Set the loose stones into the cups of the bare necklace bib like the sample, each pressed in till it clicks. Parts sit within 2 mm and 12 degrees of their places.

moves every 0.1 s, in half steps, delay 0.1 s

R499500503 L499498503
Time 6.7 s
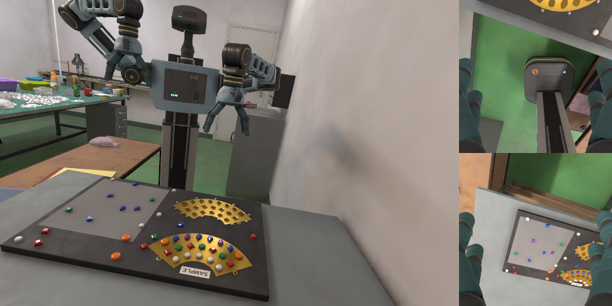C520 R412517451500600500597500522112t519434631i519566631m481566631r481434631e347467491 L503542423500600500403500477112t519566631i519434631m481434631r481566631e540499489

hold
hold
R501498502
hold
hold
L502500503
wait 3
B501500504
B505501513
B510502527
B514503540
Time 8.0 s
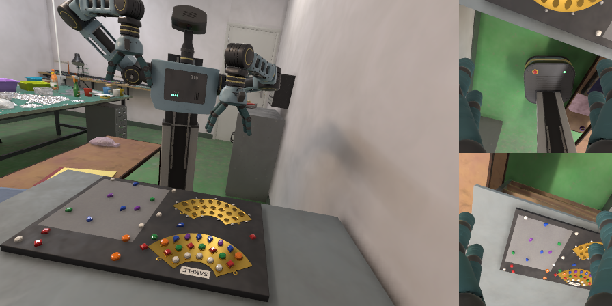C520 R415517450500600500597500525112t519434631i519566631m481566631r481434631e348467489 L506542424500600500403500475112t519566631i519434631m481434631r481566631e541499490

B518504552
B521505562
B524506569
B526507574
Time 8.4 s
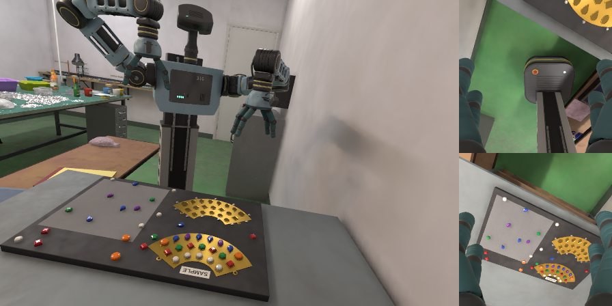C520 R436517439500600500592500540112t519434631i519566631m481566631r481434631e362467469 L530543428500600500408500460112t519566631i519434631m481434631r481566631e552499499

B527507577
B526506577
B525506573
B523506568
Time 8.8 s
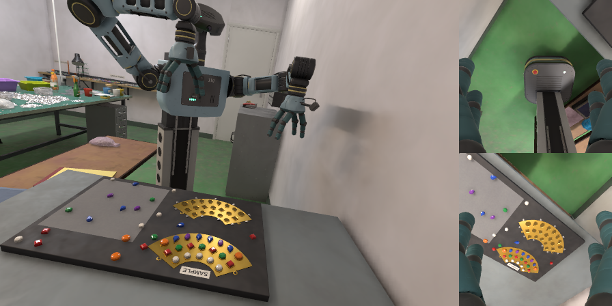C520 R467517430500600500580500560112t519434631i519566631m481566631r481434631e387467443 L561543441500600500420500440112t519566631i519434631m481434631r481566631e567499515

B521505560
B517504550
B513503538
B509502526
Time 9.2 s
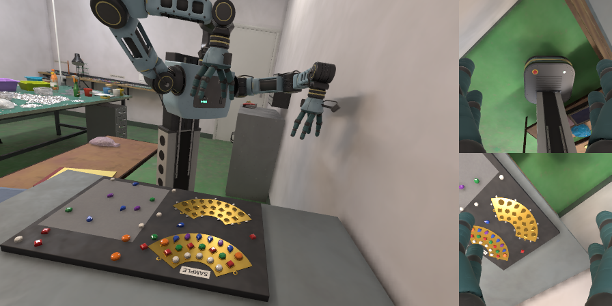C520 R491517428500600500569500572112t519434631i519566631m481566631r481434631e412467427 L581543455500600500431500428112t519566631i519434631m481434631r481566631e575499530

B504501513
L496498500
hold
hold
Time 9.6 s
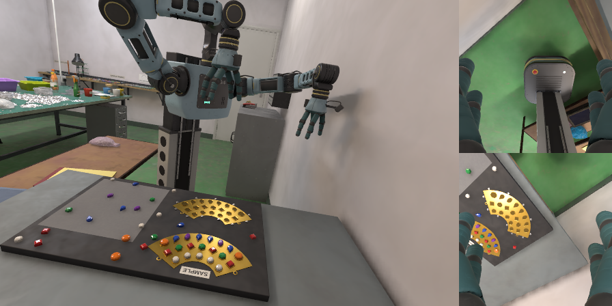C520 R495517429500600500566500575112t519434631i519566631m481566631r481434631e419467424 L585542458500600500434500425112t519566631i519434631m481434631r481566631e577499534

hold
hold
hold
hold
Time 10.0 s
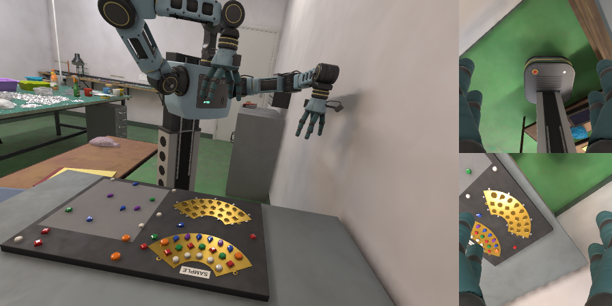C520 R495517429500600500567500575112t519434631i519566631m481566631r481434631e419467424 L585543458500600500434500425112t519566631i519434631m481434631r481566631e577499534

hold
Rt500509500i500491500m500491500r500509500
R499498503t500512500i500488500m500488500r500512500
Rt500511500i500489500m500489500r500511500
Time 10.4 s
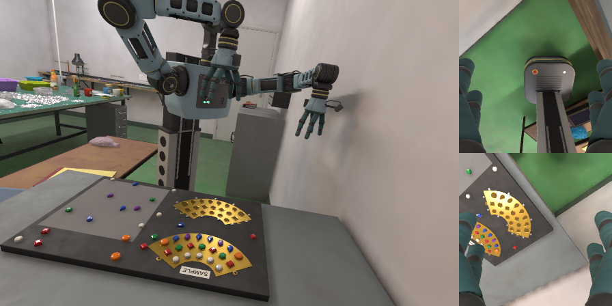C520 R495517429500600500567500575107t519439632i519562632m481562632r481438632e419467424 L585542458500600500434500425112t519566631i519434631m481434631r481566631e577499534

Rt500511499i500490499m500490499r500510499
Rt500511499i500489499m500489499r500511499
R498498501t500511495i500489497m500489497r500511497
Rt500513487i500488490m500488490r500512490
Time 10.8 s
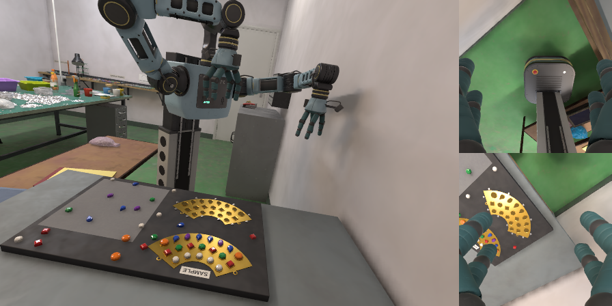C520 R495517429500600500567500575079t519453631i519548631m481548631r481452631e419467424 L585542458500600500434500425112t519566631i519434631m481434631r481566631e577499534

Rt500516483i500484484m500484484r500516484
Rt500514485i500485483m500485483r500515483
Rt500510490i500488487m500488487r500512487
R499498505t500509494i500491491m500491491r500509491
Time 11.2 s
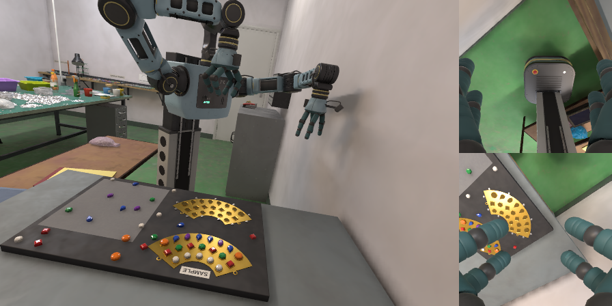C520 R495517429500600500567500575043t519471613i519531616m481531616r481469616e419467424 L585542458500600500434500425112t519566631i519434631m481434631r481566631e577499534

Rt500509497i500492495m500492495r500508495
Rt500509498i500491497m500491497r500509497
R498498504i500491499m500491499r500509499
Rt500504500i500494500m500494500r500506500
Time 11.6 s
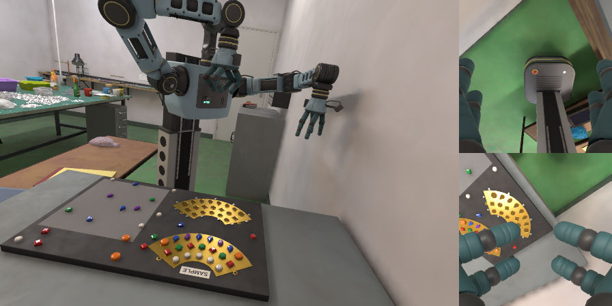C520 R495517429500600500567500575023t519482609i519521609m481521609r481479609e419467424 L585542458500600500434500425112t519566631i519434631m481434631r481566631e577499534

Rt500501500i500499499m500499499r500501499
Rt500504498i500495497m500495497r500505497
R498498497499500498500t500502499i500496498m500496498r500504498
R498488471498502492500t500504497i500492496m500492496r500508496
R492474421495504480500t500498501i500500501m500500501r500500501e465520496
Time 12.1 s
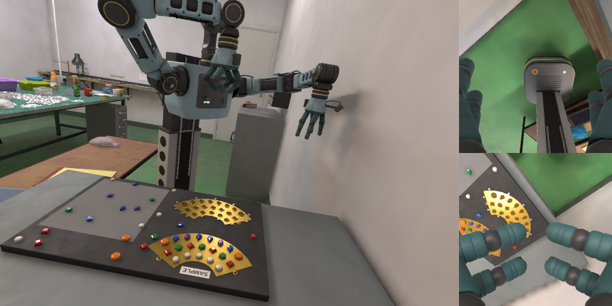C520 R495517429500600500567500575013t519486608i519515608m481515608r481485608e418467424 L585542458500600500434500425112t519566631i519434631m481434631r481566631e577499534

R478458356489508467500i500502502m500502502r500498502e438540494
R448452291483512457500e414564489
R404464238478516452500t500499501e402594485
R358502205476516456500e401624480
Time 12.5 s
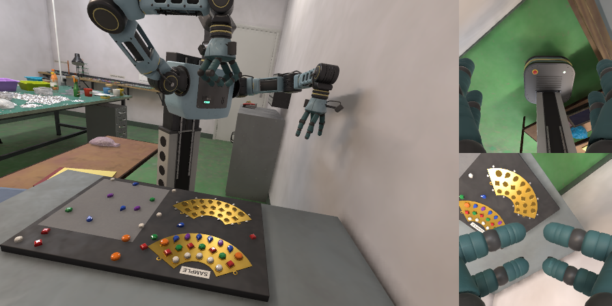C520 R493511410515599496568492572014t519485608i519515608m481515608r481486608e410473423 L585543458500600500434500425112t519566631i519434631m481434631r481566631e577499534

R324564202475514466500e418654473
R317638225478506483500e447672467
R340706272483496499500e480676463
R386750328489482516500e518668461
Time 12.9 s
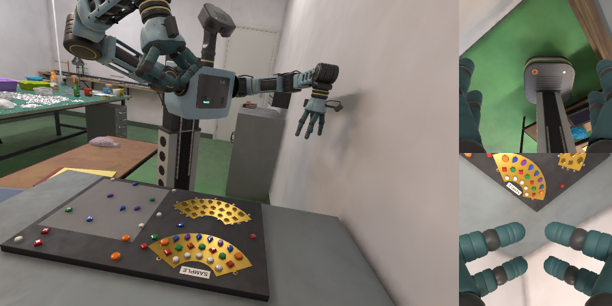C520 R468516363536592484571484569015t519484609i519515609m481515609r481485609e395495419 L584542458500600500434500425112t519566631i519434631m481434631r481566631e577499534

R438762383492468526500e545648463
R483740430496460533500e567622464
R513696464496458533500e571594471
R526640484496464528500
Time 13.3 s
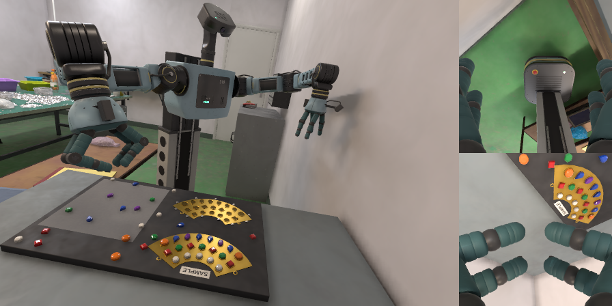C520 R454556339531594486562491578015t519484609i519515609m481515609r481485609e400520413 L585542458500600500434500425112t519566631i519434631m481434631r481566631e577499534

R520584495495476519500
R512542500
hold
hold
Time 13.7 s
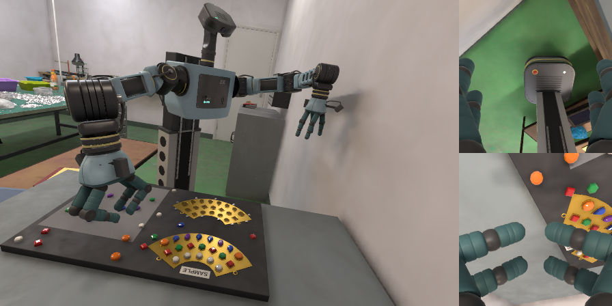C520 R457574337522597489549499587015t519484609i519515609m481515609r481485609e408528410 L585542458500600500434500425112t519566631i519434631m481434631r481566631e577499534

hold
hold
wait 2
R499496505
hold
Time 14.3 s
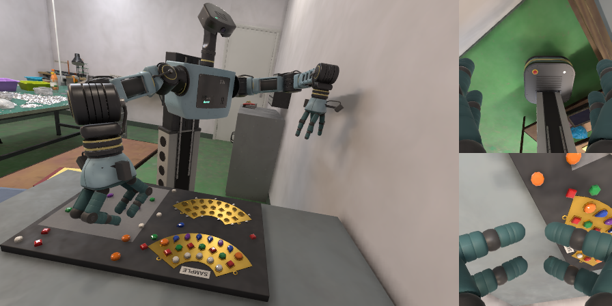C520 R457575337521597488549500587015t519484609i519515609m481515609r481485609e408529410 L585542458500600500434500425112t519566631i519434631m481434631r481566631e577499534

hold
hold
R503518505500490500500t500498500i500503500m500503500r500498500
R505538509500482500500
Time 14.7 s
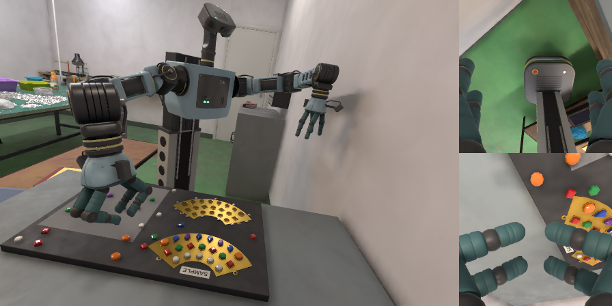C520 R457574337521597488549500587015t519484609i519515609m481515609r481485609e407528410 L585542458500600500434500425112t519566631i519434631m481434631r481566631e577499534

R506556510500476500500i500502500m500502500r500498500
R505562509498474501500
R505564509498474501500
R502562508500474500500
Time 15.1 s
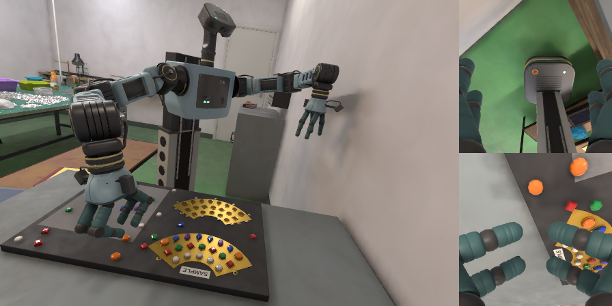C520 R458583338522597491537500593019t519482609i519518609m481518609r481483609e408531410 L585542458500600500434500425112t519566631i519434631m481434631r481566631e577499534

R502560508500474500500
R502554508500476500500
R501538506
R500520504500490500500
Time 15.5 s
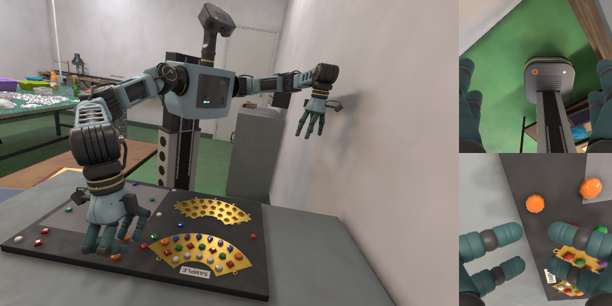C520 R458593339523597495524500597019t519482609i519518609m481518609r481483609e411534410 L585542458500600500434500425112t519566631i519434631m481434631r481566631e577499534

hold
hold
hold
hold
R499514505497490499500
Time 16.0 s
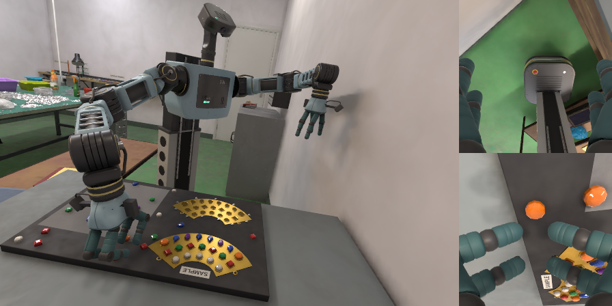C520 R458595339523597496521499598019t519482609i519518609m481518609r481483609e412536410 L585542458500600500434500425112t519566631i519434631m481434631r481566631e577499534

R498530508497480499500
R498536508
R499528505500488500500
hold
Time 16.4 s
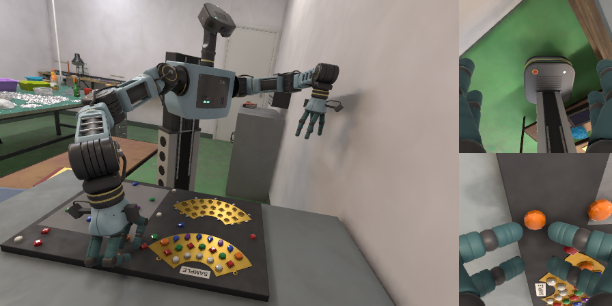C520 R458599339524597497513500599019t519482609i519518609m481518609r481483609e412537410 L585542458500600500434500425112t519566631i519434631m481434631r481566631e577499534

R500506504
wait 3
R499502503
R499504503
hold
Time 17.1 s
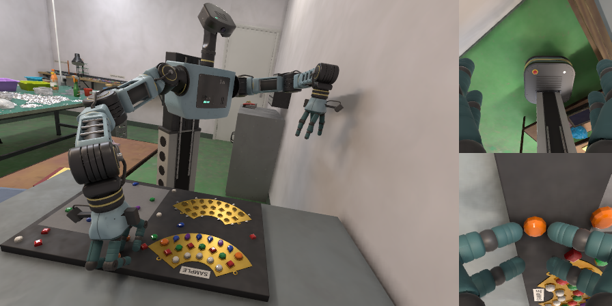C520 R458600339524597497511500599019t519482609i519517609m481518609r481483609e413538410 L585542458500600500434500425112t519566631i519434631m481434631r481566631e577499534

Rt500500501i500501501
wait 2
R500498504500496500500
R500492504
R502492503
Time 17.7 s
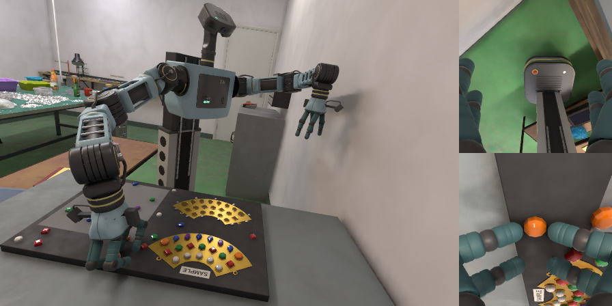C520 R458600339523597497511500599019t519482609i519518609m481518609r481483609e414538410 L585542458500600500434500425112t519566631i519434631m481434631r481566631e577499534

R502492503499498498500
hold
hold
hold
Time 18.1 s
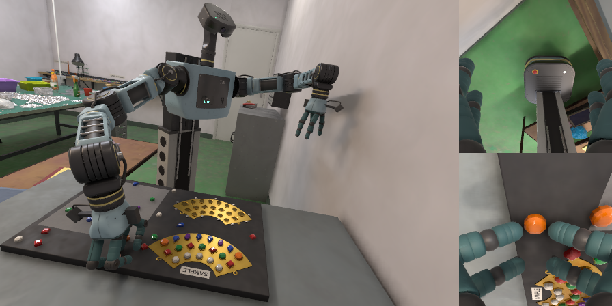C520 R459600339524597498509500600020t519482610i519518609m481518609r481483609e413537410 L585542458500600500434500425112t519566631i519434631m481434631r481566631e577499534

hold
Rt500505500i500495500m500495500r500505500
hold
Rt500506500i500495500m500495500r500505500
Rt500506500i500495500m500495500r500505500
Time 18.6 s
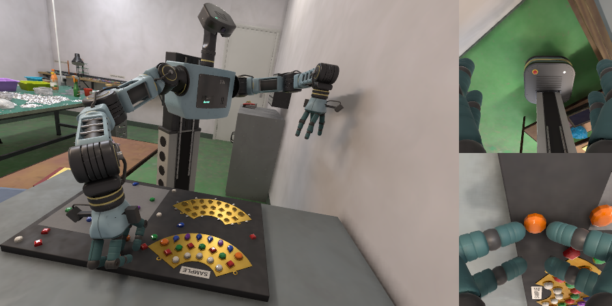C520 R459600339524597497509500600013t519486610i519515609m481515609r481485609e413537410 L585542458500600500434500425112t519566631i519434631m481434631r481566631e577499534

Rt500506500i500495500m500495500r500505500
Rt500500499i500500499m500495500r500505500
Ri500500499m500495500r500505500
Rm500495500r500505500
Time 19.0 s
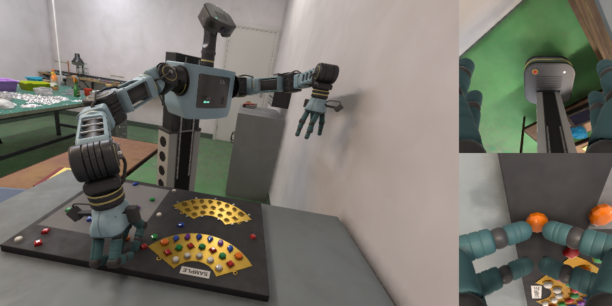C520 R459599339524597497509500600007t519490610i519513610m481509609r481491609e413537410 L585542458500600500434500425112t519566631i519434631m481434631r481566631e577499534

Rt500503499i500497499m500499499r500501499
Rt500505498i500495497m500498497r500502497
R499494503
R499486503i500494496m500497497r500503497
R508478509i500493496
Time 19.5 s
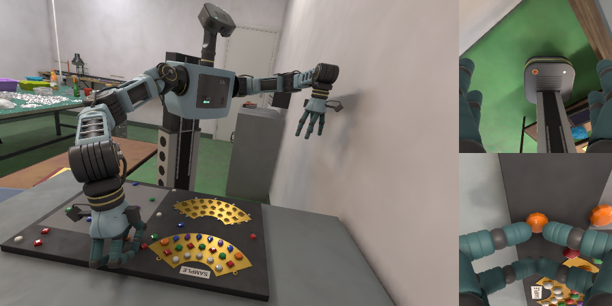C520 R459600339524597498509500600008t519490609i519513610m481507608r481494608e413537410 L585542458500600500434500425112t519566631i519434631m481434631r481566631e577499534

R525472522i500492495m500497498r500503498
R549474543t500505497
R575478562
R594484578r500504497
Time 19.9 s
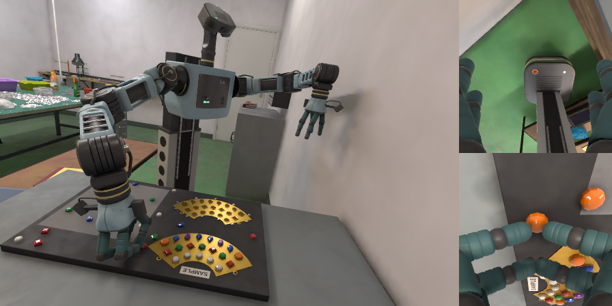C520 R462596342524597497509501600007t519490610i519513610m481506607r481494607e412536411 L585542458500600500434500425112t519566631i519434631m481434631r481566631e577499534

R606486585t500506496i500491494m500495497
R611490590t500507495i500490493m500494496r500505496
R612492588502498499500i500489492m500494495r500506495
R613494590t500508494i500488492m500493495r500507495
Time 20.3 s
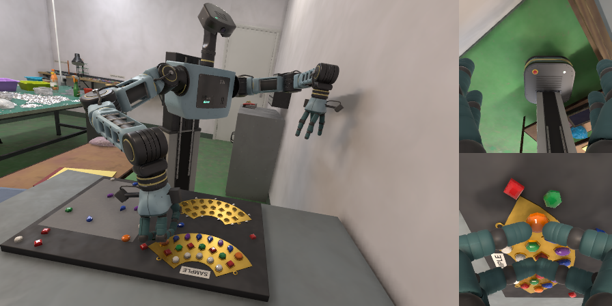C520 R478594354523597497509501600007t519490609i519513610m481506607r481494607e411537411 L585542458500600500434500425112t519566631i519434631m481434631r481566631e577499534

R613496590i500487491m500493494r500507494
R612496591
R612498588
R611498590
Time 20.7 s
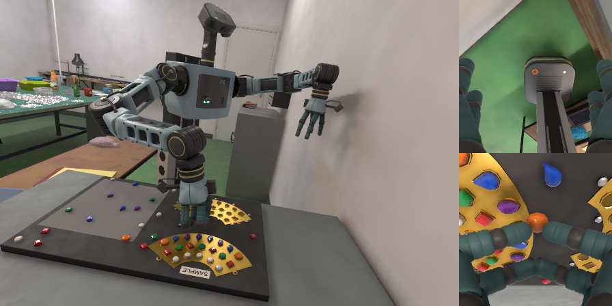C520 R496594368523597498508500600007t519490609i519513610m481505607r481494607e418542411 L585542458500600500434500425112t519566631i519434631m481434631r481566631e577499534

R612500588
R609500586
R601500581
R587502569
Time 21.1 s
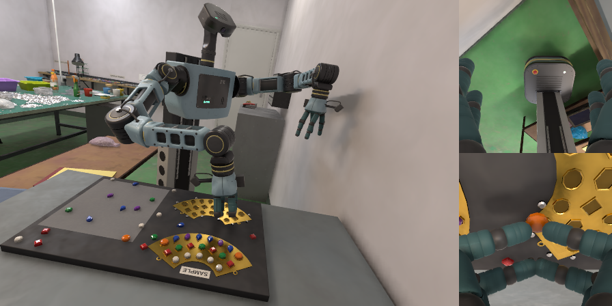C520 R514594381524597498508500600007t519490609i519513610m481505607r481495607e430547411 L585542458500600500434500425112t519566631i519434631m481434631r481566631e577499534

R569502556
R547502539
R526500524
hold
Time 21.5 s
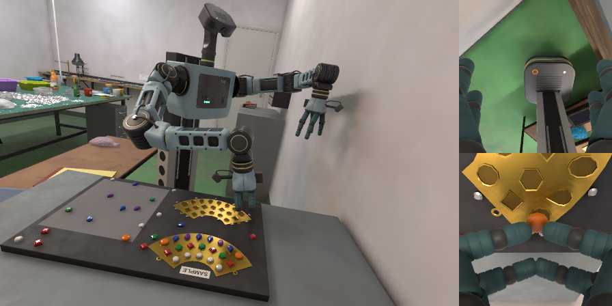C520 R527594391524597498508500600007t519490609i519513610m481505607r481495607e440550412 L585542458500600500434500425112t519566631i519434631m481434631r481566631e577498534

hold
hold
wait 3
R497498499
hold
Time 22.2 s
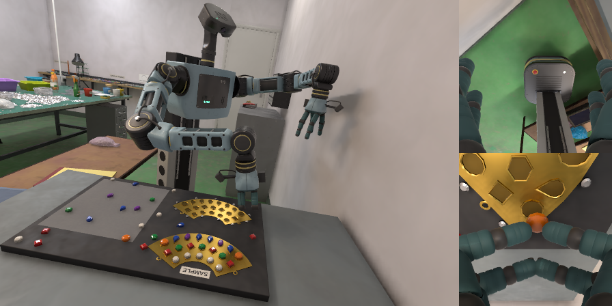C520 R528595392524597498508500600007t519490609i519513610m481505607r481495607e441550412 L585542458500600500434500425112t519566631i519434631m481434631r481566631e577499534

hold
R498500501
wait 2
R499510498
R500522496
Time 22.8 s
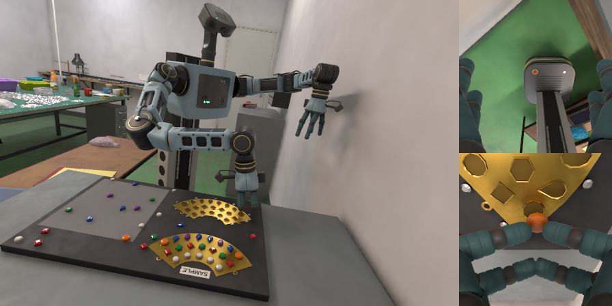C520 R528595392524597498508500600007t519490609i519513610m481505607r481495607e441550412 L585542458500600500434500425112t519566631i519434631m481434631r481566631e577499534

R500524496
R502520499
R500512500
hold
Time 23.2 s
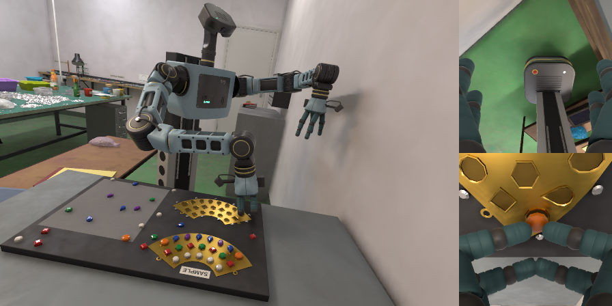C520 R528598391524597498508500600007t519490609i519513610m481505607r481495607e441551413 L585542458500600500434500425112t519566631i519434631m481434631r481566631e577499534

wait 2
R499498503t500504497i500493496m500496498r500504498
Rt500500501i500500501m500499500r500499500
R499496503t500498500i500502500m500502500r500498500
R498492501t500495500i500505500m500504500r500496500
R498486501t500492499i500508499m500510500r500491500
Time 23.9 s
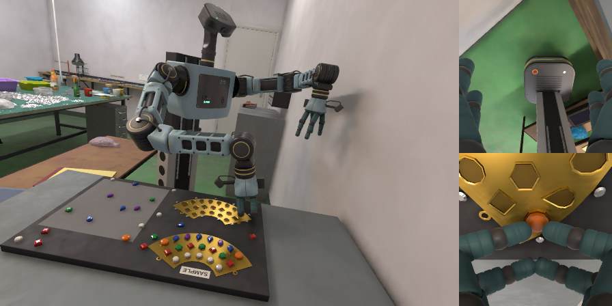C520 R528599391524597498508500600008t519489610i519514610m481506608r481493608e441551413 L585542458500600500434500425112t519566631i519434631m481434631r481566631e577499534

R496478500t500494500i500505500m500509501r500491501
R476476496500504500500i500501499m500508501
R453480489500508500500r500496501
R422484480500512500500
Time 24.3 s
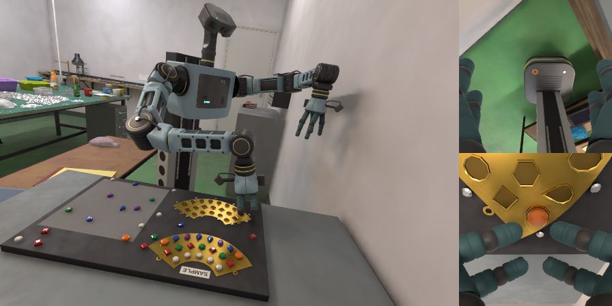C520 R527596391524597498509500600021t519482609i519520609m481515608r481485608e440550412 L585542458500600500434500425112t519566631i519434631m481434631r481566631e577499534

R399488472500512500500i500499500m500501501
R382492468500512500500
R377494467500512500500
R375496468500512500500e392460507
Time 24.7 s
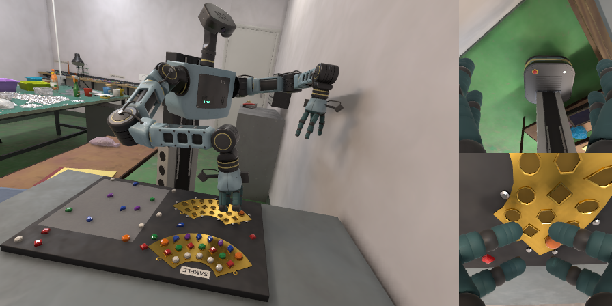C520 R513594387524597496515500599020t519482609i519518609m481517609r481483609e427547411 L585542458500600500434500425112t519566631i519434631m481434631r481566631e577499534

R375496468501512502500e396448510
R375496468501512502500
R374496466501512502500
R374498466501512502500
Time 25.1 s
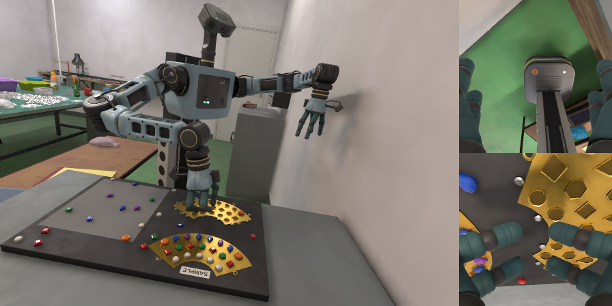C520 R493594381524597494522500598020t519482609i519518609m481518609r481483609e409539413 L585542458500600500434500425112t519566631i519434631m481434631r481566631e577499534

R375498468500512500500
R378498469500512500500
R378496469500512500500
R377496467499512503500
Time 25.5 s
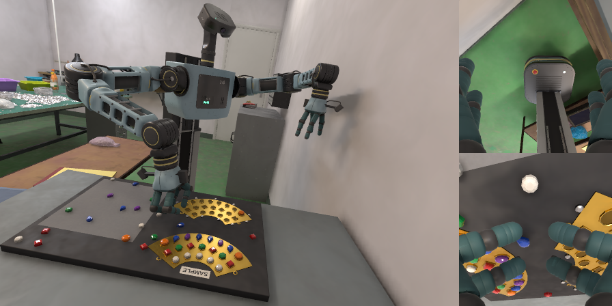C520 R473594376524597493529500596020t519482609i519518609m481518609r481483609e396518415 L584542458500600500434500425112t519566631i519434631m481434631r481566631e577499534

R373496465498512501500
R372498463498512501500
R372500466498514501500
R377502467498514501500
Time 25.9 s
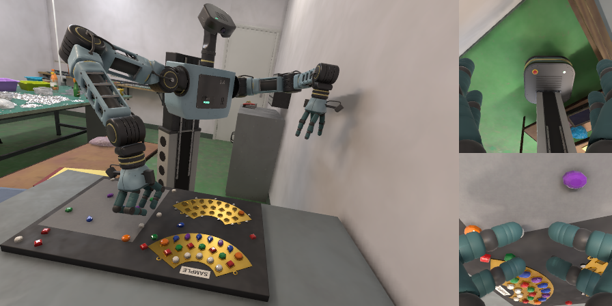C520 R454594370523597492534500594020t519482609i519518609m481518609r481483609e395498419 L585542458500600500434500425112t519566631i519434631m481434631r481566631e577499534

R386502471501514502500
R404502477501512502500
R426502482501512502500
R452502490
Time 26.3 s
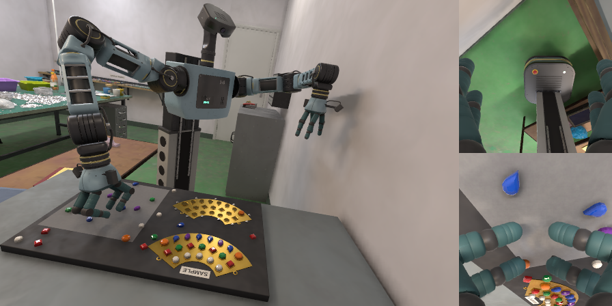C520 R435595365523597490541500591020t519482609i519518609m481518609r481483609e392494422 L584542458500600500434500425112t519566631i519434631m481434631r481566631e577499534

hold
hold
hold
hold
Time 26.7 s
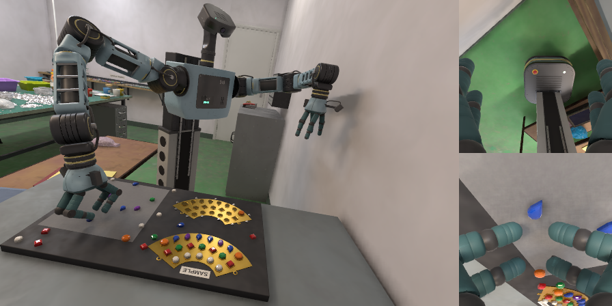C520 R429595363522597490545500589020t519482609i519518609m481518609r481483609e391493423 L585542458500600500434500425112t519566631i519434631m481434631r481566631e577499534

hold
hold
hold
R502496503
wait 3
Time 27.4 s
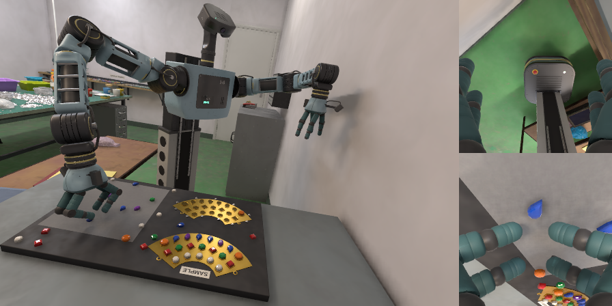C520 R429595363521597489545500589020t519482609i519518609m481518609r481483609e392493423 L585542458500600500434500425112t519566631i519434631m481434631r481566631e577499534

R499512503t500501500m500499500
R499522503t500503498i500496498m500496498r500503499
R499526503t500501500i500499500m500499500r500500501
R499522503t500503498i500495497m500495497r500504498
Rt500500501i500500501m500500501r500500501
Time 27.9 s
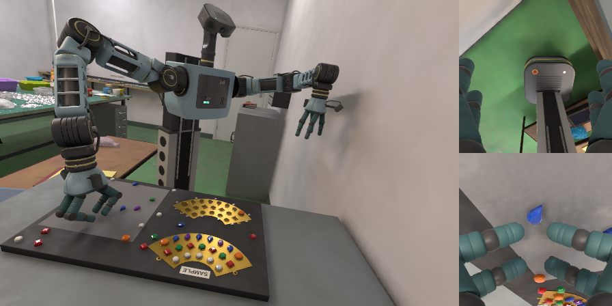C520 R429598363521597490545500590016t519484608i519516608m481515608r481484608e392495422 L585542458500600500434500425112t519566631i519434631m481434631r481566631e577499534

R499506503t500503498i500496498m500496498r500504498
Rt500500501i500501501m500502501r500499501
Ri500501501
R501498502
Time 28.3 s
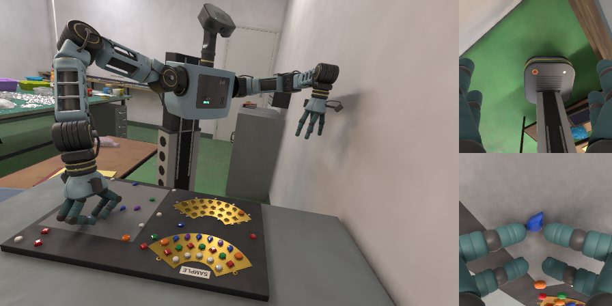C520 R429600363521597489545500589013t519485608i519514608m481514608r481486608e392496422 L585542458500600500434500425112t519566631i519434631m481434631r481566631e577499534

Ri500501501m500501501r500499501
Rt500505500i500496501m500496501r500505501
Rr500505500
Rt500505500i500495500m500495500r500505500
Rt500505500i500495500m500495500r500505500
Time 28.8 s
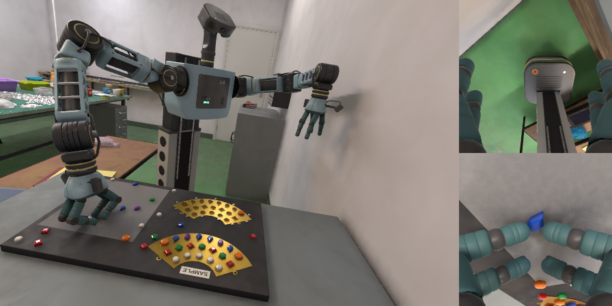C520 R429600363521597489545500589007t519489609i519512609m481512609r481488609e392496421 L585542458500600500434500425112t519566631i519434631m481434631r481566631e577499534

Rt500503500i500495500m500495500r500505500
Rt500499500i500500499m500495500r500505500
Ri500501499m500495500r500505500
Rt500503498i500496497m500498498r500502498
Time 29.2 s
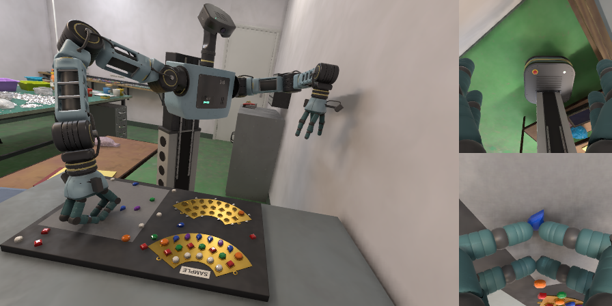C520 R429600363521597489545500589004t519490610i519511610m481507609r481493609e392496422 L585542458500600500434500425112t519566631i519434631m481434631r481566631e577499534

Rt500504498i500495497m500498497r500502497
hold
R499494503t500504498i500495497m500497497r500503497
R499486503i500494497
R510478508499492498500t500505497i500493496m500496497r500504497
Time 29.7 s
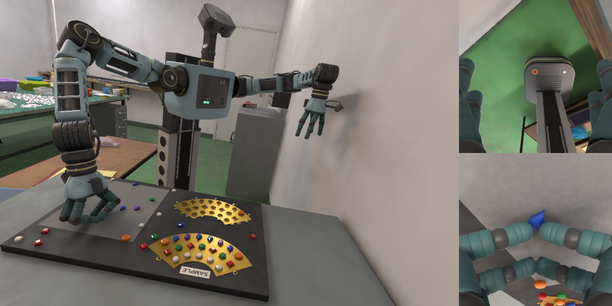C520 R429599363521597490545500589004t519491609i519511609m481507608r481494608e392496421 L585542458500600500434500425112t519566631i519434631m481434631r481566631e577499534

R531474516499476498500t500504498i500494497m500498498r500502498
R560474529500456500500t500503498i500495497m500499499r500501499
R586478541500436500500
R604484551500424500500
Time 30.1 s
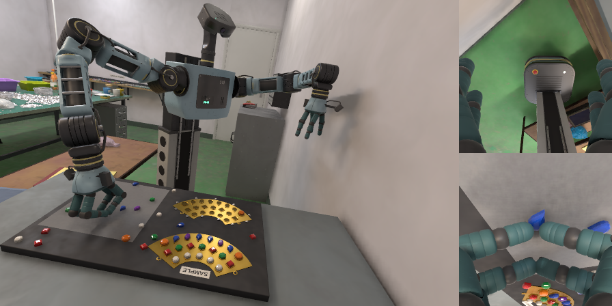C520 R435596366523597493531500595003t519491609i519511610m481507608r481494608e392495422 L584542458500600500434500425112t519566631i519434631m481434631r481566631e577499534

R613488555500416500500
R614490557500414500500
R614492557499414498500
R611492556499414498500
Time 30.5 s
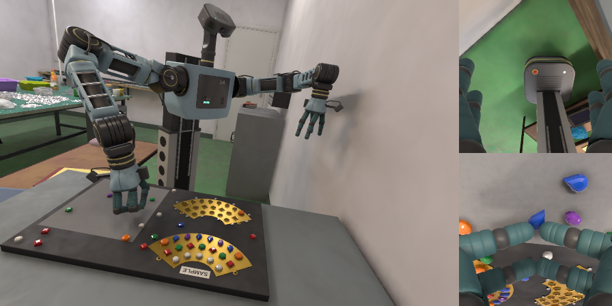C520 R453594374523597504486500599003t519491609i519511610m481507608r481494608e393500419 L585542458500600500434500425112t519566631i519434631m481434631r481566631e577499534

R611494556499414498500m500498499r500502499
R609496556499416498500
R608496554499416498500t500504497i500494496m500497498r500503498e558642476
R607496552500416500500i500493496m500496498e580630477
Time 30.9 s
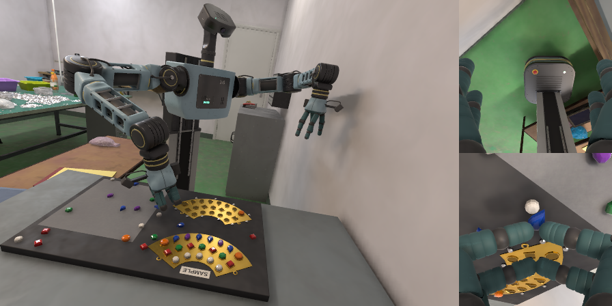C520 R471594383519597514442500581003t519491609i519511610m481507608r481494608e396517415 L585542458500600500434500425112t519566631i519434631m481434631r481566631e577499534

R607496552500414500500t500505497i500492495m500496497r500504497
R608498551500414500500t500505496i500491494m500495496r500505496
R608498551500414500500t500506496m500495496r500506496
R606500550499414498500
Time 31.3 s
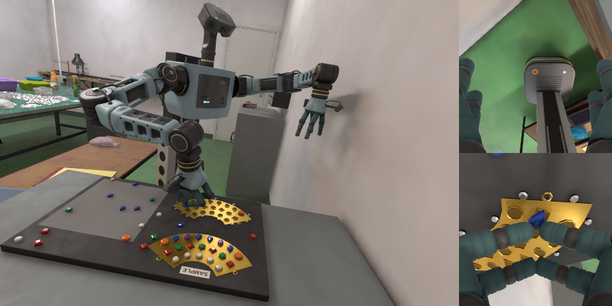C520 R487594391511597522411500546003t519491609i519511610m481506607r481494607e409536412 L585542458500600500434500425112t519566631i519434631m481434631r481566631e577499534

R605500549499414498500
R601500546497416499500
R598500541497416499500
R586500537497420499500
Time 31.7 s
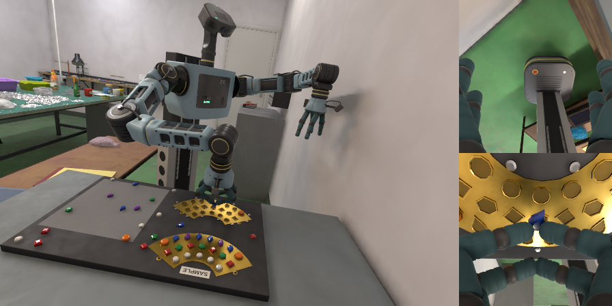C520 R504594398500597525400500500003t519491609i519511610m481506607r481495607e429544410 L585542458500600500434500425112t519566631i519434631m481434631r481566631e577499534

R570500530500430500500
R548500522500448500500
R526500512500470500500
R510500505499486498500t500505496m500496497r500504497
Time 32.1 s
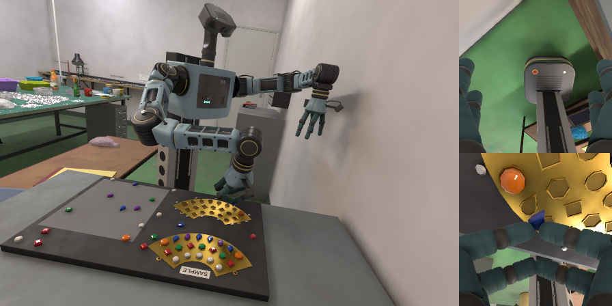C520 R515595402490597523407499463003t519491609i519511610m481506607r481495607e445545410 L585542458500600500434500425112t519566631i519434631m481434631r481566631e577498534

Rt500503497i500494496m500498499r500501499
Rt500503498i500495497m500499500
hold
R499498503m500499499
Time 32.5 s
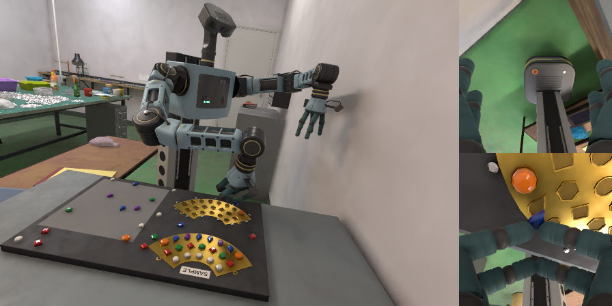C520 R516595403490597522408500460003t519491609i519511610m481506608r481494608e447545410 L585542458500600500434500425112t519566631i519434631m481434631r481566631e577498534

hold
R499504503
R499516503500502500500
R499524503
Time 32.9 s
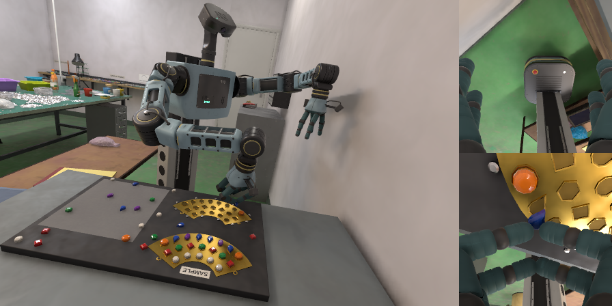C520 R516595403490597522408500460003t519491609i519511610m481507608r481494608e447545410 L585542458500600500434500425112t519566631i519434631m481434631r481566631e577499534

R499524503
R499516503
R499508503
hold
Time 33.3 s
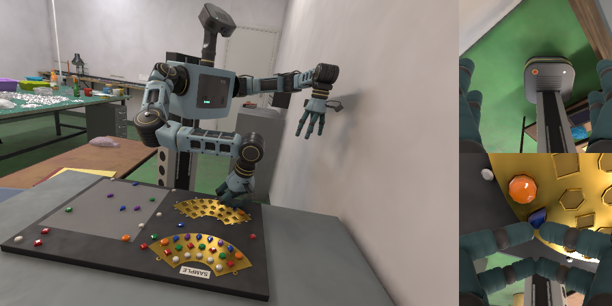C520 R516599403490597522408500461003t519491609i519511610m481507608r481494608e447546411 L585542458500600500434500425112t519566631i519434631m481434631r481566631e577499534

Ri500494496m500498499
Rm500497498r500503498
Rt500504498i500493496m500496498
Rt500503498i500494496m500497498
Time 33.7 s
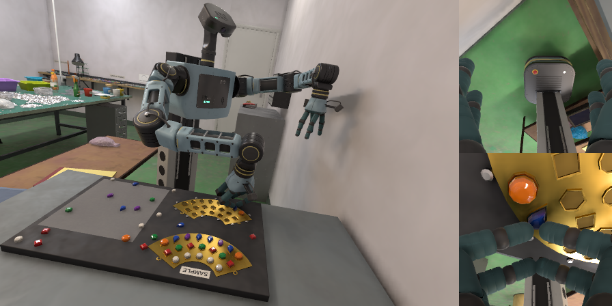C520 R516599403490597522408500461003t519491609i519511610m481507608r481494607e447546411 L585542458500600500434500425112t519566631i519434631m481434631r481566631e577499534

Rt500501500i500498499m500499500r500501500
R499498503t500499500i500501500m500502500r500499500
R499496503t500496500i500504500m500504500r500496500
R499492503t500494500i500506500m500506500r500494500
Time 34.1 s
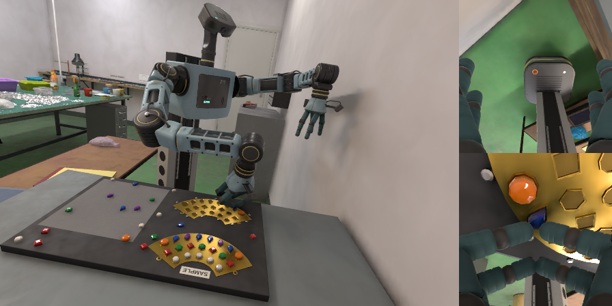C520 R516599403490597522408500461004t519491609i519511609m481507608r481493608e447546411 L585542458500600500434500425112t519566631i519434631m481434631r481566631e577499534

R498484501t500494500i500506500m500507501r500493501
R494478501500502500500i500502500r500494501
R478478502500510500500
R453480500500518500500
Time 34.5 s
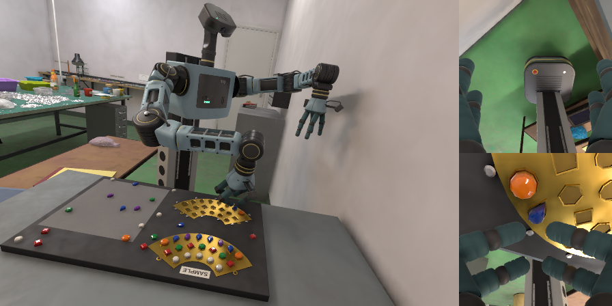C520 R515596403491597522408500461016t519484609i519516610m481514609r481486609e447546411 L585542458500600500434500425112t519566631i519434631m481434631r481566631e577499534

R422484498500524500500m500501500
R396488498500526500500
R377492498500526500500
R370494497500528500500
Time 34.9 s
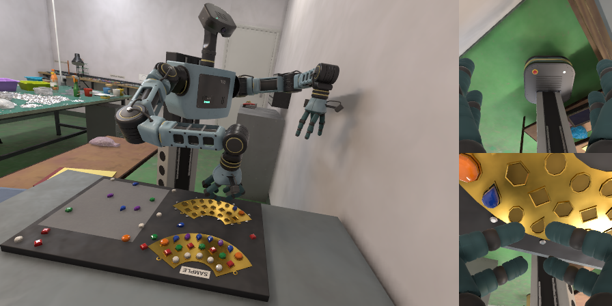C520 R504594402494597523404500473015t519484609i519516609m481515609r481485609e435545409 L585542458500600500434500425112t519566631i519434631m481434631r481566631e577499534

R368496498501528502500
R368496498501528502500
R368498498501528502500
R367498497501528502500
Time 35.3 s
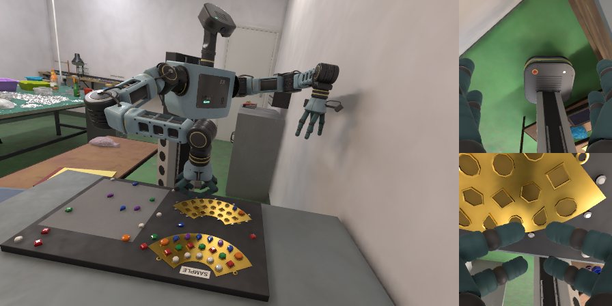C520 R483594402498597523401500488015t519484609i519516609m481515609r481485609e413537410 L585542458500600500434500425112t519566631i519434631m481434631r481566631e577499534

R367498497501528502500
R369498496501528502500
R369500496501528502500
R369500496501528502500
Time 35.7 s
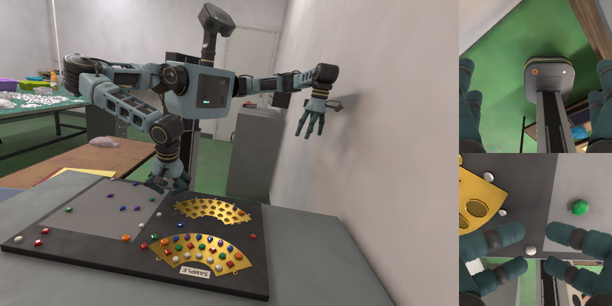C520 R462594401501597524400500504015t519484609i519516609m481515609r481485609e396517415 L584542458500600500434500425112t519566631i519434631m481434631r481566631e577499534

R369500496500528500500
R370502495500528500500
R375502494500528500500
R385504495500528500500
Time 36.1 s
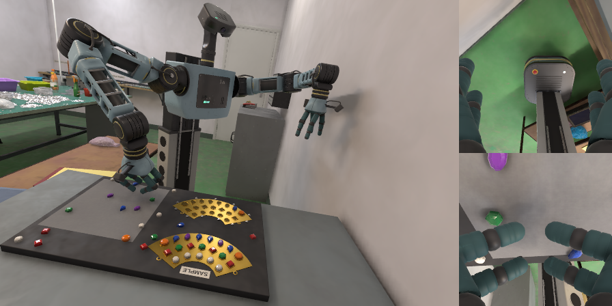C520 R441595400505597524402500519015t519484609i519516609m481515609r481485609e391495423 L585542458500600500434500425112t519566631i519434631m481434631r481566631e577499534

R404504495500528500500
R428506497501526502500
R455512499499518503500
R478520502499510503500
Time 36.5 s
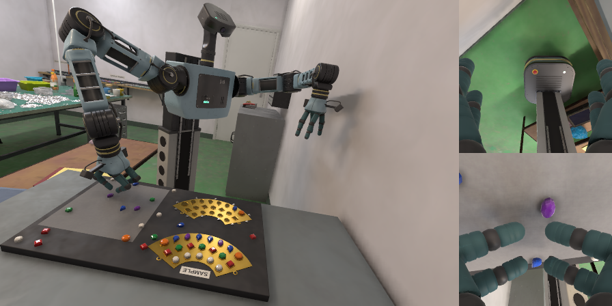C520 R426596399509597523406501534015t519484609i519516609m481515609r481485609e389487429 L584542458500600500434500425112t519566631i519434631m481434631r481566631e577499534

R492522502
R497520502
R499512503
hold
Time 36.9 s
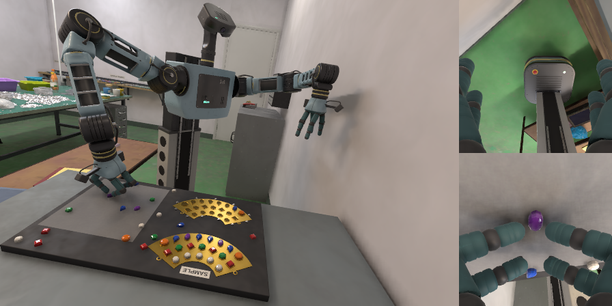C520 R425599399509597523407500537015t519484609i519516609m481515609r481485609e389488428 L585542458500600500434500425112t519566631i519434631m481434631r481566631e577499534

hold
hold
Rt500505499i500495499m500495500r500505500
hold
Rt500505500i500495500
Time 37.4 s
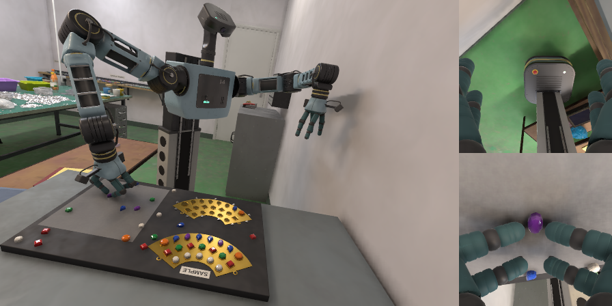C520 R425600399508597522407500537014t519485609i519515609m481515609r481485609e389489428 L585542458500600500434500425112t519566631i519434631m481434631r481566631e577499534

Rt500505500i500495500m500495500r500505500
Rt500505500i500495500m500495500r500505500
Rt500503500i500497500m500495500r500505500
Rt500500499i500499499m500497500r500502500
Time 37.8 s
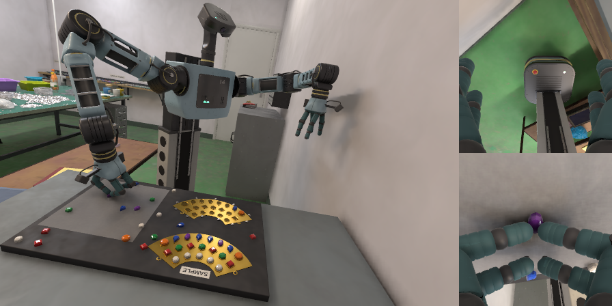C520 R425600399508597522407500537003t519491609i519510609m481509609r481492609e389489428 L585542458500600500434500425112t519566631i519434631m481434631r481566631e577499534

Rt500502498i500496497m500498498r500502498
Rt500503497i500495496m500498497r500502497
R499492503t500504498m500497497r500503497
R504484502i500494496r500503497
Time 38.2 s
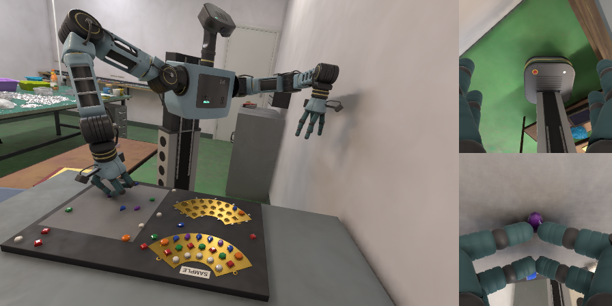C520 R425600399508597522407500537002t519491609i519509609m481507608r481493608e389489428 L585542458500600500434500425112t519566631i519434631m481434631r481566631e577499534

R521476504500498500500m500496497r500504497
R544474506500494500500t500505497i500493495
R573476509500490500500
R598482511500490500500t500506496i500492494m500495496r500505496
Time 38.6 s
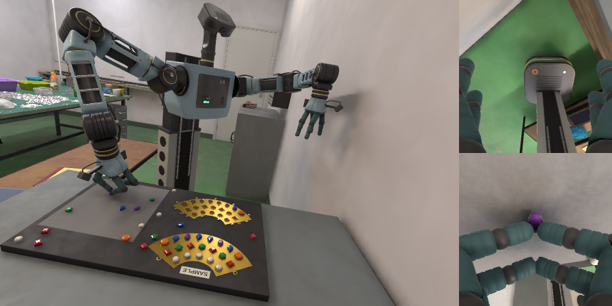C520 R427597399508597522407500536002t519491609i519509609m481506608r481494608e389487428 L584542458500600500434500425112t519566631i519434631m481434631r481566631e577499534

R614486510500490500500
R620490513499490498500
R622492512501490497500
R623492514499490498500
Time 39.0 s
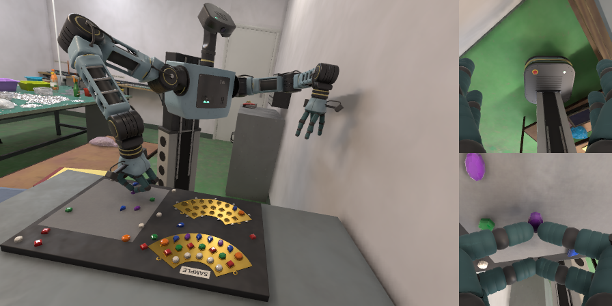C520 R444594401506597523405499530002t519491609i519509609m481506607r481494607e391493423 L585542458500600500434500425112t519566631i519434631m481434631r481566631e577499534

R622494512499490498500
R622496512499490498500
R622496512499490498500
R622498512499492498500e573662474
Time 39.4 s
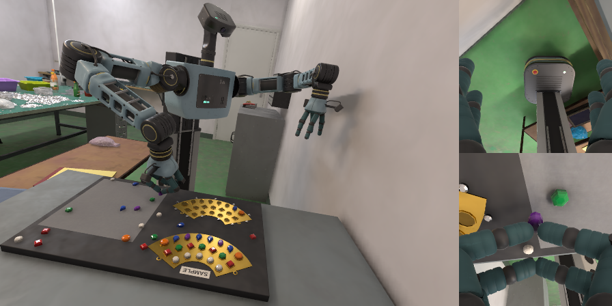C520 R463594402505597524403499524002t519491609i519509609m481506607r481494607e395511416 L585542458500600500434500425112t519566631i519434631m481434631r481566631e577499534

R625498513499492498500e594644478
R626498515499490498500
R626500515500488500500
R624500516498488501500
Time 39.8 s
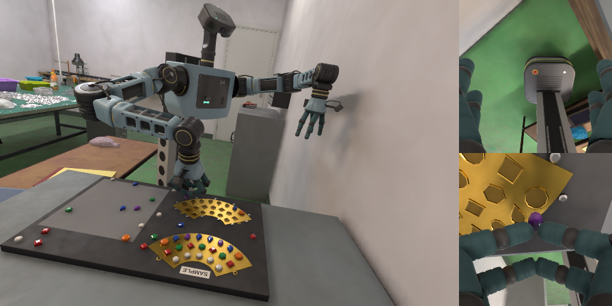C520 R483594404504597524402500519002t519491609i519509609m481506607r481494607e407535412 L585542458500600500434500425112t519566631i519434631m481434631r481566631e577499534

R622500515497488499500
R614502515497490499500
R594502513499490498500
R572502510499490498500
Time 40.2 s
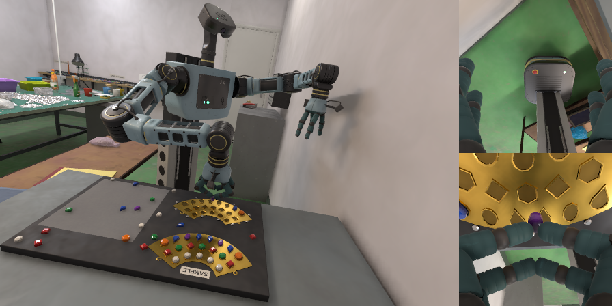C520 R503594405502597524401499513002t519491609i519509609m481506607r481494607e427546411 L585542458500600500434500425112t519566631i519434631m481434631r481566631e577499534

R544502506
hold
R507500503
hold
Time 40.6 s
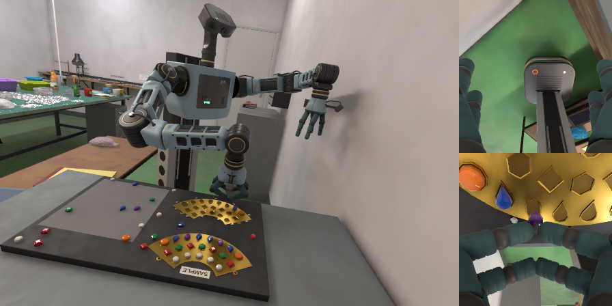C520 R512595406501597524400499509002t519491609i519509609m481506607r481494607e437548411 L585542458500600500434500425112t519566631i519434631m481434631r481566631e577499534

hold
R499510503
R499522503500502500500
R499526503
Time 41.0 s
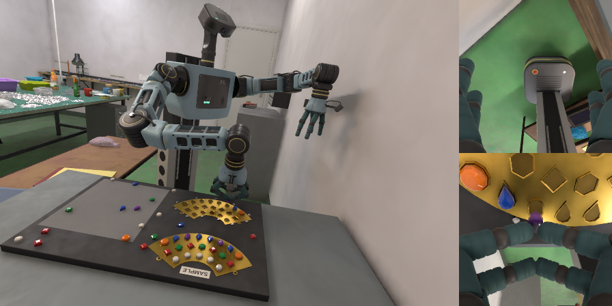C520 R512595406502597524400500509002t519491609i519509609m481506607r481494607e437548411 L585542458500600500434500425112t519566631i519434631m481434631r481566631e577499534

R498522501
hold
hold
hold
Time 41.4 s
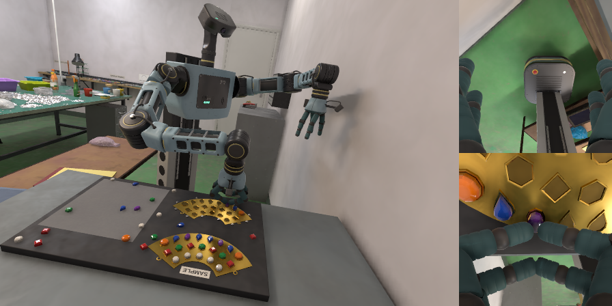C520 R512599406502597524400500509002t519491609i519510609m481506607r481494607e437549412 L585542458500600500434500425112t519566631i519434631m481434631r481566631e577499534

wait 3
R498500501
hold
hold
Rt500503498i500495497m500497498r500503498
R498498501t500500501i500500501m500499500r500499500
R498496501t500498500i500502500m500502500r500498500
R498494501t500495500i500505500m500504500r500496500
R499486503t500493499i500507499m500508500r500493500
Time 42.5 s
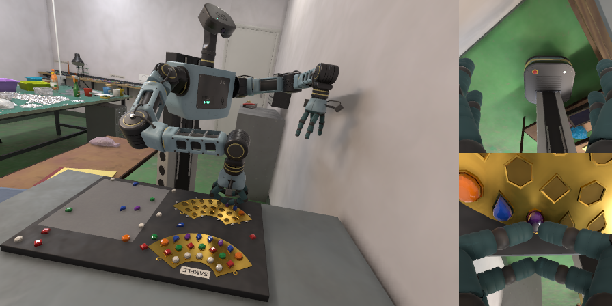C520 R512599406502597524400500509003t519491610i519510610m481506608r481493608e437549412 L585542458500600500434500425112t519566631i519434631m481434631r481566631e577499534

R497480499i500505500m500507501r500493501
R486476488499508498500t500498500m500506501
R471476471499516498500r500497501
R453482454500522500500m500502501
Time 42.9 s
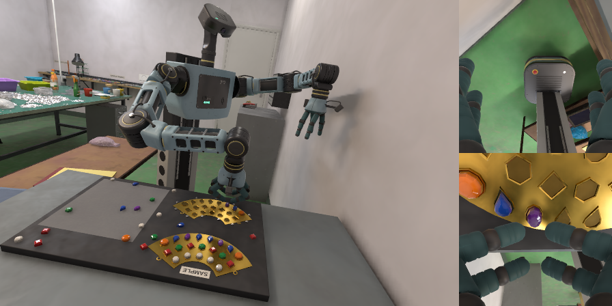C520 R512596406502597524401500510015t519484609i519516609m481514608r481486608e436548411 L585542458500600500434500425112t519566631i519434631m481434631r481566631e577499534

R440488440500526500500
R435492432500526500500
R431496429500526500500
R430498428500526500500
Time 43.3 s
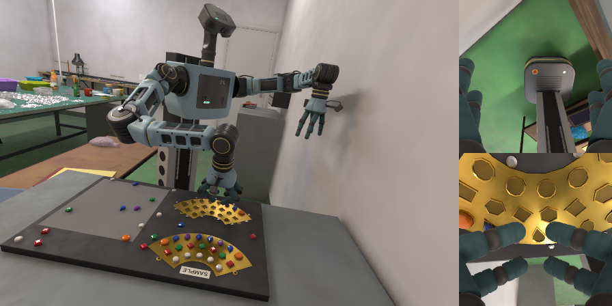C520 R504594397506597524403500523015t519485609i519516609m481515609r481485609e428545410 L585542458500600500434500425112t519566631i519434631m481434631r481566631e577499534

R430500428500526500500
R430504428498528501500
R432506431498528501500
R440508440498526501500
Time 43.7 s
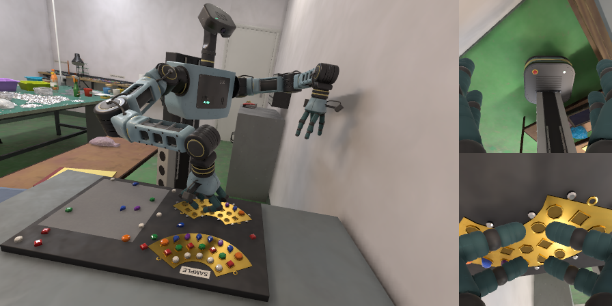C520 R493594385510597523407500537015t519485609i519516609m481515609r481485609e420542410 L585542458500600500434500425112t519566631i519434631m481434631r481566631e577499534

R454508451498524501500
R471514471500518500500
R484522486
R493524497
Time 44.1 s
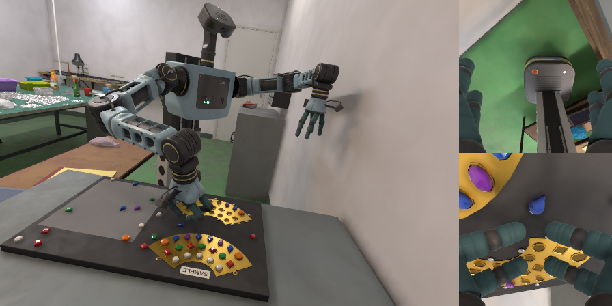C520 R484596376512597521413500550015t519485609i519516609m481515609r481485609e416539410 L585542458500600500434500425112t519566631i519434631m481434631r481566631e577499534

R498520501
R499512503
hold
hold
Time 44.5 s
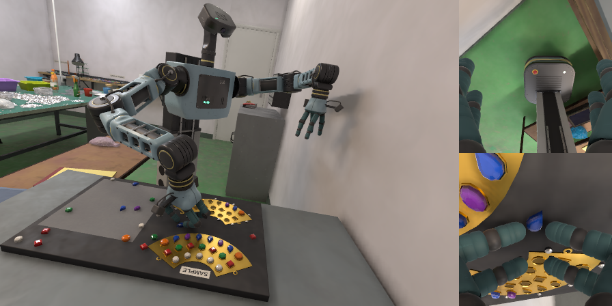C520 R484600375513597521414500551015t519485609i519516609m481515609r481485609e416540410 L585542458500600500434500425112t519566631i519434631m481434631r481566631e577499534

hold
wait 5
Rt500505500i500495500m500495500r500504501
hold
Rt500505500i500495500m500495500r500505500
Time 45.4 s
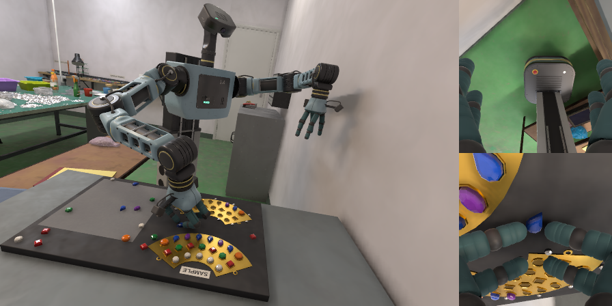C520 R484600375513597521414500551011t519487609i519514609m481514609r481486609e416540411 L585542458500600500434500425112t519566631i519434631m481434631r481566631e577499534

Rt500505500i500495500m500495500r500505500
Rt500501500i500500499m500495500r500505500
Ri500500499m500495500r500505500
Rt500501499i500498499m500499500r500501500
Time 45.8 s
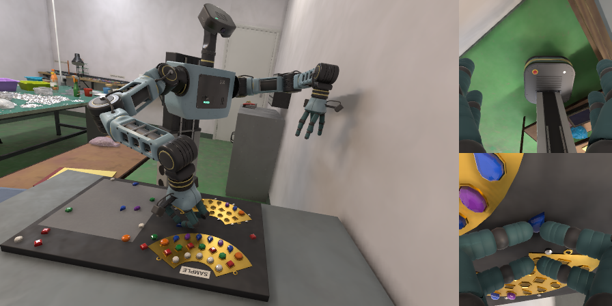C520 R484600375513597521414500551005t519490610i519512610m481508609r481492609e416540410 L585542458500600500434500425112t519566631i519434631m481434631r481566631e577499534

Rt500504498i500495498m500498498r500502498
Rt500504498i500494497m500498497r500502497
Rm500497497r500503497
R501494502t500504498
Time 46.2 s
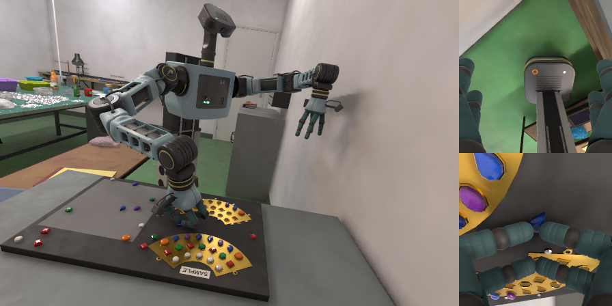C520 R484600375513597521414500551003t519491609i519511609m481506608r481493608e416540410 L585542458500600500434500425112t519566631i519434631m481434631r481566631e577499534

R501486502i500494497m500497498r500503498
R506476513500492500500t500505497i500493496m500496497r500504497
R513470529500478500500t500503498i500494497m500498499r500502499
R528470553500460500500i500495497m500499499
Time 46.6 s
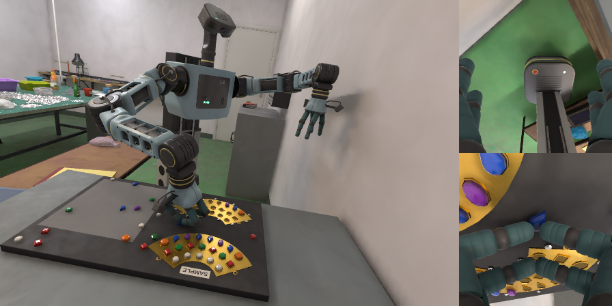C520 R484598376512597521413500550003t519491610i519511610m481506607r481494608e416540410 L585542458500600500434500425112t519566631i519434631m481434631r481566631e577499534

R544474581500442500500
R558482598500428500500
R564488609500420500500
R564494609500418500500i500494496m500498498r500502498
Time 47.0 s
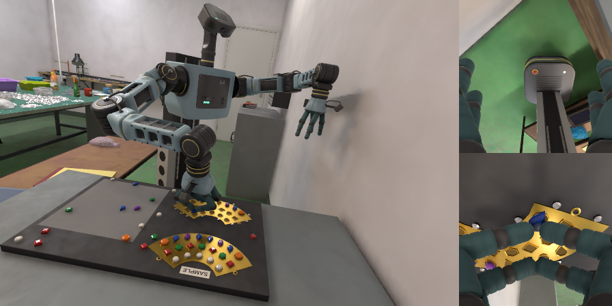C520 R491594388505597524402500520003t519491610i519511610m481507608r481493608e419541410 L585542458500600500434500425112t519566631i519434631m481434631r481566631e577499534

R560498602500416500500i500495497m500498499r500501499
R550502589500422500500
R539504572500434500500
R527504549500452500500i500494496r500502498
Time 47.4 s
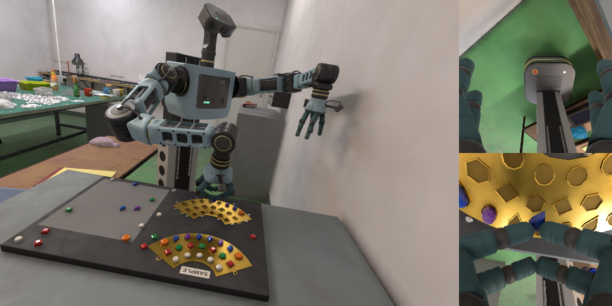C520 R500594404494597523403500475003t519491610i519511610m481506608r481493608e428544409 L585542458500600500434500425112t519566631i519434631m481434631r481566631e577499534

R515502528i500495497r500502499
hold
hold
hold
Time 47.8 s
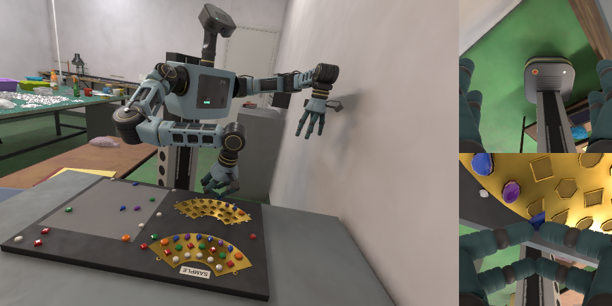C520 R503595408490597522408500460003t519491610i519511610m481506608r481493608e433546410 L585542458500600500434500425112t519566631i519434631m481434631r481566631e577499534

hold
R500512504
R500522504
R500526504500502500500
R499520503
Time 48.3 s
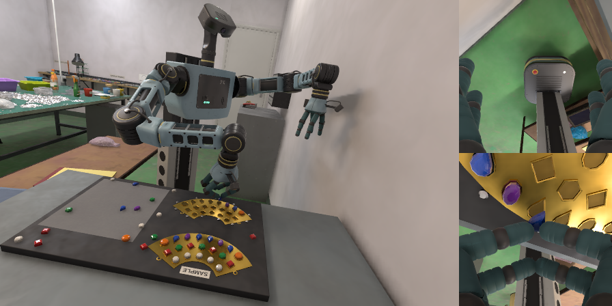C520 R503596408490597522408500460003t519491610i519511610m481506608r481493608e433546410 L585542458500600500434500425112t519566631i519434631m481434631r481566631e577499534

R499512503
hold
hold
Rt500502498i500496497
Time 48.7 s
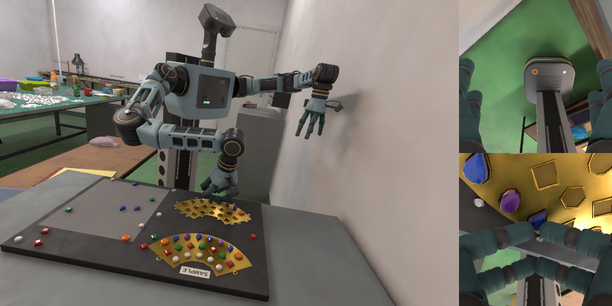C520 R503599408490597522408500461003t519491610i519511610m481506608r481493608e433547410 L585542458500600500434500425112t519566631i519434631m481434631r481566631e577499534

R499498503t500501499i500499499m500500499r500501499
R499496503t500499500i500501500m500501500r500499500
R499492503t500497500i500504500m500503500r500496500
R499486503t500494500i500506500m500505500r500494500
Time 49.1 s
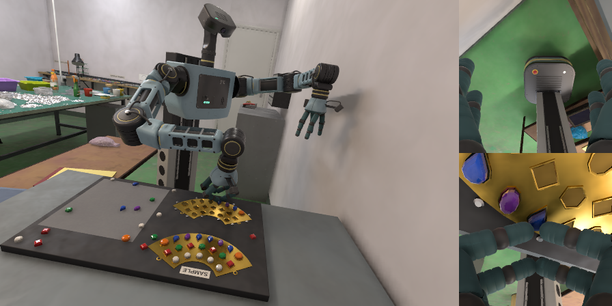C520 R503599408490597522408500461004t519491609i519511610m481507608r481493608e433547410 L585542458500600500434500425112t519566631i519434631m481434631r481566631e577499534

R496480500t500494500i500504500m500507501r500493501
R478476495m500506501e486496499
R457478487
R424482476500502500500
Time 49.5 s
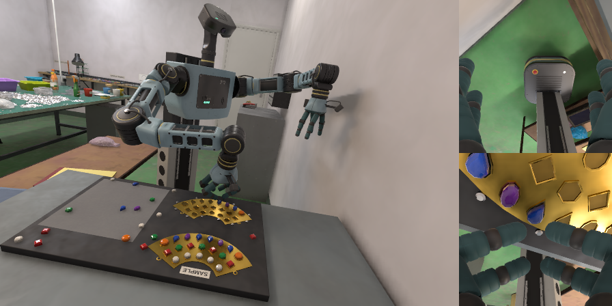C520 R502596408490597522408500461014t519485609i519516610m481513609r481487609e432546410 L585542458500600500434500425112t519566631i519434631m481434631r481566631e577499534

R400488467m500501500r500499500
R385492465m500501500r500499500
R378494462501502502500
R378496462
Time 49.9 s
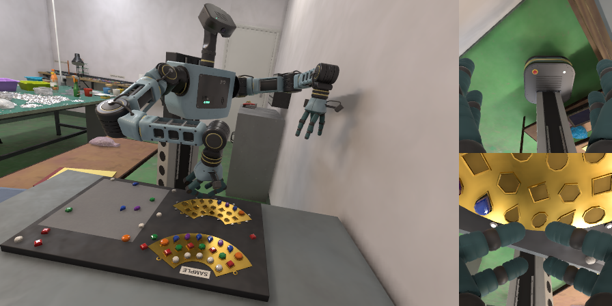C520 R489594404491597522408500462015t519484609i519516610m481515609r481485609e419541410 L585542458500600500434500425112t519566631i519434631m481434631r481566631e577499534

R378496462501502502500
R378498462500502500500
R377498460
R377500460500502500500
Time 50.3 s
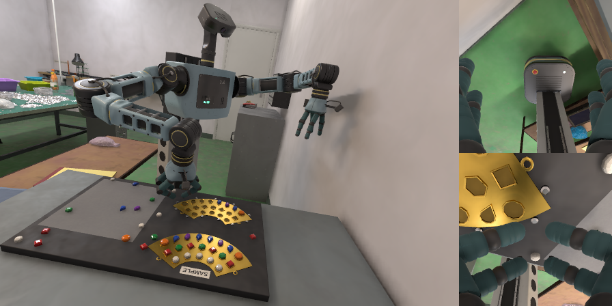C520 R469594397491597522407500463015t519484609i519516610m481515609r481485609e403529412 L585542458500600500434500425112t519566631i519434631m481434631r481566631e577499534

R378502462
R384504463499502503500
R390504466498502501500
R408504472
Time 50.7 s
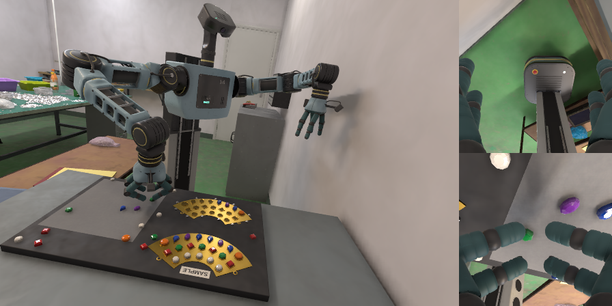C520 R450595391492597523407501464015t519484609i519516610m481515609r481485609e394512416 L584542458500600500434500425112t519566631i519434631m481434631r481566631e577499534

R428506478498502501500
R455514488
R476520496
R491522501
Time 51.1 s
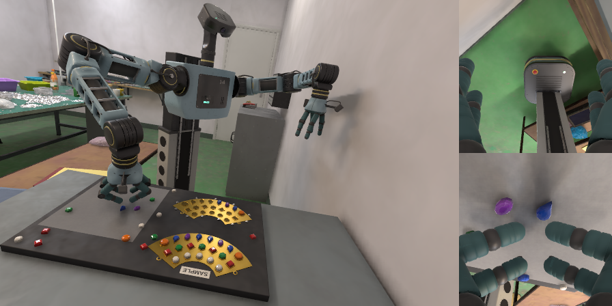C520 R437596387492597522406500465015t519484609i519516610m481515609r481485609e392504419 L585542458500600500434500425112t519566631i519434631m481434631r481566631e577499534

R498520501
hold
hold
R499500503500500500500
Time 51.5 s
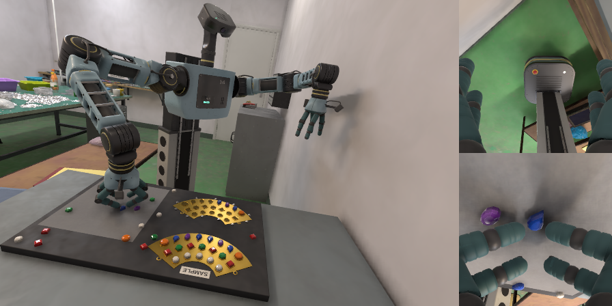C520 R436599386491597522406500465015t519484609i519516610m481515609r481485609e393505418 L585542458500600500434500425112t519566631i519434631m481434631r481566631e577499534

hold
hold
Rt500505499i500494499m500495500r500505500
hold
Rt500505500m500495500r500505500
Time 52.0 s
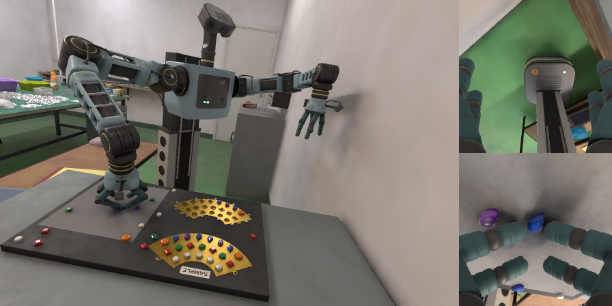C520 R436600386491597522406500465011t519487609i519514609m481514609r481486609e393506418 L585542458500600500434500425112t519566631i519434631m481434631r481566631e577499534

Rt500505500i500495500m500495500r500505500
Rt500505500i500495500m500495500r500505500
Rt500499500i500500501m500495500r500505500
Rt500501499i500499499m500499500r500501500
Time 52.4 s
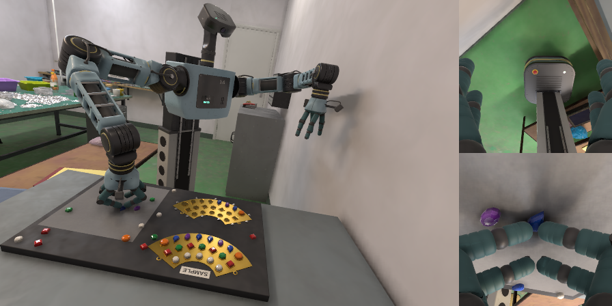C520 R436599386491597522406500465003t519490610i519510610m481508609r481492609e393506418 L585542458500600500434500425112t519566631i519434631m481434631r481566631e577499534

Rt500503498i500496497m500498498r500502498
Rt500504498i500495497m500498497r500502497
R499492503
R503482505i500495497m500497498r500503498
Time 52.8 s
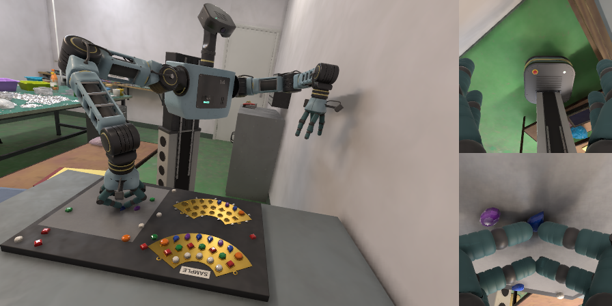C520 R436599386491597522406500465003t519490610i519510609m481507608r481493608e393506418 L585542458500600500434500425112t519566631i519434631m481434631r481566631e577499534

R520474509t500504497i500494496m500497498r500503498
R542472519i500493495
R573474531500498500500t500505496m500496497r500504497
R600480542i500492494
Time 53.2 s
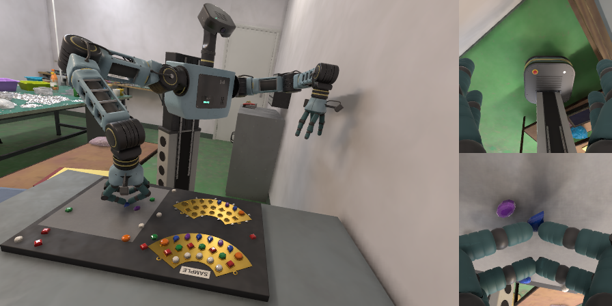C520 R440596388491597522406500465003t519490609i519510610m481506608r481494608e393505418 L584542458500600500434500425112t519566631i519434631m481434631r481566631e577499534

R621484548t500506496i500491493m500495496r500505496
R627490551500498500500
R630492552
R631494554499496498500
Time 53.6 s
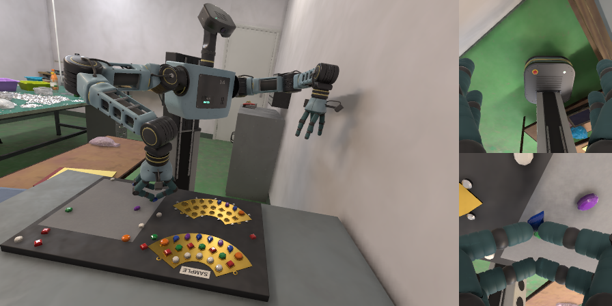C520 R458594395491597523407499463003t519490609i519510610m481506607r481494607e396517415 L585542458500600500434500425112t519566631i519434631m481434631r481566631e577499534

R631496554
R631498554500496500500e606600482
R624502551
R615502547500496500500
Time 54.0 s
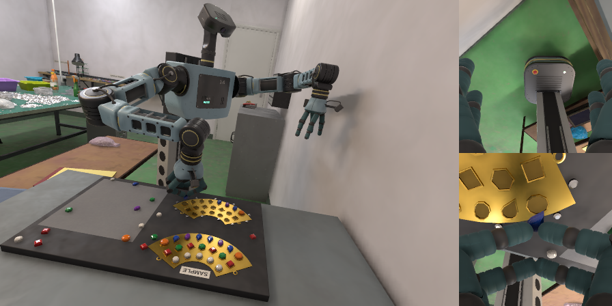C520 R479594403490597523408499462003t519490609i519510610m481506607r481494607e409536412 L585542458500600500434500425112t519566631i519434631m481434631r481566631e577499534

R592502540
R570502530499496498500
R543502521
R521500511
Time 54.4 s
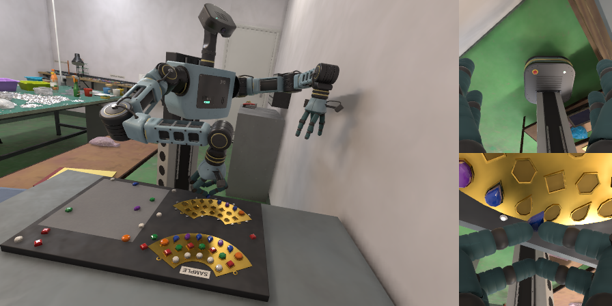C520 R494594408489597522408499460003t519490609i519510610m481506607r481494607e424545410 L585542458500600500434500425112t519566631i519434631m481434631r481566631e577499534

hold
hold
hold
R498512501500502500500
R498524501
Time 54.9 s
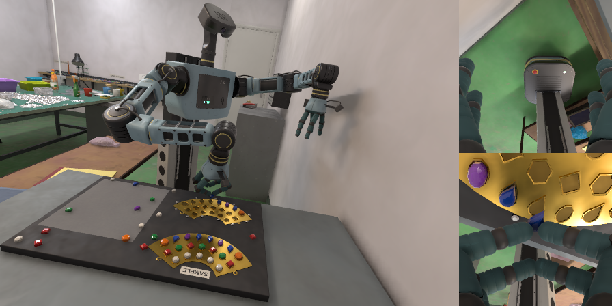C520 R496594409490597522409500460003t519490609i519510610m481506607r481494607e426546411 L585542458500600500434500425112t519566631i519434631m481434631r481566631e577499534

R499526503
R499522503
hold
hold
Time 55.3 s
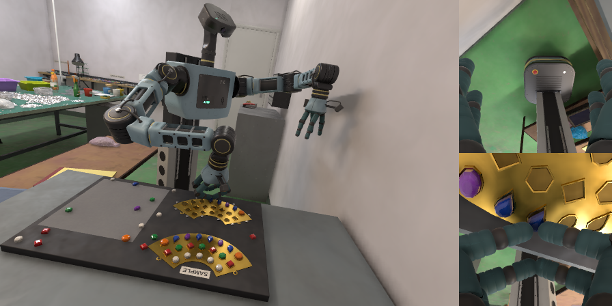C520 R496598409490597522408500460003t519490609i519510610m481506607r481494607e426547411 L585542458500600500434500425112t519566631i519434631m481434631r481566631e577499534

hold
Rt500504498i500493495m500496498r500504498
R498498501t500501499i500497498m500499499r500501499
R498496501t500499500i500501500m500501500r500499500
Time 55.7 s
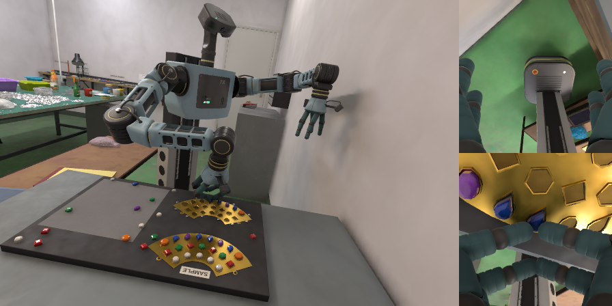C520 R496599409490597522408500460003t519490609i519510609m481506607r481494607e426547411 L585542458500600500434500425112t519566631i519434631m481434631r481566631e577499534

R499492503t500497500i500504500m500503500r500497500
R499486503t500494500i500506500m500505500r500495500
R496478500500502500500m500507501r500493501
R480476494500512500500m500506501r500494501
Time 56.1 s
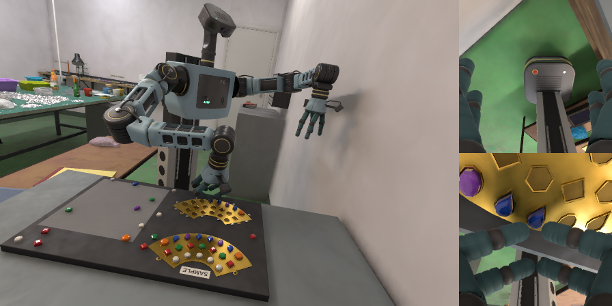C520 R496597409490597522408500460011t519486609i519514609m481509607r481491608e426547411 L585542458500600500434500425112t519566631i519434631m481434631r481566631e577499534

R461478486500522500500m500505501r500495501
R439482476500536500500
R422488468500544500500
R410492464500550500500
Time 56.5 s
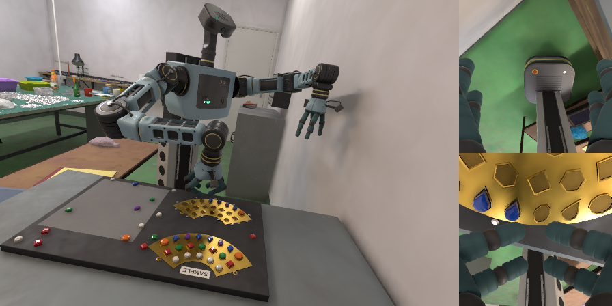C520 R490594406493597523404500473015t519484609i519516609m481515609r481485609e420544411 L585542458500600500434500425112t519566631i519434631m481434631r481566631e577499534

R406494461500552500500
R405496459500554500500
R405498459500554500500
R404500458500554500500
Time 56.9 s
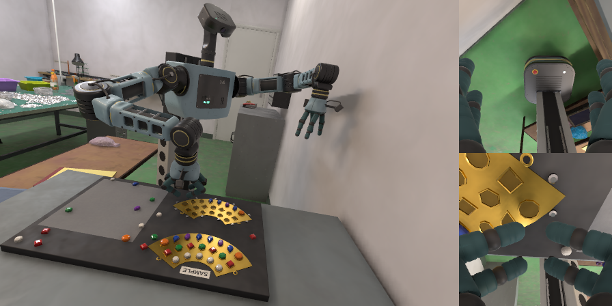C520 R475594400501597524400500502015t519484609i519516609m481515609r481485609e405533412 L584542458500600500434500425112t519566631i519434631m481434631r481566631e577499534

R406502457500554500500
R406504457498554501500
R408506457498552501500
R421504462498548501500
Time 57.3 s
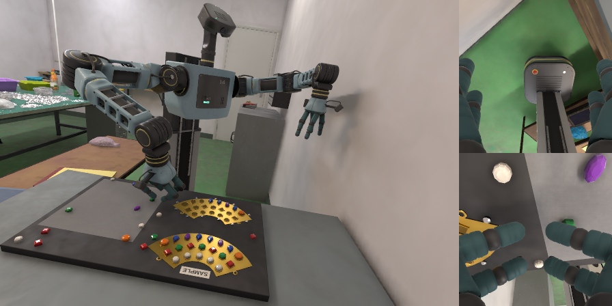C520 R460595393508597523405500531015t519484609i519516609m481515609r481485609e395514416 L585542458500600500434500425112t519566631i519434631m481434631r481566631e577499534

R436506468500540500500
R460512480500528500500
R479520492
R493524500
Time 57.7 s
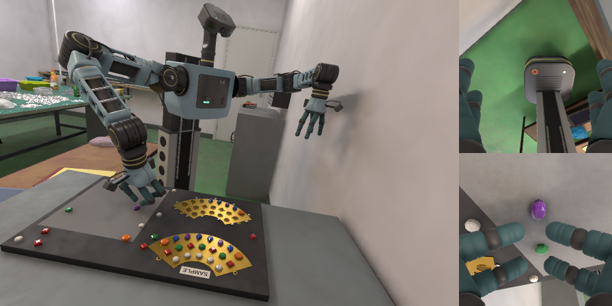C520 R451596388513597521414500551015t519484609i519516609m481515609r481485609e393503418 L585542458500600500434500425112t519566631i519434631m481434631r481566631e577499534

R498522504
hold
hold
hold
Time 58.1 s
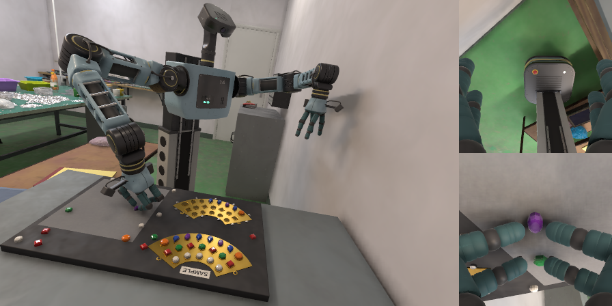C520 R450600387513597521414500552015t519484609i519516610m481515609r481485609e394504418 L585542458500600500434500425112t519566631i519434631m481434631r481566631e577499534

hold
Rt500505499i500495499m500495500r500505500
hold
Rt500505500i500495500
Rt500505500i500495500m500495500r500505500
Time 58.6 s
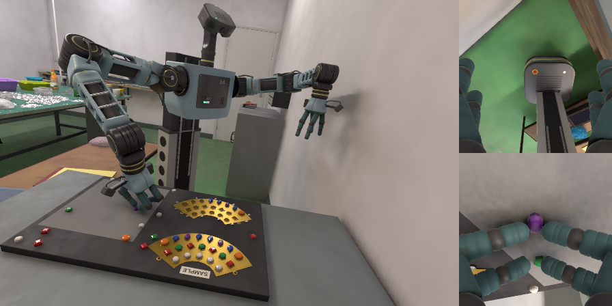C520 R450600388513597521414500552008t519488609i519512609m481512609r481488609e394505418 L585542458500600500434500425112t519566631i519434631m481434631r481566631e577499534

Rt500505500i500495500m500495500r500505500
Rt500499500i500499500r500505500
Rt500499499i500501499m500495500r500505500
Rt500502498i500497497m500499498r500501498
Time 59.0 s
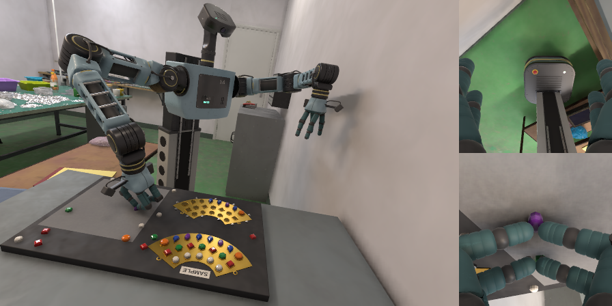C520 R450600388513597521414500552003t519490609i519510610m481507609r481493609e394505418 L585542458500600500434500425112t519566631i519434631m481434631r481566631e577499534

Rt500504498i500495497m500498497r500502497
R499490503m500498497
R502482503500498500500
R516472511500492500500t500504498i500494497m500497498r500503498
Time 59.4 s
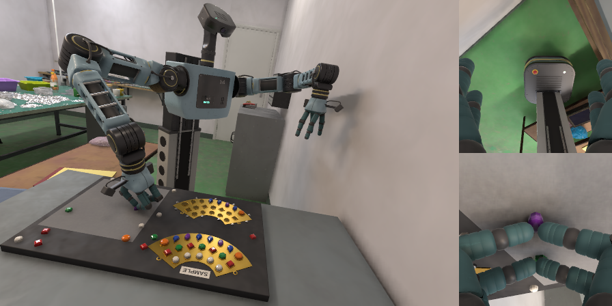C520 R450599388513597521414500552002t519491609i519510609m481507608r481494608e394504418 L585542458500600500434500425112t519566631i519434631m481434631r481566631e577499534

R536470520500484500500t500503498i500495497m500498499r500502499
R561472535500476500500i500496497r500501499
R584478545500472500500m500499499
R597486551500472500500
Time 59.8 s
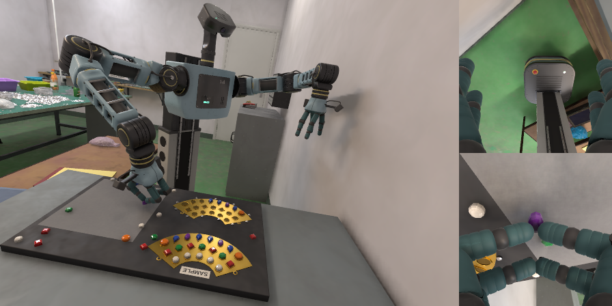C520 R456595391511597522410500544002t519491609i519510609m481507608r481494608e394505417 L585542458500600500434500425112t519566631i519434631m481434631r481566631e577499534

R602490553500474500500
R605494553500474500500
R608496554499474498500
R605500553497474499500
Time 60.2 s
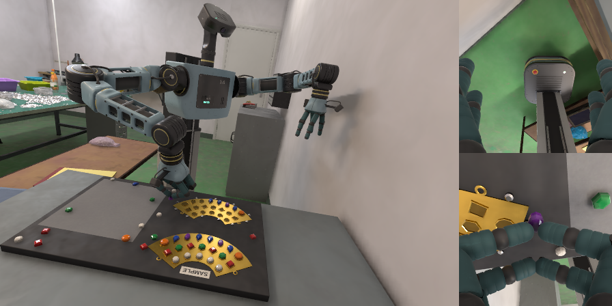C520 R473594399507597524404500530002t519491609i519510609m481507608r481493608e398522414 L585542458500600500434500425112t519566631i519434631m481434631r481566631e577499534

R599502552497472499500
R584502545500472500500
R564502536500474500500
R540502523500482500500
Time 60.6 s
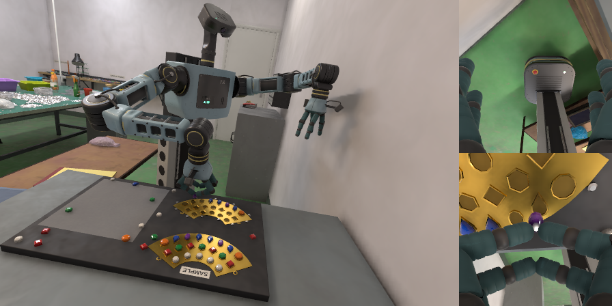C520 R488594406503597524401500515002t519491609i519510609m481507608r481493608e410540413 L585542458500600500434500425112t519566631i519434631m481434631r481566631e577499534

R519500512499490498500
hold
hold
hold
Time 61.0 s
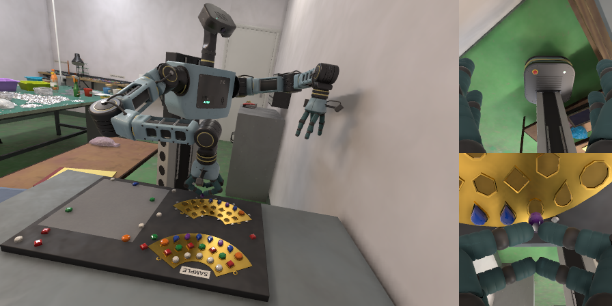C520 R491595408502597524400500508002t519491609i519510609m481507608r481493608e416543412 L585542458500600500434500425112t519566631i519434631m481434631r481566631e577499534

hold
R499512503500502500500
R499524503
R499528503
R501522502500502500500
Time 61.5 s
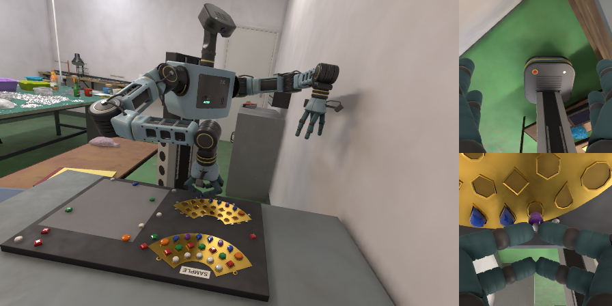C520 R491596408502597524400500509002t519491609i519510609m481507608r481493608e416544412 L585542458500600500434500425112t519566631i519434631m481434631r481566631e577499534

hold
hold
hold
R499500503
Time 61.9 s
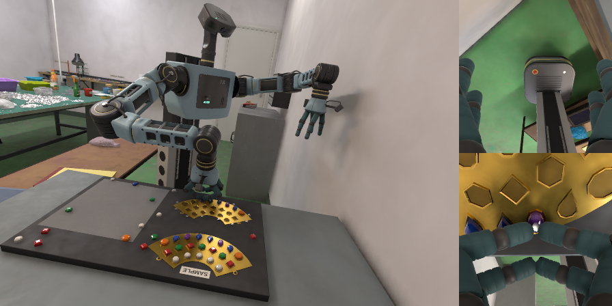C520 R492599408502597524400500510002t519491609i519510609m481507608r481493608e416545413 L585542458500600500434500425112t519566631i519434631m481434631r481566631e577499534

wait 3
Rt500502499i500497498
R499498503t500501500i500499500m500499500r500501500
R499496503t500499500i500501500m500501500r500499500
R499492503t500496500i500504500m500504500r500496500
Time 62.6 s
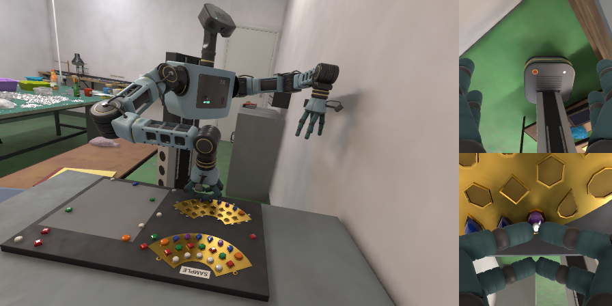C520 R492599408502597524400500510003t519491609i519510609m481507608r481493608e416545413 L585542458500600500434500425112t519566631i519434631m481434631r481566631e577499534

R499486503t500494500i500506500m500506500r500494500
R495478503500502500500i500505500m500507500r500493500
R480476505500514500500t500497500m500505501r500494501
R459478509500528500500m500504501
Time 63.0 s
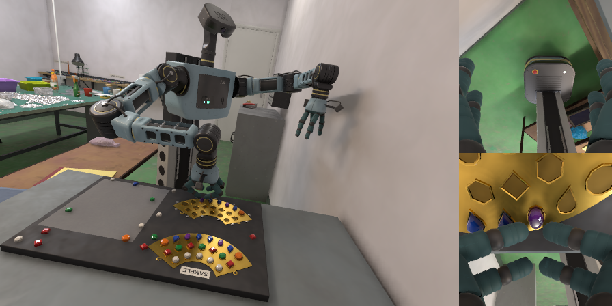C520 R492597408503597524401500510012t519486609i519514609m481512608r481488608e415544413 L585542458500600500434500425112t519566631i519434631m481434631r481566631e577499534

R429482515500546500500t500499500
R408486521500558500500
R394490522500566500500
R391494524501568502500
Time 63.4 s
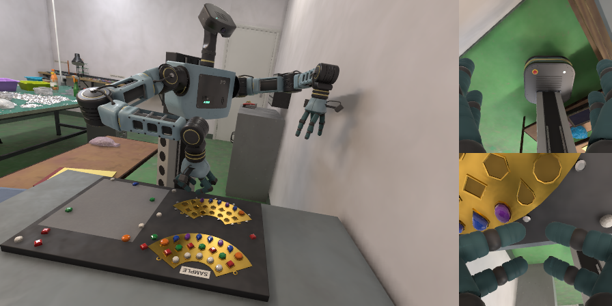C520 R483594410508597523405501531015t519485609i519516609m481515609r481485609e404534414 L585542458500600500434500425112t519566631i519434631m481434631r481566631e577499534

R389496525501570502500e464270533
R388498524501572502500
R385498519500574500500
R381500516502574499500
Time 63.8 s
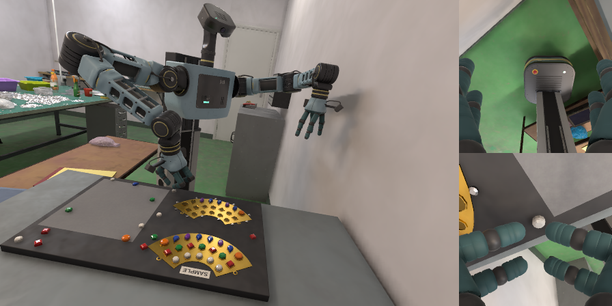C520 R466594413515597518423500563015t519484609i519516609m481515609r481485609e394499418 L585542458500600500434500425112t519566631i519434631m481434631r481566631e577499534

R384502514500574500500
R391504513500572500500
R408506511500564500500
R428508509500552500500
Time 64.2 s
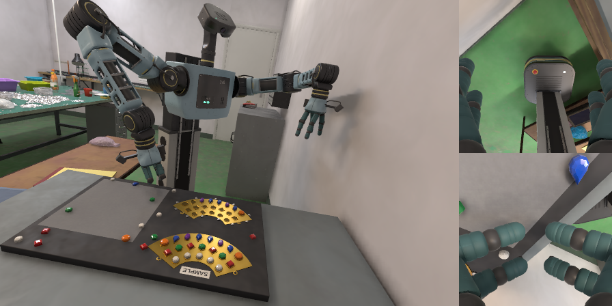C520 R447595416522597511454500589015t519484609i519516609m481515609r481485609e394480429 L584542458500600500434500425112t519566631i519434631m481434631r481566631e577499534

R455514504501534502500
R476522503
R490524503
R498520504
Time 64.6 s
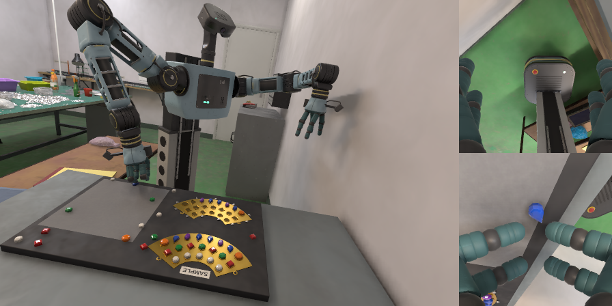C520 R438597416524597506476500597015t519484609i519516609m481515609r481485609e394476432 L585542458500600500434500425112t519566631i519434631m481434631r481566631e577499534

R499512503
hold
hold
hold
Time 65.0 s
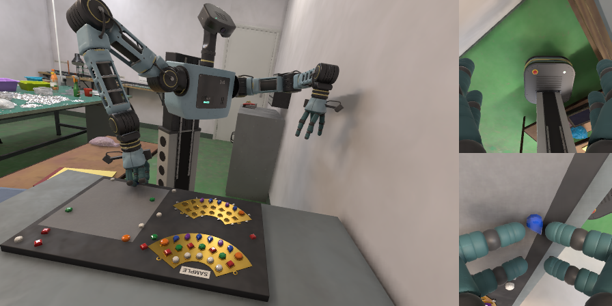C520 R438600416523597506477500597015t519484609i519516609m481515609r481485609e395478429 L585542458500600500434500425112t519566631i519434631m481434631r481566631e577499534

hold
Rt500505500i500495500m500495500r500505500
hold
Rt500505500i500495500
Rt500505500i500495500m500495500r500505500
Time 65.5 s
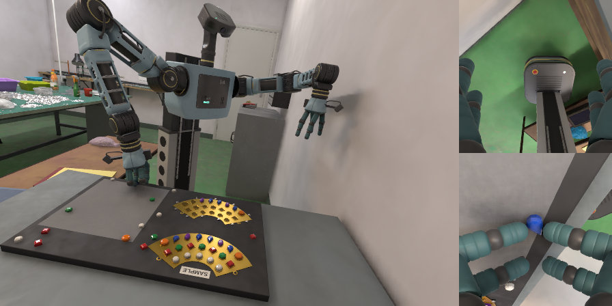C520 R438600416523597506477500597009t519488609i519513609m481513609r481488609e395478429 L585542458500600500434500425112t519566631i519434631m481434631r481566631e577499534

Rt500503500i500497500m500495500r500505500
Rt500499500i500501500
Rt500499499m500495500r500505500
Rt500503498i500496498m500499499r500501499
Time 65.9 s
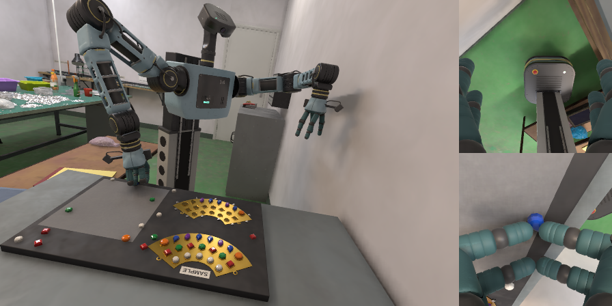C520 R438600416523597506477500597004t519490610i519511610m481508609r481493609e395478429 L585542458500600500434500425112t519566631i519434631m481434631r481566631e577499534

Rt500505498i500494497m500498497r500502497
Rr500502497
R499494503
R499486503
R505480501499490498500i500494496m500497498r500503498
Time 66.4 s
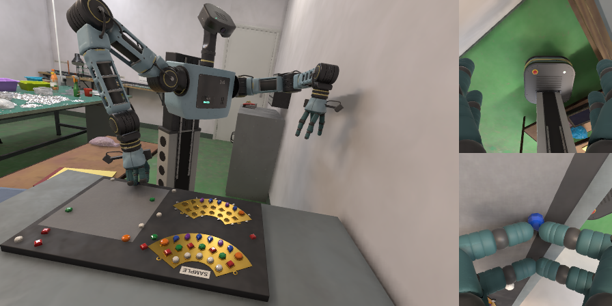C520 R438600416523597506477500597003t519491609i519511609m481507608r481494608e395478430 L585542458500600500434500425112t519566631i519434631m481434631r481566631e577499534

R514476501499472498500t500504497i500493496
R523476503500450500500t500503498i500495497m500499499r500501499
R530480503500428500500
R532486502500414500500
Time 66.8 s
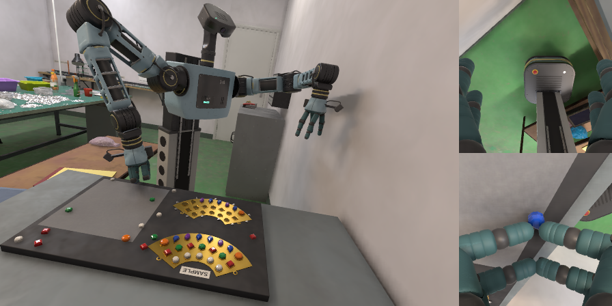C520 R440596416523597508465500594003t519491609i519511610m481507607r481494607e393477432 L585542458500600500434500425112t519566631i519434631m481434631r481566631e577499534

R532490502500406500500m500498499r500502499
R531492500500402500500i500494496m500497499
R529494498499402498500t500504497i500493495m500496498r500503498
R529494498499402498500i500492494m500496497r500504497
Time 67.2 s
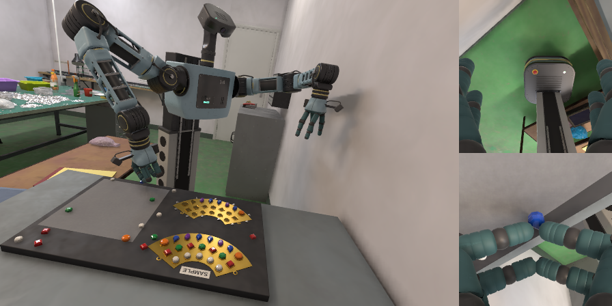C520 R445595417515597518425499566003t519491609i519511610m481507608r481494608e391483429 L585542458500600500434500425112t519566631i519434631m481434631r481566631e577499534

R530494496499402498500t500505497m500495497r500505497
R529496494500402500500t500505496i500491493m500495496r500505496
R527496491500402500500
R526496489500402500500
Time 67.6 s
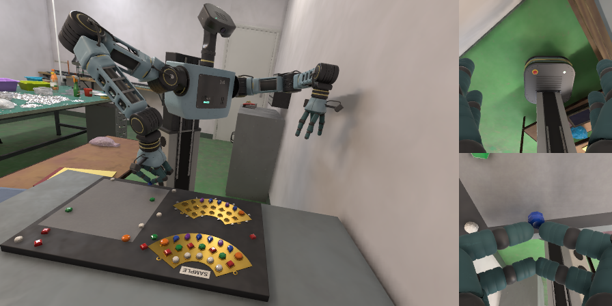C520 R449594416504597524401500517003t519491609i519511610m481506607r481494607e392491424 L585542458500600500434500425112t519566631i519434631m481434631r481566631e577499534

R527496486500402500500
R528498485498402501500
R529498482498402501500
R531498481499402498500
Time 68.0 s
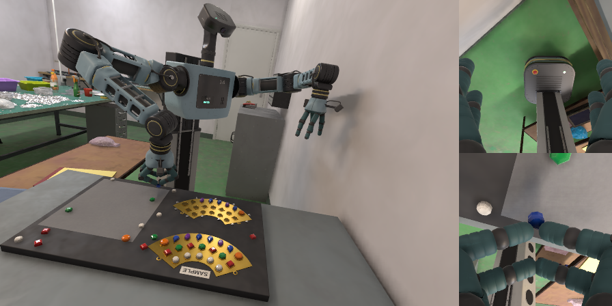C520 R453594413491597523407500463003t519491609i519511610m481506607r481494607e393503418 L585542458500600500434500425112t519566631i519434631m481434631r481566631e577499534

R530498480500402500500
R531498479500402500500
R533500477498402501500
R537500475497402499500
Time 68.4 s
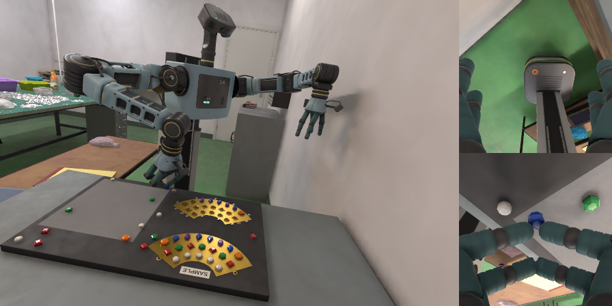C520 R458594410481597515440500420003t519491609i519511610m481506607r481494607e396518415 L585542458500600500434500425112t519566631i519434631m481434631r481566631e577499534

R538500474498402501500
R541498475500402500500
R544498476500400500500
R545500475500400500500
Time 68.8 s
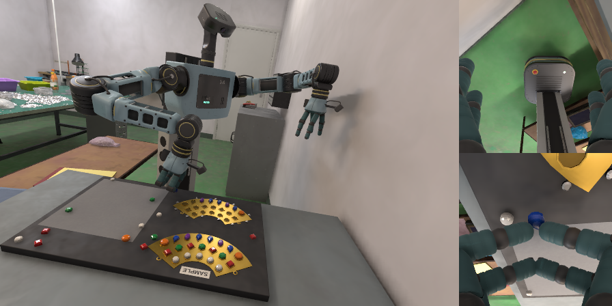C520 R464594405476597503490500400003t519491609i519511610m481506607r481494607e402531414 L585542458500600500434500425112t519566631i519434631m481434631r481566631e577499534

R545500475498400501500
R548502475497402499500
R551500476499402498500
R552502478499408498500
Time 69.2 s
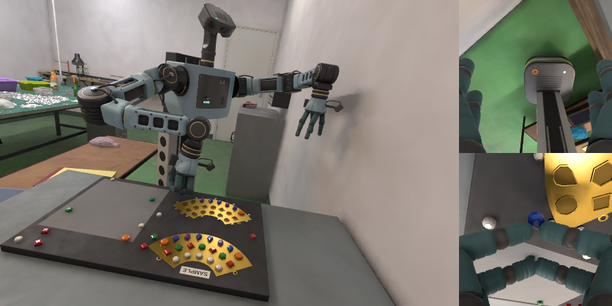C520 R471594400478597490544500410003t519491609i519511610m481506607r481494607e407536413 L585542458500600500434500425112t519566631i519434631m481434631r481566631e577499534

R551502480500420500500
R543502486498440501500
R526500493498464501500
hold
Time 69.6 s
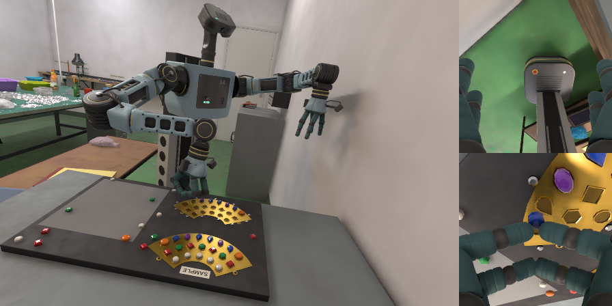C520 R479595396485597481579501439003t519491609i519511610m481506607r481494607e411539412 L585542458500600500434500425112t519566631i519434631m481434631r481566631e577499534

Rt500503498i500493494m500498498r500503498
Rt500502499i500495496m500499500r500501500
hold
R500502500
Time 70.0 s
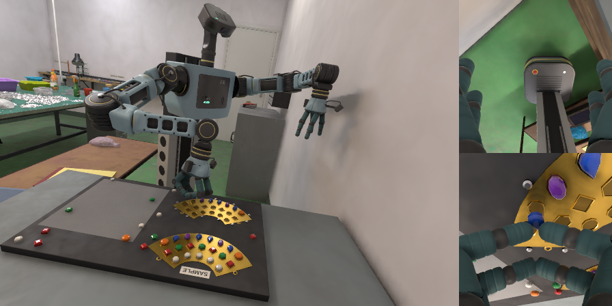C520 R481595396486597479584500445003t519491609i519510609m481506607r481494607e412539411 L585542458500600500434500425112t519566631i519434631m481434631r481566631e577499534

R498512501
R497522499
R497524499
R497520499
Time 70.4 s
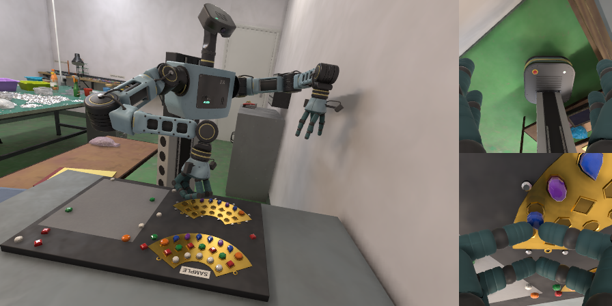C520 R481596395486597479584500445003t519490610i519510609m481507608r481494608e412540412 L585542458500600500434500425112t519566631i519434631m481434631r481566631e577499534

hold
R499504503
hold
Rt500504498i500495497m500498498r500502498
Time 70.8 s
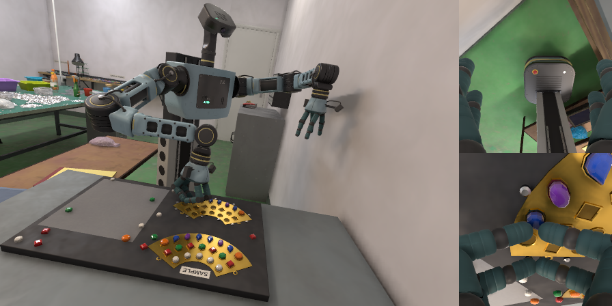C520 R481599395486597479584500445003t519490610i519510609m481507608r481494608e412540412 L585542458500600500434500425112t519566631i519434631m481434631r481566631e577499534

Rt500504497i500494496m500497497r500503497
Ri500493496m500496497r500504497
Rt500502499i500496498m500498499r500502499
Rt500500501i500500499m500500501r500500501
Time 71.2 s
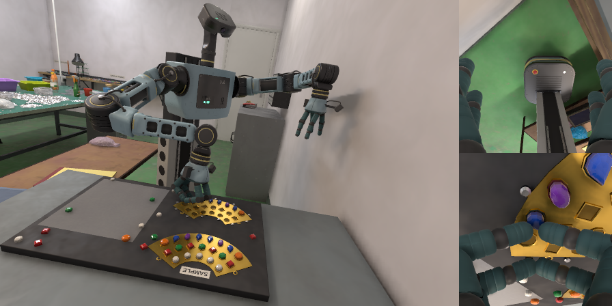C520 R481599395486597480584500445003t519491610i519510609m481506607r481494607e412540412 L585542458500600500434500425112t519566631i519434631m481434631r481566631e577499534

R499498503t500498500i500502500m500503501r500497501
R499496503t500495500i500505500m500505500r500495500
R499488503t500490499i500509500m500510500r500490500
R498480501t500493499i500506500
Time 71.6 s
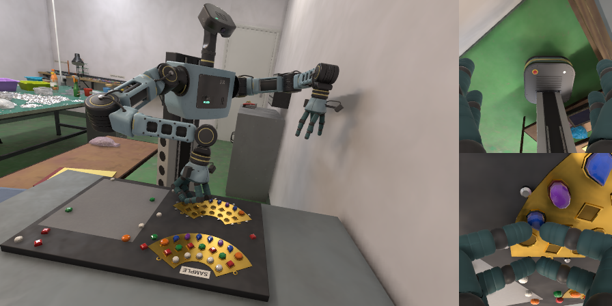C520 R481599395486597480584500445007t519489610i519512609m481509608r481492608e412540412 L585542458500600500434500425112t519566631i519434631m481434631r481566631e577499534

R491476494500508500500r500493501
R479476477500522500500
R461480456500538500500
R445484437500552500500
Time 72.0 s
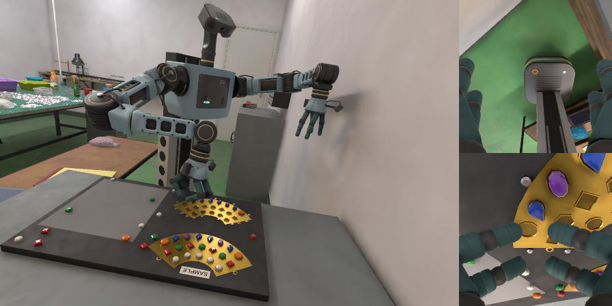C520 R480596394485597480581500442019t519482609i519518609m481517609r481483609e411539412 L585542458500600500434500425112t519566631i519434631m481434631r481566631e577499534

R434490423500560500500
R430492419499566498500
R428496417499568498500
R428496417498570501500
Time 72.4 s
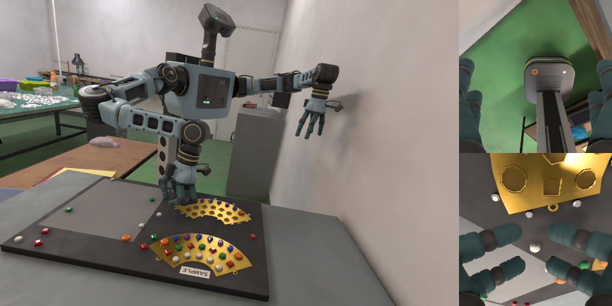C520 R470594383480597486560500420019t519482609i519518609m481517609r481483609e408534412 L585542458500600500434500425112t519566631i519434631m481434631r481566631e577499534

R431500418498570501500
R431500418498568501500
R432504419498568501500
R435504420498568501500
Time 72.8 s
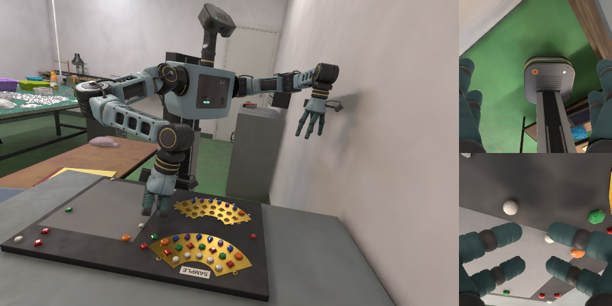C520 R459594369476597494525501403020t519482609i519518609m481517609r481483609e406532412 L585542458500600500434500425112t519566631i519434631m481434631r481566631e577499534

R443506429498564501500
R454508444498556501500
R467512461498542501500
R481518481
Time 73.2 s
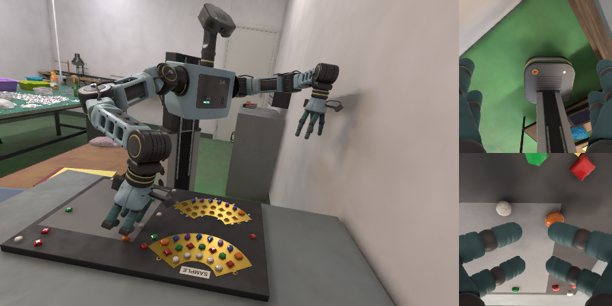C520 R449595357476597503489501401020t519482609i519518609m481517609r481483609e409534411 L585542458500600500434500425112t519566631i519434631m481434631r481566631e577499534

R491522494
R497522499497504499500
R499516503
R499508503
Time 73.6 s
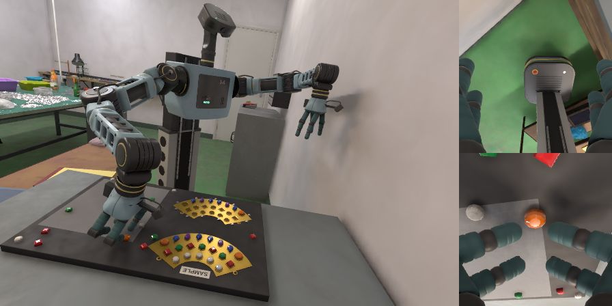C520 R447598354476597506478500402020t519482609i519518609m481517609r481483609e411535410 L585542458500600500434500425112t519566631i519434631m481434631r481566631e577499534

hold
hold
hold
Rt500505500i500495500m500496500r500505500
hold
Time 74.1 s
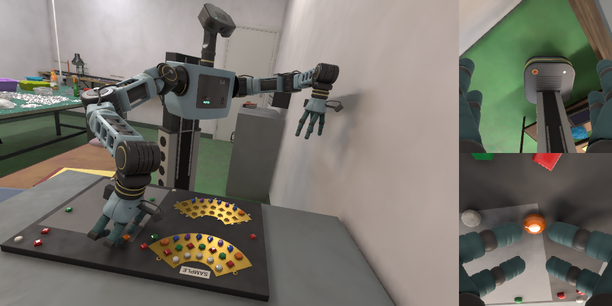C520 R447600354476597505478500402019t519482609i519518609m481517609r481483609e411536410 L585542458500600500434500425112t519566631i519434631m481434631r481566631e577499534

Ri500495500m500496500r500505500
Rt500505500i500495500m500496500r500505500
Rt500505500i500495500m500496500r500505500
Rt500503500i500498500m500496500r500505500
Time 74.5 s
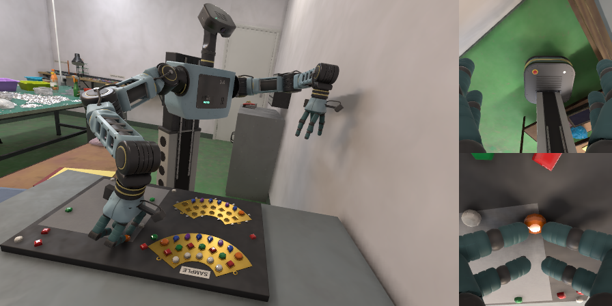C520 R447600354476597505478500402008t519488609i519512609m481512608r481489609e411536410 L585542458500600500434500425112t519566631i519434631m481434631r481566631e577499534

Rt500499500i500500499m500496501r500505500
Ri500500499m500496500r500505500
Rm500495500
Rt500501500i500499500m500500499r500500499
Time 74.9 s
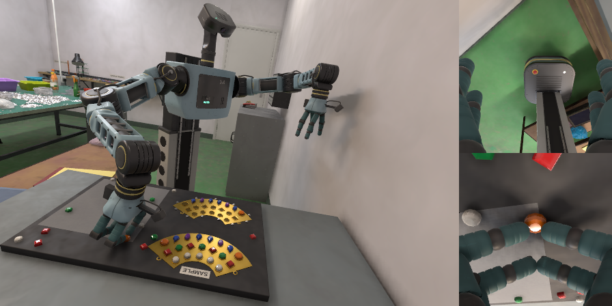C520 R447600354477597505478500402008t519488609i519512609m481508609r481494609e411536410 L585542458500600500434500425112t519566631i519434631m481434631r481566631e577499534

Rt500504498i500496498m500497497r500503497
hold
R499498503i500495497r500504497
R499490503m500496498
R500482504i500494496r500504497
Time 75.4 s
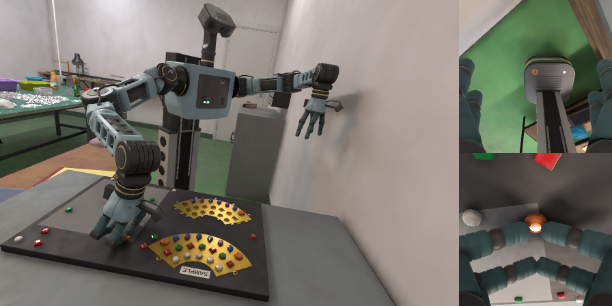C520 R447600354477597505478500402008t519488609i519512609m481507608r481495608e411536410 L585542458500600500434500425112t519566631i519434631m481434631r481566631e577499534

R510474520500498500500t500504497m500496497
R521470539500494500500
R538472566500492500500i500493496m500496497r500505497
R551476588500492500500t500505497i500492495m500495497r500505496
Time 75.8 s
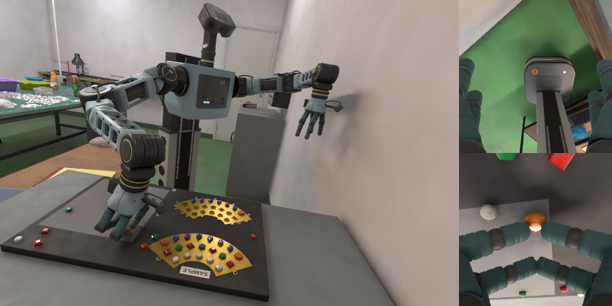C520 R449596357476597504480500402008t519488609i519512609m481507608r481495608e410534411 L585542458500600500434500425112t519566631i519434631m481434631r481566631e577499534

R562484605501492502500i500491494m500494496r500506495
R566490612503492501500t500506496i500490493m500493495r500507495
R567496614503492501500t500507495i500489492m500492494r500508494
R567500614502492499500
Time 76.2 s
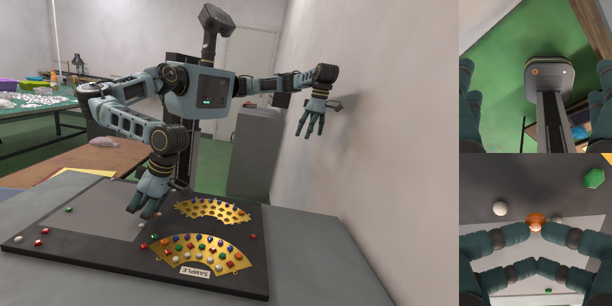C520 R459594373475597503484499401007t519488609i519512609m481506608r481495608e407533411 L585542458500600500434500425112t519566631i519434631m481434631r481566631e577499534

R565502610502494499500i500488491r500509493
R561502604502494499500m500492494
R550504586502492499500
R539504568502492499500
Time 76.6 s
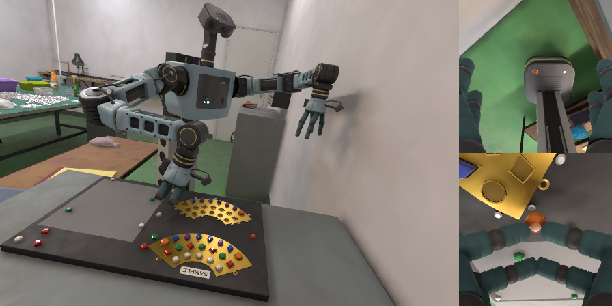C520 R469594390476597502488499401007t519488609i519512609m481506607r481496608e409536412 L585542458500600500434500425112t519566631i519434631m481434631r481566631e577499534

R525502541
R512500521
hold
R500500504
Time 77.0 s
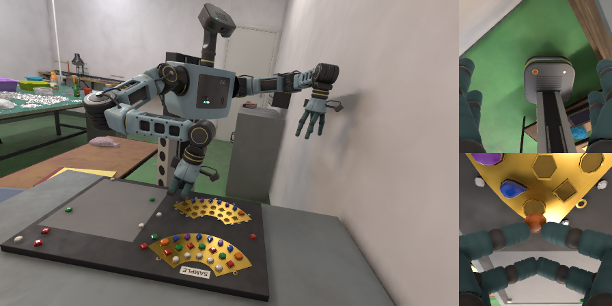C520 R473595396476597502491500400007t519488609i519512609m481506607r481496608e411539412 L585542458500600500434500425112t519566631i519434631m481434631r481566631e577499534

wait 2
R499510503
R499522503
R499526503
R499520503
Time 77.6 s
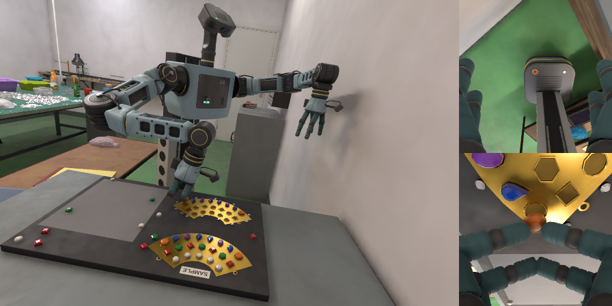C520 R473596396476597502491500400007t519488609i519512609m481506607r481496608e412539412 L585542458500600500434500425112t519566631i519434631m481434631r481566631e577499534

R499512503
hold
hold
hold
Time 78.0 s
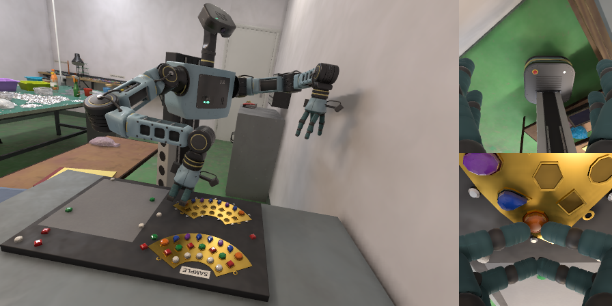C520 R473599396476597502491500400007t519488609i519512609m481506607r481496608e412540412 L585542458500600500434500425112t519566631i519434631m481434631r481566631e577499534

R499498503t500504498i500494496m500496497r500504497
Rt500501500i500500501m500501500r500501500
R499496503t500498500i500502500m500502500r500498500
R499492503t500495500i500505500m500504500r500496500
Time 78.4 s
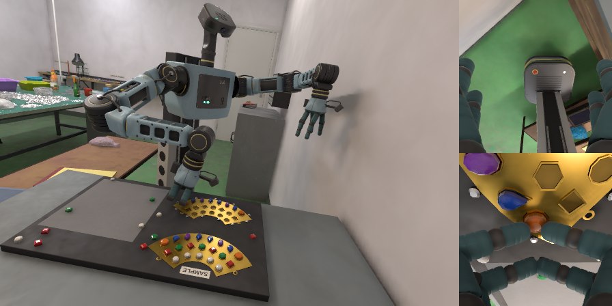C520 R473599396476597502491500400008t519488609i519512609m481508608r481495608e412540412 L585542458500600500434500425112t519566631i519434631m481434631r481566631e577499534

R499486503t500492500i500508500m500508500r500489500
R496478500t500495500i500505500m500508501r500489501
R481476493498510501500t500498500i500502500m500507501
R460478480498522501500
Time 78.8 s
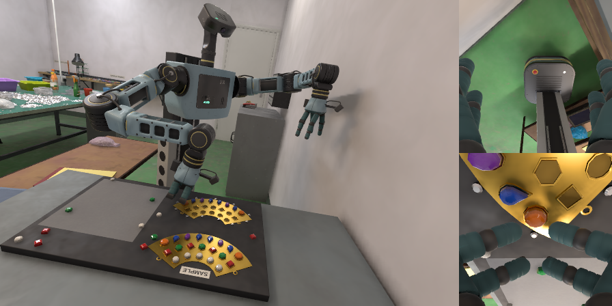C520 R473597396476597502491500400021t519482609i519518609m481515608r481486609e411540412 L585542458500600500434500425112t519566631i519434631m481434631r481566631e577499534

R434484465500538500500
R413488453500550500500r500499500
R398490445500558500500
R394492441500562500500
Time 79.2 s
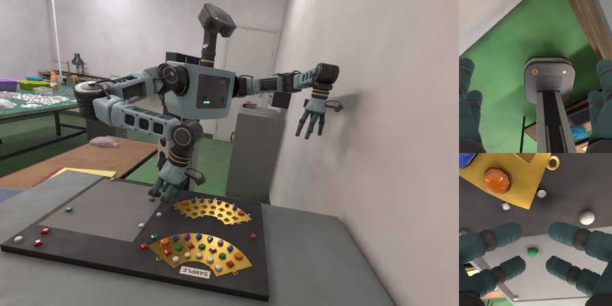C520 R463594391477597507471500404020t519482609i519518609m481517609r481483609e405533412 L585542458500600500434500425112t519566631i519434631m481434631r481566631e577499534

R393492439500562500500
R393494439498562501500
R393496439498562501500
R395498440498562501500
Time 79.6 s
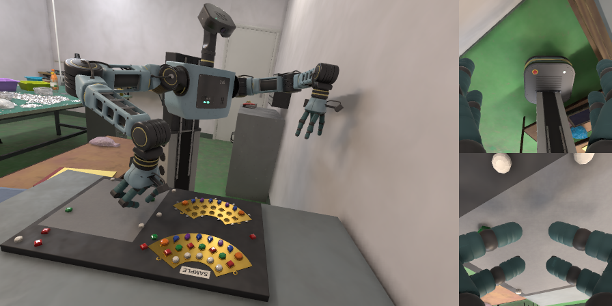C520 R445594381481597515440500420020t519482609i519518609m481518609r481483609e397519415 L585542458500600500434500425112t519566631i519434631m481434631r481566631e577499534

R397498439498562501500
R396500437498562501500
R396500437498562501500
R396502437498560501500
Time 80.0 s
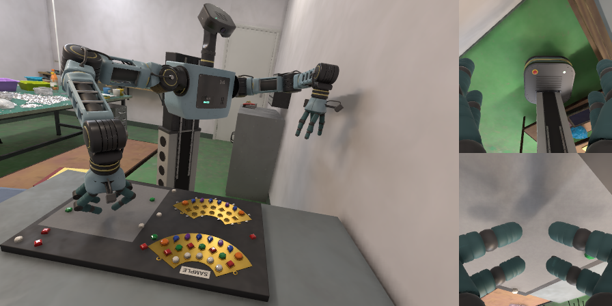C520 R429594371487597521416500445020t519482609i519518609m481518609r481483609e394511416 L585542458500600500434500425112t519566631i519434631m481434631r481566631e577499534

R402504438498560501500
R409506443498560501500
R425506454498554501500
R444508466498544501500
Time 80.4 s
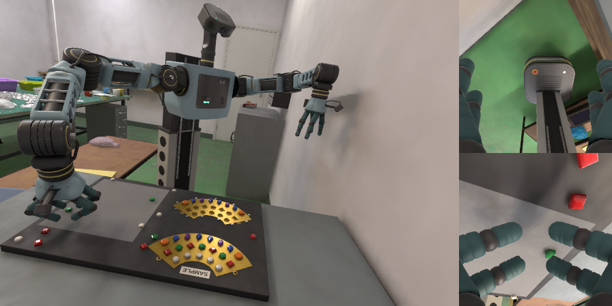C520 R413595360495597524403500476020t519482609i519518609m481518609r481483609e395513416 L585542458500600500434500425112t519566631i519434631m481434631r481566631e577499534

R465514481498528501500
R484522493
R494522501
R499520503
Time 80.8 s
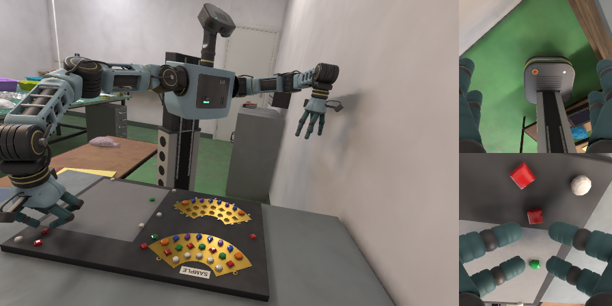C520 R408598357498597524400500492020t519482609i519518609m481518609r481483609e396518415 L585542458500600500434500425112t519566631i519434631m481434631r481566631e577499534

hold
hold
hold
hold
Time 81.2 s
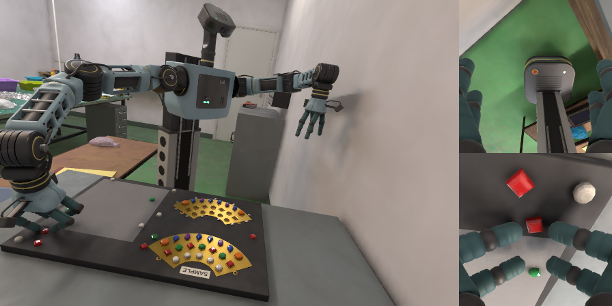C520 R408600357498597524400500492020t519482609i519518609m481518609r481483609e397520415 L585542458500600500434500425112t519566631i519434631m481434631r481566631e577499534

Rt500505500i500495500m500495500r500505500
hold
Rt500505500i500495500m500495500r500505500
Rt500505500i500495500m500495500r500505500
Rt500505500i500495500m500495500r500505500
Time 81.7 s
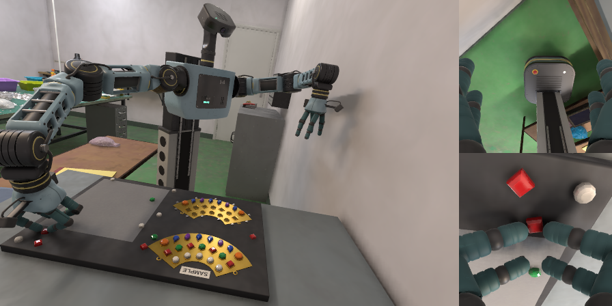C520 R408600357498597524400500492010t519487609i519513609m481513609r481487609e397520415 L585542458500600500434500425112t519566631i519434631m481434631r481566631e577499534

Rt500505500i500495500m500495500r500505500
Rm500495500r500505500
Rt500499500i500500499m500495500r500505500
Rt500502499i500497498m500499499r500501499
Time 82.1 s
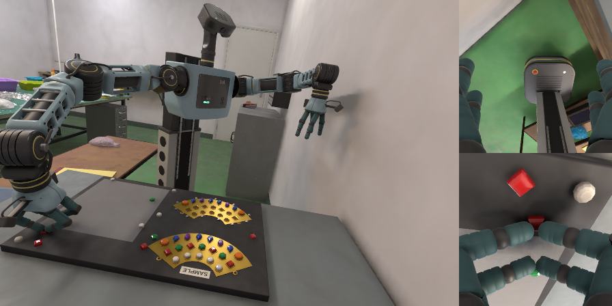C520 R408599357498597524400500492003t519491610i519510610m481507609r481493609e397520415 L585542458500600500434500425112t519566631i519434631m481434631r481566631e577499534

Rt500503497i500495496m500498497r500503497
Ri500495497
R500490504t500504498m500497498
R503482505500498500500i500494497m500497498r500503498
R518476510500494500500t500505497i500493496m500496498r500504497
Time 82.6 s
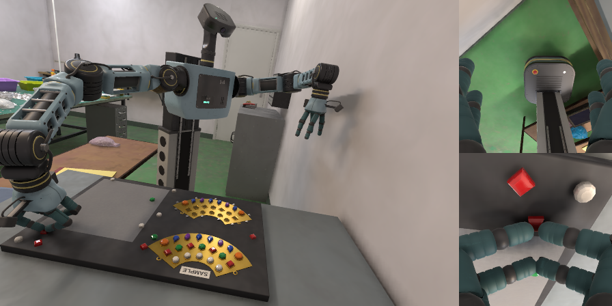C520 R408599357498597524400500492003t519491609i519510609m481507608r481494608e397520415 L585542458500600500434500425112t519566631i519434631m481434631r481566631e577499534

R541474517500488500500i500492495m500496497
R570478527500484500500
R596480535500482500500t500505496i500491493m500495496r500505496
R613486539500482500500
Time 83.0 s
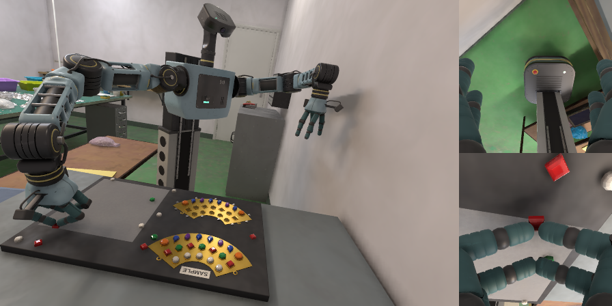C520 R415596359496597524401499486003t519491609i519510610m481506607r481494608e396516415 L585542458500600500434500425112t519566631i519434631m481434631r481566631e577499534

R621488541502482499500
R624490542501482497500
R622492543501482497500
R622494543499482498500
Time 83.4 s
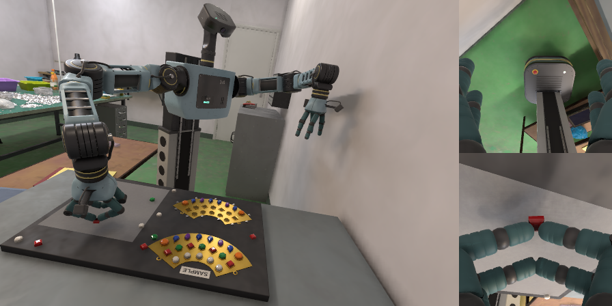C520 R434594365493597524403499476003t519491609i519510610m481506607r481494608e397519415 L585542458500600500434500425112t519566631i519434631m481434631r481566631e577499534

R622494543500482500500
R624494542500482500500
R624496542500482500500
R624498542499482498500
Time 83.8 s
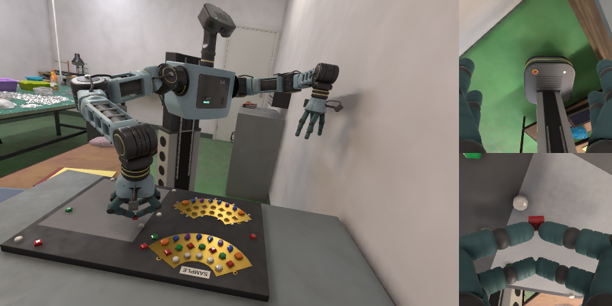C520 R454594371491597523406499466003t519491609i519510610m481506607r481494608e403529412 L585542458500600500434500425112t519566631i519434631m481434631r481566631e577499534

R624498542499482498500
R624498542499482498500
R624498542500482500500
R624498542500482500500
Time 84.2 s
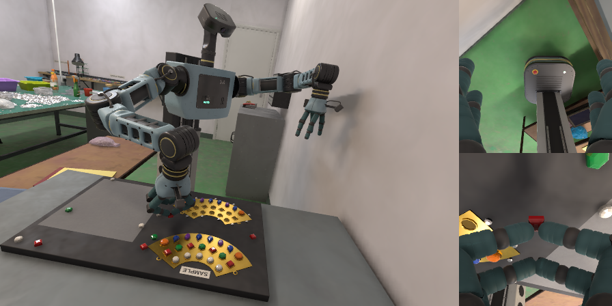C520 R474594377489597522410500457003t519491609i519510610m481506607r481494608e415538410 L585542458500600500434500425112t519566631i519434631m481434631r481566631e577499534

R624498542500482500500e604522493
R624500542499480498500e605514495
R622500543499480498500
R617502541499482498500
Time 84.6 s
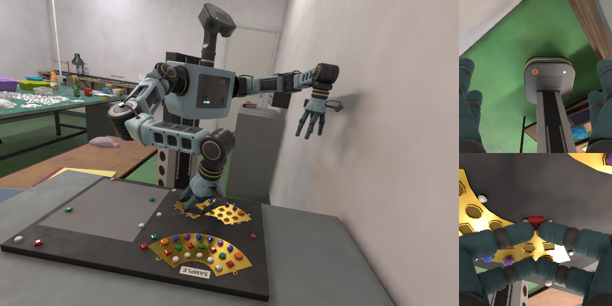C520 R494594383487597521415499447003t519491609i519510610m481506607r481494608e431543408 L585542458500600500434500425112t519566631i519434631m481434631r481566631e577499534

R609500537499482498500
R589502530499482498500
R568500524499482498500
R543500516
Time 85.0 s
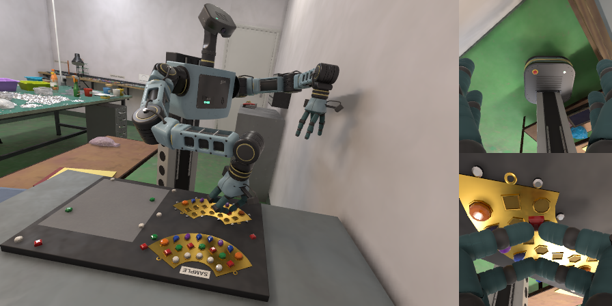C520 R510595389485597519421500439003t519491609i519510610m481506607r481494608e447543409 L585542458500600500434500425112t519566631i519434631m481434631r481566631e577499534

hold
hold
R499498503500498500500
hold
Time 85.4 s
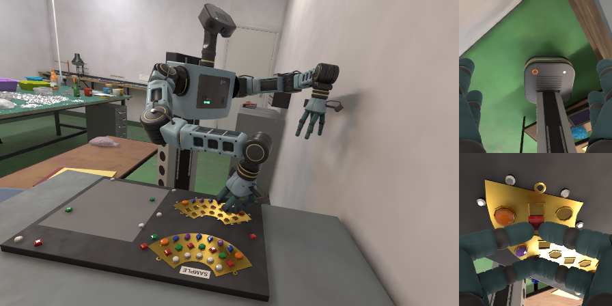C520 R514595390484597518423500436003t519491609i519510610m481506607r481494608e452543410 L585542458500600500434500425112t519566631i519434631m481434631r481566631e577499534

hold
hold
R498512501500502500500
R498522501500506500500
R499526503
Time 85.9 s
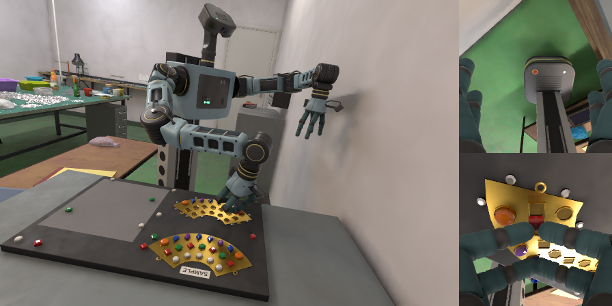C520 R514595390484597519424500435003t519491609i519510610m481506607r481494608e453543410 L585542458500600500434500425112t519566631i519434631m481434631r481566631e577499534

R499520503
R499512503
hold
hold
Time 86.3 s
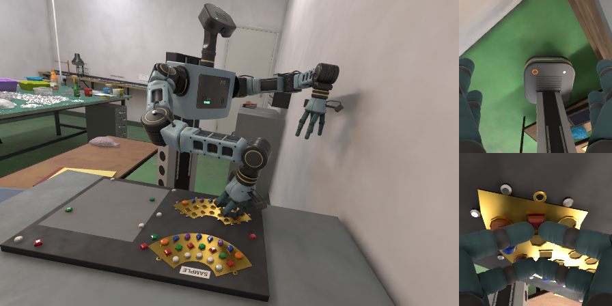C520 R514599390484597519422500437003t519491609i519510610m481506607r481494608e453544411 L585542458500600500434500425112t519566631i519434631m481434631r481566631e577499534

hold
hold
hold
R498502501
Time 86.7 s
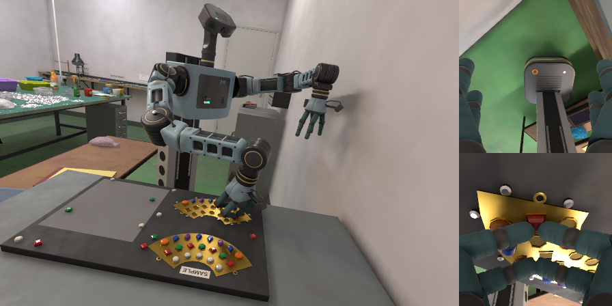C520 R514599390484597519422500437003t519491609i519510609m481506607r481494608e453544411 L585542458500600500434500425112t519566631i519434631m481434631r481566631e577499534

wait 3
R498500501t500503498i500495497m500497498r500503498
R498498501t500500501i500500501m500500501r500501500
R498496501t500498500i500502500m500502500r500498500
R498494501t500495500i500505500m500504500r500496500
R498486504t500493500i500507500m500507500r500492500
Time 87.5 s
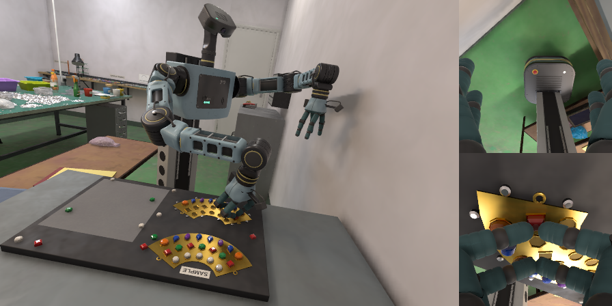C520 R514599390485597519422500437003t519491610i519510610m481507608r481493608e453544411 L585542458500600500434500425112t519566631i519434631m481434631r481566631e577499534

R494478501t500495500i500504500m500507501
R479476492499498498500r500494501
R460476480499496498500m500503501
R433482463500494500500
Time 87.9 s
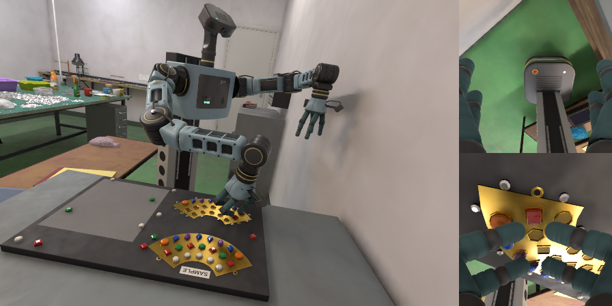C520 R514596389485597519422500437015t519484609i519515610m481514608r481486608e452543410 L585542458500600500434500425112t519566631i519434631m481434631r481566631e577499534

R413486453500494500500
R401492445500494500500m500501500
R395494442500494500500
R393498443501494502500
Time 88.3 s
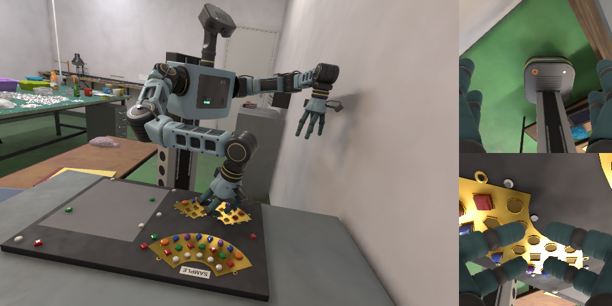C520 R502594382485597518424500435015t519484609i519515610m481515609r481485609e442542408 L585542458500600500434500425112t519566631i519434631m481434631r481566631e577499534

R394498441501494502500
R395500442501494502500
R395502442498494501500
R396504444498494501500
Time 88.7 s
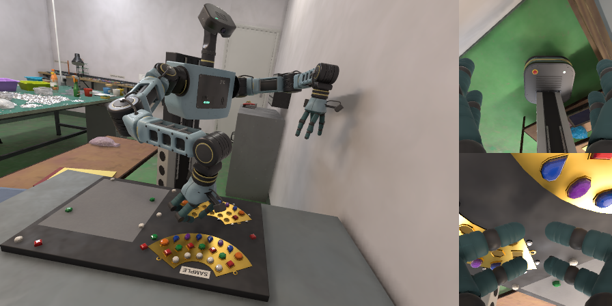C520 R485594373484597518426500432015t519484609i519515610m481515609r481485609e430539407 L585542458500600500434500425112t519566631i519434631m481434631r481566631e577499534

R400506446498494501500
R416506455500494500500
R434508465500494500500
R459514478
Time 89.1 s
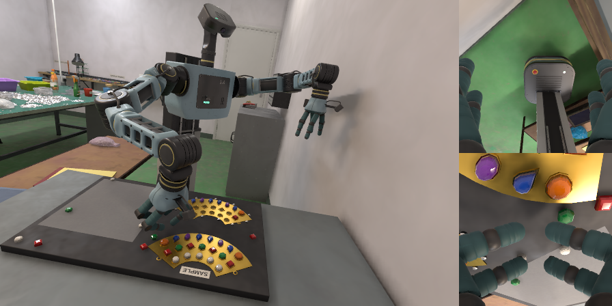C520 R469595364483597517429500430015t519484609i519515610m481515609r481485609e422536407 L584542458500600500434500425112t519566631i519434631m481434631r481566631e577499534

R479522492
R492522498
R498520501
hold
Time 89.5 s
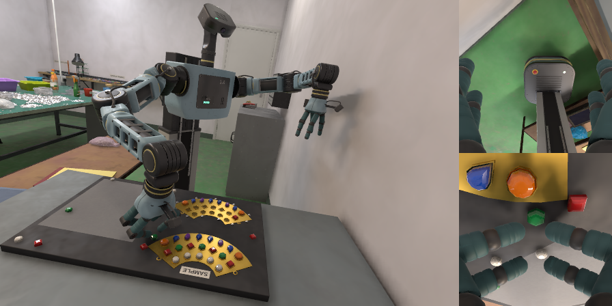C520 R464598361483597517430501429015t519484609i519515610m481515609r481485609e421536407 L585542458500600500434500425112t519566631i519434631m481434631r481566631e577499534

hold
hold
hold
hold
hold
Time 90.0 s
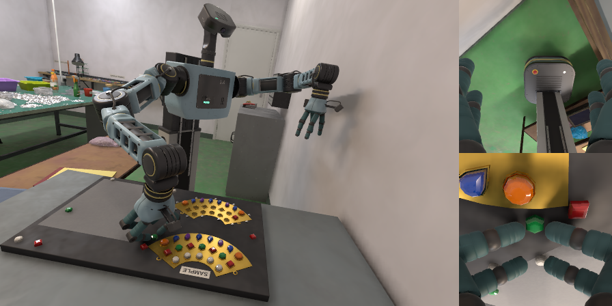C520 R464600361483597517430500429015t519484609i519515610m481515609r481485609e421536407 L585542458500600500434500425112t519566631i519434631m481434631r481566631e577499534

R500498504
hold
R500496504
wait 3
Rt500505499i500495499m500495500r500505500
hold
Rt500505500i500495500m500495500r500505500
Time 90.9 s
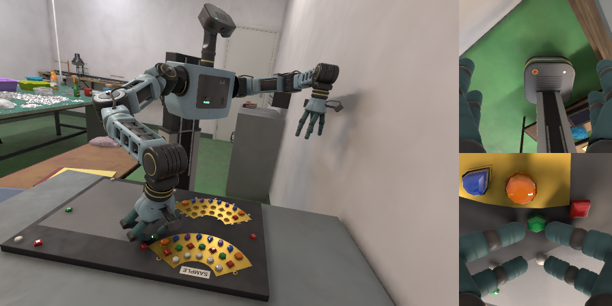C520 R464600361483597517430500429014t519485609i519515609m481515609r481485609e421536407 L585542458500600500434500425112t519566631i519434631m481434631r481566631e577499534

Rt500505500i500495500m500495500r500505500
Rt500503500i500498500m500495500r500505500
Rt500499500i500501500m500495500r500505500
Rt500501499i500499499m500497500r500503500
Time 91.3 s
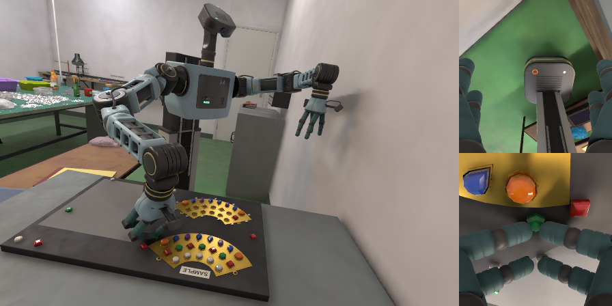C520 R464599361483597517430500429005t519490610i519511610m481509609r481492609e421536407 L585542458500600500434500425112t519566631i519434631m481434631r481566631e577499534

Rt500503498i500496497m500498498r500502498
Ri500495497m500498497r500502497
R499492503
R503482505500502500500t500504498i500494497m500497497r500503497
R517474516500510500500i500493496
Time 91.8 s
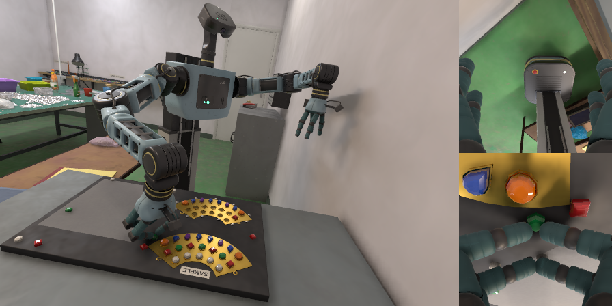C520 R464600361483597517430500429005t519490609i519511609m481507608r481494608e421536407 L585542458500600500434500425112t519566631i519434631m481434631r481566631e577499534

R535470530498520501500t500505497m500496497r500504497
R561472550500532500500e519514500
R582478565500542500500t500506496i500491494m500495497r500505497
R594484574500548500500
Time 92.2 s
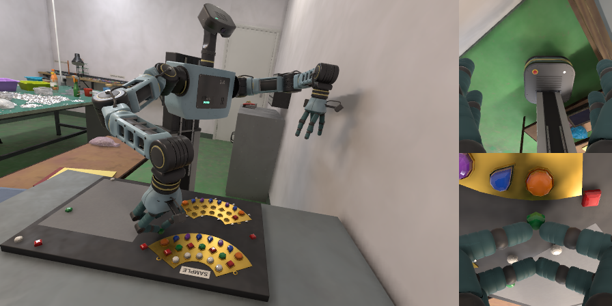C520 R468596364484597518424500435004t519490609i519511610m481506607r481494607e421536407 L584542458500600500434500425112t519566631i519434631m481434631r481566631e577499534

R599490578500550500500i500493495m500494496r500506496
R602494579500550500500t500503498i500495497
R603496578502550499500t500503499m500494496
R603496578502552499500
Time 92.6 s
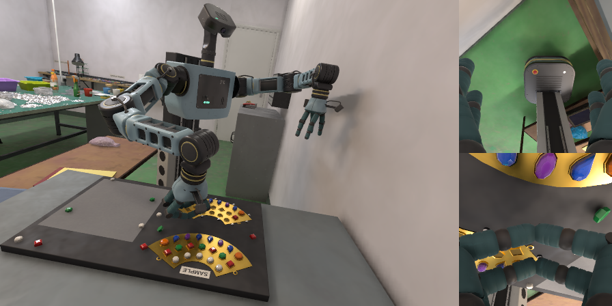C520 R484594376489597521410499457000t519494607i519506607m481506607r481494607e426540408 L585542458500600500434500425112t519566631i519434631m481434631r481566631e577499534

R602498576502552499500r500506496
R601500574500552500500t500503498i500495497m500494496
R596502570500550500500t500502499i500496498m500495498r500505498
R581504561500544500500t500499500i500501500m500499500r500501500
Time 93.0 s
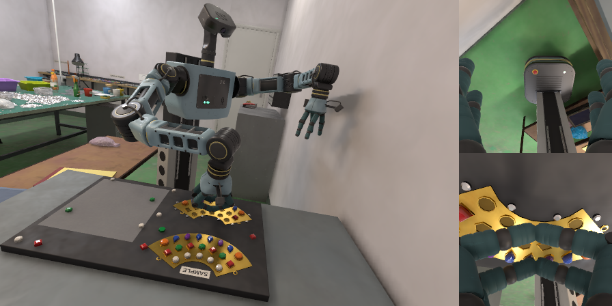C520 R501594388496597524401499485000t519494607i519506607m481506607r481495607e434544409 L585542458500600500434500425112t519566631i519434631m481434631r481566631e577499534

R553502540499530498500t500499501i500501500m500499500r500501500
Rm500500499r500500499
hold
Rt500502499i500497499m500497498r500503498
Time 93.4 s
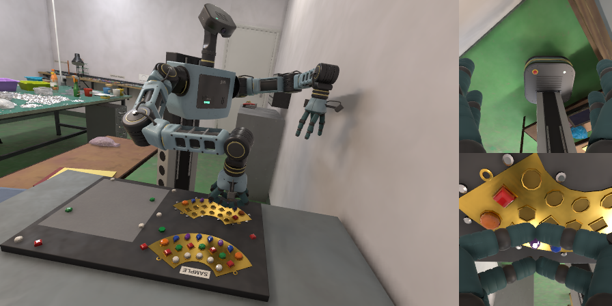C520 R512594395500597524400499504000t519493608i519507608m481507609r481494609e440546410 L585542458500600500434500425112t519566631i519434631m481434631r481566631e577499534

Rt500504498i500494497m500494496r500506496
Rt500504497i500493496m500493495r500507495
R486498492500502500500t500502498i500496497m500496497r500503497
R467498480500508500500t500496499i500503499m500504499r500496499
R440498464500512500500t500491501i500509501m500510501r500490501
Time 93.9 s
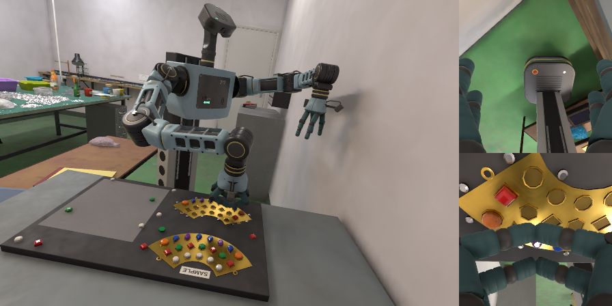C520 R511594395501597524400500505000t519494608i519506607m481506608r481494608e440546410 L585542458500600500434500425112t519566631i519434631m481434631r481566631e577499534

R420496450500514500500t500490502i500510502m500511502r500489502
R408496441500512500500
R402496438500512500500t500497501m500504501r500496501
R398496436500512500500
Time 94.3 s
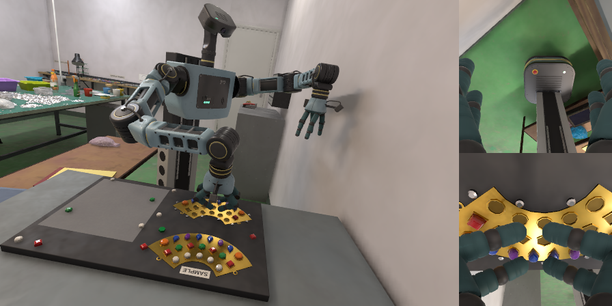C520 R501594388503597524401500512013t519484609i519514609m481515609r481485609e431544409 L585542458500600500434500425112t519566631i519434631m481434631r481566631e577499534

R398498436500514500500
R400500436500514500500
R404502439500514500500m500499500
R417504448498512501500t500501500r500501500
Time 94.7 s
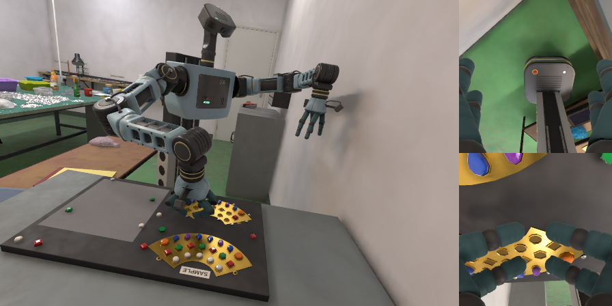C520 R485594377505597524402501519016t519484609i519516609m481517609r481483609e420540409 L585542458500600500434500425112t519566631i519434631m481434631r481566631e577499534

R433504459498512501500
R456504473498510501500
R476502487
hold
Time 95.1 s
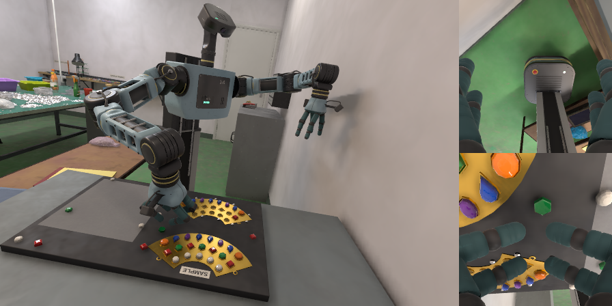C520 R473595369507597523403501525015t519485609i519516609m481516609r481484609e414537410 L584542458500600500434500425112t519566631i519434631m481434631r481566631e577499534

hold
hold
R497498502500482500500t500497500i500502500m500502500r500498500
R492498502500462500500t500491500i500509500m500509500r500491500
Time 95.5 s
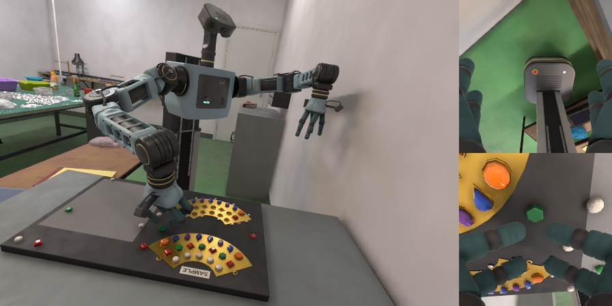C520 R472595369507597523404500526015t519485609i519516609m481516609r481484609e413536410 L585542458500600500434500425112t519566631i519434631m481434631r481566631e577499534

R487498501500438500500t500491500
R484498500500420500500
R483498499500408500500i500503500
R482498497500404500500
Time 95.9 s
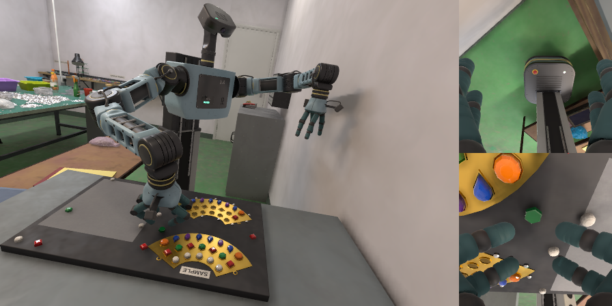C520 R469595368499597524400500493032t519476609i519524609m481524609r481476609e415536409 L585542458500600500434500425112t519566631i519434631m481434631r481566631e577499534

R482498494498402501500
R481496493498404501500
R484498493498414501500
R486496492500428500500
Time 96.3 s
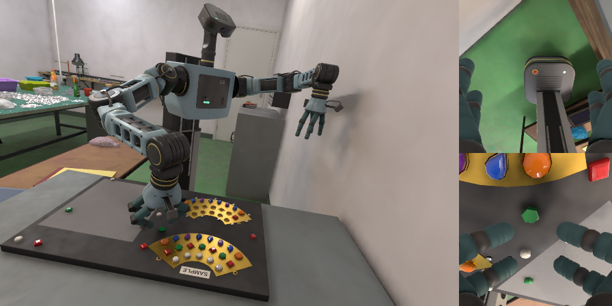C520 R466595367487597520418500443033t519475609i519524609m481525609r481475609e417536408 L585542458500600500434500425112t519566631i519434631m481434631r481566631e577499534

R491498496501454502500
hold
R498498501500490500500
hold
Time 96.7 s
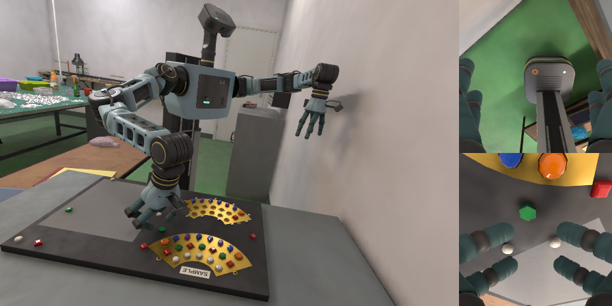C520 R465595366481597516435500424033t519475609i519524609m481525609r481475609e418535408 L585542458500600500434500425112t519566631i519434631m481434631r481566631e577499534

hold
hold
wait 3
R499512503
R500524504
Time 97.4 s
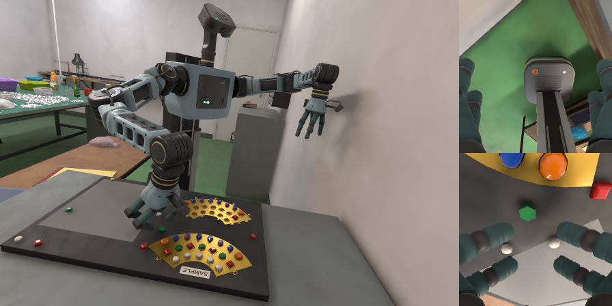C520 R465595366482597516436500423033t519475609i519524609m481525609r481475609e418535408 L585542458500600500434500425112t519566631i519434631m481434631r481566631e577499534

R500528504
R499524503
R496514498
R491504494
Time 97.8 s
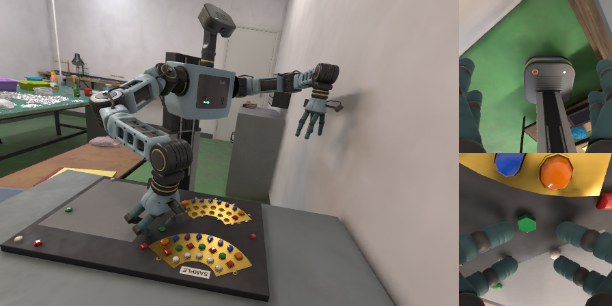C520 R465600366482597516436500423033t519475609i519524609m481525609r481475609e418537408 L585542458500600500434500425112t519566631i519434631m481434631r481566631e577499534

R489498490
R489494490
R490494492
R491494494
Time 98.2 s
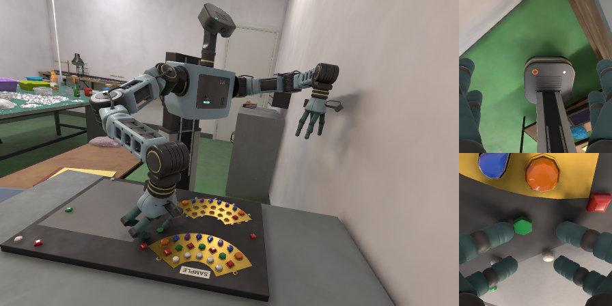C520 R463600364482597516436500423033t519475609i519524609m481525609r481475609e418537408 L585542458500600500434500425112t519566631i519434631m481434631r481566631e577499534

R491494494
R491494494
R491494494
R491494494
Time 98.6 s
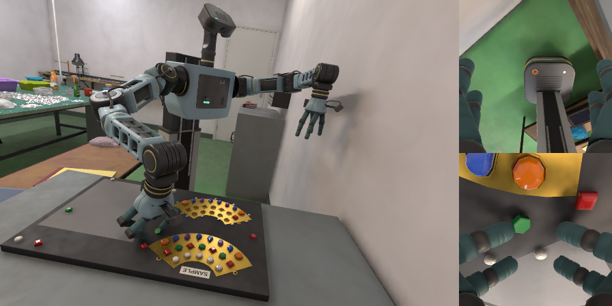C520 R462599362482597516436500423033t519475609i519524609m481525609r481475609e418536408 L585542458500600500434500425112t519566631i519434631m481434631r481566631e577499534

R493494492
R493494492
R493496492
R491496494
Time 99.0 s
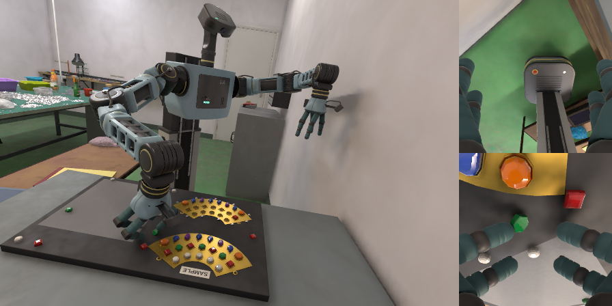C520 R461599361482597516436500423033t519475609i519524609m481525609r481475609e419536408 L585542458500600500434500425112t519566631i519434631m481434631r481566631e577499534

R491496494
R491498494
R491498494
R491500494
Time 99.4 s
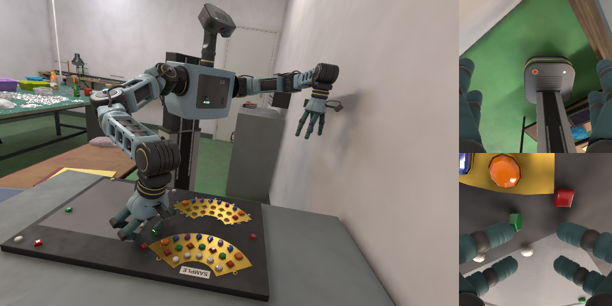C520 R460598359482597516436501423033t519475609i519524609m481525609r481475609e419536408 L585542458500600500434500425112t519566631i519434631m481434631r481566631e577499534

R491500494
R491500494
R491498494t500500501
R492492495
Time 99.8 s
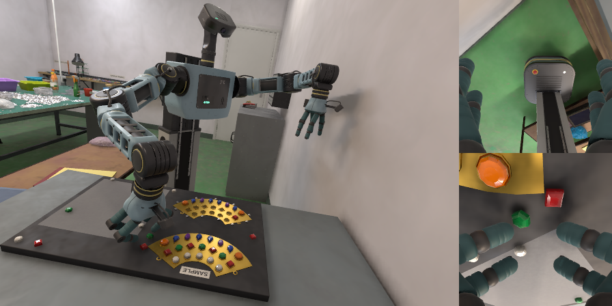C520 R458598358482597516436501423033t519475609i519524609m481525609r481475609e419535408 L585542458500600500434500425112t519566631i519434631m481434631r481566631e577499534

R495478499498500501500
R497470499
R498474501
R499484503
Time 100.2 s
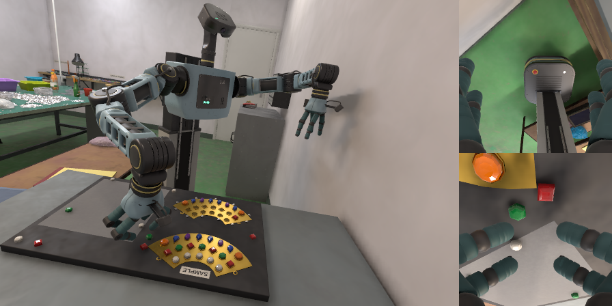C520 R458595357482597515436500423033t519475610i519524609m481525609r481475609e419535407 L585542458500600500434500425112t519566631i519434631m481434631r481566631e577499534

R499492503
hold
hold
hold
R509502515500494500500t500509499i500495500m500495500r500505500
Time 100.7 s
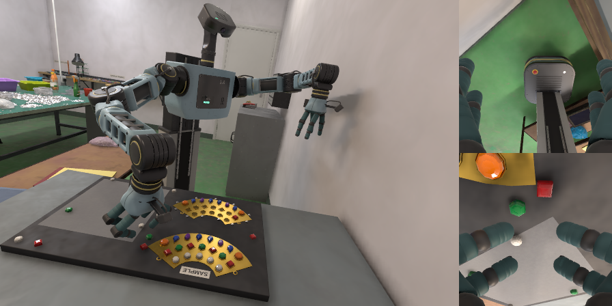C520 R458594357481597515436500423033t519475610i519524609m481525609r481475609e419534407 L585542458500600500434500425112t519566631i519434631m481434631r481566631e577499534

R517506525500490500500
R516506523500490500500t500506499i500495500m500495500r500505500
Rt500503500i500495500m500495500r500505500
R505500509t500501500i500499500m500499500r500501500
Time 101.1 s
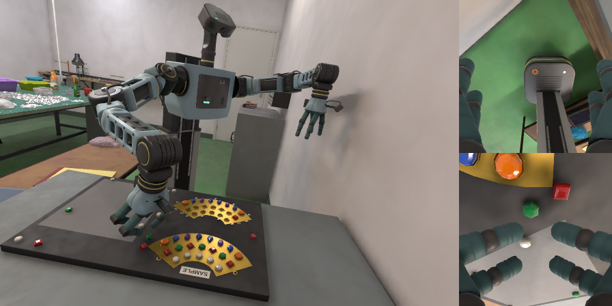C520 R460595359481597514439500420020t519483609i519520609m481520609r481480609e418534408 L585542458500600500434500425112t519566631i519434631m481434631r481566631e577499534

Rt500504498i500495497m500495497r500505497
Rt500501500i500497500m500497500r500503500
R499498503t500503498i500494497m500494497r500506497
R499504503t500499501i500501501m500501501r500499501
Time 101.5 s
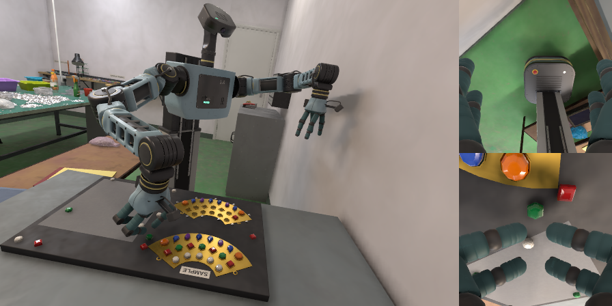C520 R460595360481597514440500420014t519486608i519516608m481516608r481484608e418535408 L585542458500600500434500425112t519566631i519434631m481434631r481566631e577499534

R499516503500502500500i500500501m500500501r500500501
R499522503
R501522502
R501516502500502500500
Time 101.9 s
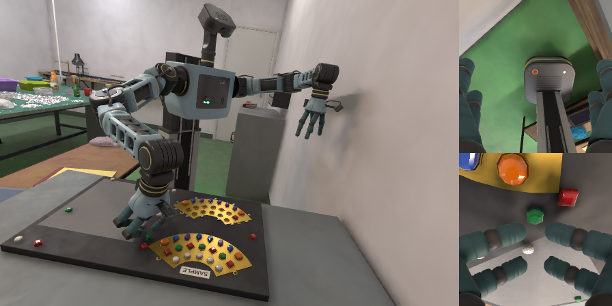C520 R460598360481597515439500420014t519485609i519515609m481516609r481485609e419535408 L585542458500600500434500425112t519566631i519434631m481434631r481566631e577499534

hold
hold
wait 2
Rt500505500i500495500m500495500r500505500
hold
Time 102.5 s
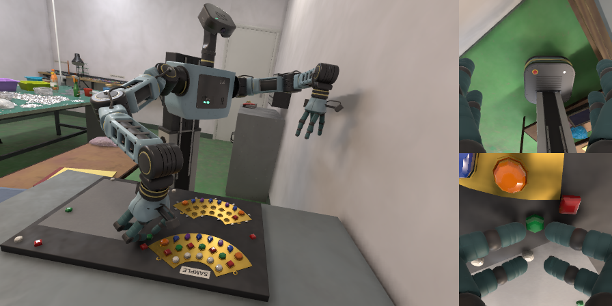C520 R460600360481597515439500421014t519485609i519515609m481515609r481485609e419536408 L585542458500600500434500425112t519566631i519434631m481434631r481566631e577499534

Rt500505500i500495500m500495500r500505500
Rt500505500i500495500m500495500r500505500
Rt500500501i500500501m500495500r500505500
Rt500499500i500501500m500495500r500505500
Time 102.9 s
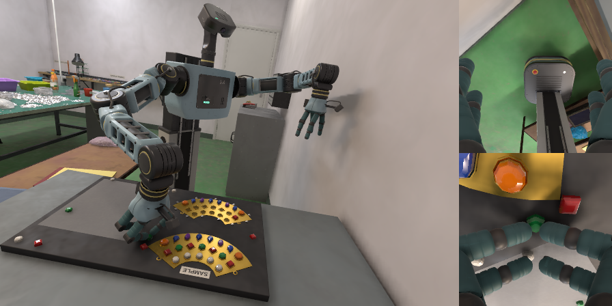C520 R460600360481597515439500421005t519490609i519511609m481510609r481490609e419536408 L585542458500600500434500425112t519566631i519434631m481434631r481566631e577499534

Rt500501499i500499499m500499500r500501500
Rt500504498i500495497m500498498r500502498
Rt500504498m500498497r500502497
Ri500495497
R499496503i500494497m500497498r500503498
R499486503t500504497i500493496m500497498r500503498
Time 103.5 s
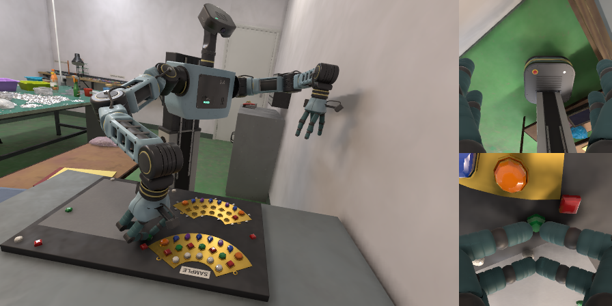C520 R460600360481597515439500421004t519490609i519511609m481507608r481494608e419536408 L585542458500600500434500425112t519566631i519434631m481434631r481566631e577499534

R509478511500506500500t500505497
R526472524500516500500t500503498i500495497m500499499r500501499
R551472542500530500500
R576476559500542500500
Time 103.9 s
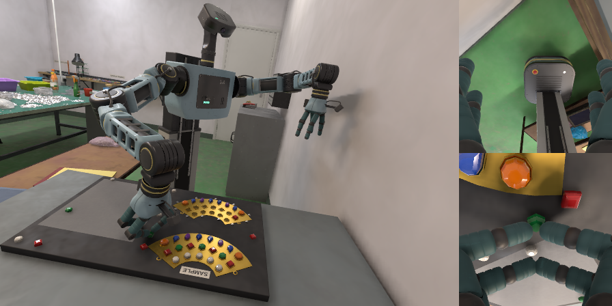C520 R462597361481597516436500423004t519490609i519511610m481506608r481494608e419535408 L584542458500600500434500425112t519566631i519434631m481434631r481566631e577499534

R596482573500550500500e534526503
R606486578500556500500m500498499r500502499
R610492581500558500500t500504497i500494495m500497498r500503498
R610494581500558500500i500493495
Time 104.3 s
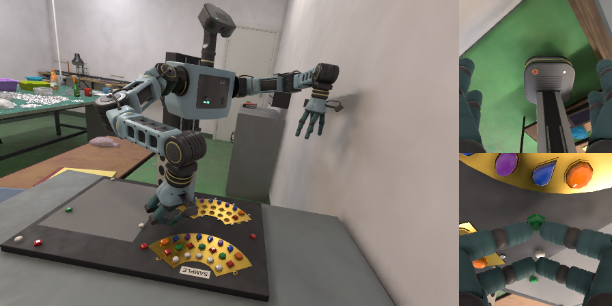C520 R475594371485597519419500441004t519490609i519511610m481507608r481493608e423538408 L585542458500600500434500425112t519566631i519434631m481434631r481566631e577499534

R611496582500558500500t500505496i500492494m500496497r500504497
R610498581502558499500i500491494m500495496
R609500579501558497500t500506496i500490493r500505496
R606502574499560498500
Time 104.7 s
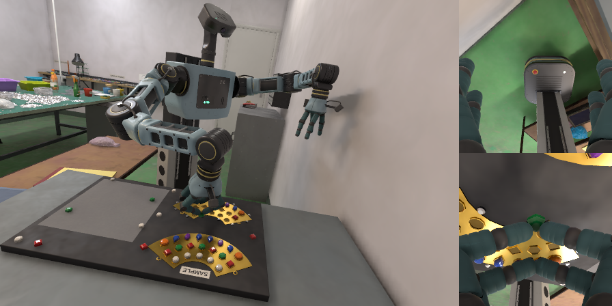C520 R494594383492597523405499469004t519490609i519511610m481506607r481494607e431543409 L585542458500600500434500425112t519566631i519434631m481434631r481566631e577499534

R594502567500556500500
R580502554500548500500
R556502538502534499500
R530502522501520497500
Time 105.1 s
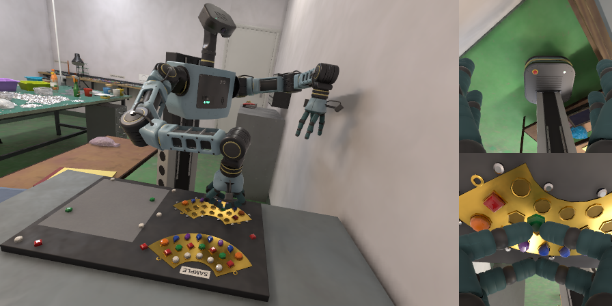C520 R510594394499597524400499500004t519490609i519511610m481506607r481494607e439547410 L585542458500600500434500425112t519566631i519434631m481434631r481566631e577499534

R512500512t500504497i500493495m500497498r500503498
Rt500503499i500495497m500499500r500501500
hold
Rt500503498
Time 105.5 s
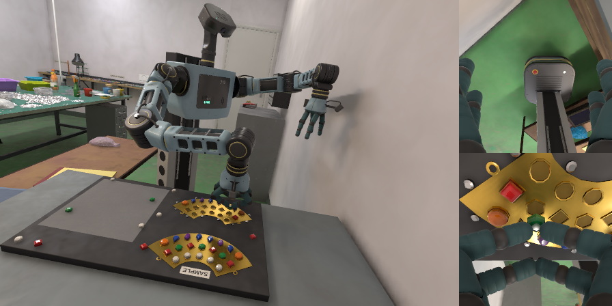C520 R514595396502597524400500508004t519490609i519511610m481506607r481494607e441548411 L585542458500600500434500425112t519566631i519434631m481434631r481566631e577499534

hold
hold
R498500501
R497500499
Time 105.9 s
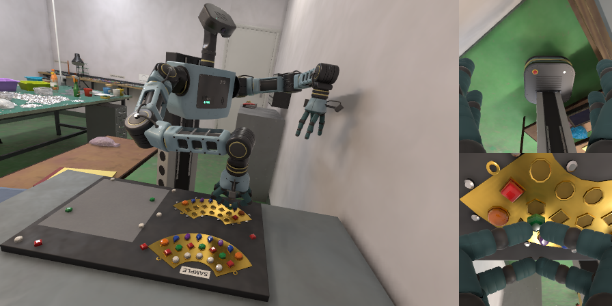C520 R514595396502597524400500509004t519490610i519511610m481506608r481494608e441548411 L585542458500600500434500425112t519566631i519434631m481434631r481566631e577499534

hold
hold
hold
R499510503500502500500
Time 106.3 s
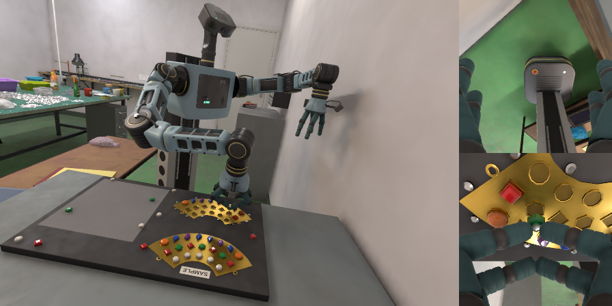C520 R514595396502597524400500509004t519490610i519511610m481506608r481494608e441548411 L585542458500600500434500425112t519566631i519434631m481434631r481566631e577499534

R499520503
R500524504
R499520503
R499512503
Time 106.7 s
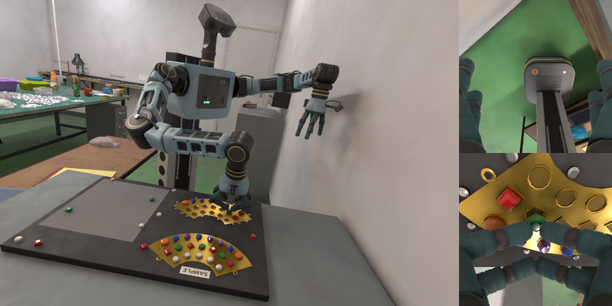C520 R514598396503597524400500509004t519490610i519511610m481506608r481494608e441549412 L585542458500600500434500425112t519566631i519434631m481434631r481566631e577499534

hold
hold
hold
Rt500502499i500497498m500499499r500501499
R499498503t500501500i500500501m500500501r500500501
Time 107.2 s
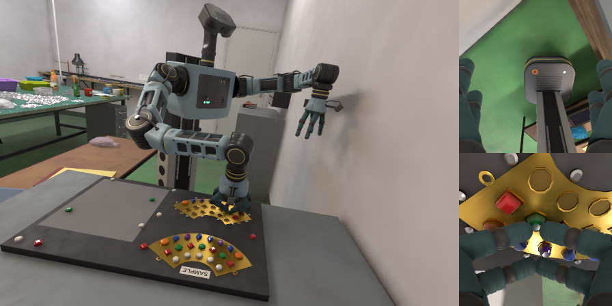C520 R514599396503597524400500509004t519490610i519511610m481506608r481494608e441549412 L585542458500600500434500425112t519566631i519434631m481434631r481566631e577499534

R499496503t500498500i500502500m500502500r500498500
R499492503t500495500i500505500m500504500r500496500
R498486501t500493500i500507500m500508500r500493500
R495478499t500496499i500504499r500493500
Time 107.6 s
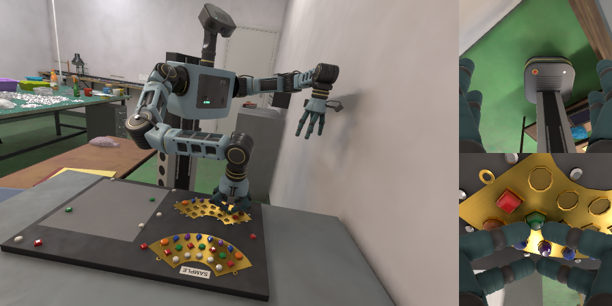C520 R514598396503597524400500509010t519487610i519514610m481509608r481491608e441549412 L585542458500600500434500425112t519566631i519434631m481434631r481566631e577499534

R481476488500492500500i500501499
R463478473500482500500
R440482455500470500500
R421486440498462501500
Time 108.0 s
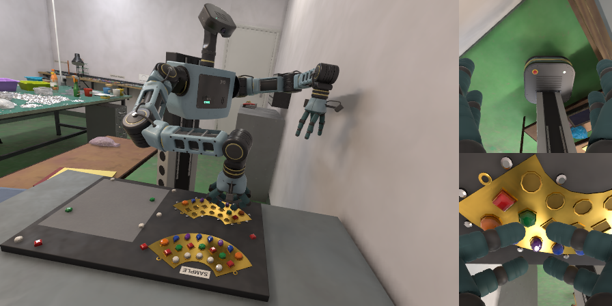C520 R510595394501597524400500504015t519485609i519516609m481515609r481485608e440548411 L585542458500600500434500425112t519566631i519434631m481434631r481566631e577499534

R412490432500456500500e466482490
R407494428500454500500e468480489
R406498426500454500500
R406498426498456501500
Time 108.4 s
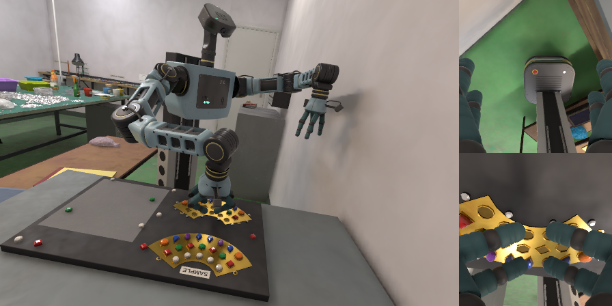C520 R496594383496597524402501480015t519485609i519516609m481515609r481485608e434544409 L585542458500600500434500425112t519566631i519434631m481434631r481566631e577499534

R406498426498456501500
R406500426498454501500
R406502426498454501500
R408502425498454501500
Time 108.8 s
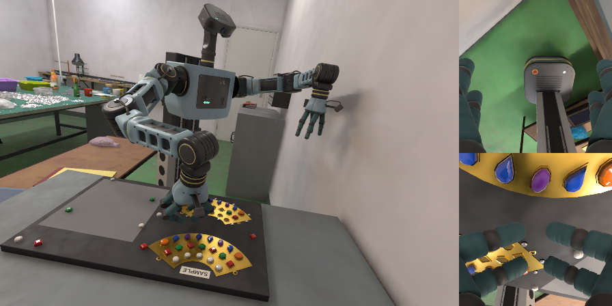C520 R481594370490597522410501457015t519485609i519516609m481515609r481485608e428540407 L585542458500600500434500425112t519566631i519434631m481434631r481566631e577499534

R408504425498454501500
R411506427498456501500
R422506437498460501500
R440506452498466501500
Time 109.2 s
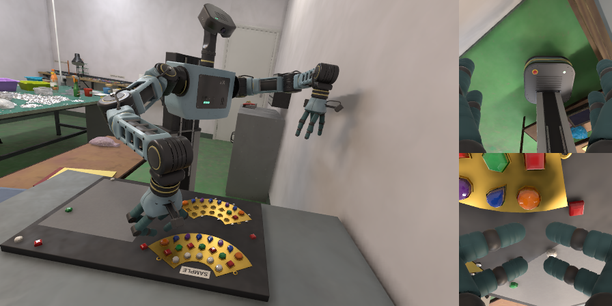C520 R467595358485597519423500436015t519485609i519516609m481515609r481485608e426537407 L585542458500600500434500425112t519566631i519434631m481434631r481566631e577499534

R462512472498476501500
R480520486
R493522497
R498520501
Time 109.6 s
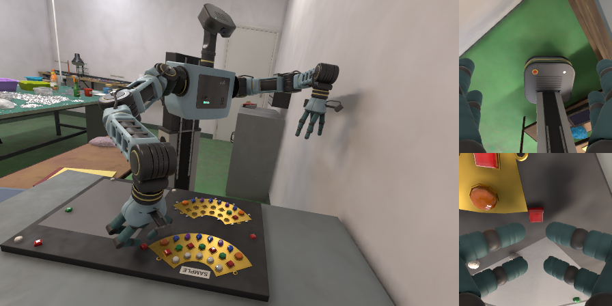C520 R460598353482597517432500427015t519485609i519516609m481515609r481485608e426536406 L585542458500600500434500425112t519566631i519434631m481434631r481566631e577499534

hold
hold
R499500503500500500500
hold
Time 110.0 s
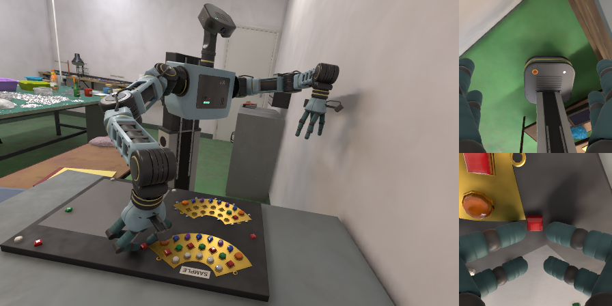C520 R460600352482597516432500426015t519485609i519516609m481515609r481485608e427536406 L585542458500600500434500425112t519566631i519434631m481434631r481566631e577499534

hold
hold
Rt500505500i500495500m500495500r500504500
hold
Ri500495500r500504500
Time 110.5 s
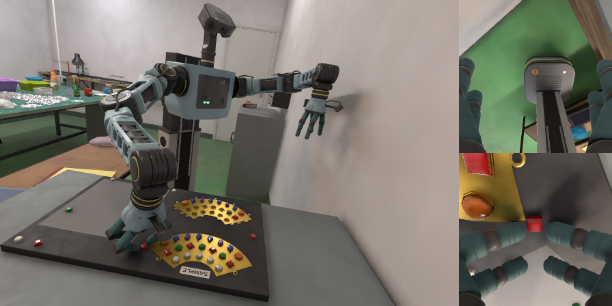C520 R460600352482597516432500426014t519485609i519515609m481515609r481485608e427536406 L585542458500600500434500425112t519566631i519434631m481434631r481566631e577499534

Rt500505500i500495500m500495500r500504500
Rt500505500i500495500m500495500r500504500
Rt500499500i500500501m500495500r500504501
Ri500501500m500496501r500504501
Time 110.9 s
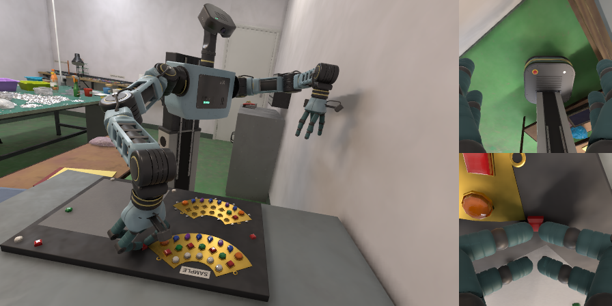C520 R460600352482597516432500426003t519491609i519510609m481508609r481490608e427536406 L585542458500600500434500425112t519566631i519434631m481434631r481566631e577499534

Rm500497500r500504500
Rt500504499i500496498m500498498r500502498
Rt500505498i500495497m500497496r500503496
R500494504i500495497
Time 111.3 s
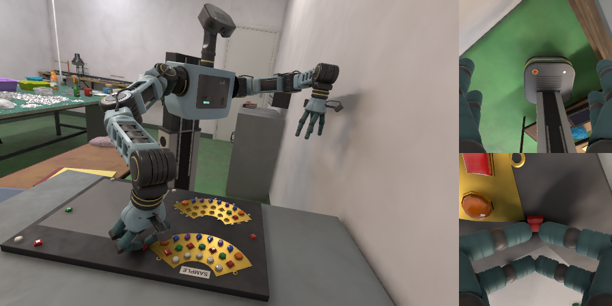C520 R460600352482597516432500426003t519491609i519510609m481506609r481493609e427536406 L585542458500600500434500425112t519566631i519434631m481434631r481566631e577499534

R498486504
R507478512i500494497
R520472525500504500500t500504498i500494496m500497498r500503498
R542472549500506500500r500502498
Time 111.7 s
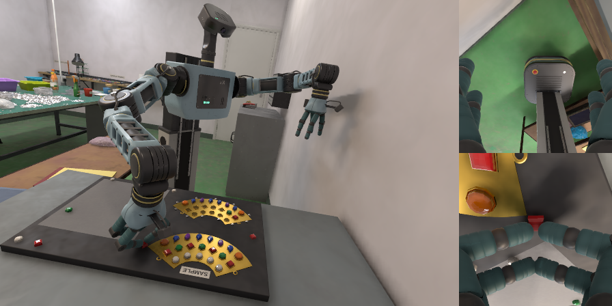C520 R461598353482597516432500427003t519491609i519510609m481506608r481493608e426536406 L585542458500600500434500425112t519566631i519434631m481434631r481566631e577499534

R563476572500506500500t500503498i500495497m500498499r500501499
R580480589500506500500r500502499
R589486600500506500500t500504497i500494496m500497498r500503498
R594490604502506499500m500496497
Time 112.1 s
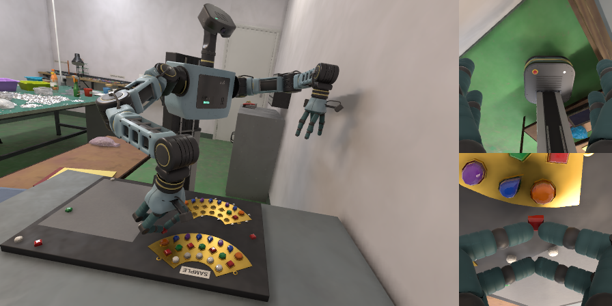C520 R471594363483597516430499429003t519491609i519510609m481506608r481493608e424536407 L585542458500600500434500425112t519566631i519434631m481434631r481566631e577499534

R592496605502508499500t500505497i500493495m500495497r500505497
R592498605502508499500t500505496i500492494m500495496r500505496e542534507
R595500606502508499500t500506496i500491494m500494496r500506496e544526506
R593500603502506499500e551520504
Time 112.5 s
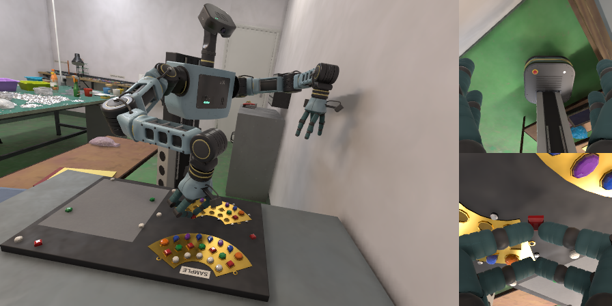C520 R486594380483597517427499431003t519491609i519510609m481505608r481493608e427540407 L585542458500600500434500425112t519566631i519434631m481434631r481566631e577499534

R587502597502506499500t500505496i500492494m500495496r500505496e553516503
R574502584502506499500t500505497i500492495m500496497r500504497e549512503
R559502570500508500500t500504497i500493495m500497498r500503498e540504501
R541502548t500503498i500495497m500499499r500501499e531498500
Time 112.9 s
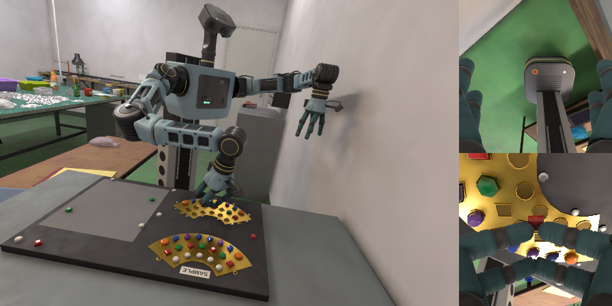C520 R499594394484597518425500434003t519491609i519510610m481505608r481493607e435543408 L585542458500600500434500425112t519566631i519434631m481434631r481566631e577499534

R522500529e516496500
R510500513502502499500
hold
hold
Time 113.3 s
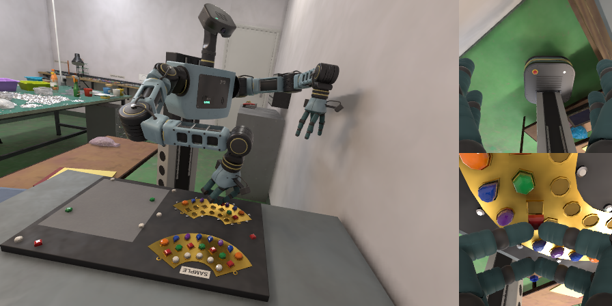C520 R504595399484597518423500436003t519491609i519510610m481505608r481493608e438542408 L585542458500600500434500425112t519566631i519434631m481434631r481566631e577499534

hold
R499512503500502500500
R499522503500504500500
R499526503
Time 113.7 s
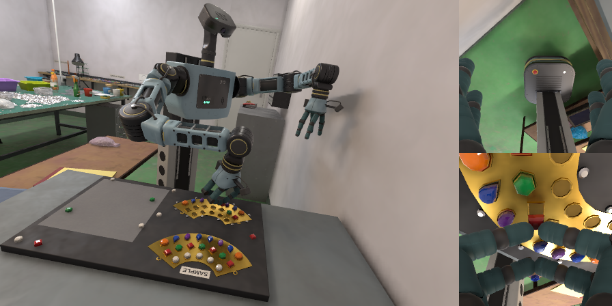C520 R504595399484597519423500436003t519491609i519510610m481505608r481493608e438542408 L585542458500600500434500425112t519566631i519434631m481434631r481566631e577499534

R501520502
R498512501
hold
hold
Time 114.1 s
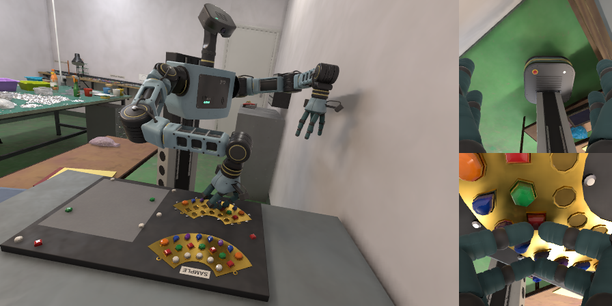C520 R504599399485597519422500437003t519491609i519510609m481505608r481493608e438543409 L585542458500600500434500425112t519566631i519434631m481434631r481566631e577499534

Ri500495496m500497498r500503498
Ri500494496
Rt500504497i500493495m500496497r500504497
Rt500502499i500496498m500498499r500502499
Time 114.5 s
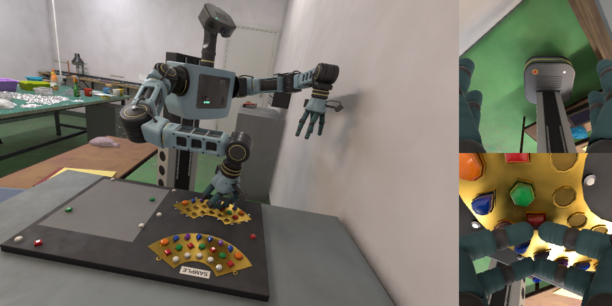C520 R504599399485597519422500437003t519491609i519510609m481505608r481493608e438543409 L585542458500600500434500425112t519566631i519434631m481434631r481566631e577499534

R499498503t500501500i500500501m500501500r500499500
Rt500498500i500502500m500503500r500497500
R499494503t500495500i500505500m500505500r500495500
R498490501t500493500i500507500m500508500r500494500
R498482501t500495500i500505500m500507501r500495501
R488478500500506500500i500502500m500506501r500496501
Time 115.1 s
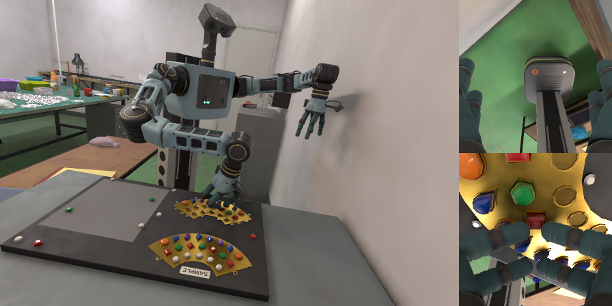C520 R504598399485597519422500437010t519487609i519514609m481510608r481489608e438543408 L585542458500600500434500425112t519566631i519434631m481434631r481566631e577499534

R467478496500514500500
R441480491500526500500
R412486483500536500500
R394490480500544500500
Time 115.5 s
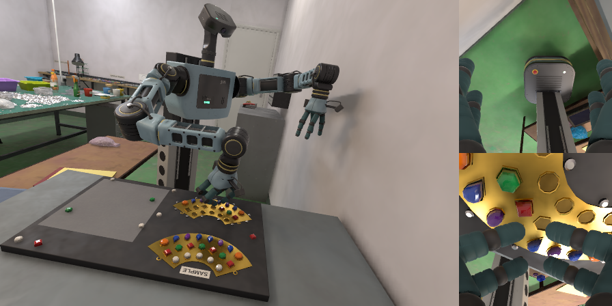C520 R500595398486597520418500442015t519484609i519516609m481515609r481485609e434542408 L585542458500600500434500425112t519566631i519434631m481434631r481566631e577499534

R383492477500546500500
R380494477500548500500
R380494477501548502500
R382496476501550502500
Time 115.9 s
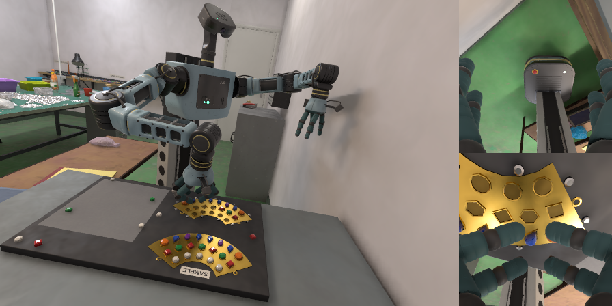C520 R483594394492597522407501464015t519484609i519516609m481515609r481485609e415536409 L584542458500600500434500425112t519566631i519434631m481434631r481566631e577499534

R382496476501550502500
R382498476501550502500
R382498476500548500500
R381498474500548500500
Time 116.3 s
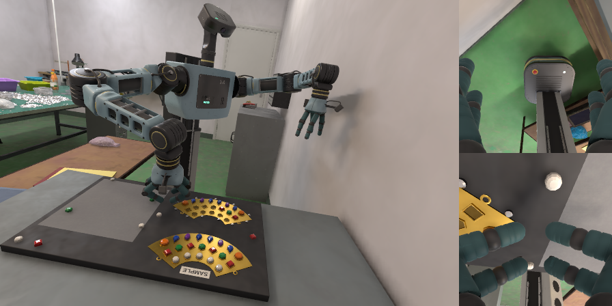C520 R464594390498597524400500491015t519484609i519516609m481516609r481485609e400522413 L585542458500600500434500425112t519566631i519434631m481434631r481566631e577499534

R380498472498548501500
R380498472498550501500
R380500472499550503500
R382502471500550500500
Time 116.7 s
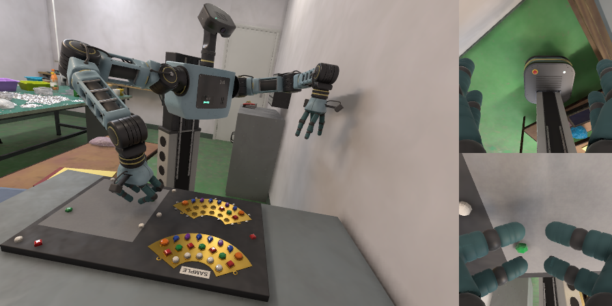C520 R445594386505597524402500518015t519484609i519516609m481516609r481485609e392506419 L585542458500600500434500425112t519566631i519434631m481434631r481566631e577499534

R382502471500548500500
R384502470500548500500
R387504473499548503500
R401504476499546503500
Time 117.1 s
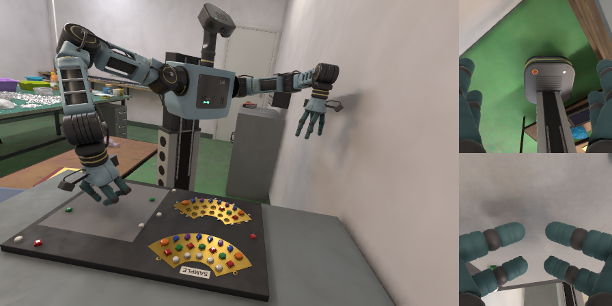C520 R426595381511597522410501544015t519484609i519516609m481516609r481485609e389497424 L585542458500600500434500425112t519566631i519434631m481434631r481566631e577499534

R419504479499540503500
R443508488498530501500
R468516494
R486522499
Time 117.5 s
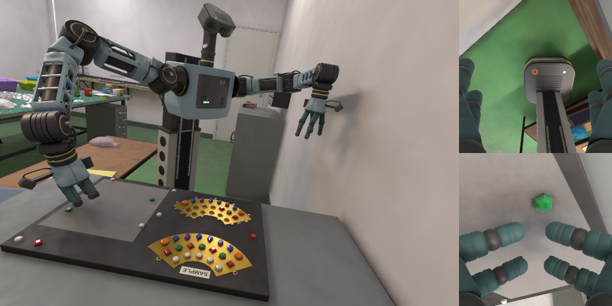C520 R412596377515597519423500564015t519484609i519516609m481516609r481485609e388496426 L584542458500600500434500425112t519566631i519434631m481434631r481566631e577499534

R496522500500502500500
R499516503
R499508503
hold
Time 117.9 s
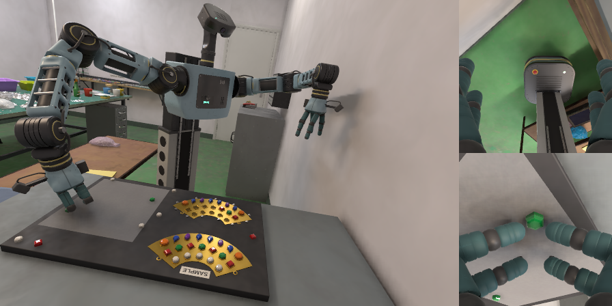C520 R411599376516597518425500566015t519484609i519516609m481516609r481485609e388497425 L585542458500600500434500425112t519566631i519434631m481434631r481566631e577499534

hold
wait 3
R502498503
hold
hold
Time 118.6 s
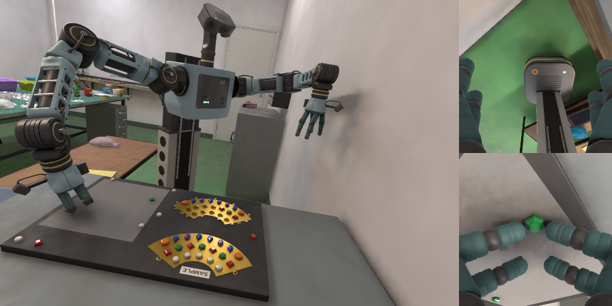C520 R411600377516597518425500566015t519484609i519516609m481516609r481485609e388498425 L585542458500600500434500425112t519566631i519434631m481434631r481566631e577499534

hold
Rt500505500i500495500m500495500r500505500
hold
Rt500505500i500495500m500495500
Rt500505500i500495500m500495500r500505500
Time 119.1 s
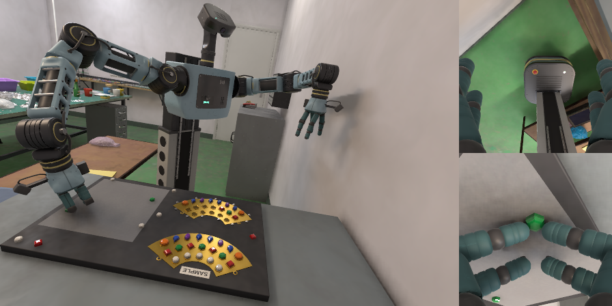C520 R411600377516597518425500566008t519488609i519512609m481512609r481488609e388498425 L585542458500600500434500425112t519566631i519434631m481434631r481566631e577499534

Rt500500499i500500499m500495500r500505500
Rt500500499i500500499m500495500
Rt500501499i500499499m500497500
Rt500503498i500495497m500498498r500501498
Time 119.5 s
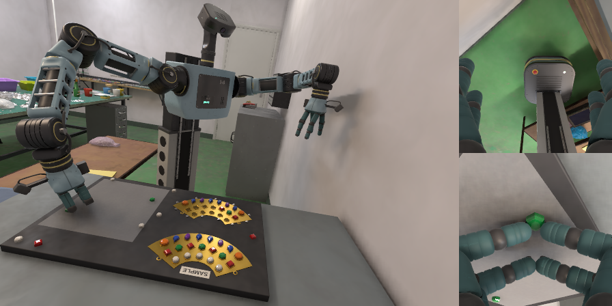C520 R411600377516597518425500566006t519489609i519512609m481507609r481493609e388498425 L585542458500600500434500425112t519566631i519434631m481434631r481566631e577499534

Rt500504498i500494497m500498497r500502497
R499490503
R502482503m500498498r500503498
R520476506500504500500t500504498i500494496m500497498r500503498
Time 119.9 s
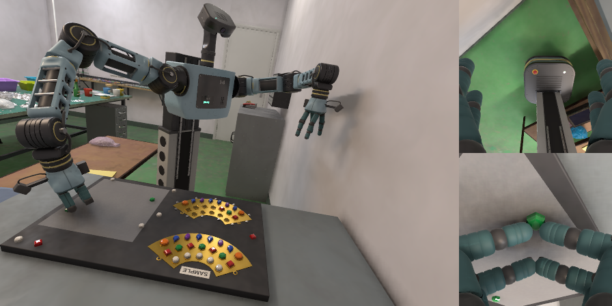C520 R411599377516597518425500566005t519490609i519511609m481506608r481493607e388497425 L585542458500600500434500425112t519566631i519434631m481434631r481566631e577499534

R545474512500510500500t500503498i500495497m500499499r500501499e497490507
R580476519500512500500
R607480526500514500500
R625484532500514500500
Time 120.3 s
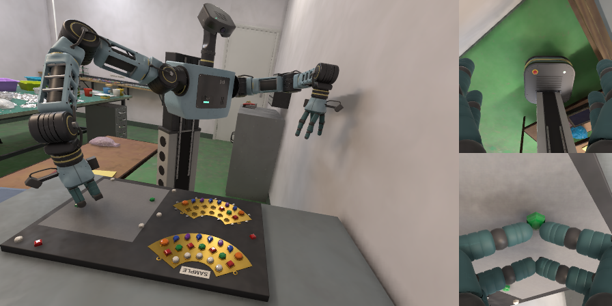C520 R419596378517597517428500570005t519490609i519511609m481507608r481493607e388495426 L585542458500600500434500425112t519566631i519434631m481434631r481566631e577499534

R633488534500516500500r500502499
R634492536499516498500
R637494536499516498500m500498499
R635494537499514498500m500499499
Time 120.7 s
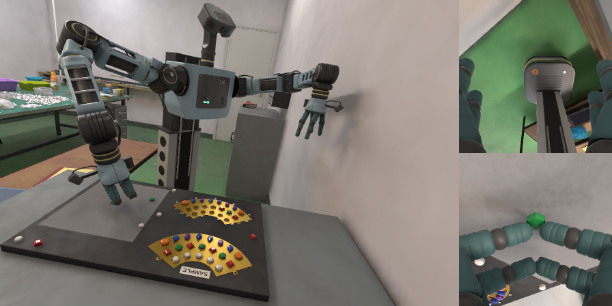C520 R440594383517597516434500575005t519490609i519511609m481507608r481493607e390496424 L585542458500600500434500425112t519566631i519434631m481434631r481566631e577499534

R636494534501514497500m500498499
R636496534501516497500t500504498i500494496m500497498r500503498
R636498534501516497500t500505497i500493495m500496497
R636498534499516498500t500503498i500495497m500499499r500501499
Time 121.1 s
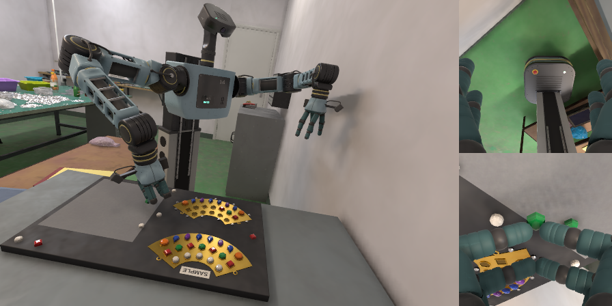C520 R462594388519597515440499580004t519490609i519511609m481506608r481494607e393505418 L585542458500600500434500425112t519566631i519434631m481434631r481566631e577499534

R636498534499516498500
R636498534499516498500
R635500533499516498500
R629500531499516498500e596602481
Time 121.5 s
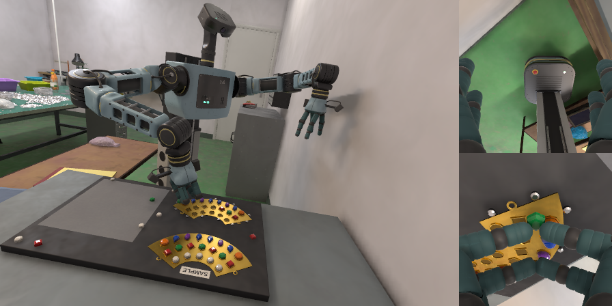C520 R483594393520597513447499585005t519490609i519511609m481507608r481493607e400525413 L585542458500600500434500425112t519566631i519434631m481434631r481566631e577499534

R618500529497516499500m500498499r500502499
R598500527498516501500t500504498i500494496
R575502523498514501500t500504497i500493495m500497498r500503498
R546500514499510498500t500505497i500492495m500496497r500504498
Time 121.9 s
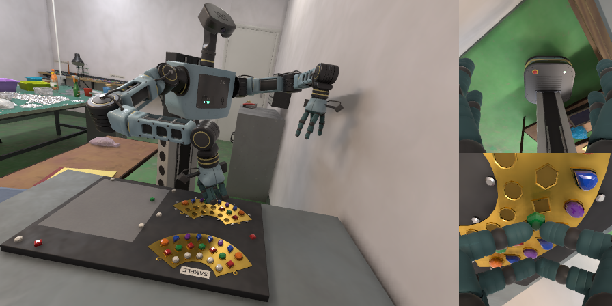C520 R502594397521597511455500589004t519490609i519511609m481506608r481493607e415540411 L585542458500600500434500425112t519566631i519434631m481434631r481566631e577499534

Rt500503498i500495497m500498499r500501499
Rm500499499
hold
hold
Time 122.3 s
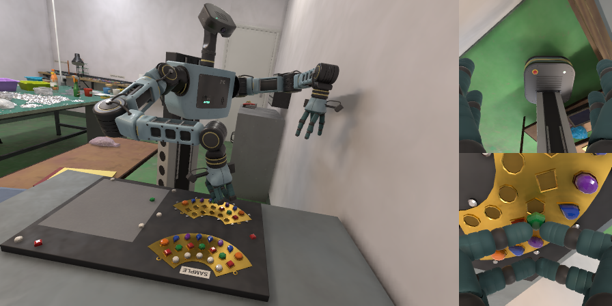C520 R506594398522597510458500591005t519490609i519511610m481506607r481493607e419543411 L585542458500600500434500425112t519566631i519434631m481434631r481566631e577499534

hold
R499512503
R501524502500502500500
R501526502
R500522500
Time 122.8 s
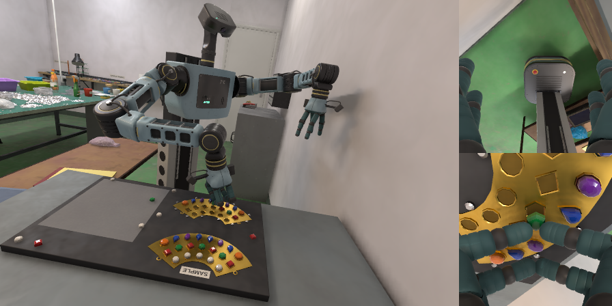C520 R506597398522597510458500591005t519490609i519511610m481507607r481493607e419543411 L585542458500600500434500425112t519566631i519434631m481434631r481566631e577499534

hold
hold
hold
R499500503
hold
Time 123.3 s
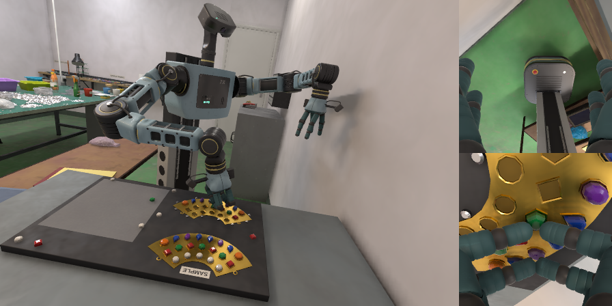C520 R506599398522597510459500591004t519490609i519511609m481507607r481493607e420544411 L585542458500600500434500425112t519566631i519434631m481434631r481566631e577499534

hold
R499498503t500501499i500498499m500499500r500501500
Rt500501500i500500501m500501500r500501500
R499496503t500498500i500502500m500502500r500498500
R499492503t500495500i500505500m500504500r500495500
R499486503t500494500i500506500m500507500r500493500
R502478499t500496500i500503500m500506501r500493501
R513474487m500505501
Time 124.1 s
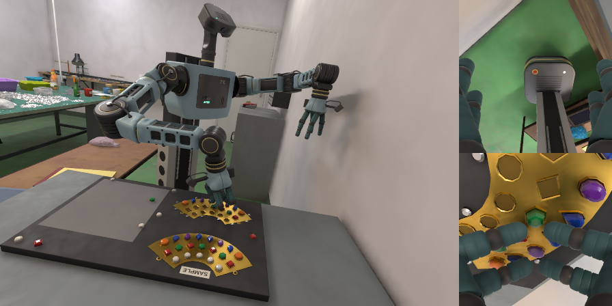C520 R506598398522597510459500591014t519485609i519515610m481511608r481488608e420544411 L585542458500600500434500425112t519566631i519434631m481434631r481566631e577499534

R532476471500502500500i500500499
R555482448
R575486431r500499501
R585492420498504501500
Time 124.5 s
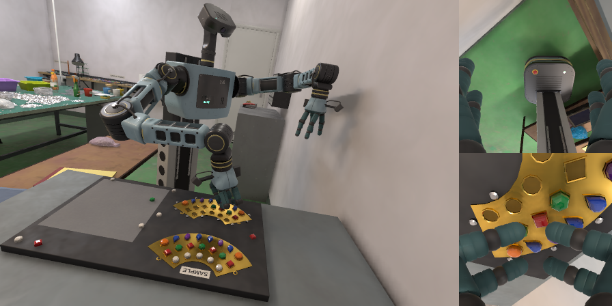C520 R512594392522597510459500591015t519484609i519516609m481515609r481485608e425544410 L585542458500600500434500425112t519566631i519434631m481434631r481566631e577499534

R590496417
R588502418497504499500
R583506424
R568508435497504499500
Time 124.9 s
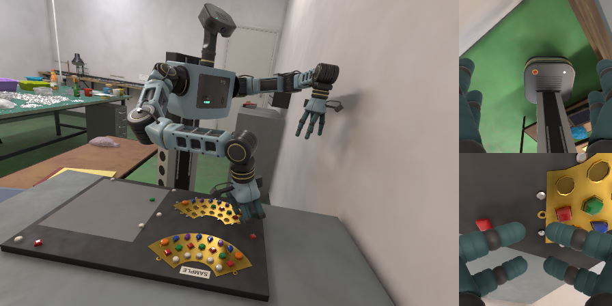C520 R526594379522597511461499592015t519484609i519516609m481515609r481485609e444544409 L585542458500600500434500425112t519566631i519434631m481434631r481566631e577499534

R553510452
R531516470
R515522486
R504524495
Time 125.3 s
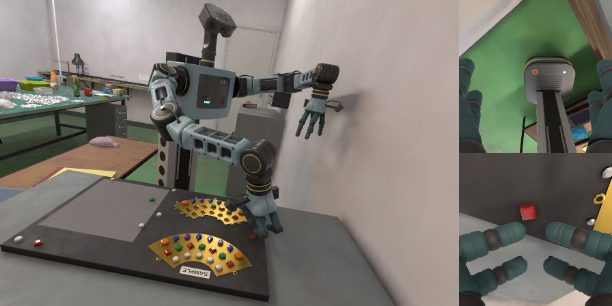C520 R534596371522597510462499592015t519484609i519516609m481515609r481485609e460540411 L585542458500600500434500425112t519566631i519434631m481434631r481566631e577499534

R500520500
hold
hold
hold
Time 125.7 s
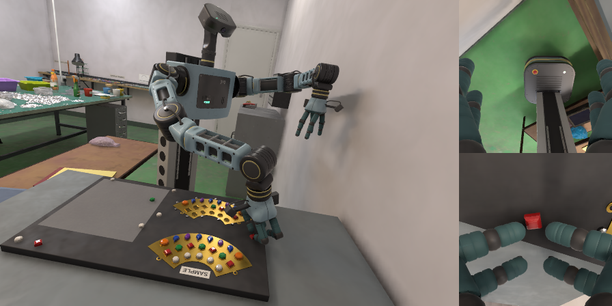C520 R535600370522597509462500593015t519484609i519516609m481515609r481485609e462540412 L585542458500600500434500425112t519566631i519434631m481434631r481566631e577499534

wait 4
R498498504
hold
hold
R497498502
hold
hold
R498498504t500505500i500495500m500495500r500505500
hold
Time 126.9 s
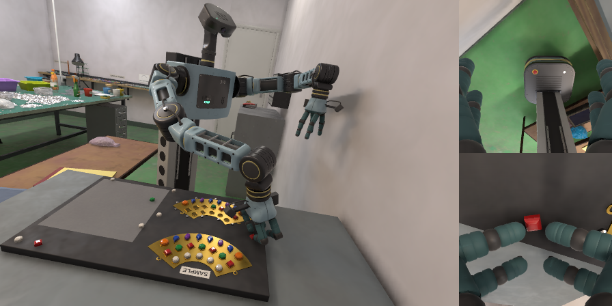C520 R534600370522597509462500593015t519484609i519516609m481515609r481485609e461540412 L585542458500600500434500425112t519566631i519434631m481434631r481566631e577499534

Rt500505500r500505500
Rt500505500i500495500m500495500r500505500
Rt500505500i500495500m500495500r500505500
Rt500500499i500501500r500505500
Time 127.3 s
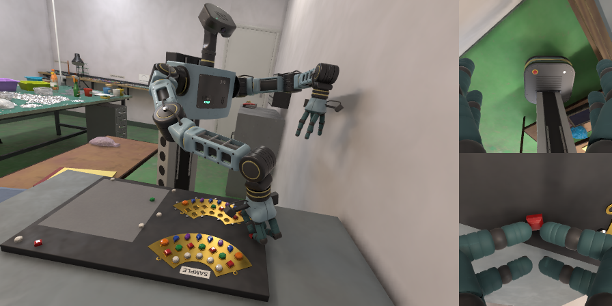C520 R534600370522597509462500593005t519490609i519511609m481510609r481490609e461540412 L585542458500600500434500425112t519566631i519434631m481434631r481566631e577499534

Rt500501499i500499499m500499500r500501500
Rt500503497i500496497m500498498r500502498
Ri500495497r500503497
hold
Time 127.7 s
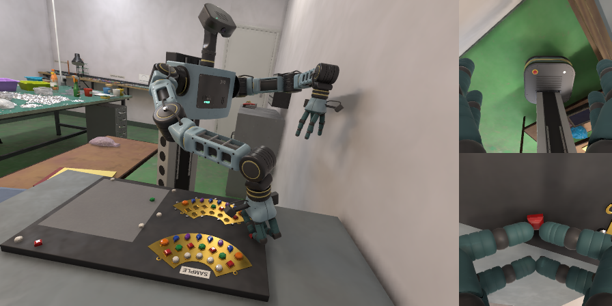C520 R534600370522597509462500593003t519491609i519511609m481507608r481493609e461540412 L585542458500600500434500425112t519566631i519434631m481434631r481566631e577499534

R498494504t500504498i500494497m500497498
R498486504m500497498r500503498
R489478509500498500500
R475470520500492500500t500504497i500493495m500496497r500504497
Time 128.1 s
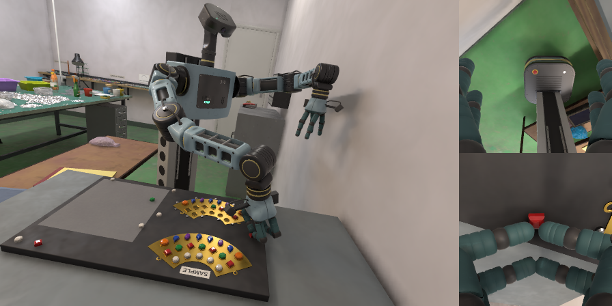C520 R534599370522597509462500593003t519491609i519510609m481506608r481494608e461540412 L585542458500600500434500425112t519566631i519434631m481434631r481566631e577499534

R455470537500486500500r500503497
R433474552500482500500t500503498i500494496m500498498r500502498
R420482565500482500500t500504498i500493495m500497498r500503498
R413488572500482500500t500504497m500496497r500504497
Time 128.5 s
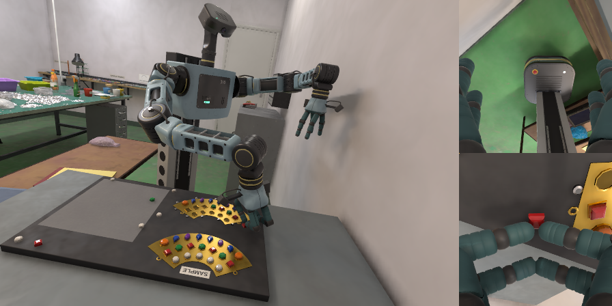C520 R527595376522597510456501590003t519491609i519510610m481506607r481494608e451542410 L585542458500600500434500425112t519566631i519434631m481434631r481566631e577499534

R411492573503480501500t500505497i500492494
R409496574503480501500t500505496i500491493m500495496r500505496
R411500573503480501500
R411502573503480501500
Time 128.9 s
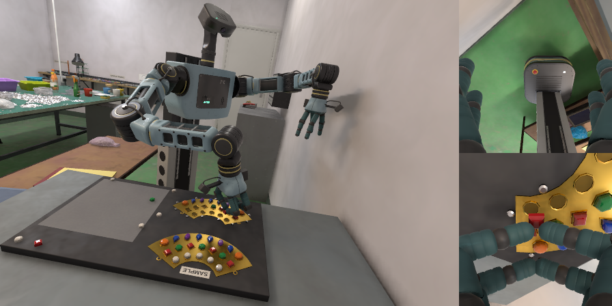C520 R513594387521597512447501585003t519491609i519510609m481506607r481494607e433543409 L585542458500600500434500425112t519566631i519434631m481434631r481566631e577499534

R417504567503480501500
R429504557503480501500
R449504543501484502500
hold
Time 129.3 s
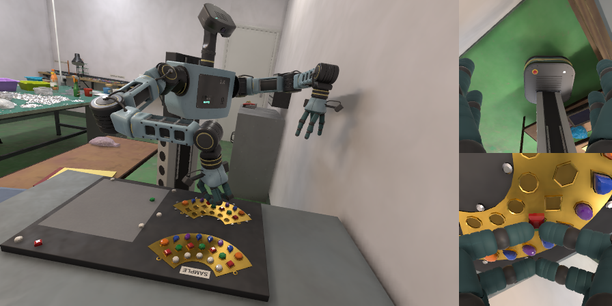C520 R501594397520597514439501579003t519492609i519510609m481506607r481494607e417540410 L584542458500600500434500425112t519566631i519434631m481434631r481566631e577499534

R487502513501494502500
Rt500503498i500493495m500498499r500503498
Rt500502499i500495496m500499500r500501499
hold
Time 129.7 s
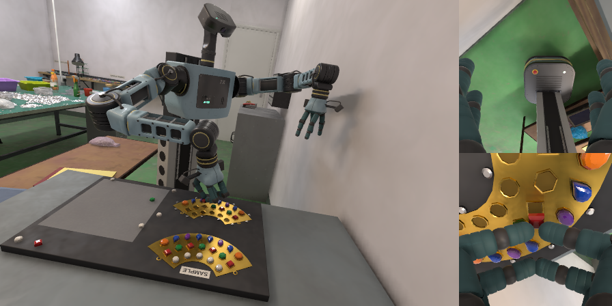C520 R498595399518597515436500577003t519491609i519510609m481506607r481494607e414539410 L585542458500600500434500425112t519566631i519434631m481434631r481566631e577499534

R499500503
R499510503500498500500m500499499
R502522503500496500500
R500524504
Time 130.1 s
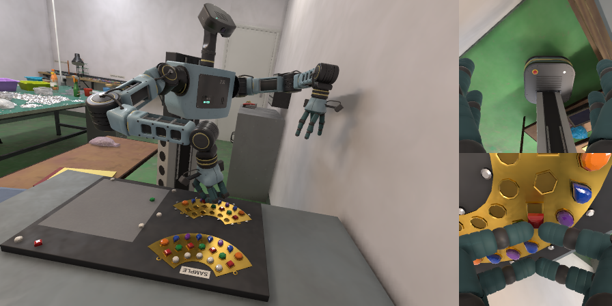C520 R498595399518597515435500576003t519491610i519510609m481506608r481493608e414539410 L585542458500600500434500425112t519566631i519434631m481434631r481566631e577499534

R499520503
hold
hold
R499502503t500504497i500496498m500498499r500502499
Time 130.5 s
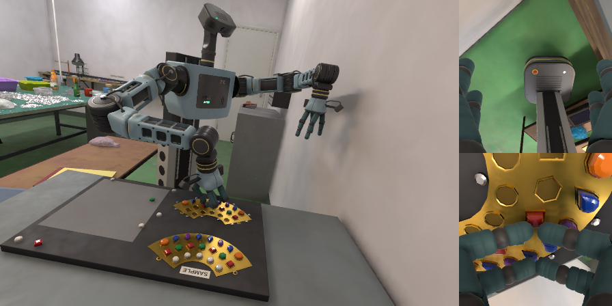C520 R498599399518597516434500575002t519491610i519509608m481506607r481493608e415540411 L585542458500600500434500425112t519566631i519434631m481434631r481566631e577499534

Rm500497498r500503498
Rt500505497i500495498m500496498r500504498
Rt500506496i500494497m500496497r500505497
Rt500503498i500497499m500498499r500502499
R499500503t500499500i500501500m500501500r500499500
R499498503t500498500i500502500m500503500r500497500
R499496503t500495500i500505500m500505500r500495500
R501488502t500493500i500506501m500507500r500493500
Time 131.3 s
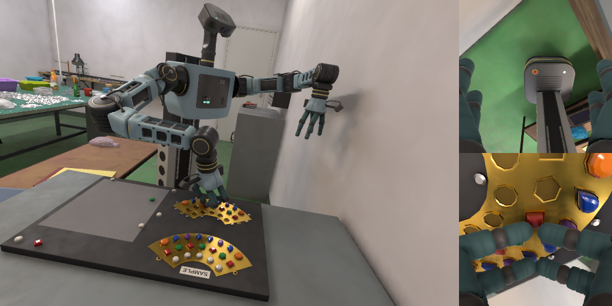C520 R498599399518597516434500575004t519490610i519510608m481508608r481492608e415540411 L585542458500600500434500425112t519566631i519434631m481434631r481566631e577499534

R499480503t500495500i500504501m500506501r500494501
R488476500500508500500m500505501r500495501
R468476498500522500500t500500499i500501501m500503501
R446480496500540500500
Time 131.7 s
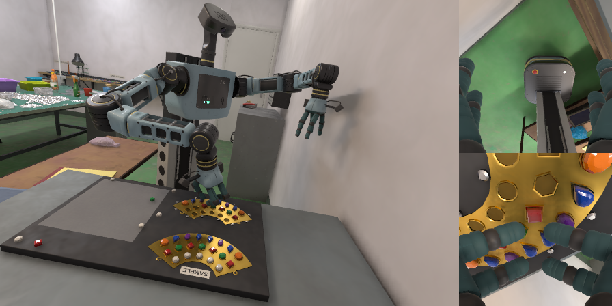C520 R498596399518597515436500577014t519484610i519514608m481514608r481486609e414539411 L585542458500600500434500425112t519566631i519434631m481434631r481566631e577499534

R429484494500556500500
R416490493500564500500
R410494491502568499500i500501500
R408496491500570500500
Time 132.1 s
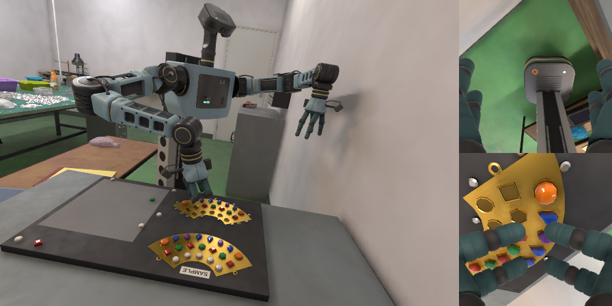C520 R487594398522597509461500592014t519485609i519515609m481515609r481485609e403529412 L584542458500600500434500425112t519566631i519434631m481434631r481566631e577499534

R406498492500570500500
R404502493500570500500
R403504491500570500500
R408506491502568499500
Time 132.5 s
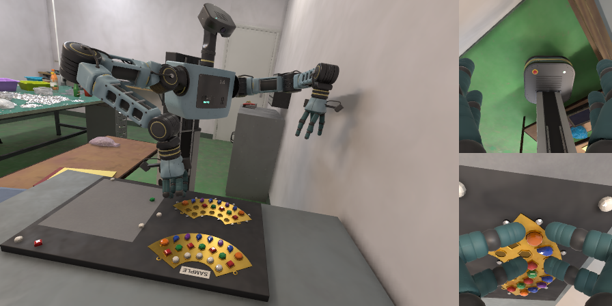C520 R472594396524597499500501600015t519485609i519516609m481515609r481485609e394509417 L585542458500600500434500425112t519566631i519434631m481434631r481566631e577499534

R420508492502562499500
R440512494500548500500
R466520497
R484524500
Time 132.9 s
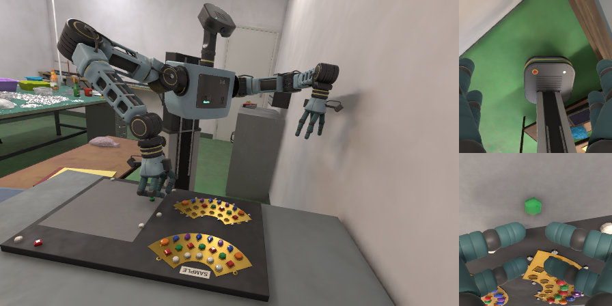C520 R460596394523597492532500595015t519485609i519516609m481515609r481485609e391495422 L584542458500600500434500425112t519566631i519434631m481434631r481566631e577499534

R494522501
R499516503
hold
hold
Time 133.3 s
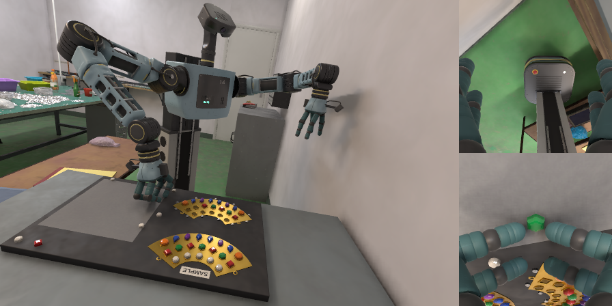C520 R458599394523597491535500594015t519485609i519516609m481515609r481485609e392496421 L585542458500600500434500425112t519566631i519434631m481434631r481566631e577499534

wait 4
R501500502
hold
hold
hold
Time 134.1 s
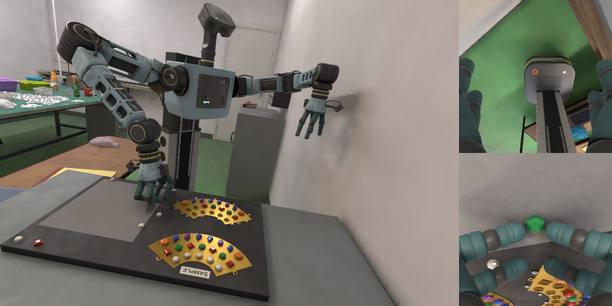C520 R459600394523597491534500594015t519485609i519516609m481515609r481485609e392497421 L585542458500600500434500425112t519566631i519434631m481434631r481566631e577499534

Rt500505500i500495500m500495500r500505500
hold
Rt500505500i500495500
Rt500505500i500495500m500495500r500505500
Rt500499500i500501500m500495500r500505500
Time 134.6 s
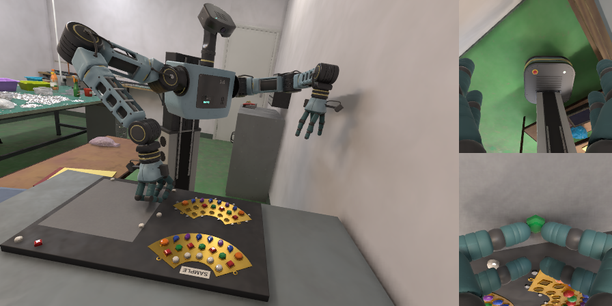C520 R459600394523597491534500594007t519489609i519512609m481511609r481489609e392497421 L585542458500600500434500425112t519566631i519434631m481434631r481566631e577499534

Rt500499500i500501500
Rm500495500r500505500
Rt500503499i500496498m500499499r500501499
R499496503t500504498i500494497m500498497r500502497
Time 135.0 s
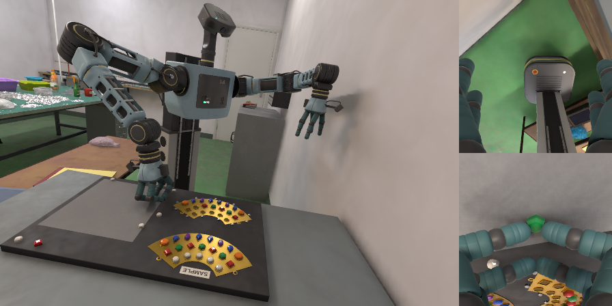C520 R459600394523597491534500594007t519489609i519512609m481507609r481493609e392497421 L585542458500600500434500425112t519566631i519434631m481434631r481566631e577499534

R499490503t500504498
R504480502500502500500
R518472499500506500500t500504498i500495497m500497498r500503498
R538468498500512500500m500498499r500502499
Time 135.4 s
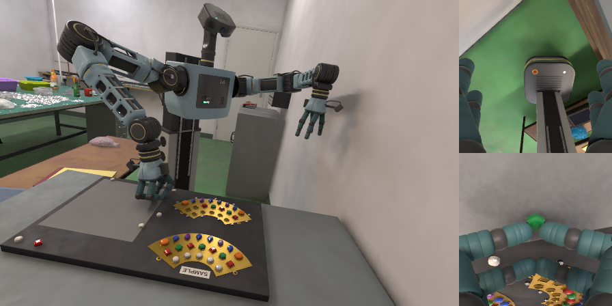C520 R459598394523597491535500594005t519490609i519511609m481506607r481493607e392496421 L585542458500600500434500425112t519566631i519434631m481434631r481566631e577499534

R562472495500516500500t500503498i500496497
R583478494500518500500
R595486491500518500500
R600492491500518500500t500502499
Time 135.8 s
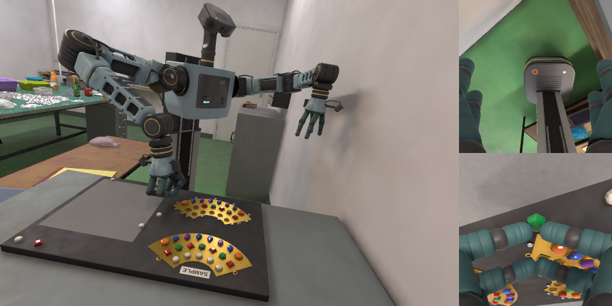C520 R469594393521597490542500591005t519490609i519511609m481506608r481494608e392502419 L585542458500600500434500425112t519566631i519434631m481434631r481566631e577499534

R600496491499518498500
R598498492499520498500t500503499i500494497
R587502494499520498500t500504498i500494496m500497498r500503498
R570504495497518499500t500504497i500493496m500496497r500504497
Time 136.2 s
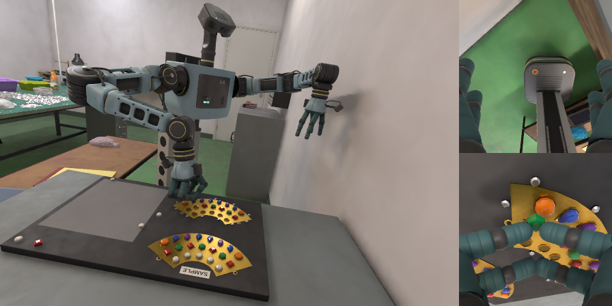C520 R485594390521597488552499586004t519490609i519511609m481506608r481494608e399523414 L585542458500600500434500425112t519566631i519434631m481434631r481566631e577499534

R546504498t500505496i500492495r500505497
R523500500497506499500m500495497
R508498502t500504497i500494496m500497498r500503498
R502498503500502500500t500502498i500495497m500499499r500501499
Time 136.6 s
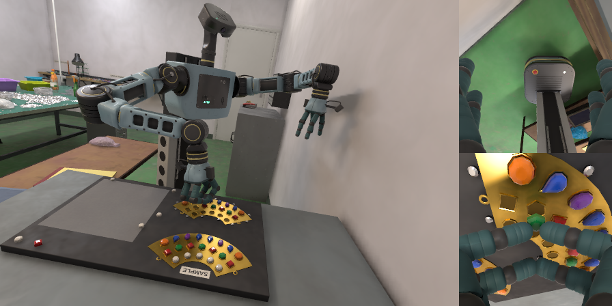C520 R492595390520597486557500582004t519490609i519511610m481506607r481494607e406535413 L585542458500600500434500425112t519566631i519434631m481434631r481566631e577499534

hold
hold
hold
R498512501
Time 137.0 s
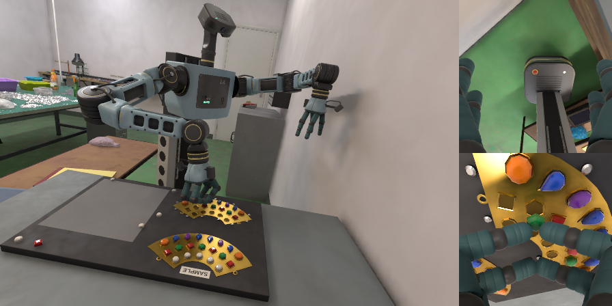C520 R492595390519597486557500582005t519490609i519511610m481507608r481494608e407535413 L585542458500600500434500425112t519566631i519434631m481434631r481566631e577499534

R497522499500502500500
R497526499
R498520501
R499512503
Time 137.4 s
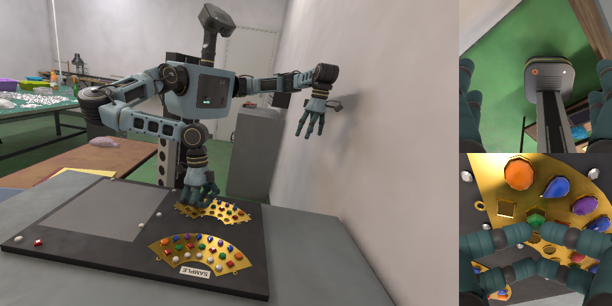C520 R492598389519597486558500581005t519490609i519511610m481507608r481494608e407536413 L585542458500600500434500425112t519566631i519434631m481434631r481566631e577499534

hold
Rt500503499
Ri500495497m500498499
Rt500504498i500494496m500497498r500503498
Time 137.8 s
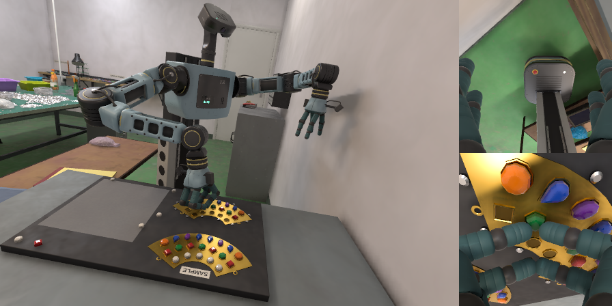C520 R492599389519597486558500581005t519490609i519511609m481507608r481494608e407537413 L585542458500600500434500425112t519566631i519434631m481434631r481566631e577499534

Rt500505497m500496497r500504497
Rt500502499i500497498m500498499r500502499
R499498503t500499500i500499500m500501500r500499500
Rt500498500i500502500m500503500r500497500
R499494503t500495500i500505500m500505500r500495500
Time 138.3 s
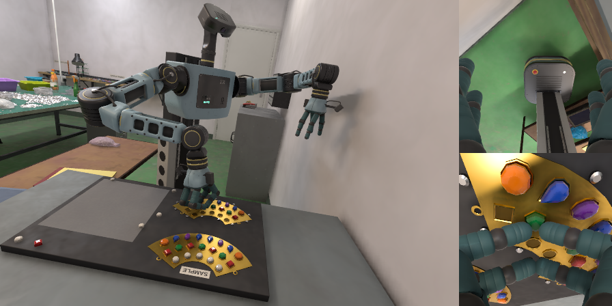C520 R492599389519597486558500581005t519489609i519511609m481507608r481493608e407537413 L585542458500600500434500425112t519566631i519434631m481434631r481566631e577499534

R499488503t500494500i500506500m500507500r500493500
R499480503t500497500i500504500m500506501r500494501
R490478495499502498500t500499500r500495501
R472478482499504498500m500503501
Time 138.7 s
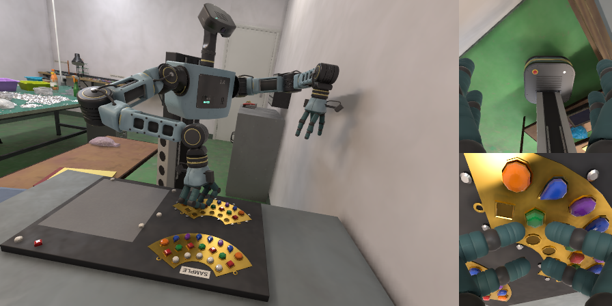C520 R492597390519597486558500581015t519484609i519516609m481513608r481487608e407536413 L585542458500600500434500425112t519566631i519434631m481434631r481566631e577499534

R446482465500508500500
R420486450500510500500
R404488439500510500500
R396490432500510500500
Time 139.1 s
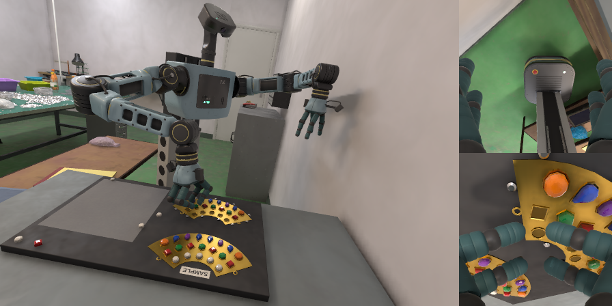C520 R483595384519597485562500579015t519485609i519516609m481515609r481485609e402529413 L585542458500600500434500425112t519566631i519434631m481434631r481566631e577499534

R392492430500510500500
R392494430498510501500
R391496428498512501500
R391496428498512501500
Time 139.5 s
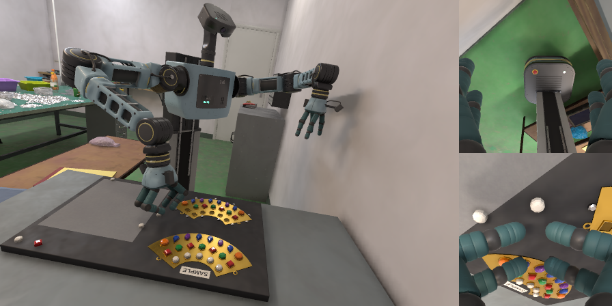C520 R466594372519597484566500575015t519485609i519516609m481516609r481485609e395512416 L585542458500600500434500425112t519566631i519434631m481434631r481566631e577499534

R389496429498512501500
R389498429498512501500
R392498430498510501500
R392500430500510500500
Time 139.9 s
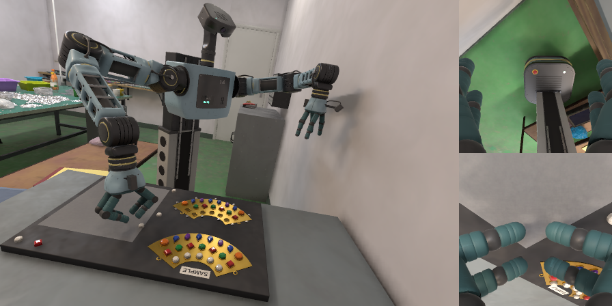C520 R449594361517597483570500571015t519485609i519516609m481516609r481485609e393503418 L585542458500600500434500425112t519566631i519434631m481434631r481566631e577499534

R392500430498510501500
R390502431498512501500
R393504432498512501500
R396504437498512501500
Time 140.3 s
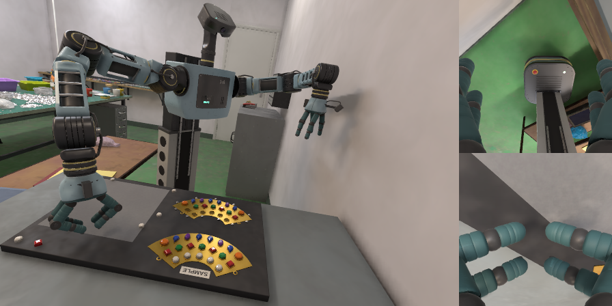C520 R431594349517597482574500567015t519485609i519516609m481516609r481485609e393503419 L585542458500600500434500425112t519566631i519434631m481434631r481566631e577499534

R410506445500510500500
R425506454499510503500
R449510470499510503500
R470516485
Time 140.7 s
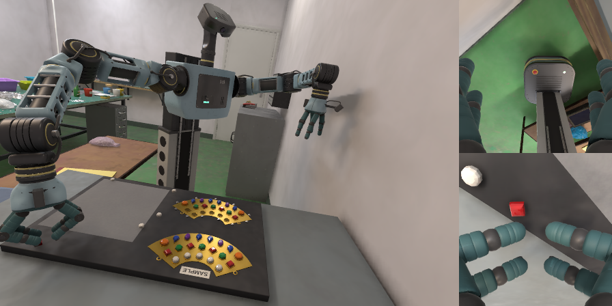C520 R417596340516597481578499563015t519485609i519516609m481516609r481485609e393508418 L584542458500600500434500425112t519566631i519434631m481434631r481566631e577499534

R486520497
R496522500
R499516503
hold
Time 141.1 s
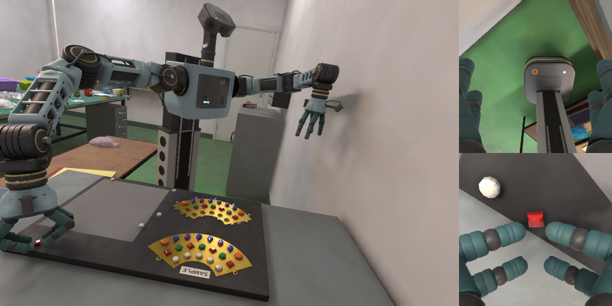C520 R415599338514597481580500561015t519485609i519516609m481516609r481485609e394511417 L585542458500600500434500425112t519566631i519434631m481434631r481566631e577499534

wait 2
R499498503
hold
Rt500505500i500495500m500495501r500504501
hold
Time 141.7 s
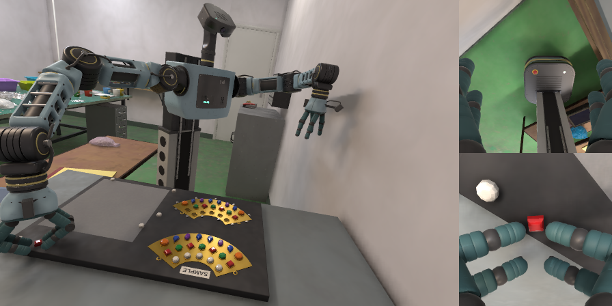C520 R415600338514597481580500561015t519485609i519516609m481515609r481485609e394512417 L585542458500600500434500425112t519566631i519434631m481434631r481566631e577499534

Rt500505500i500495500m500495500r500505500
Rt500505500i500495500m500495500r500505500
Rt500505500i500495500m500495500r500505500
Rt500500499i500500499m500495500r500505500
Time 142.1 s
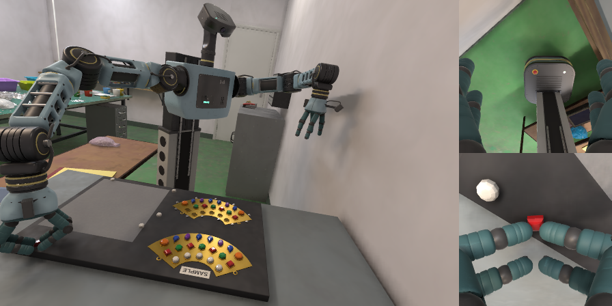C520 R415600338514597481580500561004t519491610i519511610m481510609r481490609e394512417 L585542458500600500434500425112t519566631i519434631m481434631r481566631e577499534

Rt500499499m500495500r500505500
Rt500503498i500496497m500498498r500502498
R499498503t500504498i500494497m500498497r500502497
R499490503
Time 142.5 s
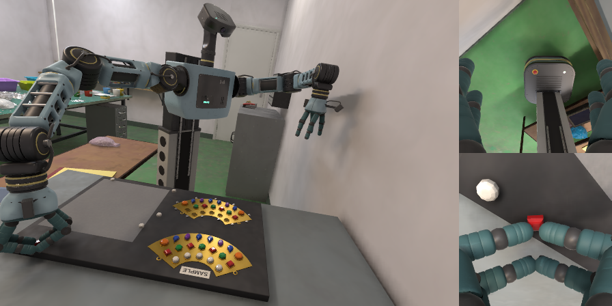C520 R415600338514597481580500561003t519491609i519510609m481506610r481493609e394512417 L585542458500600500434500425112t519566631i519434631m481434631r481566631e577499534

R503482505500498500500
R519476516500488500500t500504498m500497498r500502498
R542472531499474498500i500494496m500497498r500503498
R572474552499456498500i500495497m500498499r500502499
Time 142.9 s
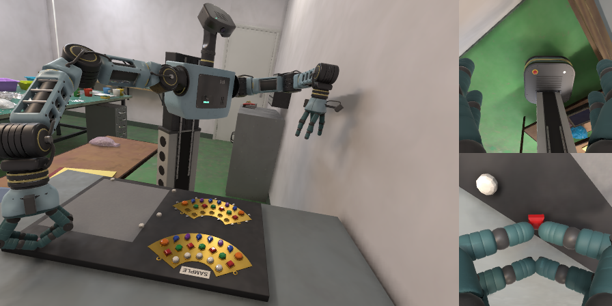C520 R416597339515597481578500563003t519491609i519510610m481506608r481493608e394511417 L584542458500600500434500425112t519566631i519434631m481434631r481566631e577499534

R596478570500442500500t500503498
R611484582500434500500i500494496m500498498r500502498
R619488587502430499500t500504497i500493495m500497497r500503497
R620492589502428499500m500496497r500504497
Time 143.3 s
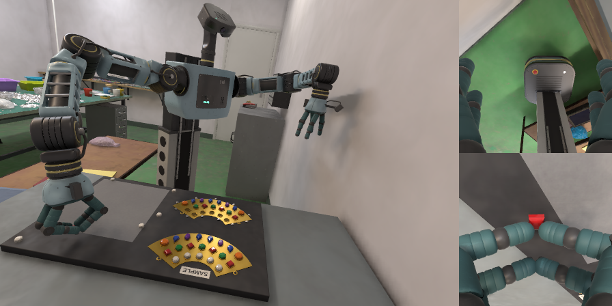C520 R431594349519597486555501583003t519491609i519510610m481506608r481493608e393505419 L585542458500600500434500425112t519566631i519434631m481434631r481566631e577499534

R620494589502426499500t500505497i500492494m500496497
R619496592502426499500t500505496i500491493m500495496r500505496
R616496591502428499500
R616496591499428498500
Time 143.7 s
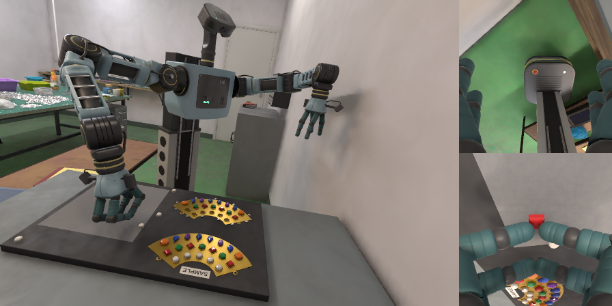C520 R450594363523597496518500598002t519492609i519510610m481506607r481494607e393505418 L585542458500600500434500425112t519566631i519434631m481434631r481566631e577499534

R613496590499428498500t500505497i500492494m500496498r500504498
R613498590499428498500t500504497m500497498r500503498
R611500590502430499500t500503499i500495496m500499500r500501500
R605502584502430499500
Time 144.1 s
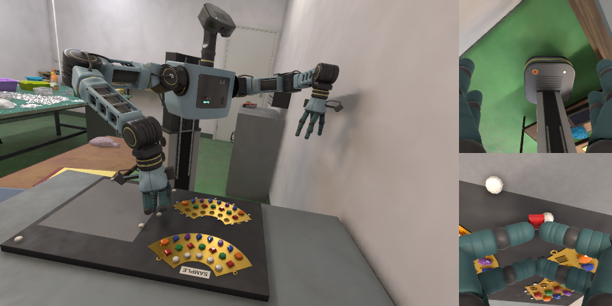C520 R469594378523597505478500598002t519492609i519510610m481506607r481494607e395513416 L585542458500600500434500425112t519566631i519434631m481434631r481566631e577499534

R594502578500430500500e551590480
R577502565499438498500t500503498
R559500551499450498500
R537500534502468499500
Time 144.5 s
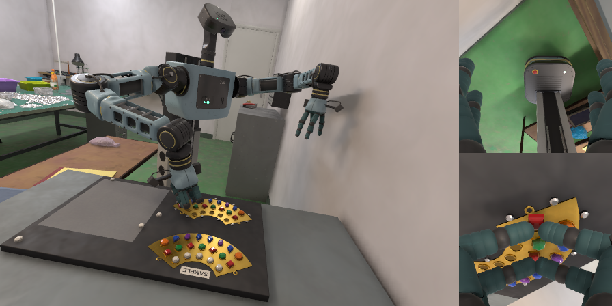C520 R483594389520597513444500583003t519491610i519510610m481506608r481493608e402528413 L585542458500600500434500425112t519566631i519434631m481434631r481566631e577499534

R519500519500484500500
R505500509500494500500
hold
R499498503
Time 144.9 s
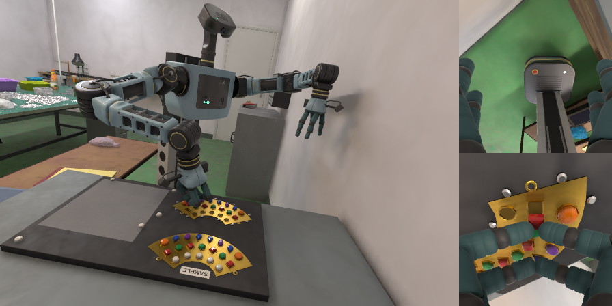C520 R487595392518597515436500577003t519491610i519510610m481506608r481493608e406532412 L585542458500600500434500425112t519566631i519434631m481434631r481566631e577499534

hold
R499504503500498500500
R499516503500492500500
R498524501500490500500
R498524501
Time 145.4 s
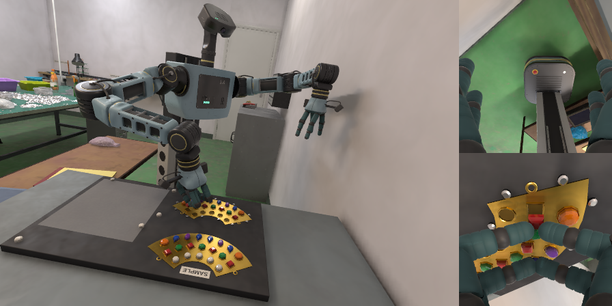C520 R487596392518597516434500575003t519491610i519510610m481506608r481493608e406532412 L585542458500600500434500425112t519566631i519434631m481434631r481566631e577499534

R499516503
R499508503
hold
Rt500503497i500495497m500498498
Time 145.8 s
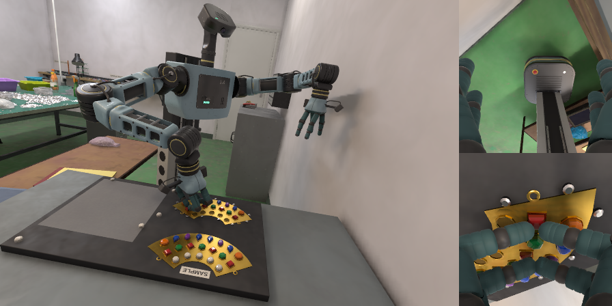C520 R487599392518597516432500574003t519492610i519510610m481506608r481493608e407534412 L585542458500600500434500425112t519566631i519434631m481434631r481566631e577499534

Rt500504497i500494496m500497498r500503498
Ri500493496m500496497
Ri500495497m500497498
R499500503t500501499i500498499m500499499r500501499
R499498503t500499500i500501500m500501500r500499500
R499496503t500496500i500504500m500504500r500496500
R499492503t500494500i500506500m500506500r500494500
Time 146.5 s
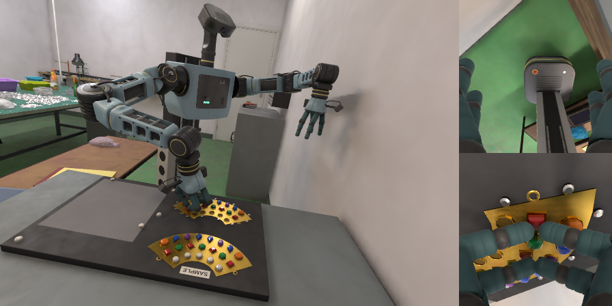C520 R487599392518597516432500574003t519491609i519510609m481506608r481493608e407534412 L585542458500600500434500425112t519566631i519434631m481434631r481566631e577499534

R499484503t500494500m500508500r500493500
R496478500500502500500i500503500m500506501r500494501
R480476491500508500500i500501500m500504501
R460480477500518500500
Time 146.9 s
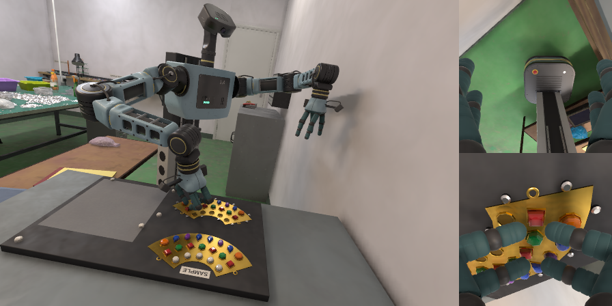C520 R487597392518597516433500574014t519485609i519516609m481513608r481486608e406533412 L585542458500600500434500425112t519566631i519434631m481434631r481566631e577499534

R434484461500530500500
R411488446500540500500
R396490437500546500500
R390492431500548500500
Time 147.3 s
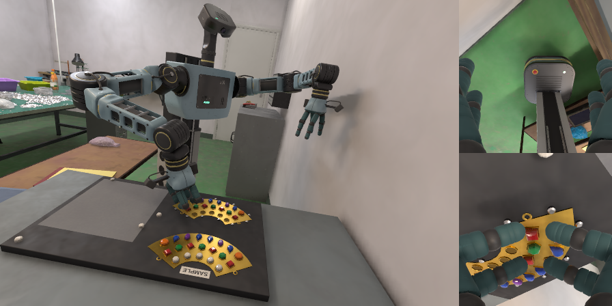C520 R478595387520597514443500582015t519484609i519516609m481515609r481485609e400525413 L585542458500600500434500425112t519566631i519434631m481434631r481566631e577499534

R387494430500550500500
R386496429498550501500
R386496429498550501500
R385496430498548501500
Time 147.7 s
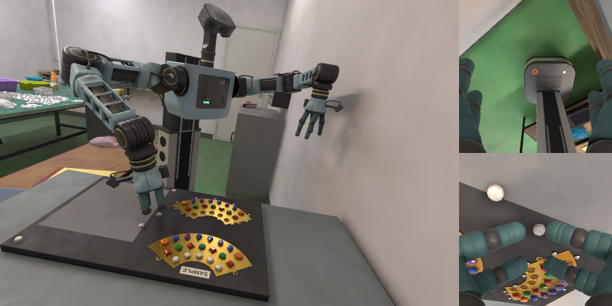C520 R460594375523597508468500595015t519484609i519516609m481515609r481485609e394510417 L585542458500600500434500425112t519566631i519434631m481434631r481566631e577499534

R385498430498548501500
R383498431498548501500
R382500429498550501500
R383500431498550501500
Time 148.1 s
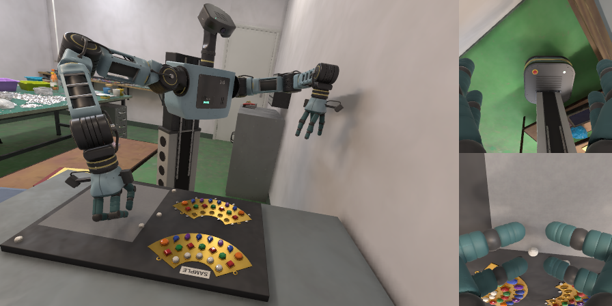C520 R442594363525597502494500600015t519484609i519516609m481515609r481485609e392503419 L585542458500600500434500425112t519566631i519434631m481434631r481566631e577499534

R382502429498550501500
R383502431499550503500
R387504433499550503500
R395506440500548500500
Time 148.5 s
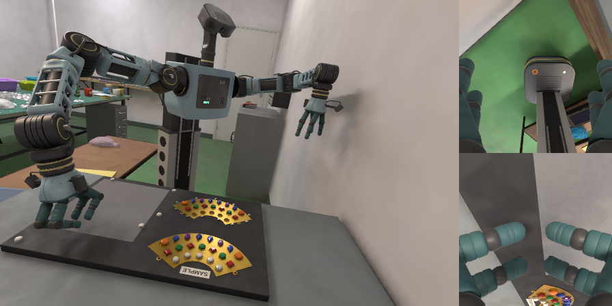C520 R423594352524597495522500598015t519484609i519516609m481515609r481485609e392504419 L585542458500600500434500425112t519566631i519434631m481434631r481566631e577499534

R413506450498542501500
R432508464498534501500
R459514478499524503500
R479520492
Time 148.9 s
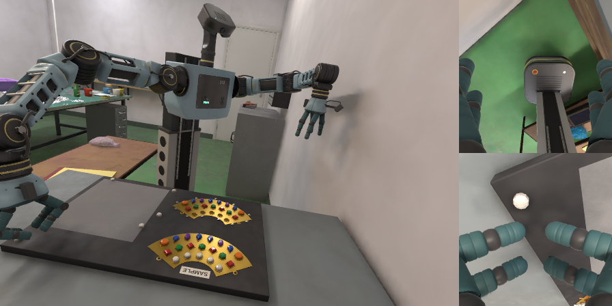C520 R408595342522597489544500590015t519484609i519516609m481515609r481485609e393509418 L584542458500600500434500425112t519566631i519434631m481434631r481566631e577499534

R492522498
R498520501
hold
hold
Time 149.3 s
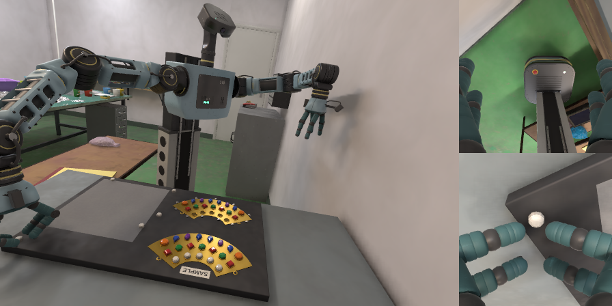C520 R405599341521597488550500587015t519484609i519516609m481515609r481485609e394513417 L585542458500600500434500425112t519566631i519434631m481434631r481566631e577499534

hold
hold
Rt500505500i500495500m500495500r500505500
hold
Rt500505500i500495500m500495500r500505500
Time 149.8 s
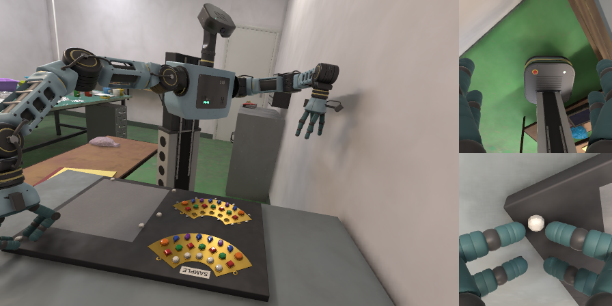C520 R405600341521597488550500587014t519485609i519515609m481514609r481485609e394513417 L585542458500600500434500425112t519566631i519434631m481434631r481566631e577499534

Rt500505500i500495500m500495500r500505500
Rt500505500i500495500m500495500r500505500
Rt500500499i500500499m500495500r500505500
Rt500501499i500499499m500499500r500501500
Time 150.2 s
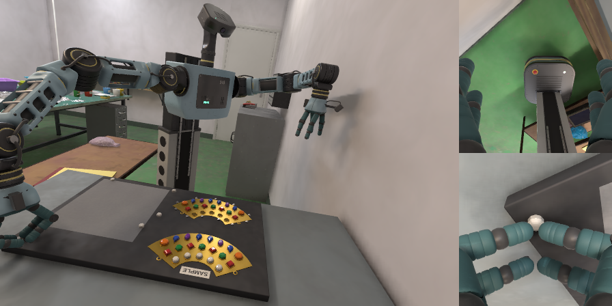C520 R405599341520597488550500587003t519491610i519510610m481508609r481491609e394513417 L585542458500600500434500425112t519566631i519434631m481434631r481566631e577499534

Rt500503498i500496497m500498498r500502498
Rt500504498i500495497m500498497r500502497
R499492503
R503484505i500494497m500497498r500502498
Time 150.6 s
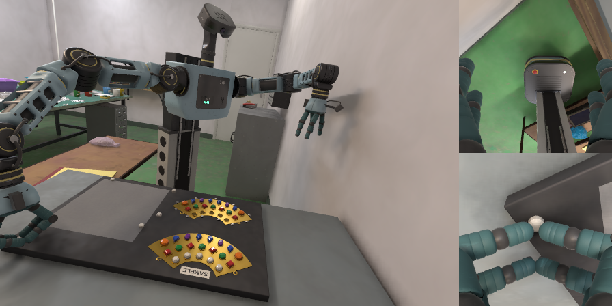C520 R405600341520597488550500587003t519491609i519511609m481506608r481493608e394513417 L585542458500600500434500425112t519566631i519434631m481434631r481566631e577499534

R521476511499496498500i500494496m500497498r500503498
R543474521499492498500t500504497i500493495
R575476531499488498500t500505497i500492495m500496497r500504497
R602480541500486500500
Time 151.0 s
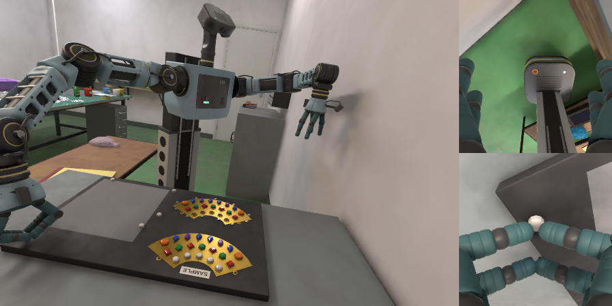C520 R409597342521597488548500588003t519491609i519510610m481506608r481494608e393510418 L584542458500600500434500425112t519566631i519434631m481434631r481566631e577499534

R620484547500486500500t500506496i500491494m500495496r500505496
R626488550500486500500
R630492552502488499500
R630492552501488497500
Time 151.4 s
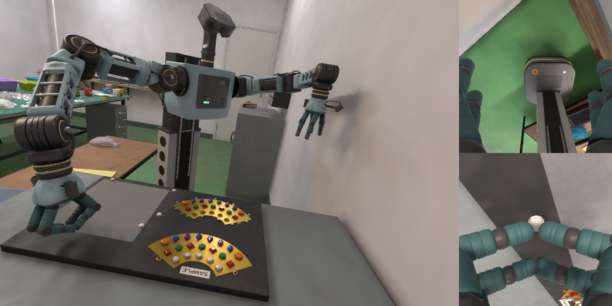C520 R428595349521597490541501591003t519491610i519510610m481506607r481494607e393505418 L585542458500600500434500425112t519566631i519434631m481434631r481566631e577499534

R630494552501486497500
R629494550499486498500
R629496550500486500500
R629496550499488498500
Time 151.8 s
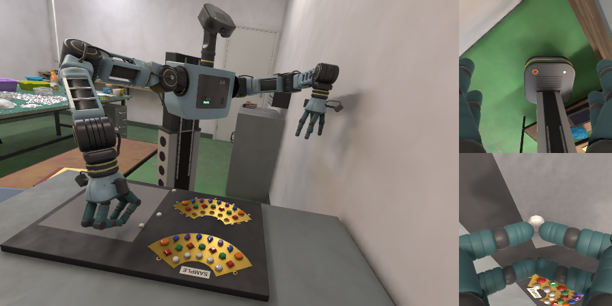C520 R449594357522597492534500594003t519491610i519510610m481506607r481494607e394507417 L585542458500600500434500425112t519566631i519434631m481434631r481566631e577499534

R629496550499488498500
R628496549499488498500e538594482
R628496549499488498500
R629496550499486498500
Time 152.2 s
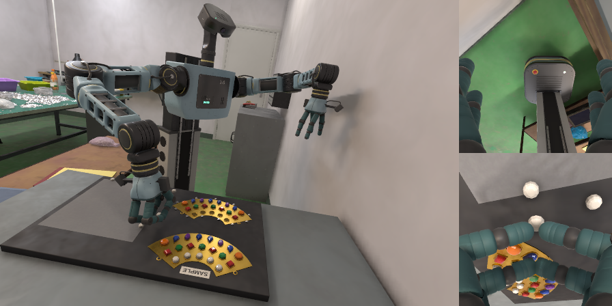C520 R469594364523597493528500596003t519491610i519510610m481506607r481494607e397520414 L585542458500600500434500425112t519566631i519434631m481434631r481566631e577499534

R632498551500486500500
R630500552500486500500
R632500551500488500500
R627500551499488498500
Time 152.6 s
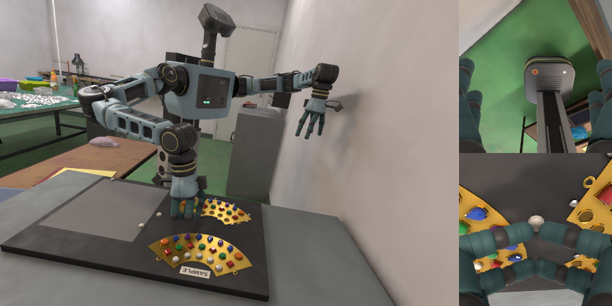C520 R490594372523597495520500598003t519491610i519510610m481506607r481494607e408535411 L585542458500600500434500425112t519566631i519434631m481434631r481566631e577499534

R623500549499488498500
R611500545499486498500
R594500539499486498500
R571500532499488498500
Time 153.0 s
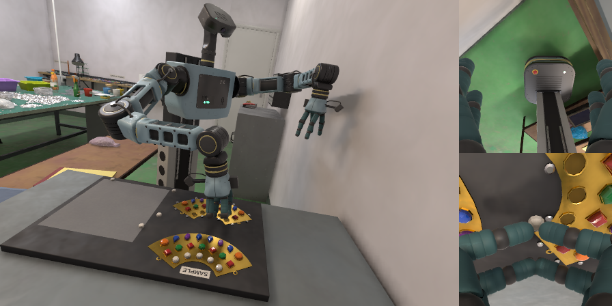C520 R510594379524597497513500599003t519491610i519510610m481506607r481494607e424543410 L585542458500600500434500425112t519566631i519434631m481434631r481566631e577499534

R543500521
R521498511500494500500
hold
hold
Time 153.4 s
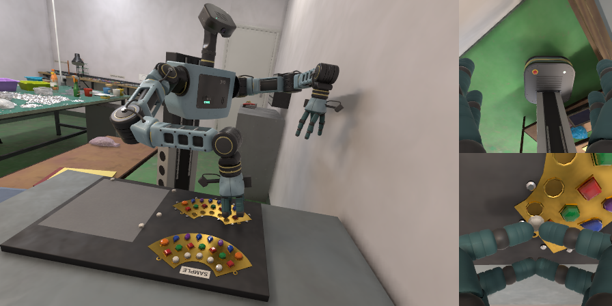C520 R517595382524597498509500600003t519491610i519510610m481506607r481494607e432546410 L585542458500600500434500425112t519566631i519434631m481434631r481566631e577499534

R499498503499500498500
hold
hold
hold
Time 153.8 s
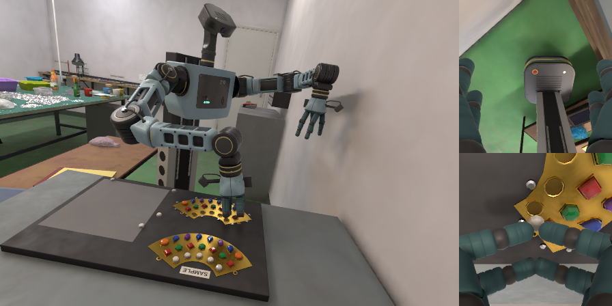C520 R517594382524597498508500600003t519491610i519510610m481506607r481494607e432546410 L585542458500600500434500425112t519566631i519434631m481434631r481566631e577499534

R498512501500502500500
R497524499
R497528499
R498520501
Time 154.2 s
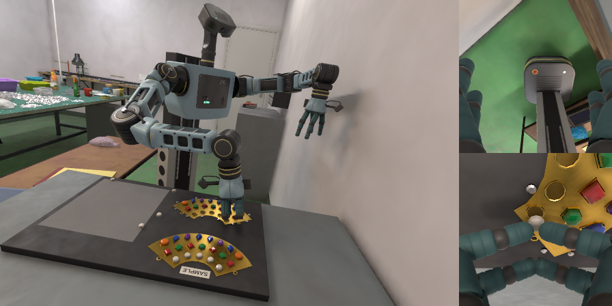C520 R517597381524597498509500600003t519491610i519510610m481506607r481494607e432546410 L585542458500600500434500425112t519566631i519434631m481434631r481566631e577499534

R499510503
R499504503
hold
hold
Rt500503498i500495497m500497498r500503498
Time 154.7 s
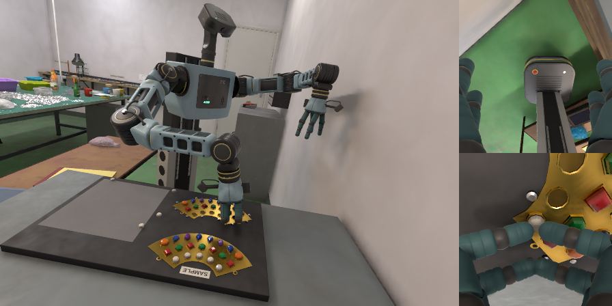C520 R517599381524597498509500600003t519491609i519510610m481506607r481494607e432547410 L585542458500600500434500425112t519566631i519434631m481434631r481566631e577499534

R499498503t500500501i500500501m500500501r500501500
R499496503t500498500i500502500m500502500r500498500
R499494503t500495500i500505500m500504500r500496500
R499486503t500493500i500507500m500507500r500493500
R496478500500498500500t500495500i500504500m500507501r500493501
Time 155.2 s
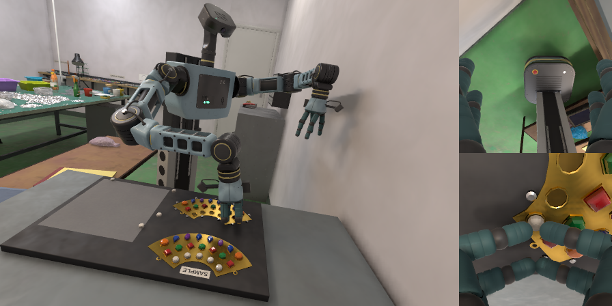C520 R517599381524597498509500600006t519489610i519512610m481508608r481492608e432547410 L585542458500600500434500425112t519566631i519434631m481434631r481566631e577499534

R479474496500488500500i500502499m500506501
R456476494500476500500i500500499
R428482485500460500500r500498501
R405486483500448500500t500500499
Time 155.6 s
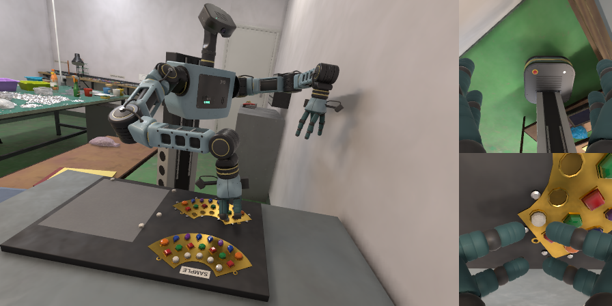C520 R514595381524597499504500600015t519484610i519516609m481515609r481486608e430545410 L585542458500600500434500425112t519566631i519434631m481434631r481566631e577499534

R391492479500440500500
R386494478500438500500
R383496477500438500500
R383498477501438502500
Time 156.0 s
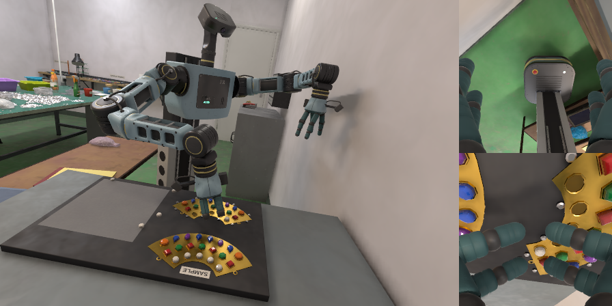C520 R498594378524597506474500597015t519484609i519516609m481515609r481485609e417539410 L584542458500600500434500425112t519566631i519434631m481434631r481566631e577499534

R380500477501436502500
R380502477500436500500
R380504477500436500500
R386506478500438500500
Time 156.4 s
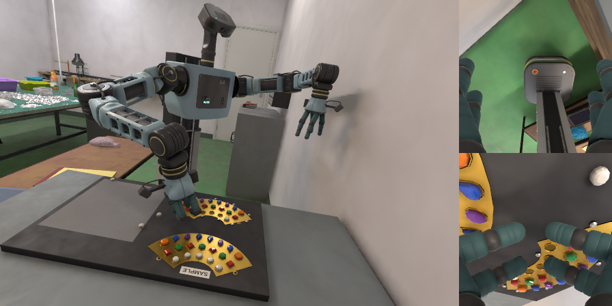C520 R480594374520597514443500582015t519484609i519516609m481515609r481485609e407532411 L585542458500600500434500425112t519566631i519434631m481434631r481566631e577499534

R402506482498444501500
R423508486498454501500
R451514492498470501500
R475522497
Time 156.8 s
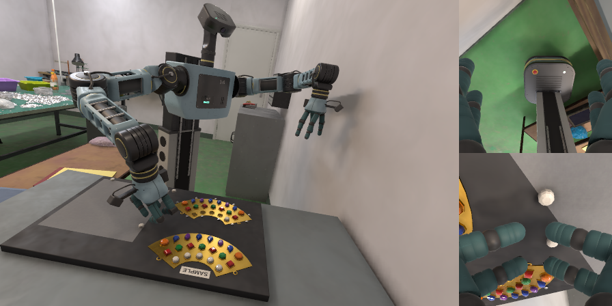C520 R463595371515597519420501560015t519484609i519516609m481515609r481485609e401526413 L584542458500600500434500425112t519566631i519434631m481434631r481566631e577499534

R489524502501492502500
R497520502
R499512503
hold
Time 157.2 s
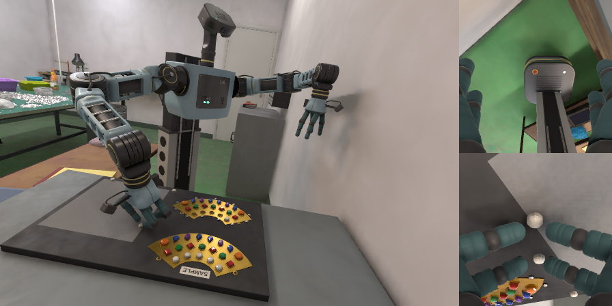C520 R460599370513597521416500554015t519484609i519516609m481515609r481485609e401527413 L585542458500600500434500425112t519566631i519434631m481434631r481566631e577499534

hold
hold
hold
Rt500505500i500495500m500495500r500505500
hold
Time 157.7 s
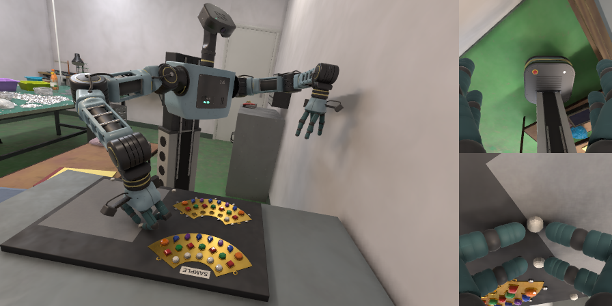C520 R460600370513597521416500554015t519484609i519516609m481515609r481485609e402528413 L585542458500600500434500425112t519566631i519434631m481434631r481566631e577499534

Rt500505500i500495500r500505500
Rt500505500i500495500m500495500r500505500
Rt500503500i500497500m500495500r500505500
Rt500499500i500501500m500495500r500505500
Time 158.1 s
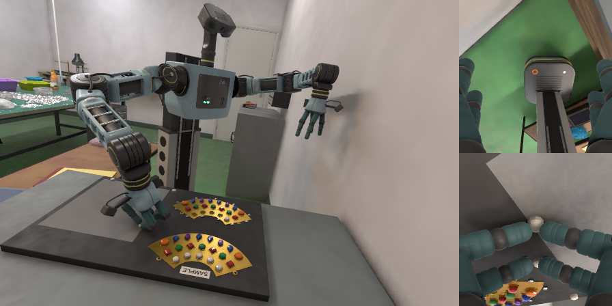C520 R460600370513597521416500554004t519490609i519511609m481509609r481491609e402528413 L585542458500600500434500425112t519566631i519434631m481434631r481566631e577499534

Rt500501500i500499500m500497500r500503500
Rt500502499i500496498m500498498r500502498
Rt500503498i500495497m500498497r500502497
Rt500503498m500497497r500503497
R499494503
R499486503t500504498i500495497
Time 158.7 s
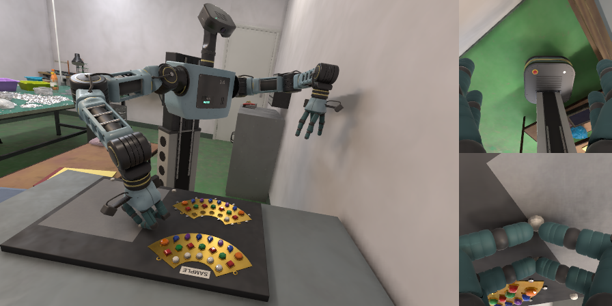C520 R460600370513597521416500554003t519491609i519510609m481506608r481494608e402527413 L585542458500600500434500425112t519566631i519434631m481434631r481566631e577499534

R509478506500496500500i500494497m500497498r500503498
R525472515499488498500r500504497
R547470527499476498500r500503498
R568474538500466500500i500495497m500498499r500502499
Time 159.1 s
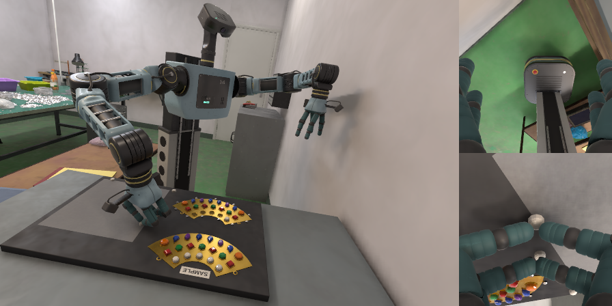C520 R461597370512597521415500552003t519491609i519511610m481506608r481494608e402527413 L584542458500600500434500425112t519566631i519434631m481434631r481566631e577499534

R583480543500458500500
R592488547500456500500t500503499
R593492549500454500500
R594494551500454500500
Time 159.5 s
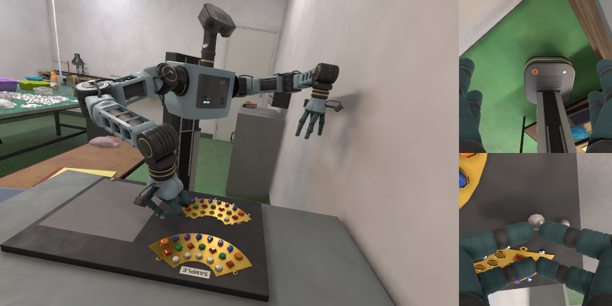C520 R473594377508597523406500533003t519491609i519511610m481506608r481494608e408533411 L585542458500600500434500425112t519566631i519434631m481434631r481566631e577499534

R593496549499454498500
R595498548499456498500
R595500548499456498500
R595500548500456500500
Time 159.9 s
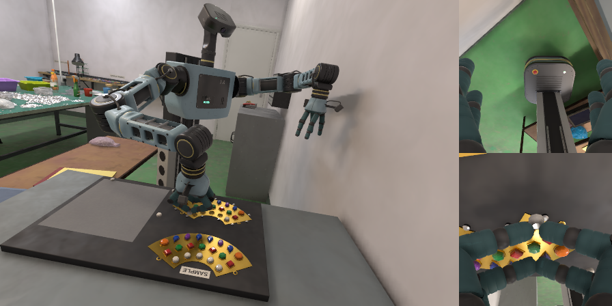C520 R488594384502597524400500508003t519491610i519511610m481506608r481494608e420539409 L585542458500600500434500425112t519566631i519434631m481434631r481566631e577499534

R585502544500458500500
R571502536498462501500
R551502525499470498500
R528500516
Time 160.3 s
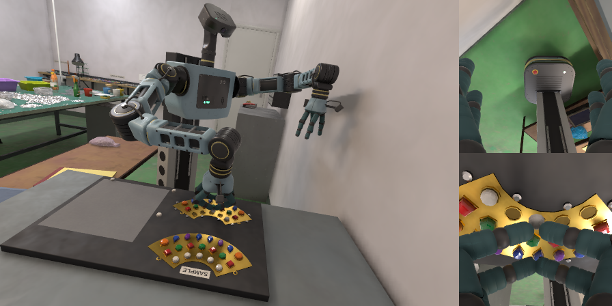C520 R502594390496597525401500485003t519491610i519511610m481506608r481494608e434543408 L585542458500600500434500425112t519566631i519434631m481434631r481566631e577499534

R511500507499492498500
hold
hold
R499498503
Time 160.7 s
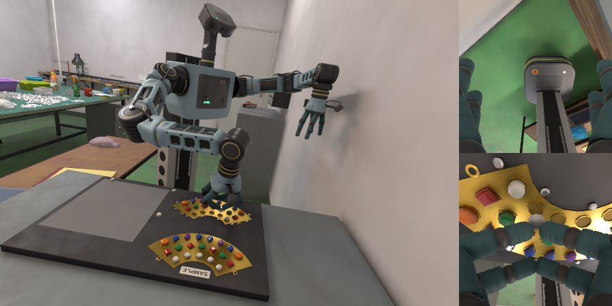C520 R505595392495597524403500477003t519491610i519511610m481506608r481494608e437543409 L585542458500600500434500425112t519566631i519434631m481434631r481566631e577499534

R499500503
R498510504
R499522505500502500500
R499524505
R499520503
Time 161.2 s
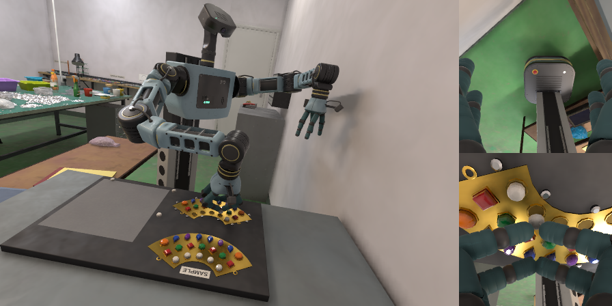C520 R505597392495597524403500477003t519491610i519511610m481506608r481494608e437544409 L585542458500600500434500425112t519566631i519434631m481434631r481566631e577499534

R499512503
hold
hold
Rt500502498i500496497m500498499
R499500503t500501499i500499499m500499499r500501499
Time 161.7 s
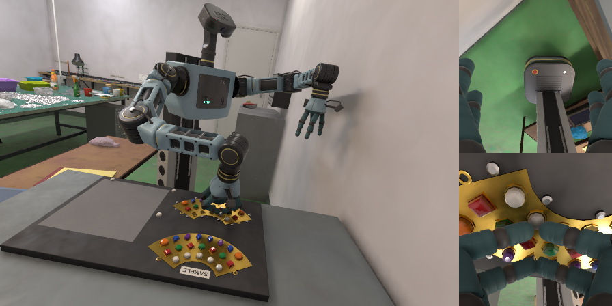C520 R506599392495597523402500478003t519491610i519511610m481506608r481494608e437545409 L585542458500600500434500425112t519566631i519434631m481434631r481566631e577499534

R498496501t500499500i500501500m500501500r500499500
R498494501t500496500i500504500m500503500r500497500
R498486501t500494500i500506500m500505500r500495500
R495478503t500494500i500505500m500507500r500492500
R477476509500498500500i500502500
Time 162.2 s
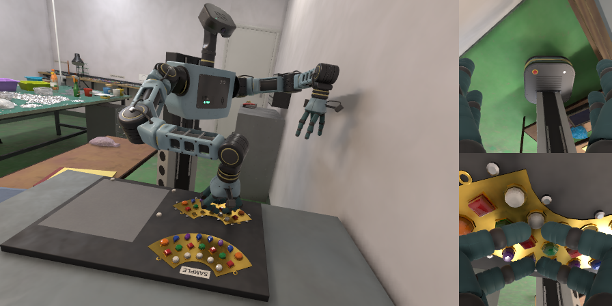C520 R505598392495597524402500478009t519488610i519513610m481509608r481491608e437544409 L585542458500600500434500425112t519566631i519434631m481434631r481566631e577499534

R453478519500496500500m500505501
R419484528500494500500
R391488536500492500500
R373492542
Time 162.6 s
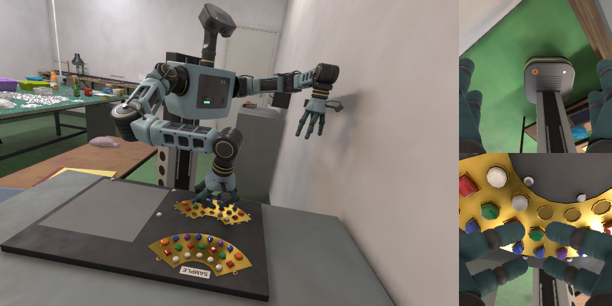C520 R500595394495597523403500476015t519484610i519516610m481515609r481485609e430543409 L585542458500600500434500425112t519566631i519434631m481434631r481566631e577499534

R364494545501492502500
R362494546
R362496546501492502500
R362496546501492502500
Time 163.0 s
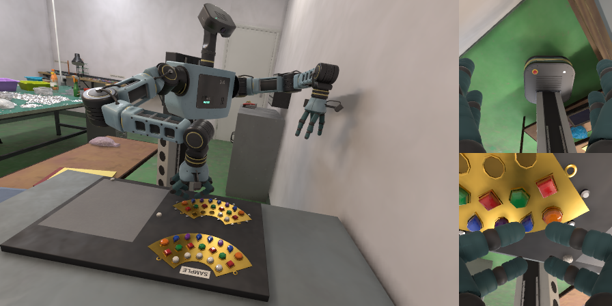C520 R479594401494597522404500473015t519484610i519516610m481516609r481485609e409534411 L584542458500600500434500425112t519566631i519434631m481434631r481566631e577499534

R361498549
R361498549504494502500
R360500548503494501500
R362500546503494501500
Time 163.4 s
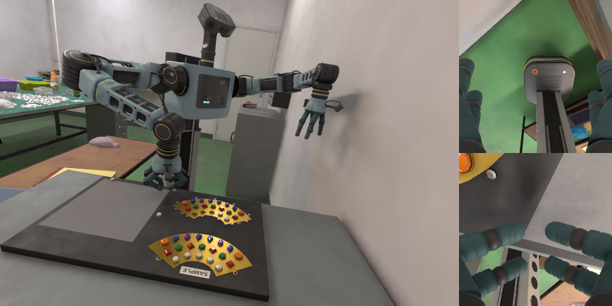C520 R457594408493597522405500469015t519484610i519516610m481516609r481485609e394510417 L584542458500600500434500425112t519566631i519434631m481434631r481566631e577499534

R361500545501494502500
R361500545501494502500
R364502545501494502500e486414569
R372504543500494500500
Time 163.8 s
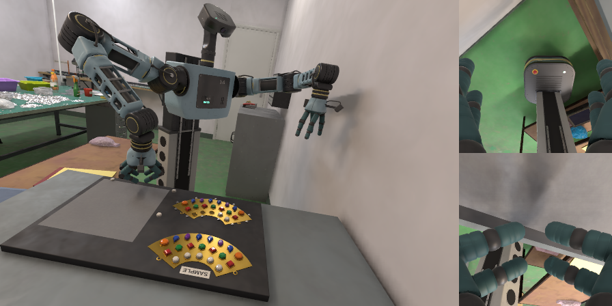C520 R435594415492597522406500465015t519484610i519516610m481516609r481485609e390488427 L585542458500600500434500425112t519566631i519434631m481434631r481566631e577499534

R383506538500492500500
R403504533
R426506524501494502500
R454512516
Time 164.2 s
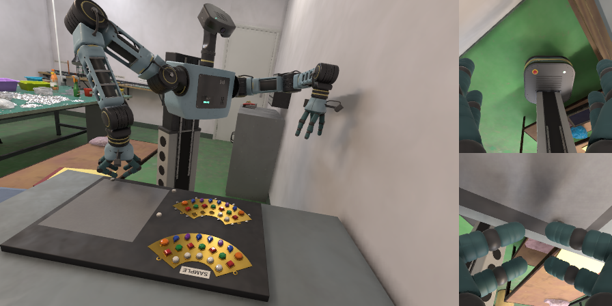C520 R416595421491597522408501462015t519484610i519516610m481516609r481485609e388478437 L584542458500600500434500425112t519566631i519434631m481434631r481566631e577499534

R476520510
R490522506
R498520504
R499512503
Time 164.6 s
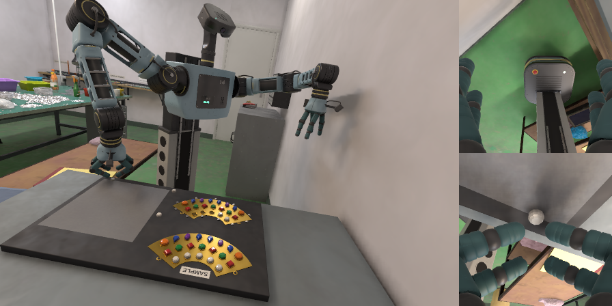C520 R410598423491597523408500461015t519484610i519516610m481516609r481485609e388478437 L585542458500600500434500425112t519566631i519434631m481434631r481566631e577499533

hold
hold
hold
R502500503500512500500
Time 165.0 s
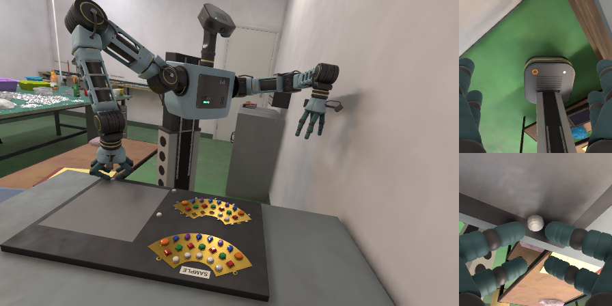C520 R410600423490597523408500460015t519484610i519516610m481516609r481485609e388479436 L585542458500600500434500425112t519566631i519434631m481434631r481566631e577499534

R504500502500528500500
R507498503500540500500
R507498503499542498500
R505498501497532499500
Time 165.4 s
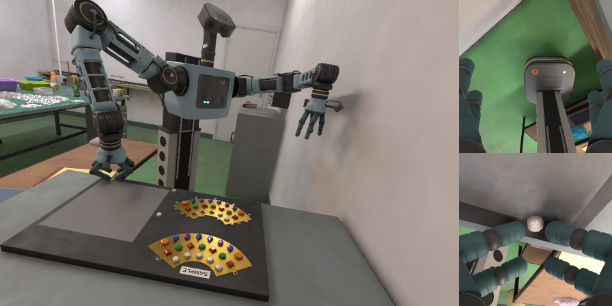C520 R411600423494597524403500474015t519484610i519516610m481516609r481485609e388479436 L585542458500600500434500425112t519566631i519434631m481434631r481566631e577499534

hold
hold
R499498503500502500500
hold
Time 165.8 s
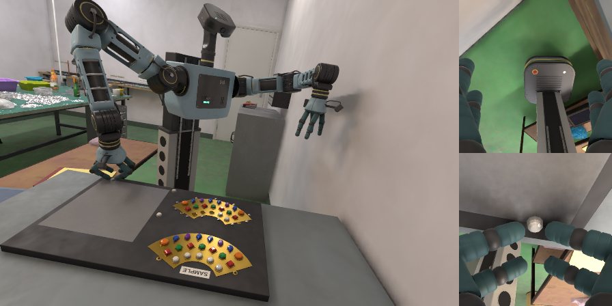C520 R412600423496597524401500485015t519484610i519516610m481516609r481485609e388479437 L585542458500600500434500425112t519566631i519434631m481434631r481566631e577499534

hold
hold
Rt500506500i500495500m500495500r500505501
hold
Ri500495500m500495500
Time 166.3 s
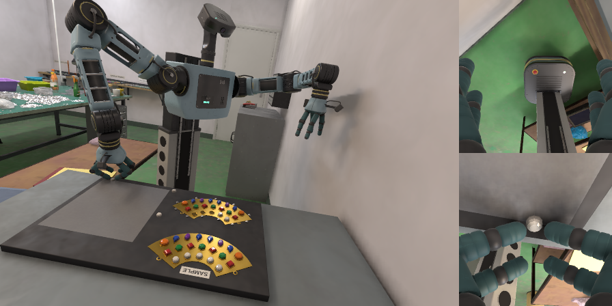C520 R411600423496597524401500485011t519487610i519514610m481514609r481486609e388479437 L585542458500600500434500425112t519566631i519434631m481434631r481566631e577499534

Rt500506500i500495500m500495500r500505500
Rt500501500i500500499m500495500r500505500
Rt500500499m500495500r500505499
Rt500501499i500499499m500499500r500501500
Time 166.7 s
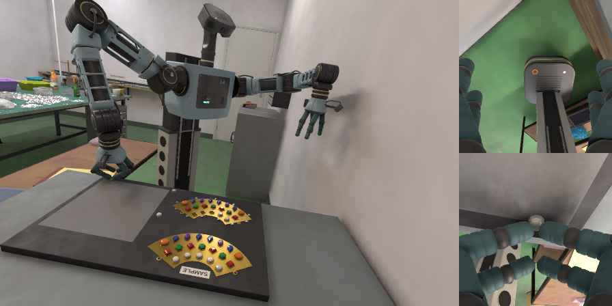C520 R411599423496597524401500485004t519491610i519511610m481508609r481492609e388479437 L585542458500600500434500425112t519566631i519434631m481434631r481566631e577499534

Rt500504498i500495498m500498498r500502498
Rm500498497r500503497
Ri500495498
R499496503i500494497m500498498
R499488503t500504498i500493496m500497498r500503498
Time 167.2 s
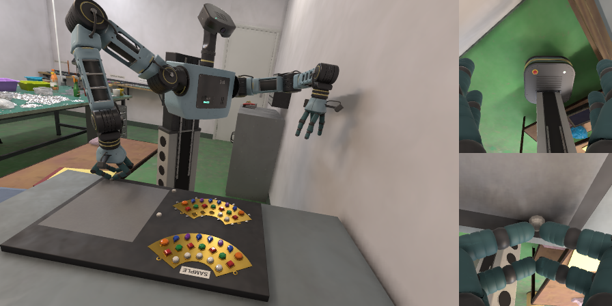C520 R411599423496597524401500485003t519492609i519511609m481507608r481494608e388479437 L585542458500600500434500425112t519566631i519434631m481434631r481566631e577499534

R512480500t500504497r500503497
R531476493500498500500t500505496i500492495m500496497r500504497
R558476484t500504497i500494496m500498498r500502498
R587480473500496500500t500503498i500495497m500499499r500501499
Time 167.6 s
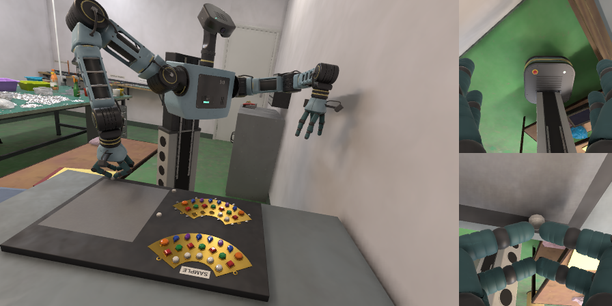C520 R413597423496597524401500485003t519491610i519511610m481506608r481494607e388478438 L584542458500600500434500425112t519566631i519434631m481434631r481566631e577499534

R607484468
R618488463i500494496
R623490463500498500500m500497498r500503498e505578439
R624492462t500504497i500493495
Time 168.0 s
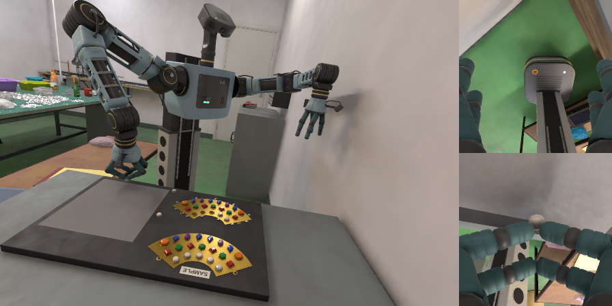C520 R428595418495597524402500483003t519492609i519511610m481507608r481494608e389483432 L585542458500600500434500425112t519566631i519434631m481434631r481566631e577499533

R624494462499498498500t500505497i500492494m500496497r500504497
R624496462i500491494m500495497r500505497
R624496462499498498500t500506496i500490493m500495496r500505496
R626498461499498498500
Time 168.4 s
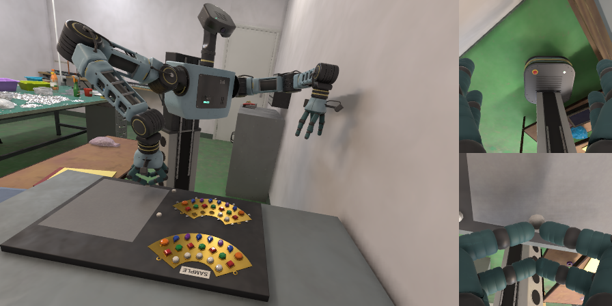C520 R448594411495597524402499481003t519492610i519511610m481506607r481494607e391499421 L585542458500600500434500425112t519566631i519434631m481434631r481566631e577499534

R624498462
R624500462499498498500
R624500462
R625502464497498499500
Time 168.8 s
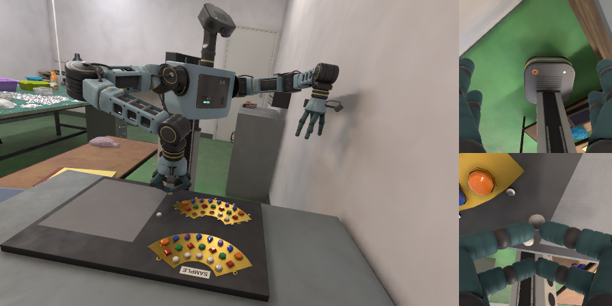C520 R468594404495597525402500480003t519492610i519511610m481506607r481494607e399524414 L585542458500600500434500425112t519566631i519434631m481434631r481566631e577499534

R624502465497496499500
R617502466
R603502470497496499500
R584502477497496499500
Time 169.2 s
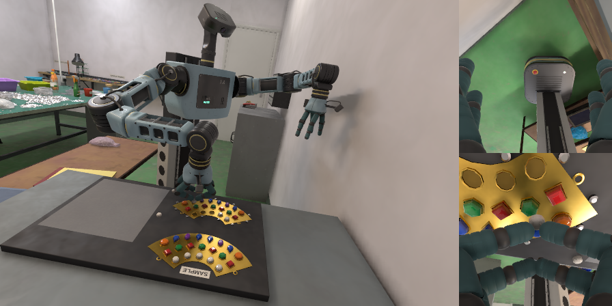C520 R487594398495597525402500479003t519492610i519511610m481506607r481494607e418541410 L585542458500600500434500425112t519566631i519434631m481434631r481566631e577499534

R556502485
R533500492
hold
Rt500504497i500492494m500497498r500503498
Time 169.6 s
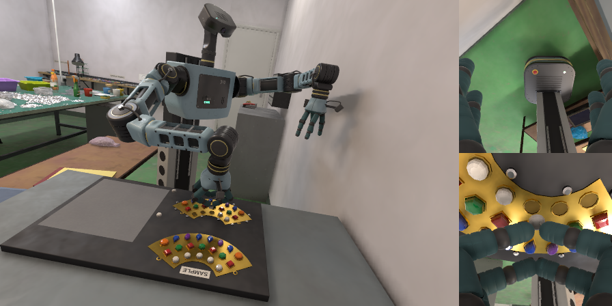C520 R499595394494597524403500478003t519492610i519511610m481506607r481494607e430544409 L585542458500600500434500425112t519566631i519434631m481434631r481566631e577499534

Rt500503499i500494496m500499500r500501500
hold
R499502503
R499512503t500503498
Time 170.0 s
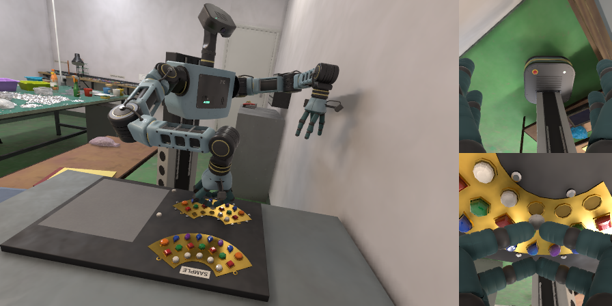C520 R499595394495597524403500478003t519491610i519511610m481506608r481494608e431544409 L585542458500600500434500425112t519566631i519434631m481434631r481566631e577499534

R499522505
R499524505
R500520504
R499512503
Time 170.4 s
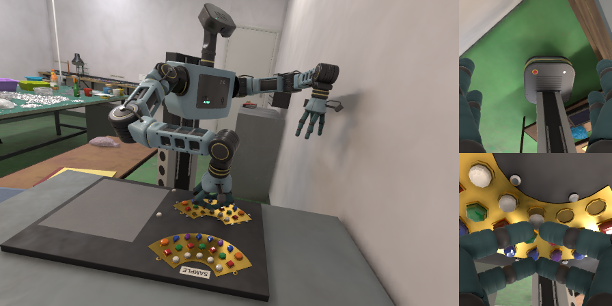C520 R499597394495597524403500478003t519491610i519511610m481507608r481494608e431545410 L585542458500600500434500425112t519566631i519434631m481434631r481566631e577499534

hold
hold
Rt500504497i500493495m500497498r500503498
hold
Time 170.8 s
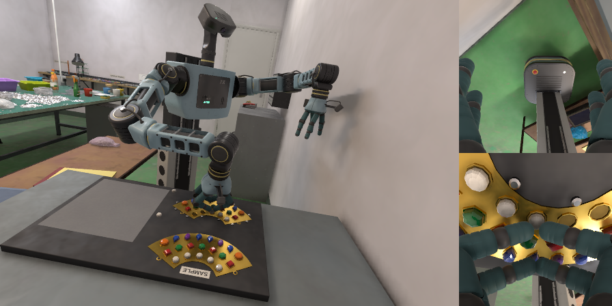C520 R499599394495597523403500478003t519491610i519511610m481507608r481494608e431546410 L585542458500600500434500425112t519566631i519434631m481434631r481566631e577499534

Rt500505496i500492494m500496497r500504497
Rt500502498i500496497m500498498r500502498
R499500503t500500501i500500501m500501500r500499500
R499498503t500498500i500502500m500503500r500497500
R499496503t500495500i500505500m500505500r500495500
R499490503t500492500i500508500m500507501r500493501
R498482501t500494500i500505500m500506501r500493501
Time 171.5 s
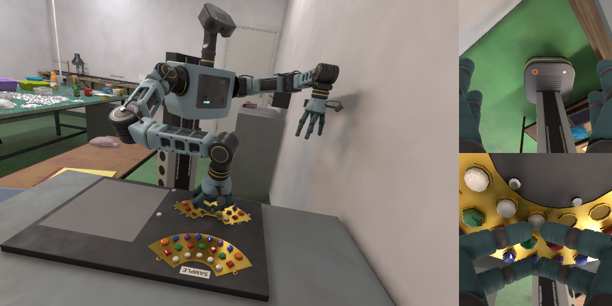C520 R499599394495597524403500478006t519489610i519512610m481509608r481492608e431546410 L585542458500600500434500425112t519566631i519434631m481434631r481566631e577499534

R487476498500496500500t500497500i500501500
R465474493500490500500m500503500
R440478485500482500500
R413484476500478500500m500501500
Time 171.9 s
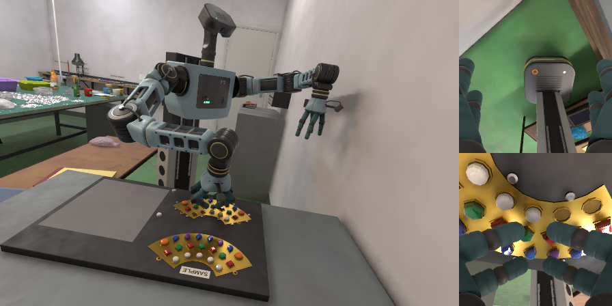C520 R498596394494597524403500476016t519484610i519516610m481515609r481485609e429544409 L585542458500600500434500425112t519566631i519434631m481434631r481566631e577499534

R395490470500478500500
R385496469500478500500
R382500468501478502500t500501499
R385504469501476502500
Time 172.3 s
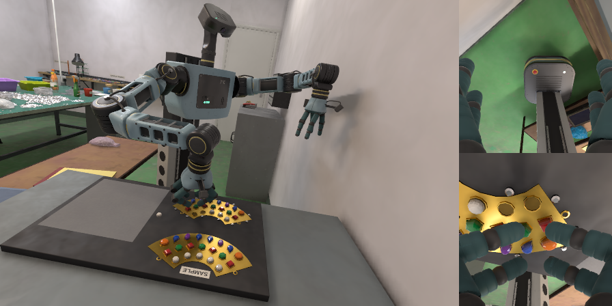C520 R482594389492597523407500464015t519484610i519516609m481515609r481485609e417539409 L585542458500600500434500425112t519566631i519434631m481434631r481566631e577499534

R396506472499476503500
R415508477498476501500
R441512484498480501500
R465520493
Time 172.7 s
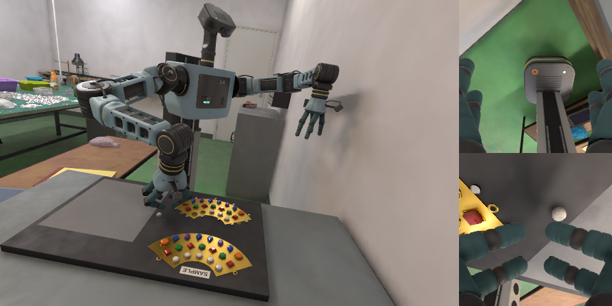C520 R465595385489597521412500452015t519485609i519516609m481515609r481485609e406531411 L584542458500600500434500425112t519566631i519434631m481434631r481566631e577499534

R485522498
R494522501
R498516501500500500500
hold
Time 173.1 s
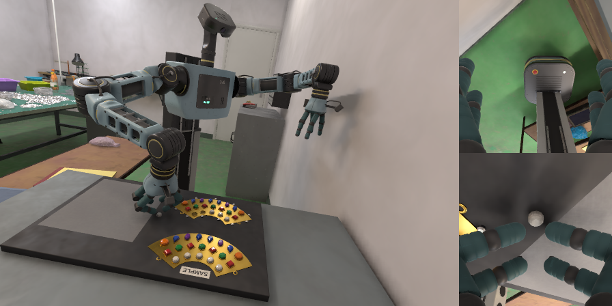C520 R461598383487597521415500448015t519485609i519516609m481515609r481485609e404530412 L585542458500600500434500425112t519566631i519434631m481434631r481566631e577499534

hold
hold
hold
Rt500505500i500495499m500495500r500505500
hold
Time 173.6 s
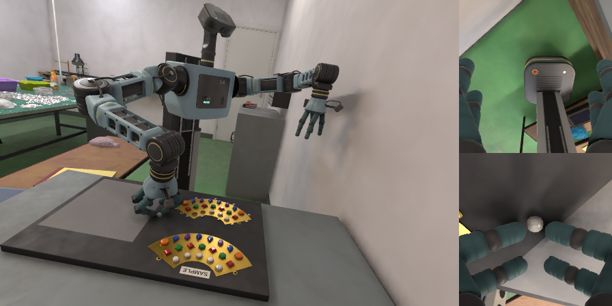C520 R461600383487597521415500448014t519485609i519516609m481515609r481485609e404530412 L585542458500600500434500425112t519566631i519434631m481434631r481566631e577499534

Rt500505500i500495500r500505500
Rt500505500i500495500m500495500r500505500
Rt500505500i500495500m500495500r500505500
Rt500499500i500501500r500505500
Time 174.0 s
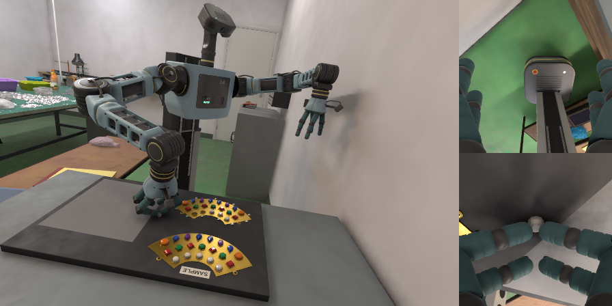C520 R461600383487597521415500448004t519491609i519511609m481510609r481491609e404530412 L585542458500600500434500425112t519566631i519434631m481434631r481566631e577499534

Rm500495500r500505500
Rt500503498i500496497m500499499r500502498
Rt500504498i500494497m500498497r500502497
Rm500498497
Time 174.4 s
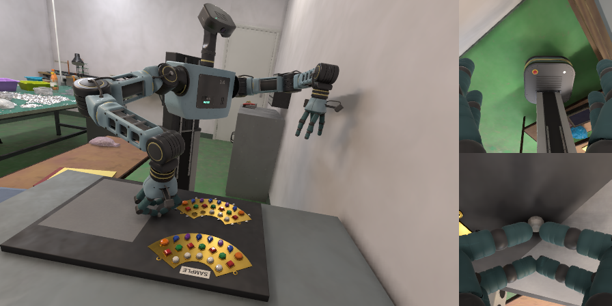C520 R461600383487597521415500448004t519491609i519511609m481507609r481494609e404530412 L585542458500600500434500425112t519566631i519434631m481434631r481566631e577499534

R499494503
R499486503
R509476506500496500500
R525468510500490500500
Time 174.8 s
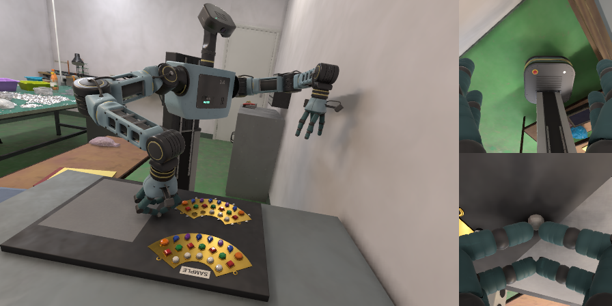C520 R461599383487597521415500448003t519491609i519510610m481507608r481494608e404530412 L585542458500600500434500425112t519566631i519434631m481434631r481566631e577499534

R545468517500484500500t500504498i500494496m500497498r500503498
R563474523500480500500t500503498i500495497m500499499r500502499
R574482525500478500500
R579490527500478500500
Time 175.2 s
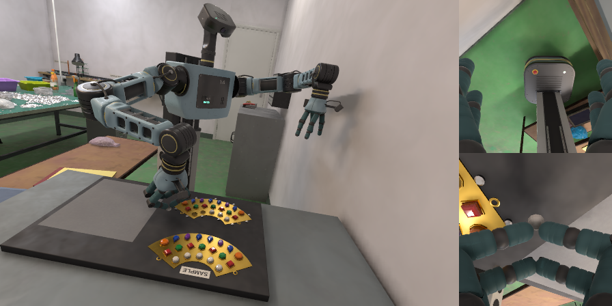C520 R468594385486597520419500441003t519491609i519510610m481507608r481494608e408532411 L585542458500600500434500425112t519566631i519434631m481434631r481566631e577499534

R582496527500478500500
R582498527500478500500
R577502526500478500500
R567504522499478498500
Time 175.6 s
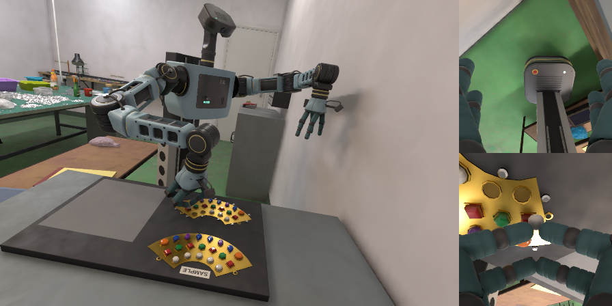C520 R481594389483597518427500431003t519491609i519510610m481507608r481494608e418539409 L585542458500600500434500425112t519566631i519434631m481434631r481566631e577499534

R551504518499482498500
R531502512499488498500
hold
hold
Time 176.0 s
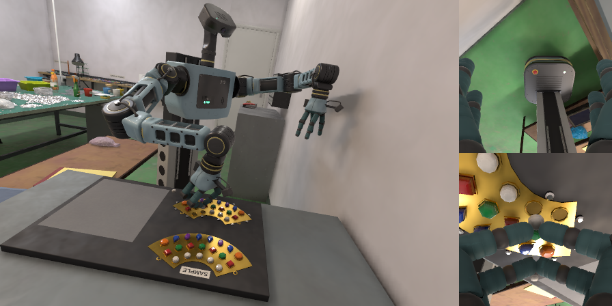C520 R489595391482597516434500425003t519491609i519510610m481507608r481494608e427542409 L585542458500600500434500425112t519566631i519434631m481434631r481566631e577499534

hold
R499510503
R498522504
R499526505
R499520503
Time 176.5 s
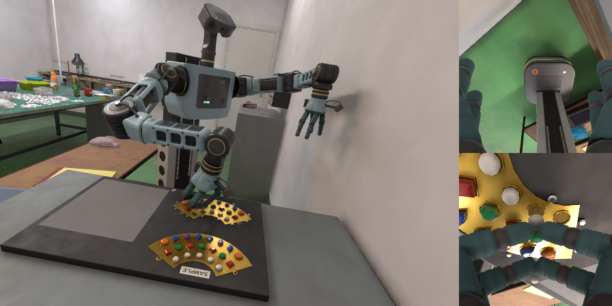C520 R489596392482597516434500424003t519491609i519510610m481507608r481494608e427542409 L585542458500600500434500425112t519566631i519434631m481434631r481566631e577499534

R499512503
hold
hold
Ri500494496m500497498r500502498
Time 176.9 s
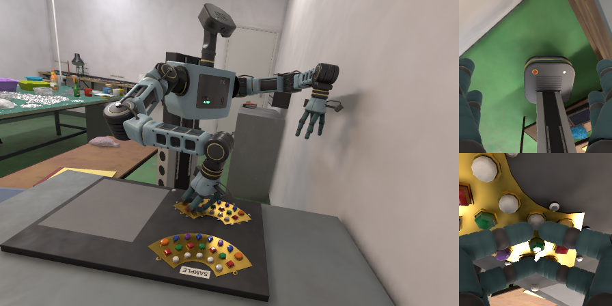C520 R489599392482597516434500424003t519491609i519510610m481507608r481494608e427543409 L585542458500600500434500425112t519566631i519434631m481434631r481566631e577499534

Rt500504498r500503498
Rt500505497i500493495m500496497r500504497
Rt500502499i500496498m500498499r500502499
R499500503t500500499i500500501m500501500r500499500
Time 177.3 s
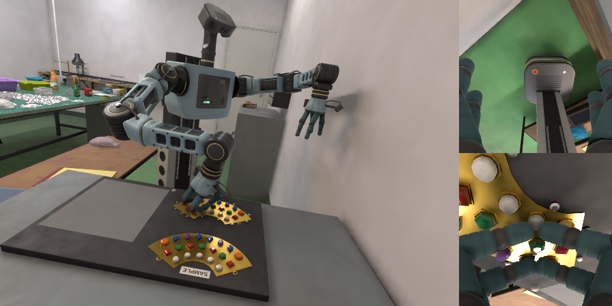C520 R489599392482597516434500424003t519491609i519510609m481507607r481494608e427543409 L585542458500600500434500425112t519566631i519434631m481434631r481566631e577499534

R499498503t500498500i500502500m500503500r500497500
R499494503t500495500i500505500m500505500r500495500
R499488503t500494500i500507499m500507500r500492500
R499480503i500505500m500506501r500493501
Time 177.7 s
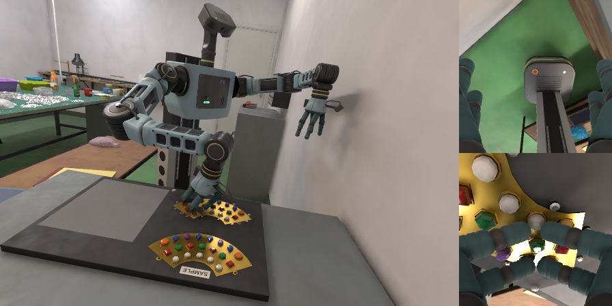C520 R489598392482597516434500424009t519488609i519513610m481510608r481491608e427543409 L585542458500600500434500425112t519566631i519434631m481434631r481566631e577499534

R489476509500496500500i500502500
R473476521500488500500
R453478538500480500500
R434484554500474500500m500501501
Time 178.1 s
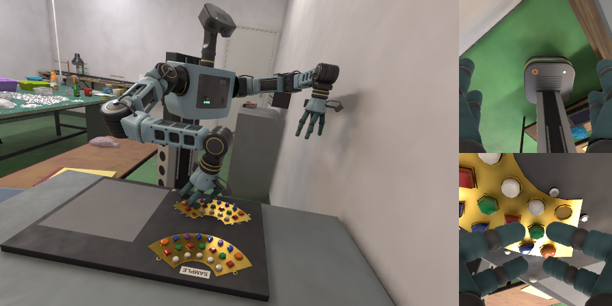C520 R487595393482597515437500422015t519485609i519516609m481515608r481485609e425542409 L585542458500600500434500425112t519566631i519434631m481434631r481566631e577499534

R422490564501470502500
R414496571501468502500
R413502572501468502500
R413506572501468502500
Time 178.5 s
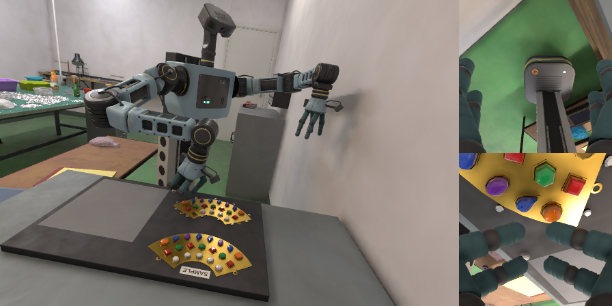C520 R475594403479597511451500413015t519484609i519516609m481515609r481485609e413537410 L585542458500600500434500425112t519566631i519434631m481434631r481566631e577499534

R420508565501470502500
R433510555501470502500
R452514541503476501500
R472520524
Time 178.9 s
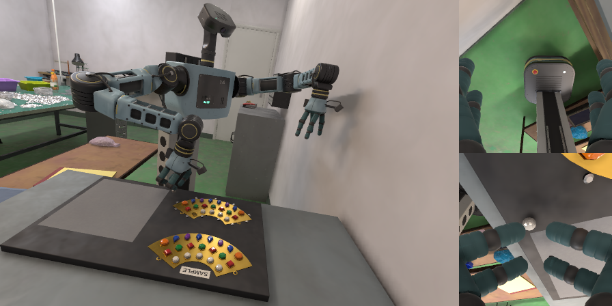C520 R463595412477597507466499406015t519484609i519516609m481515609r481485609e402527413 L584542458500600500434500425112t519566631i519434631m481434631r481566631e577499534

R488524512
R496522505
R499516503
hold
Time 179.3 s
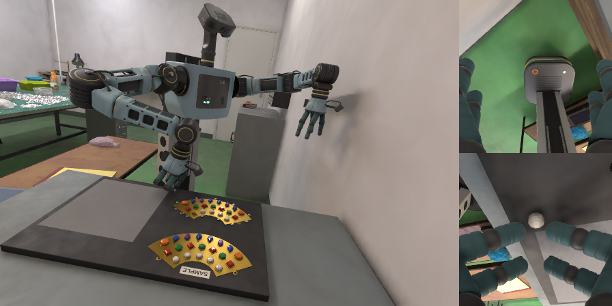C520 R461599414477597508470500405015t519484609i519516609m481515609r481485609e400525414 L585542458500600500434500425112t519566631i519434631m481434631r481566631e577499534

hold
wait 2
Rt500505500i500495500m500495500r500505500
hold
Rt500505500i500495500m500495500
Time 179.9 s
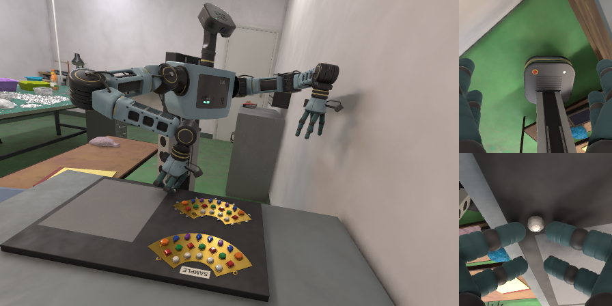C520 R461600414477597508470500405014t519485609i519515609m481515609r481486609e400526414 L585542458500600500434500425112t519566631i519434631m481434631r481566631e577499534

Rt500505500i500495500m500495500r500505500
Rt500505500i500495500m500495500r500505500
Rt500499500i500500499m500495500
Rt500501499i500498499m500499500r500501500
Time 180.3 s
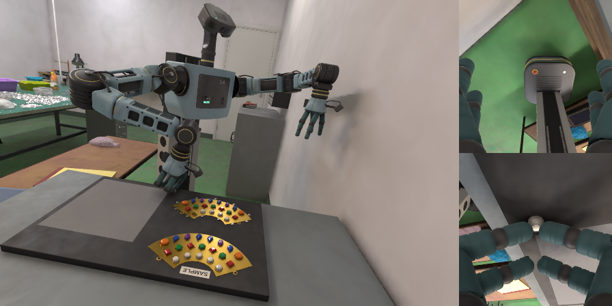C520 R461600414477597508470500405004t519491610i519511610m481508609r481492609e400526414 L585542458500600500434500425112t519566631i519434631m481434631r481566631e577499534

Rt500503497i500495496m500498497r500502498
Rm500497497
R499500503
R499496503i500495497r500502498
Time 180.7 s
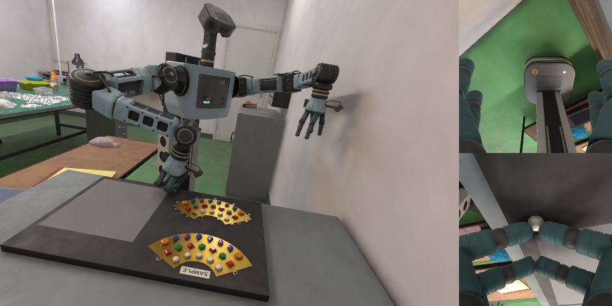C520 R461600414477597508470500405004t519491609i519510609m481507608r481493608e400526414 L585542458500600500434500425112t519566631i519434631m481434631r481566631e577499534

R499488503t500504498i500494497m500497498r500503498
R506478494500498500500i500494496m500497497
R515470479500492500500t500505497i500493495m500496497r500504497
R531468458500488500500t500503498i500494496m500498498r500502498
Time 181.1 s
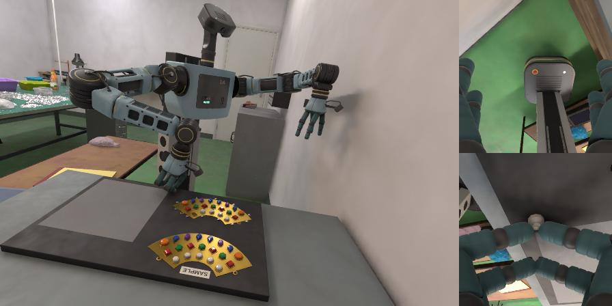C520 R461598414477597507470500404003t519491609i519510610m481506608r481493608e400525414 L585542458500600500434500425112t519566631i519434631m481434631r481566631e577499534

R547474439498486501500i500495497m500499499r500501499
R559482424498486501500
R564490417498484501500m500498499r500502499
R566494416500484500500i500494496m500497498r500503498
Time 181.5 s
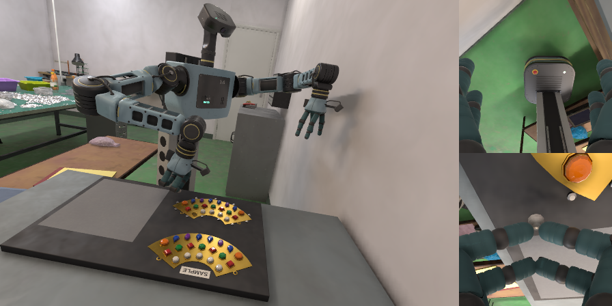C520 R467594405476597506477500403003t519491609i519510610m481506608r481493608e405530412 L585542458500600500434500425112t519566631i519434631m481434631r481566631e577499534

R567498415499484498500t500504498i500493495
R560502421497484499500t500505497i500492494m500496497r500504497
R551504434497484499500m500495497r500505497
R536504452497486499500t500506496i500491493m500494496r500505496
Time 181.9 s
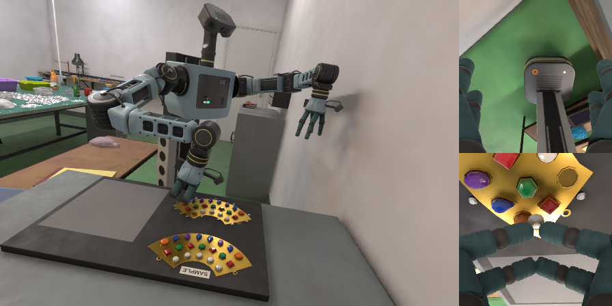C520 R478594391476597505485501401003t519491609i519510610m481506608r481494607e417538409 L585542458500600500434500425112t519566631i519434631m481434631r481566631e577499534

hold
Rm500495496
Rt500505497i500492494m500496497r500504498
Rt500503498i500494496m500499499r500502499
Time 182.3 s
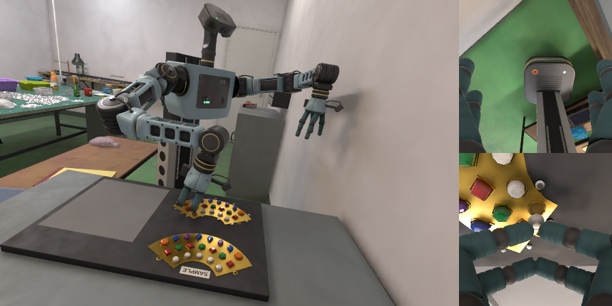C520 R482595385476597503491501400003t519491609i519511610m481505607r481494607e423540408 L585542458500600500434500425112t519566631i519434631m481434631r481566631e577499534

Ri500495496r500501499
R501502502r500501499
R498512501500498500500
R497522502
R497524502
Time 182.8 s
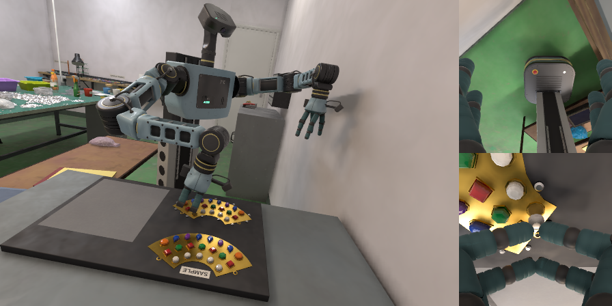C520 R482595385476597502491500400003t519491609i519511610m481506608r481493608e423540408 L585542458500600500434500425112t519566631i519434631m481434631r481566631e577499534

R498520504
R499512503
hold
hold
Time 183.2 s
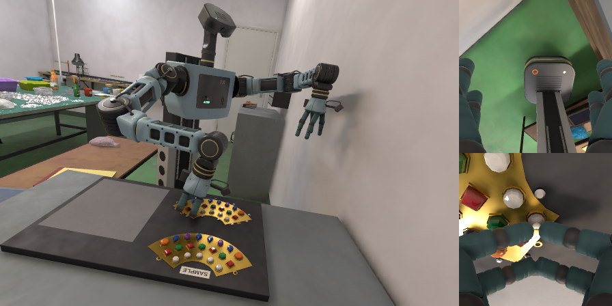C520 R482599385476597502492500400003t519491609i519510609m481506608r481493608e423541409 L585542458500600500434500425112t519566631i519434631m481434631r481566631e577499534

Ri500494497r500502499
Rt500504497i500494496m500497498r500503498
Ri500493496m500496498r500504498
Rt500502499i500496498m500498499r500502499
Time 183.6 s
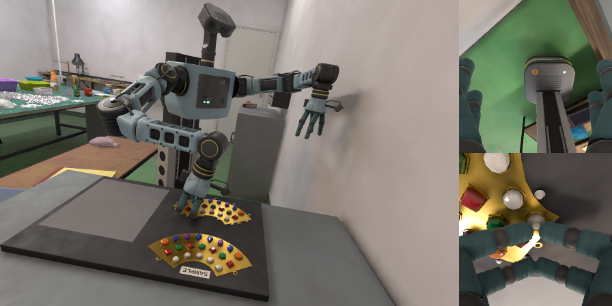C520 R482599385476597502492500400003t519491609i519510609m481506608r481494607e423541409 L585542458500600500434500425112t519566631i519434631m481434631r481566631e577499534

R499500503t500500501i500500501m500501500r500499500
R499498503t500498500i500502500m500503500r500497500
R499496503t500495500i500505500m500505500r500495500
R499490503t500493499i500507499m500507500r500493500
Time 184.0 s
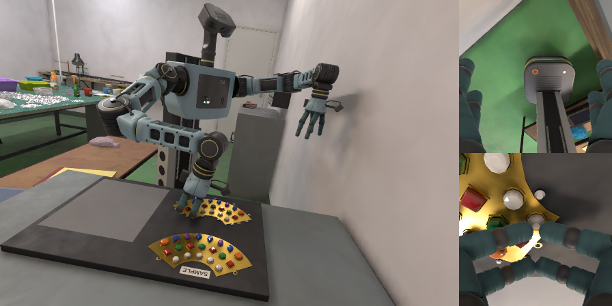C520 R482599385476597502492500400005t519490609i519511609m481508608r481492608e423541409 L585542458500600500434500425112t519566631i519434631m481434631r481566631e577499534

R499484503t500495500i500505500m500506501r500494501
R495472508504502488500i500502500m500505501
R486458516514506468500
R476454526524510443500i500499500r500498501
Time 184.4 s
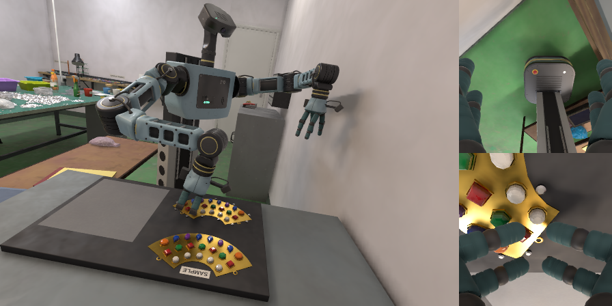C520 R482596385479598503492502400016t519484609i519516609m481514609r481486608e422540409 L585542458500600500434500425112t519566631i519434631m481434631r481566631e577499534

R470458535533512424500
R471470541537514414500
R477480540536514417500
R484486528527514432500
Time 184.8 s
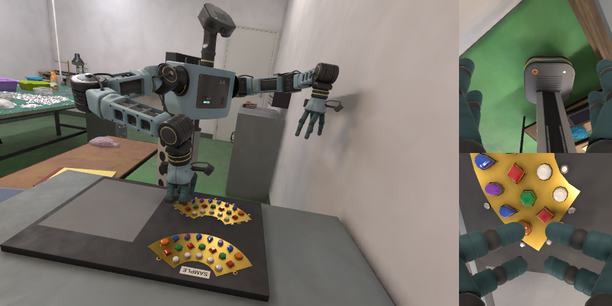C520 R478591391518596521491523403015t519484609i519516609m481515609r481484609e403528412 L584542458500600500434500425112t519566631i519434631m481434631r481566631e577499534

hold
hold
hold
hold
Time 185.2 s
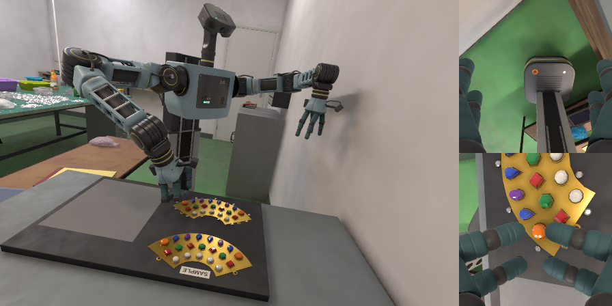C520 R478590394541587527492533406015t519484609i519515609m481515609r481484609e395512416 L585542458500600500434500425112t519566631i519434631m481434631r481566631e577499534

hold
Rt500501500
Rt500507506i500501508m500501508r500499508
Rt500520513i500499520m500499520r500501520
Rt500533513i500496527m500496527r500504527
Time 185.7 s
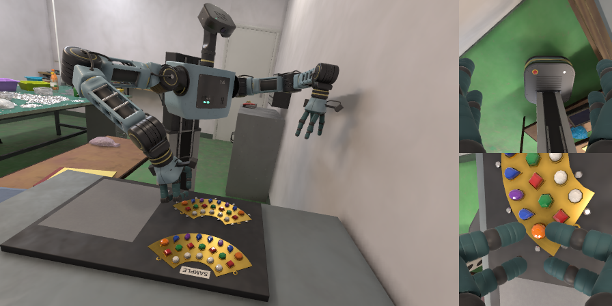C520 R477590394541587527492533406014t519486611i519516610m481515610r481484610e395512416 L585542458500600500434500425112t519566631i519434631m481434631r481566631e577499534

Rt500541504i500494523m500494523r500506523
Rt500536494
hold
Rt500515490i500489500m500496500r500504500
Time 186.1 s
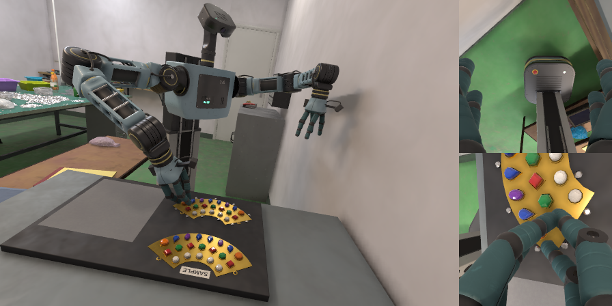C520 R477590394541587527492533406000t519516630i519526640m481513638r481487639e395512416 L585542458500600500434500425112t519566631i519434631m481434631r481566631e577499534

Rt498508494i500485498m500498498r500502498
Rt492497499i500481490m500499490r500503490
Rt487486502i500484476m500500478r500499477
Rt486482502i500486470m500504470r500499470
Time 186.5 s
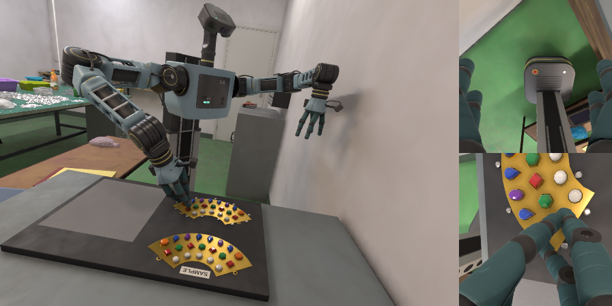C520 R477590394541587527492533406000t517518630i519528640m481509637r481491637e395512416 L585542458500600500434500425112t519566631i519434631m481434631r481566631e577499534

Rt490485501i500491472m500505475r500495474
Rt494491501i500495482
Rt497497500i500501494m500501493
Ri500502497m500501497r500498497
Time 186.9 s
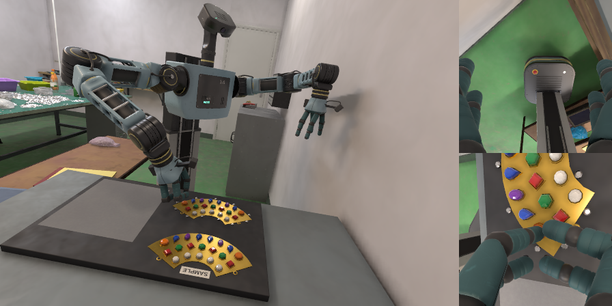C520 R477590394541587527492533406000t502500631i519513611m481512609r481489608e395512416 L585542458500600500434500425112t519566631i519434631m481434631r481566631e577499534

R499502503i500501497
R499514503t499500500m500501499
R499528505i500499497
R499528505t499501500i500499498
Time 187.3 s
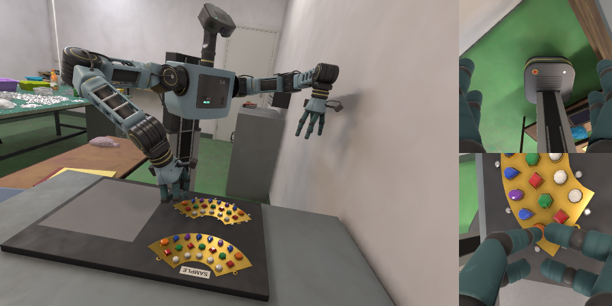C520 R477590394541587527492533406000t502499632i519514607m481512606r481487606e395512416 L585542458500600500434500425112t519566631i519434631m481434631r481566631e577499534

R499520505i500499499
hold
hold
R499502503
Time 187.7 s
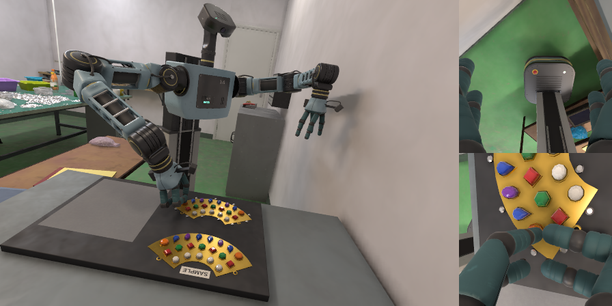C520 R477594394541587527492533406000t501500632i519513606m481513606r481487605e395514416 L585542458500600500434500425112t519566631i519434631m481434631r481566631e577499534

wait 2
R499506503
R500512504
R500518504t500501500
R499524505
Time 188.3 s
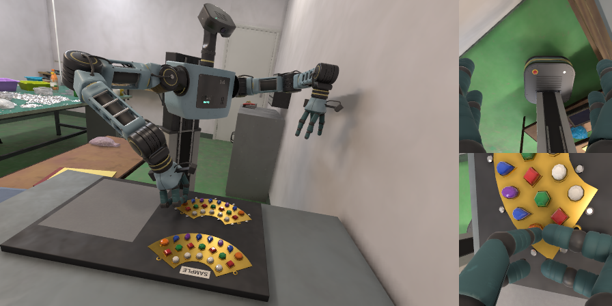C520 R477594394542587527492533406000t501500632i519513605m481513606r481487605e395515416 L584542458500600500434500425112t519566631i519434631m481434631r481566631e577499534

R500524504
hold
hold
R499524503t500499501
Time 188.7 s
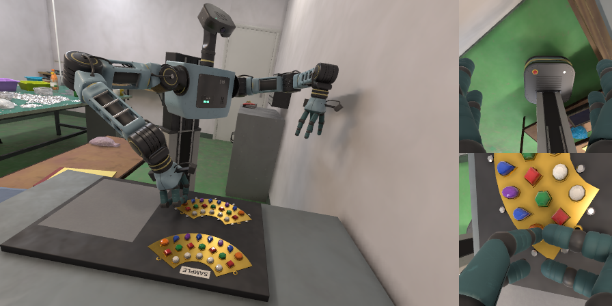C520 R477594394542587527492533406000t501501632i519513605m481513606r481487605e395515416 L584542459500600500434500425112t519566631i519434631m481434631r481566631e577499533

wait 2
R499514503
R499504503
R499502503
hold
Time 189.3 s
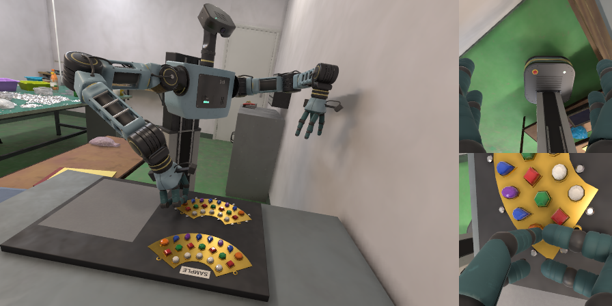C520 R477594394542587527492533406000t501501632i519513605m481513606r481487605e395515416 L585543458500600500434500425112t519566631i519434631m481434631r481566631e577499533

hold
hold
hold
hold
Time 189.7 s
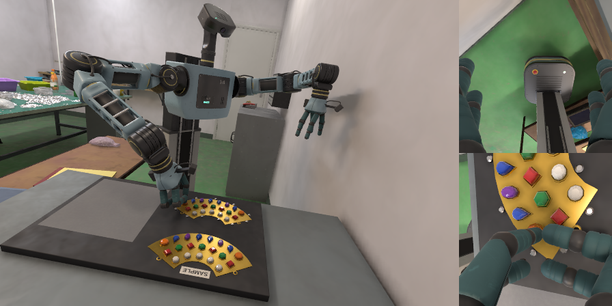C520 R477594394541587527492533406000t501500633i519513605m481513606r481487605e395515416 L585542458500600500434500425112t519566631i519434631m481434631r481566631e577499534

R507490508
R514480512
R527480521
R535488528
R529504525
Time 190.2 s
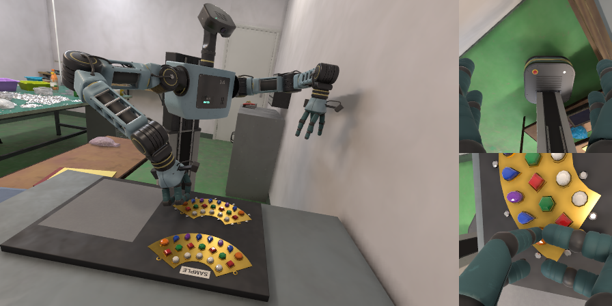C520 R479592395541587527492533406000t501500633i519513605m481513606r481487605e395515416 L585542458500600500434500425112t519566631i519434631m481434631r481566631e577499534

R519514516
R507520508
R500520504
R499520505
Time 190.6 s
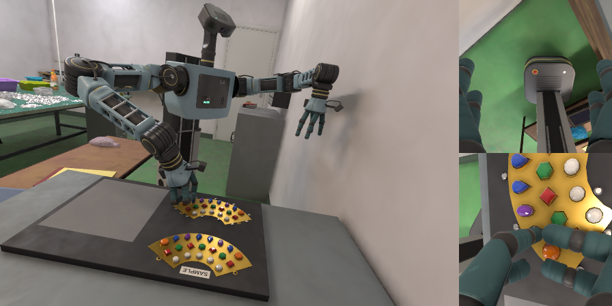C520 R483594398541587527492533406000t501500633i519513605m481513606r481487605e396518415 L585542458500600500434500425112t519566631i519434631m481434631r481566631e577499534

R499524505
R499526505t500500499
hold
R499514503
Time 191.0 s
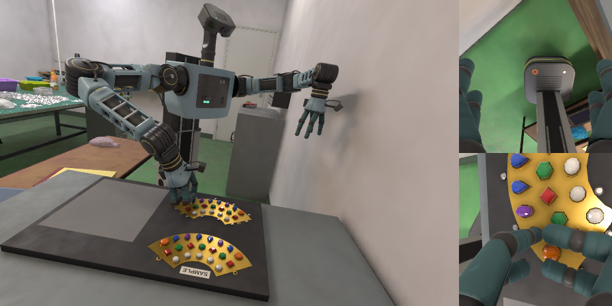C520 R483594398542587527492533406000t501501632i519513605m481513606r481487605e397519415 L584542459500600500434500425112t519566631i519434631m481434631r481566631e577499534

R498504501t500501500
R498502501
hold
hold
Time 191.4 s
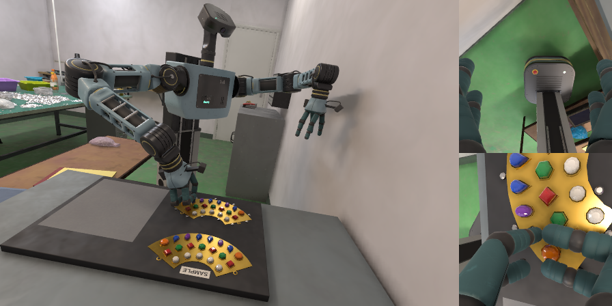C520 R483594398541587527492533406000t501500632i519513605m481513606r481487605e397519415 L585543458500600500434500425112t519566631i519434631m481434631r481566631e577499533

R498502504t500501500
hold
R499502503
R503496505
R511484507t499501500
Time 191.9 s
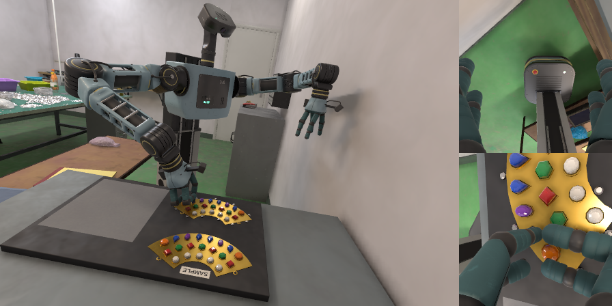C520 R483594398541587527492533406000t501500632i519513605m481513606r481487605e396519415 L585542458500600500434500425112t519566631i519434631m481434631r481566631e577499534

R523478512
R536484518
R538496519
R528508516t500499500
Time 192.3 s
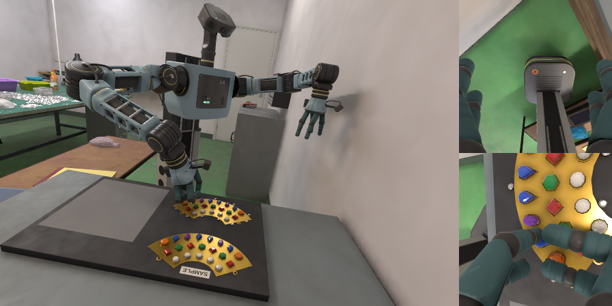C520 R487592399541587527492533406000t501501633i519513605m481513606r481487605e397520415 L585542458500600500434500425112t519566631i519434631m481434631r481566631e577499534

R514516508
R505520504
R500520504
R499522505
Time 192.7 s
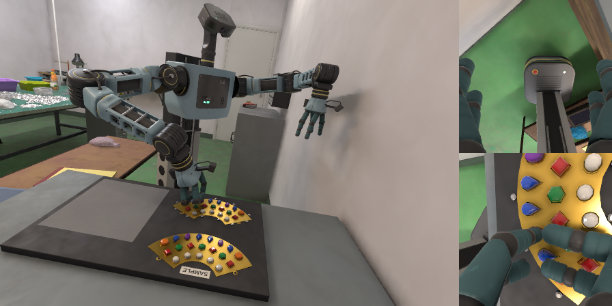C520 R490594400541587527492533406000t501500633i519513605m481513606r481487605e399525414 L584542458500600500434500425112t519566631i519434631m481434631r481566631e577499534

R499526505
hold
R499520503
R498508501t500499500
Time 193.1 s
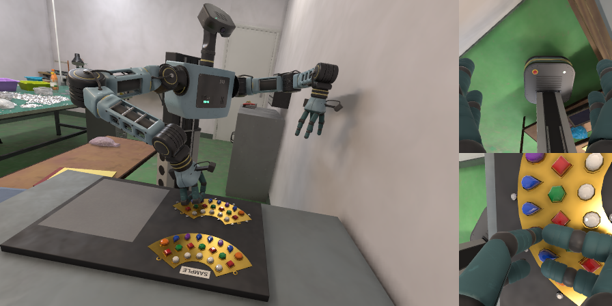C520 R490594401542587527492533406000t501501632i519513605m481513606r481487605e399525414 L584542459500600500434500425112t519566631i519434631m481434631r481566631e577499533

R498502501
hold
hold
hold
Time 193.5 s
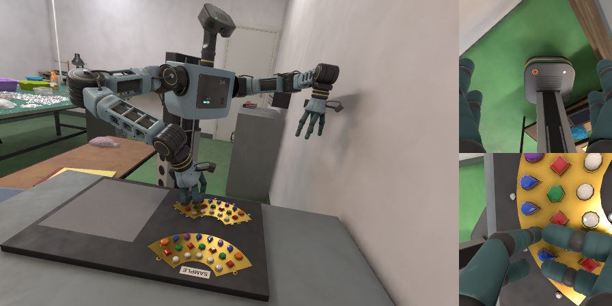C520 R490594400541587528492534406000t501500632i519513605m481513606r481487605e399525414 L585543458500600500434500425112t519566631i519434631m481434631r481566631e577499533

Rt500501500
hold
R501500502
R507490503
R516480504
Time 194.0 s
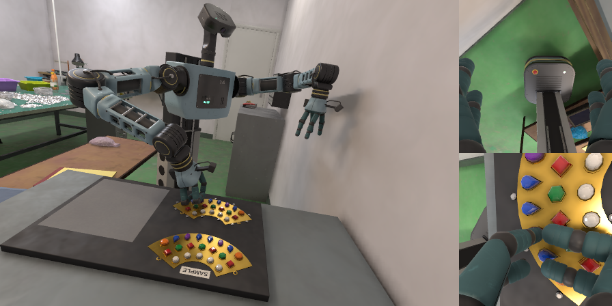C520 R490594401541587527492533406000t501500632i519513605m481513606r481487605e399525414 L585542458500600500434500425112t519566631i519434631m481434631r481566631e577499534

R535480507
R543490509
R537504508
R522514505
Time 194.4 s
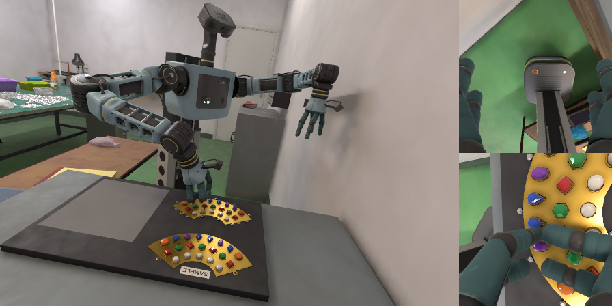C520 R495592401541587527492533406000t501501632i519513605m481513606r481487605e401528413 L585542458500600500434500425112t519566631i519434631m481434631r481566631e577499534

R508518505
R501520506
R499520505
R499524505
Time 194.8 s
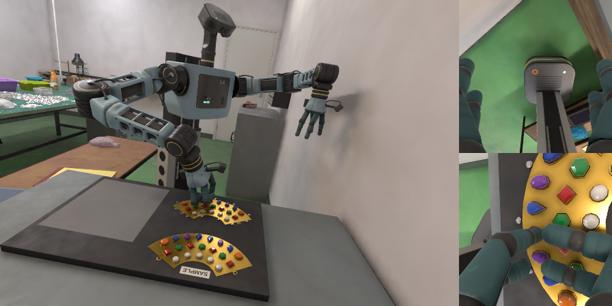C520 R497594402542587527492533406000t501501632i519513605m481513606r481487605e403532413 L584542458500600500434500425112t519566631i519434631m481434631r481566631e577499534

R498526504t500499500
R499524503
R499514503t500498501
R498504501t500499501
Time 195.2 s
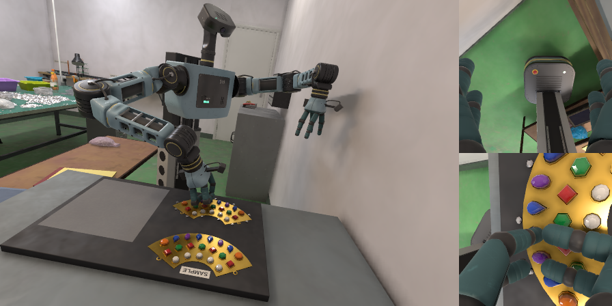C520 R497594402542587527492533406000t501501632i519513605m481513606r481487605e404532413 L584542459500600500434500425112t519566631i519434631m481434631r481566631e577499533

R498502501
R499502503t500499501
hold
hold
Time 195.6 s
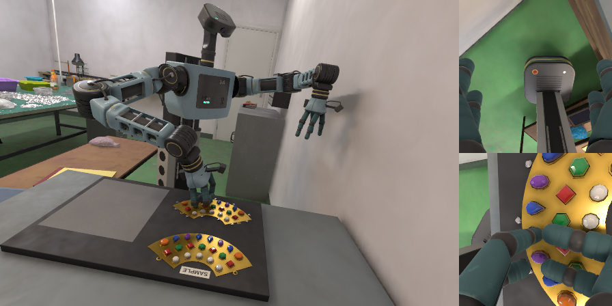C520 R497594401541587527492533406000t501500632i519513605m481513606r481487605e404532413 L585543458500600500434500425112t519566631i519434631m481434631r481566631e577499533

Rt500499500
hold
R504496502
R510484501
R523478500t500498501
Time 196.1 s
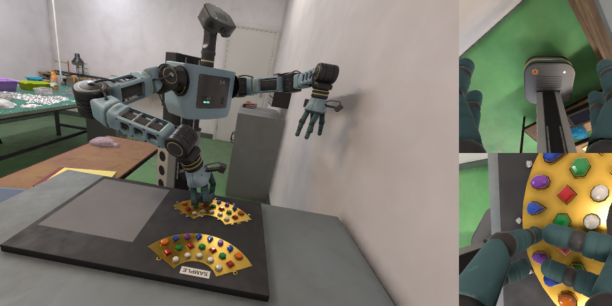C520 R497594402541587527492533406000t501500632i519513605m481513606r481487605e404532413 L585542458500600500434500425112t519566631i519434631m481434631r481566631e577499534

R539484499t500500501
R542498500t500501500
R531510500
R514516501
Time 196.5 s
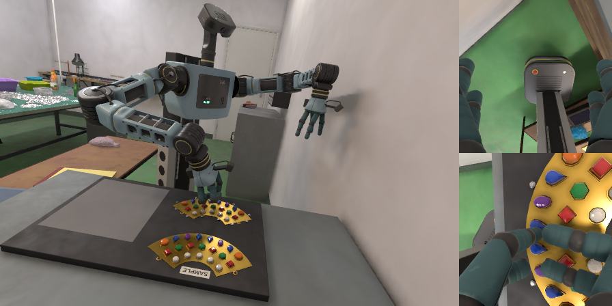C520 R503592401541587527492533406000t501500633i519513605m481513606r481487605e408536412 L585542458500600500434500425112t519566631i519434631m481434631r481566631e577499534

R504520502
R500520504
R499522505
R499526505
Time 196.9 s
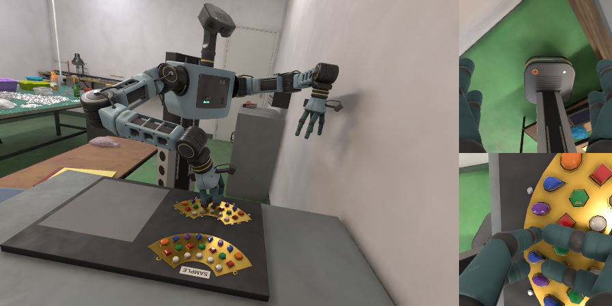C520 R504594401542587527492533406000t501501632i519513605m481513606r481487605e409538412 L584542458500600500434500425112t519566631i519434631m481434631r481566631e577499534

Rt500499500
R499520503
R498508501
R498502501t500498501
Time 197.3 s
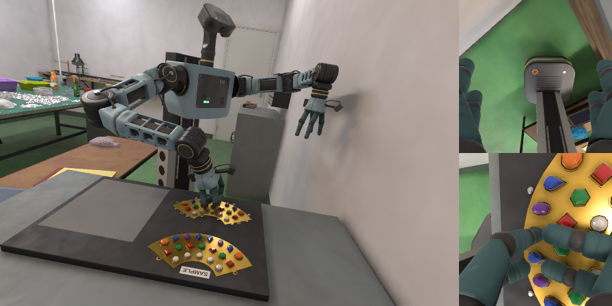C520 R504594401542587527492533406000t501501632i519513605m481513606r481487605e410538412 L584542459500600500434500425112t519566631i519434631m481434631r481566631e577499533

hold
hold
hold
R505490501
R515480498
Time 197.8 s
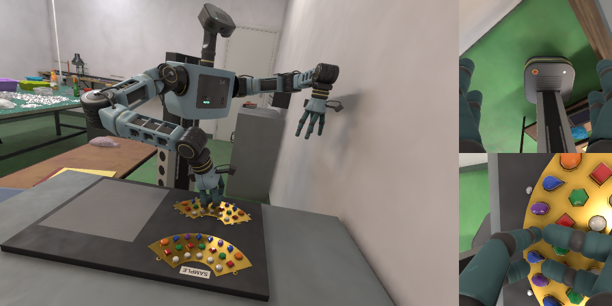C520 R504594401541587527492533406000t501500632i519513605m481513606r481487605e409538412 L585542458500600500434500425112t519566631i519434631m481434631r481566631e577499534

R533480492
R543488490t500501500
R536504494
R521514496
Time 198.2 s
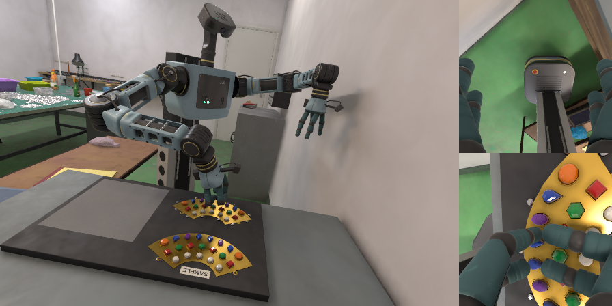C520 R508592400541587527492533406000t501499633i519513605m481513606r481487605e413540411 L585542458500600500434500425112t519566631i519434631m481434631r481566631e577499534

R507518500
R501520502
R499520503
R498524504
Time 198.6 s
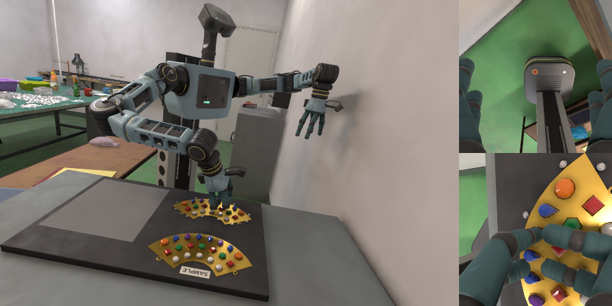C520 R511594399541587527492533406000t501500633i519513605m481513606r481487605e416542411 L585542458500600500434500425112t519566631i519434631m481434631r481566631e577499534

R499524503
hold
R499514503t500500499
R499504503
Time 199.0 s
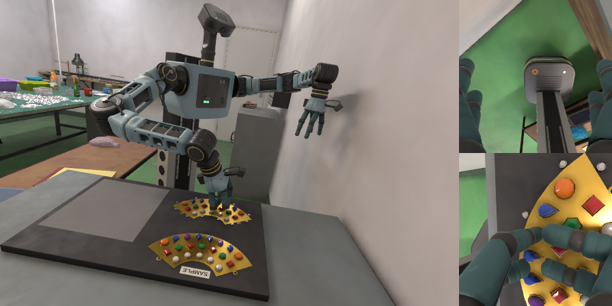C520 R511594399542586527492533406000t501500633i519513605m481513606r481487605e416542411 L584542459500600500434500425112t519566631i519434631m481434631r481566631e577499534

R499502503
Rt500501500
Rt500502499
hold
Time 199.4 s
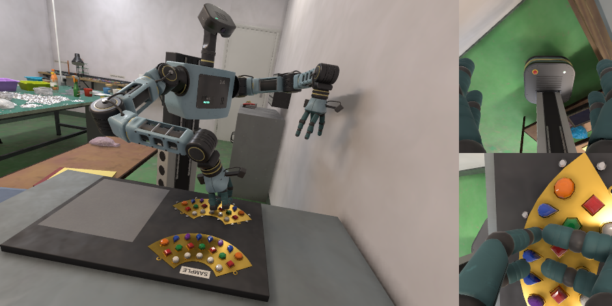C520 R511594399541587528492533406000t501499632i519513605m481513606r481487605e416542411 L585543458500600500434500425112t519566631i519434631m481434631r481566631e577499533

hold
Rt500503499
R502494499
R509482495
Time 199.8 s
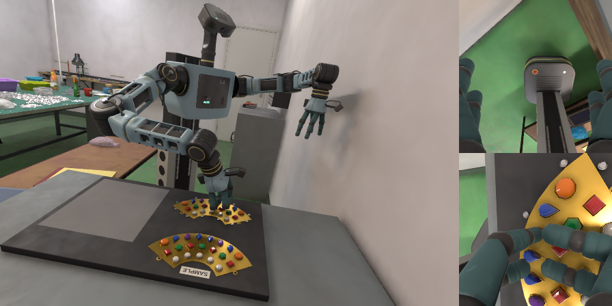C520 R511594399541587527492533406000t502500632i519513605m481513606r481487605e416542411 L585542458500600500434500425112t519566631i519434631m481434631r481566631e577499534

R521478488t499501500
R534484479t500498501
R535498481
R527510486
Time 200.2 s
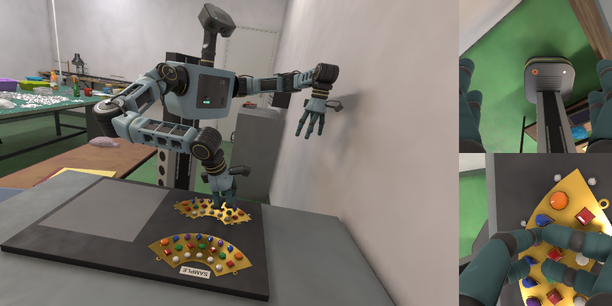C520 R514592397541587527492533406000t501502632i519513605m481513606r481487605e419543411 L585542458500600500434500425112t519566631i519434631m481434631r481566631e577499534

R513516494
R503520501
R499520503
R498522504
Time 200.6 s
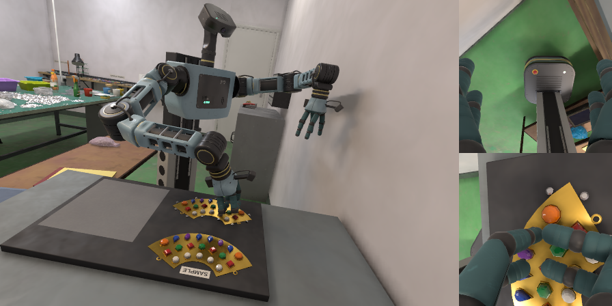C520 R517594395541587527492533406000t501501632i519513605m481513606r481487605e423545411 L585542458500600500434500425112t519566631i519434631m481434631r481566631e577499534

R498524504
R499526503
R499518503t499500500
R499508503
R498502501
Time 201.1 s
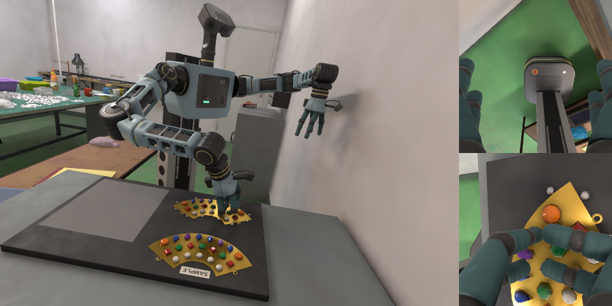C520 R517594395542586527492533406000t502501632i519513605m481513606r481487605e424545411 L584542459500600500434500425112t519566631i519434631m481434631r481566631e577499533

R498502501
Rt499500501
hold
hold
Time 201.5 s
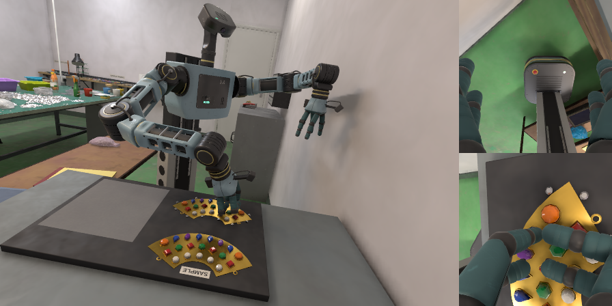C520 R517594395541587527492533406000t501500632i519513605m481513606r481487605e423545411 L585543458500600500434500425112t519566631i519434631m481434631r481566631e577499534

Rt500501500
R498502504t500502499
R499496503
R499490503
R498492501t500500499
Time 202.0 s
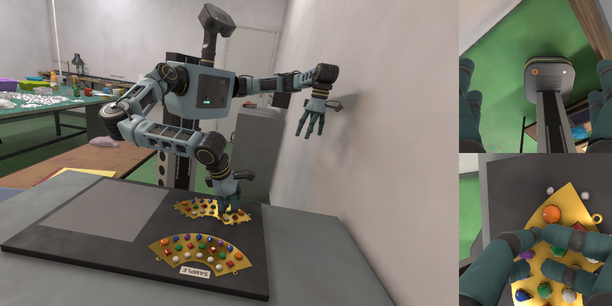C520 R517594395541587527492533406000t501502632i519513605m481513606r481487605e423545411 L585542458500600500434500425112t519566631i519434631m481434631r481566631e577499534

R498500501t500497500
R499510503
R500516504t500498501
R500520504
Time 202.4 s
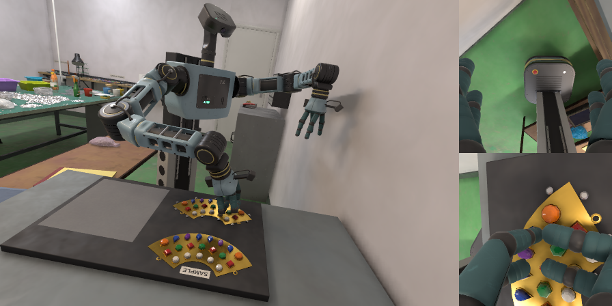C520 R517594395541587527492533406000t501500632i519513605m481513606r481487605e423545410 L585542458500600500434500425112t519566631i519434631m481434631r481566631e577499534

R499526505
R498528504
R499528503t500499500
R499530503
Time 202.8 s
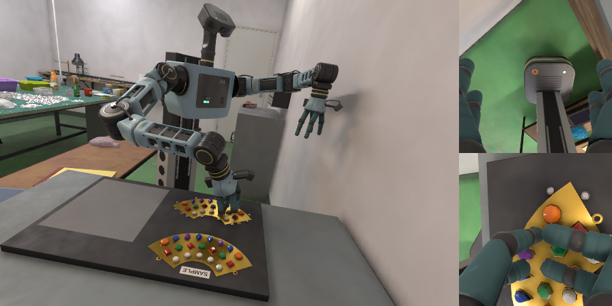C520 R517594395542586527492533406000t501501632i519513605m481513606r481487605e423545411 L584542459500600500434500425112t519566631i519434631m481434631r481566631e577499534

R499526503
R499516503
R498504501
R498502501
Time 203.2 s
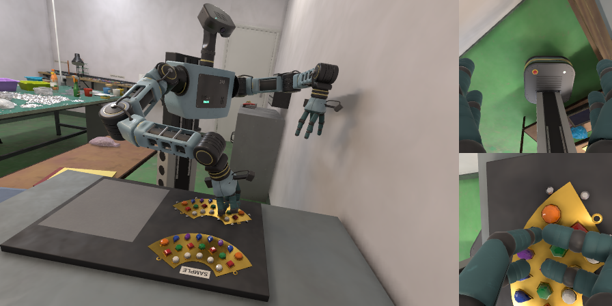C520 R517594395542586527492533406000t501500632i519513605m481513606r481487605e424545411 L585542459500600500434500425112t519566631i519434631m481434631r481566631e577499533

R499502503
hold
hold
R499502503
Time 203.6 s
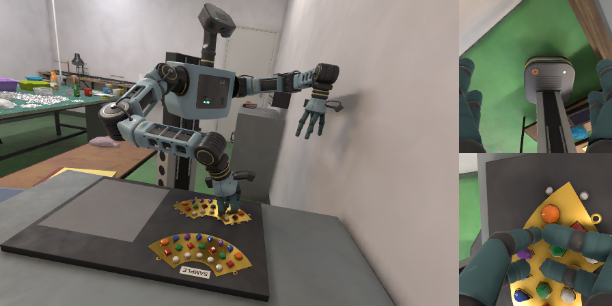C520 R517594395541587527492533406000t501500632i519513605m481513606r481487605e423545411 L585542458500600500434500425112t519566631i519434631m481434631r481566631e577499534

hold
R502494499
R508484493
R518478484
R528484473
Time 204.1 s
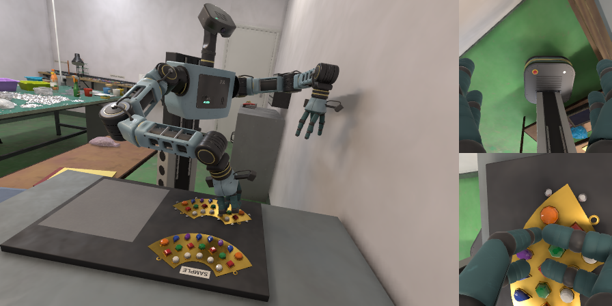C520 R517593394541587527492533406000t501500632i519513605m481513606r481487605e424545410 L585542458500600500434500425112t519566631i519434631m481434631r481566631e577499534

R529496475
R520510483
R510516494
R503520498
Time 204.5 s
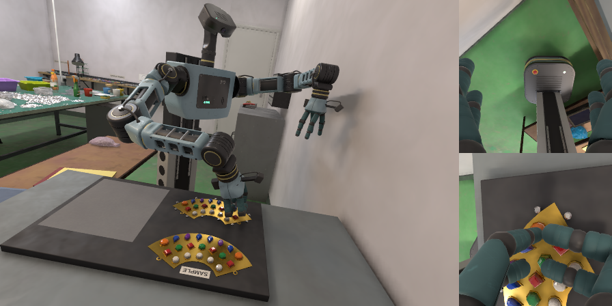C520 R521593390541587528492534406000t501500632i519513605m481513606r481487605e430545410 L585542458500600500434500425112t519566631i519434631m481434631r481566631e577499534

R499520503
R500522504
R500526504t500501500
R499526503
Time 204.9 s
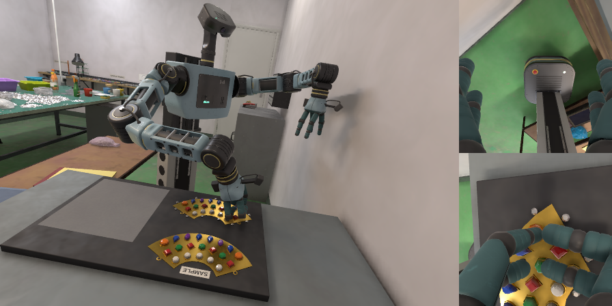C520 R522594390542587527492533406000t501500632i519513605m481513606r481487605e430546410 L584542459500600500434500425112t519566631i519434631m481434631r481566631e577499534

R499520503
R501508502
R500502500
hold
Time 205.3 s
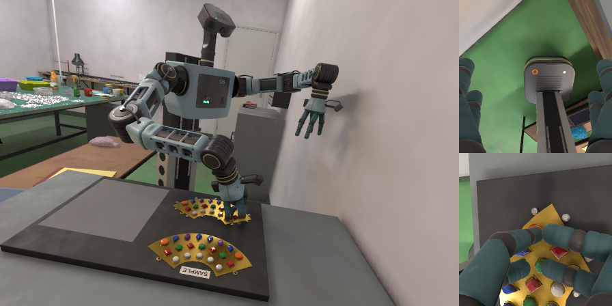C520 R522594390542587527492533406000t501500632i519513605m481513606r481487605e431546410 L585542458500600500434500425112t519566631i519434631m481434631r481566631e577499533

R499502503
hold
hold
hold
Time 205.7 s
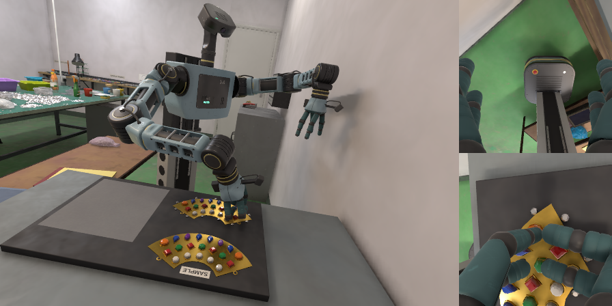C520 R522594390541587527492533406000t501500633i519513605m481513606r481487605e431546410 L585542458500600500434500425112t519566631i519434631m481434631r481566631e577499534

R494490494t500501500
R486480485
R475480471
R468488463
R472504470
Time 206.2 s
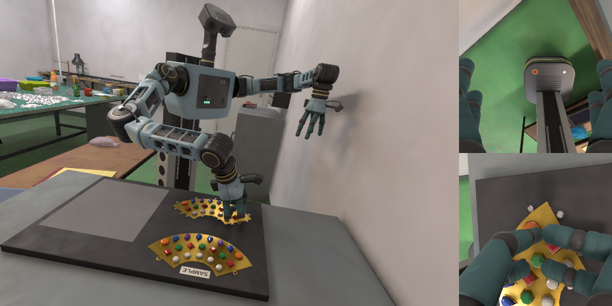C520 R520592388541587527492533406000t501501632i519513605m481513606r481487605e430544409 L585542458500600500434500425112t519566631i519434631m481434631r481566631e577499534

R484514482
R492520495
R498520501
R500520504t500499500
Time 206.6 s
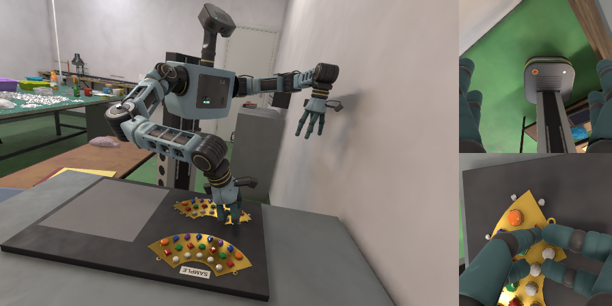C520 R517594384541587527492533406000t501501632i519513605m481513606r481487605e429544409 L585542458500600500434500425112t519566631i519434631m481434631r481566631e577499534

R499526505
R499528505
R499524503
R499514503
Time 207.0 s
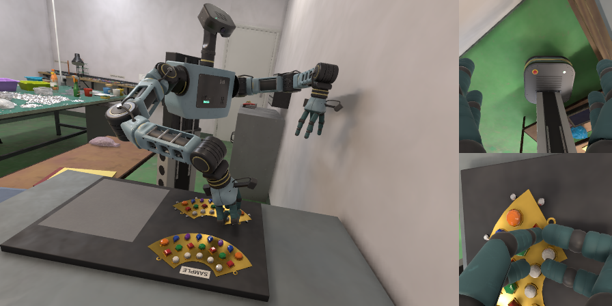C520 R517594384542586527492533406000t501501632i519513605m481513606r481487605e429544410 L584542459500600500434500425112t519566631i519434631m481434631r481566631e577499534

R500504500
R498502501
hold
Rt500499500
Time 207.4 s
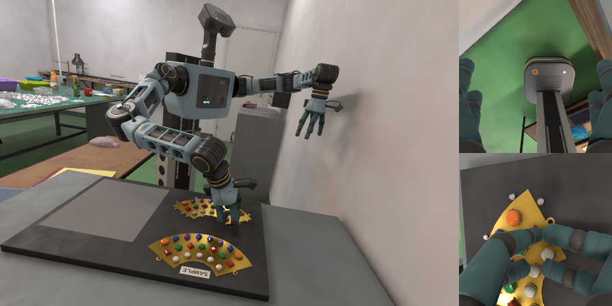C520 R517594384542587527492533406000t501500632i519513605m481513606r481487605e429544409 L585543458500600500434500425112t519566631i519434631m481434631r481566631e577499533

hold
R500502504
hold
R497494507
R491482512t500500501
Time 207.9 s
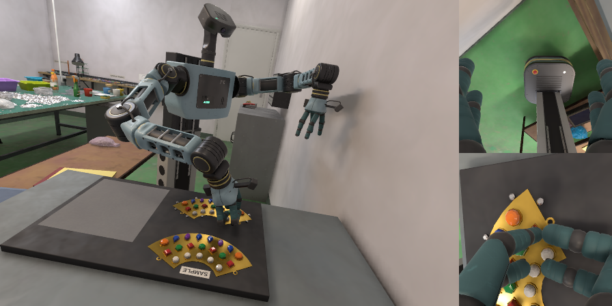C520 R517594384541587527492533406000t501500632i519513605m481513606r481487605e429544409 L585542458500600500434500425112t519566631i519434631m481434631r481566631e577499534

R483478522
R473484533t500501500
R471498534
R480510524
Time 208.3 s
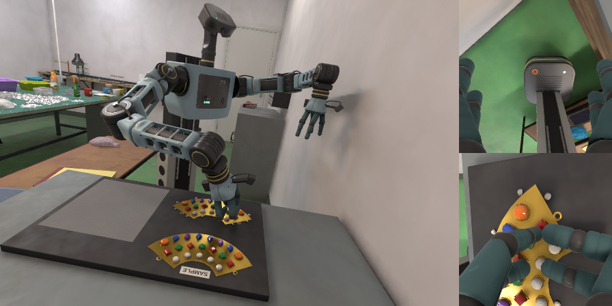C520 R515592386541587527492533406000t501500633i519513605m481513606r481487605e425543409 L585542458500600500434500425112t519566631i519434631m481434631r481566631e577499534

R489518513
R496520505
R499522503
R498522504
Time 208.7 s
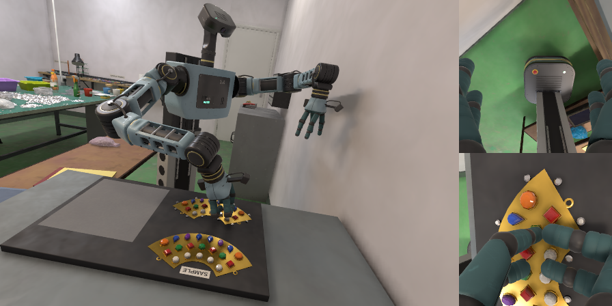C520 R512594389541587527492533406000t501500633i519513605m481513606r481487605e422543410 L585542458500600500434500425112t519566631i519434631m481434631r481566631e577499534

R499526505
R500526504
R499520503501500502500
R498508501
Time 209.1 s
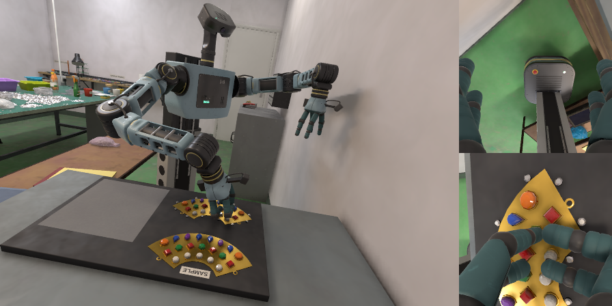C520 R512594389542586527492533406000t501501632i519513605m481513606r481487605e422543410 L584542459500600500434500425112t519566631i519434631m481434631r481566631e577499534

R498502501
hold
hold
hold
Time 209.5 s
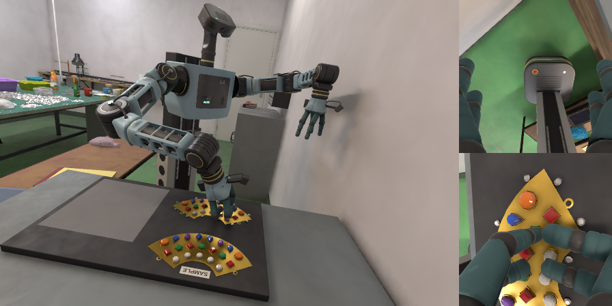C520 R512594389542587528492534406000t501500633i519513605m481513606r481487605e422543410 L585543458500600500434500425112t519566631i519434631m481434631r481566631e577499533

R492490507
R484480512
R471480518
R462488523
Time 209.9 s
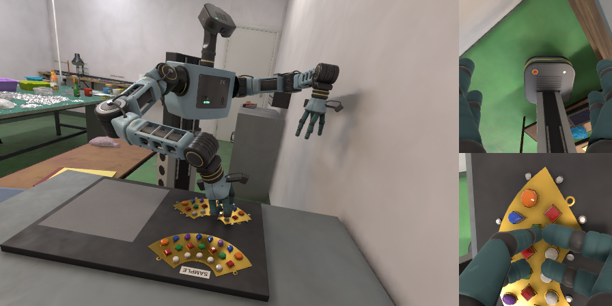C520 R511593389542587528492534406000t501500633i519513605m481513606r481487605e420543410 L585542458500600500434500425112t519566631i519434631m481434631r481566631e577499534

R469502521
R481514514
R492520507
R498522504
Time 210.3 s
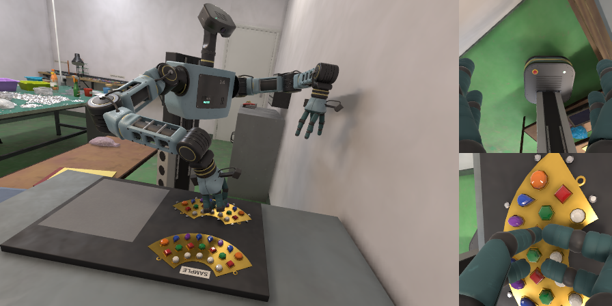C520 R507593392542587527492533406000t501500633i519513605m481513606r481487605e415540411 L584542458500600500434500425112t519566631i519434631m481434631r481566631e577499534

R500522504
R499524505
R499526505
hold
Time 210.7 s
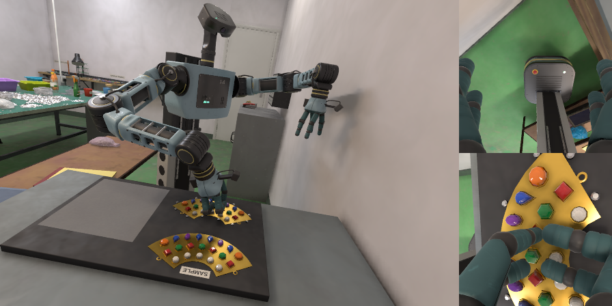C520 R506594392542586527492533406000t501501632i519513605m481513606r481487605e415541411 L584542459500600500434500425112t519566631i519434631m481434631r481566631e577499534

R499514503
R498504501
R498502501
R499502503
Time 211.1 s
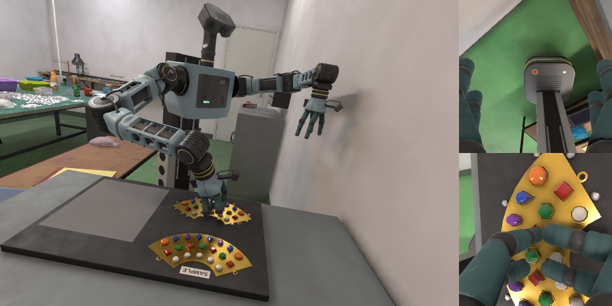C520 R506594392542586527492534406000t501501632i519513605m481513606r481487605e415541411 L585542458500600500434500425112t519566631i519434631m481434631r481566631e577499533

hold
hold
hold
R499502503
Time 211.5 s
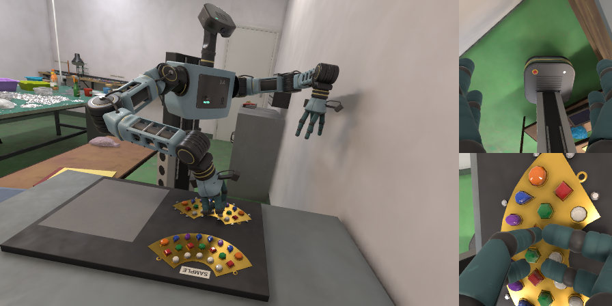C520 R506594392542587528492534406000t501501632i519513605m481513606r481487605e415540411 L585542458500600500434500425112t519566631i519434631m481434631r481566631e577499534

R495496503
R489484505
R476480507
R462484511
R461496512
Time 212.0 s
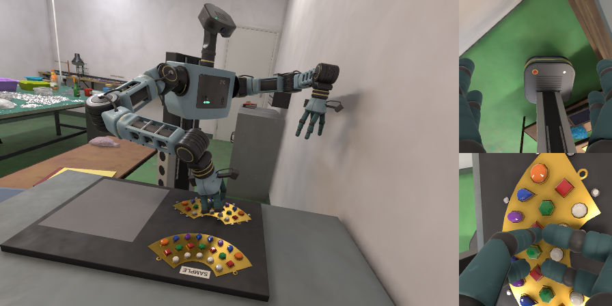C520 R505593393542587527492533406000t501500632i519513605m481513606r481487605e413539411 L585542458500600500434500425112t519566631i519434631m481434631r481566631e577499534

R470508509
R484516505
R495520503
R499522503
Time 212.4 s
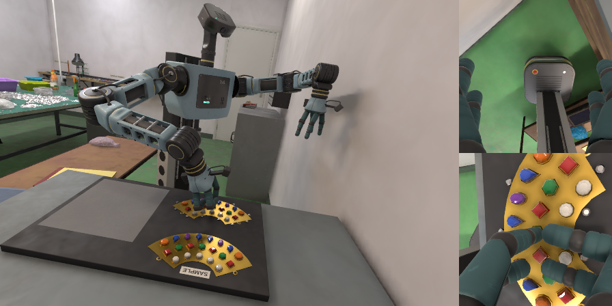C520 R500593394542587527492533406000t501500632i519513605m481513606r481487605e408536412 L584542458500600500434500425112t519566631i519434631m481434631r481566631e577499534

R499522505
R499526505
R500528504
R499520503
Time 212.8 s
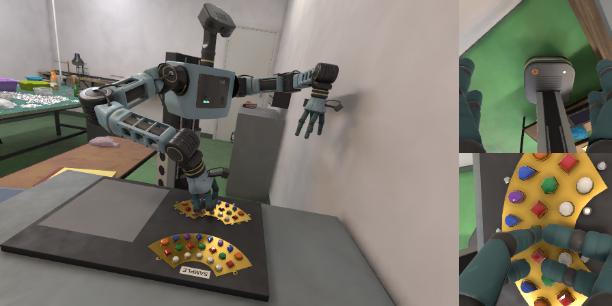C520 R500594394542586527492533406000t501501632i519513605m481513606r481487605e408536412 L584542459500600500434500425112t519566631i519434631m481434631r481566631e577499534

R499508503
R498502501
Rt500499500
R499502503
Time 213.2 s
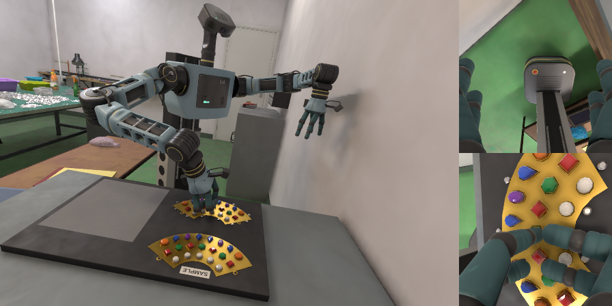C520 R500594394542586528492534406000t501501632i519513605m481513606r481487605e408537412 L585543458500600500434500425112t519566631i519434631m481434631r481566631e577499533

hold
hold
hold
R492490502
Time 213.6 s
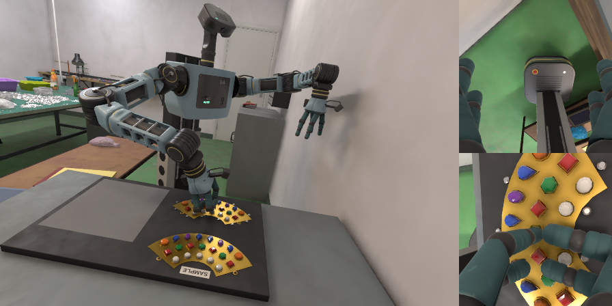C520 R500594394542587528492534406000t501500632i519513605m481513606r481487605e408536412 L585542458500600500434500425112t519566631i519434631m481434631r481566631e577499534

R482480501
R467480499
R458488500
R464502499
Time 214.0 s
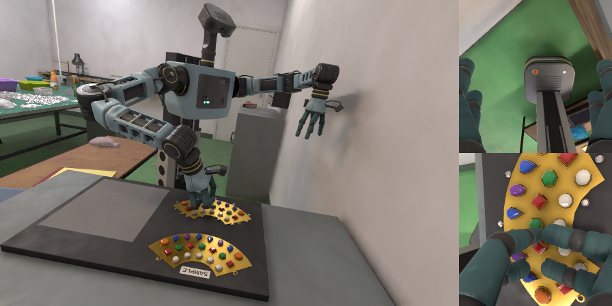C520 R497592394542587527492533406000t501500632i519513605m481513606r481487605e406534412 L585542458500600500434500425112t519566631i519434631m481434631r481566631e577499534

R479514501
R491520501
R498522504
R499520505
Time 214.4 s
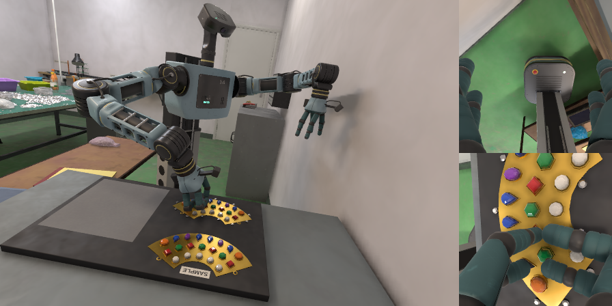C520 R493594393542587527492534406000t501500632i519513605m481513606r481487605e403531413 L585542458500600500434500425112t519566631i519434631m481434631r481566631e577499534

R499524505t500501500
R499526505
hold
R499514503
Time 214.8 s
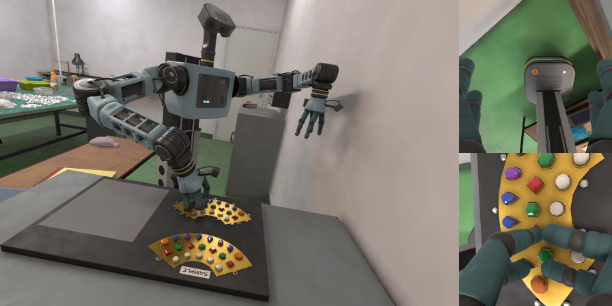C520 R493594394543586527492533406000t501501632i519513605m481513606r481487605e403532413 L584542459500600500434500425112t519566631i519434631m481434631r481566631e577499534

R500504500
R500502500
hold
hold
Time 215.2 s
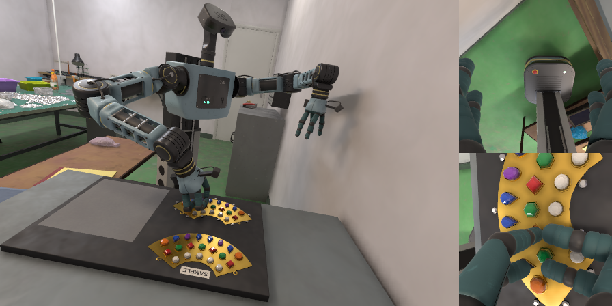C520 R493594393542587528492534406000t501500632i519513605m481513606r481487605e403532413 L585543458500600500434500425112t519566631i519434631m481434631r481566631e577499533

hold
hold
hold
R491490501
R484480496
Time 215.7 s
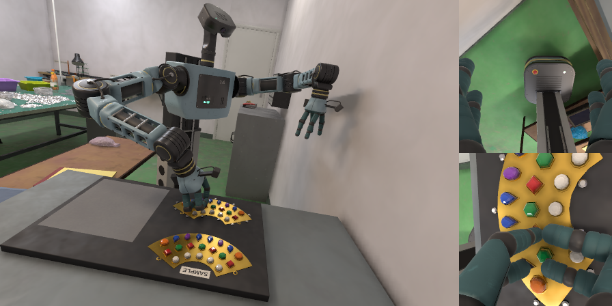C520 R493594393542587528492534406000t501500632i519513605m481513606r481487605e403532413 L585542458500600500434500425112t519566631i519434631m481434631r481566631e577499534

R469480491
R459488487
R466502490
R478514495
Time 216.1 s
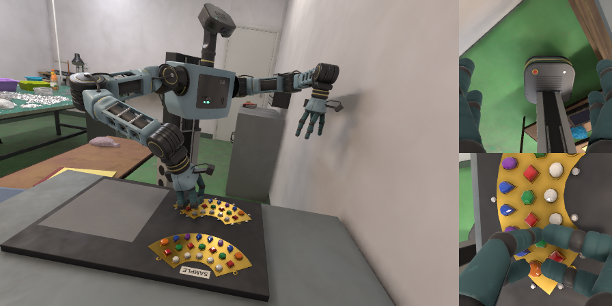C520 R488592392542587527492534406000t501501632i519513605m481513606r481487605e401527413 L585542458500600500434500425112t519566631i519434631m481434631r481566631e577499534

R493518500
R498522504
R500520504
R499524505
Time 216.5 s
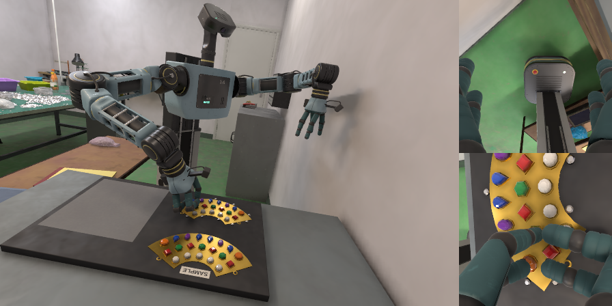C520 R487594391542587527492534406000t501501632i519513605m481513606r481487605e400527414 L585542458500600500434500425112t519566631i519434631m481434631r481566631e577499534

R498526504t500499500
R498524504
R498514501
R498504501t499500500
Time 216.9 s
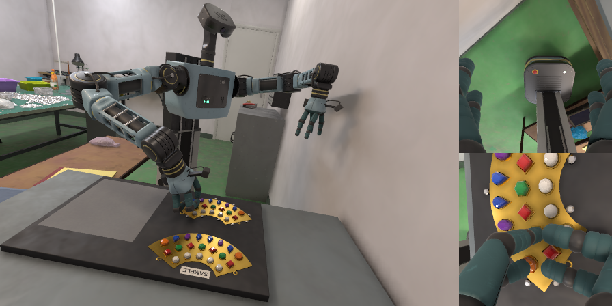C520 R487594391542586527492533406000t502501632i519513605m481513606r481487605e400527414 L585542459500600500434500425112t519566631i519434631m481434631r481566631e577499533

R498502501t499501500
hold
R498502504t499500501
hold
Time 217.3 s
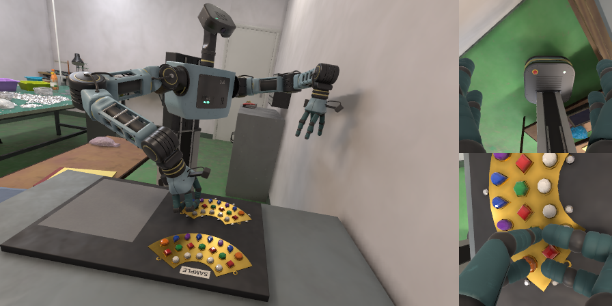C520 R487594391542587528492534406000t501500632i519513605m481513606r481487605e400527414 L585543458500600500434500425112t519566631i519434631m481434631r481566631e577499533

hold
Rt500500499
R498498504t500501499
R498492504
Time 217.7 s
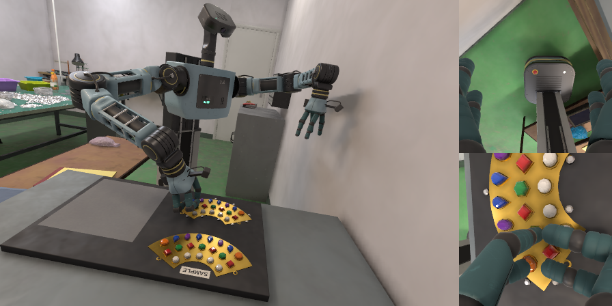C520 R487594391542587527492534406000t501501633i519513605m481513606r481487605e400527414 L585542458500600500434500425112t519566631i519434631m481434631r481566631e577499534

R499490503t500499500
R499496503
R499504503t500499500
R500514504
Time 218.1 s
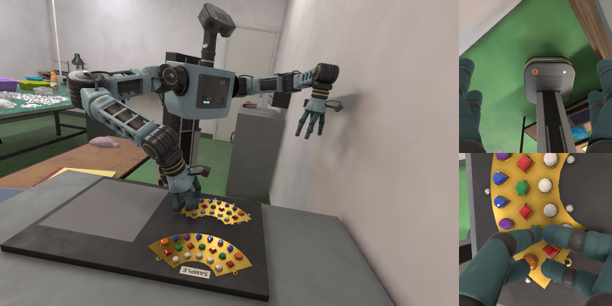C520 R487593391542587527492534406000t501500632i519513605m481513606r481487605e400526414 L584542458500600500434500425112t519566631i519434631m481434631r481566631e577499534

R500518504
R499524505
R499528505
R500530504
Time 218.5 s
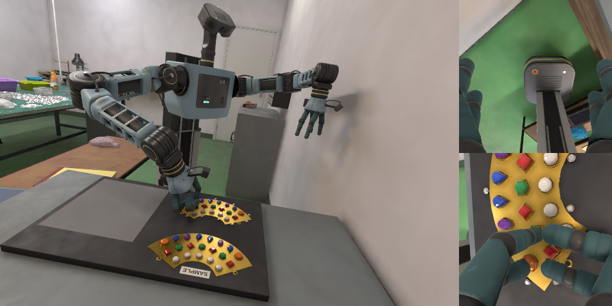C520 R487594391542586527492533406000t501501632i519513605m481513606r481487605e400527414 L584542459500600500434500425112t519566631i519434631m481434631r481566631e577499534

R499530503
hold
R499522503
R498508501
R500502500
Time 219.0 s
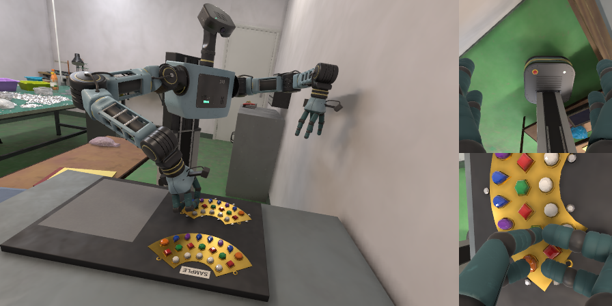C520 R487594391543586527492533406000t501501632i519513605m481513606r481487605e400527414 L584542459500600500434500425112t519566631i519434631m481434631r481566631e577499533

hold
R499502503t500499501
hold
hold
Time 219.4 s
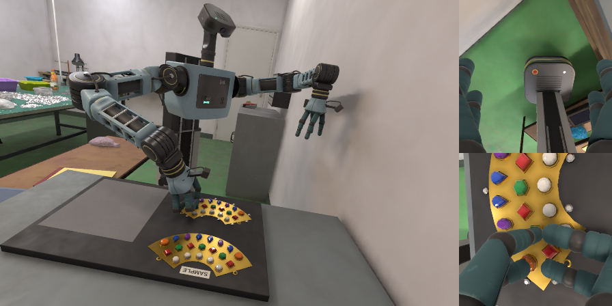C520 R487594391542587528492534406000t501500632i519513605m481513606r481487605e400527414 L585542458500600500434500425112t519566631i519434631m481434631r481566631e577499533

hold
R495490499
R486480492
R474480481
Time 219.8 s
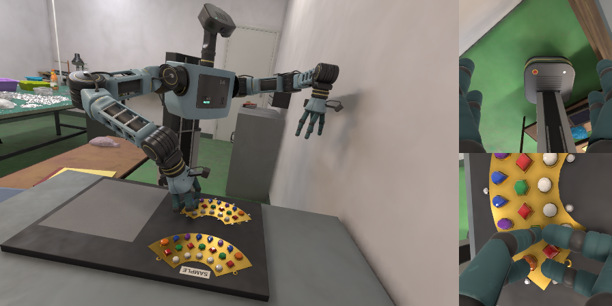C520 R486594391542587528492534406000t501500633i519513605m481513606r481487605e400526414 L585542458500600500434500425112t519566631i519434631m481434631r481566631e577499534

R467488476
R471502480t500501500
R482514490
R492520498
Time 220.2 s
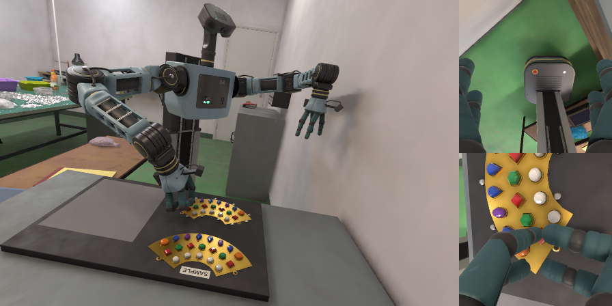C520 R482592387542587528492534406000t501500633i519513605m481513606r481487605e398523414 L585542458500600500434500425112t519566631i519434631m481434631r481566631e577499534

R497522502
R500522504
R499526505t500500499
R500528504
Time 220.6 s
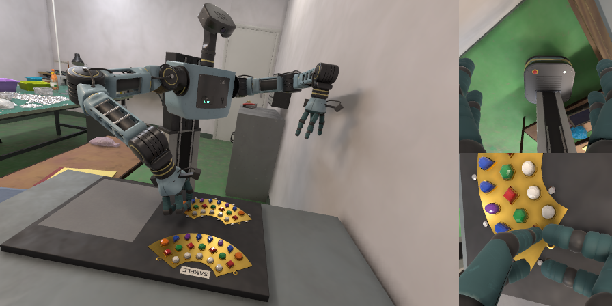C520 R481594387542586527492533406000t501500633i519513605m481513606r481487605e399524414 L585542458500600500434500425112t519566631i519434631m481434631r481566631e577499534

Rt500499500
R499514503
R499504503
R499502503
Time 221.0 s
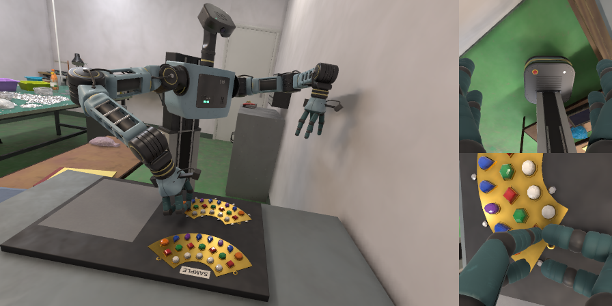C520 R481594387542586527492533406000t501500632i519513605m481513606r481487605e399525414 L584542459500600500434500425112t519566631i519434631m481434631r481566631e577499533

R499502503
hold
hold
Rt500501500
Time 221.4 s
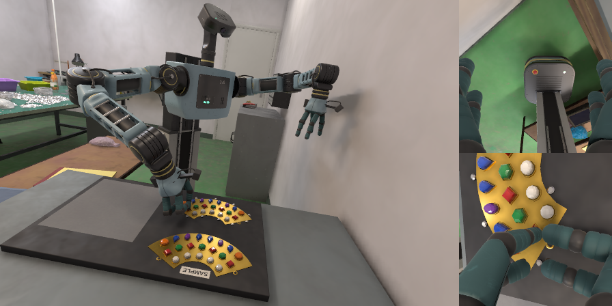C520 R481594387542587528492534406000t501499633i519513605m481513606r481487605e399524414 L585542458500600500434500425112t519566631i519434631m481434631r481566631e577499534

hold
R503496501
R510484497
R521478488t500501499
R533484477
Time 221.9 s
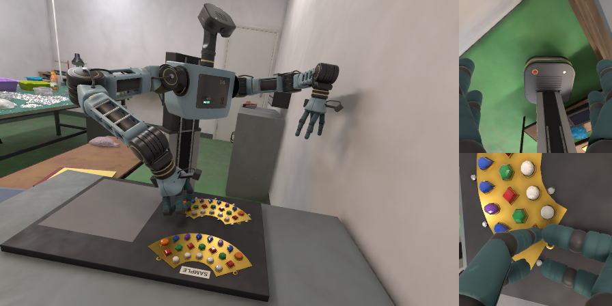C520 R482594386542587528492534406000t501500633i519513605m481513606r481487605e399524414 L585542458500600500434500425112t519566631i519434631m481434631r481566631e577499534

R533496477
R524510485t500499500
R511516495
R503520501
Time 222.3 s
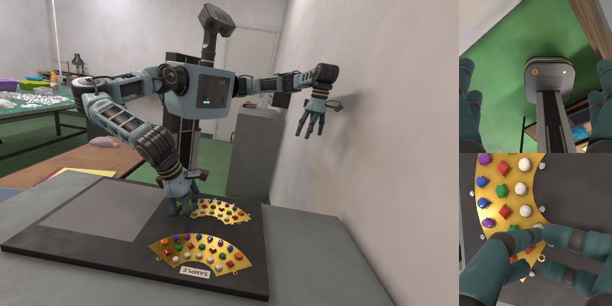C520 R487592383542587528492534406000t501501632i519513605m481513606r481487605e403530413 L585542458500600500434500425112t519566631i519434631m481434631r481566631e577499534

R500520504
R499522505t500501500
R499526505
R499526503t500501500
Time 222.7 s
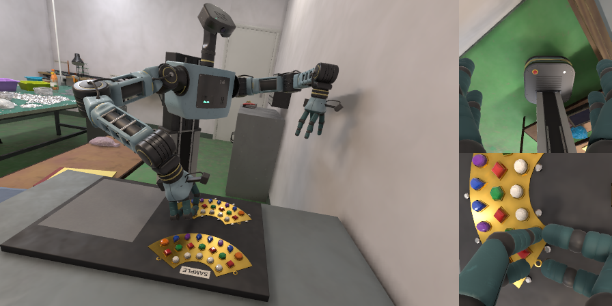C520 R487594383542587527492533406000t502501632i519513605m481513606r481487605e404532413 L584542458500600500434500425112t519566631i519434631m481434631r481566631e577499534

R499520503
R498508501
R498502501
hold
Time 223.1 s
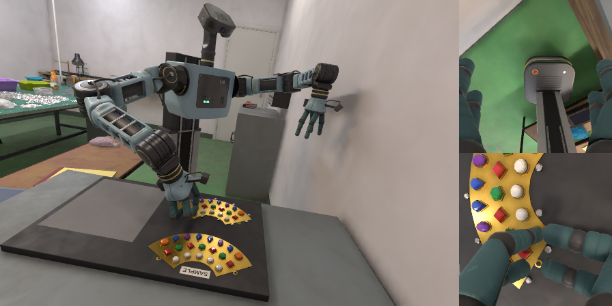C520 R487594383542586527492533406000t501501632i519513605m481513606r481487605e404532413 L585542459500600500434500425112t519566631i519434631m481434631r481566631e577499533

Rt499500500
hold
hold
hold
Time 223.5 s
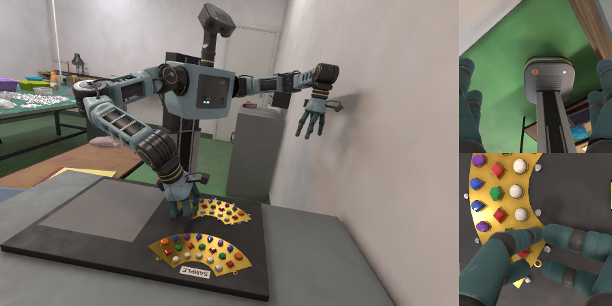C520 R487594382542587528492534406000t501500632i519513605m481513606r481487605e404532413 L585542458500600500434500425112t519566631i519434631m481434631r481566631e577499534

R504490507
R513480511
R526480519
R534488526
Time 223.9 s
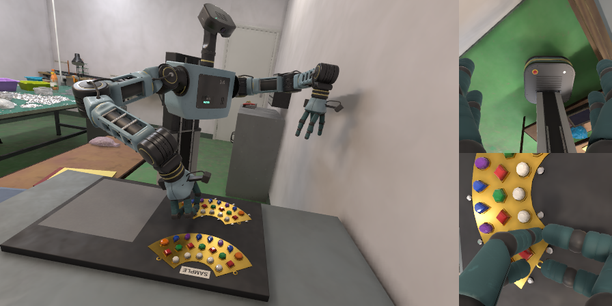C520 R488593383542587528492534406000t501501632i519513605m481513606r481487605e404532413 L585542458500600500434500425112t519566631i519434631m481434631r481566631e577499534

R529502525
R518512515
R507518508
R502520503
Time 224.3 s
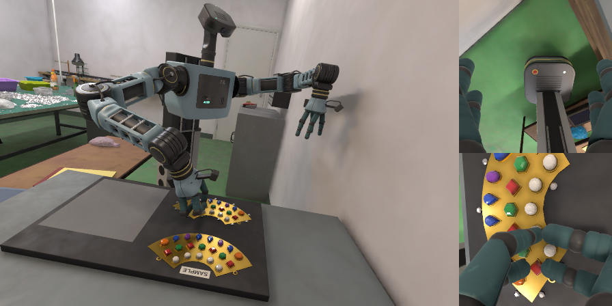C520 R492593386541587527492534406000t501501632i519513605m481513606r481487605e406533412 L585542458500600500434500425112t519566631i519434631m481434631r481566631e577499534

R500522504
R500526507t500499500
R500528504t500499500
R500526504
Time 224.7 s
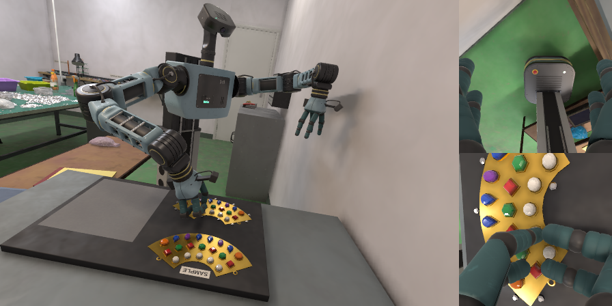C520 R492594386542586527492533406000t501501632i519513605m481513606r481487605e406534412 L584542459500600500434500425112t519566631i519434631m481434631r481566631e577499534

R499514503t500499501
R501504502
R501502502
R499502503
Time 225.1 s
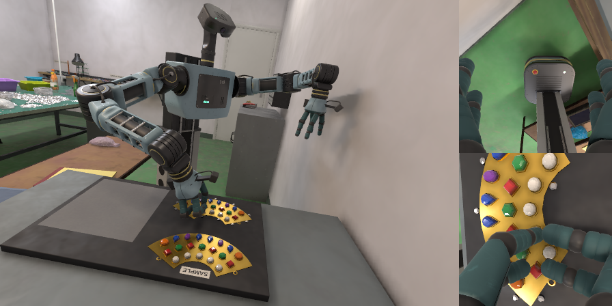C520 R492594386542587527492534406000t501501632i519513605m481513606r481487605e406535412 L585543458500600500434500425112t519566631i519434631m481434631r481566631e577499533

Rt500499501
R500502504
hold
hold
R508490505t500497501
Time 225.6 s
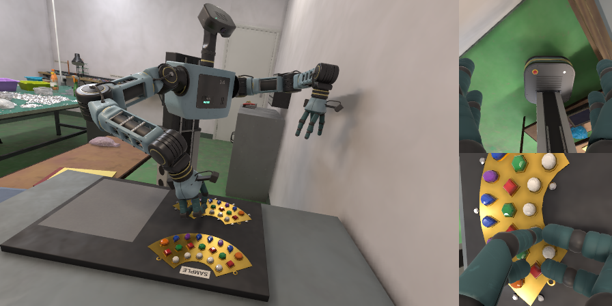C520 R492594386542587527492533406000t501501632i519513605m481513606r481487605e406534412 L585542458500600500434500425112t519566631i519434631m481434631r481566631e577499534

R518480506
R533480508t500499500
R540488508t500501499
R535504507
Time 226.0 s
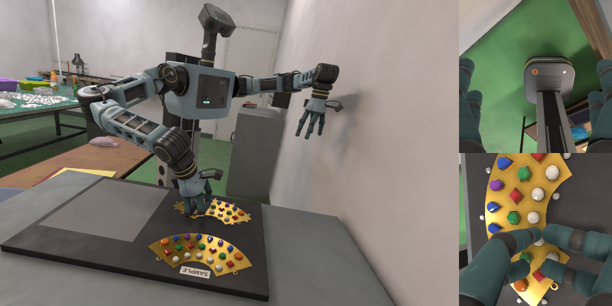C520 R496592386541587528492534406000t501499633i519513605m481513606r481487605e407535412 L585542458500600500434500425112t519566631i519434631m481434631r481566631e577499534

R520514506
R508520505
R502520503
R500520504
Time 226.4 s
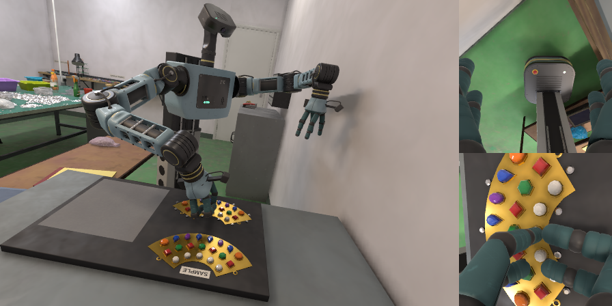C520 R499594387542587528492534406000t501500632i519513605m481513606r481487605e411538411 L585542458500600500434500425112t519566631i519434631m481434631r481566631e577499534

R499526505
R500528504
hold
R501514502t500500501
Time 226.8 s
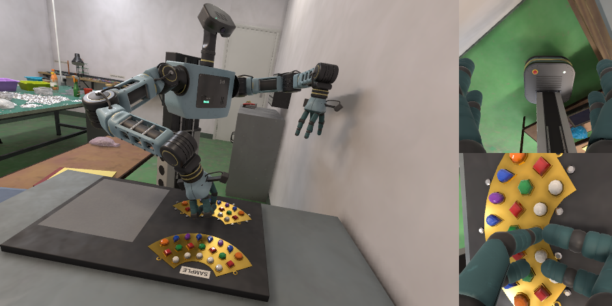C520 R499594387542586527492533406000t501501632i519513605m481513606r481487605e411538412 L584542459500600500434500425112t519566631i519434631m481434631r481566631e577499534

R500504500
R500502500
R499502503t500499500
Rt500499500
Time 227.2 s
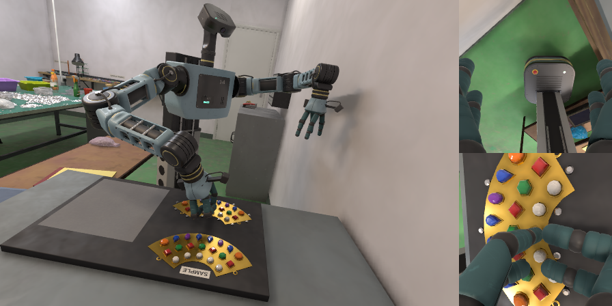C520 R499594387542587528492534406000t501500633i519513605m481513606r481487605e411538411 L585543458500600500434500425112t519566631i519434631m481434631r481566631e577499533

hold
Rt500501500
Rt500500501
R504496502t500499500
R511484498t500499500
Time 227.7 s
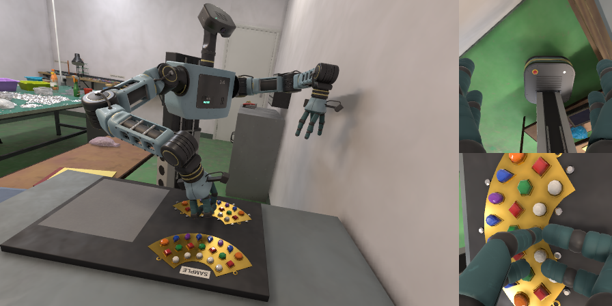C520 R499594387542587527492534406000t501501632i519513605m481513606r481487605e411538411 L585542458500600500434500425112t519566631i519434631m481434631r481566631e577499534

R523480495
R537484492
R537496492
R527508495
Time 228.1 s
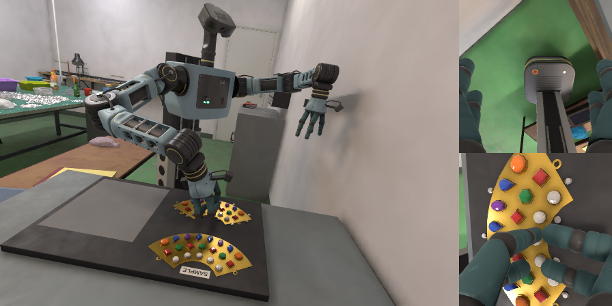C520 R502592386542587528492534406000t501500632i519513605m481513606r481487605e414539411 L585542458500600500434500425112t519566631i519434631m481434631r481566631e577499534

R513516499t500501500
R504520502
R500522504
R500524504
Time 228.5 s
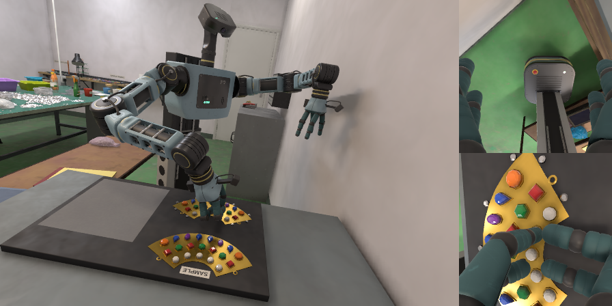C520 R506594385542587528492534406000t501500633i519513605m481513606r481487605e418541410 L585542458500600500434500425112t519566631i519434631m481434631r481566631e577499534

R500528504
R499530503
R499522503t500499500
R500508500
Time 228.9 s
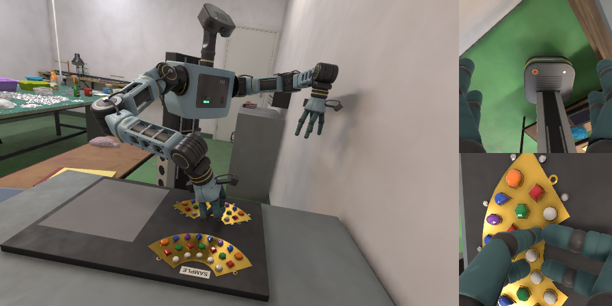C520 R506594385543586527492533406000t501501632i519513605m481513606r481487605e418542411 L584542459500600500434500425112t519566631i519434631m481434631r481566631e577499533

R500502500
hold
hold
hold
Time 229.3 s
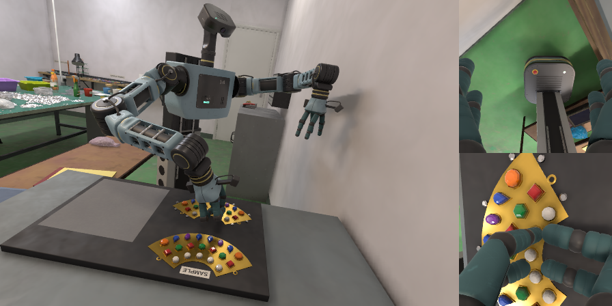C520 R506594385542587528492534406000t501500632i519513605m481513606r481487605e418542410 L585543458500600500434500425112t519566631i519434631m481434631r481566631e577499533

hold
hold
R505490497t500501500
R513480490
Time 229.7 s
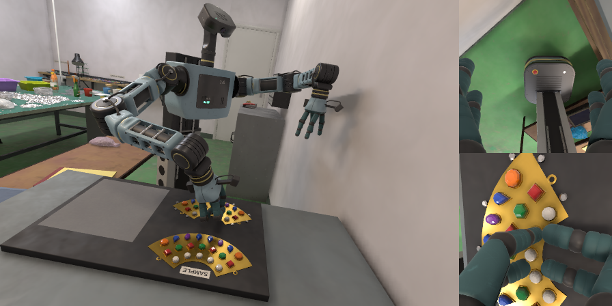C520 R506594385542587528492534406000t501500632i519513605m481513606r481487605e418542410 L585542458500600500434500425112t519566631i519434631m481434631r481566631e577499534

R525480480
R530488477
R526502482
R515512491
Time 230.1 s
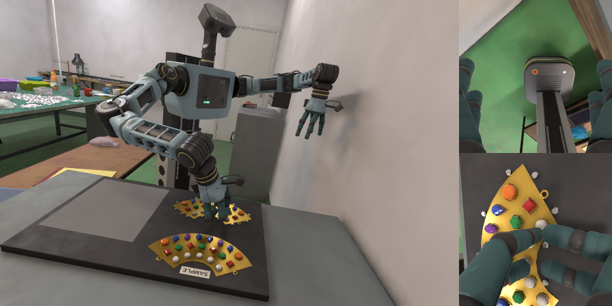C520 R509592382542587528492534406000t501501632i519513605m481513606r481487605e422542410 L585542458500600500434500425112t519566631i519434631m481434631r481566631e577499534

R505520497
R501520502
R499522503
R499526505
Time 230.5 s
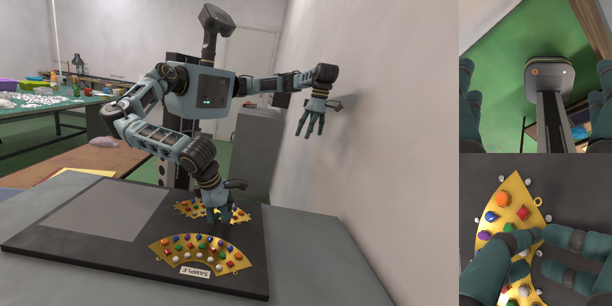C520 R511594381542586528492534406000t501501632i519513605m481513606r481487605e425543409 L584542458500600500434500425112t519566631i519434631m481434631r481566631e577499534

R498528504
R499526503t500499500
R499516503
R499504503
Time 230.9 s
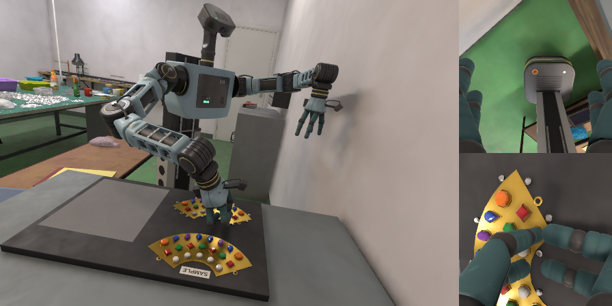C520 R511594381543586527492534406000t501501632i519513605m481513606r481487605e425543410 L584542459500600500434500425112t519566631i519434631m481434631r481566631e577499533

R499502503
hold
R499502503
hold
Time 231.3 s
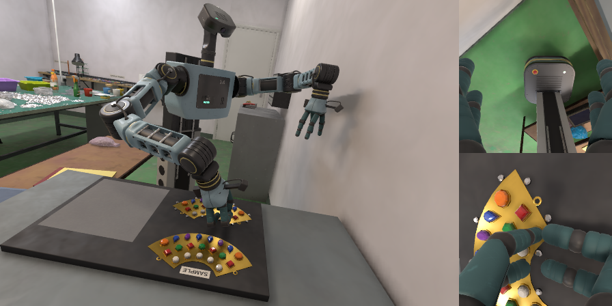C520 R511594380542587528492534406000t501500632i519513605m481513606r481487605e425543409 L585543458500600500434500425112t519566631i519434631m481434631r481566631e577499533

hold
hold
R498490513
R496474524497500502500
R495444534486500508500
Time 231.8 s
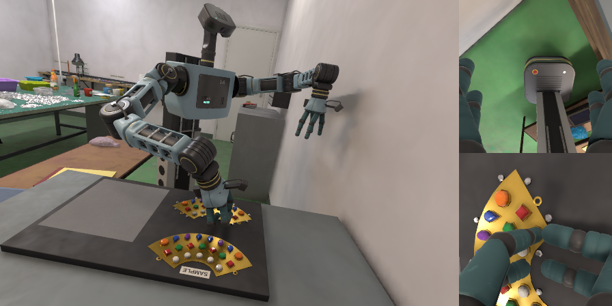C520 R511594381542587528492534406000t501500632i519513605m481513606r481487605e425543410 L585542458500600500434500425112t519566631i519434631m481434631r481566631e577499534

R493418542476498515500
R493400546469496521500
R496392547463496525500
R496392547462496526500
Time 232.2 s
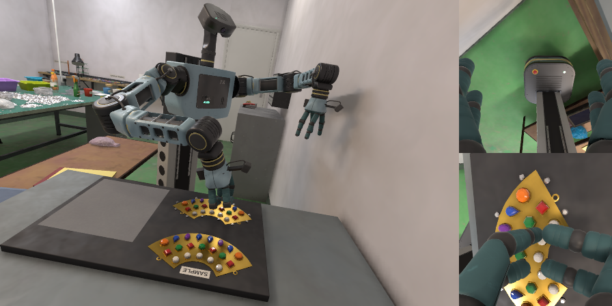C520 R510584386536592519491523403000t501500632i519513605m481513606r481487605e421538408 L584542458500600500434500425112t519566631i519434631m481434631r481566631e577499534

R497398544463496525500
R496424533474498518500
hold
hold
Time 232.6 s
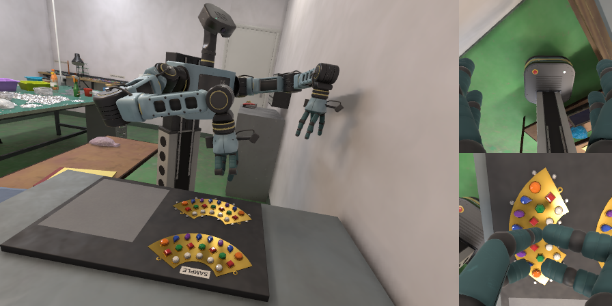C520 R509568392523597500491502400000t501500632i519513605m481513606r481487605e423533406 L585542458500600500434500425112t519566631i519434631m481434631r481566631e577499534

hold
hold
hold
Rt501497501i500501503m500502503r500498503
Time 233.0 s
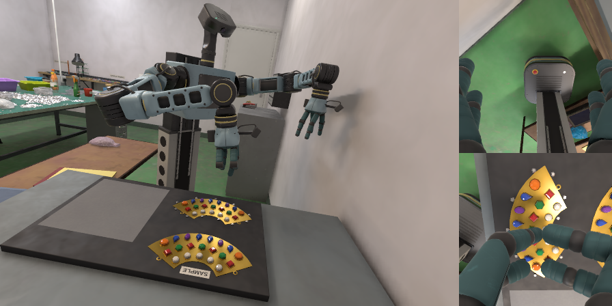C520 R509566393521598498491500400000t501500632i519513605m481513606r481487605e424533406 L585542458500600500434500425112t519566631i519434631m481434631r481566631e577499534

Rt505481505i500512515m500512515r500488515
R499498503t510460506i500531525m500532525r500468525
Rt514445500i500544523m500544523r500456523
Rt510452494i500539513m500539513r500461513
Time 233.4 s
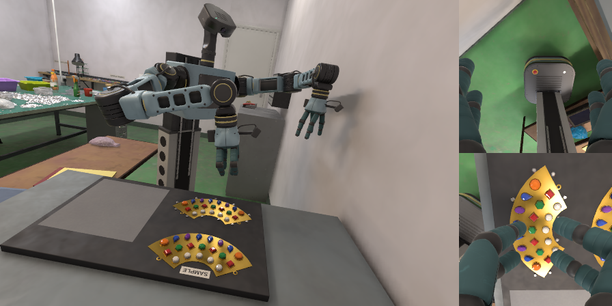C520 R509566393521598498491500400039t508474638i519530624m481530624r481470624e424533406 L585542458500600500434500425112t519566631i519434631m481434631r481566631e577499534

Rt506469493i500529503m500529503r500471503
Rt504486495m500515499
Rt503495498
hold
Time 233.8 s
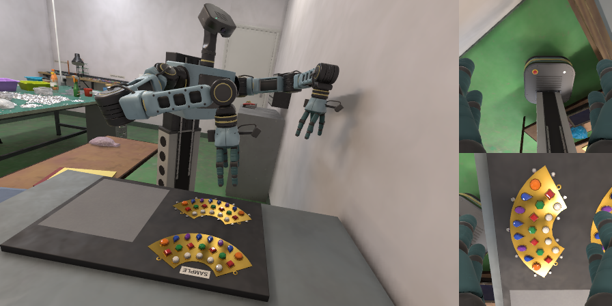C520 R509566393521598498491500400112t517435632i519565632m481565632r481435631e424533406 L585542458500600500434500425112t519566631i519434631m481434631r481566631e577499534

hold
hold
hold
hold
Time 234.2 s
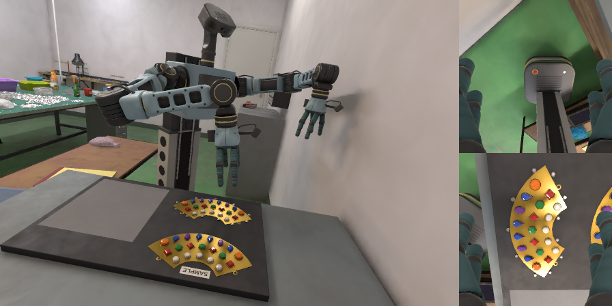C520 R509566393521598498491500400112t518434631i519566631m481566631r481434631e424533406 L585542458500600500434500425112t519566631i519434631m481434631r481566631e577499534

hold
hold
hold
hold
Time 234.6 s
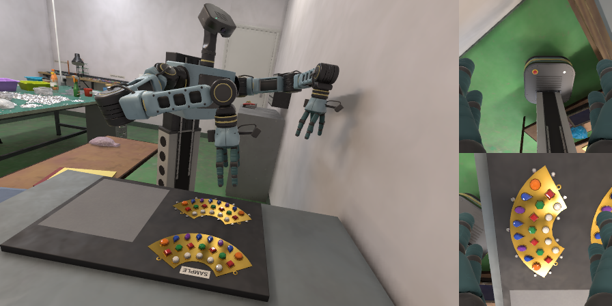C520 R509566393521598498491500400112t518434631i519566631m481566631r481434631e424533406 L585542458500600500434500425112t519566631i519434631m481434631r481566631e577499534

done
